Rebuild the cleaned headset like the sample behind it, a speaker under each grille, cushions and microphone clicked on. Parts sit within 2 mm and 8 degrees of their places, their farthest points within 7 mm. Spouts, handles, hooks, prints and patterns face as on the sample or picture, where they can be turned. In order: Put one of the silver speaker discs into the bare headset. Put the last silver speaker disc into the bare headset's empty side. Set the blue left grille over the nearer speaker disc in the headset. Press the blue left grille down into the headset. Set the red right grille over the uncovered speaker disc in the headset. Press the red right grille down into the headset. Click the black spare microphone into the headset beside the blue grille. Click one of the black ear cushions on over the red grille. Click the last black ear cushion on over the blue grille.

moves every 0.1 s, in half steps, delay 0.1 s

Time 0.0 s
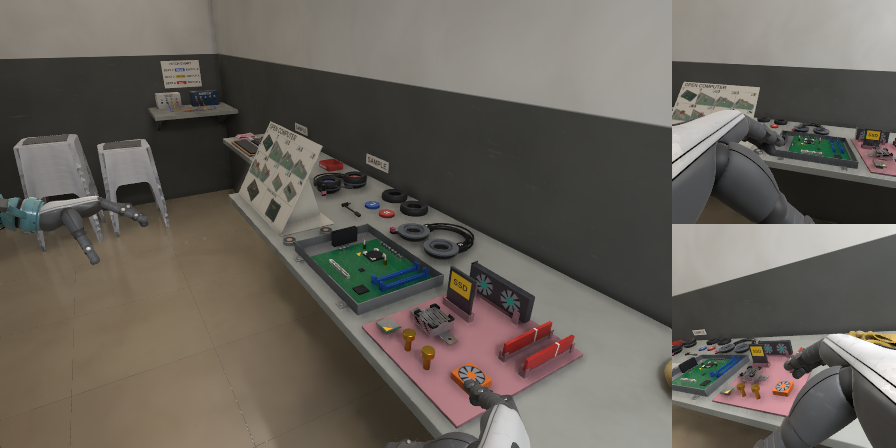C525 R530592328462556574583487553096t515488623i521606624m504606625e471592243 L396588427577561480455529415096t515512623i521394624m504394625e325593354

hold
Rm500498500
Ri498500500m500481499
Ri496500500m500456485
Ri495500500m501444462
Rm502458456
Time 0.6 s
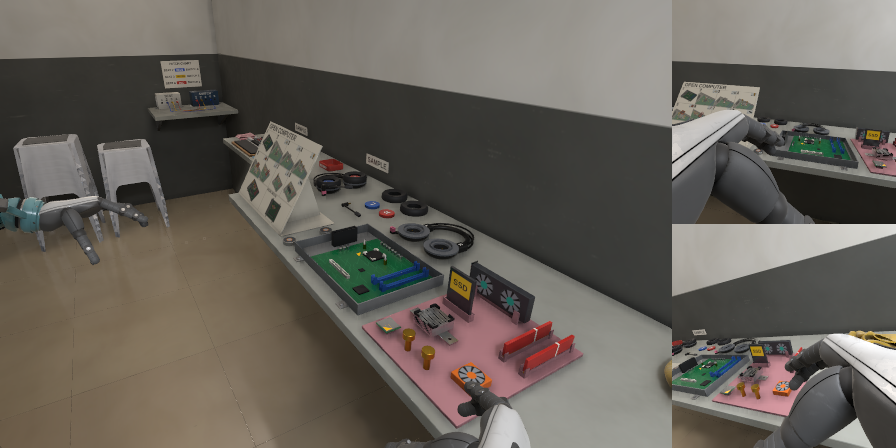C525 R530592328462556574584487553077t515488623i517605624m505553601e471592243 L396588427577561480455529415096t515512623i521394624m504394625e325593354

Ri498500500m502481468
hold
Rm501498493
Ri499499500m500500495
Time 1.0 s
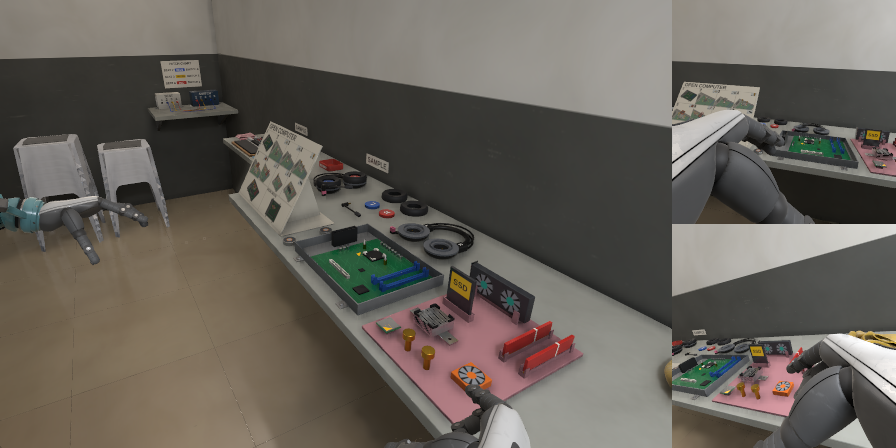C525 R530592328462556574584487553072t515488623i516605624m506543578e471592243 L396588427577561480455529415096t515512623i521394624m504394625e325593354

R498502496499496497500t500506501i499494501
R496502488500492493500t500511501i500489501
R493504477500486486500t500512501i500486498
R489508469499478480500t500511499i500487493
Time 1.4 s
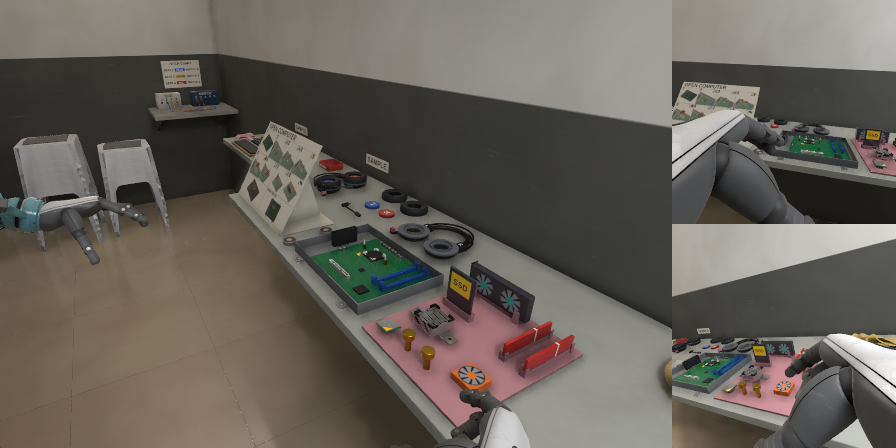C525 R529593325461559570578481560053t515499624i515591624m506544574e471591241 L396588427577561480455529415096t515512623i521394624m504394625e325593354

R486510463498474477500t500511494i500487486
R485510460497472475500t500513486i501489485
R484510461497472475500t500511484i500496492
R484508461499472476500t499504491i500498495
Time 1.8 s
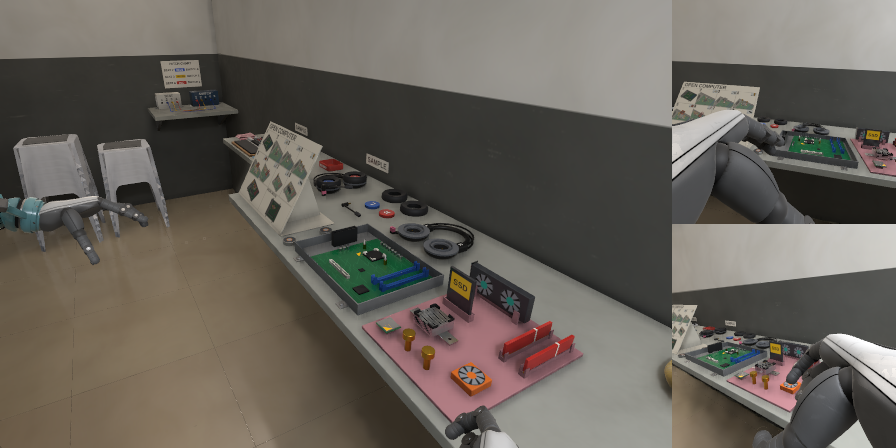C525 R526595317459567562562470573033t516513613i516578609m506544574e471588236 L396588427577561480455529415096t515512623i521394624m504394625e325593354

R484510461499472476500t500502496i500501500
R485510460497472475500t500507499i501493498m500500498
R485510460496472476500t501501497i500499499m500499500
R484508461496472476500t500506499i501493497m500500499
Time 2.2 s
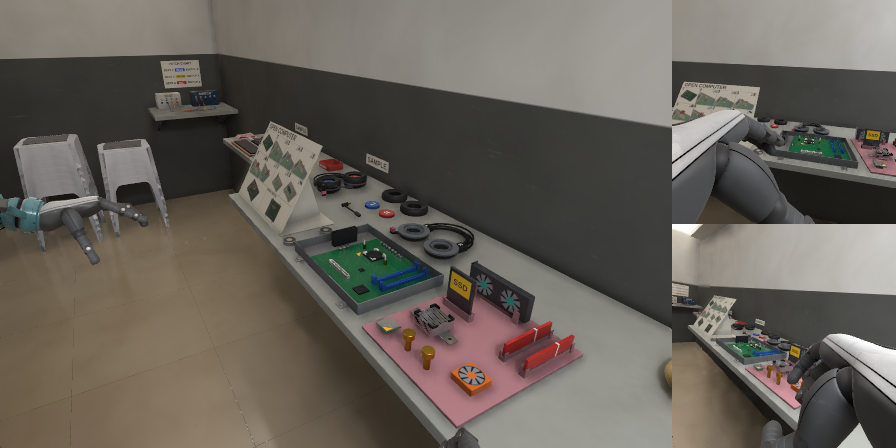C525 R522597308460575553540462584026t516518608i516575608m506544573e472586232 L396588427577561480455529415096t515512623i521394624m504394625e325593354

R484510461497472475500t501498499i500503500m500500501
R484510461497472475500t500499499
R484510461499472476500
R484510461498472477500
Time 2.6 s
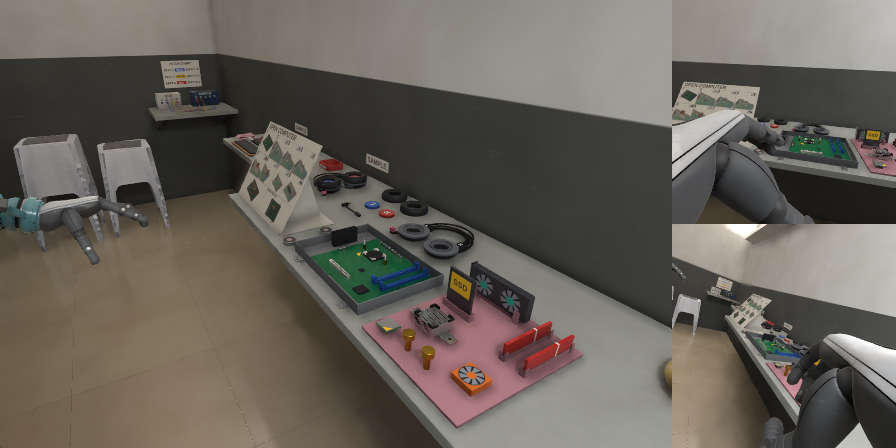C525 R519600300466583544514458590029t516517607i516577608m506544574e472584228 L396588427577561480455529415096t515512623i521394624m504394625e325593354

R487508468499478480500t500499500
R490506475498484485500
R493504486498490492500
hold
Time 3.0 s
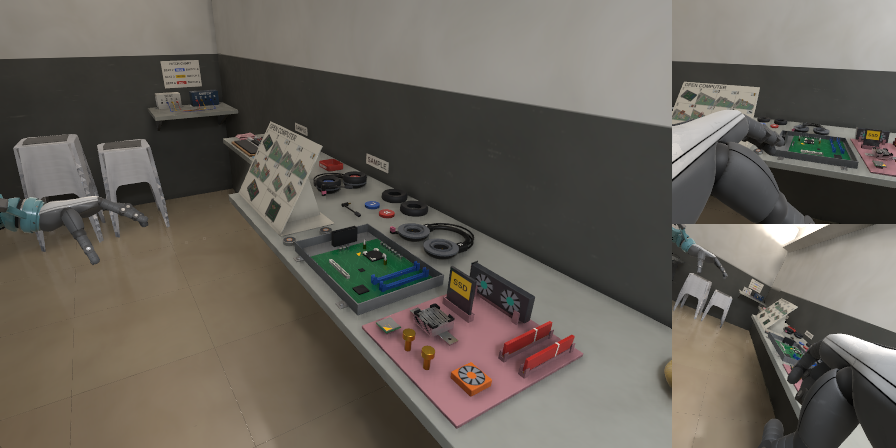C525 R517601294470587539497459591030t516516607i516578608m506544574e472582226 L396588427577561480455529415096t515512623i521394624m504394625e325593354

R500500500498498499500
hold
R500500500500500500500
B502500501
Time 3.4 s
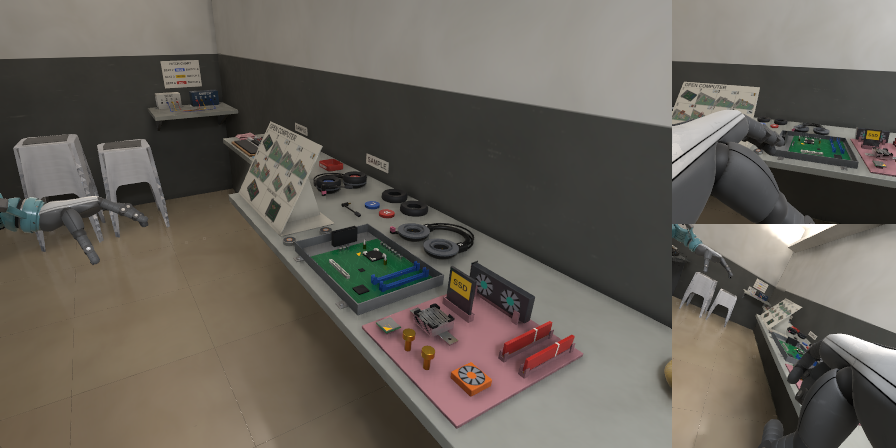C525 R517601294470588538496459591030t516516607i516578608m506544574e472582225 L396588427577561480455529415096t515512623i521394624m504394625e325593354

B506500504
B512501507
B519501511
B526502515
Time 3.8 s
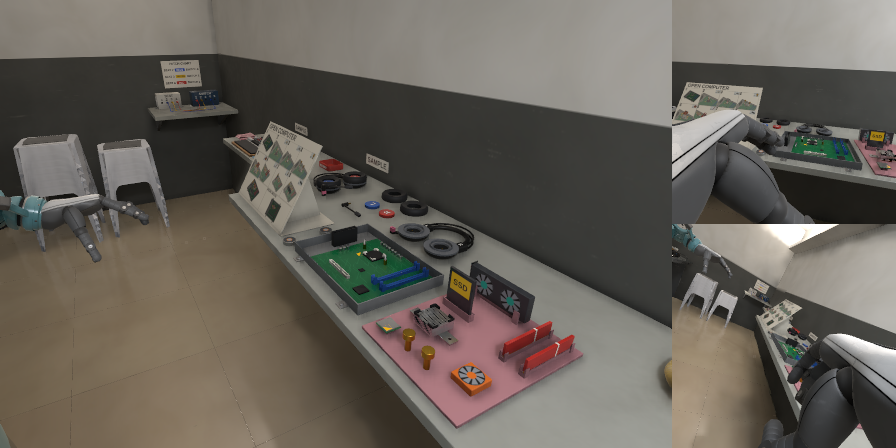C525 R519601301470587538495459591030t516516607i516578608m506544574e476582231 L396588431577561482457529414096t515512623i521394624m504394625e327593357

B532502519
B537502522
B542503524
B546504527
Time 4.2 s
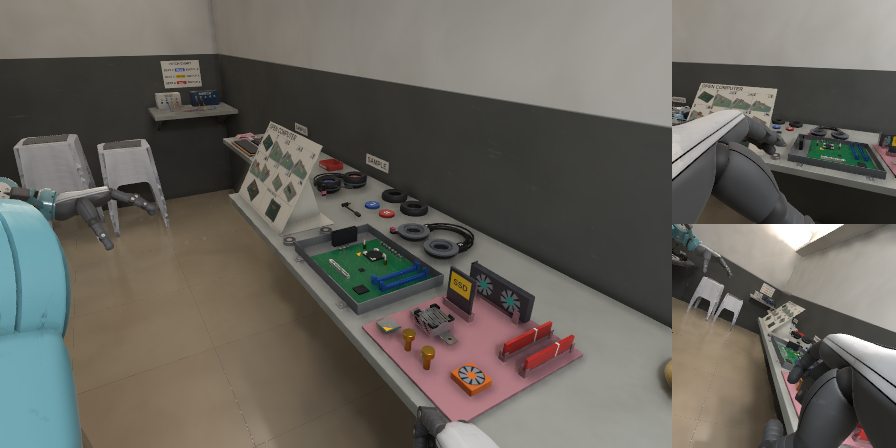C525 R527601323467587536489459590030t516516607i516578608m506544574e488582251 L395588445578561487463529412096t515512623i521394624m504394625e331593366

B551504530
B555504533
B559504535
B562505537
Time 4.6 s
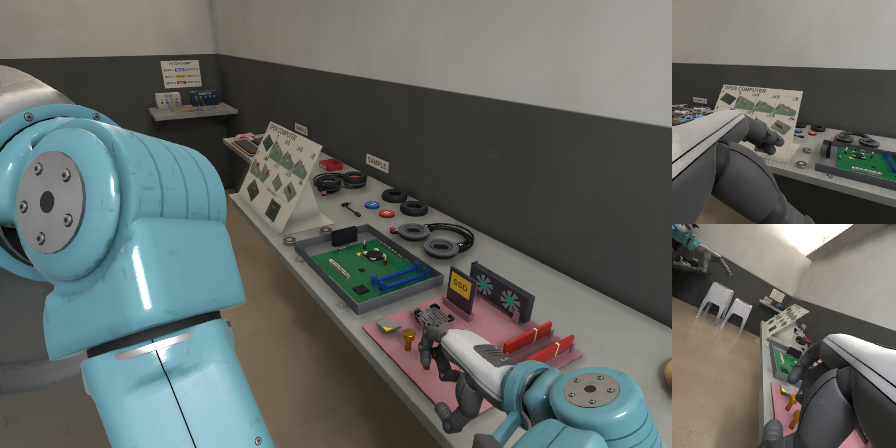C525 R535601358464587532480459589030t516516607i516578608m506544574e504582282 L391588466579561495472529408096t515512623i521394624m504394625e335593381

B565506538
B568506540
B569506541
B570506541
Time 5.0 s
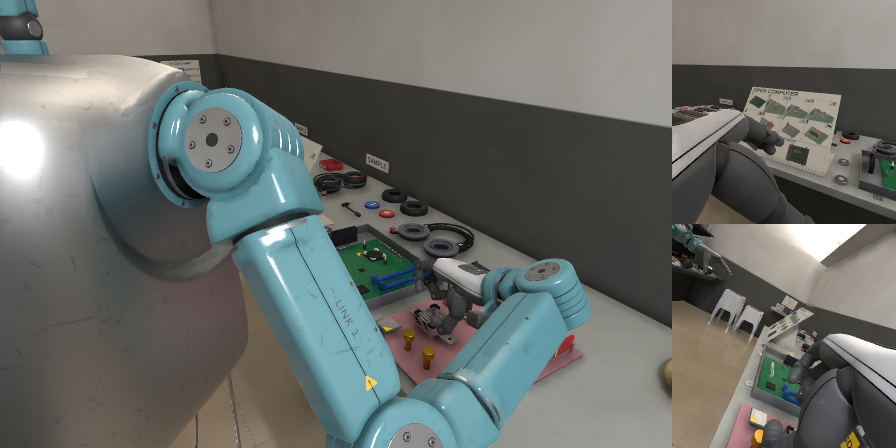C525 R539601402460588527469459586030t516516607i516578608m506544574e518582323 L384588491579561505483529406096t515512623i521394624m504394625e339593400

B571506542
B571506542
B570506542
B569506541
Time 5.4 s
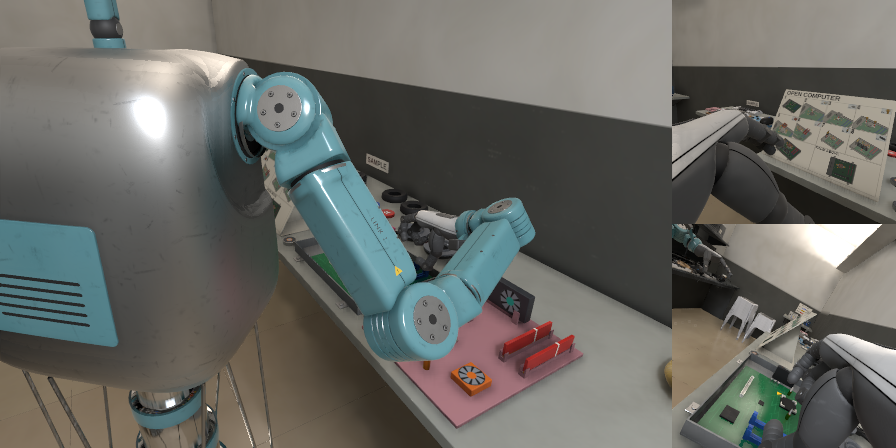C525 R539601448457588522458459581030t516516607i516578608m506544574e528582367 L373588517578561515496529404096t515512623i521394624m504394625e340593420

B567506540
B565505538
B563505537
B560505535
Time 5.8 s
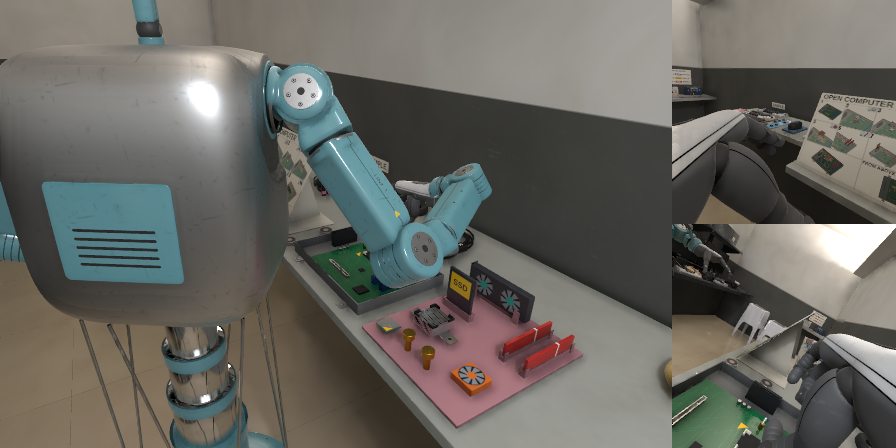C525 R533601491454588516448459575030t516516607i516578608m506544574e531582409 L360588539575561524507529405096t515512623i521394624m504394625e339593439

B556504533
B551504530
B547503528
B542503525
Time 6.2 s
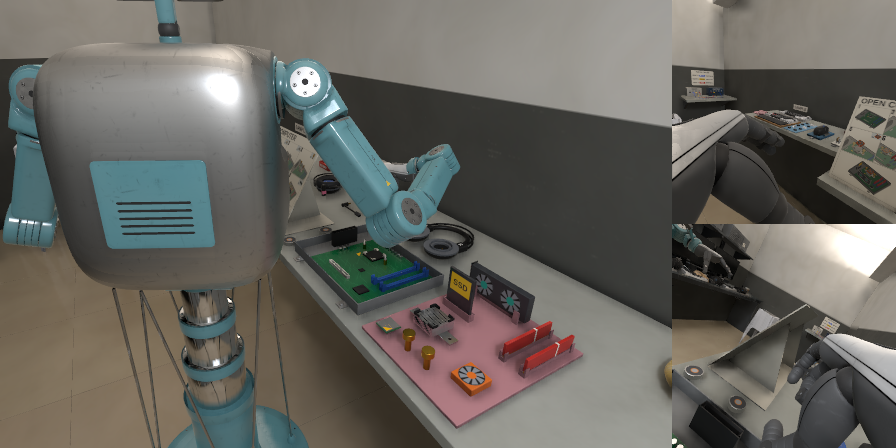C525 R524601524453588512441459570030t516516607i516578608m506544574e531582443 L347588555573561531517529406096t515512623i521394624m504394625e336593454

B537503522
B531502519
B525501515
B520501511
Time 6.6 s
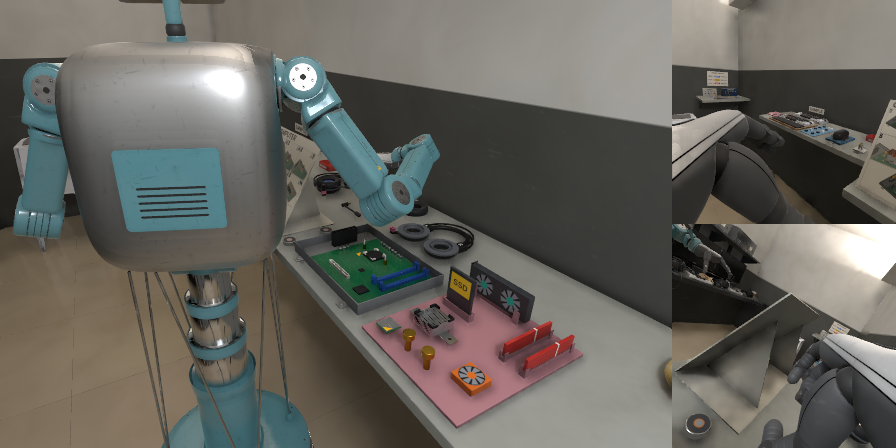C525 R517601544453588509437459566030t516516607i516578608m506544574e529582463 L339588564571561536522529407096t515512623i521394624m504394625e334593462

B514501508
B507500505
hold
hold
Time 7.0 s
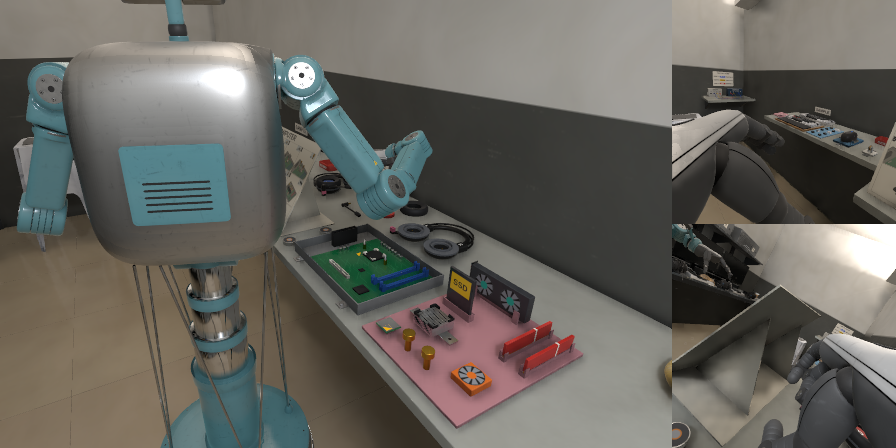C525 R515601549452588508436459565030t516516607i516578608m506544574e528582469 L337588567570561537524529407096t515512623i521394624m504394625e333593465

hold
hold
R494506498502494497500
R489514495505488492500
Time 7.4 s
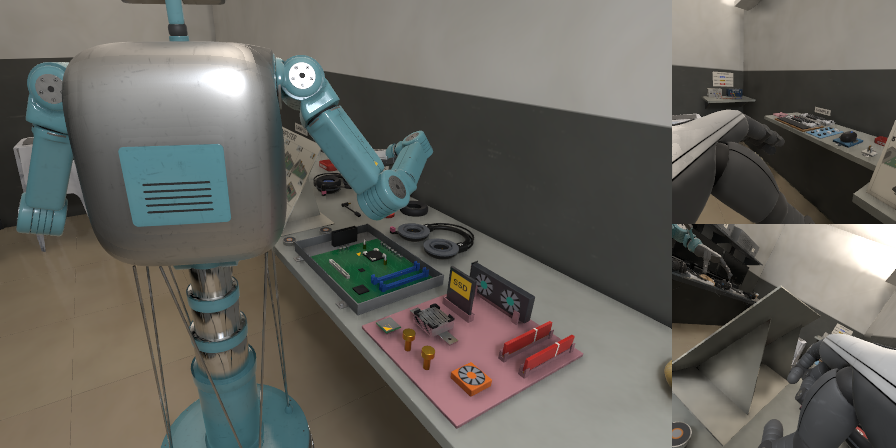C525 R515602549453588508435459564030t516516607i516578608m506544574e528582468 L336588567570561537524529407096t515512623i521394624m504394625e333593465

R481524493511482486500
R474532488514478483500
R471536486515474481500
R471534486515472481500
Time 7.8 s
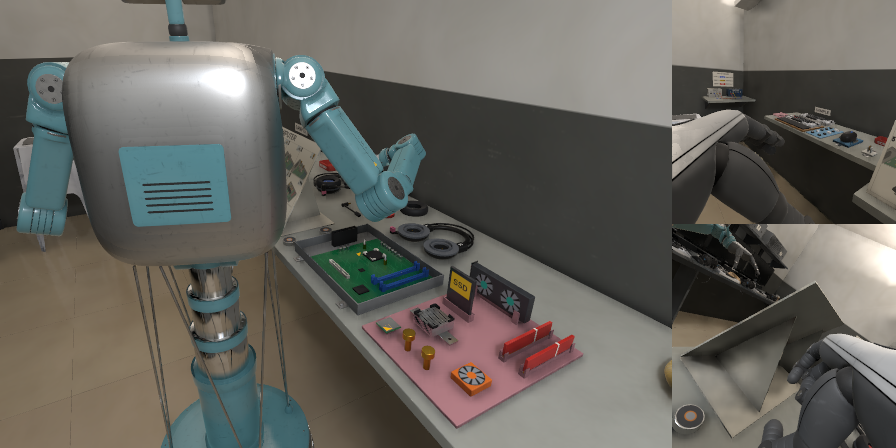C525 R509609547464593510419464546030t516516607i516578608m506544574e527583468 L336588567570561537524529407096t515512623i521394624m504394625e333593465

R473536487515472481500
R473536487516472479500
R470536488516472479500
R470536488515474481500
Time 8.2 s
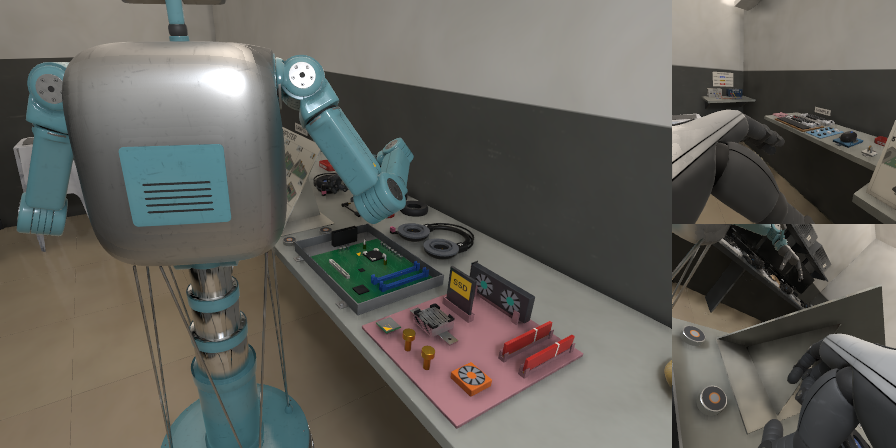C525 R504616544474596514408472527030t516516607i516578608m506544574e526583466 L337588567570561537524529407096t515512623i521394624m504394625e333593465

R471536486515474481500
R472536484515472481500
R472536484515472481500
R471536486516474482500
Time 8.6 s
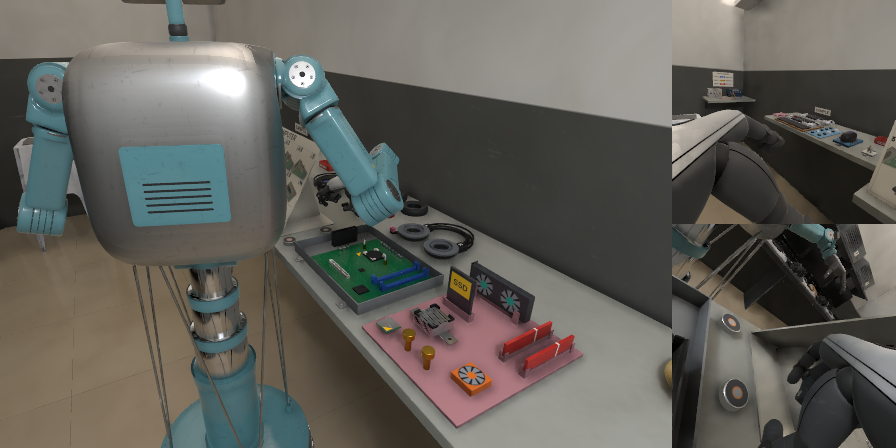C525 R498624542485597520401484505030t516516607i516578608m506544574e524584465 L337588567570561537524529407096t515512623i521394624m504394625e333593465

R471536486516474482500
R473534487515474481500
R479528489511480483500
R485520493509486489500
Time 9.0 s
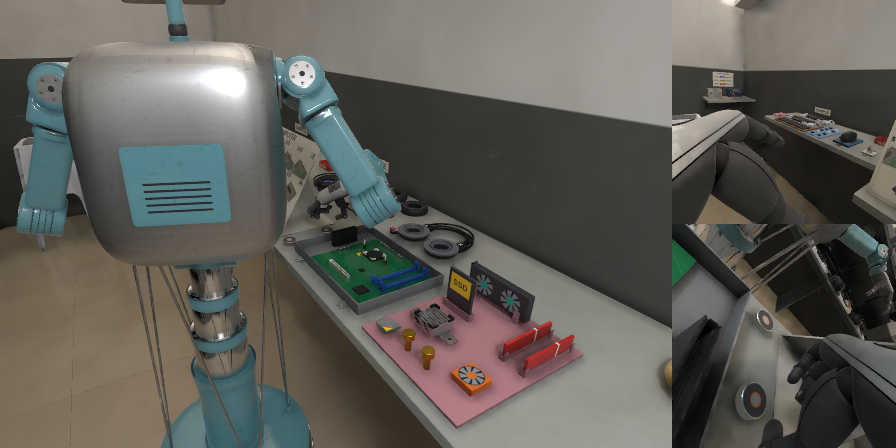C525 R493631539494596528401498486030t516516607i516578608m506544574e523584463 L336588567570561537524529407096t515512623i521394624m504394625e333593465

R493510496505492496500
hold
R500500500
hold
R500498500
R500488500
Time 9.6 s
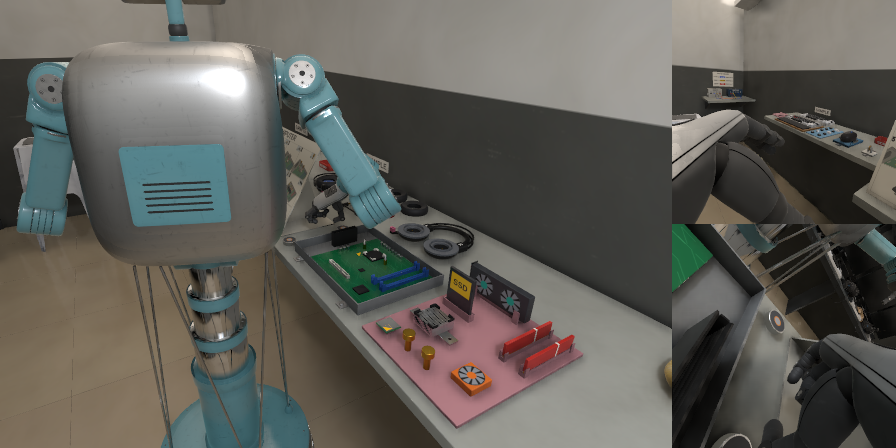C525 R492632539494595530401500483030t516516607i516578608m506544574e523584462 L336588567570561537524529407096t515512623i521394624m504394625e333593465

R504478500498498499500
R525472506498488499500
R547474511500476500500e535486534
R558496513500470500500
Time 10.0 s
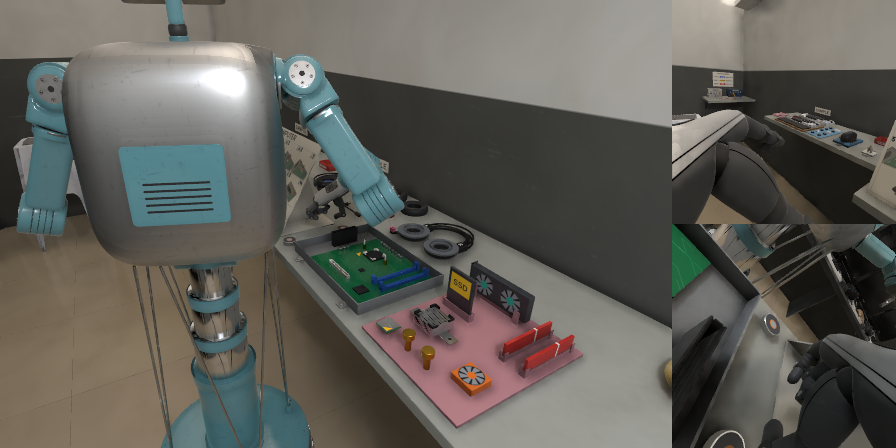C525 R496628539493595529403500477030t516516607i516578608m506544574e528581466 L336588567570561537524529407096t515512623i521394624m504394625e333593465

R555520514500470500500
R537528509500478500500
R519526503498488499500
R507516500
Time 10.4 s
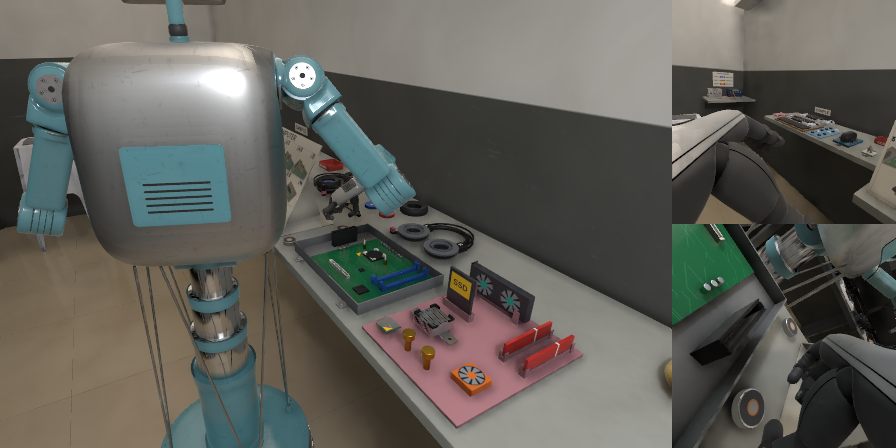C525 R505631542487595528409499459030t516516607i516578608m506544574e532580473 L337588567570561537524529407096t515512623i521394624m504394625e333593465

hold
hold
hold
R500508500
R500518500502498501500
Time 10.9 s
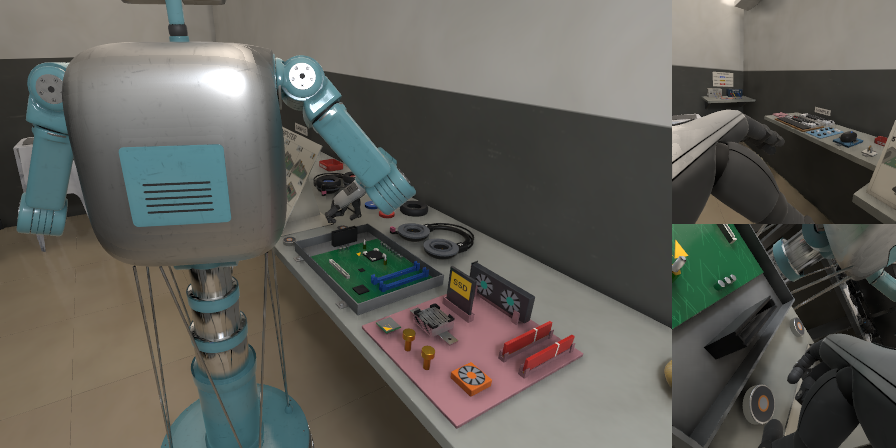C525 R506633542488596527409500458030t516516607i516578608m506544574e532580473 L336588567570561537524529407096t515512623i521394624m504394625e333593465

R499528502
R499532502
R500528500
R500518500
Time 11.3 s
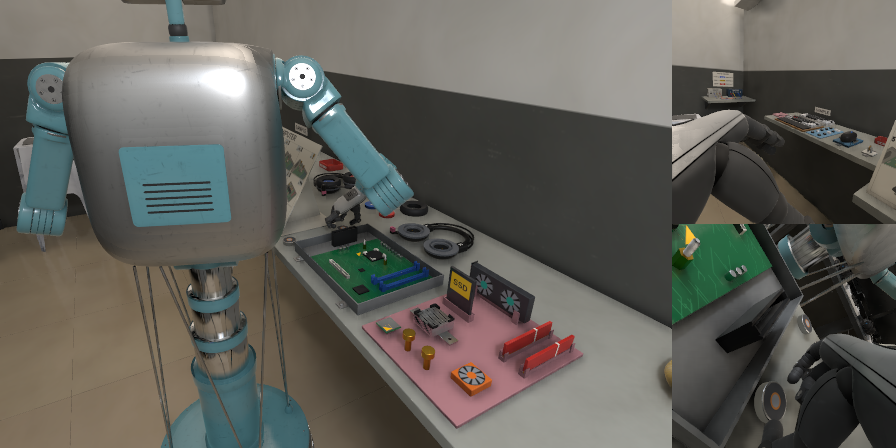C525 R506639542487595527409500458030t516516607i516578608m506544574e531581474 L336588567570561537524529407096t515512623i521394624m504394625e333593465

R500508500501500498500
hold
hold
R500500500
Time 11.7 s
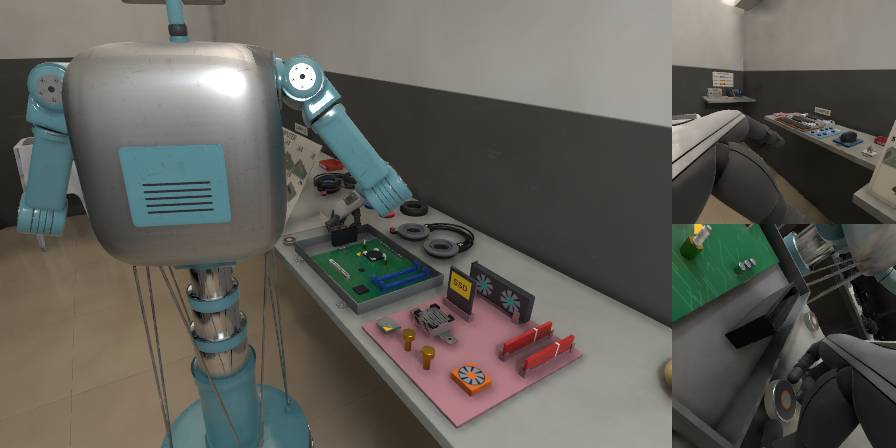C525 R506640542487595528409501458029t516517607i516577608m506544574e530581474 L336588567570561537524529407096t515512623i521394624m504394625e333593465

Rt500502500i500497500
Rt500505500i500495500
hold
Rt501505500i501495500
Ri501495500
Rt500498500i500499500
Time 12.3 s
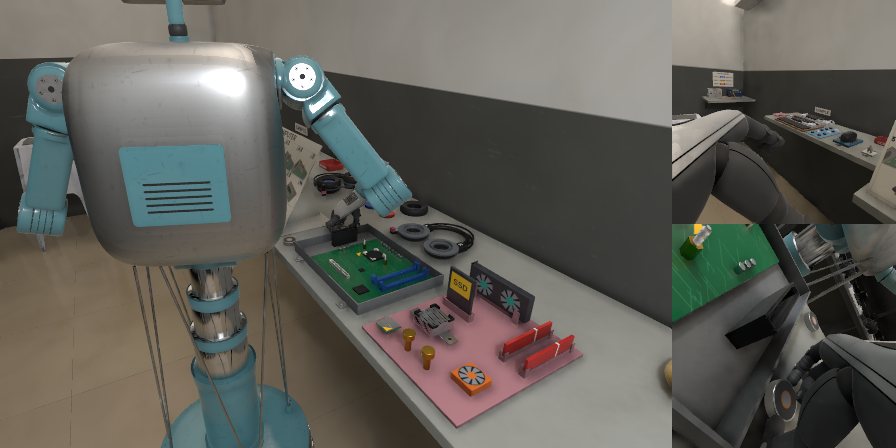C525 R506640542487595528409500458022t517521607i517572608m506544574e530581474 L336588567570561537524529407096t515512623i521394624m504394625e333593465

Rt500500499i500498499m500500499
Rt500503498i500496498m500500497
R500498500t500505498
R500486500t500505499i501494499m500500497
R504472498500502500500t500506499m500500497
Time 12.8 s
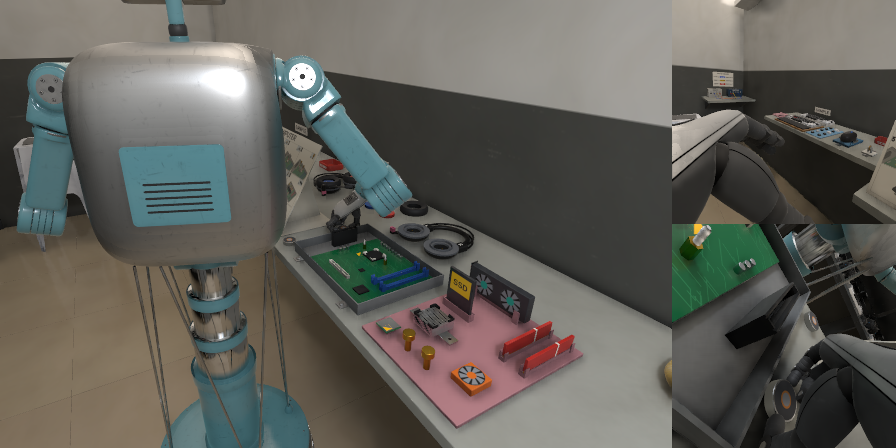C525 R506640542487595528409500458021t516521606i517571607m506544572e531581474 L337588567570561537524529407096t515512623i521394624m504394625e333593465

R521450490500506500500m500500497
R540436478500510500500i501494498m500500497
R565448466500516500500m500500497e513474454
R584470454500520500500
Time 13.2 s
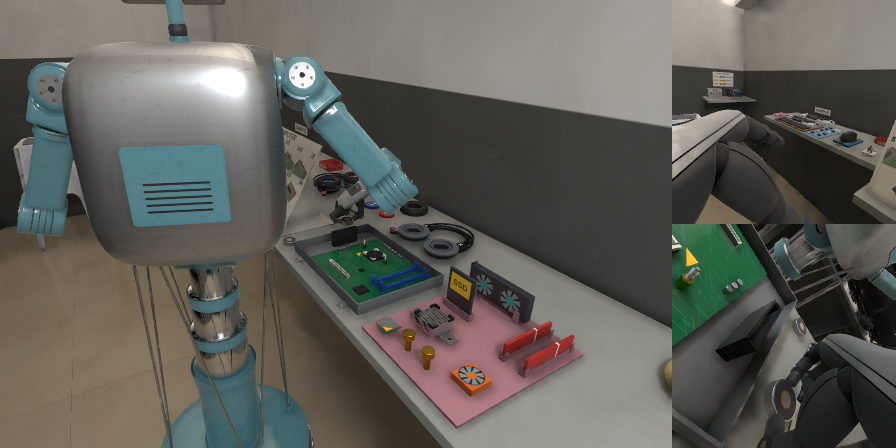C525 R512629539489595529407501463021t516522607i517571608m506544568e534576467 L336588567570561537524529407096t515512623i521394624m504394625e333593465

R594488449499520502500m500500497
R599496449500520500500
R599500449500520500500m500500497
R597502448498522499500
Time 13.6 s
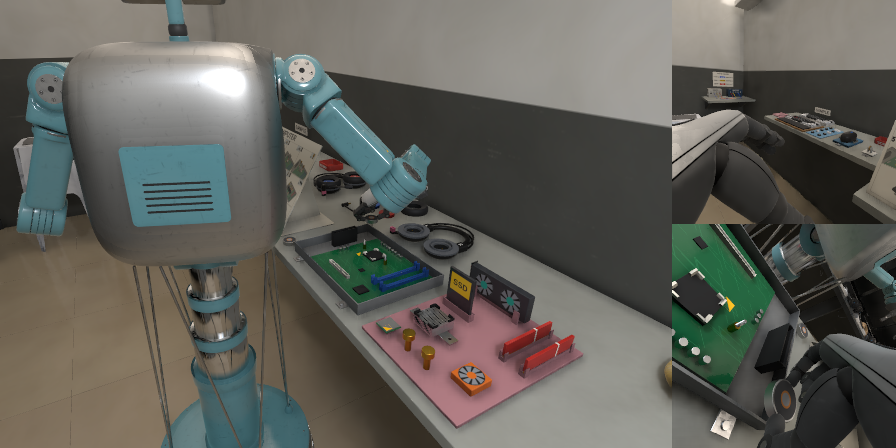C525 R532626528493595530403500477021t516522607i517571608m506544565e535571457 L337588567570561537524529407096t515512623i521394624m504394625e333593465

R597502448498522499500
R597502448498520499500m500501499
R597500448501520498500
R596502450501520498500
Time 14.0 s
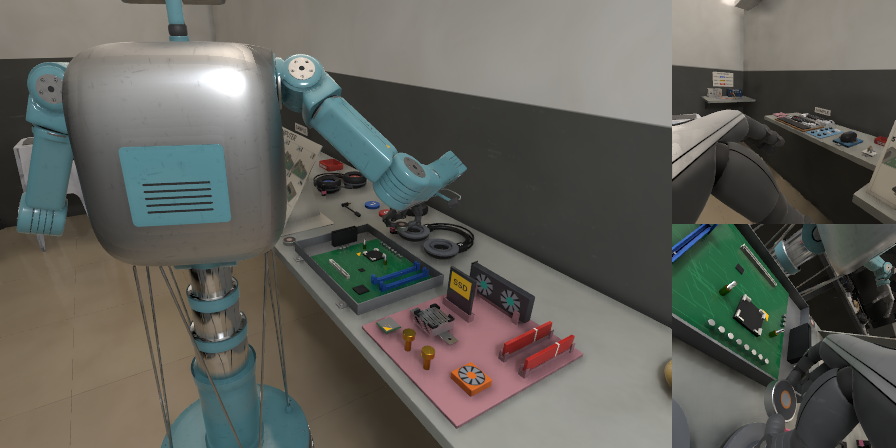C525 R553626517497595531400500493021t516522607i517571608m506544563e536567454 L336588567570561537524529407096t515512623i521394624m504394625e333593465

R590508453498520499500
R581516459498518499500
R557520470498512499500
R535516482499508497500
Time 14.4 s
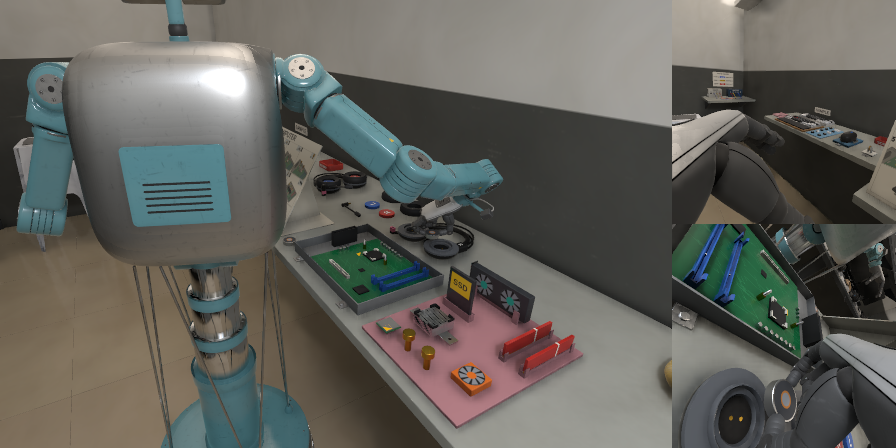C525 R572629506501595531400499507021t516522607i517571608m506545563e540565457 L337588567570561537524529407096t515512623i521394624m504394625e333593465

R514510493
hold
hold
hold
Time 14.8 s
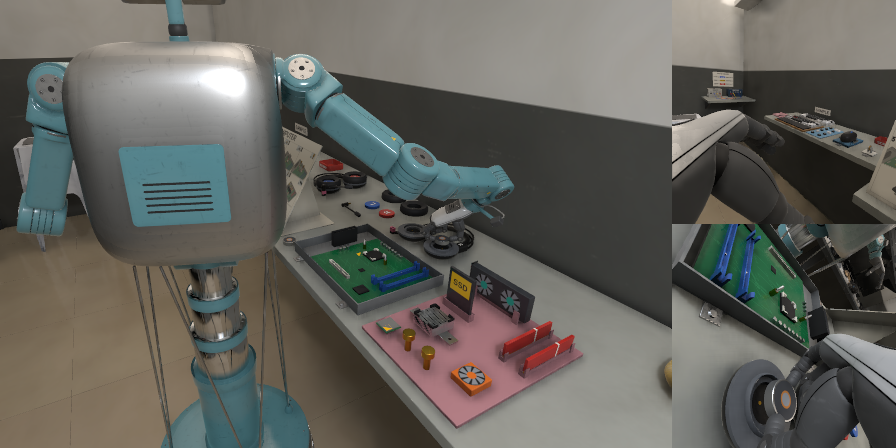C525 R574630505503595531400500509021t516522607i517571608m506545563e541564458 L336588567570561537524529407096t515512623i521394624m504394625e333593465

R500506500497500501500
R501512503496500500500
R501514503
R500512500
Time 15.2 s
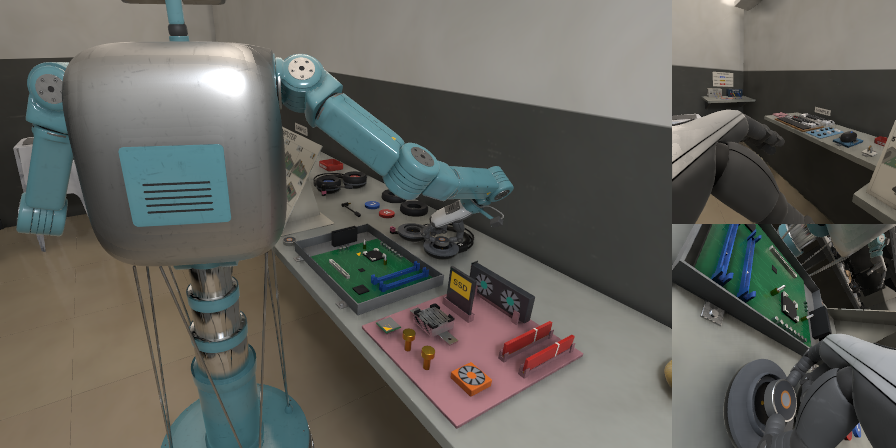C525 R575632506503596529400501509021t516522607i517571608m506545563e541565459 L336588567570561537524529407096t515512623i521394624m504394625e333593465

hold
hold
hold
Rt500503499i500497499
Rt501500500i500499500
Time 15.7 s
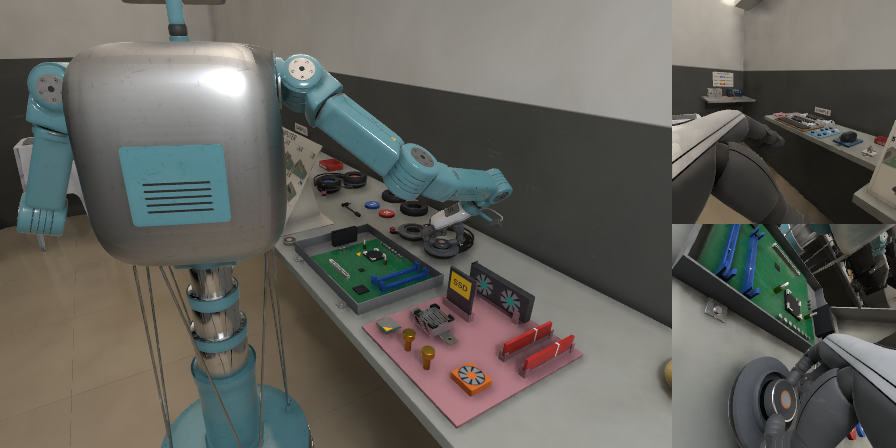C525 R574633506503596529400501509022t516522607i517571608m506545563e541565460 L336588567570561537524529407096t515512623i521394624m504394625e333593465

Rt500499500i500501500
Rt500498500i500501500
Rt499497500i500502500
Rt498497500i500503500
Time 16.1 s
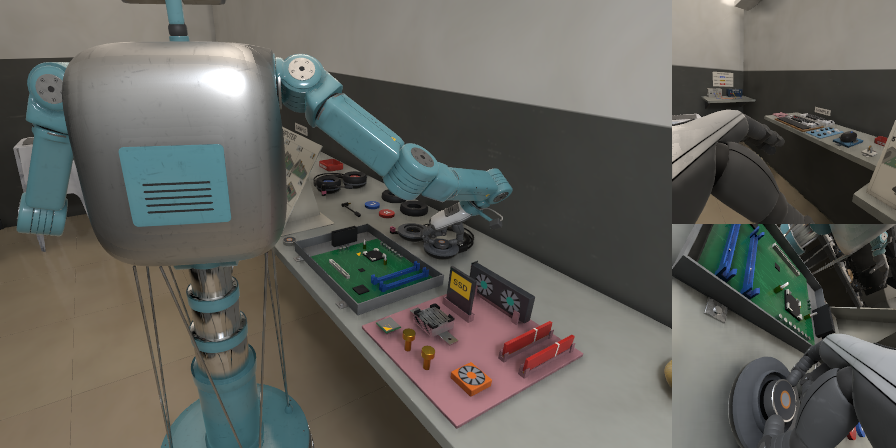C525 R574633505503596529400501509025t516520607i517573608m506545563e541565460 L336588567570561537524529407096t515512623i521394624m504394625e333593465

Rt499496500i499505499m500499504
Rt500498500m500499506
Rm500500506
Rm500500506
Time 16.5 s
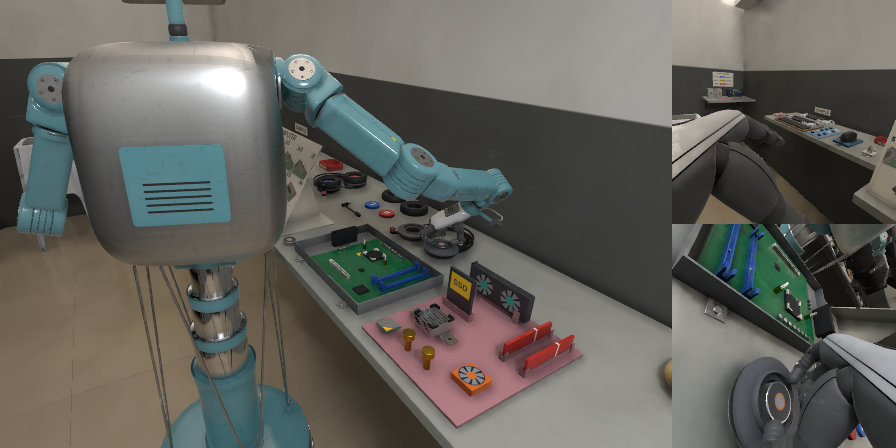C525 R574633505503596529400501509030t516516607i516578607m506544569e541565460 L336588567570561537524529407096t515512623i521394624m504394625e333593465

R500494500m500500506
R499484502
R490464501500498500500
R475444503500494500500m500500501
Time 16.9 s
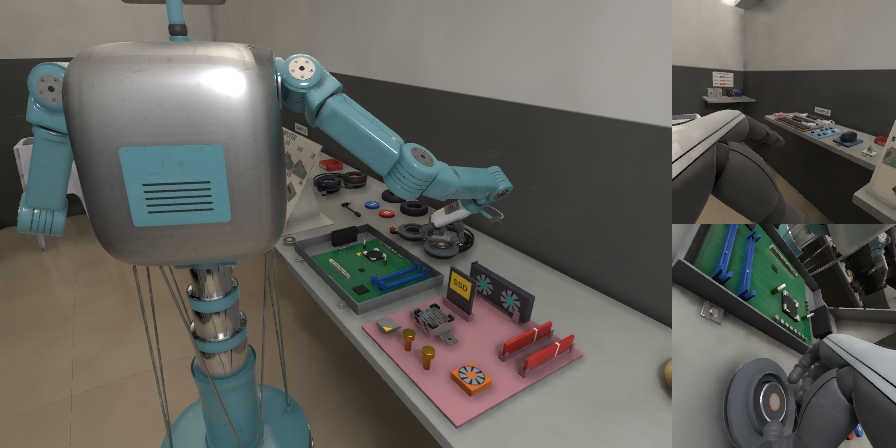C525 R574629506503596529400501509030t516516607i516578607m506544574e541564457 L337588567570561537524529407096t515512623i521394624m504394625e333593465

R452440508500492500500
R427454510501490503500
R409474513501488503500
R400490515502486501500
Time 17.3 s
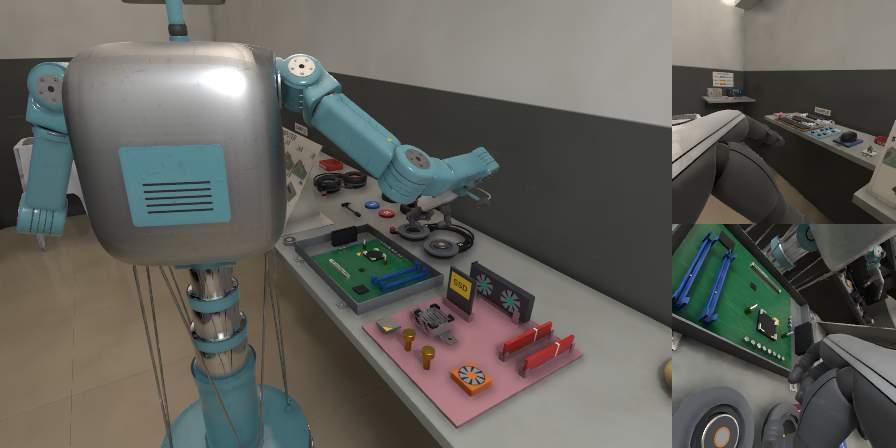C525 R559619508501596529400501501030t516516607i516578607m506544574e535564448 L336588567570561537524529407096t515512623i521394624m504394625e333593465

R397498517502486501500
R395500516501486503500
R396502514501486503500
R396502514501486503500
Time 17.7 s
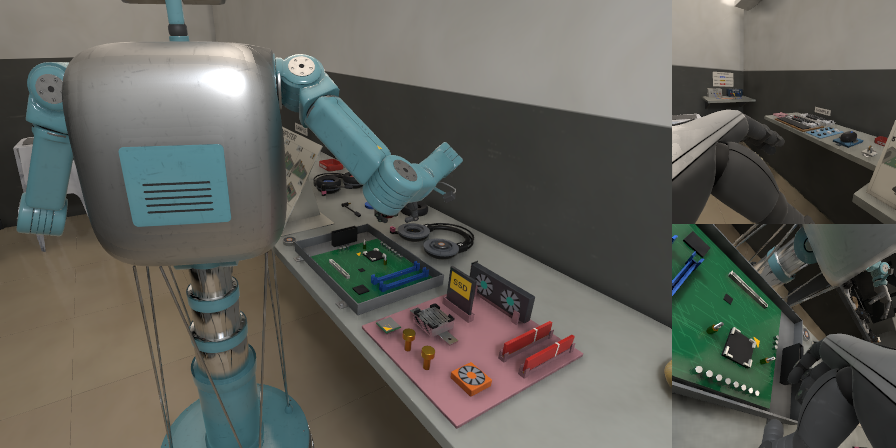C525 R537619511498596529400501491030t516516607i516578607m506544574e528568443 L337588567570561537524529407096t515512623i521394624m504394625e333593465

R396502514501486503500
R398500515502486501500
R398500515500486500500
R398500515499486502500
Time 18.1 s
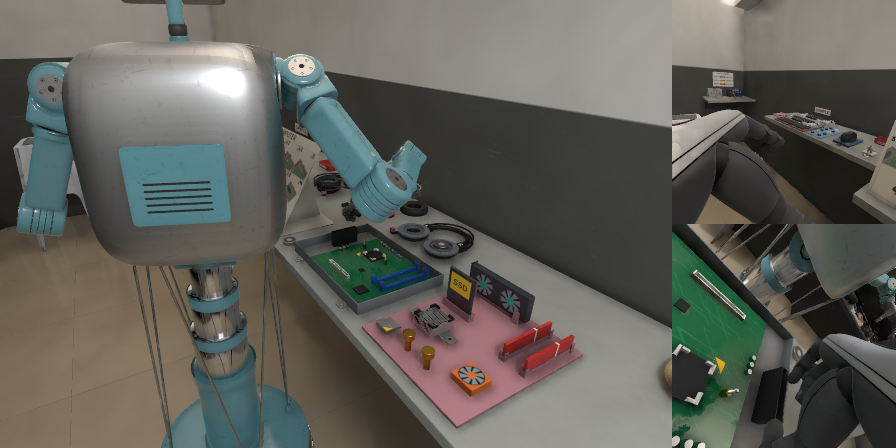C525 R512619515495596528402501480030t516516607i516578607m506544574e523571441 L336588567570561537524529407096t515512623i521394624m504394625e333593465

R398500515501486503500
R398500515502486501500
R398500515502486501500
R399500514499486502500
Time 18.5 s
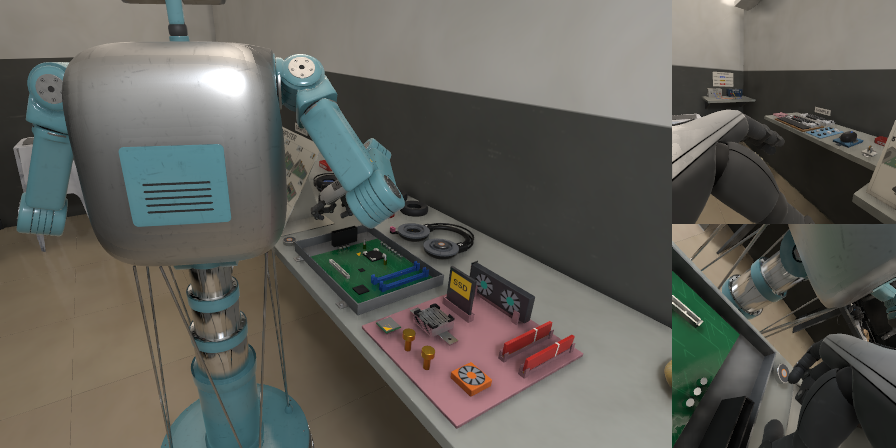C525 R490619518492596528405501470030t516516607i516578607m506544574e521576445 L336588567570561537524529407096t515512623i521394624m504394625e333593465

R399508514499486502500e482536536
R403520514501486503500e472540537
R414538512501488503500e470538533
R435556508502490501500e470530524
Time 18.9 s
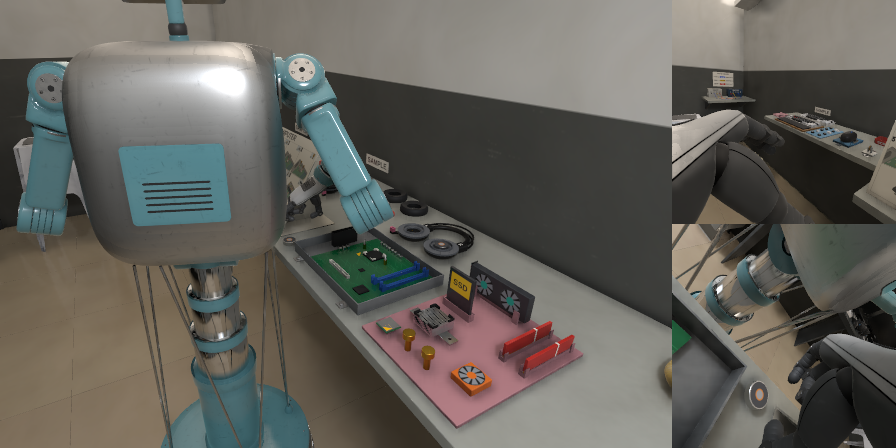C525 R472624521489596527408500462030t516516607i516578607m506544574e516584453 L336588567570561537524529407096t515512623i521394624m504394625e333593465

R458556506500492500500e475520513
R477540502500494500500
R488524500
hold
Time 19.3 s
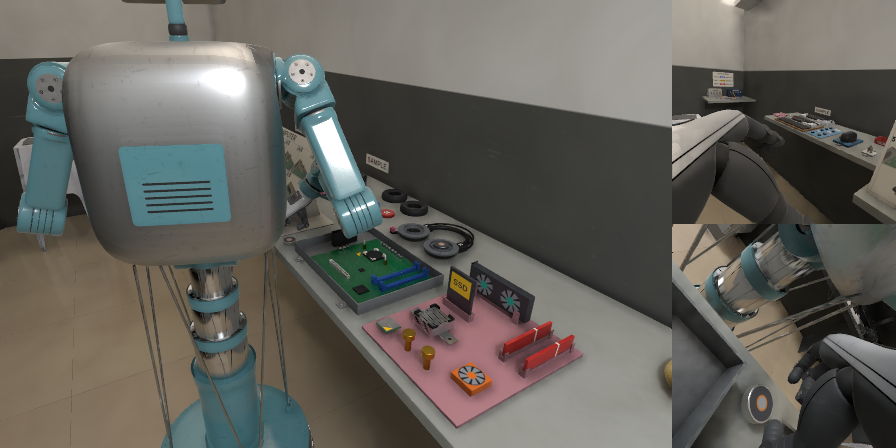C525 R466633521488595527409500458030t516516607i516578607m506544574e512587455 L336588567570561537524529407096t515512623i521394624m504394625e333593465

hold
hold
hold
R500508500
R502518501
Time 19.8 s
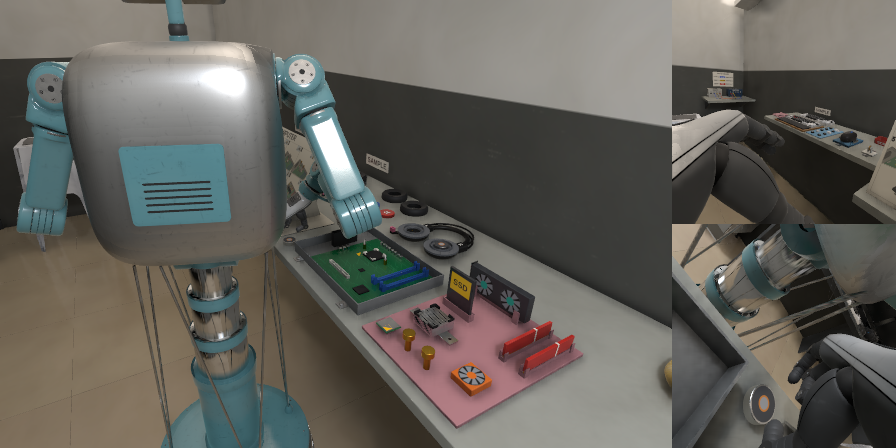C525 R466633521488595527409500458030t516516607i516578607m506544574e512587455 L336588567570561537524529407096t515512623i521394624m504394625e333593465

R502526501502500501500
R502530501
R500524500
R500516500
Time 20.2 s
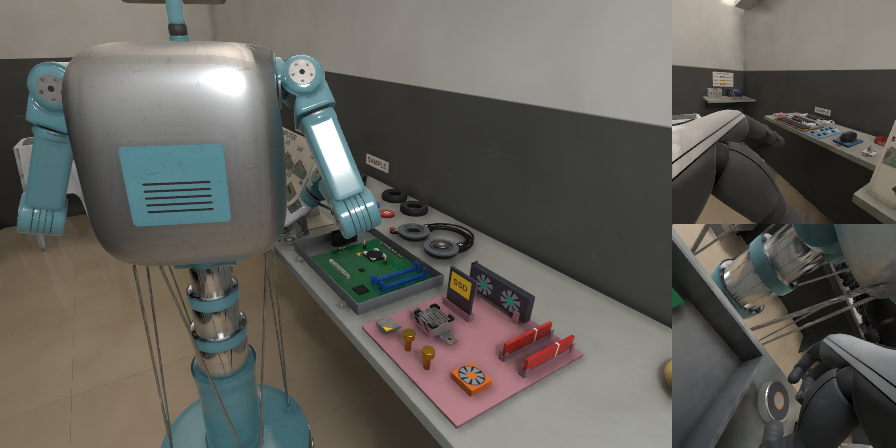C525 R466639522487595528409500458030t516516607i516578607m506544574e512587455 L337588567570561537524529407096t515512623i521394624m504394625e333593465

R500508500
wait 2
Rt501502500i500498501
Rt501505500i500495501
Rt501506499
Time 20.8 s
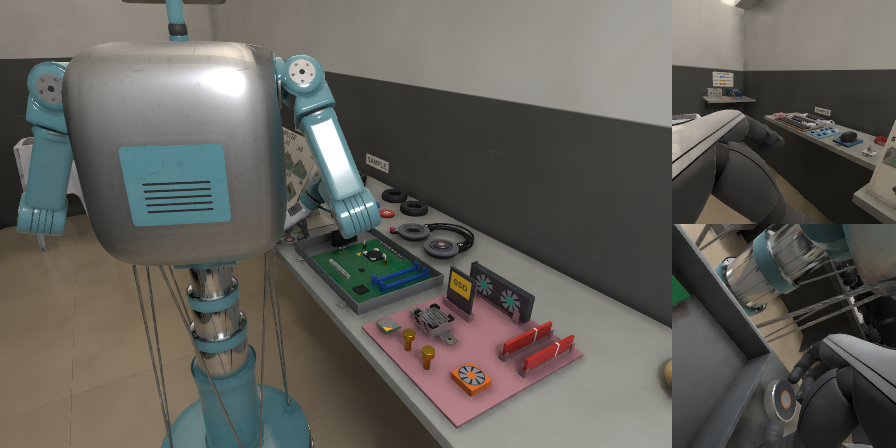C525 R466640522487595528409500458028t516517607i516577608m506544574e512587455 L336588567570561537524529407096t515512623i521394624m504394625e333593465

Ri501495500
Ri501495500
Rt499498500i500498499
Rt499500500i500497499m500500499
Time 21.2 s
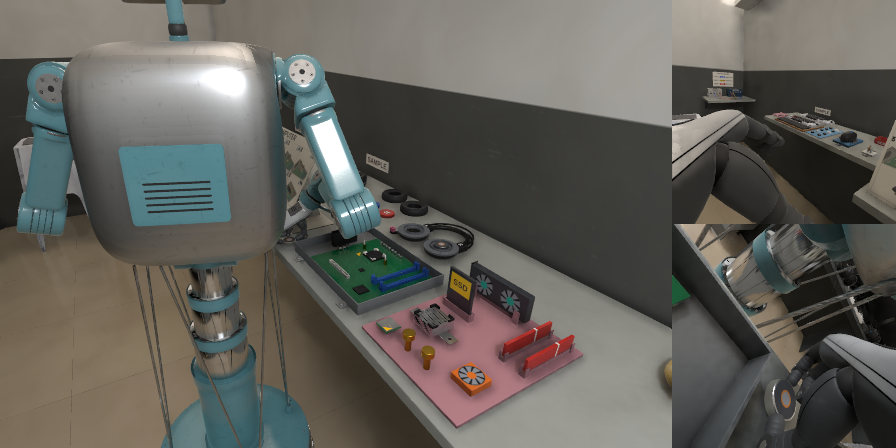C525 R466640522487595528409500458022t516521606i517572608m506544574e512587455 L336588567570561537524529407096t515512623i521394624m504394625e333593465

Rt500503499i500496498m500500497
R500498500t501505499i501496498
R500488500t501506498i501494498m500500497
R503474499500502500500t501506499m500500497e499500497
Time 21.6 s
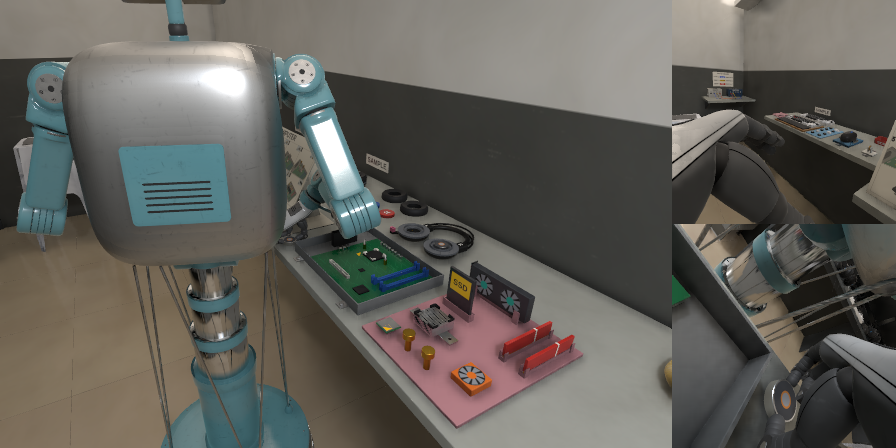C525 R466640522487595528409500458021t516521606i517571607m506544571e512587455 L336588567570561537524529407096t515512623i521394624m504394625e333593465

R512452500500506500500m500500497e504496493
R522430502500510500500m500500497e514490493
R540422504500514500500m500500497e523482491
R558426506499518502500e526478488
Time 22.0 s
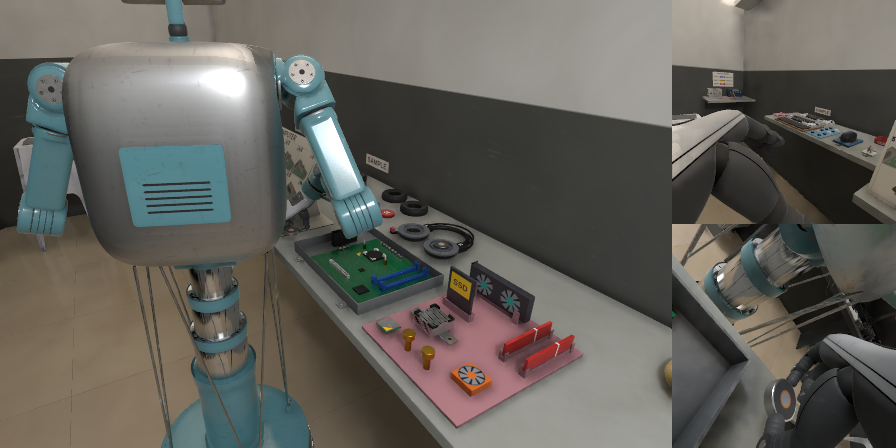C525 R471626522489595529407500464021t517522606i517571607m506544567e515585453 L336588567570561537524529407096t515512623i521394624m504394625e333593465

R577450509499520502500m500500497e525476483
R592476512500522500500e522476481
R602494511500524500500e519476481
R604500512500524500500m500501498e516480486
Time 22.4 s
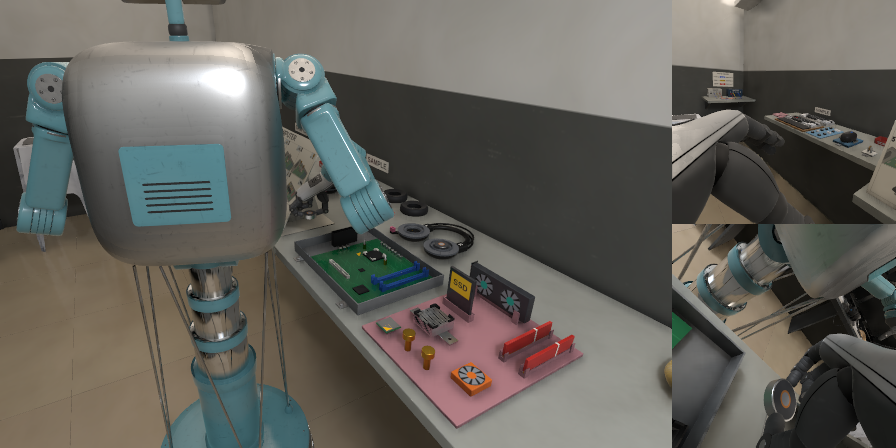C525 R487619524492595530403499477021t517522606i517571607m506544565e519579449 L336588567570561537524529407096t515512623i521394624m504394625e333593465

R604500512501522498500e514484493
R602500511499522497500e515488498
R602502511498522499500
R601502513500524500500
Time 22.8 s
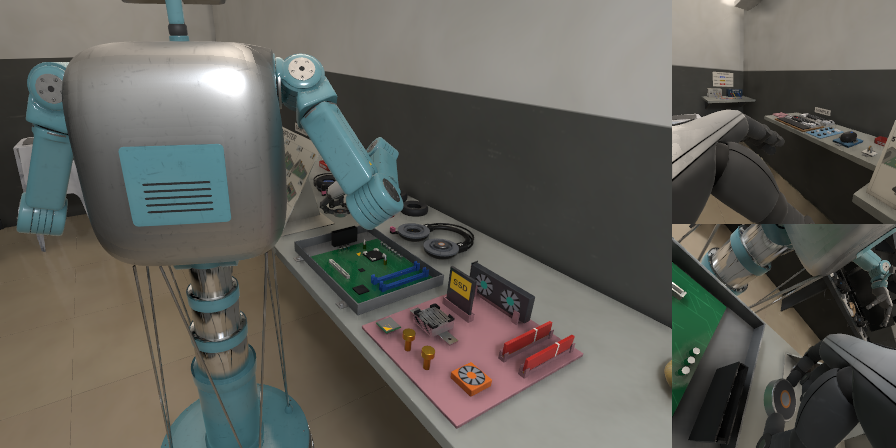C525 R509619526497595530400499494021t517522606i517571607m506545563e523577449 L336588567570561537524529407096t515512623i521394624m504394625e333593465

R603500514501524498500
R602500511499522497500
R602500511499522497500
R601502513501524498500
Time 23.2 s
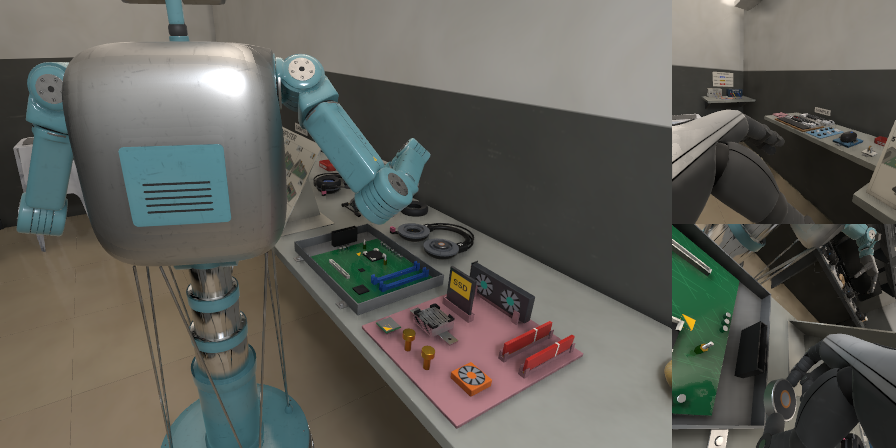C525 R531619528503595530401499510021t517522606i517571607m506545563e528574452 L336588567570561537524529407096t515512623i521394624m504394625e333593465

R601508513500524500500
R597518512498522499500
R580536509499520497500
R559550507501516498500
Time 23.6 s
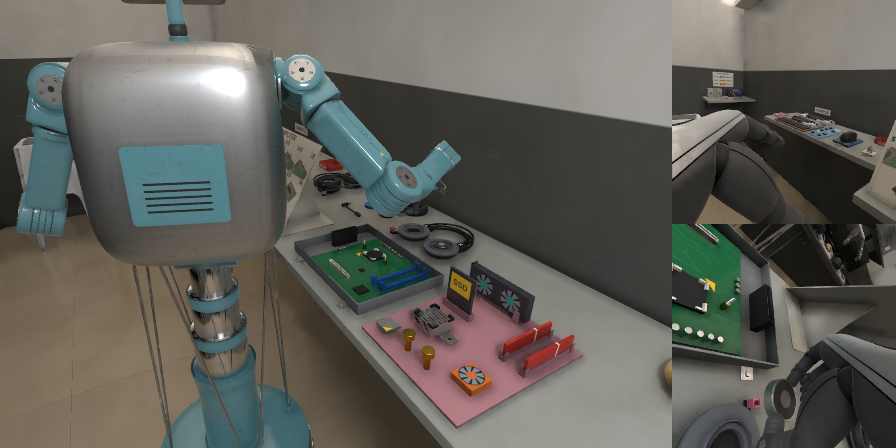C525 R553622531507595529404499527021t517522606i517571607m506545563e533573458 L337588567570561537524529407096t515512623i521394624m504394625e333593465

R536546504499512497500
R519532503
R507516500
R501506498500502500500
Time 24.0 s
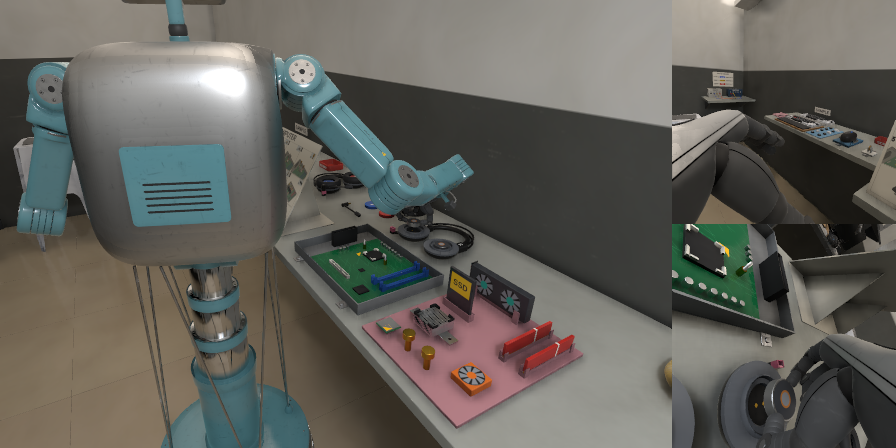C525 R560630532510595528406500534021t517522606i517571607m506545563e534575461 L336588567570561537524529407096t515512623i521394624m504394625e333593465

hold
hold
R499504502
R501510503499498497500
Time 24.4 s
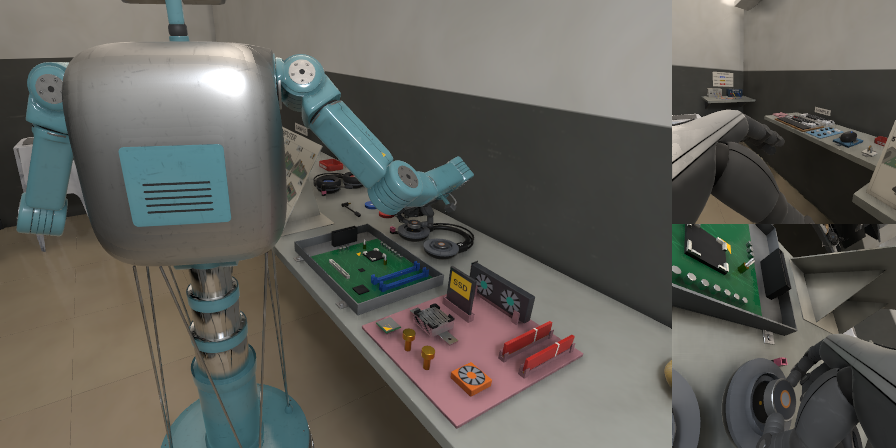C525 R560631532510595528406500535021t517522606i517571607m506545563e533575461 L336588567570561537524529407096t515512623i521394624m504394625e333593465

R501512503
R500510500
hold
R500502500
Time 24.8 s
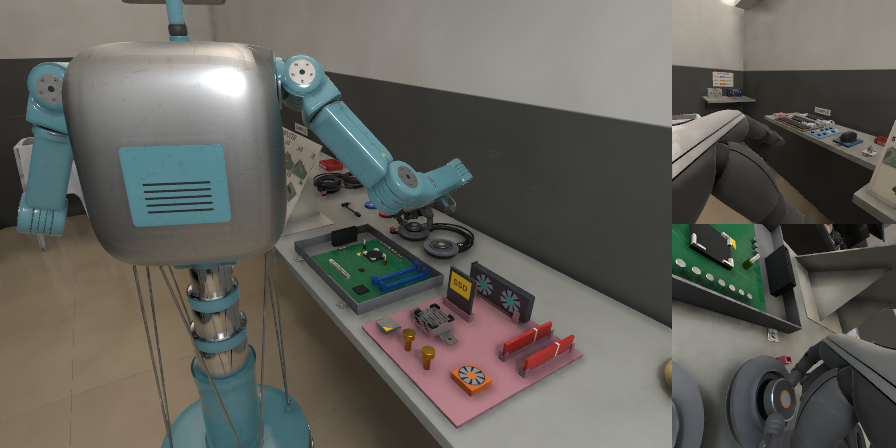C525 R560633532511595528406501534021t517522606i517571607m506545563e533575462 L337588567570561537524529407096t515512623i521394624m504394625e333593465

hold
hold
Rt500504498i501496499
Rt500501500i500498500
Rt500499500i500501500
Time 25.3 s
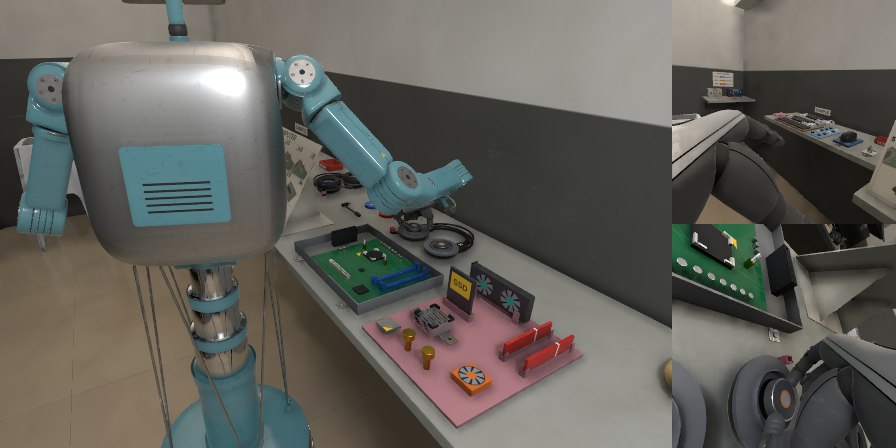C525 R560633532511595528406501534022t517522606i517572608m506545563e533575462 L336588567570561537524529407096t515512623i521394624m504394625e333593465

Rt500498500
Rt500498500i500502500
Rt499497500i500502500
Rt499495500i500504499
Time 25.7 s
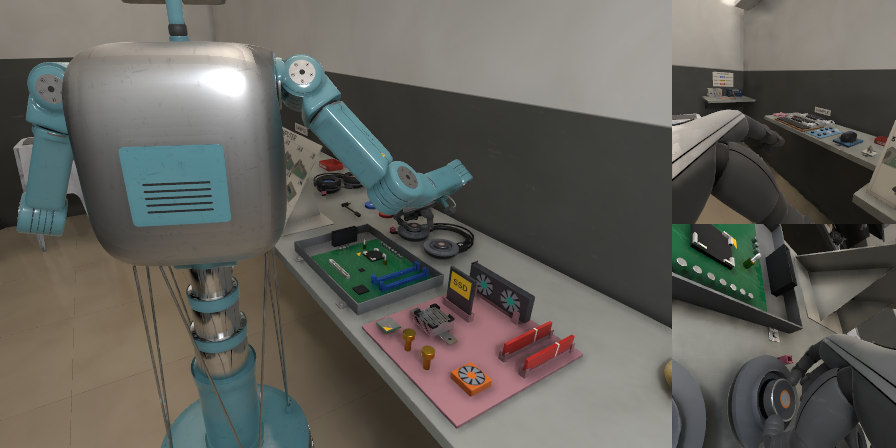C525 R560633532511595528406501534026t517519607i517574608m506545563e533575462 L336588567570561537524529407096t515512623i521394624m504394625e333593465

Rt499497500m500499502
Rm500499506
Ri499501500m500498507
R500498500i499501501m500499507
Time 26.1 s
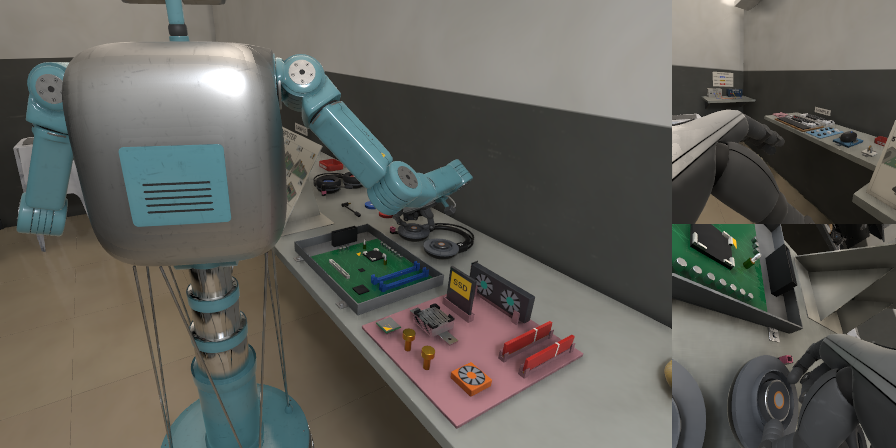C525 R560633532511595528406501534029t516517607i516577607m506543569e533575462 L336588567570561537524529407096t515512623i521394624m504394625e333593465

R500490500m500500506
R500480500
R500464500
R500454500
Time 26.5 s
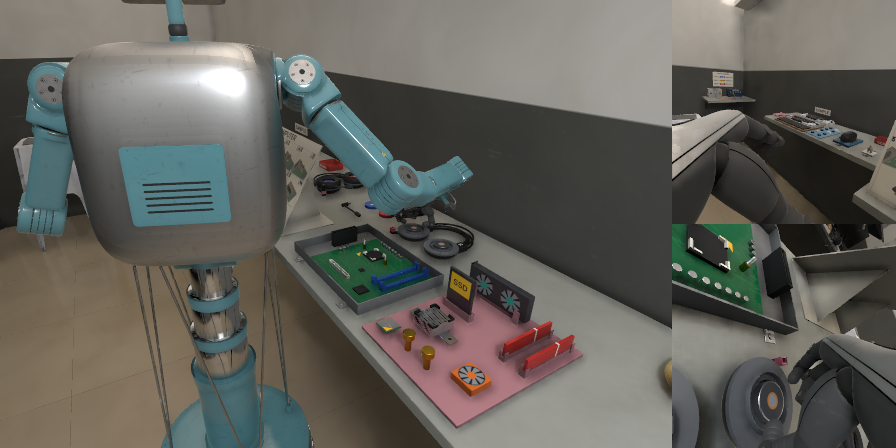C525 R560628532511595528406501534029t516517607i516578608m506543574e534574461 L337588567570561537524529407096t515512623i521394624m504394625e333593465

R498460499
R500472500
R500486500
hold
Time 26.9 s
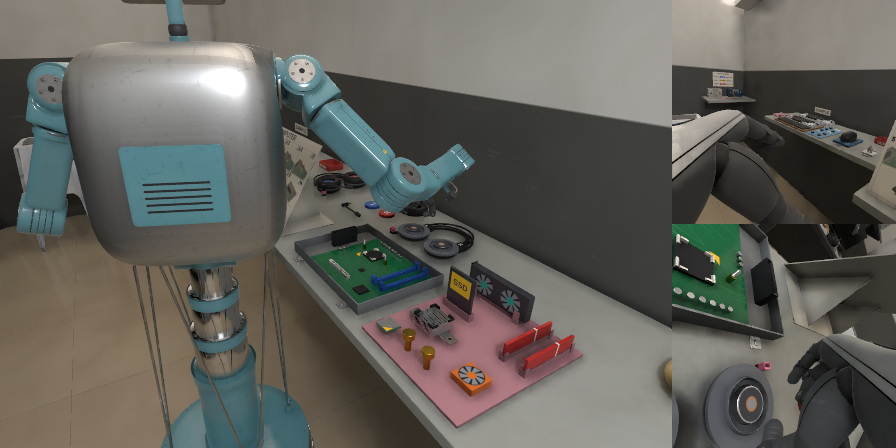C525 R560622532511595528406501534029t516517607i516578608m506543574e535572459 L336588567570561537524529407096t515512623i521394624m504394625e333593465

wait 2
Rt500499501i500501502
Rt501495508i499506510
Rt503487515i499517516
Rt499478515i499522513
Rt500477509i501517507
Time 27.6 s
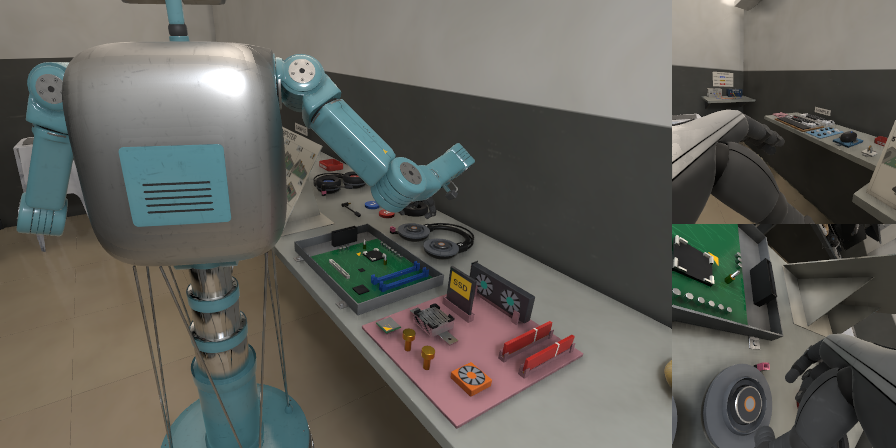C525 R560622532511595528406501534051t518504621i514595623m506543574e535572460 L336588567570561537524529407096t515512623i521394624m504394625e333593465

Rt498485502i501510500
Rt499492499i501504499
hold
hold
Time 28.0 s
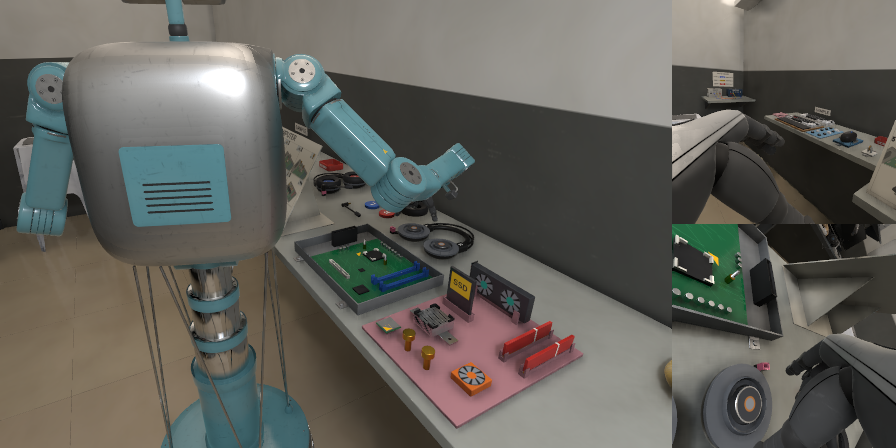C525 R560622532511595528406501534070t516488623i515601625m506543574e535572460 L336588567570561537524529407096t515512623i521394624m504394625e333593465

hold
R495500511t500509501i500498500
R489500524500498500500t500514501i500492500
R478500545500494500500t500516501i500490500
R469502563500492500500t499512500
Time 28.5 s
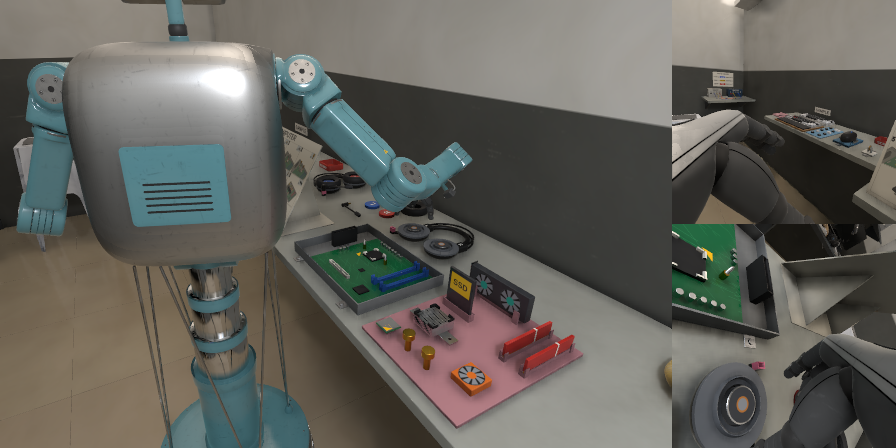C525 R558622537511595528405501532053t516500624i516593626m506543574e536573463 L337588567570561537524529407096t515512623i521394624m504394625e333593465

R463500581502490501500i499493499
R459500590502488501500i500496500
R458500592502488501500t500506500i500497500
R456502591503488499500t500501500
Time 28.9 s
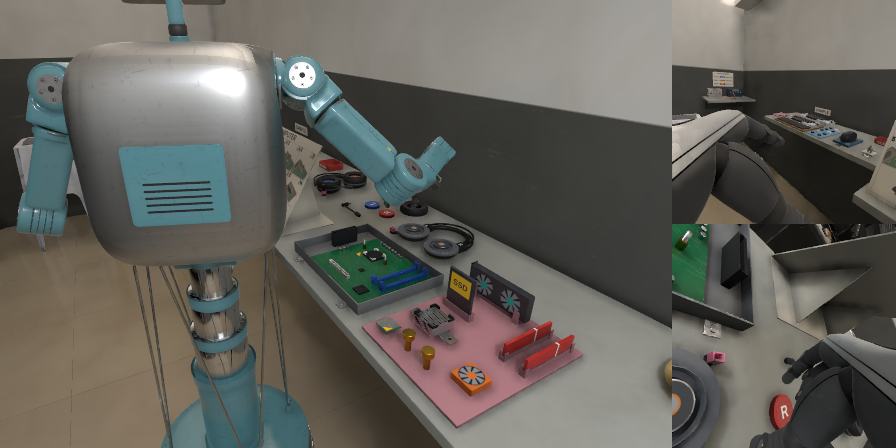C525 R548622558507595530403500523041t515509624i515587626m506543574e538574477 L337588567570561537524529407096t515512623i521394624m504394625e333593465

R456500591503488499500i500499500
R456500591500488500500
R457502593500490500500
R456506591503490499500
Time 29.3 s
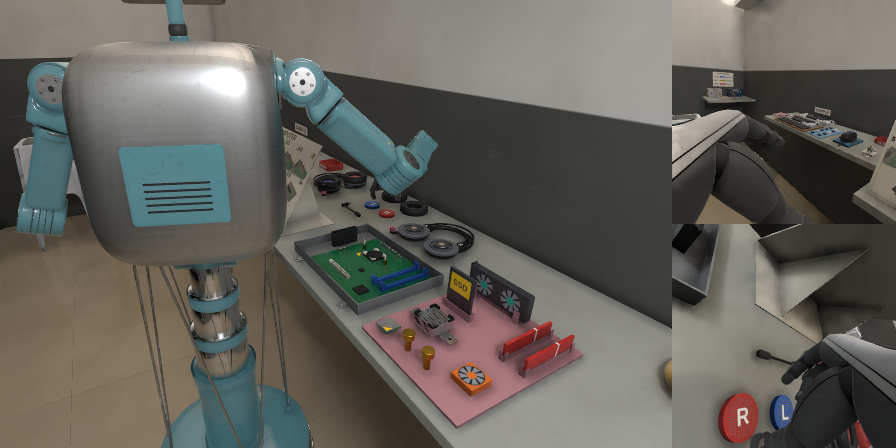C525 R540623575505595530401501516042t515508624i515586626m506543574e538574495 L337588567570561537524529407096t515512623i521394624m504394625e333593465

R461516579503490499500
R468528565502490501500
R479528544502494501500
R489522524
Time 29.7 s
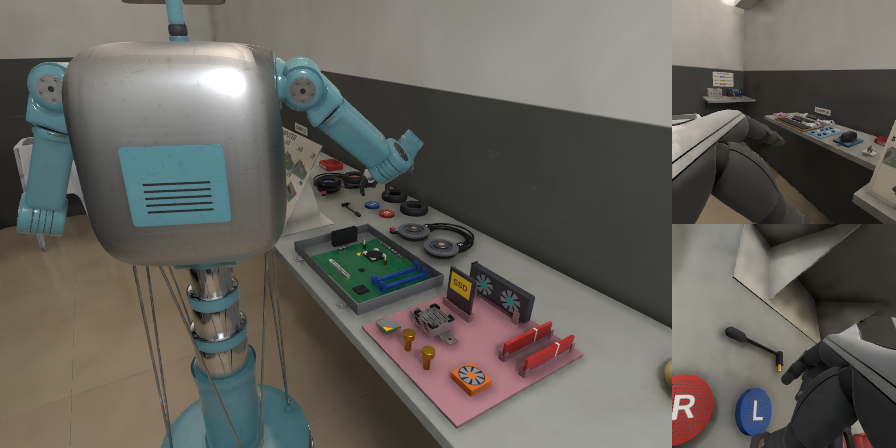C525 R533628590503595532400500509042t515508624i515586626m506543574e533574510 L336588567570561537524529407096t515512623i521394624m504394625e333593465

R495512508501498498500
R498504503
R500500500500500500500
R500500500
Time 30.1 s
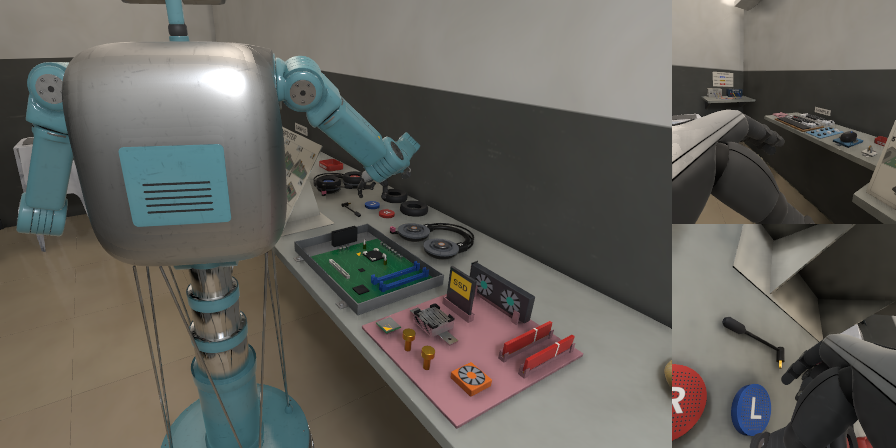C525 R532629591503595532400501509042t515508624i515586626m506543574e532574512 L336588567570561537524529407096t515512623i521394624m504394625e333593465

R500502500
R500510500
R503518499
R503526499501502503500
R500530500
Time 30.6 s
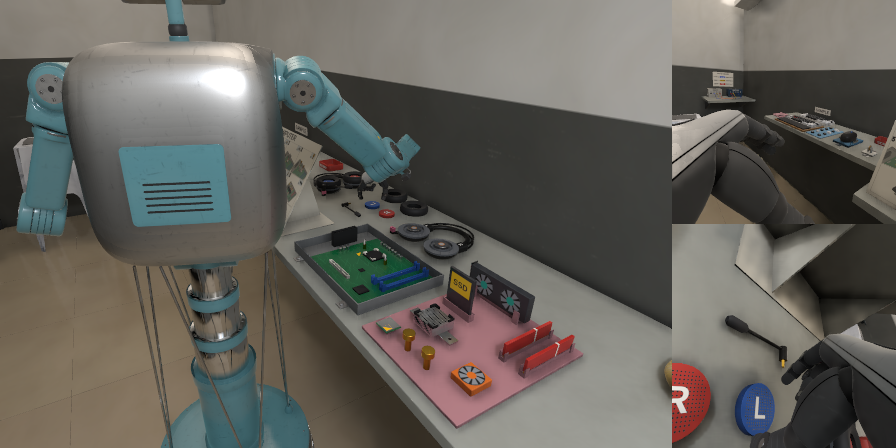C525 R533632591503595532400500509042t515508624i515586626m506543574e531574513 L336588567570561537524529407096t515512623i521394624m504394625e333593465

R500526500
R500518500
hold
hold
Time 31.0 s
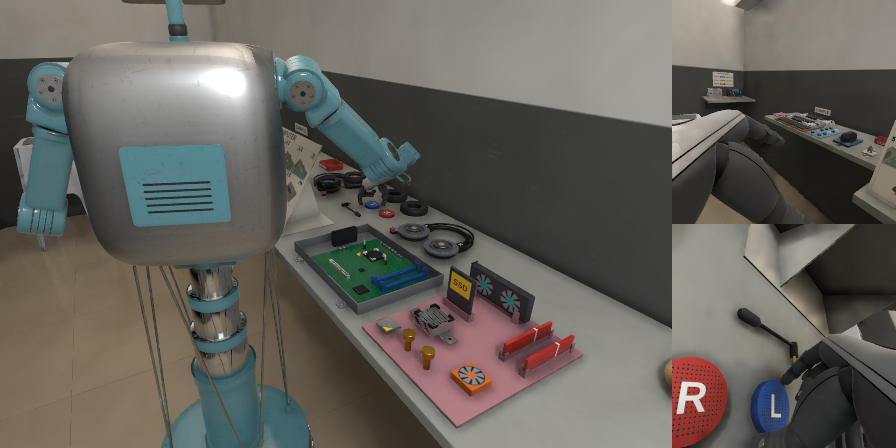C525 R532637591502595532400499509042t515508624i515586626m506543574e530575514 L336588567570561537524529407096t515512623i521394624m504394625e333593465

hold
Rt500503500i500498500
Rt500505500i500496500
Rt500505500i500495500
Rt500504500i500495500
Rt500504500i500495500
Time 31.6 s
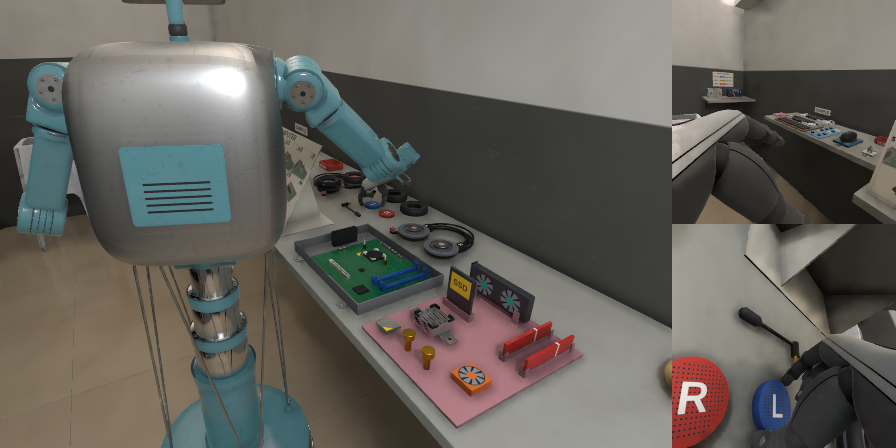C525 R532637591502595532400499509036t515512624i515582626m506543574e530575514 L336588567570561537524529407096t515512623i521394624m504394625e333593465

Ri500495500
Rt501500500i500499500
Rt500504500i500495499m500500499
Rt501509500i501492499m500500497
Rt501511499i501490499
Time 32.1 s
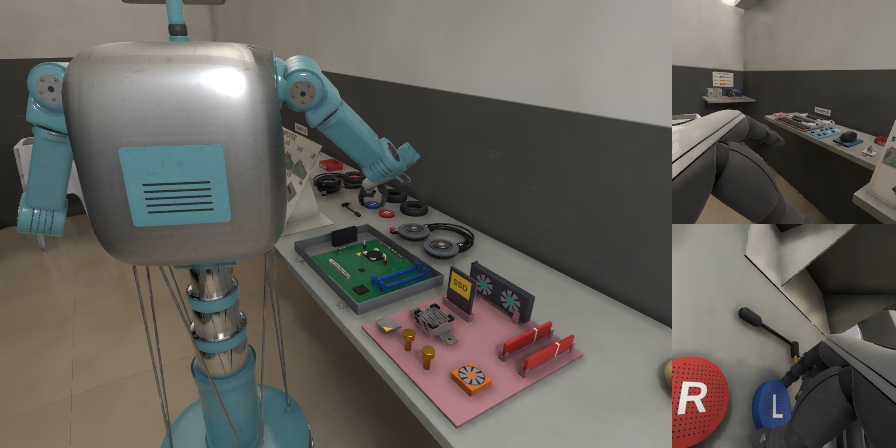C525 R532636591502595532400499509032t515514624i515578625m506543572e530575514 L336588567570561537524529407096t515512623i521394624m504394625e333593465

R500498500t501512499i501490499m500500497
R500488500500502500500i501489499m500500497
R501474498500506500500m500500497
R504464491500518500500m500500497
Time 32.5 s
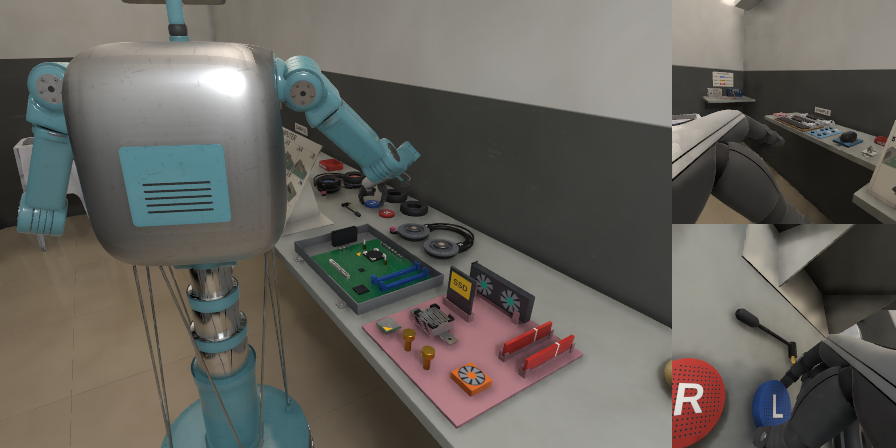C525 R533634591503595532401499511032t515514624i516578625m506543569e531575512 L336588567570561537524529407096t515512623i521394624m504394625e333593465

R506460483500530500500
R508462479500538500500m500500497
R507468481500540500500
R507474481502538501500m500500497e500516445
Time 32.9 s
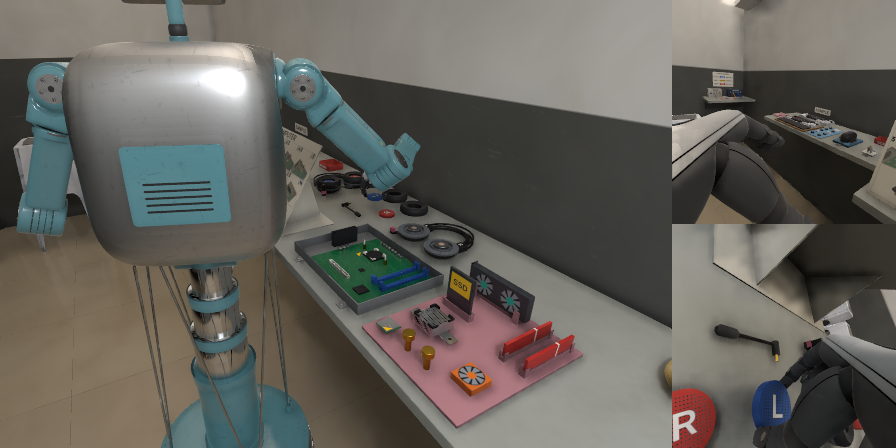C525 R534626587512595530407500536032t515514624i516578625m506543566e534577499 L337588567570561537524529407096t515512623i521394624m504394625e333593465

R508480477502538501500e493518448
R509486475500540500500
R511492476500540500500m500501499
R512498474500540500500
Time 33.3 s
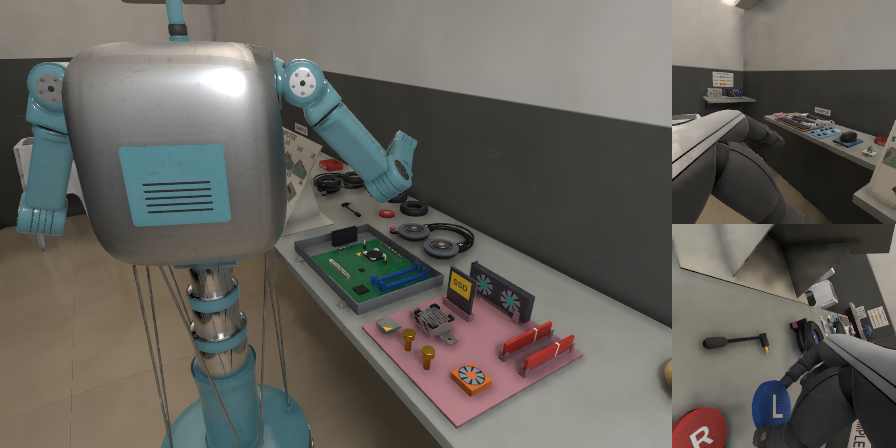C525 R537622582520594526421500562032t515514624i516578625m506544564e532581488 L336588567570561537524529407096t515512623i521394624m504394625e333593465

R512500474500538500500
R512500474500538500500
R512500474500540500500
R510500473500540500500
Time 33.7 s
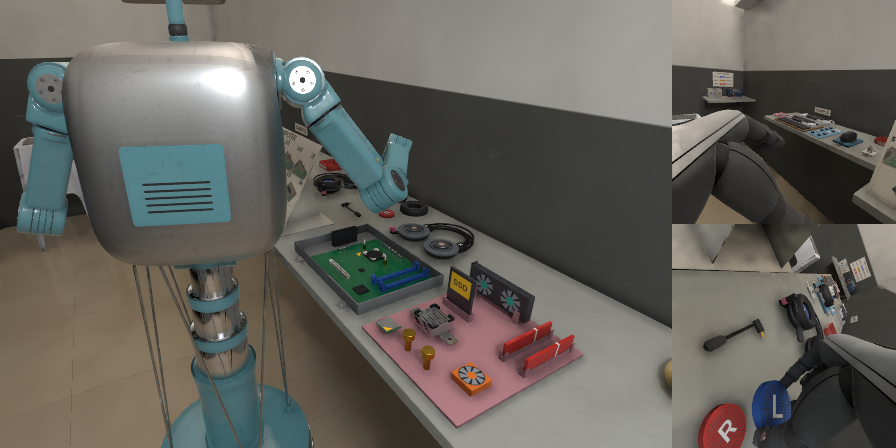C525 R540622575527595518446499584032t515514624i516578625m506544563e528584480 L337588567570561537524529407096t515512623i521394624m504394625e333593465

R512500474500538500500
R512502474500538500500
R512502474500540500500e459524483
R512500474500540500500e455524488
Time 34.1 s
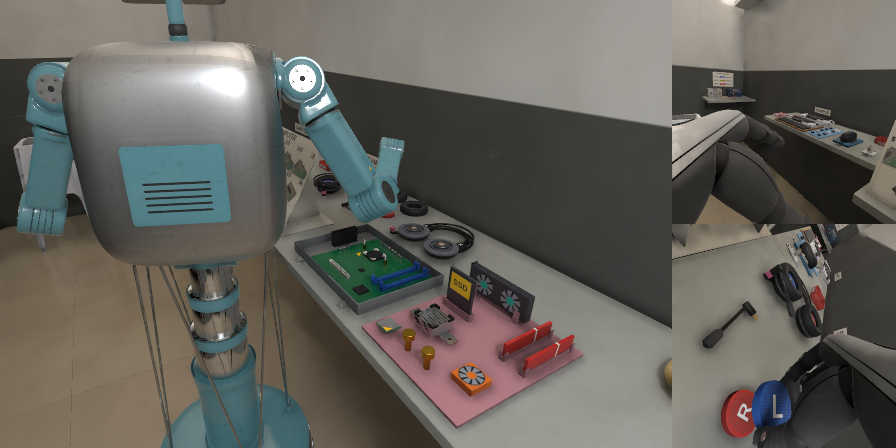C525 R542623570531595511468499595032t515514624i516578625m506544563e520588474 L337588567570561537524529407096t515512623i521394624m504394625e333593465

R512500474500538500500e456522491
R512500474500538500500
R512500474498540499500
R512500477498540499500
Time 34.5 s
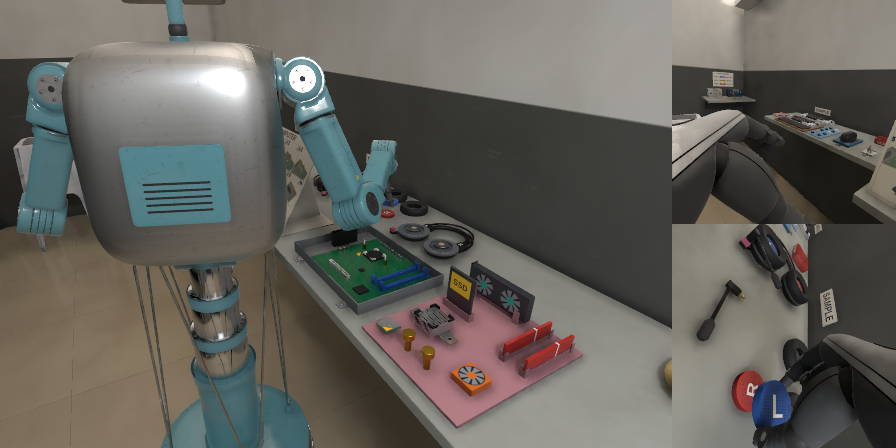C525 R545622564532595502497499600032t515514624i516578625m506544563e511593473 L337588567570561537524529407096t515512623i521394624m504394625e333593465

R512500477500538500500
R513500475500538500500e468512501
R513500475500540500500e483504496
R513500475498540499500e493500496
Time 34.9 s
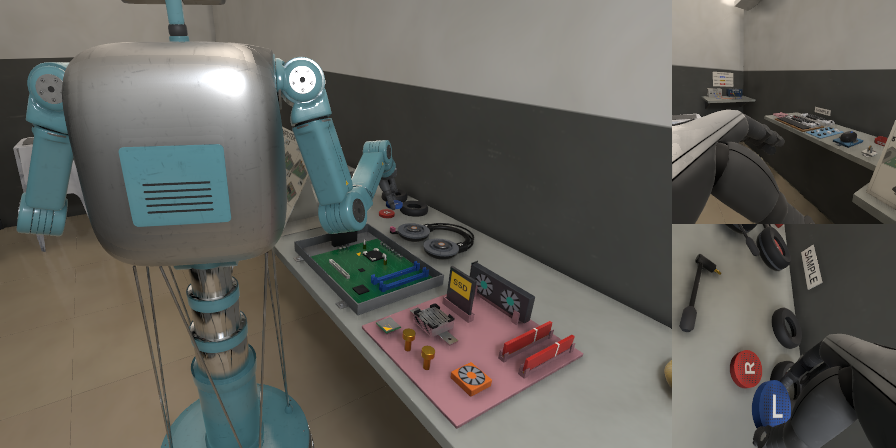C525 R548622558531595492526499597032t515514624i516578625m506544563e505595473 L336588567570561537524529407096t515512623i521394624m504394625e333593465

R512500474498538499500e499500494
R511500476500538500500e499500497
R512500477500538500500e504500500
R513500475500540500500e498502506
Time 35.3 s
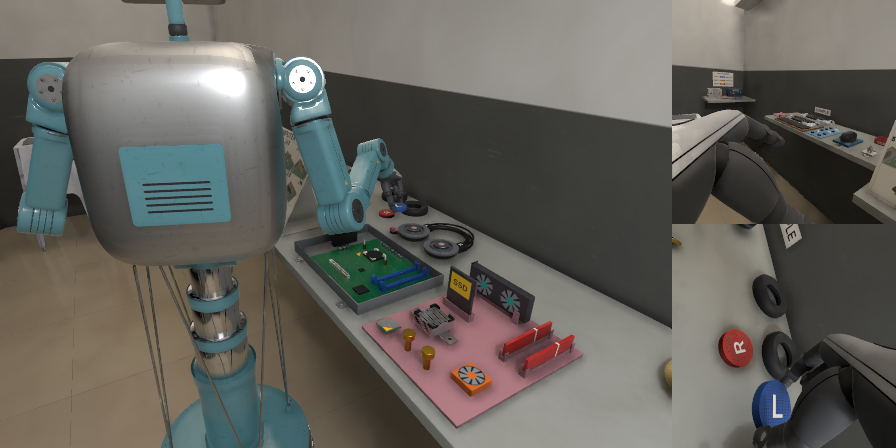C525 R550622552528595484552499585032t515514624i516578625m506544563e505595472 L336588567570561537524529407096t515512623i521394624m504394625e333593465

R513500475500540500500e500502507
R513500475500538500500e505500508
R515500476498538499500e499502513
R515500476498540499500e489506521
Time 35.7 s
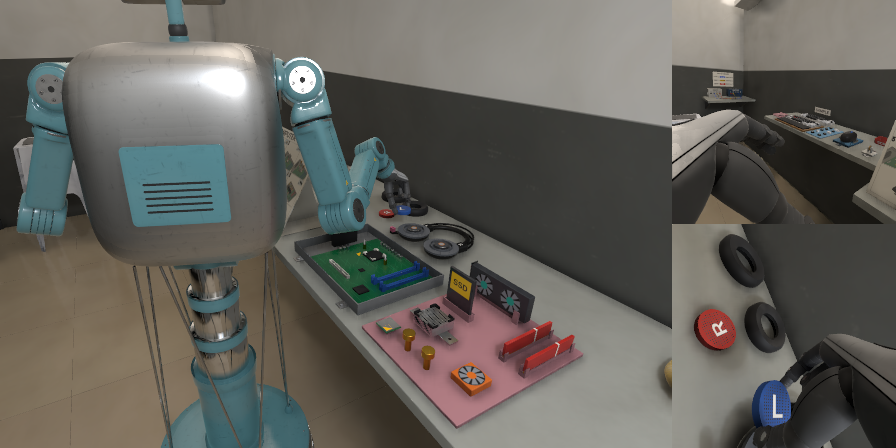C525 R553622546521595475577499563032t515514624i516578625m506544563e505595474 L337588567570561537524529407096t515512623i521394624m504394625e333593465

R512500477500540500500e493504519
R513502475500538500500e506500513
R514500474498538499500e507498514
R513500475498538499500e499502521
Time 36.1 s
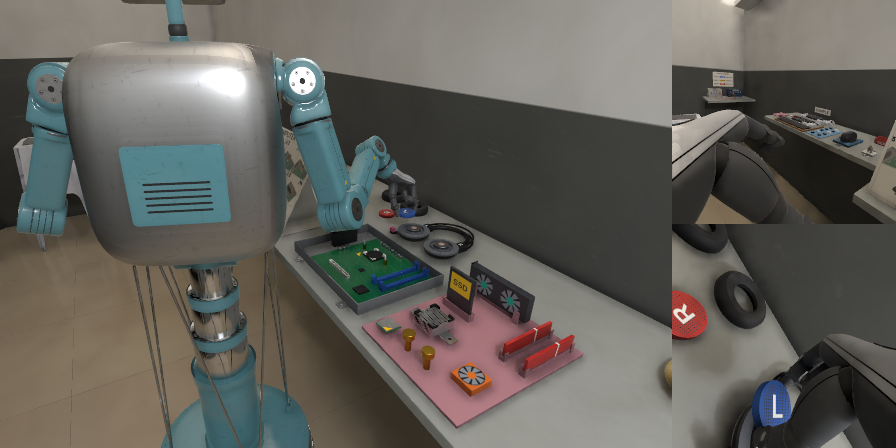C525 R556623541514595471591499542032t515514624i516578625m506544563e505596478 L337588567570561537524529407096t515512623i521394624m504394625e333593465

R513502475500540500500e494504525
R513506475500540500500
R513508475500538500500
R513510475500538500500
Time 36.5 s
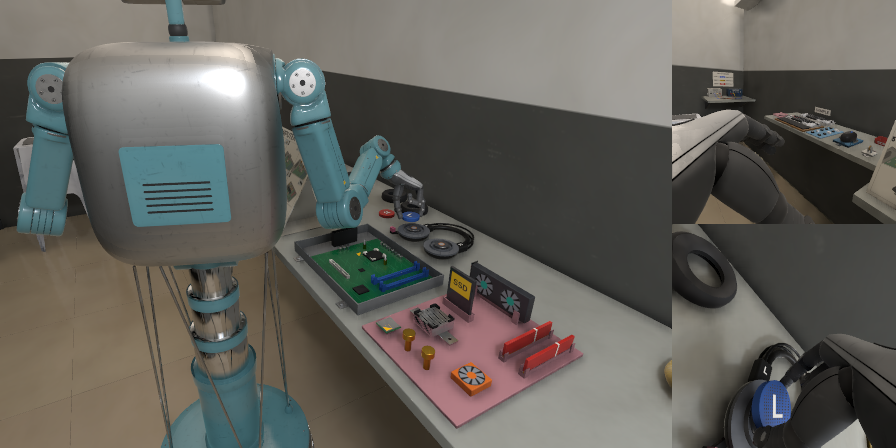C525 R558624536505595468599499514032t515514624i516578625m506544563e503596483 L337588567570561537524529407096t515512623i521394624m504394625e333593465

R514512478500538500500
R512510481498530499500
R507508485498522499500
hold
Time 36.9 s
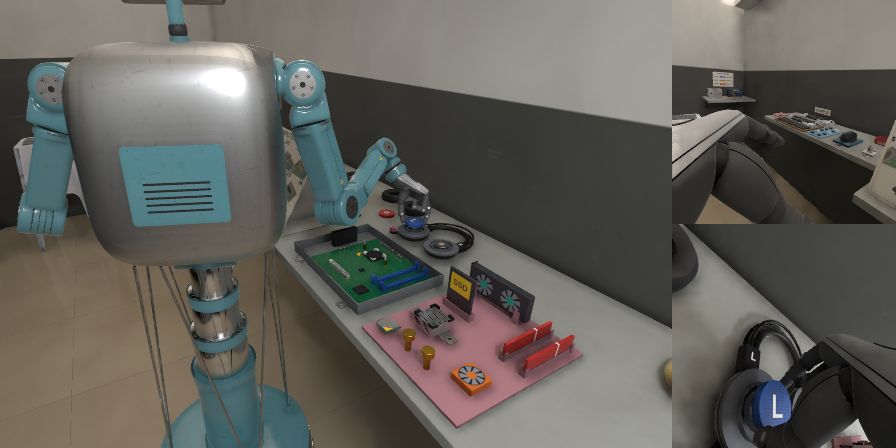C525 R560626532498595467600499491032t515514624i516578625m506544563e502597487 L337588567570561537524529407096t515512623i521394624m504394625e333593465

R501502498
R500500500500500500500
hold
R500500500
R500506500500502500500
R500514500
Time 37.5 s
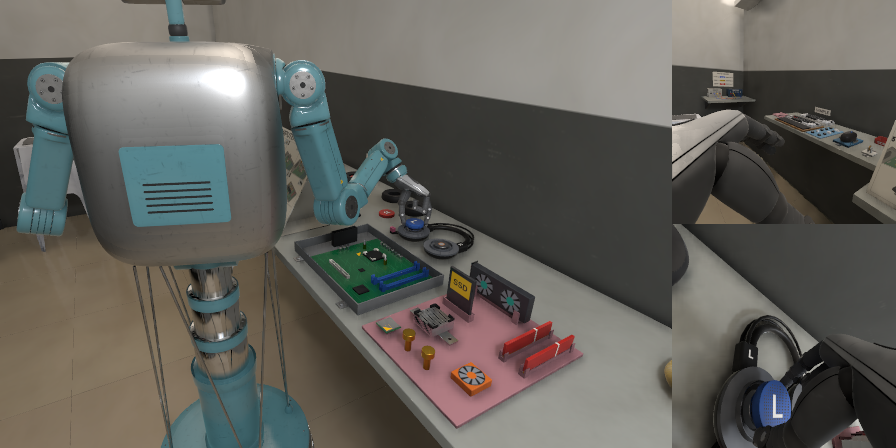C525 R560626531497595468599499489032t515514624i516578625m506544563e502597487 L336588567570561537524529407096t515512623i521394624m504394625e333593465

R500516500
R500514500
hold
hold
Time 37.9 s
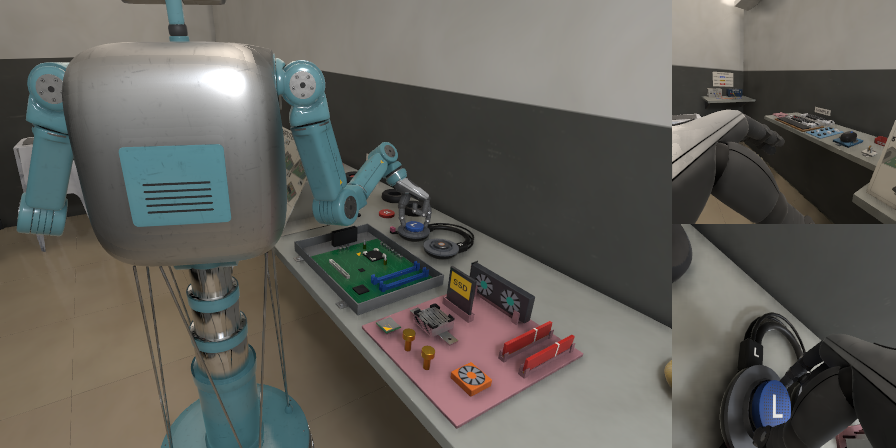C525 R560629531497595467599499488032t515514624i516578625m506544563e501597487 L336588567570561537524529407096t515512623i521394624m504394625e333593465

hold
Rt500506500i500495500
Rt500501500i500499500
Rt500499500i500501500
Rt500498500i500501500
Rt500498500i500502500
Rt500497500i500503500
Rt500497500i500503500
Rm500499503
Rm500500506
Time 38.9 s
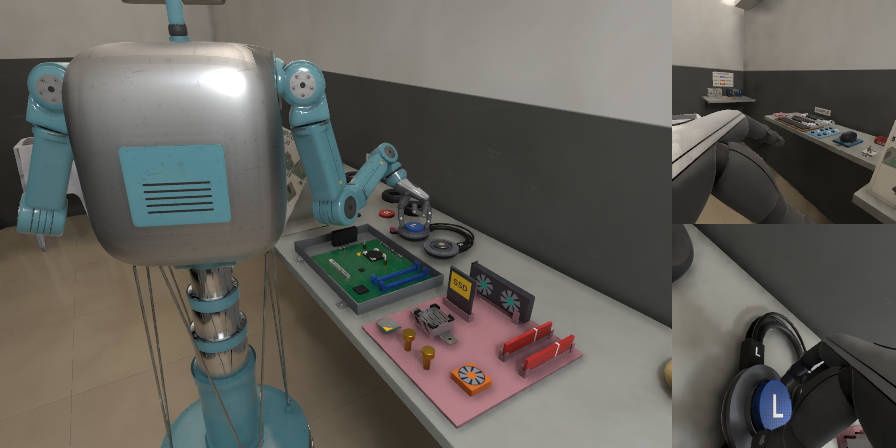C525 R560629531497595468599499489039t515510625i515583626m506544565e501597487 L336588567570561537524529407096t515512623i521394624m504394625e333593465

Ri500501500m500500506
R500494500m500500506
R500484500m500500505
R514482497m500500504
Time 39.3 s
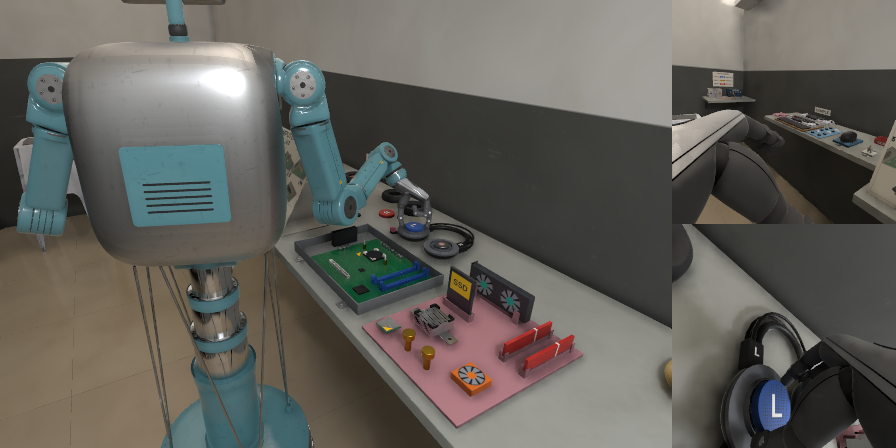C525 R560627531497595468599499489040t515509625i515584626m506544572e501597487 L336588567570561537524529407096t515512623i521394624m504394625e333593465

R537486495t500501500
R546496494
R537508495m500500501
R519516496
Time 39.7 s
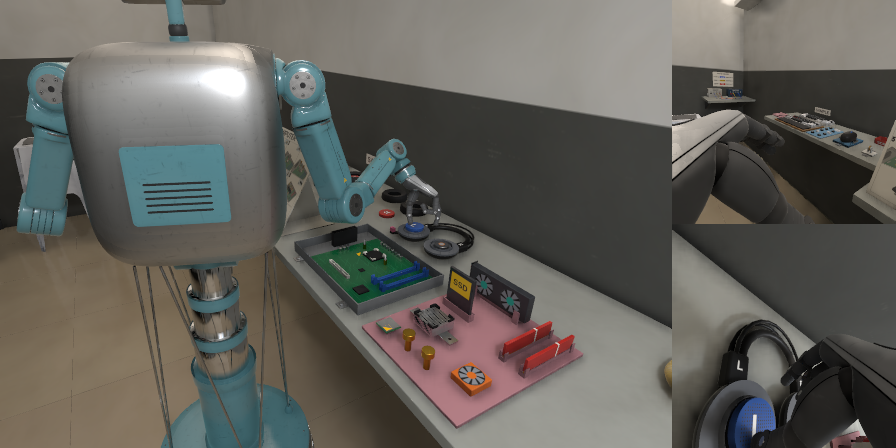C525 R568627530497594467599499489040t514509624i515584626m506544574e506596488 L337588567570561537524529407096t515512623i521394624m504394625e333593465

R507520500
R501524498
R499528497t503503500
R498528496t505505501
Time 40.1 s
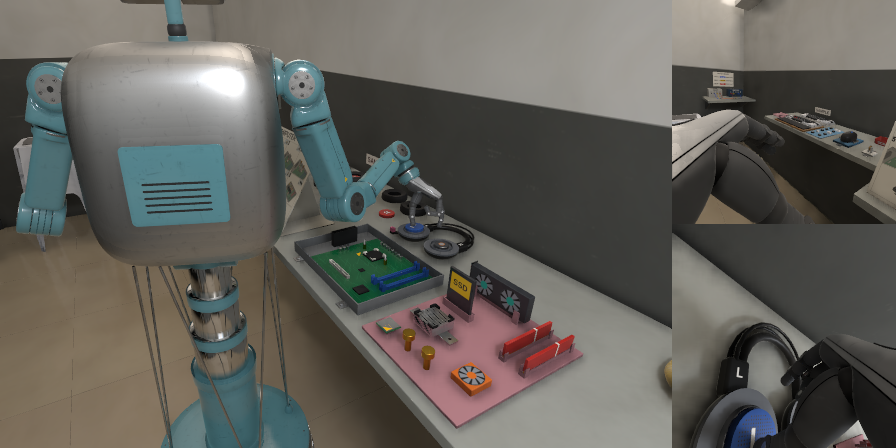C525 R569628531496595468599500488043t510506624i515584626m506544574e506595489 L336588567570561537524529407096t515512623i521394624m504394625e333593465

R497528493498500499500t507506501
R495518492t509507501
R495506492t510507501
R497494493t511507501
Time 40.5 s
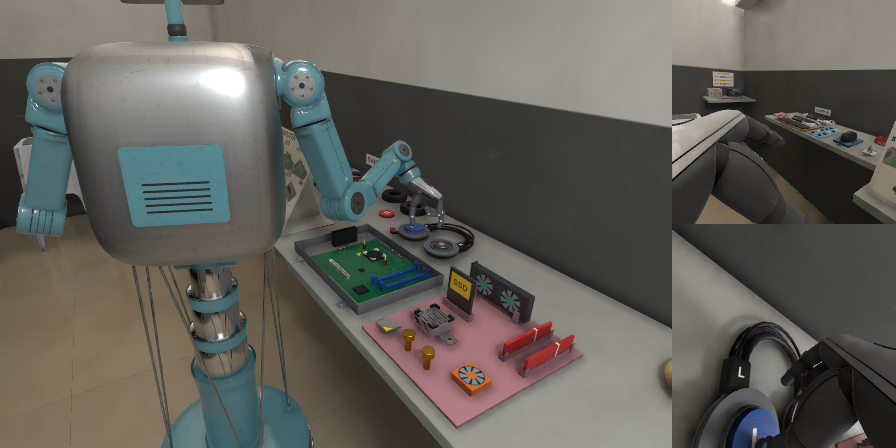C525 R569628530494595468599502488042t512508624i515584626m506544574e506595490 L336588567570561537524529407096t515512623i521394624m504394625e333593465

R499482497e506498490
R500480500t506506500
R500488500t498499500
Rt495497500
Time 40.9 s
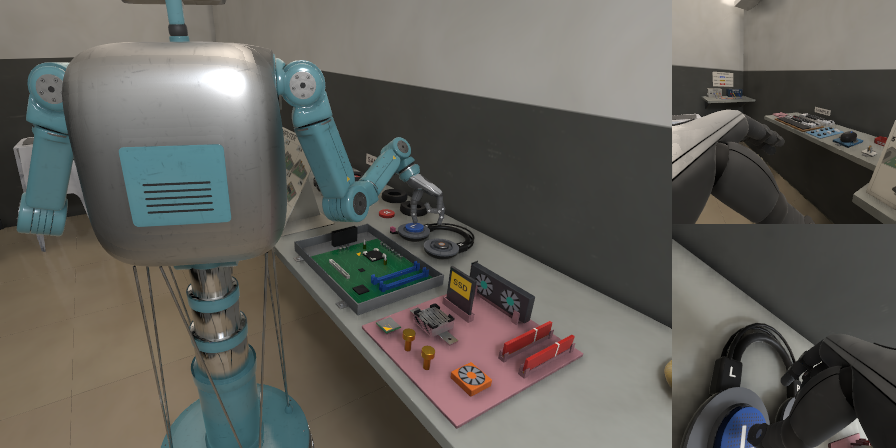C525 R569625530496595468599500488035t521514625i515584626m506544574e507595488 L337588567570561537524529407096t515512623i521394624m504394625e333593465

Rt495496500
hold
R500504500
R502510501t499499500
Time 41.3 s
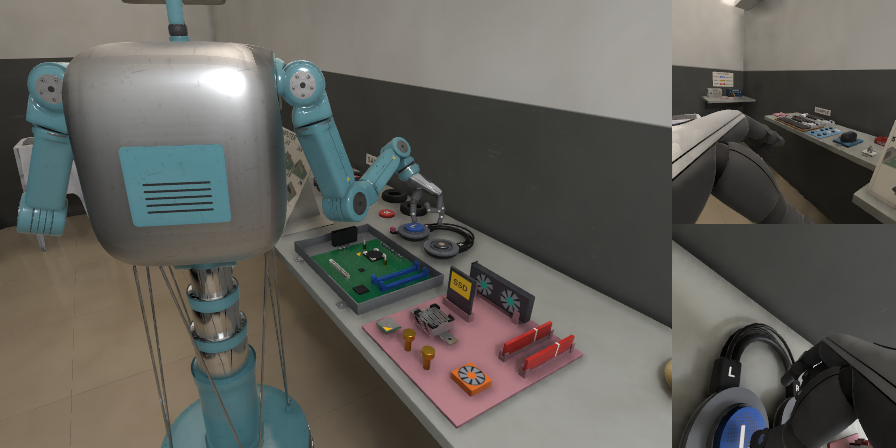C525 R569625530497595468599499488039t516510625i515584626m506544574e507595488 L336588567570561537524529407096t515512623i521394624m504394625e333593465

R502516501
R500518500
R502514501
R502510501
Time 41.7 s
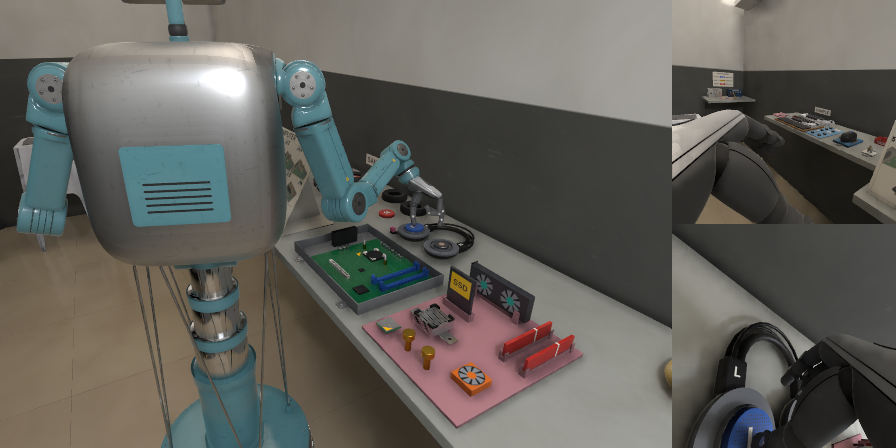C525 R569627530497595468599499488040t514509624i515584626m506544574e507595489 L336588567570561537524529407096t515512623i521394624m504394625e333593465

R501508503
R497508501t503501500
R494508498
R493506496t505502500
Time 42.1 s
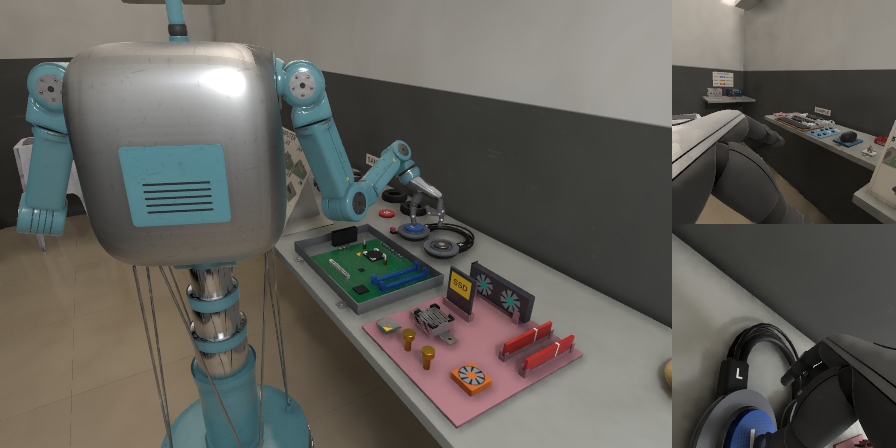C525 R569627531496595468599500488039t512510624i515584626m506544574e507595489 L336588567570561537524529407096t515512623i521394624m504394625e333593465

R495508492
R498508492t505500500
R502508494
R503508495t504499501
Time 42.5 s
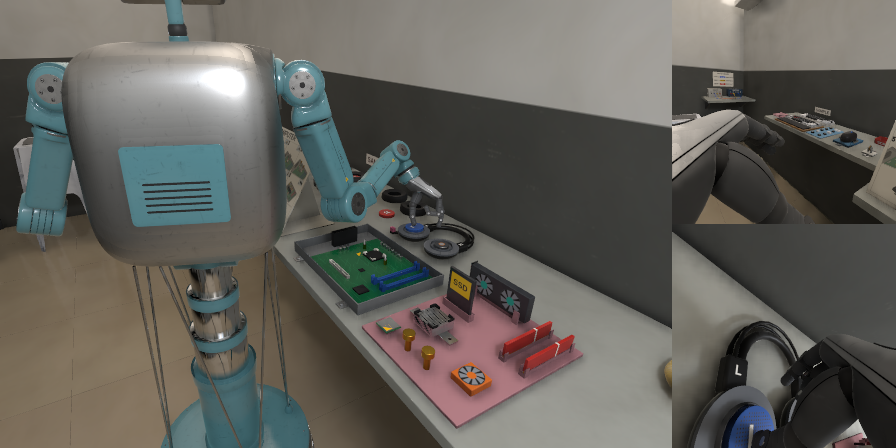C525 R569627530496595468599500488039t515510624i515584626m506544574e507595488 L336588567570561537524529407096t515512623i521394624m504394625e333593465

R507508497
R506508499
R502514501
R496524502t503503500
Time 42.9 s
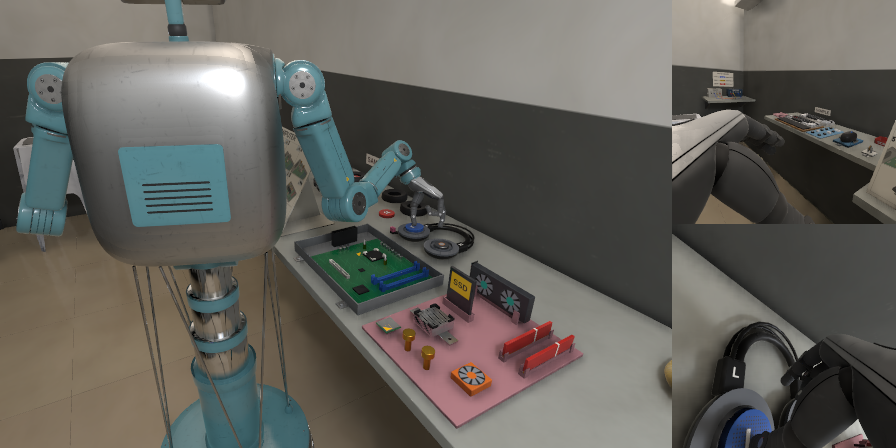C525 R570627530496595468599500488042t515507625i515584626m506544574e507595489 L336588567570561537524529407096t515512623i521394624m504394625e333593465

R493530500t504504500
Rt506504500
R496518495t508504501
R497506493
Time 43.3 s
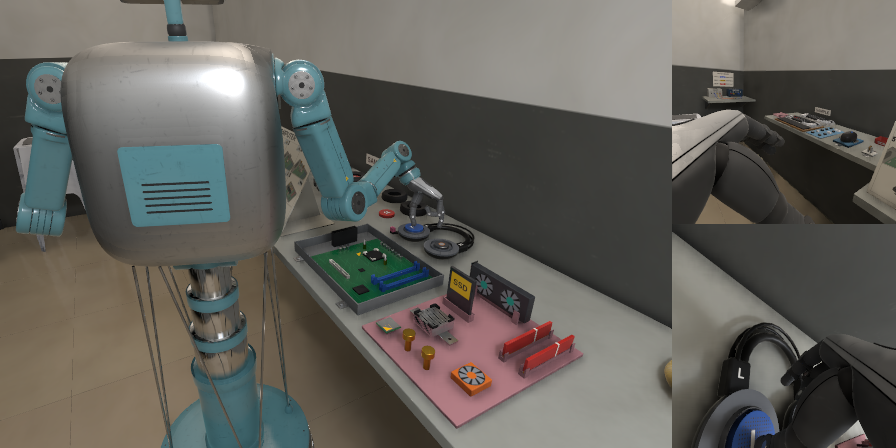C525 R569628531495595468599501488040t512509624i515584626m506544574e507595489 L336588567570561537524529407096t515512623i521394624m504394625e333593465

R499492494t509504501
R499482497
R500478500t503502500
Rt497499500
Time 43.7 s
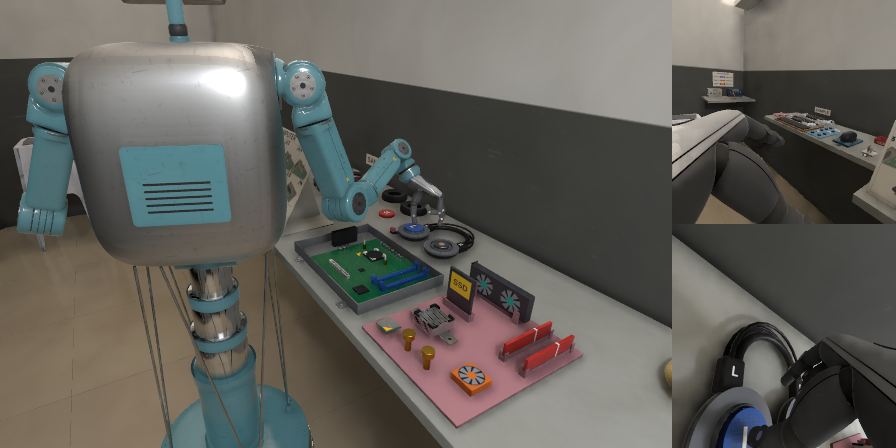C525 R569625530496595468599500488037t520512625i515584626m506544574e507595489 L337588567570561537524529407096t515512623i521394624m504394625e333593465

Rt495498500
hold
hold
R496494507503498502500t499497500i500502500
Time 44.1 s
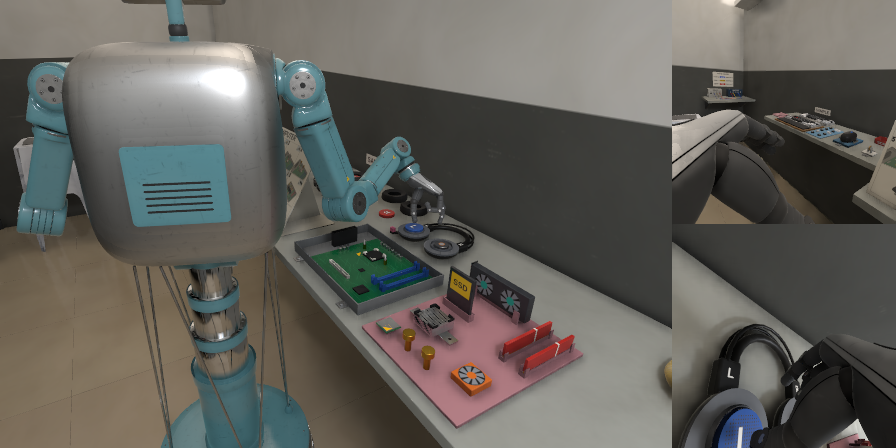C525 R569624530497595468599499488038t516511625i515584626m506544574e507595489 L336588567570561537524529407096t515512623i521394624m504394625e333593465

R490488515508494503500
R480488532515488502500
R470494547522482502500
R463498557526478505500
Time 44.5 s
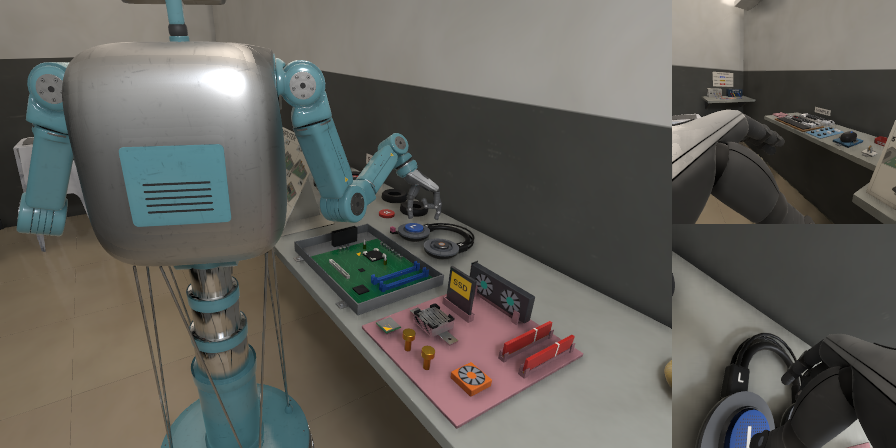C525 R565622537497597477600502497042t515508625i515585626m506544574e504596489 L337588567570561537524529407096t515512623i521394624m504394625e333593465

R462498559527478506500
R462498559528478504500e486504489
R463500557528478504500e506498475
R463500557529478507500e520496468
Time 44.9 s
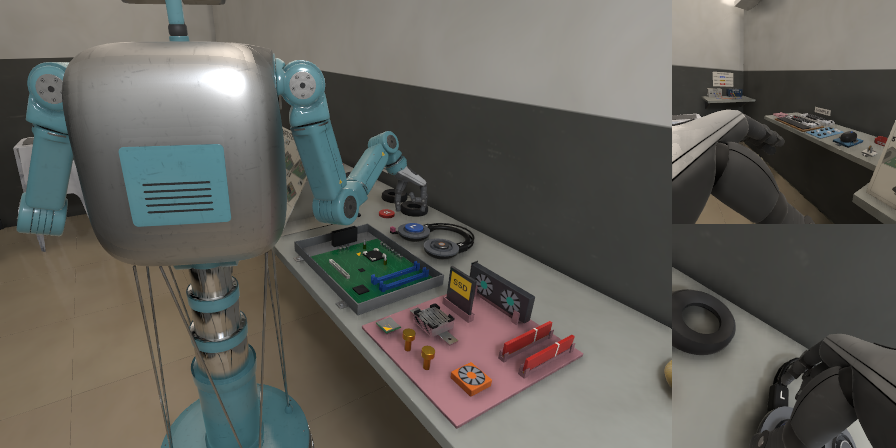C525 R556622552496600499599504516042t515508625i515585626m506544574e502597487 L336588567570561537524529407096t515512623i521394624m504394625e333593465

R463500557529478507500e513496475
R463504557527478506500e498500485
R465508558528478504500e501500484
R468520553527478506500e508498477
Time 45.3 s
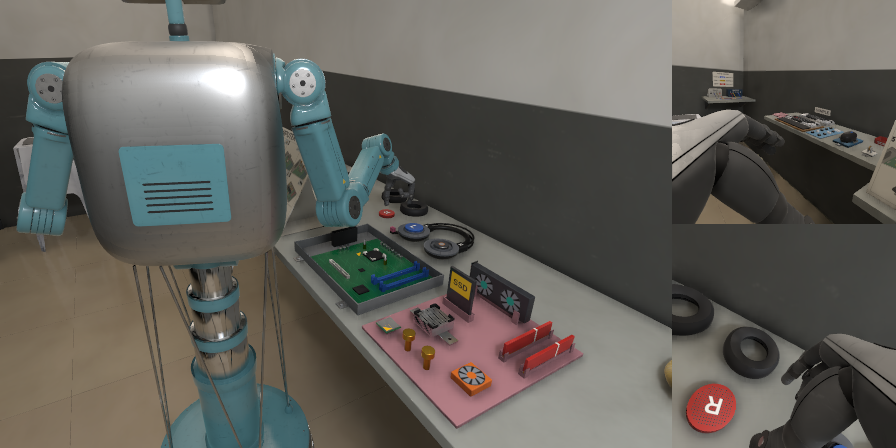C525 R548623565491598519594502533042t515508625i515585626m506544574e503596483 L336588567570561537524529407096t515512623i521394624m504394625e333593465

R471530545526480505500e502498478
R480530532519486503500
R488522519512492503500
R494512510506496502500
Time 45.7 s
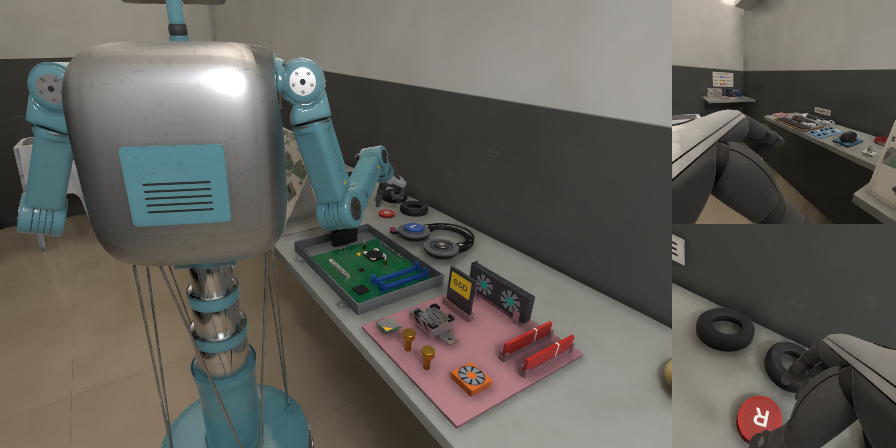C525 R544628572486595529591500541042t515508625i515585626m506544574e503596480 L336588567570561537524529407096t515512623i521394624m504394625e333593465

hold
hold
hold
R501508498
R501518498
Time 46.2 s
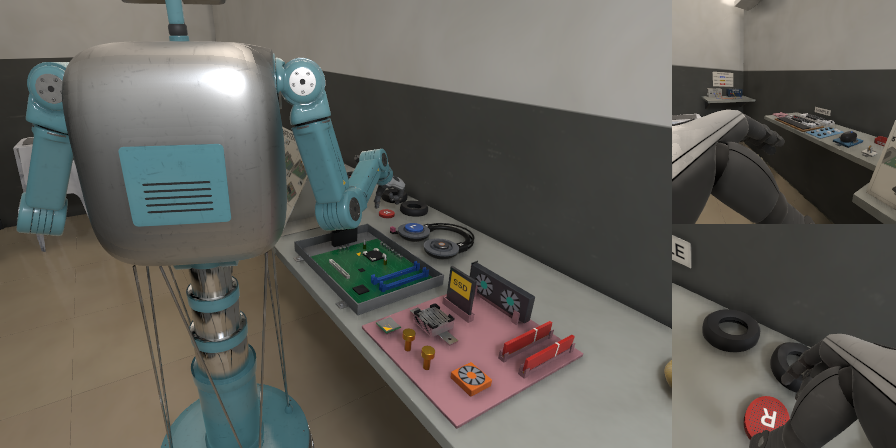C525 R544629572486595530591500542042t515508625i515585626m506544574e503596479 L336588567570561537524529407096t515512623i521394624m504394625e333593465

R500528500e510498492
R500532500e522494488
R503526499
R502518501
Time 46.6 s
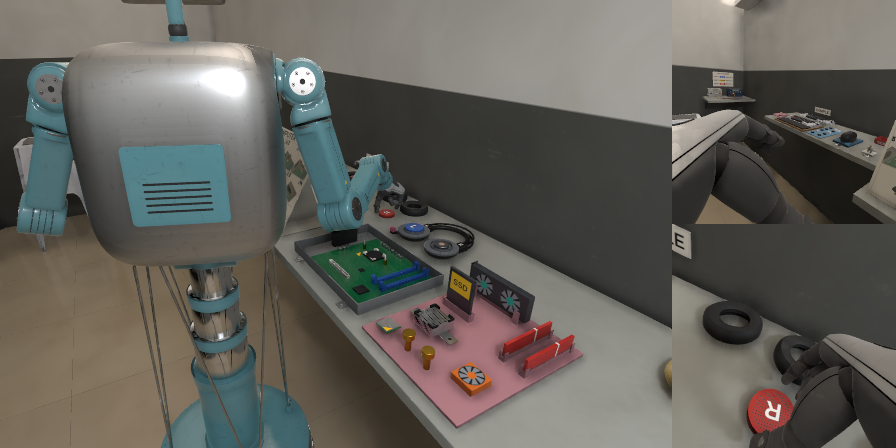C525 R544635572486595529591500542042t515508625i515585626m506544574e505596478 L337588567570561537524529407096t515512623i521394624m504394625e333593465

R500508500
hold
hold
Rt500501500i500498500
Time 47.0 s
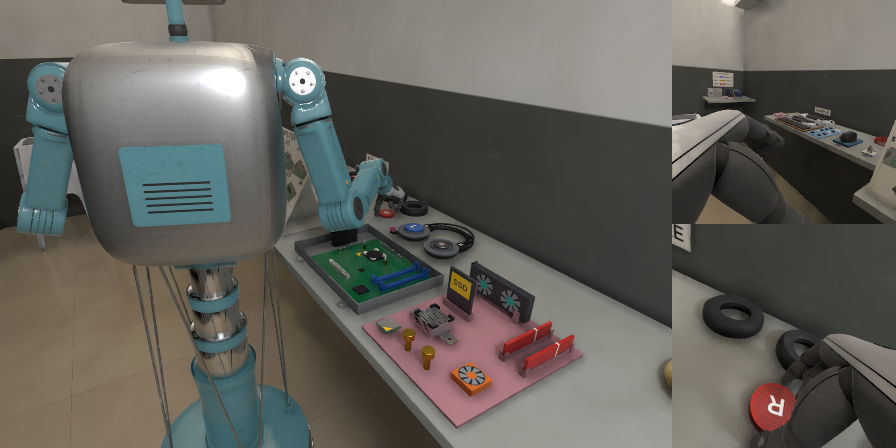C525 R544636572486595530591500542042t515508625i515585626m506544574e505596478 L337588567570561537524529407096t515512623i521394624m504394625e333593465

Rt500503500i500496500
Ri500496500
Rt500503500i500496500
Rt500503500i500495500
Ri500495500
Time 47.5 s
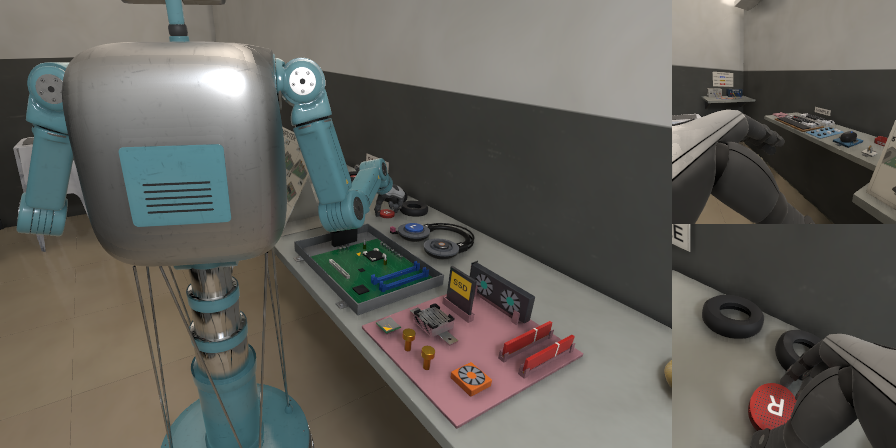C525 R544636572486595530591500542036t515512625i515580626m506544574e505596478 L336588567570561537524529407096t515512623i521394624m504394625e333593465

Rt500503500i500495500
Rt500500499i500499500
Rt500504499i500495499m500500499
Rt501509499i501492499m500500497
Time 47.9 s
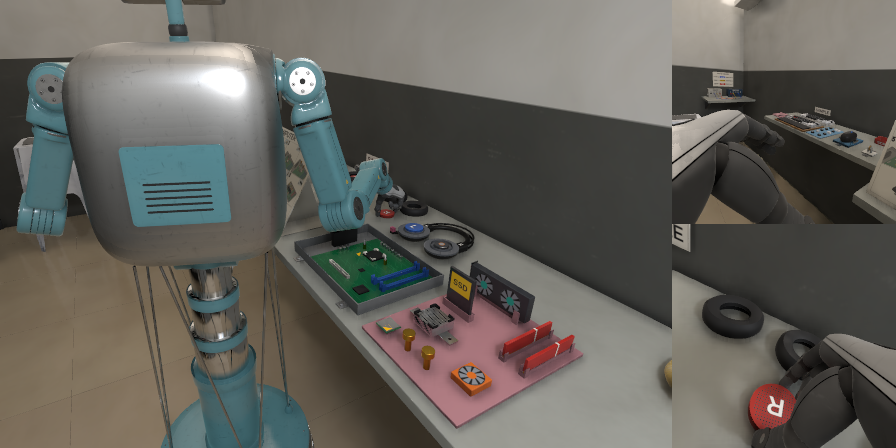C525 R544636572486595530591500542034t515512624i515578626m506544574e505596478 L336588567570561537524529407096t515512623i521394624m504394625e333593465

R500498500500498500500t501511499i501490498
R501488498t501512499i501489498m500500497
R502476494500494500500m500500497
R502472482500480500500m500500497
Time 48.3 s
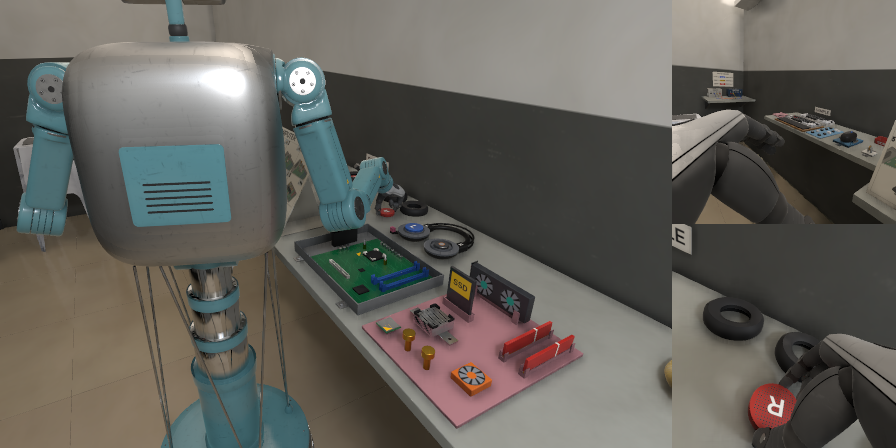C525 R544633571485595529589500546033t515513624i515576625m506544570e506595477 L336588567570561537524529407096t515512623i521394624m504394625e333593465

R504474472500468500500i501490499m500500497
R504476464500462500500
R505478463500460500500m500500497
R504478460500460500500
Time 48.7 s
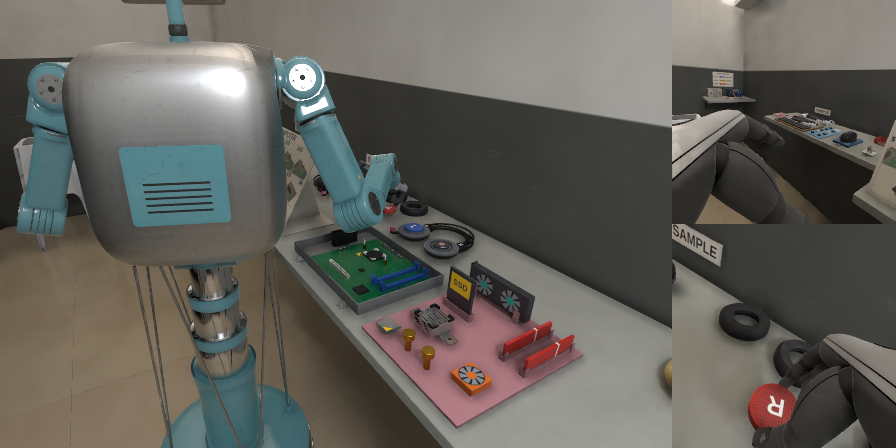C525 R545629564479595524575500566033t515513624i516577625m506544567e517588466 L337588567570561537524529407096t515512623i521394624m504394625e333593465

R504474457500460500500
R502474456499460502500m500500497
R501474458501460503500
R501474461502462501500
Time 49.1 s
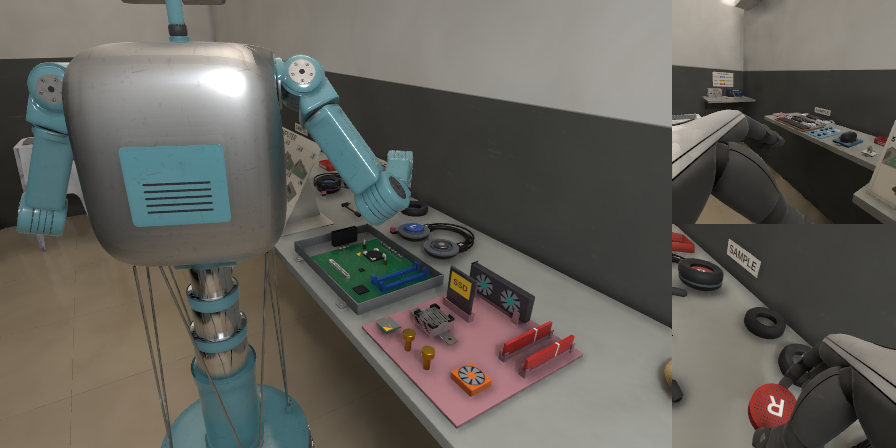C525 R545622554472595516550500587033t515513624i516577625m506544563e529576455 L337588567570561537524529407096t515512623i521394624m504394625e333593465

R501474461500462500500
R499474461499460502500
R500476462499460502500
R500476462500460500500
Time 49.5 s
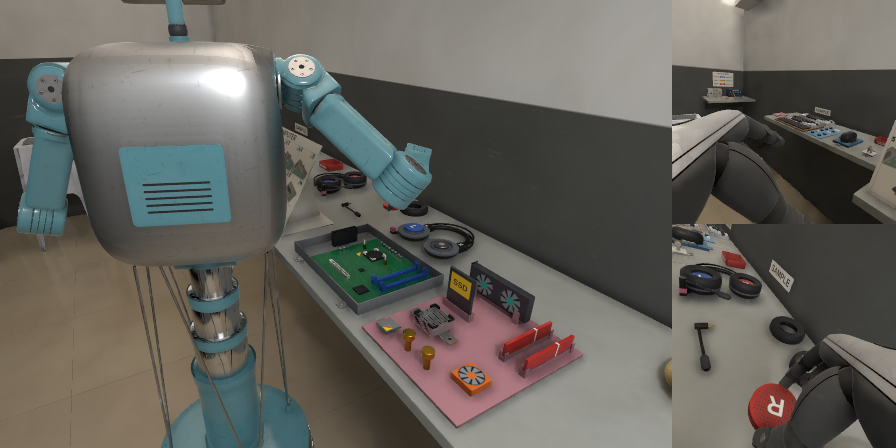C525 R545618546469595509526500596033t515513624i516577625m506544563e536564450 L337588567570561537524529407096t515512623i521394624m504394625e333593465

R500476462500460500500
R500476462499460502500e500494496
R502478463499460502500e497504501
R502480463500460500500
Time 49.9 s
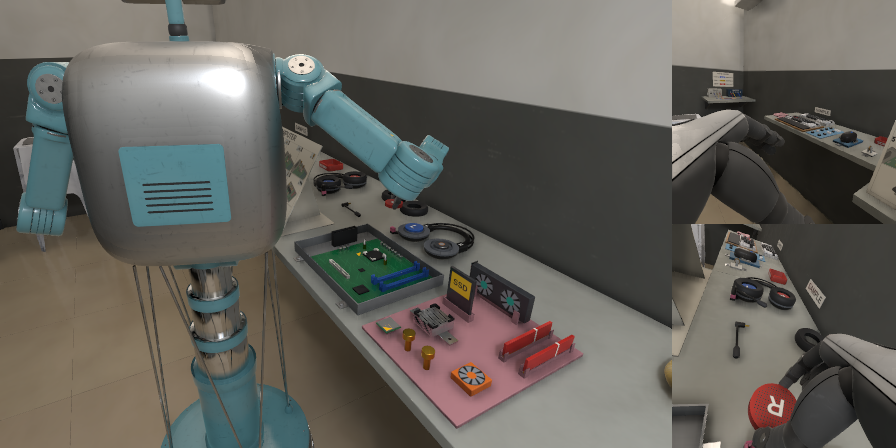C525 R545612538468595499497500600033t515513624i516577625m506544563e537561448 L336588567570561537524529407096t515512623i521394624m504394625e333593465

R502480463500460500500
R504482464500462500500e510492506
R505484466500462500500e504506512
R507486467500460500500e506504516
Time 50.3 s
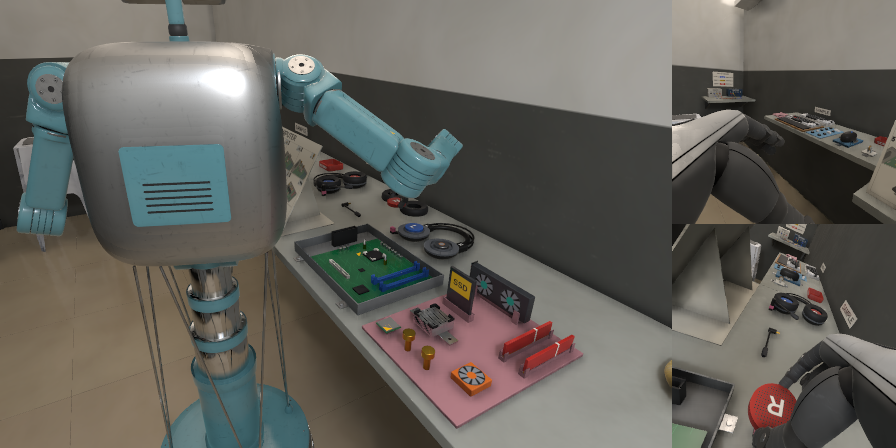C525 R546609530469595491469499595033t515513624i516577625m506544563e539560449 L337588567570561537524529407096t515512623i521394624m504394625e333593465

R507486467499460502500
R508490465497460501500
R509492468498460499500
R512494470500462500500
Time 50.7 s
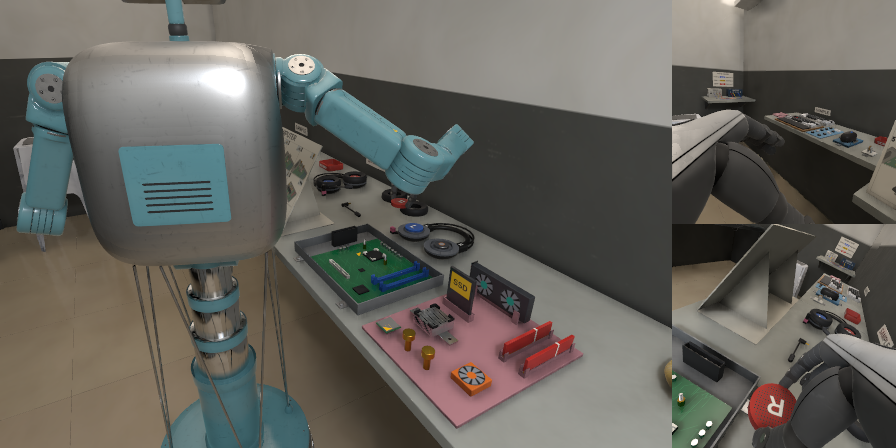C525 R548606521474595481439499579033t515513624i516577625m506544563e542558452 L336588567570561537524529407096t515512623i521394624m504394625e333593465

R514496471500462500500
R514500474498460499500
R514502474498460499500
R519506474500462500500
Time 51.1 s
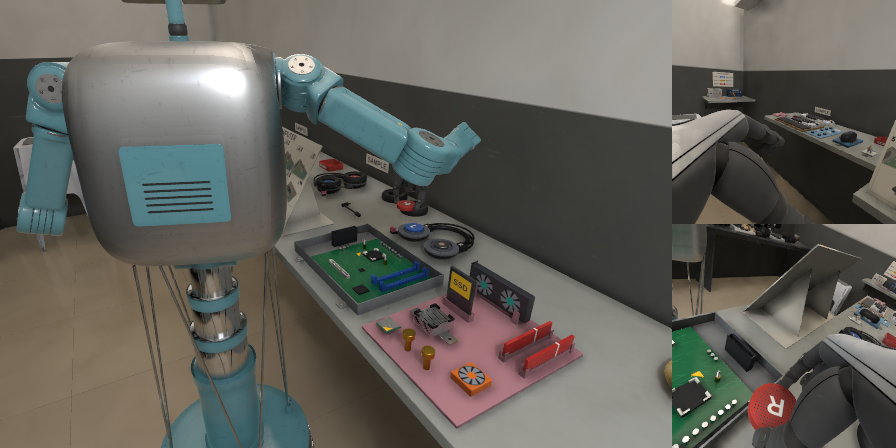C525 R551606516480595475421500561033t515513624i516577625m506544563e545555456 L337588567570561537524529407096t515512623i521394624m504394625e333593465

R521510475500462500500
R521512478498460499500
R523514479498460499500e522474528
R525518483500460500500e521472530
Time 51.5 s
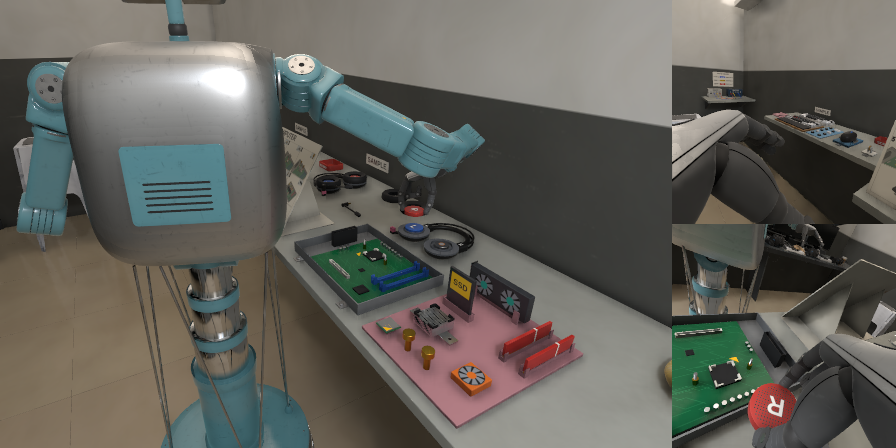C525 R557609510489595470405500533033t515513624i516577625m506544563e549551462 L337588567570561537524529407096t515512623i521394624m504394625e333593465

R527522484500462500500
R529526488500462500500
R529528488498460499500
R533532490499460497500
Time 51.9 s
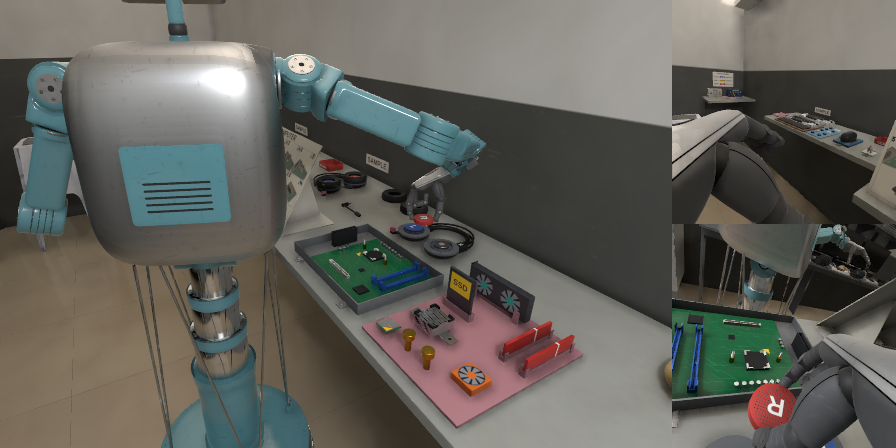C525 R563615507498595468400500504033t515513624i516577625m506544563e552548469 L337588567570561537524529407096t515512623i521394624m504394625e333593465

R536538492501460498500
R540544493500460500500
R542544494500462500500
R535536497501470498500
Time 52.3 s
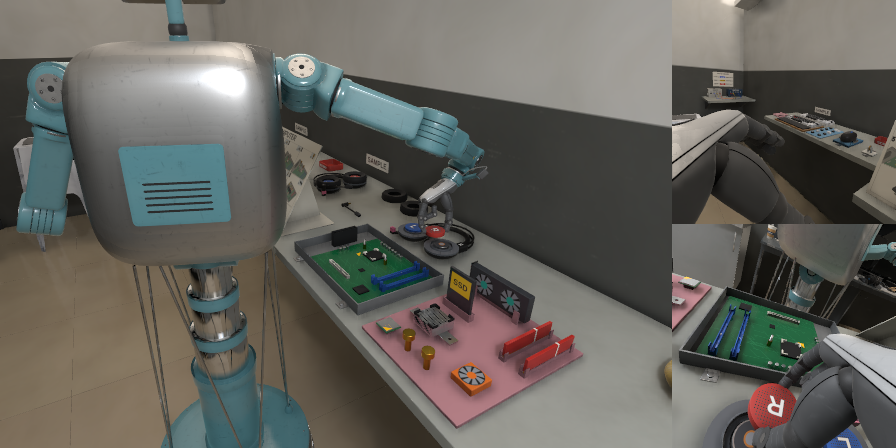C525 R571623505506595468402499479033t515513624i516577625m506544563e554548480 L337588567570561537524529407096t515512623i521394624m504394625e333593465

R525526497501478498500
R514514497
hold
hold
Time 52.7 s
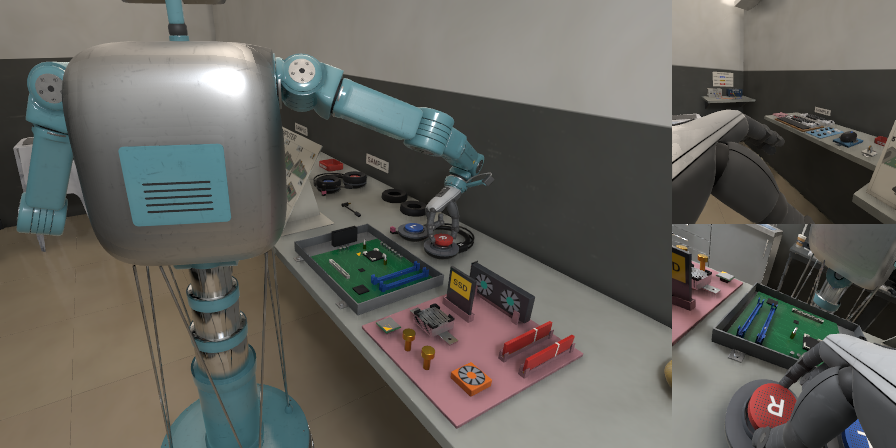C525 R575626505510595469405500469033t515513624i516577625m506544563e554549484 L337588567570561537524529407096t515512623i521394624m504394625e333593465

hold
R496508500
R494514498502498501500
R496514500
R500512500
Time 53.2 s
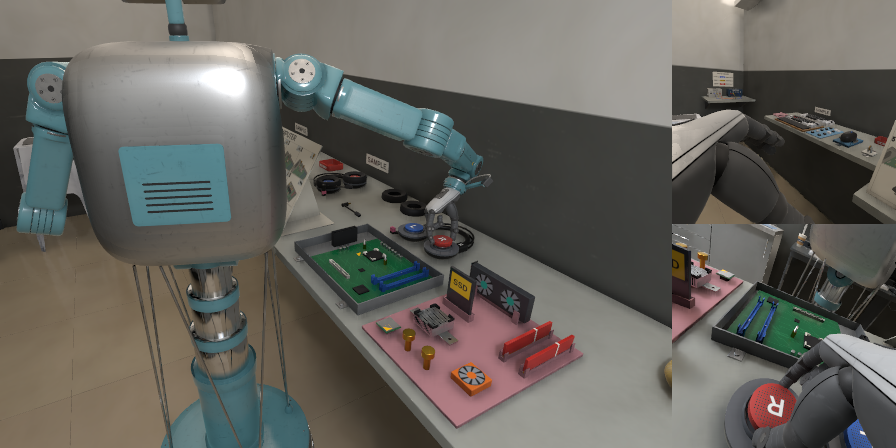C525 R574628505510595470405500469033t515513624i516577625m506544563e553551483 L336588567570561537524529407096t515512623i521394624m504394625e333593465

hold
R500502500
hold
hold
Rt500506500i500494500
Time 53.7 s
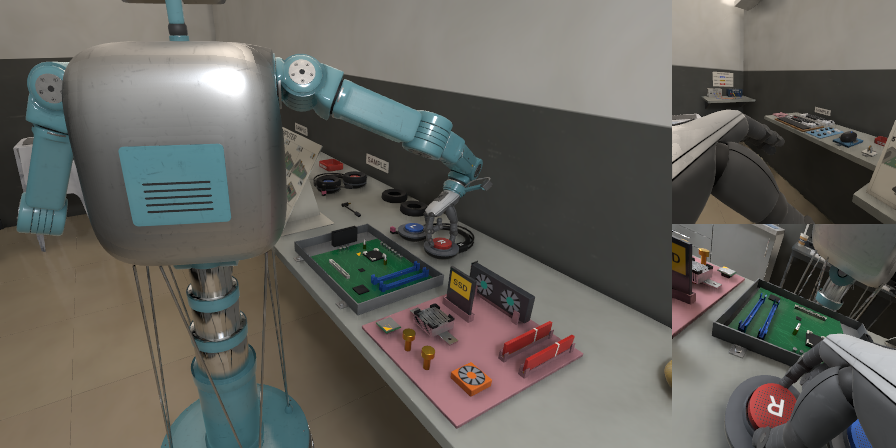C525 R574629505510595470405500469033t515513624i516577625m506544563e553551484 L336588567570561537524529407096t515512623i521394624m504394625e333593465

Rt500499500i500499500
Ri500501500
Rt500498500i500502500
Rt500498500i500502500
Rt500497500i500503500
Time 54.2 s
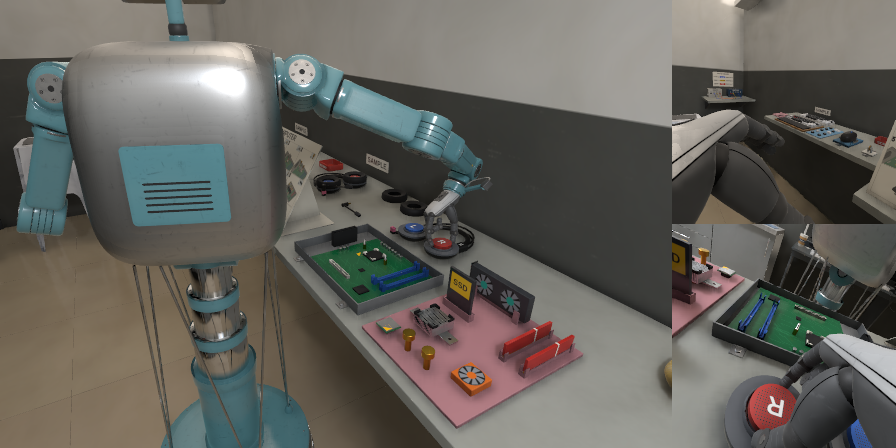C525 R574629505510595470405500469036t515511624i515579626m506544563e553551484 L336588567570561537524529407096t515512623i521394624m504394625e333593465

Ri500504500m500500501
Rt500499500i500504500m500499506
Rt500501500m500500506
Rt500501500m500500506
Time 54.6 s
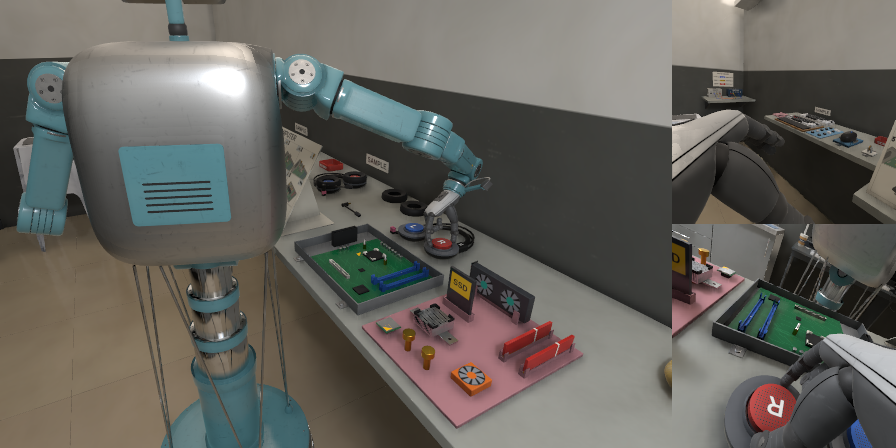C525 R574629505510595470405500469040t515509624i515583626m506543568e553551484 L336588567570561537524529407096t515512623i521394624m504394625e333593465

R500494500m500500506
R500484500
R486482496
R465486487e507482464
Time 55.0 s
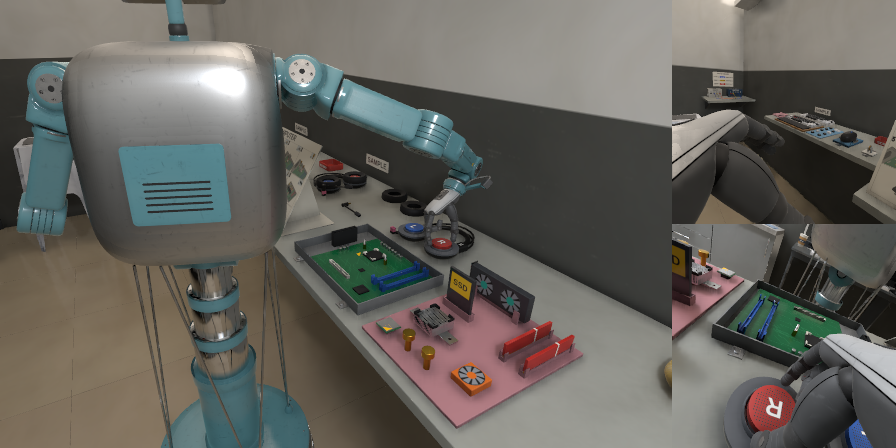C525 R574627505510595470405500469039t515510624i515583626m506543573e554549482 L337588567570561537524529407096t515512623i521394624m504394625e333593465

R457496482e505488463
R465506487m500500501
R480516494
R492520497
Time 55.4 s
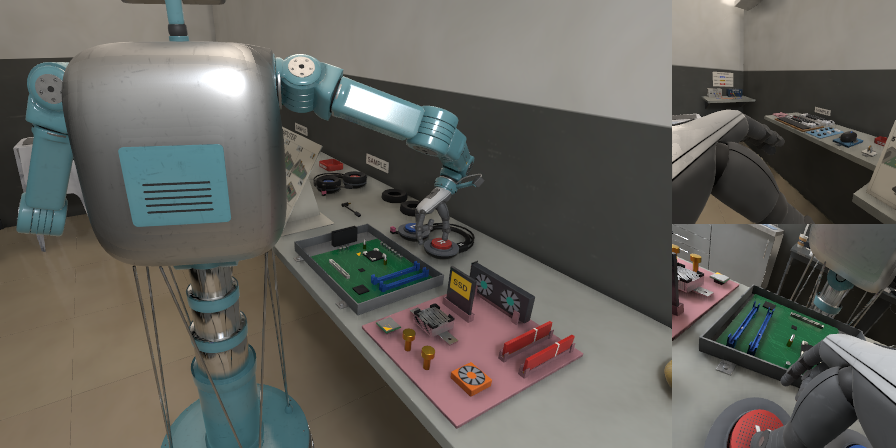C525 R566627502510595470405500469039t515510624i515583626m506543574e554548476 L336588567570561537524529407096t515512623i521394624m504394625e333593465

R499522497
R500524496t498502500
R502526494
Rt495503501
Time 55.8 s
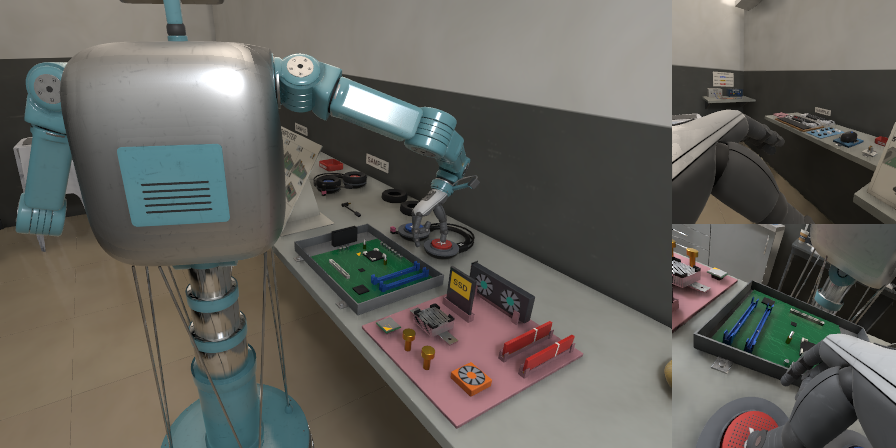C525 R565628503512595471405503468040t520508624i515583626m506543574e553549476 L336588566570561537524529407096t515512623i521394624m504394625e333593465

R504516491t493503501
R504504491t492503501
R501492491t491503501
R499480494497502508500t493502500
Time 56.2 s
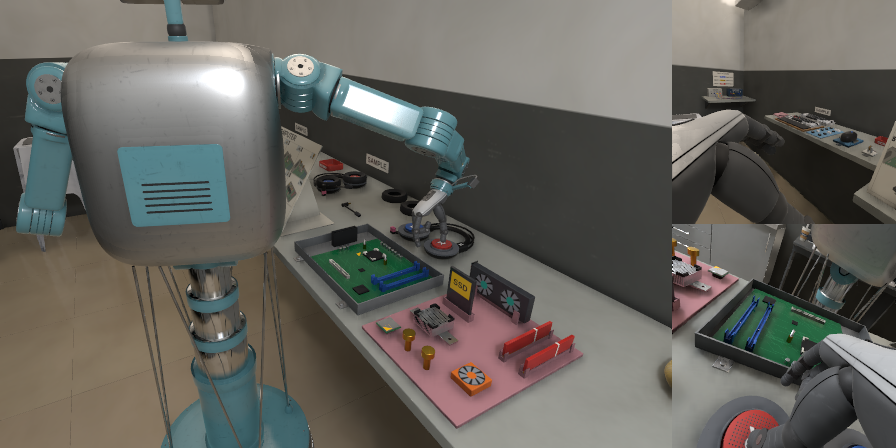C525 R566628502512595471405503468039t516510625i515583626m506543574e554548475 L336588567570561537524529407096t515512623i521394624m504394625e333593465

R498478499
R500486500t502499500
Rt504498500
hold
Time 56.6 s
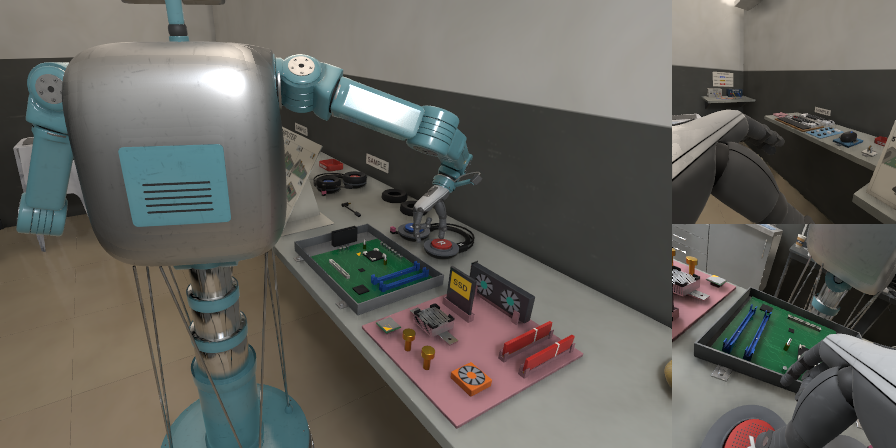C525 R566624502510595470405500469037t512511625i515583626m506543574e554547474 L336588567570561537524529407096t515512623i521394624m504394625e333593465

hold
Lm500501500
Li498500500m500515500
Li496500500m500547485
Li495500500m501555465
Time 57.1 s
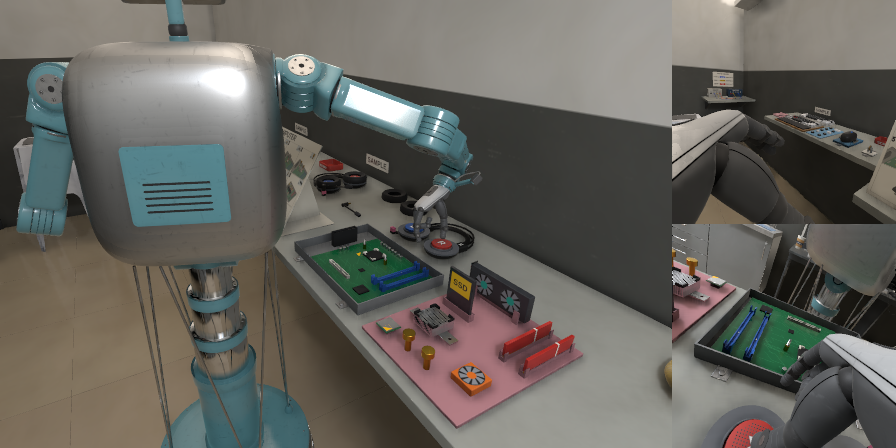C525 R566624502509595470405500469039t515510625i515583626m506543574e554547474 L336588567570561537524529407096t515512623i520394624m504403625e333593465

Lm502543453
Li498500500m502519463
hold
hold
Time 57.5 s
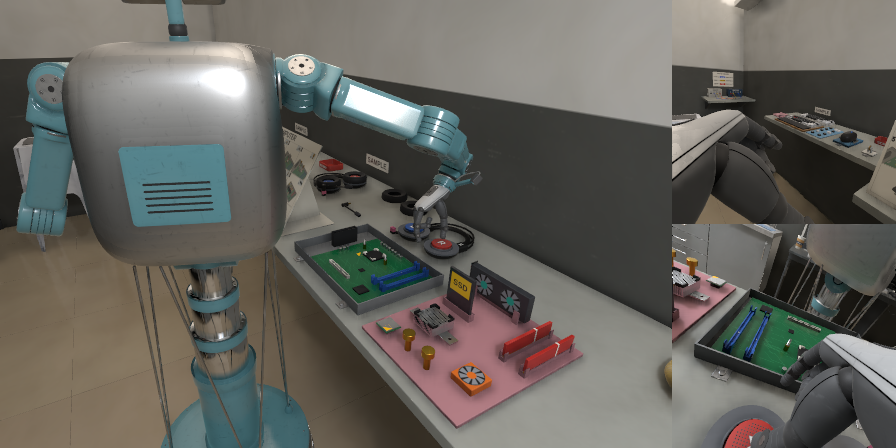C525 R566624502509595470405500469039t515510625i515583626m506543574e554547474 L336588567570561537524529407072t515512623i516396624m506456578e333593465

hold
R499490502t501504500i500495500 Lt500495501i499505501
R496478507501502498500t501510500i500489500 Lt500489501i499511501
R483470527507512497500t500511500i500488500 Lt500488501i500512501
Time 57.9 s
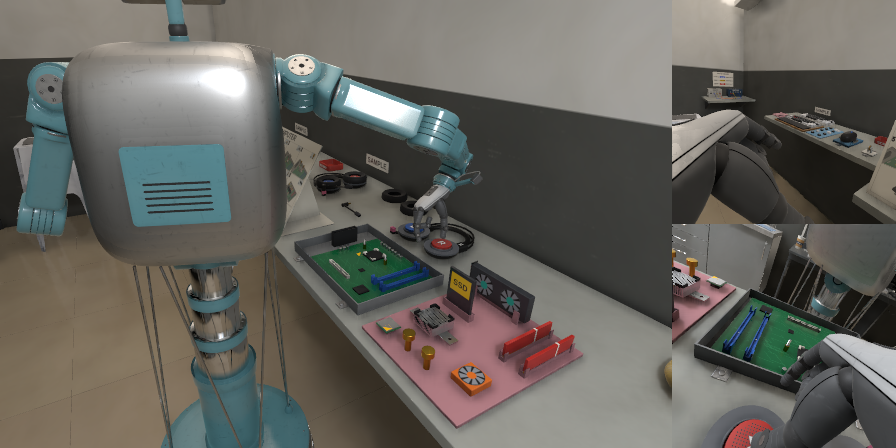C525 R566623502510595470405500469036t515511625i515581626m506543574e554546474 L337588567570561537524529407067t515509624i515398625m506457575e333593465

R469472549509522496500t500510500i500488500 Lt500487500i500513500
R457484567512528496500t500510500i500494500 Lt500488500i500513500
R451494576515532495500t500503500i500495500e496510502 Lt500487500i500513500
R449498579518534495500t500504500e496512502 Lt500492500i500507500
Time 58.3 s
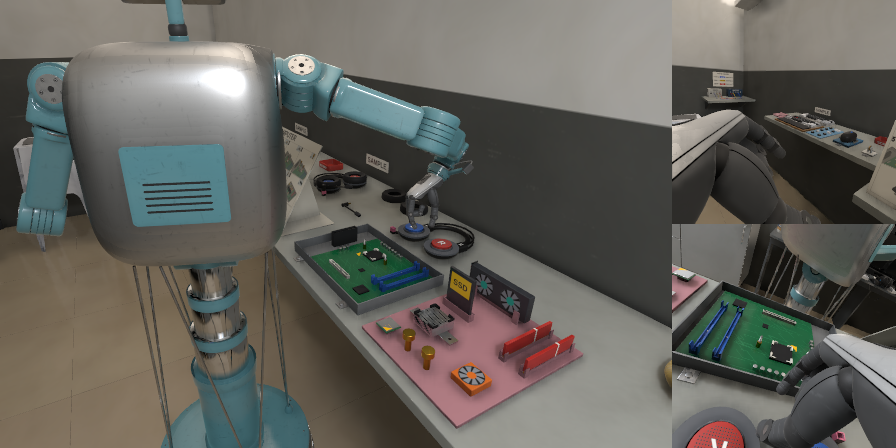C525 R558618514508597476401505485017t515524625i515569626m506543574e553548473 L336588567570561537524529407043t515494624i515415625m506457575e333593465

R449500576518532495500t500504499i500493499m500500499 Lt500484499i501514499m500500498
R449502576518532495500t501514496i502485496m500500497 Lt499500500i500502500m500499500
R448500578516534494500t500501500i500501500m500501500 Lt500498500i500502500
R449500579516534494500i499505501 Lt501488498i501512498m500500499
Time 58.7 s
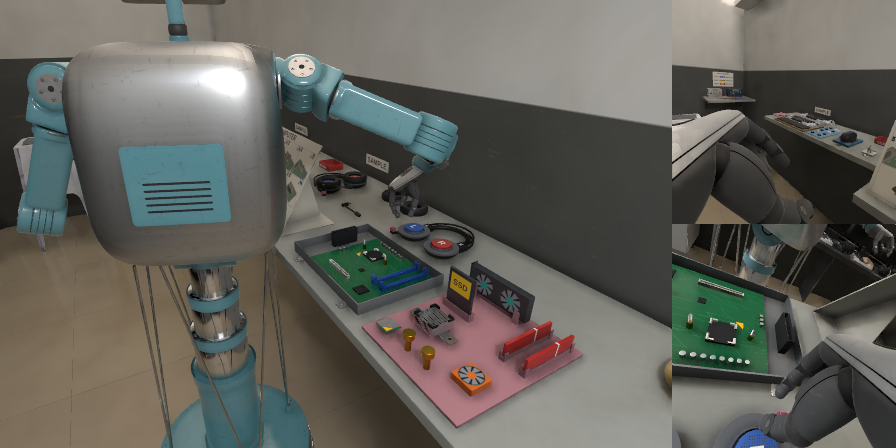C525 R547618531508599486401510510004t516532623i516558624m506543573e552552474 L337588567570561537524529407028t515483624i516425625m506456574e333593465

R450500577518532495500m500500502 Lt503468492i504531491m500500497
R449502576518532495500e497512512 Lt500498500i500501500m500501500
R448502578518534495500 Lt499511502i498486503m500500502
R449502579519534493500
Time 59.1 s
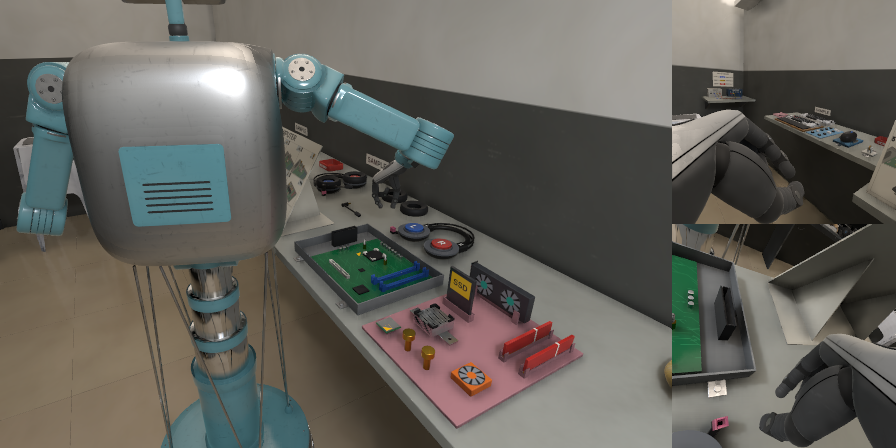C525 R535618550511599496408512539013t515527625i515566626m506544575e551554477 L337588567570561537524529407014t516473623i517433624m506457573e333593465

R449500579519532493500
R448500578518532495500
R448502578518532495500
R449502579517532492500
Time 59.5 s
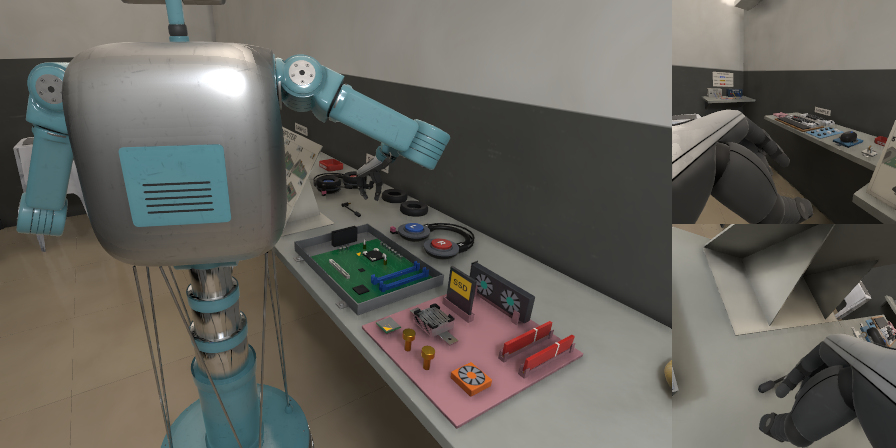C525 R526618565515599504419510558013t515527625i515566626m506543575e550557484 L337588567570561537524529407027t515482624i515424626m506456575e333593465

R450504577517532492500
R449510576518532495500
R451518573518532495500e445576538
R459536564516530494500
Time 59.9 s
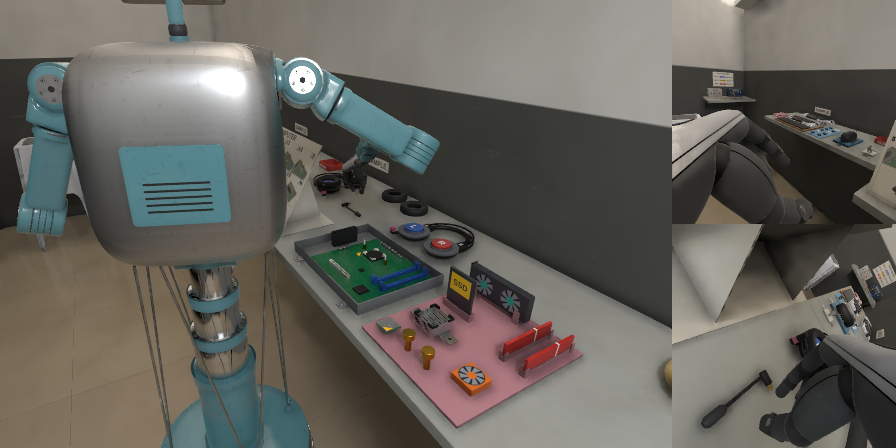C525 R514620584522597512438505578013t515527625i515566626m506543575e543568494 L337588567570561537524529407028t515483624i515424626m506456575e333593465

R465552551513526494500
R477548533510518495500
R489534517507510497500
R497518505502504497500
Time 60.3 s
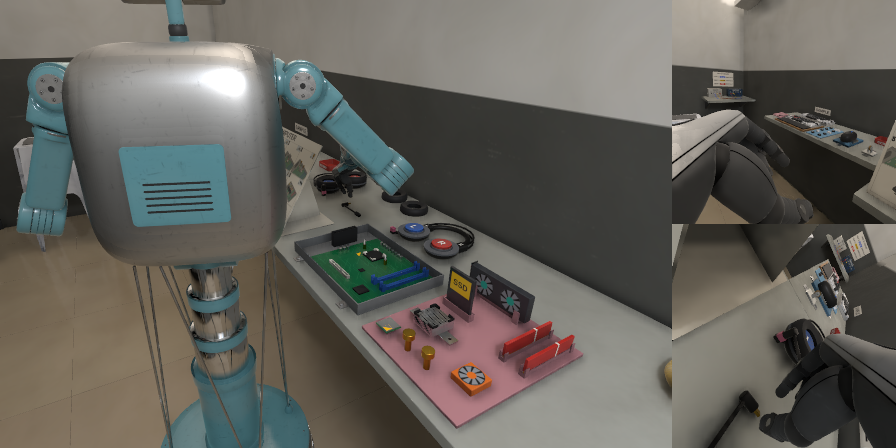C525 R509629592527595515450500587013t515527625i515566626m506543575e532579497 L336588567570561537524529407028t515483624i515424626m506456575e333593465

hold
hold
hold
hold
hold
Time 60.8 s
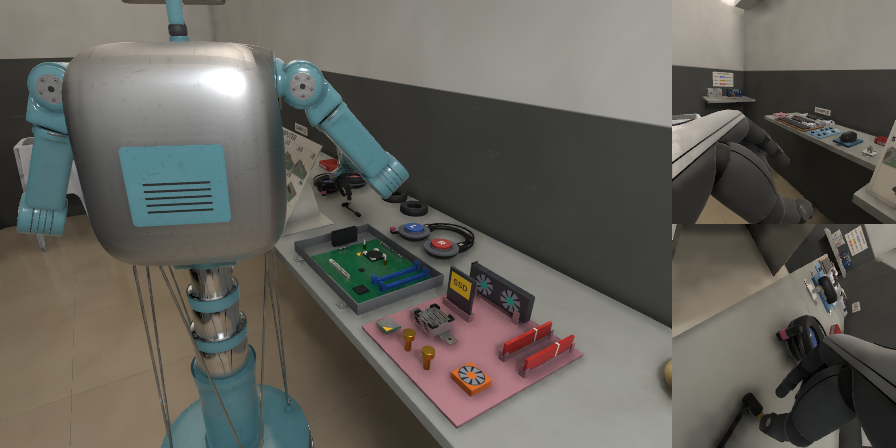C525 R509630592528595515450501587013t515527625i515566626m506543575e532580497 L336588567570561537524529407028t515483624i515424626m506456575e333593465

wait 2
R500508500
R498518499502500501500
R498526499
R499530497
R500526500
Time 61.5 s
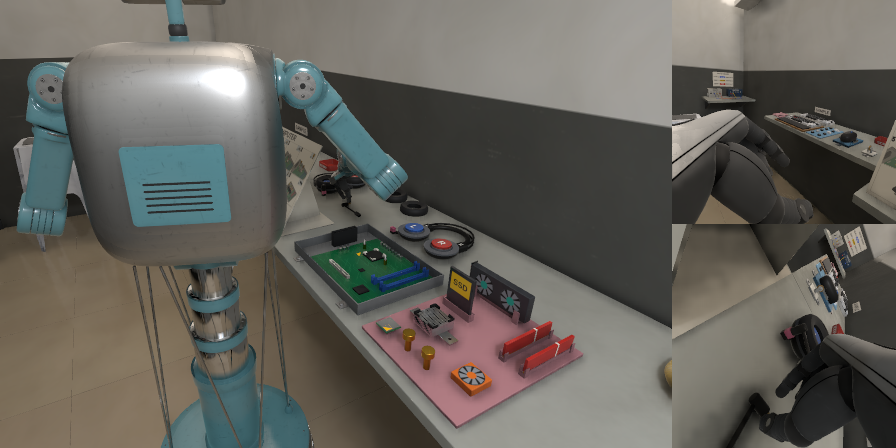C525 R509634592528595516450500587013t515527625i515566626m506543575e530581497 L336588567570561537524529407028t515483624i515424626m506456575e333593465

R500518500
R500508500
hold
Rt500501500
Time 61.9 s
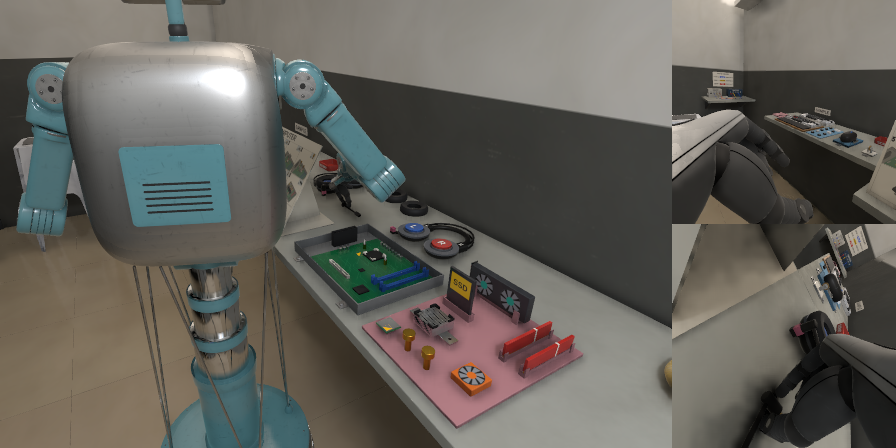C525 R509636592528595516450500587013t515527625i515566626m506543575e530582496 L336588567570561537524529407028t515483624i515424626m506456575e333593465

hold
Rt500505500i500497500
Rt500507500i500494500
hold
Rt501506500i501493500
Rt501506500i501493500
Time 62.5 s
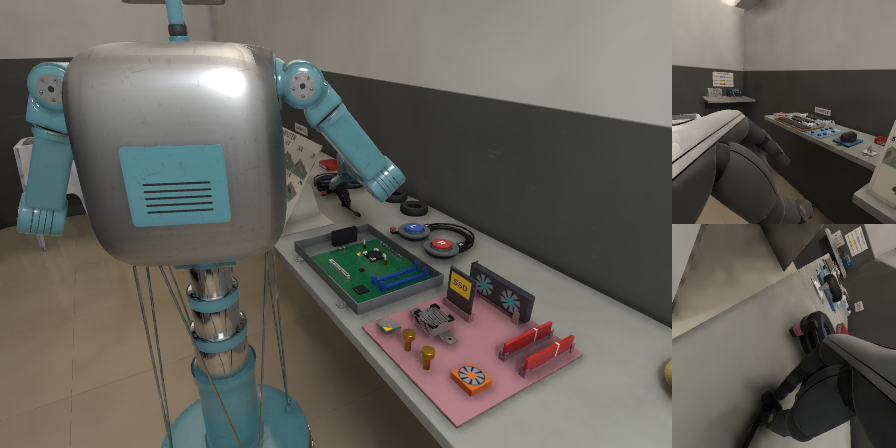C525 R509636592528595516450499587005t515533625i515562626m506543575e530582497 L336588567570561537524529407028t515483624i515424626m506456575e333593465

Rt500506500i501492500
Rt501503499i501495498
Rt501507497i502490496m500500498
Rt502512495i503486494m500500497
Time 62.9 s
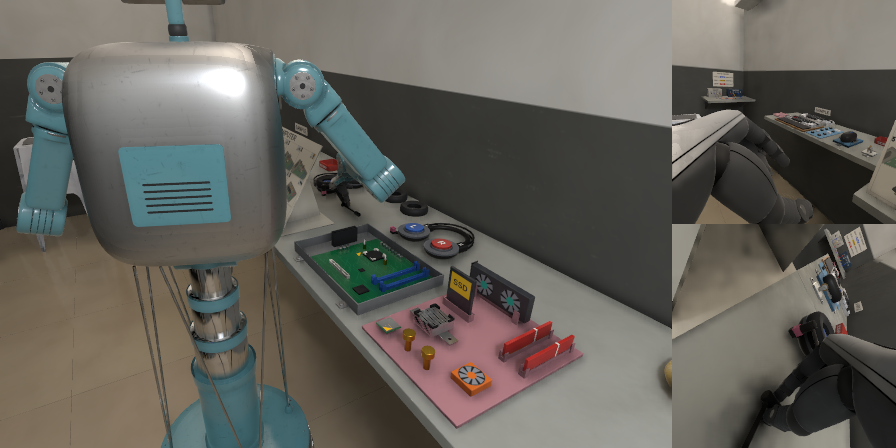C525 R509636592527595517450499587002t515535625i516559626m506543574e530582496 L336588567570561537524529407028t515483624i515424626m506456575e333593465

Rt502515495i503485495m500500497
R501502498i502486495m500500497 L502498501
R501492498m500500497 L512496500503502502500
R503476499498502503500m500500497 L528490501508506505500
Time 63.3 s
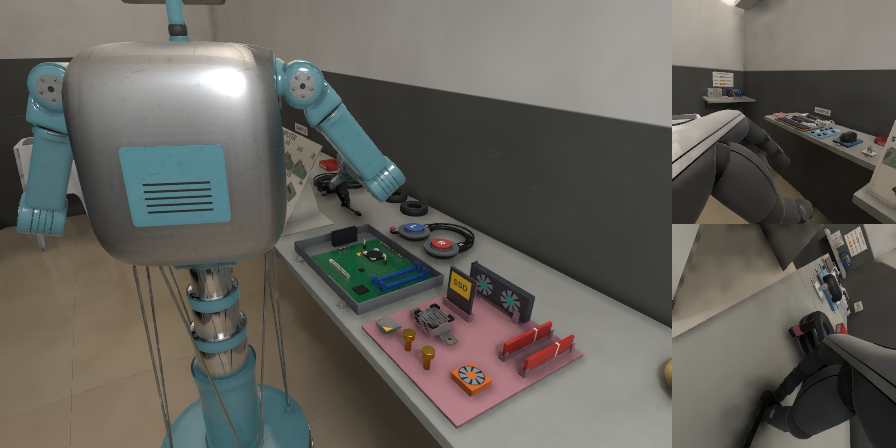C525 R509635592527595516451500587001t515535624i516558626m506544570e530581496 L338587567570561537522531407028t515483624i515424626m506456575e333593465

R508448505500506512500t501510497i502490497m500500497 L554482501515512510500
R512426510499508521500t500506498i501493498m500500497 L574472503521516511500
R513410513496512528500m500500497 L588466504526518514500
R511404516496514533500m500500497 L595464504528520516500
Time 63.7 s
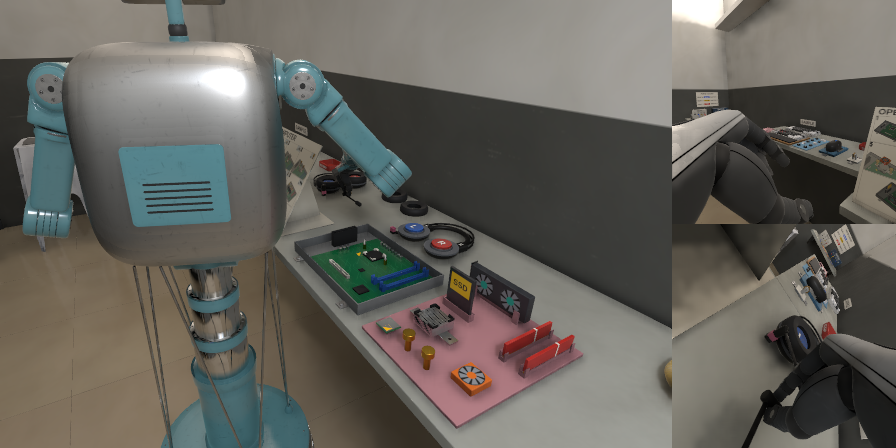C525 R510619594512598513458494590002t515535624i516559626m507544566e535576498 L354581567568562539508547412028t515483624i515424626m506456575e338595465

R505402518496516533500t501507498m500501498 L595464504528522516500e530510517
R498404518496516533500 L595464504528522516500
R493408519497516534500 L597464505528522516500
R487410520497516534500 L598464503528520516500
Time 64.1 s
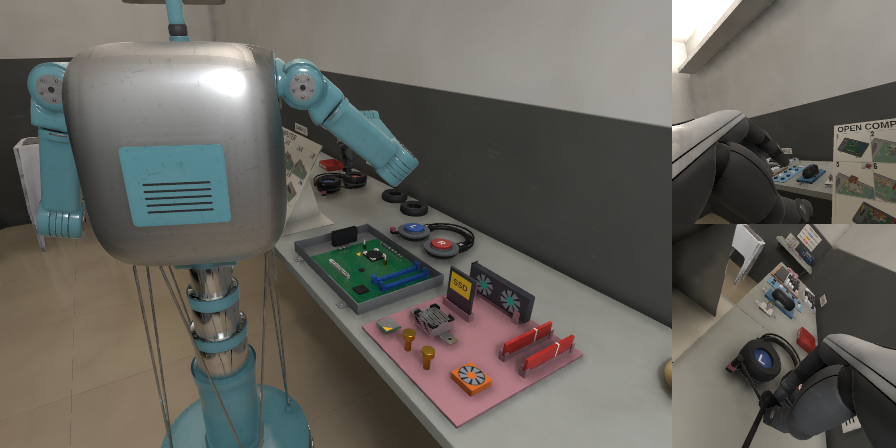C525 R509601598492599511469487594002t515535624i516559626m507545565e538572502 L373575568567562541490562422028t515483624i515424626m506456575e343596469

R483412520497514534500 L596464502528520516500
R478414519496514533500 L595464504528522516500e497496534
R473420516496516533500 L595464504528522516500e495494542
R470422514497516534500 L595464504528520516500e510496547
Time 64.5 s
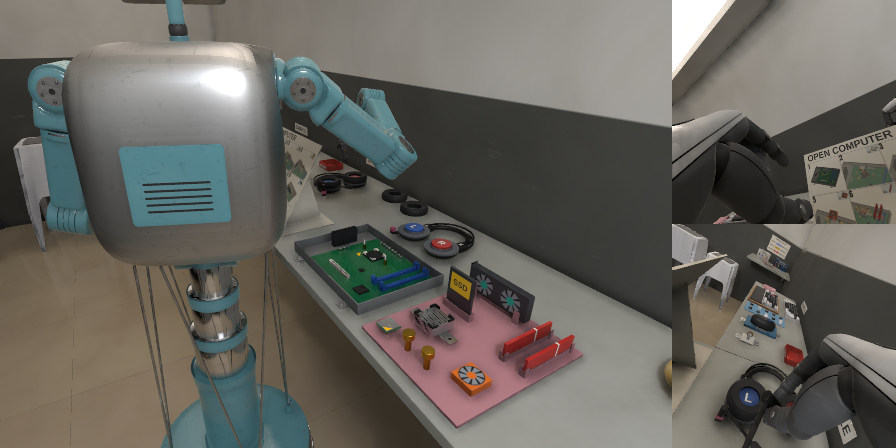C525 R504582602469595510484484597002t515535624i516559626m507545565e537570509 L393567569566561543471574440028t515483624i515424626m506456575e345596476

R468428513497516534500 L595464504528520516500e506492554
R467430510497514534500 L596464502528522516500e497486560
R465434506497514534500 L595466504528522516500e492480568
R463438502497516534500 L595464504528520516500e499476573
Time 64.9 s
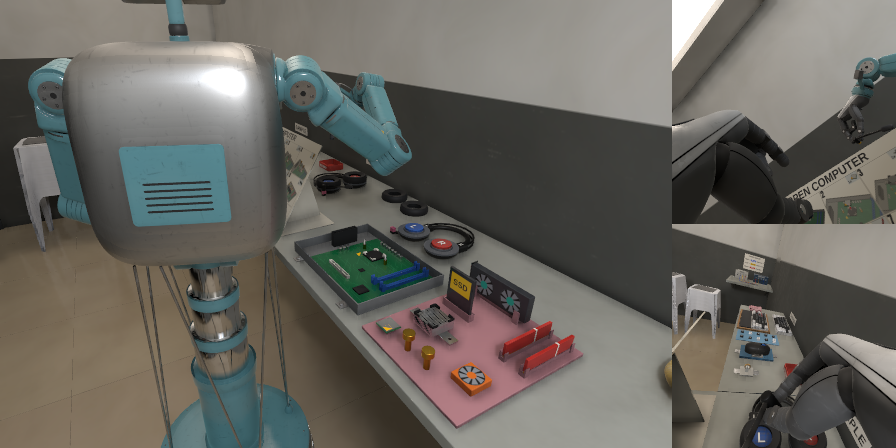C525 R496567604448584513499484599002t515535624i516559626m507545565e534570514 L414559570566560546454580462028t515483624i515424626m506456575e346594489

R462444500496516533500 L595464504528520516500e501470579
R464448496496514533500 L595464504527522517500e504462583
R465452492497514534500 L595464504527522517500e499450590
R466456486497516534500 L595464504528522516500e496434595
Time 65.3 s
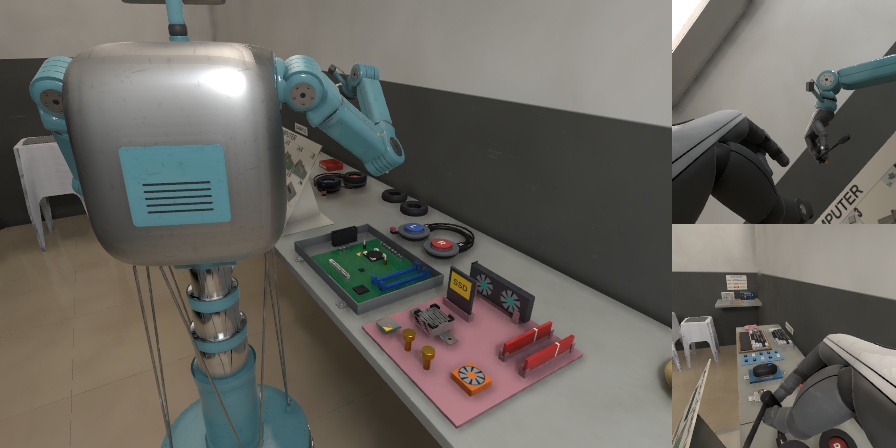C525 R486553603429567519516489598002t515535624i516559626m507545565e530572517 L437550570566558548439578490028t515483624i515424626m506456575e346585507

R466464478497516534500e470530495 L595466504528520516500e501424595
R470470473497514531500 L594466505528520516500e522426585
R477480476497512527500 L589468505526520514500
R487486482498508518500 L583468503525518513500
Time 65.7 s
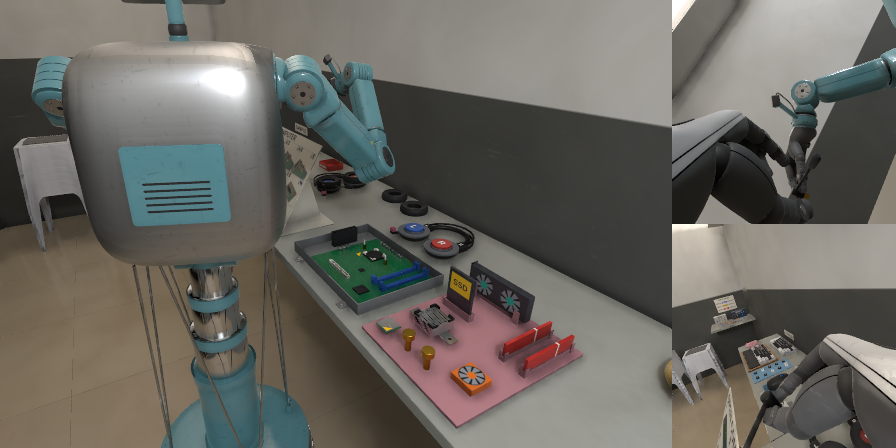C525 R480547598418552526527495596002t515535624i516559626m507545565e525578515 L457543571567556550430570515028t515483624i515424626m506456575e351571525

R494492491499504509500 L562476504517514511500
L538484503510508506500
L516494501
hold
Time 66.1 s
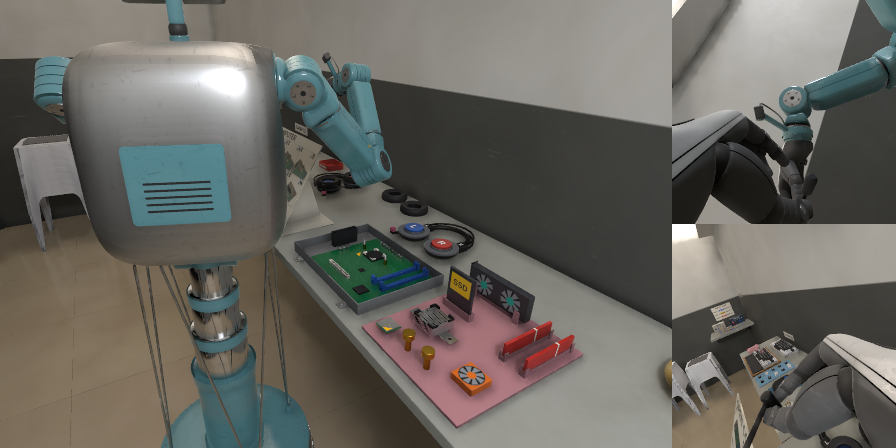C525 R480546598417550526528496596002t515535624i516559626m507545565e524579514 L464541571567555550428566523028t515483624i515424626m506456575e357564531

hold
hold
L507504504501500498500t500496500i500504500
L513510509502498497500t500494500i500506500
L523518512502496497500t500494500i500507500
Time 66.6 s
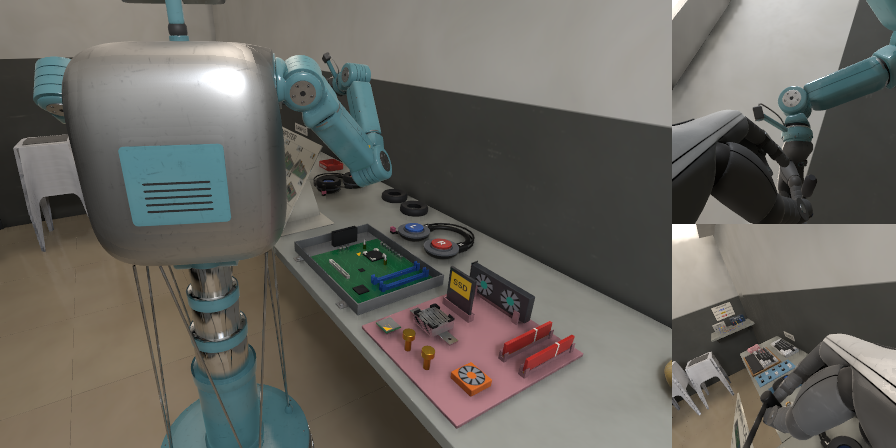C525 R480546598417550526528496596002t515535624i516559626m507545565e524579514 L466542572567554551429567523023t515480624i515427626m506456575e358565531

L526520514500496496500t500495500i500507500
L522518514t500496500i500507500
L516512512t500496500i500507500
L507506507t500496500i500507500
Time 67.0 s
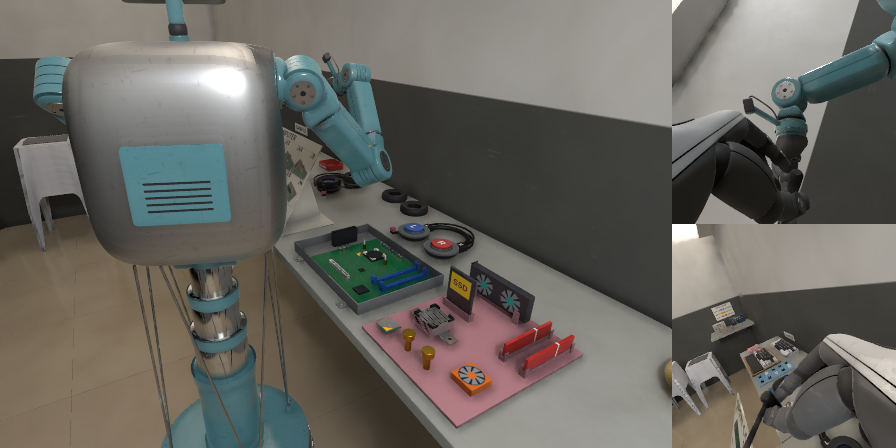C525 R480546598417550526528496596002t515535624i516559626m507545565e524579514 L470545575567552552430568522014t515474624i515435626m506456575e362565530

Lt500495500i500507500
Lt500495500i501507500
Lt500495500i501508500
Lt500495500i501508499
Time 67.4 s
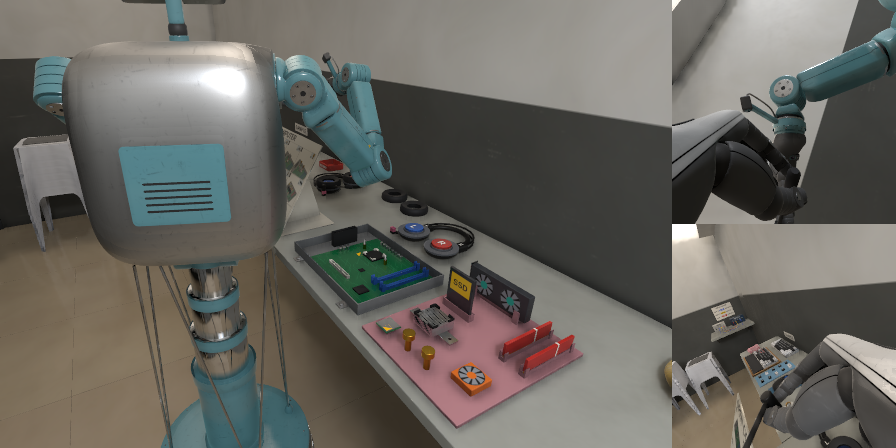C525 R480546598417550526528496596002t515535624i516559626m507545565e524579514 L471545575567552552430568522004t515469625i516443627m506456575e362565530

Lt500499500i501504499
Lt500493498i501508497m500500499
Lt501488496i502512495m500500497
Lt501485495i502514494
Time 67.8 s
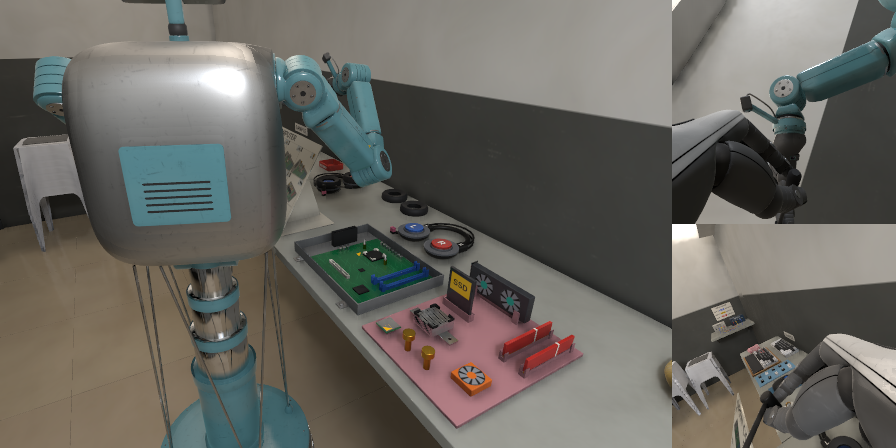C525 R480546598417550526528496596002t515534624i516558626m507545565e524579514 L471545575567552552430568522003t515469625i516445626m506456573e362565530

Lm500500497
Lt501485496i502514495m500500497
Lm500500497
Rt502506499i501495499 Lt502486496m500500497
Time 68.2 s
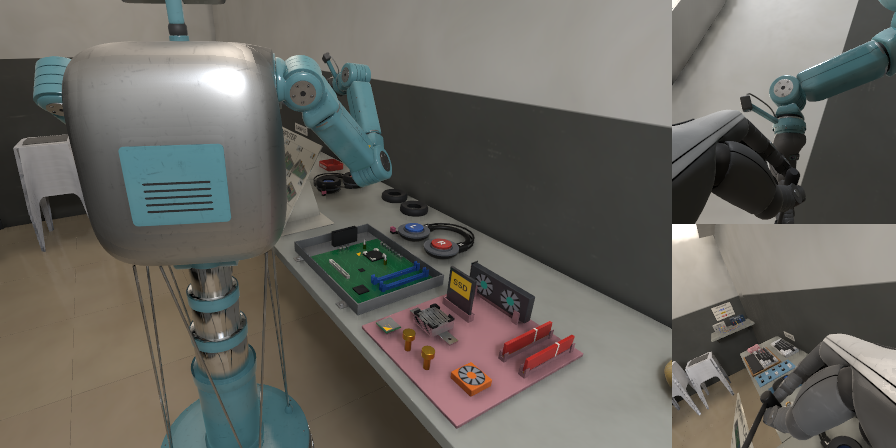C525 R480546598417550526528496596002t515534624i516558626m507545565e524579514 L471545575567552552430568522002t515467624i516445626m506456569e362565530

Rt500502500i500498500
Rt500499500i500501500 Lm500500497
Rt500499500
Rt500498499i500502499
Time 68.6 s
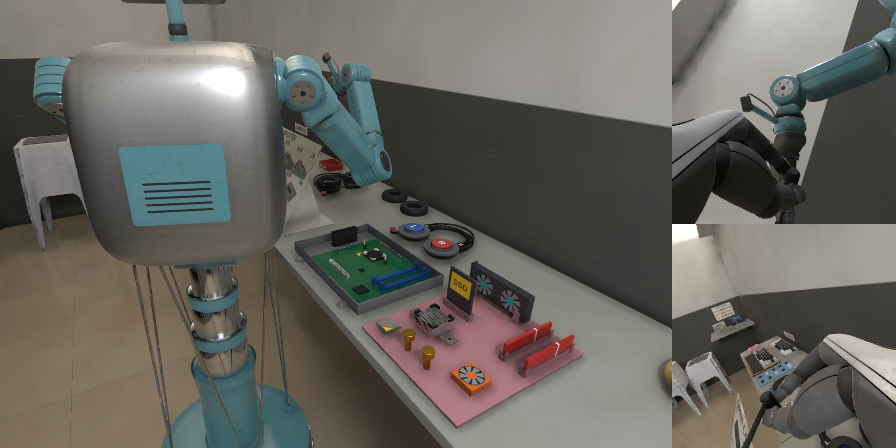C525 R480546598417550526528496596005t515533625i516560626m507545565e524579514 L471545575567552552430568522002t515467624i516445626m506456566e362565530

Rt500498500i500503500 Lm500500497
Rt500494500i499507500m500500501
Rt500496500i499505500m500500502
Rm500497505 Lm500499498
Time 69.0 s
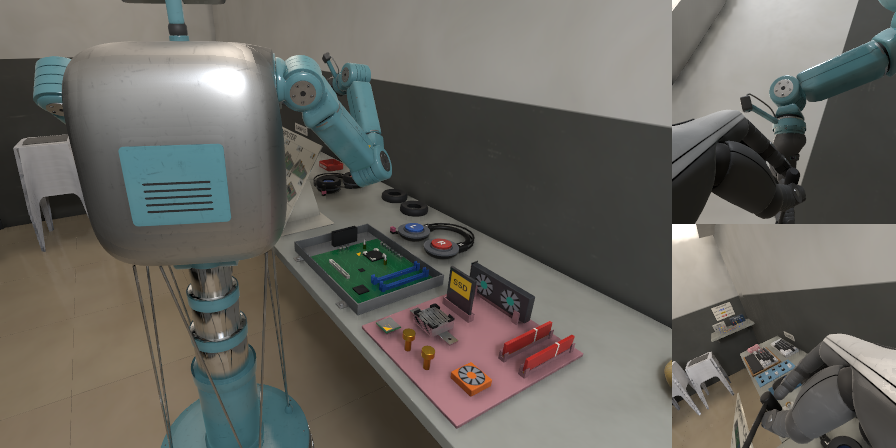C525 R480546598417550526528496596012t515529625i515565626m507545566e524579514 L471545575567552552430568522002t515467624i516445626m506456564e362565530

Rm500498505
R503500499m500500503
R509494496m500500502
R518488495m500500502
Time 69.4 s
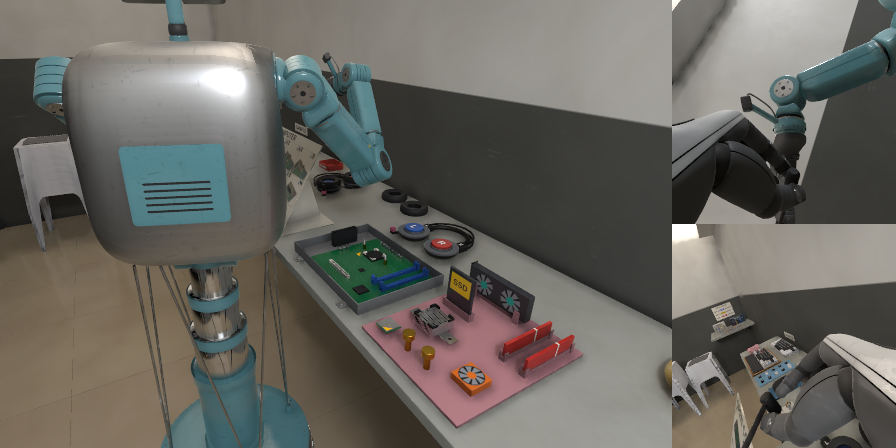C525 R481545597417550526528496596012t515528624i515566626m507543570e524579514 L471545575567552552430568522002t515467624i516445626m506455562e362565530

R533480490
R545474486m500500502
R541476488m499500502
R527484491
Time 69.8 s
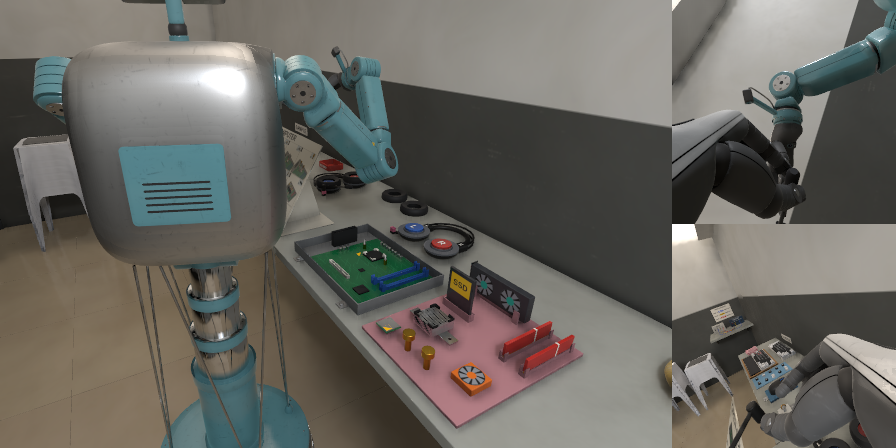C525 R488541595417550526528496596011t515528624i515566626m507542573e528576513 L471545575567552552430568522002t515467624i516445626m506455562e362565530

R512492496m500501502
Rm500501501
R502500501m500501501
hold
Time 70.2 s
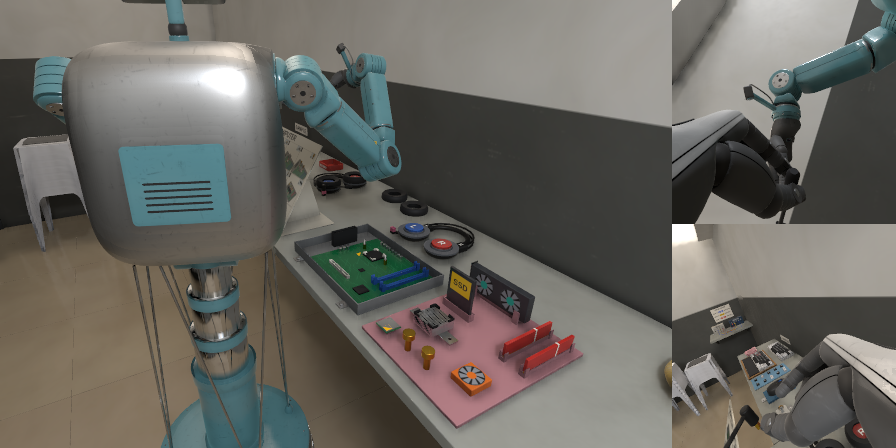C525 R490540594417550526528496596012t515528624i515566626m506543574e529575513 L471545575567552552430568522002t515467624i516445626m506455562e362565530

R500500500
Rt500496501i500505501m500500504
Rt500484502i500519502m499501520
Rt500470501i506531501m498529544
Rt501466498i505531498m497555545
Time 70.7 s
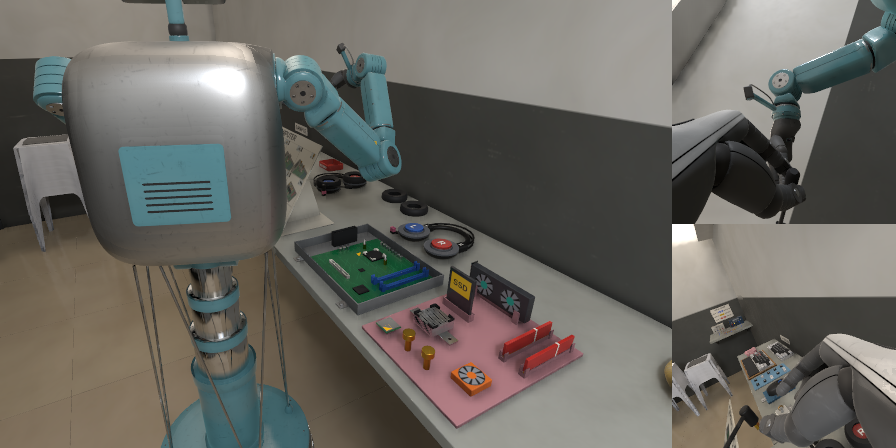C525 R490540594417550526528496596037t514514627i516584628m505546597e529575513 L471545575567552552430568522002t515467624i516445626m506455562e362565530

Rt501474497i505522496m501554529
Ri505511497m502539508
Rm503518500
hold
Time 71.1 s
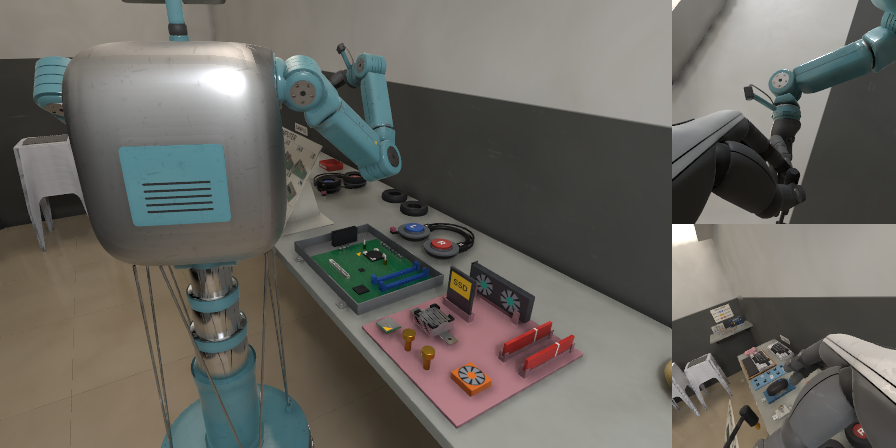C525 R490540594417550526528496596096t515489623i522605624m506601626e529575513 L471545575567552552430568522002t515467624i516445626m506455562e362565530

Ri501500500m500503500
hold
R500500500501498498500t500510501i500496501m500495500 L500500500502500501500
R497498501502494494500t500515502i500490501m500489500 L500500500503500507500
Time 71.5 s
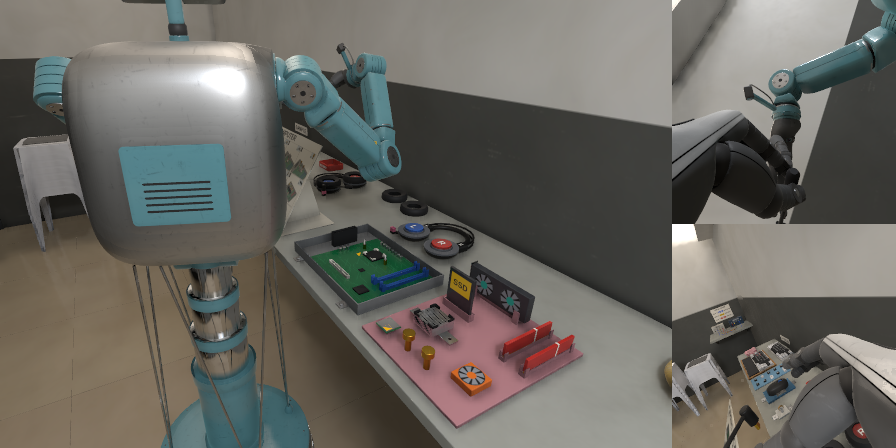C525 R490540594417550526528496596096t516490623i524605625m506605626e529575513 L471545575567552552430568523002t515467624i516445626m506455562e362565530

R493496503504488486500t500516501i500487501m500489500 L500498500503502514500
R491494504508480479500t499513500i500488500m500488500 L501494498503504521500
R490494505509476475500t499512500i500489500m500488500 L501494498505506525500e491444532
R488494504508474472500t500513500i500489500m500488500 L501494498506506528500
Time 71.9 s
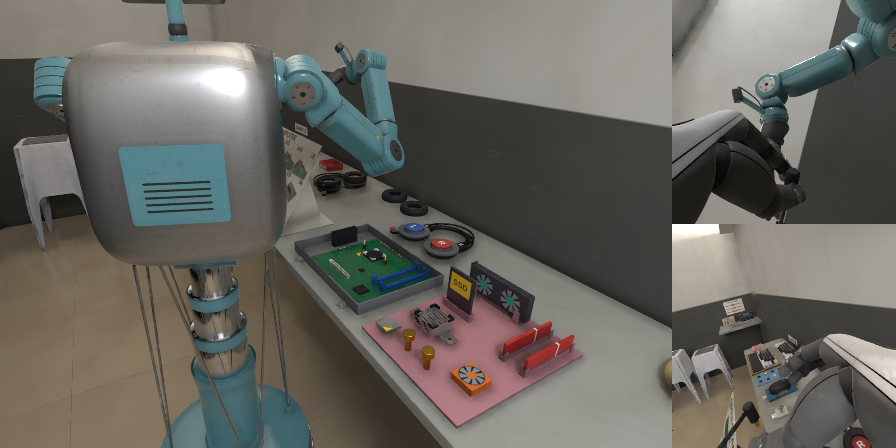C525 R488539595423562517511487599063t515510624i524587626m506588625e532570517 L471545575560561553421554528002t515467624i516445626m506455562e362558535

R488494504509474470500t500507500i500489500m500488500 L497494501504504527500e495440526
R488492504511474472500t500505500i500490500m500489500 L498496499503504521500
R488492504510474473500t500503500i500495500m500495500 L498498499501502513500
R486494503510474473500i500496500m500496500
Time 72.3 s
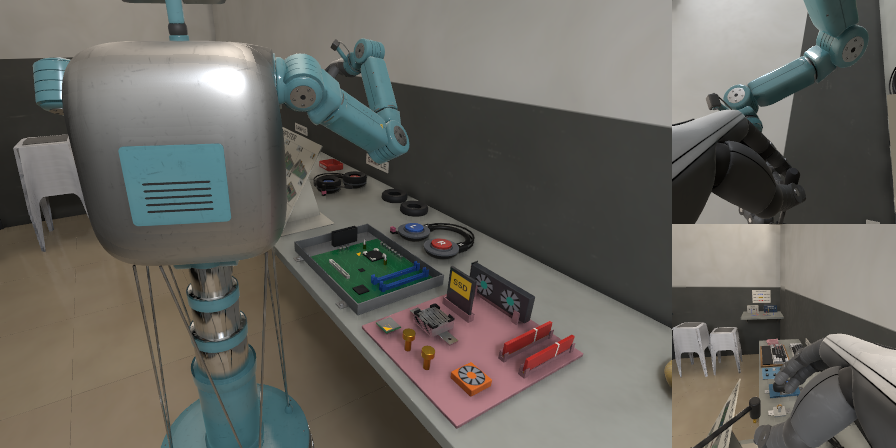C525 R486539595434575509491481598046t515517624i524577626m506577626e535563522 L470544575553567553415543530002t515467624i516445626m506455562e362549539

R486494503510476473500t500502500
R486492503510476473500t500499500
R486492503508474472500t500501500
R486494503508474472500
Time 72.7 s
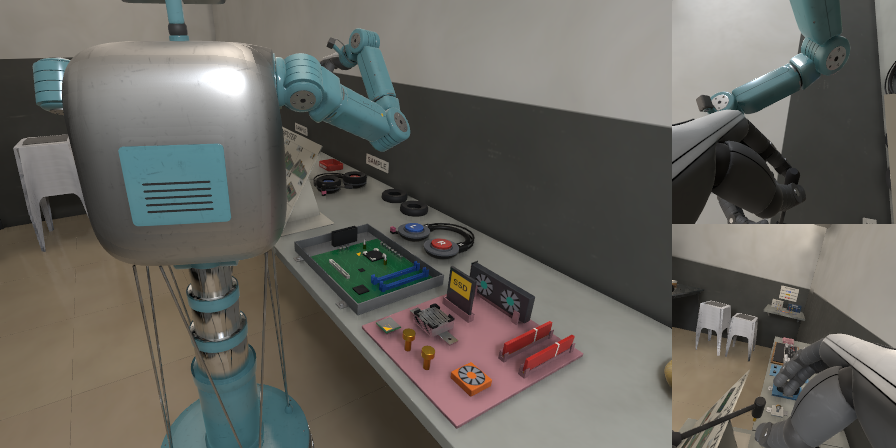C525 R483538596452588503466478591043t515518624i524575626m506575626e535555528 L470544575552567553415543530002t515467624i516445626m506455562e362548539

R485494505510474473500t500501500
R486494503510476473500
R485494502510476473500
R485496502511474472500
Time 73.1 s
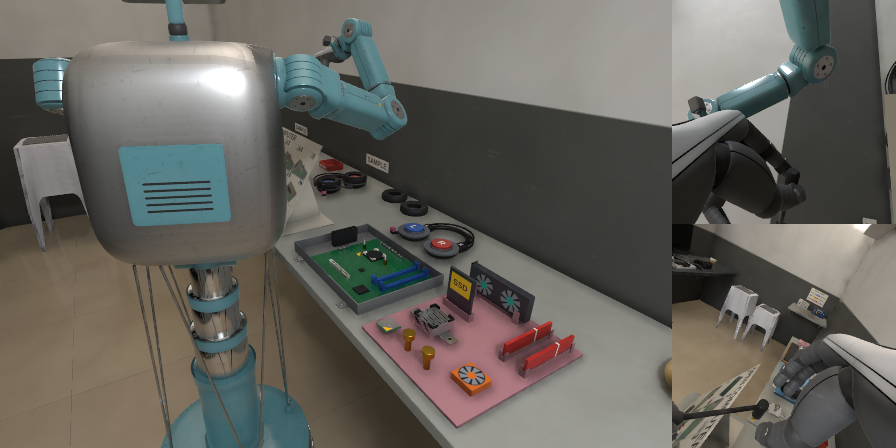C525 R481537596468595502448481583042t515518625i524575626m506575626e533549534 L470544575552567553415543530002t515467624i516445626m506455562e362548539

R485496502509474470500
R485496502508476472500
R487496501509478475500
R490496501507482481500
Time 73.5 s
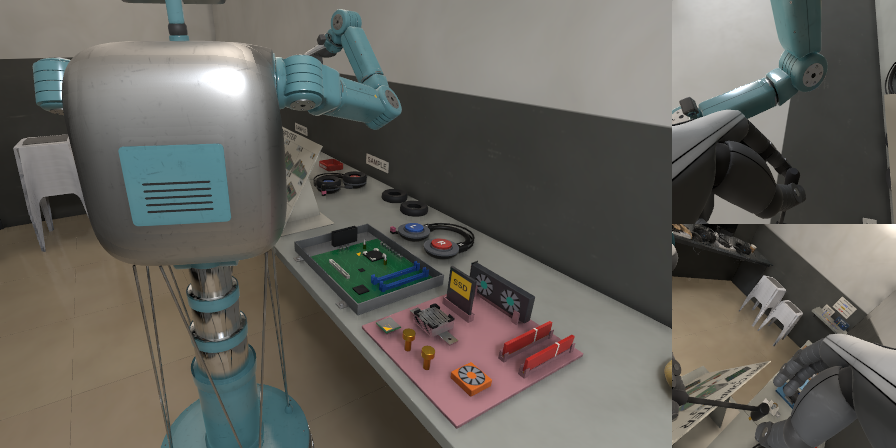C525 R479536597488599505430488571042t515518625i524575626m506575626e530544540 L470544575552567553415543530002t515467624i516445626m506455562e362548539

R493496500505488489500
R497498501502494494500
R500500500
hold
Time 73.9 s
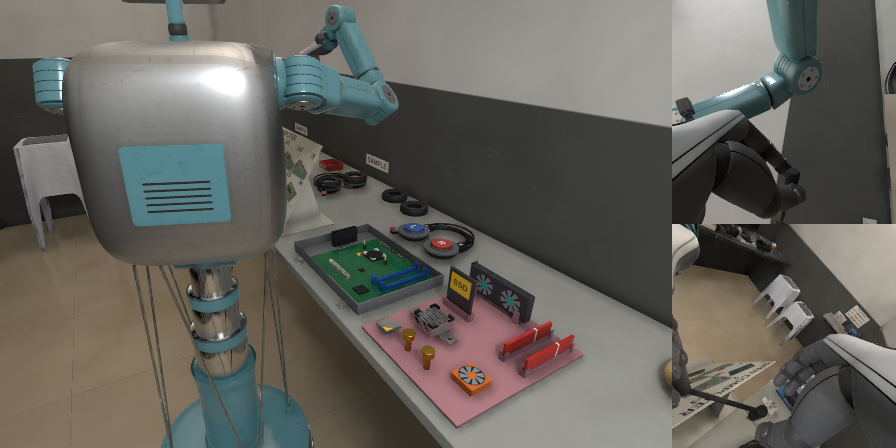C525 R478536597493600506426491566042t515518625i524575626m506575626e529542541 L470544575552567553415543530002t515467624i516445626m506455562e362548539

hold
R500508500499500502500t500505500i500495500m500495500
R499518502500502504500i500494500
R497528501500504504500t500505500i500494500m500495500
R497534501t500505500i500494500m500495500
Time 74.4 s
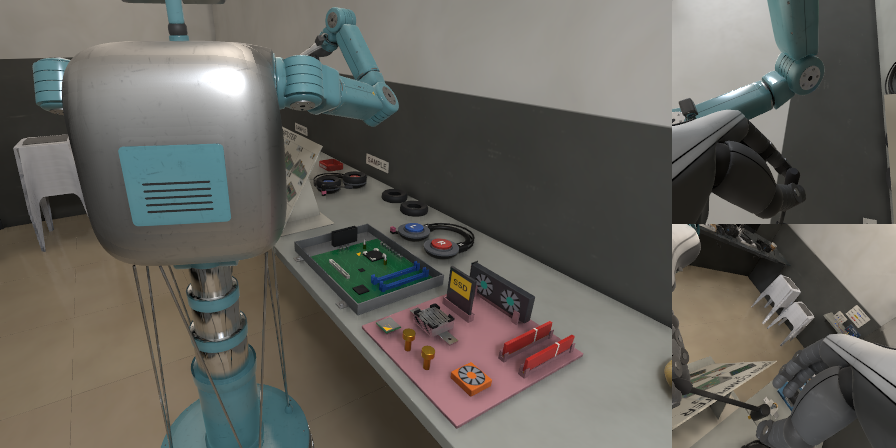C525 R478538597492599506427490567034t515522625i524570626m506571626e529545540 L470544575552567553415543530002t515467624i516445626m506455562e362548539

R499530502499500502500t500504500i500494500m500495500
R499522502t500505500i500494500m500494500
Rt500505500i500494500m500494500
Rt500505500i500494500m500494500
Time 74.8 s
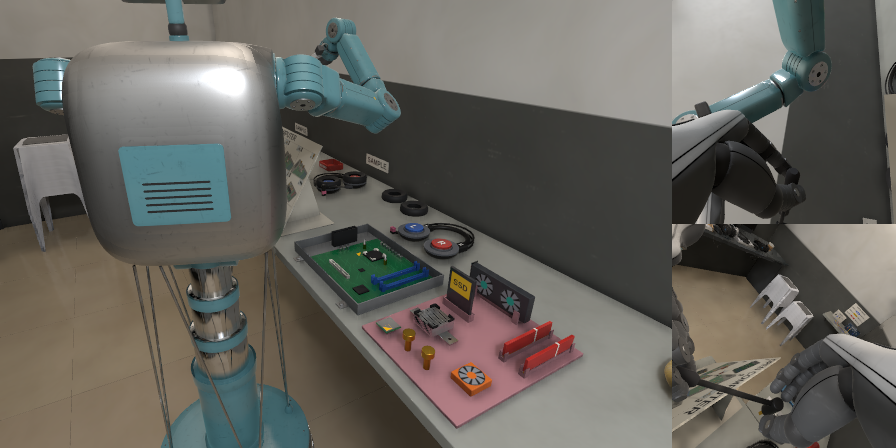C525 R478544597490599505427490567022t515527625i524564626m506565626e530548538 L470544575552567553415543530002t515467624i516445626m506455562e362548539

R500500500t500505500i500494500m500494500
Rt500505500i500494500m500494500
Rt500505500i500494500m500494500
Rt500505500i500493500m500494500
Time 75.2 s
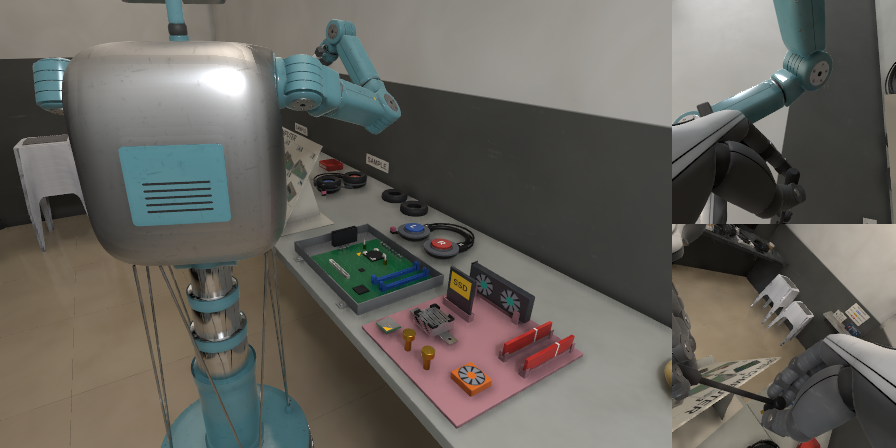C525 R478544597491599505427490567010t515533625i524557626m506558626e530548538 L470544575552567553415543530002t515467624i516445626m506455562e362548539

Rt500500499i500498499m500494499
Rt500509497i499495497m500496497
Rt501518494i498493496m500494496
hold
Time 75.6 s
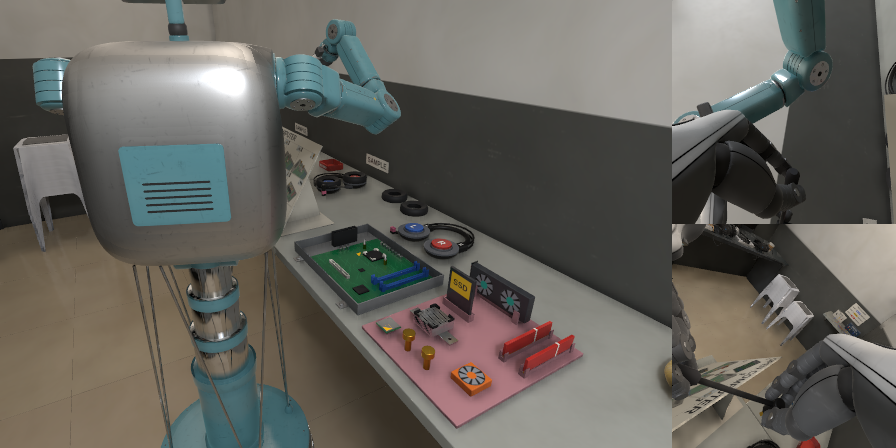C525 R478544597491599505427490567006t515533625i524554625m506554625e530548538 L470544575552567553415543530002t515467624i516445626m506455562e362548539

Rm499494497
Rt501515495
Lt502489497i502511496
L494492494t501496499i501504499
L486484489t500501500i500499500
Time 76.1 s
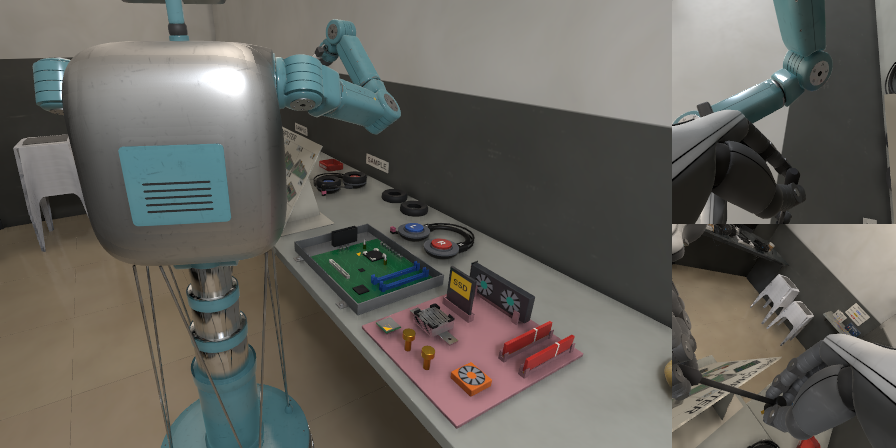C525 R478544597490599505427490567005t516535624i524554625m506555625e530548538 L470544575552567553415543530003t515468624i516444626m506455562e361548539

Rt501516494i498491497 L468480487497496498500t500501500i500499500
Rt501518493m500492496 L450484496493492493500t500502500i499498500
R506506494i497490496 L438506519487486487500t500503500i499497500
R515514484t500516494 L434526541482480484500t500506500i499493499m500500502
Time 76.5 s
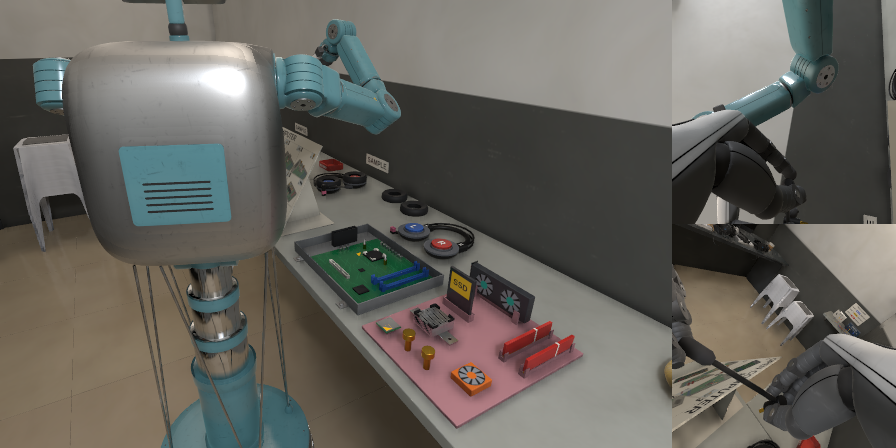C525 R478544597491599505427490568003t517537624i525555626m506555625e531548537 L460541575553567552416549522006t515470624i516442626m506455562e354551537

R532528468498498499500t499514496m500493497e528520463 L434538551479478482500t500510500i499485499
R547540456499494497500t498512496m500494497 L436538552479478482500t500514500i499480499m500501507
R558550447499494497500i497490496 L439536551479478484500i500486500m500503506
R564552441498494499500 L445532545483480486500t500505500i500494500m500501508
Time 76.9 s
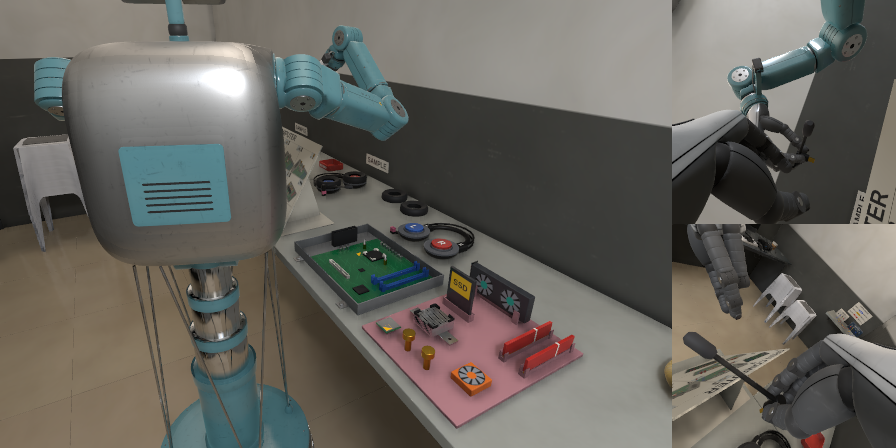C525 R486551590492600505425490566004t517536624i524555626m506555625e539552525 L448548585553568550420560503025t515481625i515426625m506456567e345560531

R566554438497494498500 L458524532488484490500
R566556438498494496500t498514495e531528411 L473516520493490493500t500499500m500499504
R565556439498492496500t498516494i497489496m499493496 L488508511
R565558439497492498500t499518493i497488495m499492495 L498502503498498499500
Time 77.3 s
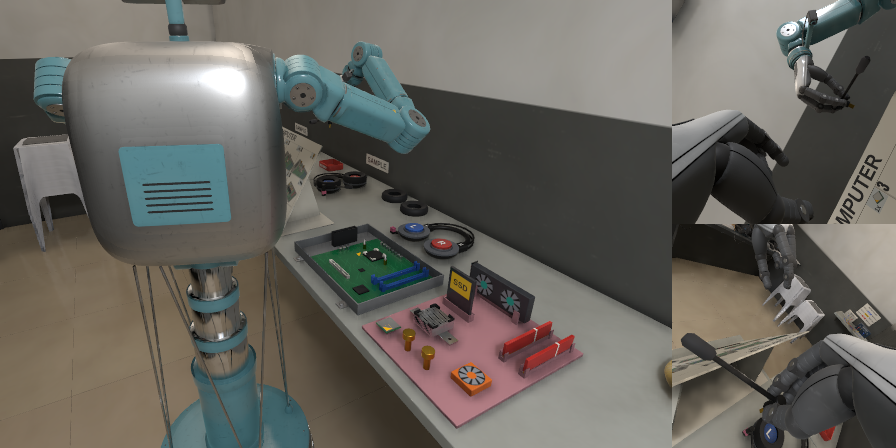C525 R501564575493600504422492562004t517536624i524555626m506555625e546558506 L440553591553568550425566490028t515483625i515424625m506456574e342563528

R565558439497494498500t499519492i497487495m500491495
R566558438498494496500t499519493
R566556438498494496500i497488495 L500500500
R566558438498494496500
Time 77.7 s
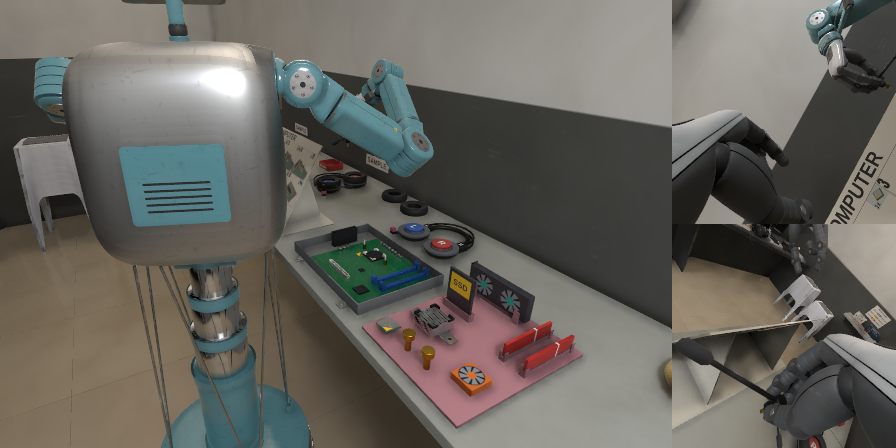C525 R514574563494600503419493559004t516537624i525554626m507555625e544568490 L440553591553569550425566489028t515483625i515424625m506456574e342563528

R566560438497494498500e491514428
R565560439495494497500e493506429
R562560440498494496500t500516495i497491497m499491496e489506436
R561562442498494496500t501518493i497490496m498490495e493496436
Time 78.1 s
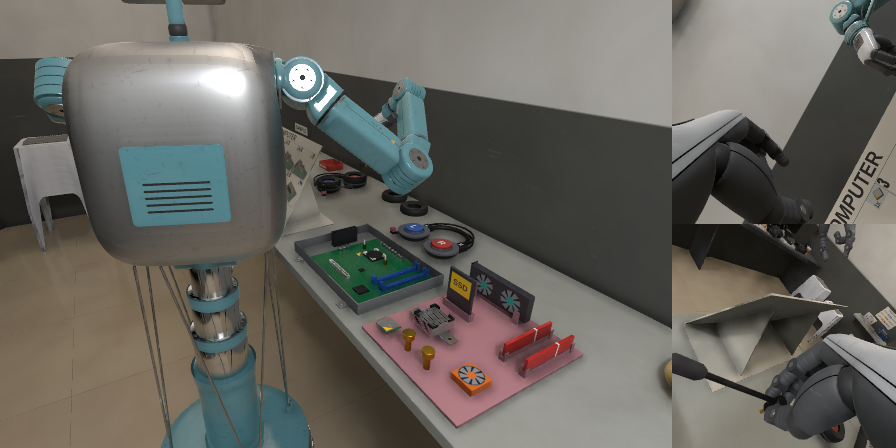C525 R528586550496600502417496555004t515536624i525553625m507556625e541571475 L440553591553569550425566490028t515483625i515424625m506456574e342563528

R556570446498494496500t501519493m498489495e493494444
R549578453498494496500
R541588462498494496500t502515494i497492496m500490495
R532592468t502512495i497493497m501492496
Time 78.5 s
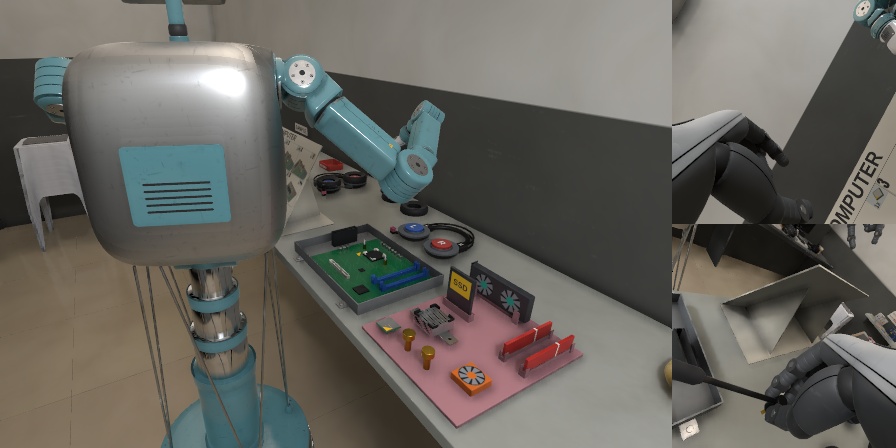C525 R540605538498600501414498551003t514537624i525553625m505555625e538571465 L440553591553569550425565489028t515483625i515424625m506456574e342563528

R524590477498496499500
R515582484498496499500t501513496
R510560492499498497500
R506536494499498497500
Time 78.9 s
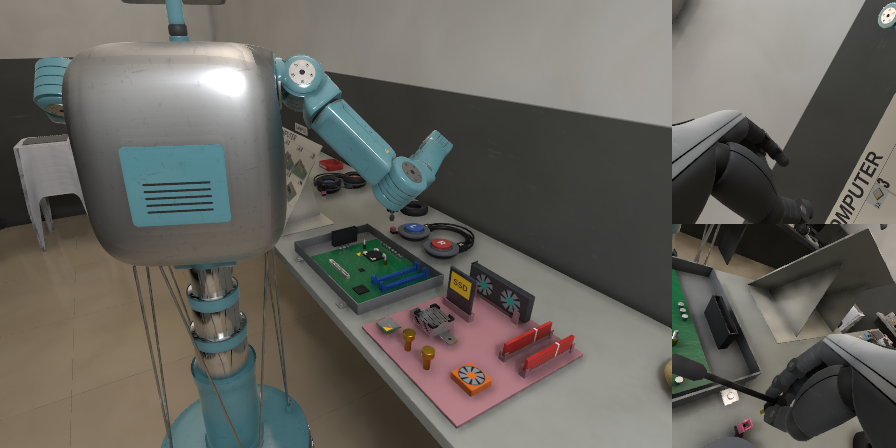C525 R544622534499600500413499549004t515535624i524553625m507555625e535574464 L440553591553569550425565489028t515483625i515424625m506456574e342563528

R502516497
hold
hold
R500500500
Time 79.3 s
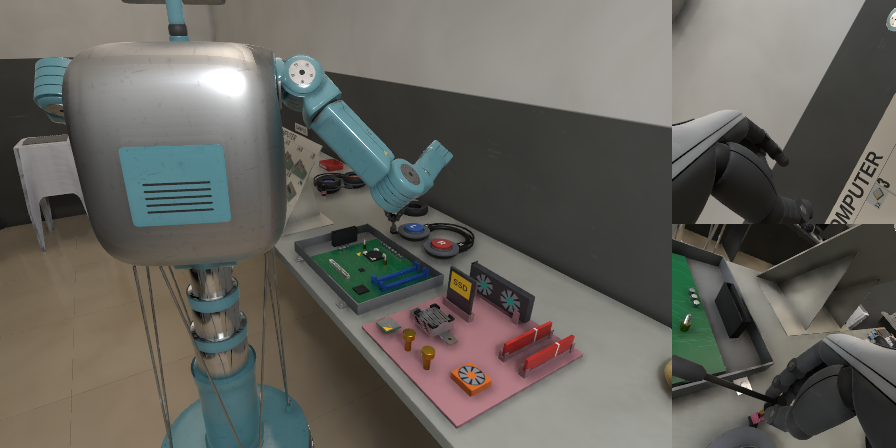C525 R544624534499600500412500548004t515536624i524553625m507556625e535575464 L440553591553569550425565489028t515483625i515424625m506456574e342563528

R500502500502500501500t502516495i497492497
R502504501506500502500t502517494i497491497m499491496
R503506502509498504500m499490495
R502510501509498504500i497490496
R502510501508500503500
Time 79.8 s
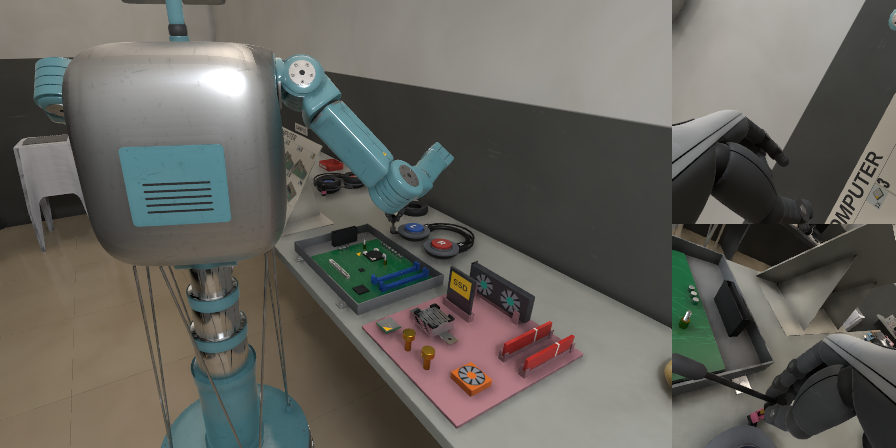C525 R544625534497600504412496547004t515536624i524554626m506556625e533576464 L440553591553569550425565489028t515483625i515424625m506456574e342563528

R502510501t502517494
R499508502
R497508501501498498500t503518493
R497510501500498496500t503519493i497490496
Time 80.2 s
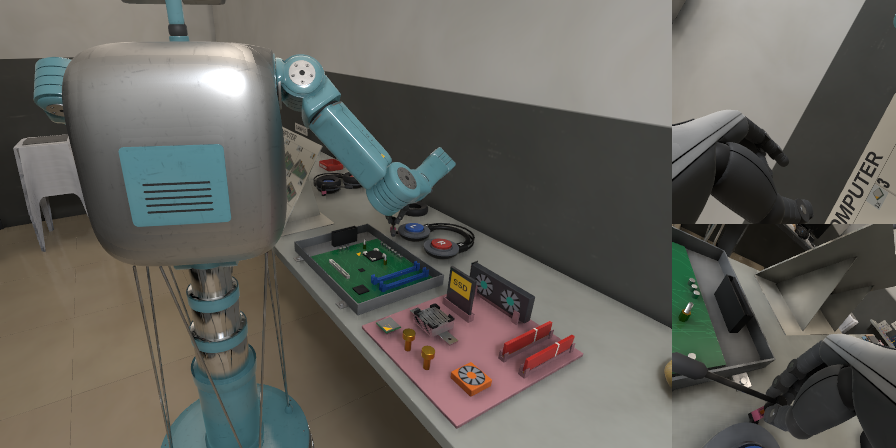C525 R545627535497600507412494547004t515536624i524554626m506556625e533576464 L440553591553569550425565489028t515483625i515424625m506456574e342563528

R494510498500500488500t503521492i497488495m499488494
R491512499499500483500t503523490i497487494m499487493
R491514499497500482500t503524490
R494514498499500483500
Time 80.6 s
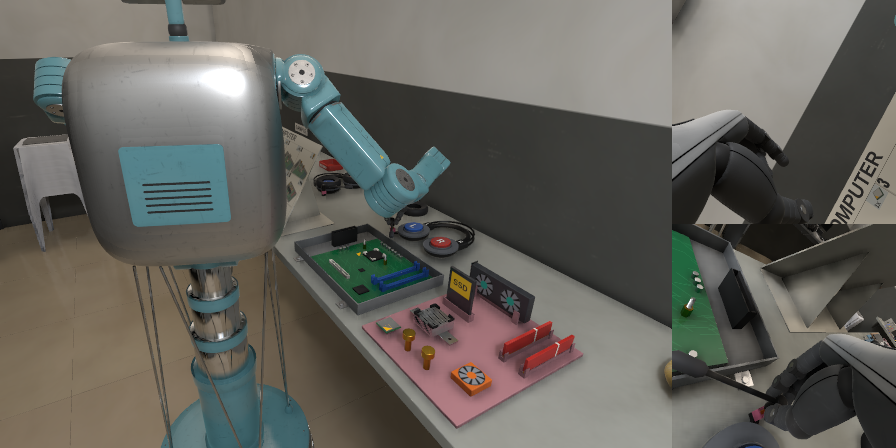C525 R543628535506600507412502547003t515537624i525553625m506556625e531577461 L440553591553569550425566489028t515483625i515424625m506456574e342563528

R497514498500500488500
R501516498
R504520498
R507522497
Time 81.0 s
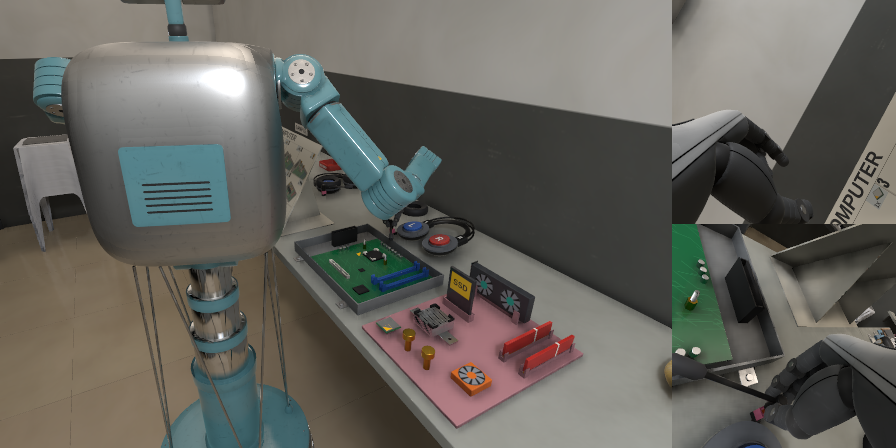C525 R543629535513599508412507547003t515537624i525553625m506556625e530577460 L440553591553569550425566489028t515483625i515424625m506456574e342563528

R508524495
R508526495
R504524498
R503520499
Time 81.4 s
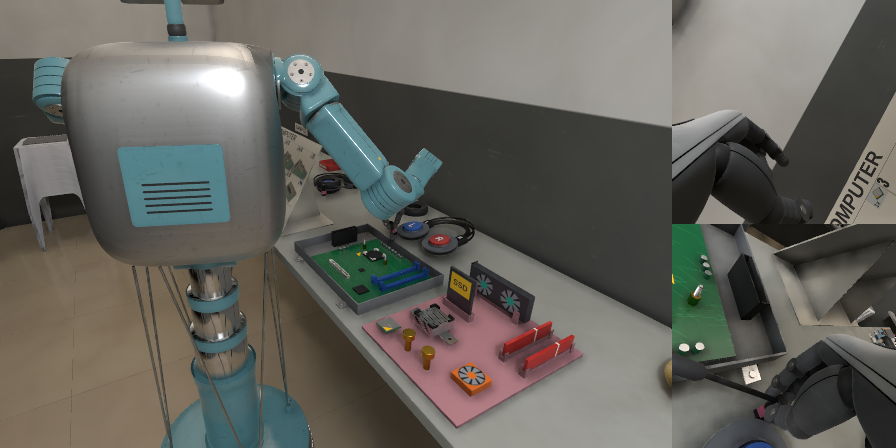C525 R543631535512599508412507547003t515537624i525553625m506556625e530577460 L440553591553569550425566489028t515483625i515424625m506456574e342563528

hold
R504518498
R502510497497502501500
R502504497498502503500
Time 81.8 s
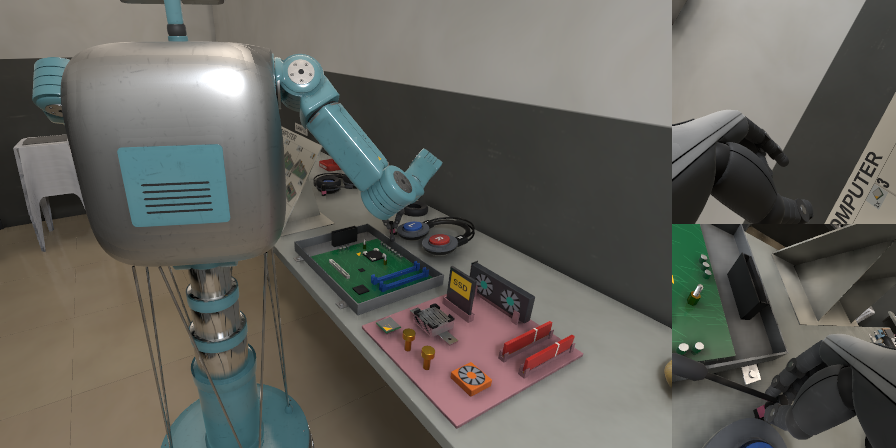C525 R543631535512599508412507547003t515537624i525553625m506556625e530577460 L440553591553569550425566489028t515483625i515424625m506456574e342563528

R506498499498500511500
R510494499500500519500
R510492499499500521500
R504492500498500518500
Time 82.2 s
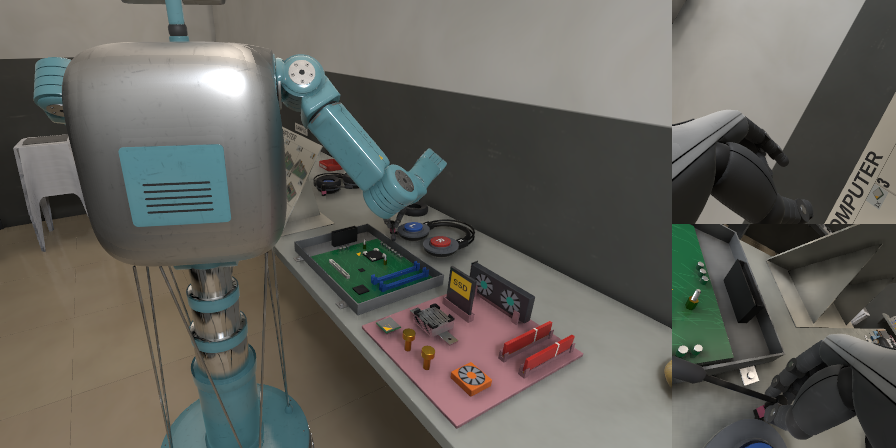C525 R544629535503600507412499547003t515537624i525553625m507556625e532577463 L440553591553569550425565489028t515483625i515424625m506456574e342563528

R502492501
R502490501501500503500
hold
hold
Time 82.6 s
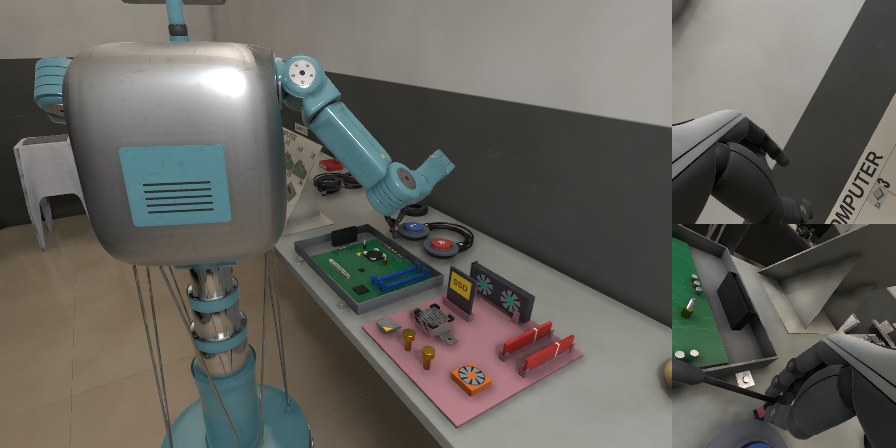C525 R545628535497600507412494547003t515537624i525553625m507556625e533576464 L440553591553569550425565489028t515483625i515424625m506456574e342563528

R500498500
hold
hold
R500502500500502500500t503521491i496490496m499488494
R500506500499504502500t502520492m499489495
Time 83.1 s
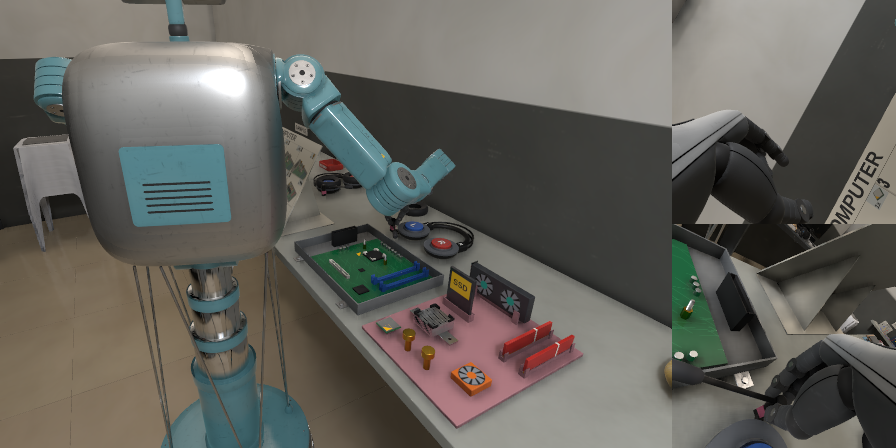C525 R545628535497600507412494547003t515537624i525553625m507556625e533576464 L440553591553569550425565489028t515483625i515424625m506456574e342563528

R500508500497506501500t502519493i496491496
R500506500t502518493i497490496m499489495
hold
R500500500500502500500t503517494m500490495
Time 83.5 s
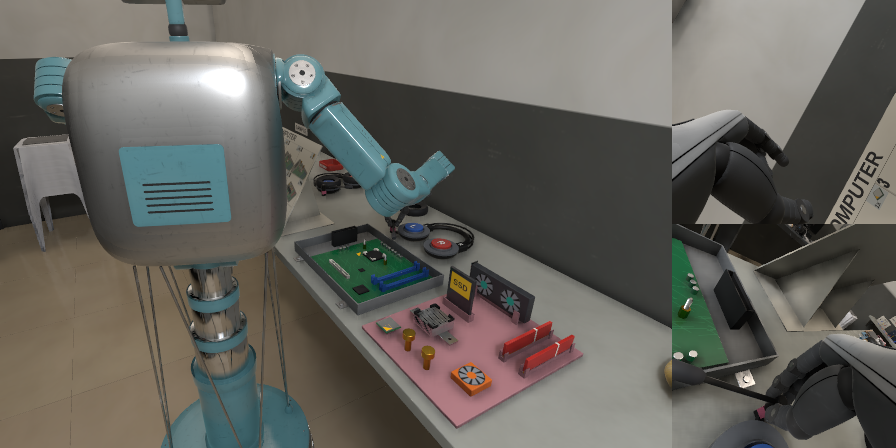C525 R545629535497600506413494550003t515537624i524553625m506556625e532577464 L440553591553569550425565489028t515483625i515424625m506456574e342563528

Ri497491496
Rt502511496i498494497m500493496
R500502500t501509497i498495498m499494497
Rt500503499i499498499m500498499
R500502500t500499500i500501500m500501500
Ri500501500
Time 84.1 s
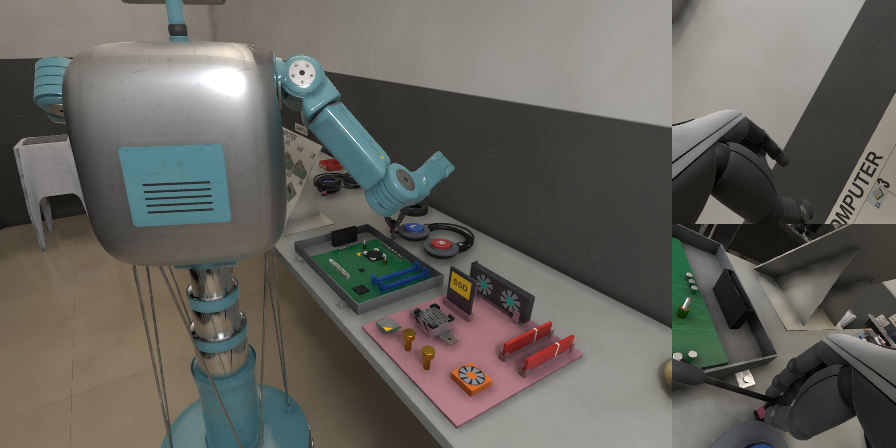C525 R544629535497600506414494550007t515535624i525555625m506557625e532577464 L440553591553569550425565489028t515483625i515424625m506456574e342563528

R500496500t500499500i500502500m500502500
R500484500t500498500i500502500m500502500
R502470504t500495500i500507500m500506500
R510456521501504498500t500489500i500514500m500511500
R521450542503508495500t500485500i499519499m500515500
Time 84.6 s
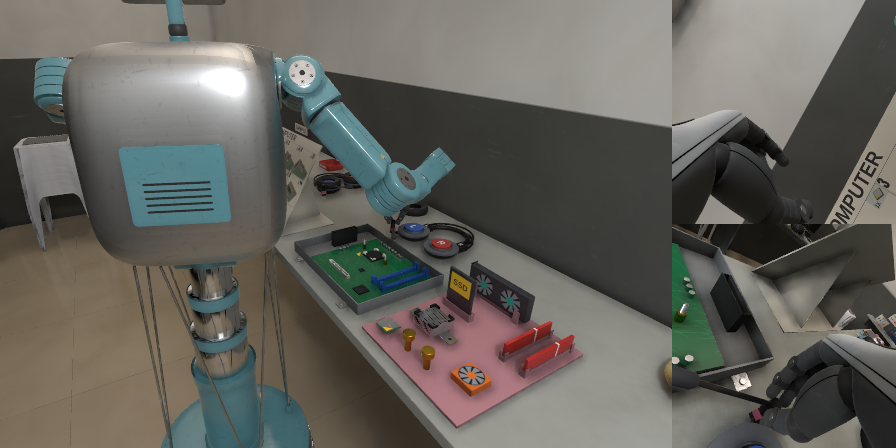C525 R545625535497600506414494551015t515531624i525560625m506562625e534576464 L440553591553569550425565489028t515483625i515424625m506456574e342563528

R533464567508514491500t500483500i499519500m500517500
R542484586510520488500t501482500i499517500m500517500
R547498597510522488500t501482500i500516500m500517500
R548500600509520487500t500481500i500517500m500517500
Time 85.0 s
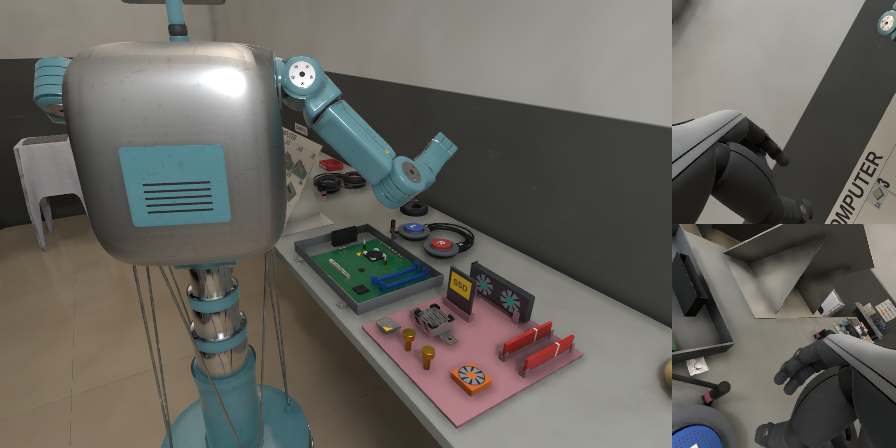C525 R554619554506599512421497562062t515508624i524585625m506585626e538575475 L440553591553569550425565489028t515483625i515424625m506456574e342563528

R548504600510520485500t500482499i500518500m500518500
R547510597511520486500t500485499i500515499m500516500
R541528584511520486500
R532544568510518488500
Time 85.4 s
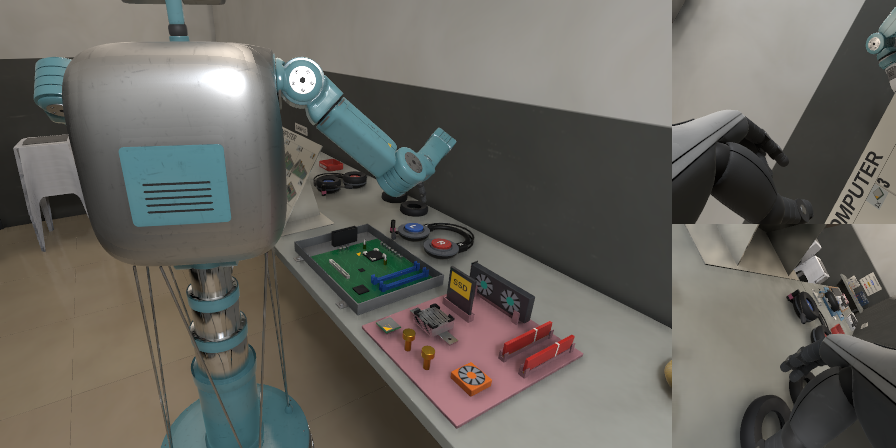C525 R564620572516597517430499571096t515490623i524604625m507603626e539573490 L440553591553569550425565489028t515483625i515424625m506456574e342563528

R520544546505512492500
R510534525503506495500
R504520509i500502499
hold
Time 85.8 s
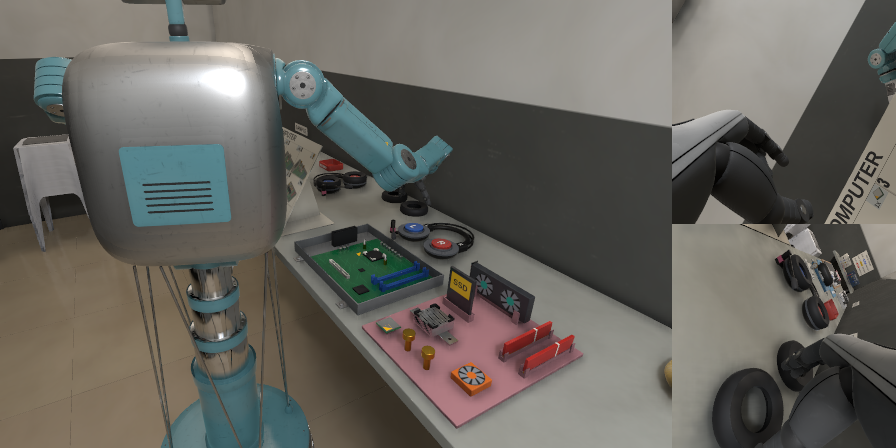C525 R568628580522596519435500576096t515488623i524604625m507606626e537575496 L440553591553569550425565489028t515483625i515424625m506456574e342563528

hold
R500500500
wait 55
R500508500
R500518500501502498500
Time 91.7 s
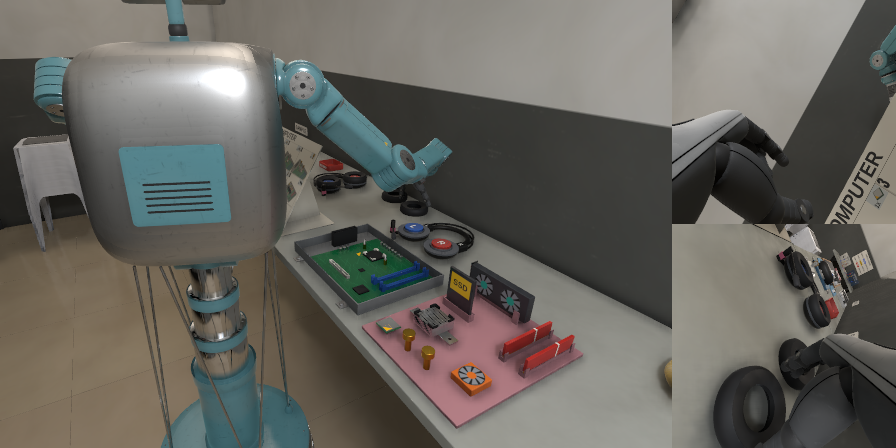C525 R568628580523596519435500576096t515488623i524602625m507606626e537575496 L440553591553569550425565489028t515483625i515424625m506456574e342563528

R500526500
R501530498
R502524501
R500516500
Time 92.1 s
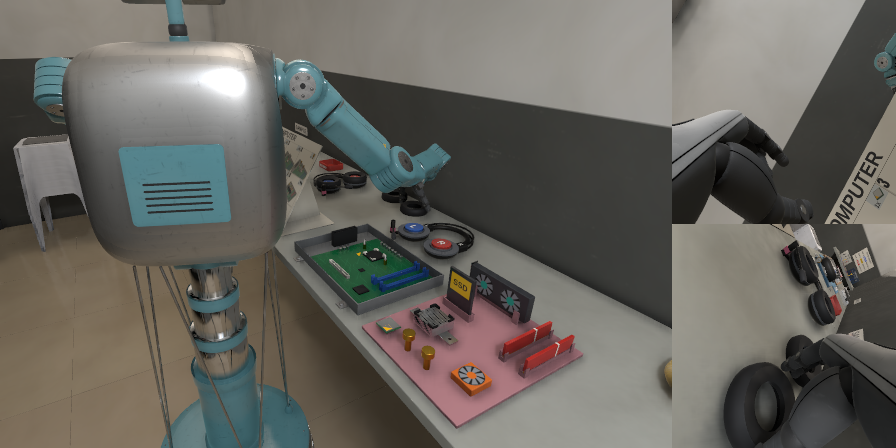C525 R568634580524595519436500577096t515488623i524602625m507606626e535576497 L440553591553569550425565489028t515483625i515424625m506456574e342563528

R500508500i500504499
hold
hold
R500500500
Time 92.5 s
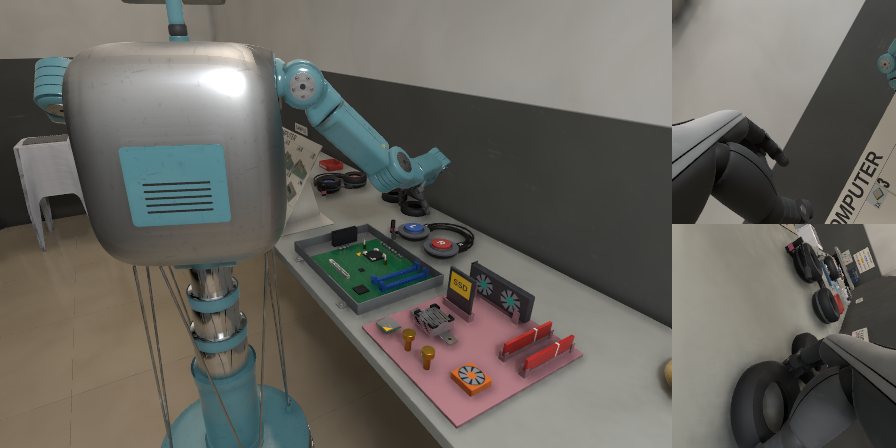C525 R568635580524595519436500577096t515488623i524606624m507606626e535576498 L440553591553569550425565489028t515483625i515424625m506456574e342563528

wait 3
Rt500510501i500492501m500496499
hold
Rt500509501i500492501m500496500
Rt500502500i500499500m500494500
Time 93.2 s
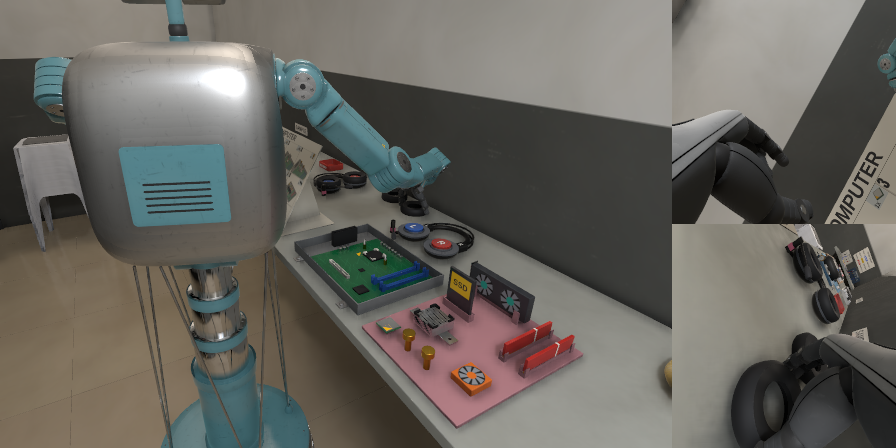C525 R568635580524595519436500577092t515495624i524601625m506602625e535576498 L440553591553569550425565489028t515483625i515424625m506456574e342563528

Rt500509501i500495501m500496500
Rt501525501i499487502m500489500
Rt501540498i499479502m500483500
Rt502545496i498476502m500479500
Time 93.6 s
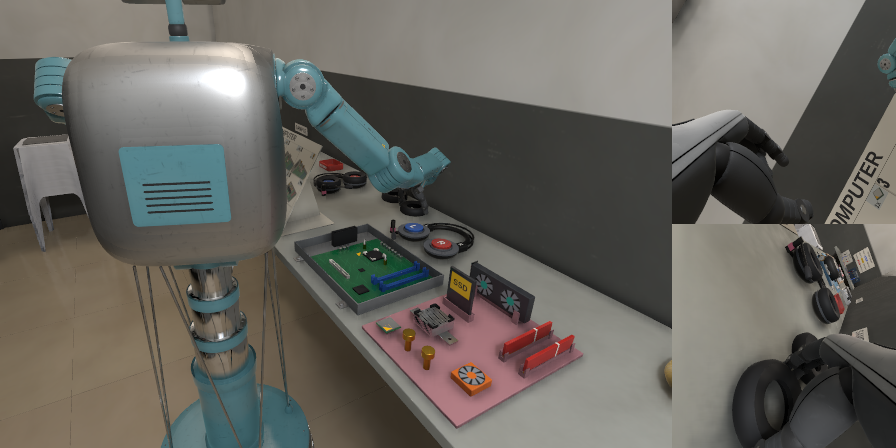C525 R568635580524595519436500577086t515498624i524599625m506600625e535576498 L440553591553569550425565489028t515483625i515424625m506456574e342563528

R500494500t502544495i498475501m500478499
R500484500i498475501m499478499
R500468493
R502446482502502501500
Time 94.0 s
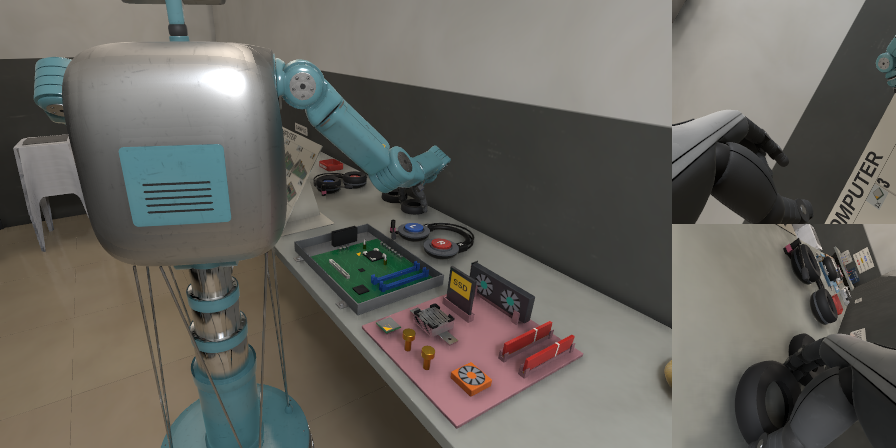C525 R568630579524595519436500577078t514503625i523595626m506595626e536576496 L440553591553569550425565489028t515483625i515424625m506456574e342563528

R504434464502506501500
R506436442500508500500
R507452422500508500500
R507476407499508502500
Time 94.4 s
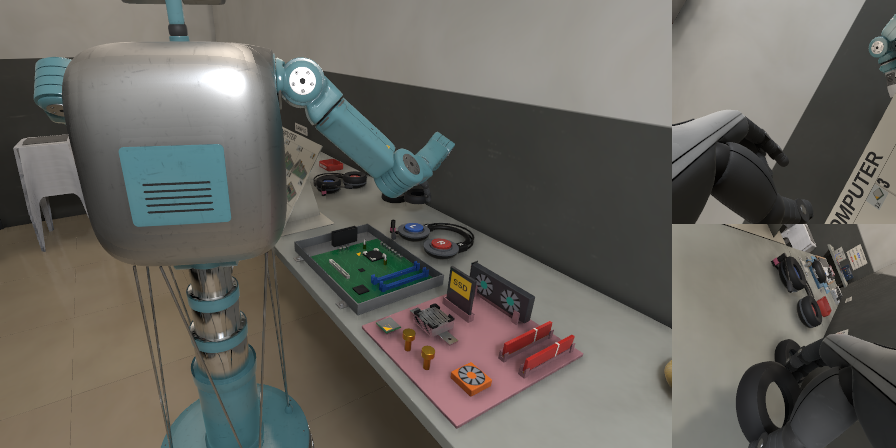C525 R569618566525595519441500581076t515504625i523594626m506595626e538575481 L440553591553569550425566490028t515483625i515424625m506456574e342563528

R507494400499510502500
R508502398500510500500
R510502399500510500500
R509502401500508500500e464506430
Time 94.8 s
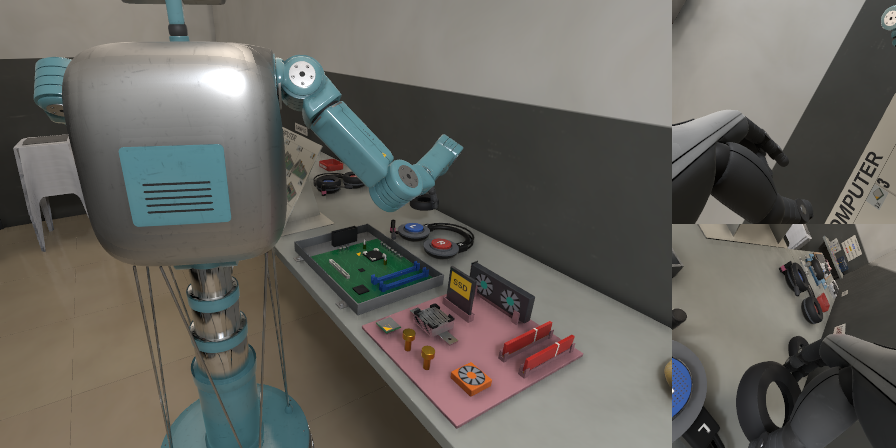C525 R571618547526595517446500584076t515504625i523594626m506595626e533576463 L440553591553569550425566490028t515483625i515424625m506456574e342563528

R509502401500508500500e462502433
R510502399497510501500e463498436
R510500399497510501500
R507502400500508500500
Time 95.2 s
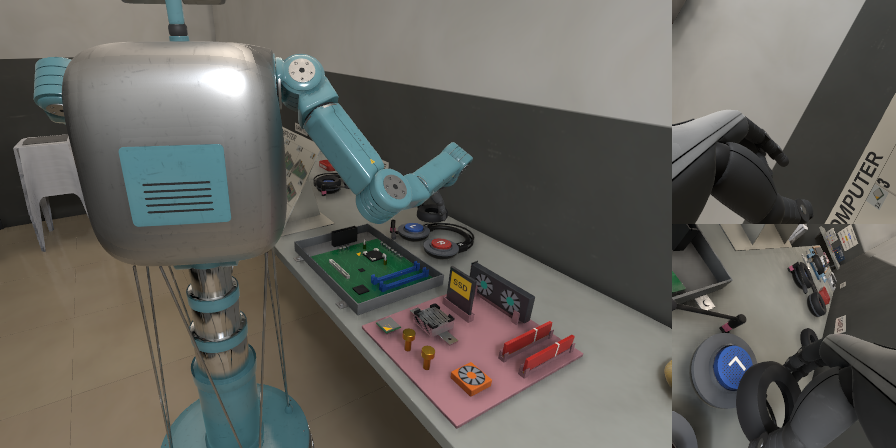C525 R573618525527595515452500588076t515504625i523594626m506595626e524576449 L440553591553569550425565489028t515483625i515424625m506456574e342563528

R507508407500508500500
R508520417500508500500
R506528435499508502500
R503526459
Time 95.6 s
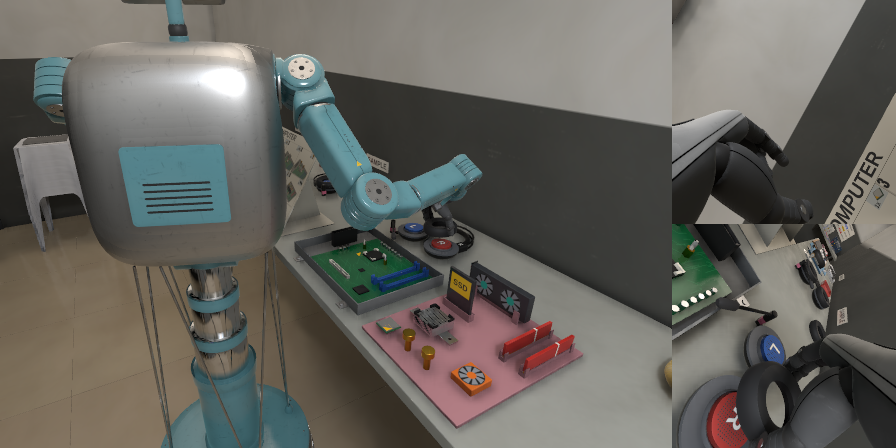C525 R574623506527595513457499590076t515504625i523594626m506595626e517575440 L440553591553569550425565489028t515483625i515424625m506456574e342563528

R502516478498502499500
R501508491
hold
hold
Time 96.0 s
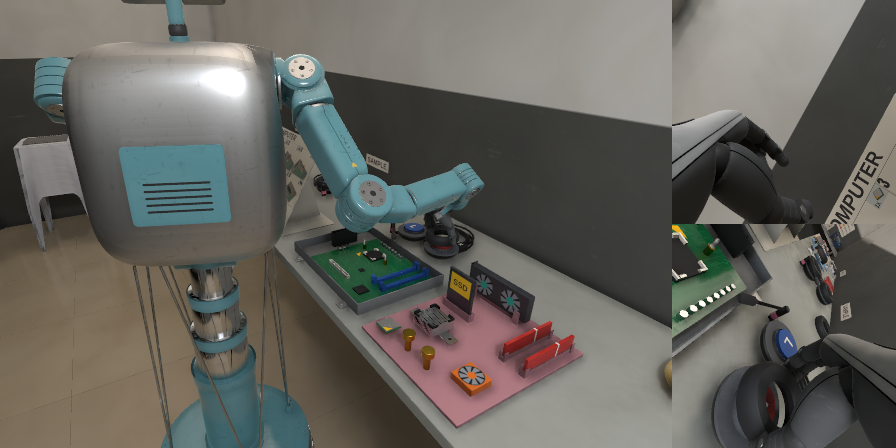C525 R574624504528595513458500591076t515504625i523594626m506595626e515575439 L440553591553569550425565489028t515483625i515424625m506456574e342563528

hold
hold
hold
R501498503
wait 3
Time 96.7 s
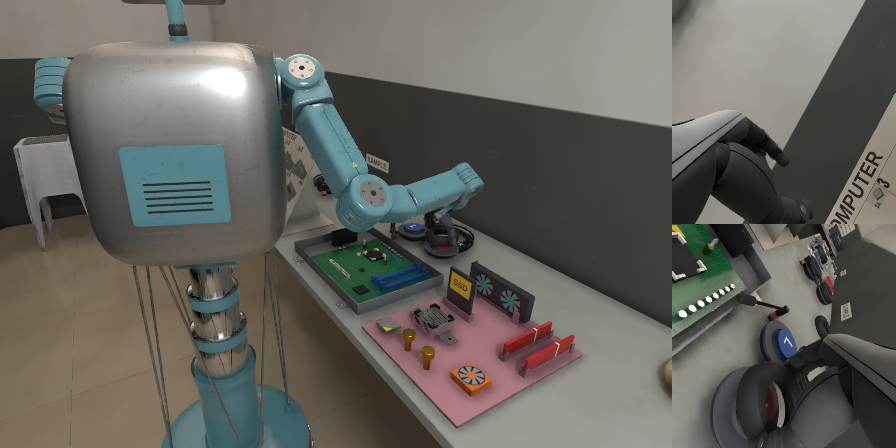C525 R574624505528595513458500591076t515504625i523594626m506595626e515575440 L440553591553569550425565489028t515483625i515424625m506456574e342563528

R499508497
R499518497499500497500
R499522497
R498520499
R498520499
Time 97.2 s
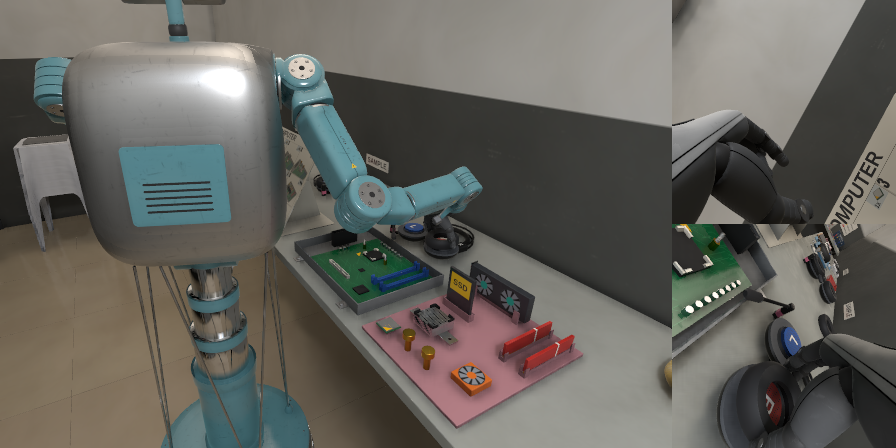C525 R574628504529595512458501591076t514504625i523594626m506595626e514576440 L440553591553569550425565489028t515483625i515424625m506456574e342563528

R500522500
R500528500
R500530500
R501532498
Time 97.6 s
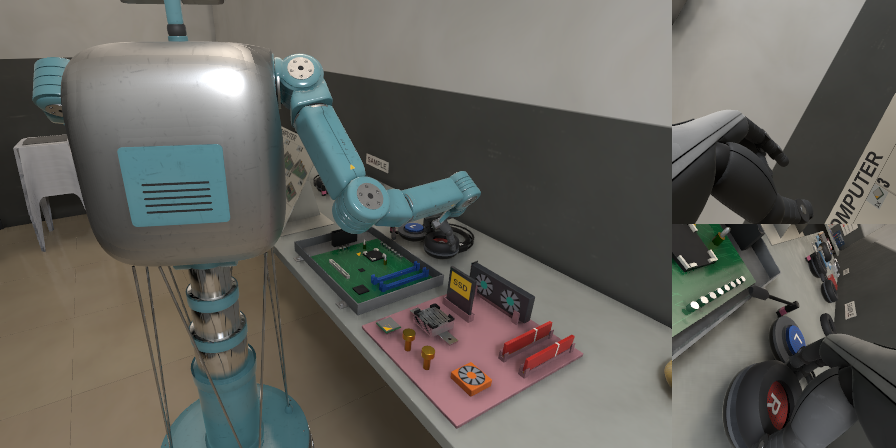C525 R574629504530595513458501591078t513502624i523595626m506595626e514577441 L439553591553568550425566490028t515483625i515424625m506456574e342563528

R501534498
hold
hold
R503518499
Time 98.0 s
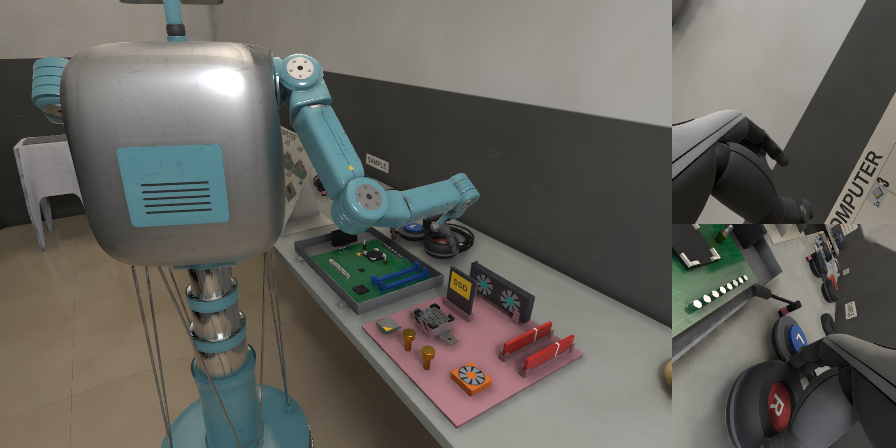C525 R574630504530594513458500591081t512500624i523595625m505596625e514577441 L439553591553568550425566490028t515483625i515424625m506456574e342563528

R501508498
R503498499
R501490498
R501488498
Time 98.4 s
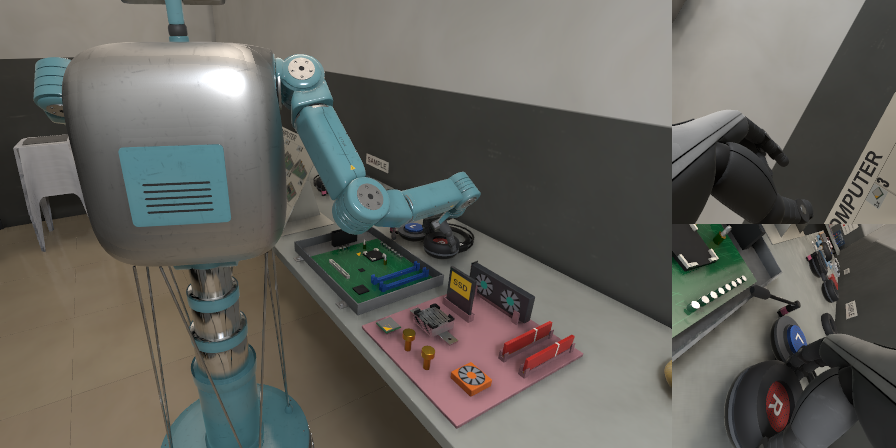C525 R574629504529595512458501591083t513499624i524596625m505597625e514577440 L440553591553569550425565489028t515483625i515424625m506456574e342563528

Rt503544495i498478501m500481499
hold
hold
R500502500t501534498i498483501m501485499
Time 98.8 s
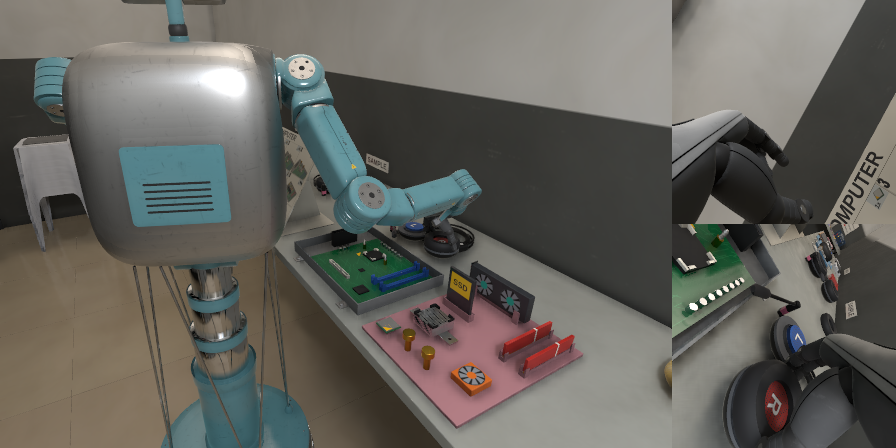C525 R574628504529595512458501591085t514498624i524598625m505598626e514576440 L440553591553569550425565489028t515483625i515424625m506456574e342563528

R500506500t500512501i499494501m500494500
Rt500499500i500499500m500499500
R500498500t500499500i500500501m500500501
R498486499t501500500i500501500m500501500
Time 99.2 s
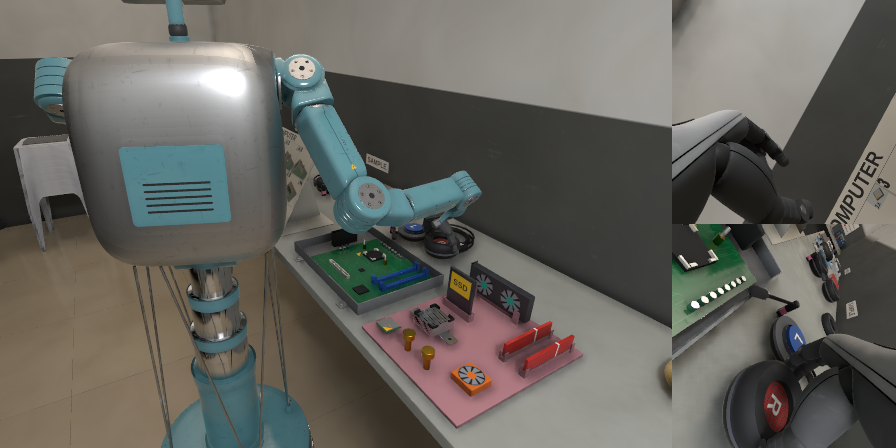C525 R574629504529595512458501591091t514494624i525600625m505600625e514576440 L440553591553569550425565489028t515483625i515424625m506456574e342563528

R499472502t500500501i500501500m500501500
R496456521500502500500t500496500i499504500m500505500
R493448545500504500500t501492499i499506499m501506500
R487462572500506500500
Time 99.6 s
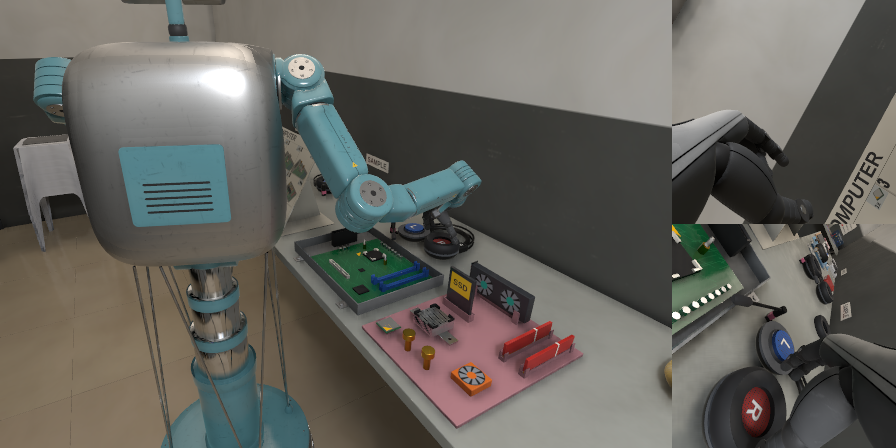C525 R573620509529595512459501591096t514491624i524604625m505604626e516575440 L440553591553569550425565489028t515483625i515424625m506456574e342563528

R482484595500506500500t501497499
R480496606502506501500e524524556
R479498607502506501500e522526562
R479498607500508500500e523522564
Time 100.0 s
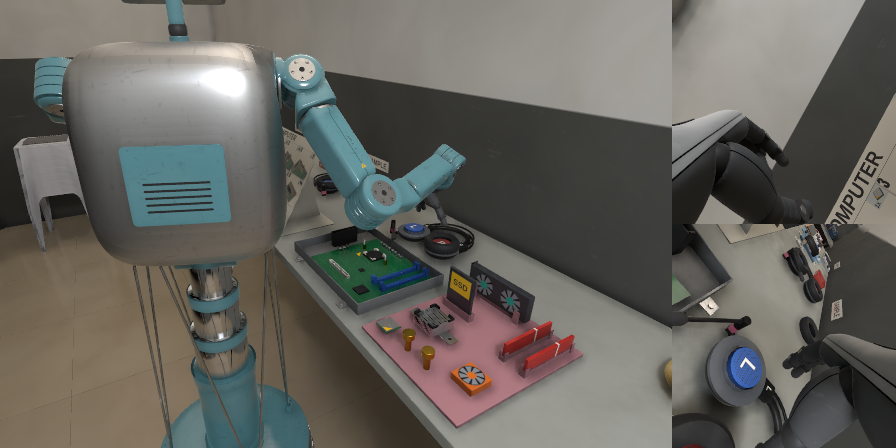C525 R569618530529595511464501593096t515488623i524606624m506606626e522579450 L440553591553569550425565489028t515483625i515424625m506456574e342563528

R479498607500508500500e522520569
R479500607503508499500
R479500607503506499500
R479498607500506500500
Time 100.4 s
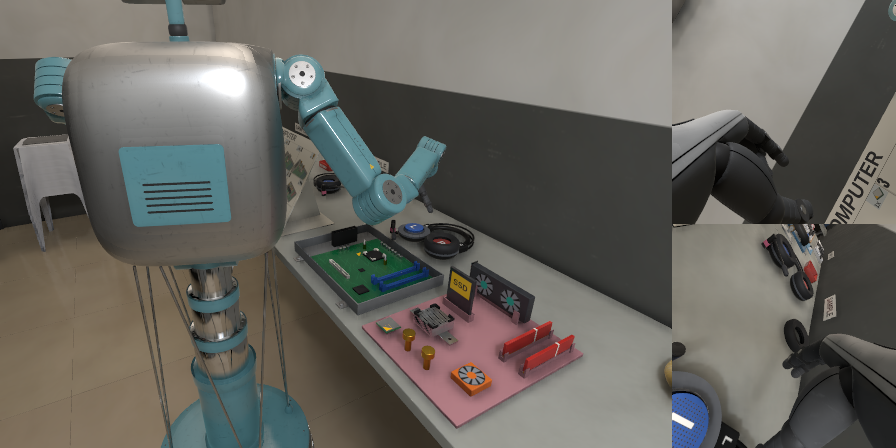C525 R565618553530595509469500595096t515488623i524606624m506606626e526583466 L440553591553569550425565489028t515483625i515424625m506456574e342563528

R480498606500508500500
R480500606502508501500
R479500607503506499500e500504593
R479500607501506498500e493502596
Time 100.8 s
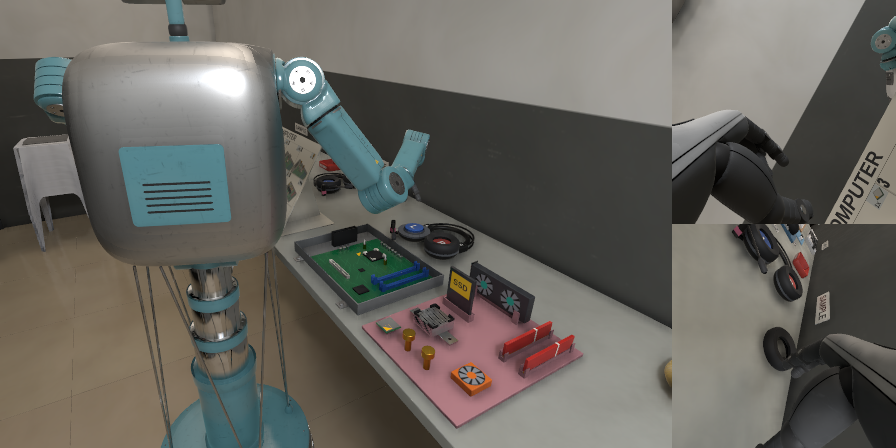C525 R560618579530595508475500597096t515488623i524606624m506606626e529583485 L440553591553569550425565489028t515483625i515424625m506456574e342563528

R477500606500508500500e490496598
R478502605502508501500e485490597
R481506604503506499500
R482526591503506499500
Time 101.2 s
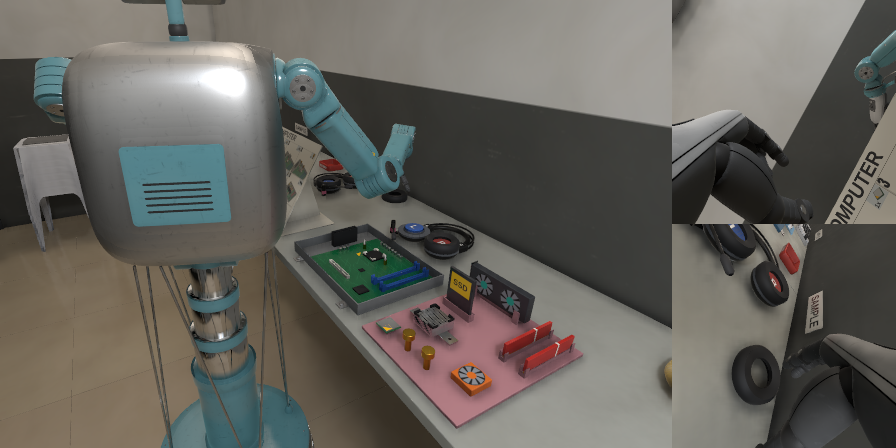C525 R557619599531595506480500598096t515488623i524606624m506606626e526581506 L440553591553569550425565489028t515483625i515424625m506456574e342563528

R484544573
R489544547500504500500
R494532525
R495520508
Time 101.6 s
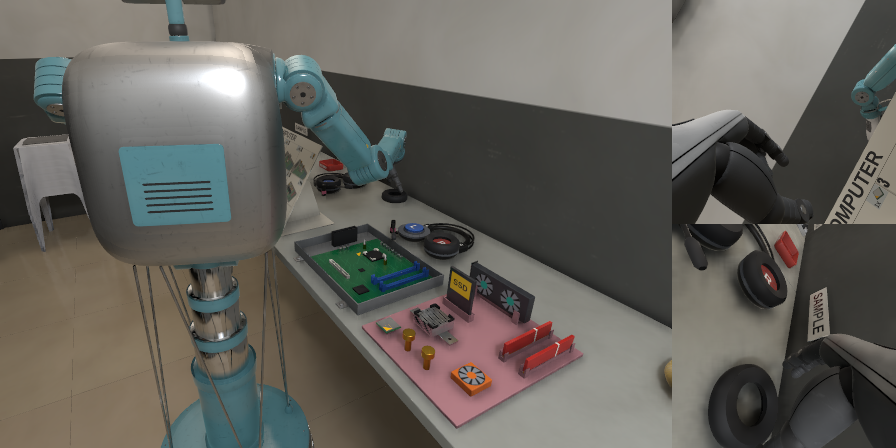C525 R554627610531595505483500599096t515488623i524606624m506606626e522579518 L440553591553569550425565489028t515483625i515424625m506456574e342563528

hold
hold
hold
hold
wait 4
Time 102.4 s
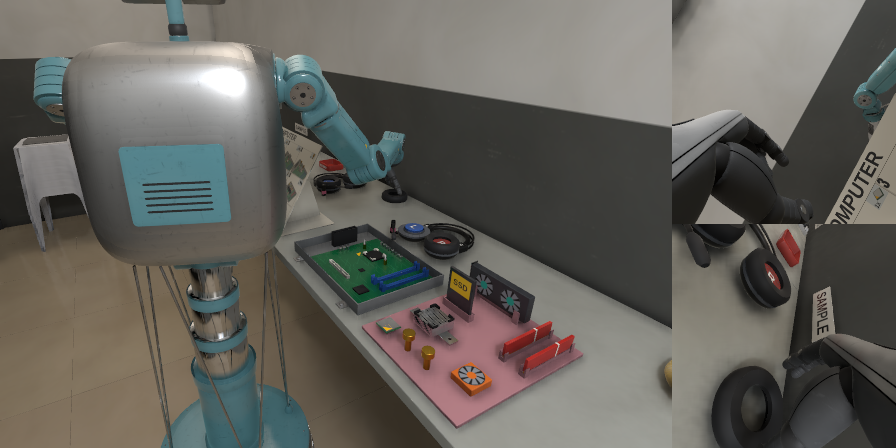C525 R554627610531595505483500599096t515488623i524606624m506606626e521579518 L440553591553569550425565489028t515483625i515424625m506456574e342563528

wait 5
R502508501
R502518501
R500528500
R500534500501500498500
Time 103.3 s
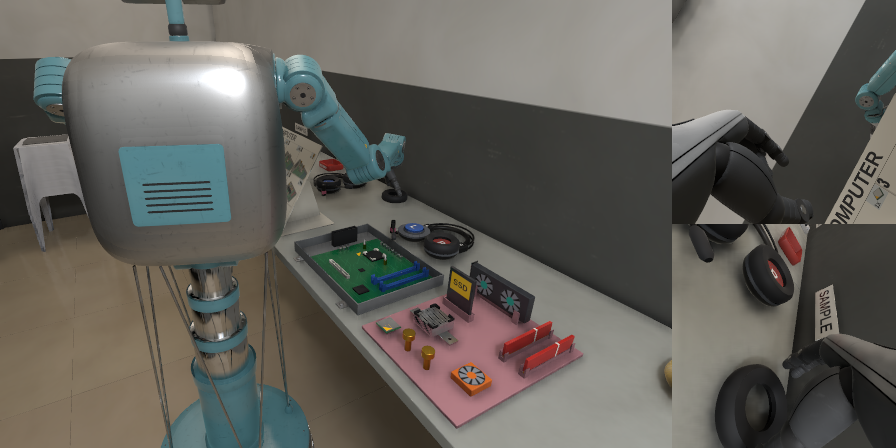C525 R554631611531595505483500599096t515488623i524606624m506606626e521579518 L440553591553569550425565489028t515483625i515424625m506456574e342563528

R500528500
R500518500
R500510500
hold
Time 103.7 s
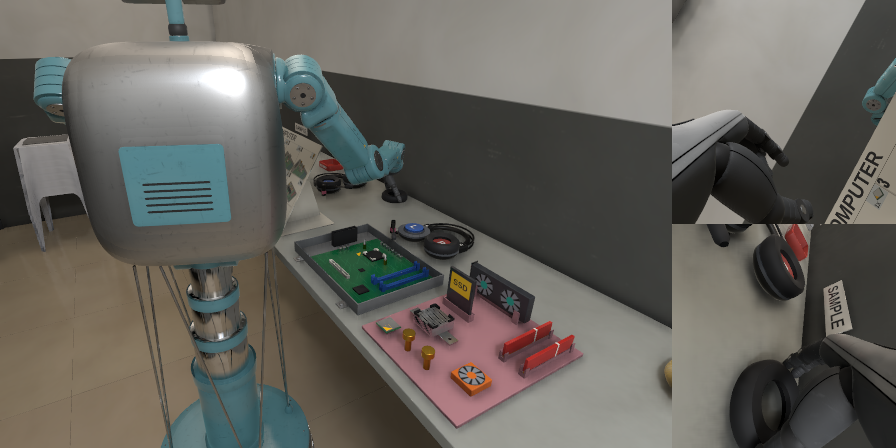C525 R555635611532595506483500599096t515488623i524606624m506606626e520579519 L440553591553569550425565489028t515483625i515424625m506456574e342563528

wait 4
Rt500510502i500493502m500496500
Rt500511502i500492502m500495500
Ri500493501
Rt500501500i500501500m500496500
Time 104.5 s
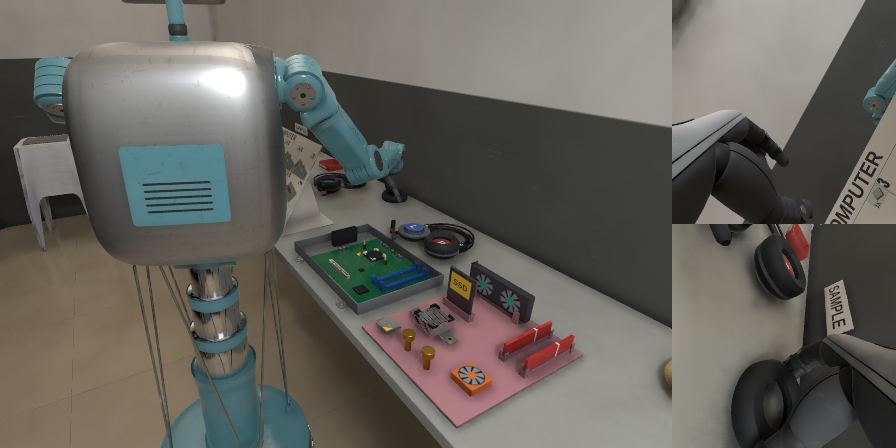C525 R555635611532595506483500599093t515494624i524601625m506602626e520579519 L440553591553569550425565489028t515483625i515424625m506456574e342563528

Ri500501500m500496500
Rt500503501i500498501m501500500
Rt500520502i499489502m500493500
Rt501536500i499482502m500486500
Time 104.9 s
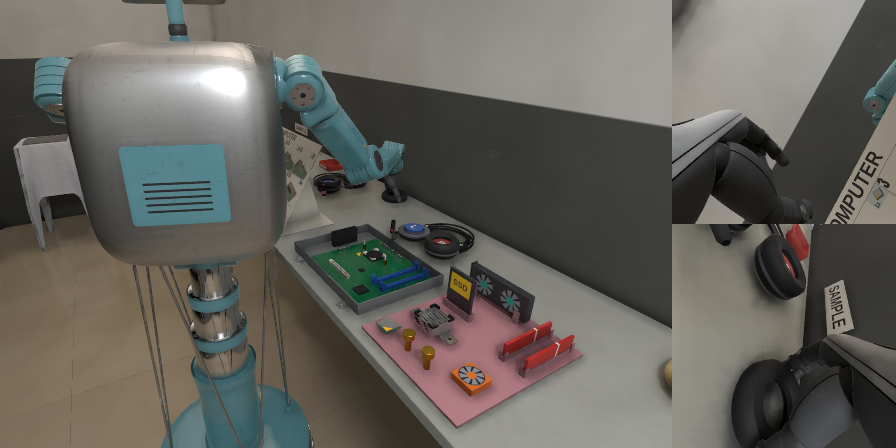C525 R555635611532595506483500599092t515494624i524602626m507601625e520579519 L440553591553569550425565489028t515483625i515424625m506456574e342563528

R500496500t502545497i499478502m499479499
R500486500t503542497
R500470496t503541496i499478502m500479499
R501446484
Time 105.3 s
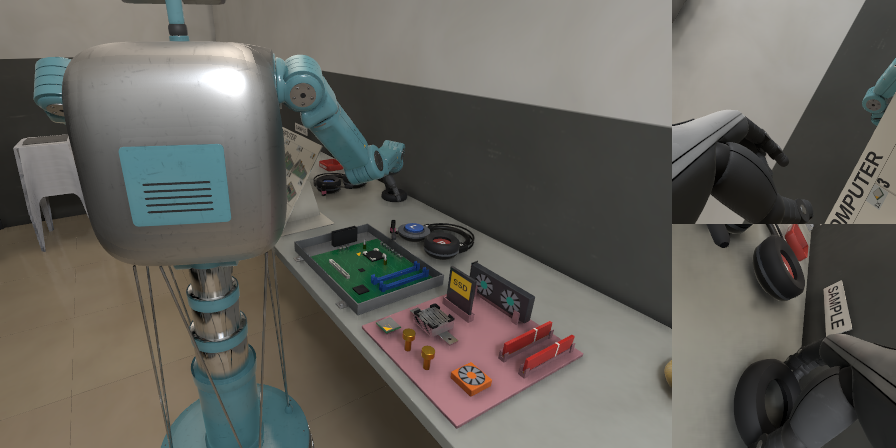C525 R554633610532595506483500599082t515502625i524598626m506598625e520580518 L440553591553569550425565489028t515483625i515424625m506456574e342563528

R504430464t502538496
R506434439
R507452419e519518422
R507476404e511522412
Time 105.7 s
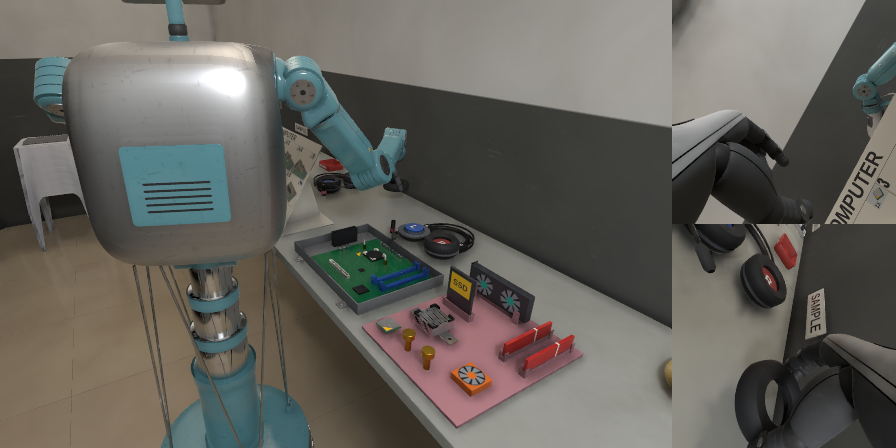C525 R555620601532595506483500598078t515504625i524596626m507596626e525582505 L440553591553569550425566490028t515483625i515424625m506456574e342563528

R506492397499500502500e507520404
R507500393
R509502394
R509504394
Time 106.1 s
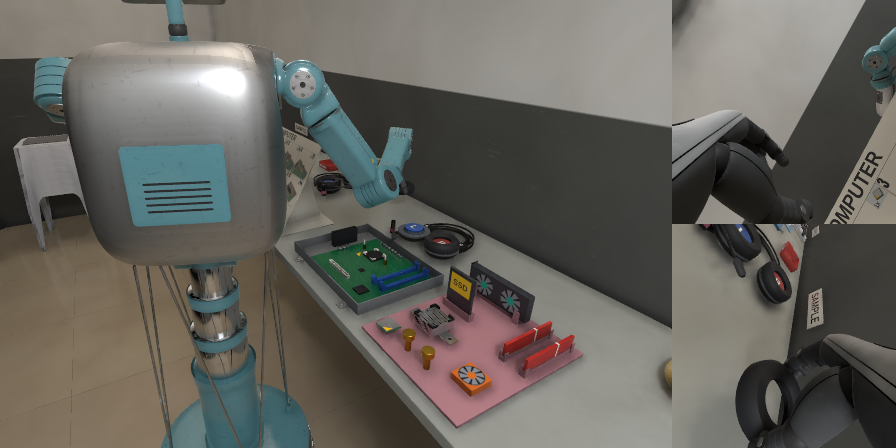C525 R556618579531595506483499598077t515505625i524596626m507596626e526586484 L440553591553569550425566489028t515483625i515424625m506456574e342563528

R509502394
R509500394
R509500394e473494409
R508502396
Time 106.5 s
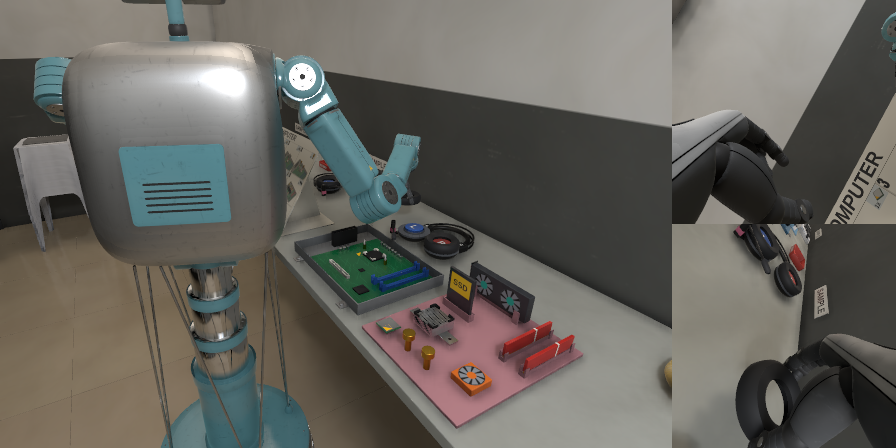C525 R558618556531595506483499598076t515505625i524596626m507596626e522585463 L440553591553569550425566490028t515483625i515424625m506456574e342563528

R506506397
R506516409
R505526425
R505526451
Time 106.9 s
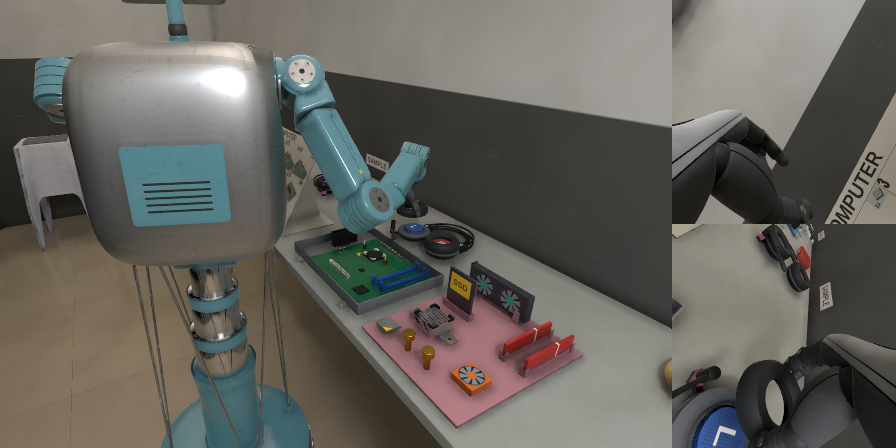C525 R559620536531595506483499598076t515505625i524596626m507596626e515581447 L440553591553569550425566490028t515483625i515424625m506456574e342563528

R503520473
R502510489
R499504497
hold
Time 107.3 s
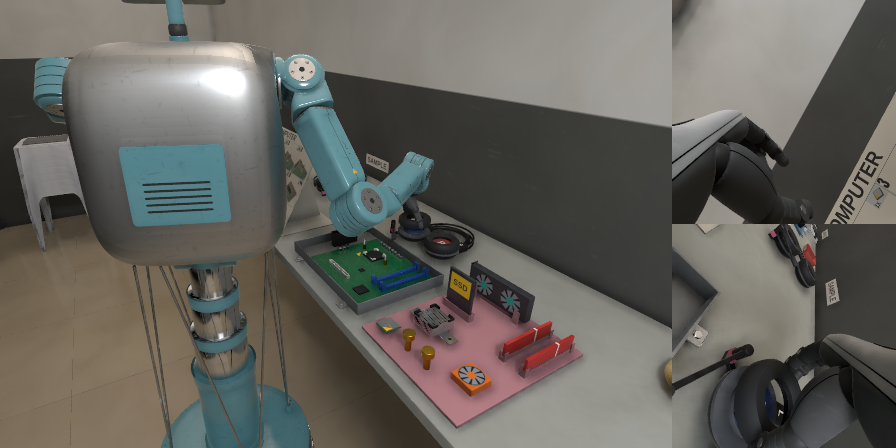C525 R560624530531595506483500598078t515504625i524596626m507596626e513581445 L440553591553569550425565489028t515483625i515424625m506456574e342563528

hold
R499508497
R499518494
R499522497
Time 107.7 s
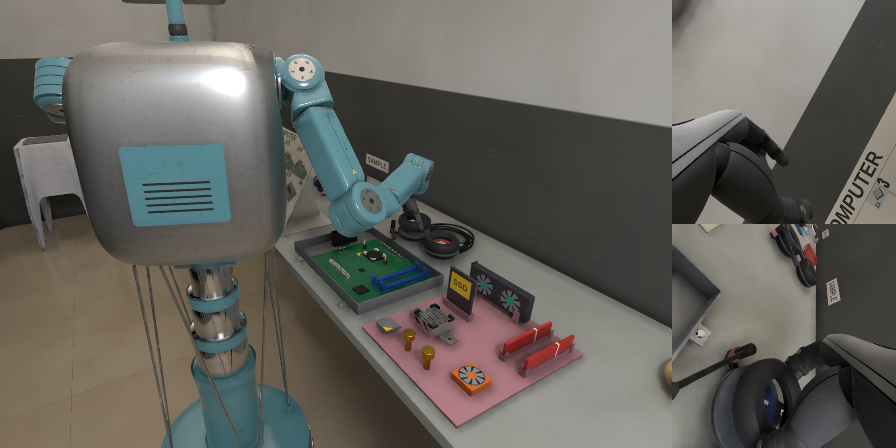C525 R559626530531595506483500598081t515502625i524597626m507597626e512581445 L440553591553569550425565489028t515483625i515424625m506456574e342563528

R500520500
R500520500501500498500
R500520500
R500522500
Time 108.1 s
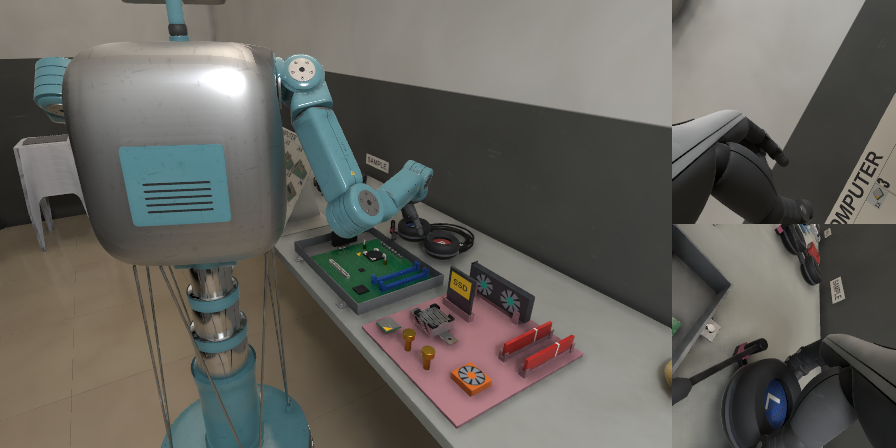C525 R559629530532594506483499598083t514500625i524597626m507597625e511582445 L440553591553569550425566490028t515483625i515424625m506456574e342563528

R501528498
R501530498e491510506
R502534497
hold
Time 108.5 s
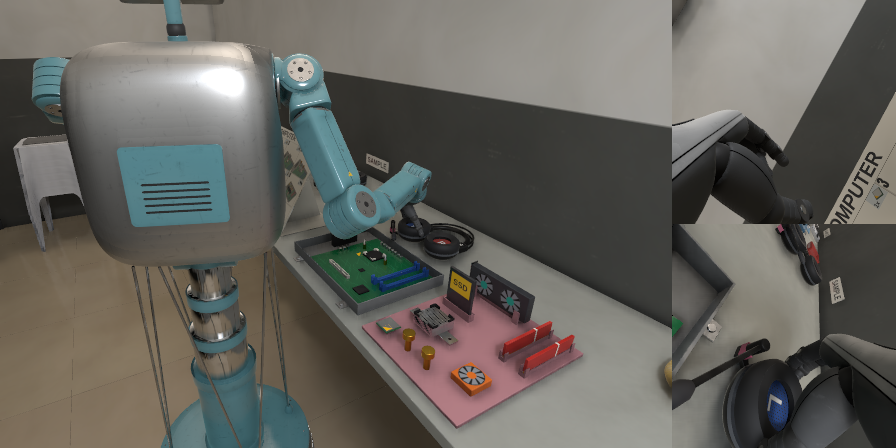C525 R559630530533594507483498599086t512497624i524597626m506597625e510583445 L439553591553568550425566490028t515483625i515424625m506456574e342563528

R504528498
R504518498
R502506497
R502496497
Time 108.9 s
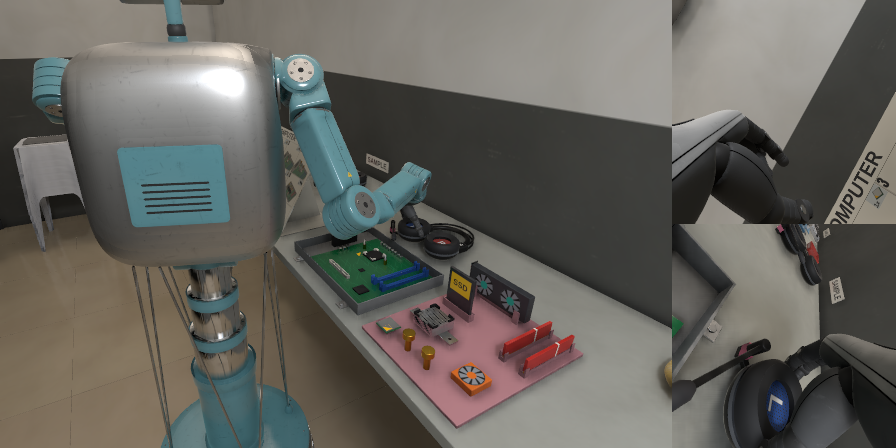C525 R559629530532594507483499599087t512496624i525598626m506598625e510582445 L440553591553569550425566489028t515483625i515424625m506456574e342563528

R502488497
R501488498
hold
Rt502545497m500481500
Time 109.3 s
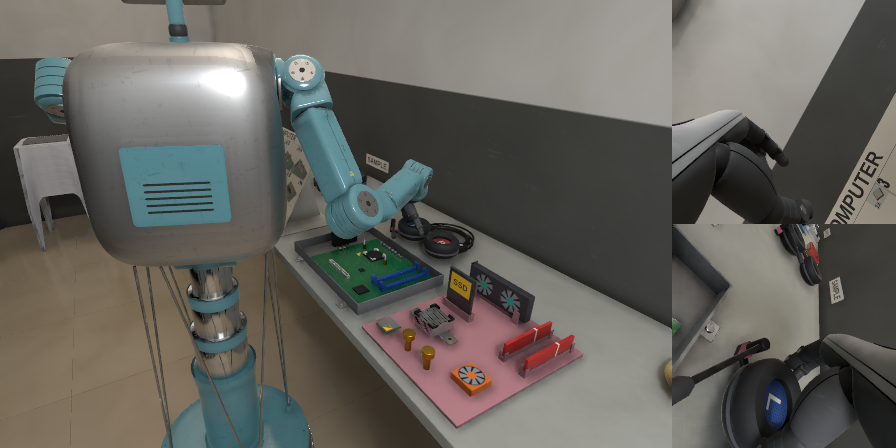C525 R559628530532595506483499598088t514496624i525599626m506598625e511582445 L440553591553569550425565489028t515483625i515424625m506456574e342563528

hold
Rt501534500i498484502m500486500
R500502500t500511501i499494501m500495500
R500506500t500499500i500501500m500500499
Rt500499500m500501500
R500500500t500499500i500501500m500501500
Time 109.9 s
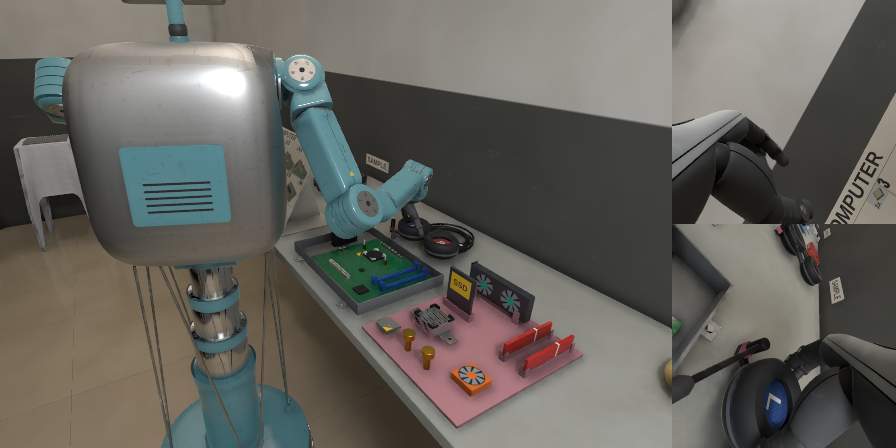C525 R559629530532595506483499598092t514494624i525601625m506600625e511582445 L440553591553569550425565489028t515483625i515424625m506456574e342563528

R500490500t500499500i500502500m500502500
R500478500t500495499i500504499m500505500
R500456500t500494499i499504499m500506500
R497438493t501496499
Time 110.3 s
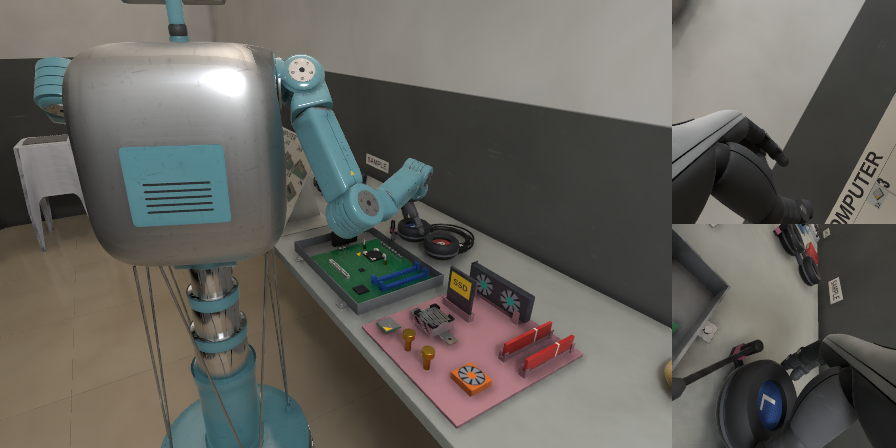C525 R559625530532595506483499598096t514490623i525604625m506603625e512581444 L440553591553569550425565489028t515483625i515424625m506456574e342563528

R490430475e502480475
R480432454
R474440448
R476452452
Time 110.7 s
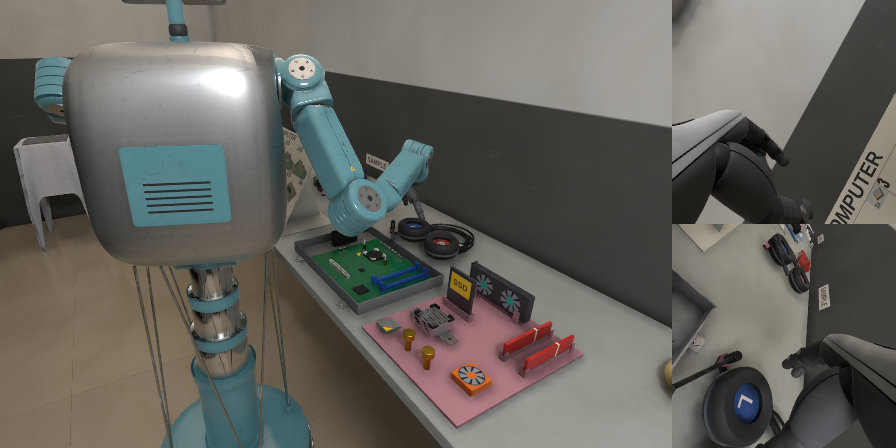C525 R556611523532595506483499599096t515488623i524606624m506606625e510575436 L440553591553569550425565489028t515483625i515424625m506456574e342563528

R485468464
R491480477
R495490490
hold
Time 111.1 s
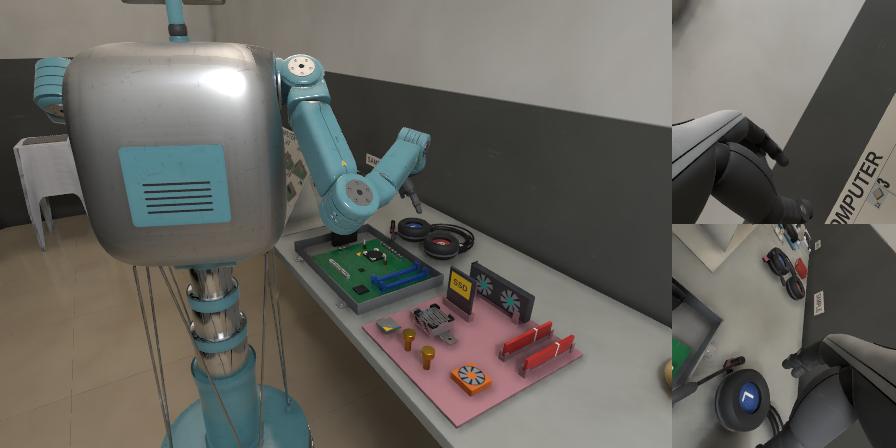C525 R553604516532595506483499598096t515488623i524606624m506606625e507572431 L440553591553569550425565489028t515483625i515424625m506456574e342563528

hold
hold
hold
hold
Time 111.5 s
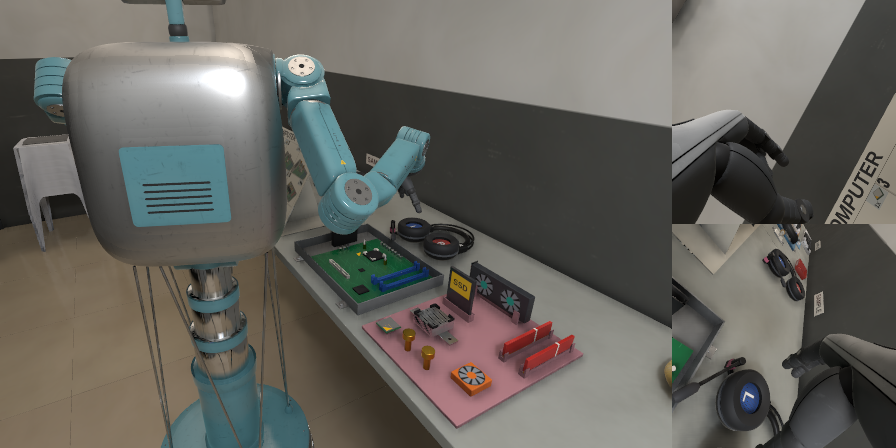C525 R553604516532595506483499598096t515488623i524606624m506606625e507572431 L440553591553569550425565489028t515483625i515424625m506456574e342563528

hold
hold
hold
hold
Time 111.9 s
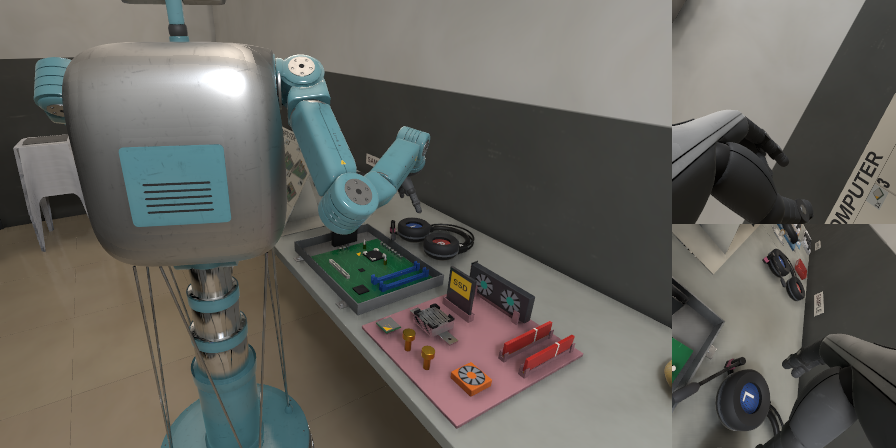C525 R553604516532595506483499598096t515488623i524606624m506606625e507572431 L440553591553569550425565489028t515483625i515424625m506456574e342563528

hold
hold
hold
hold
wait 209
done
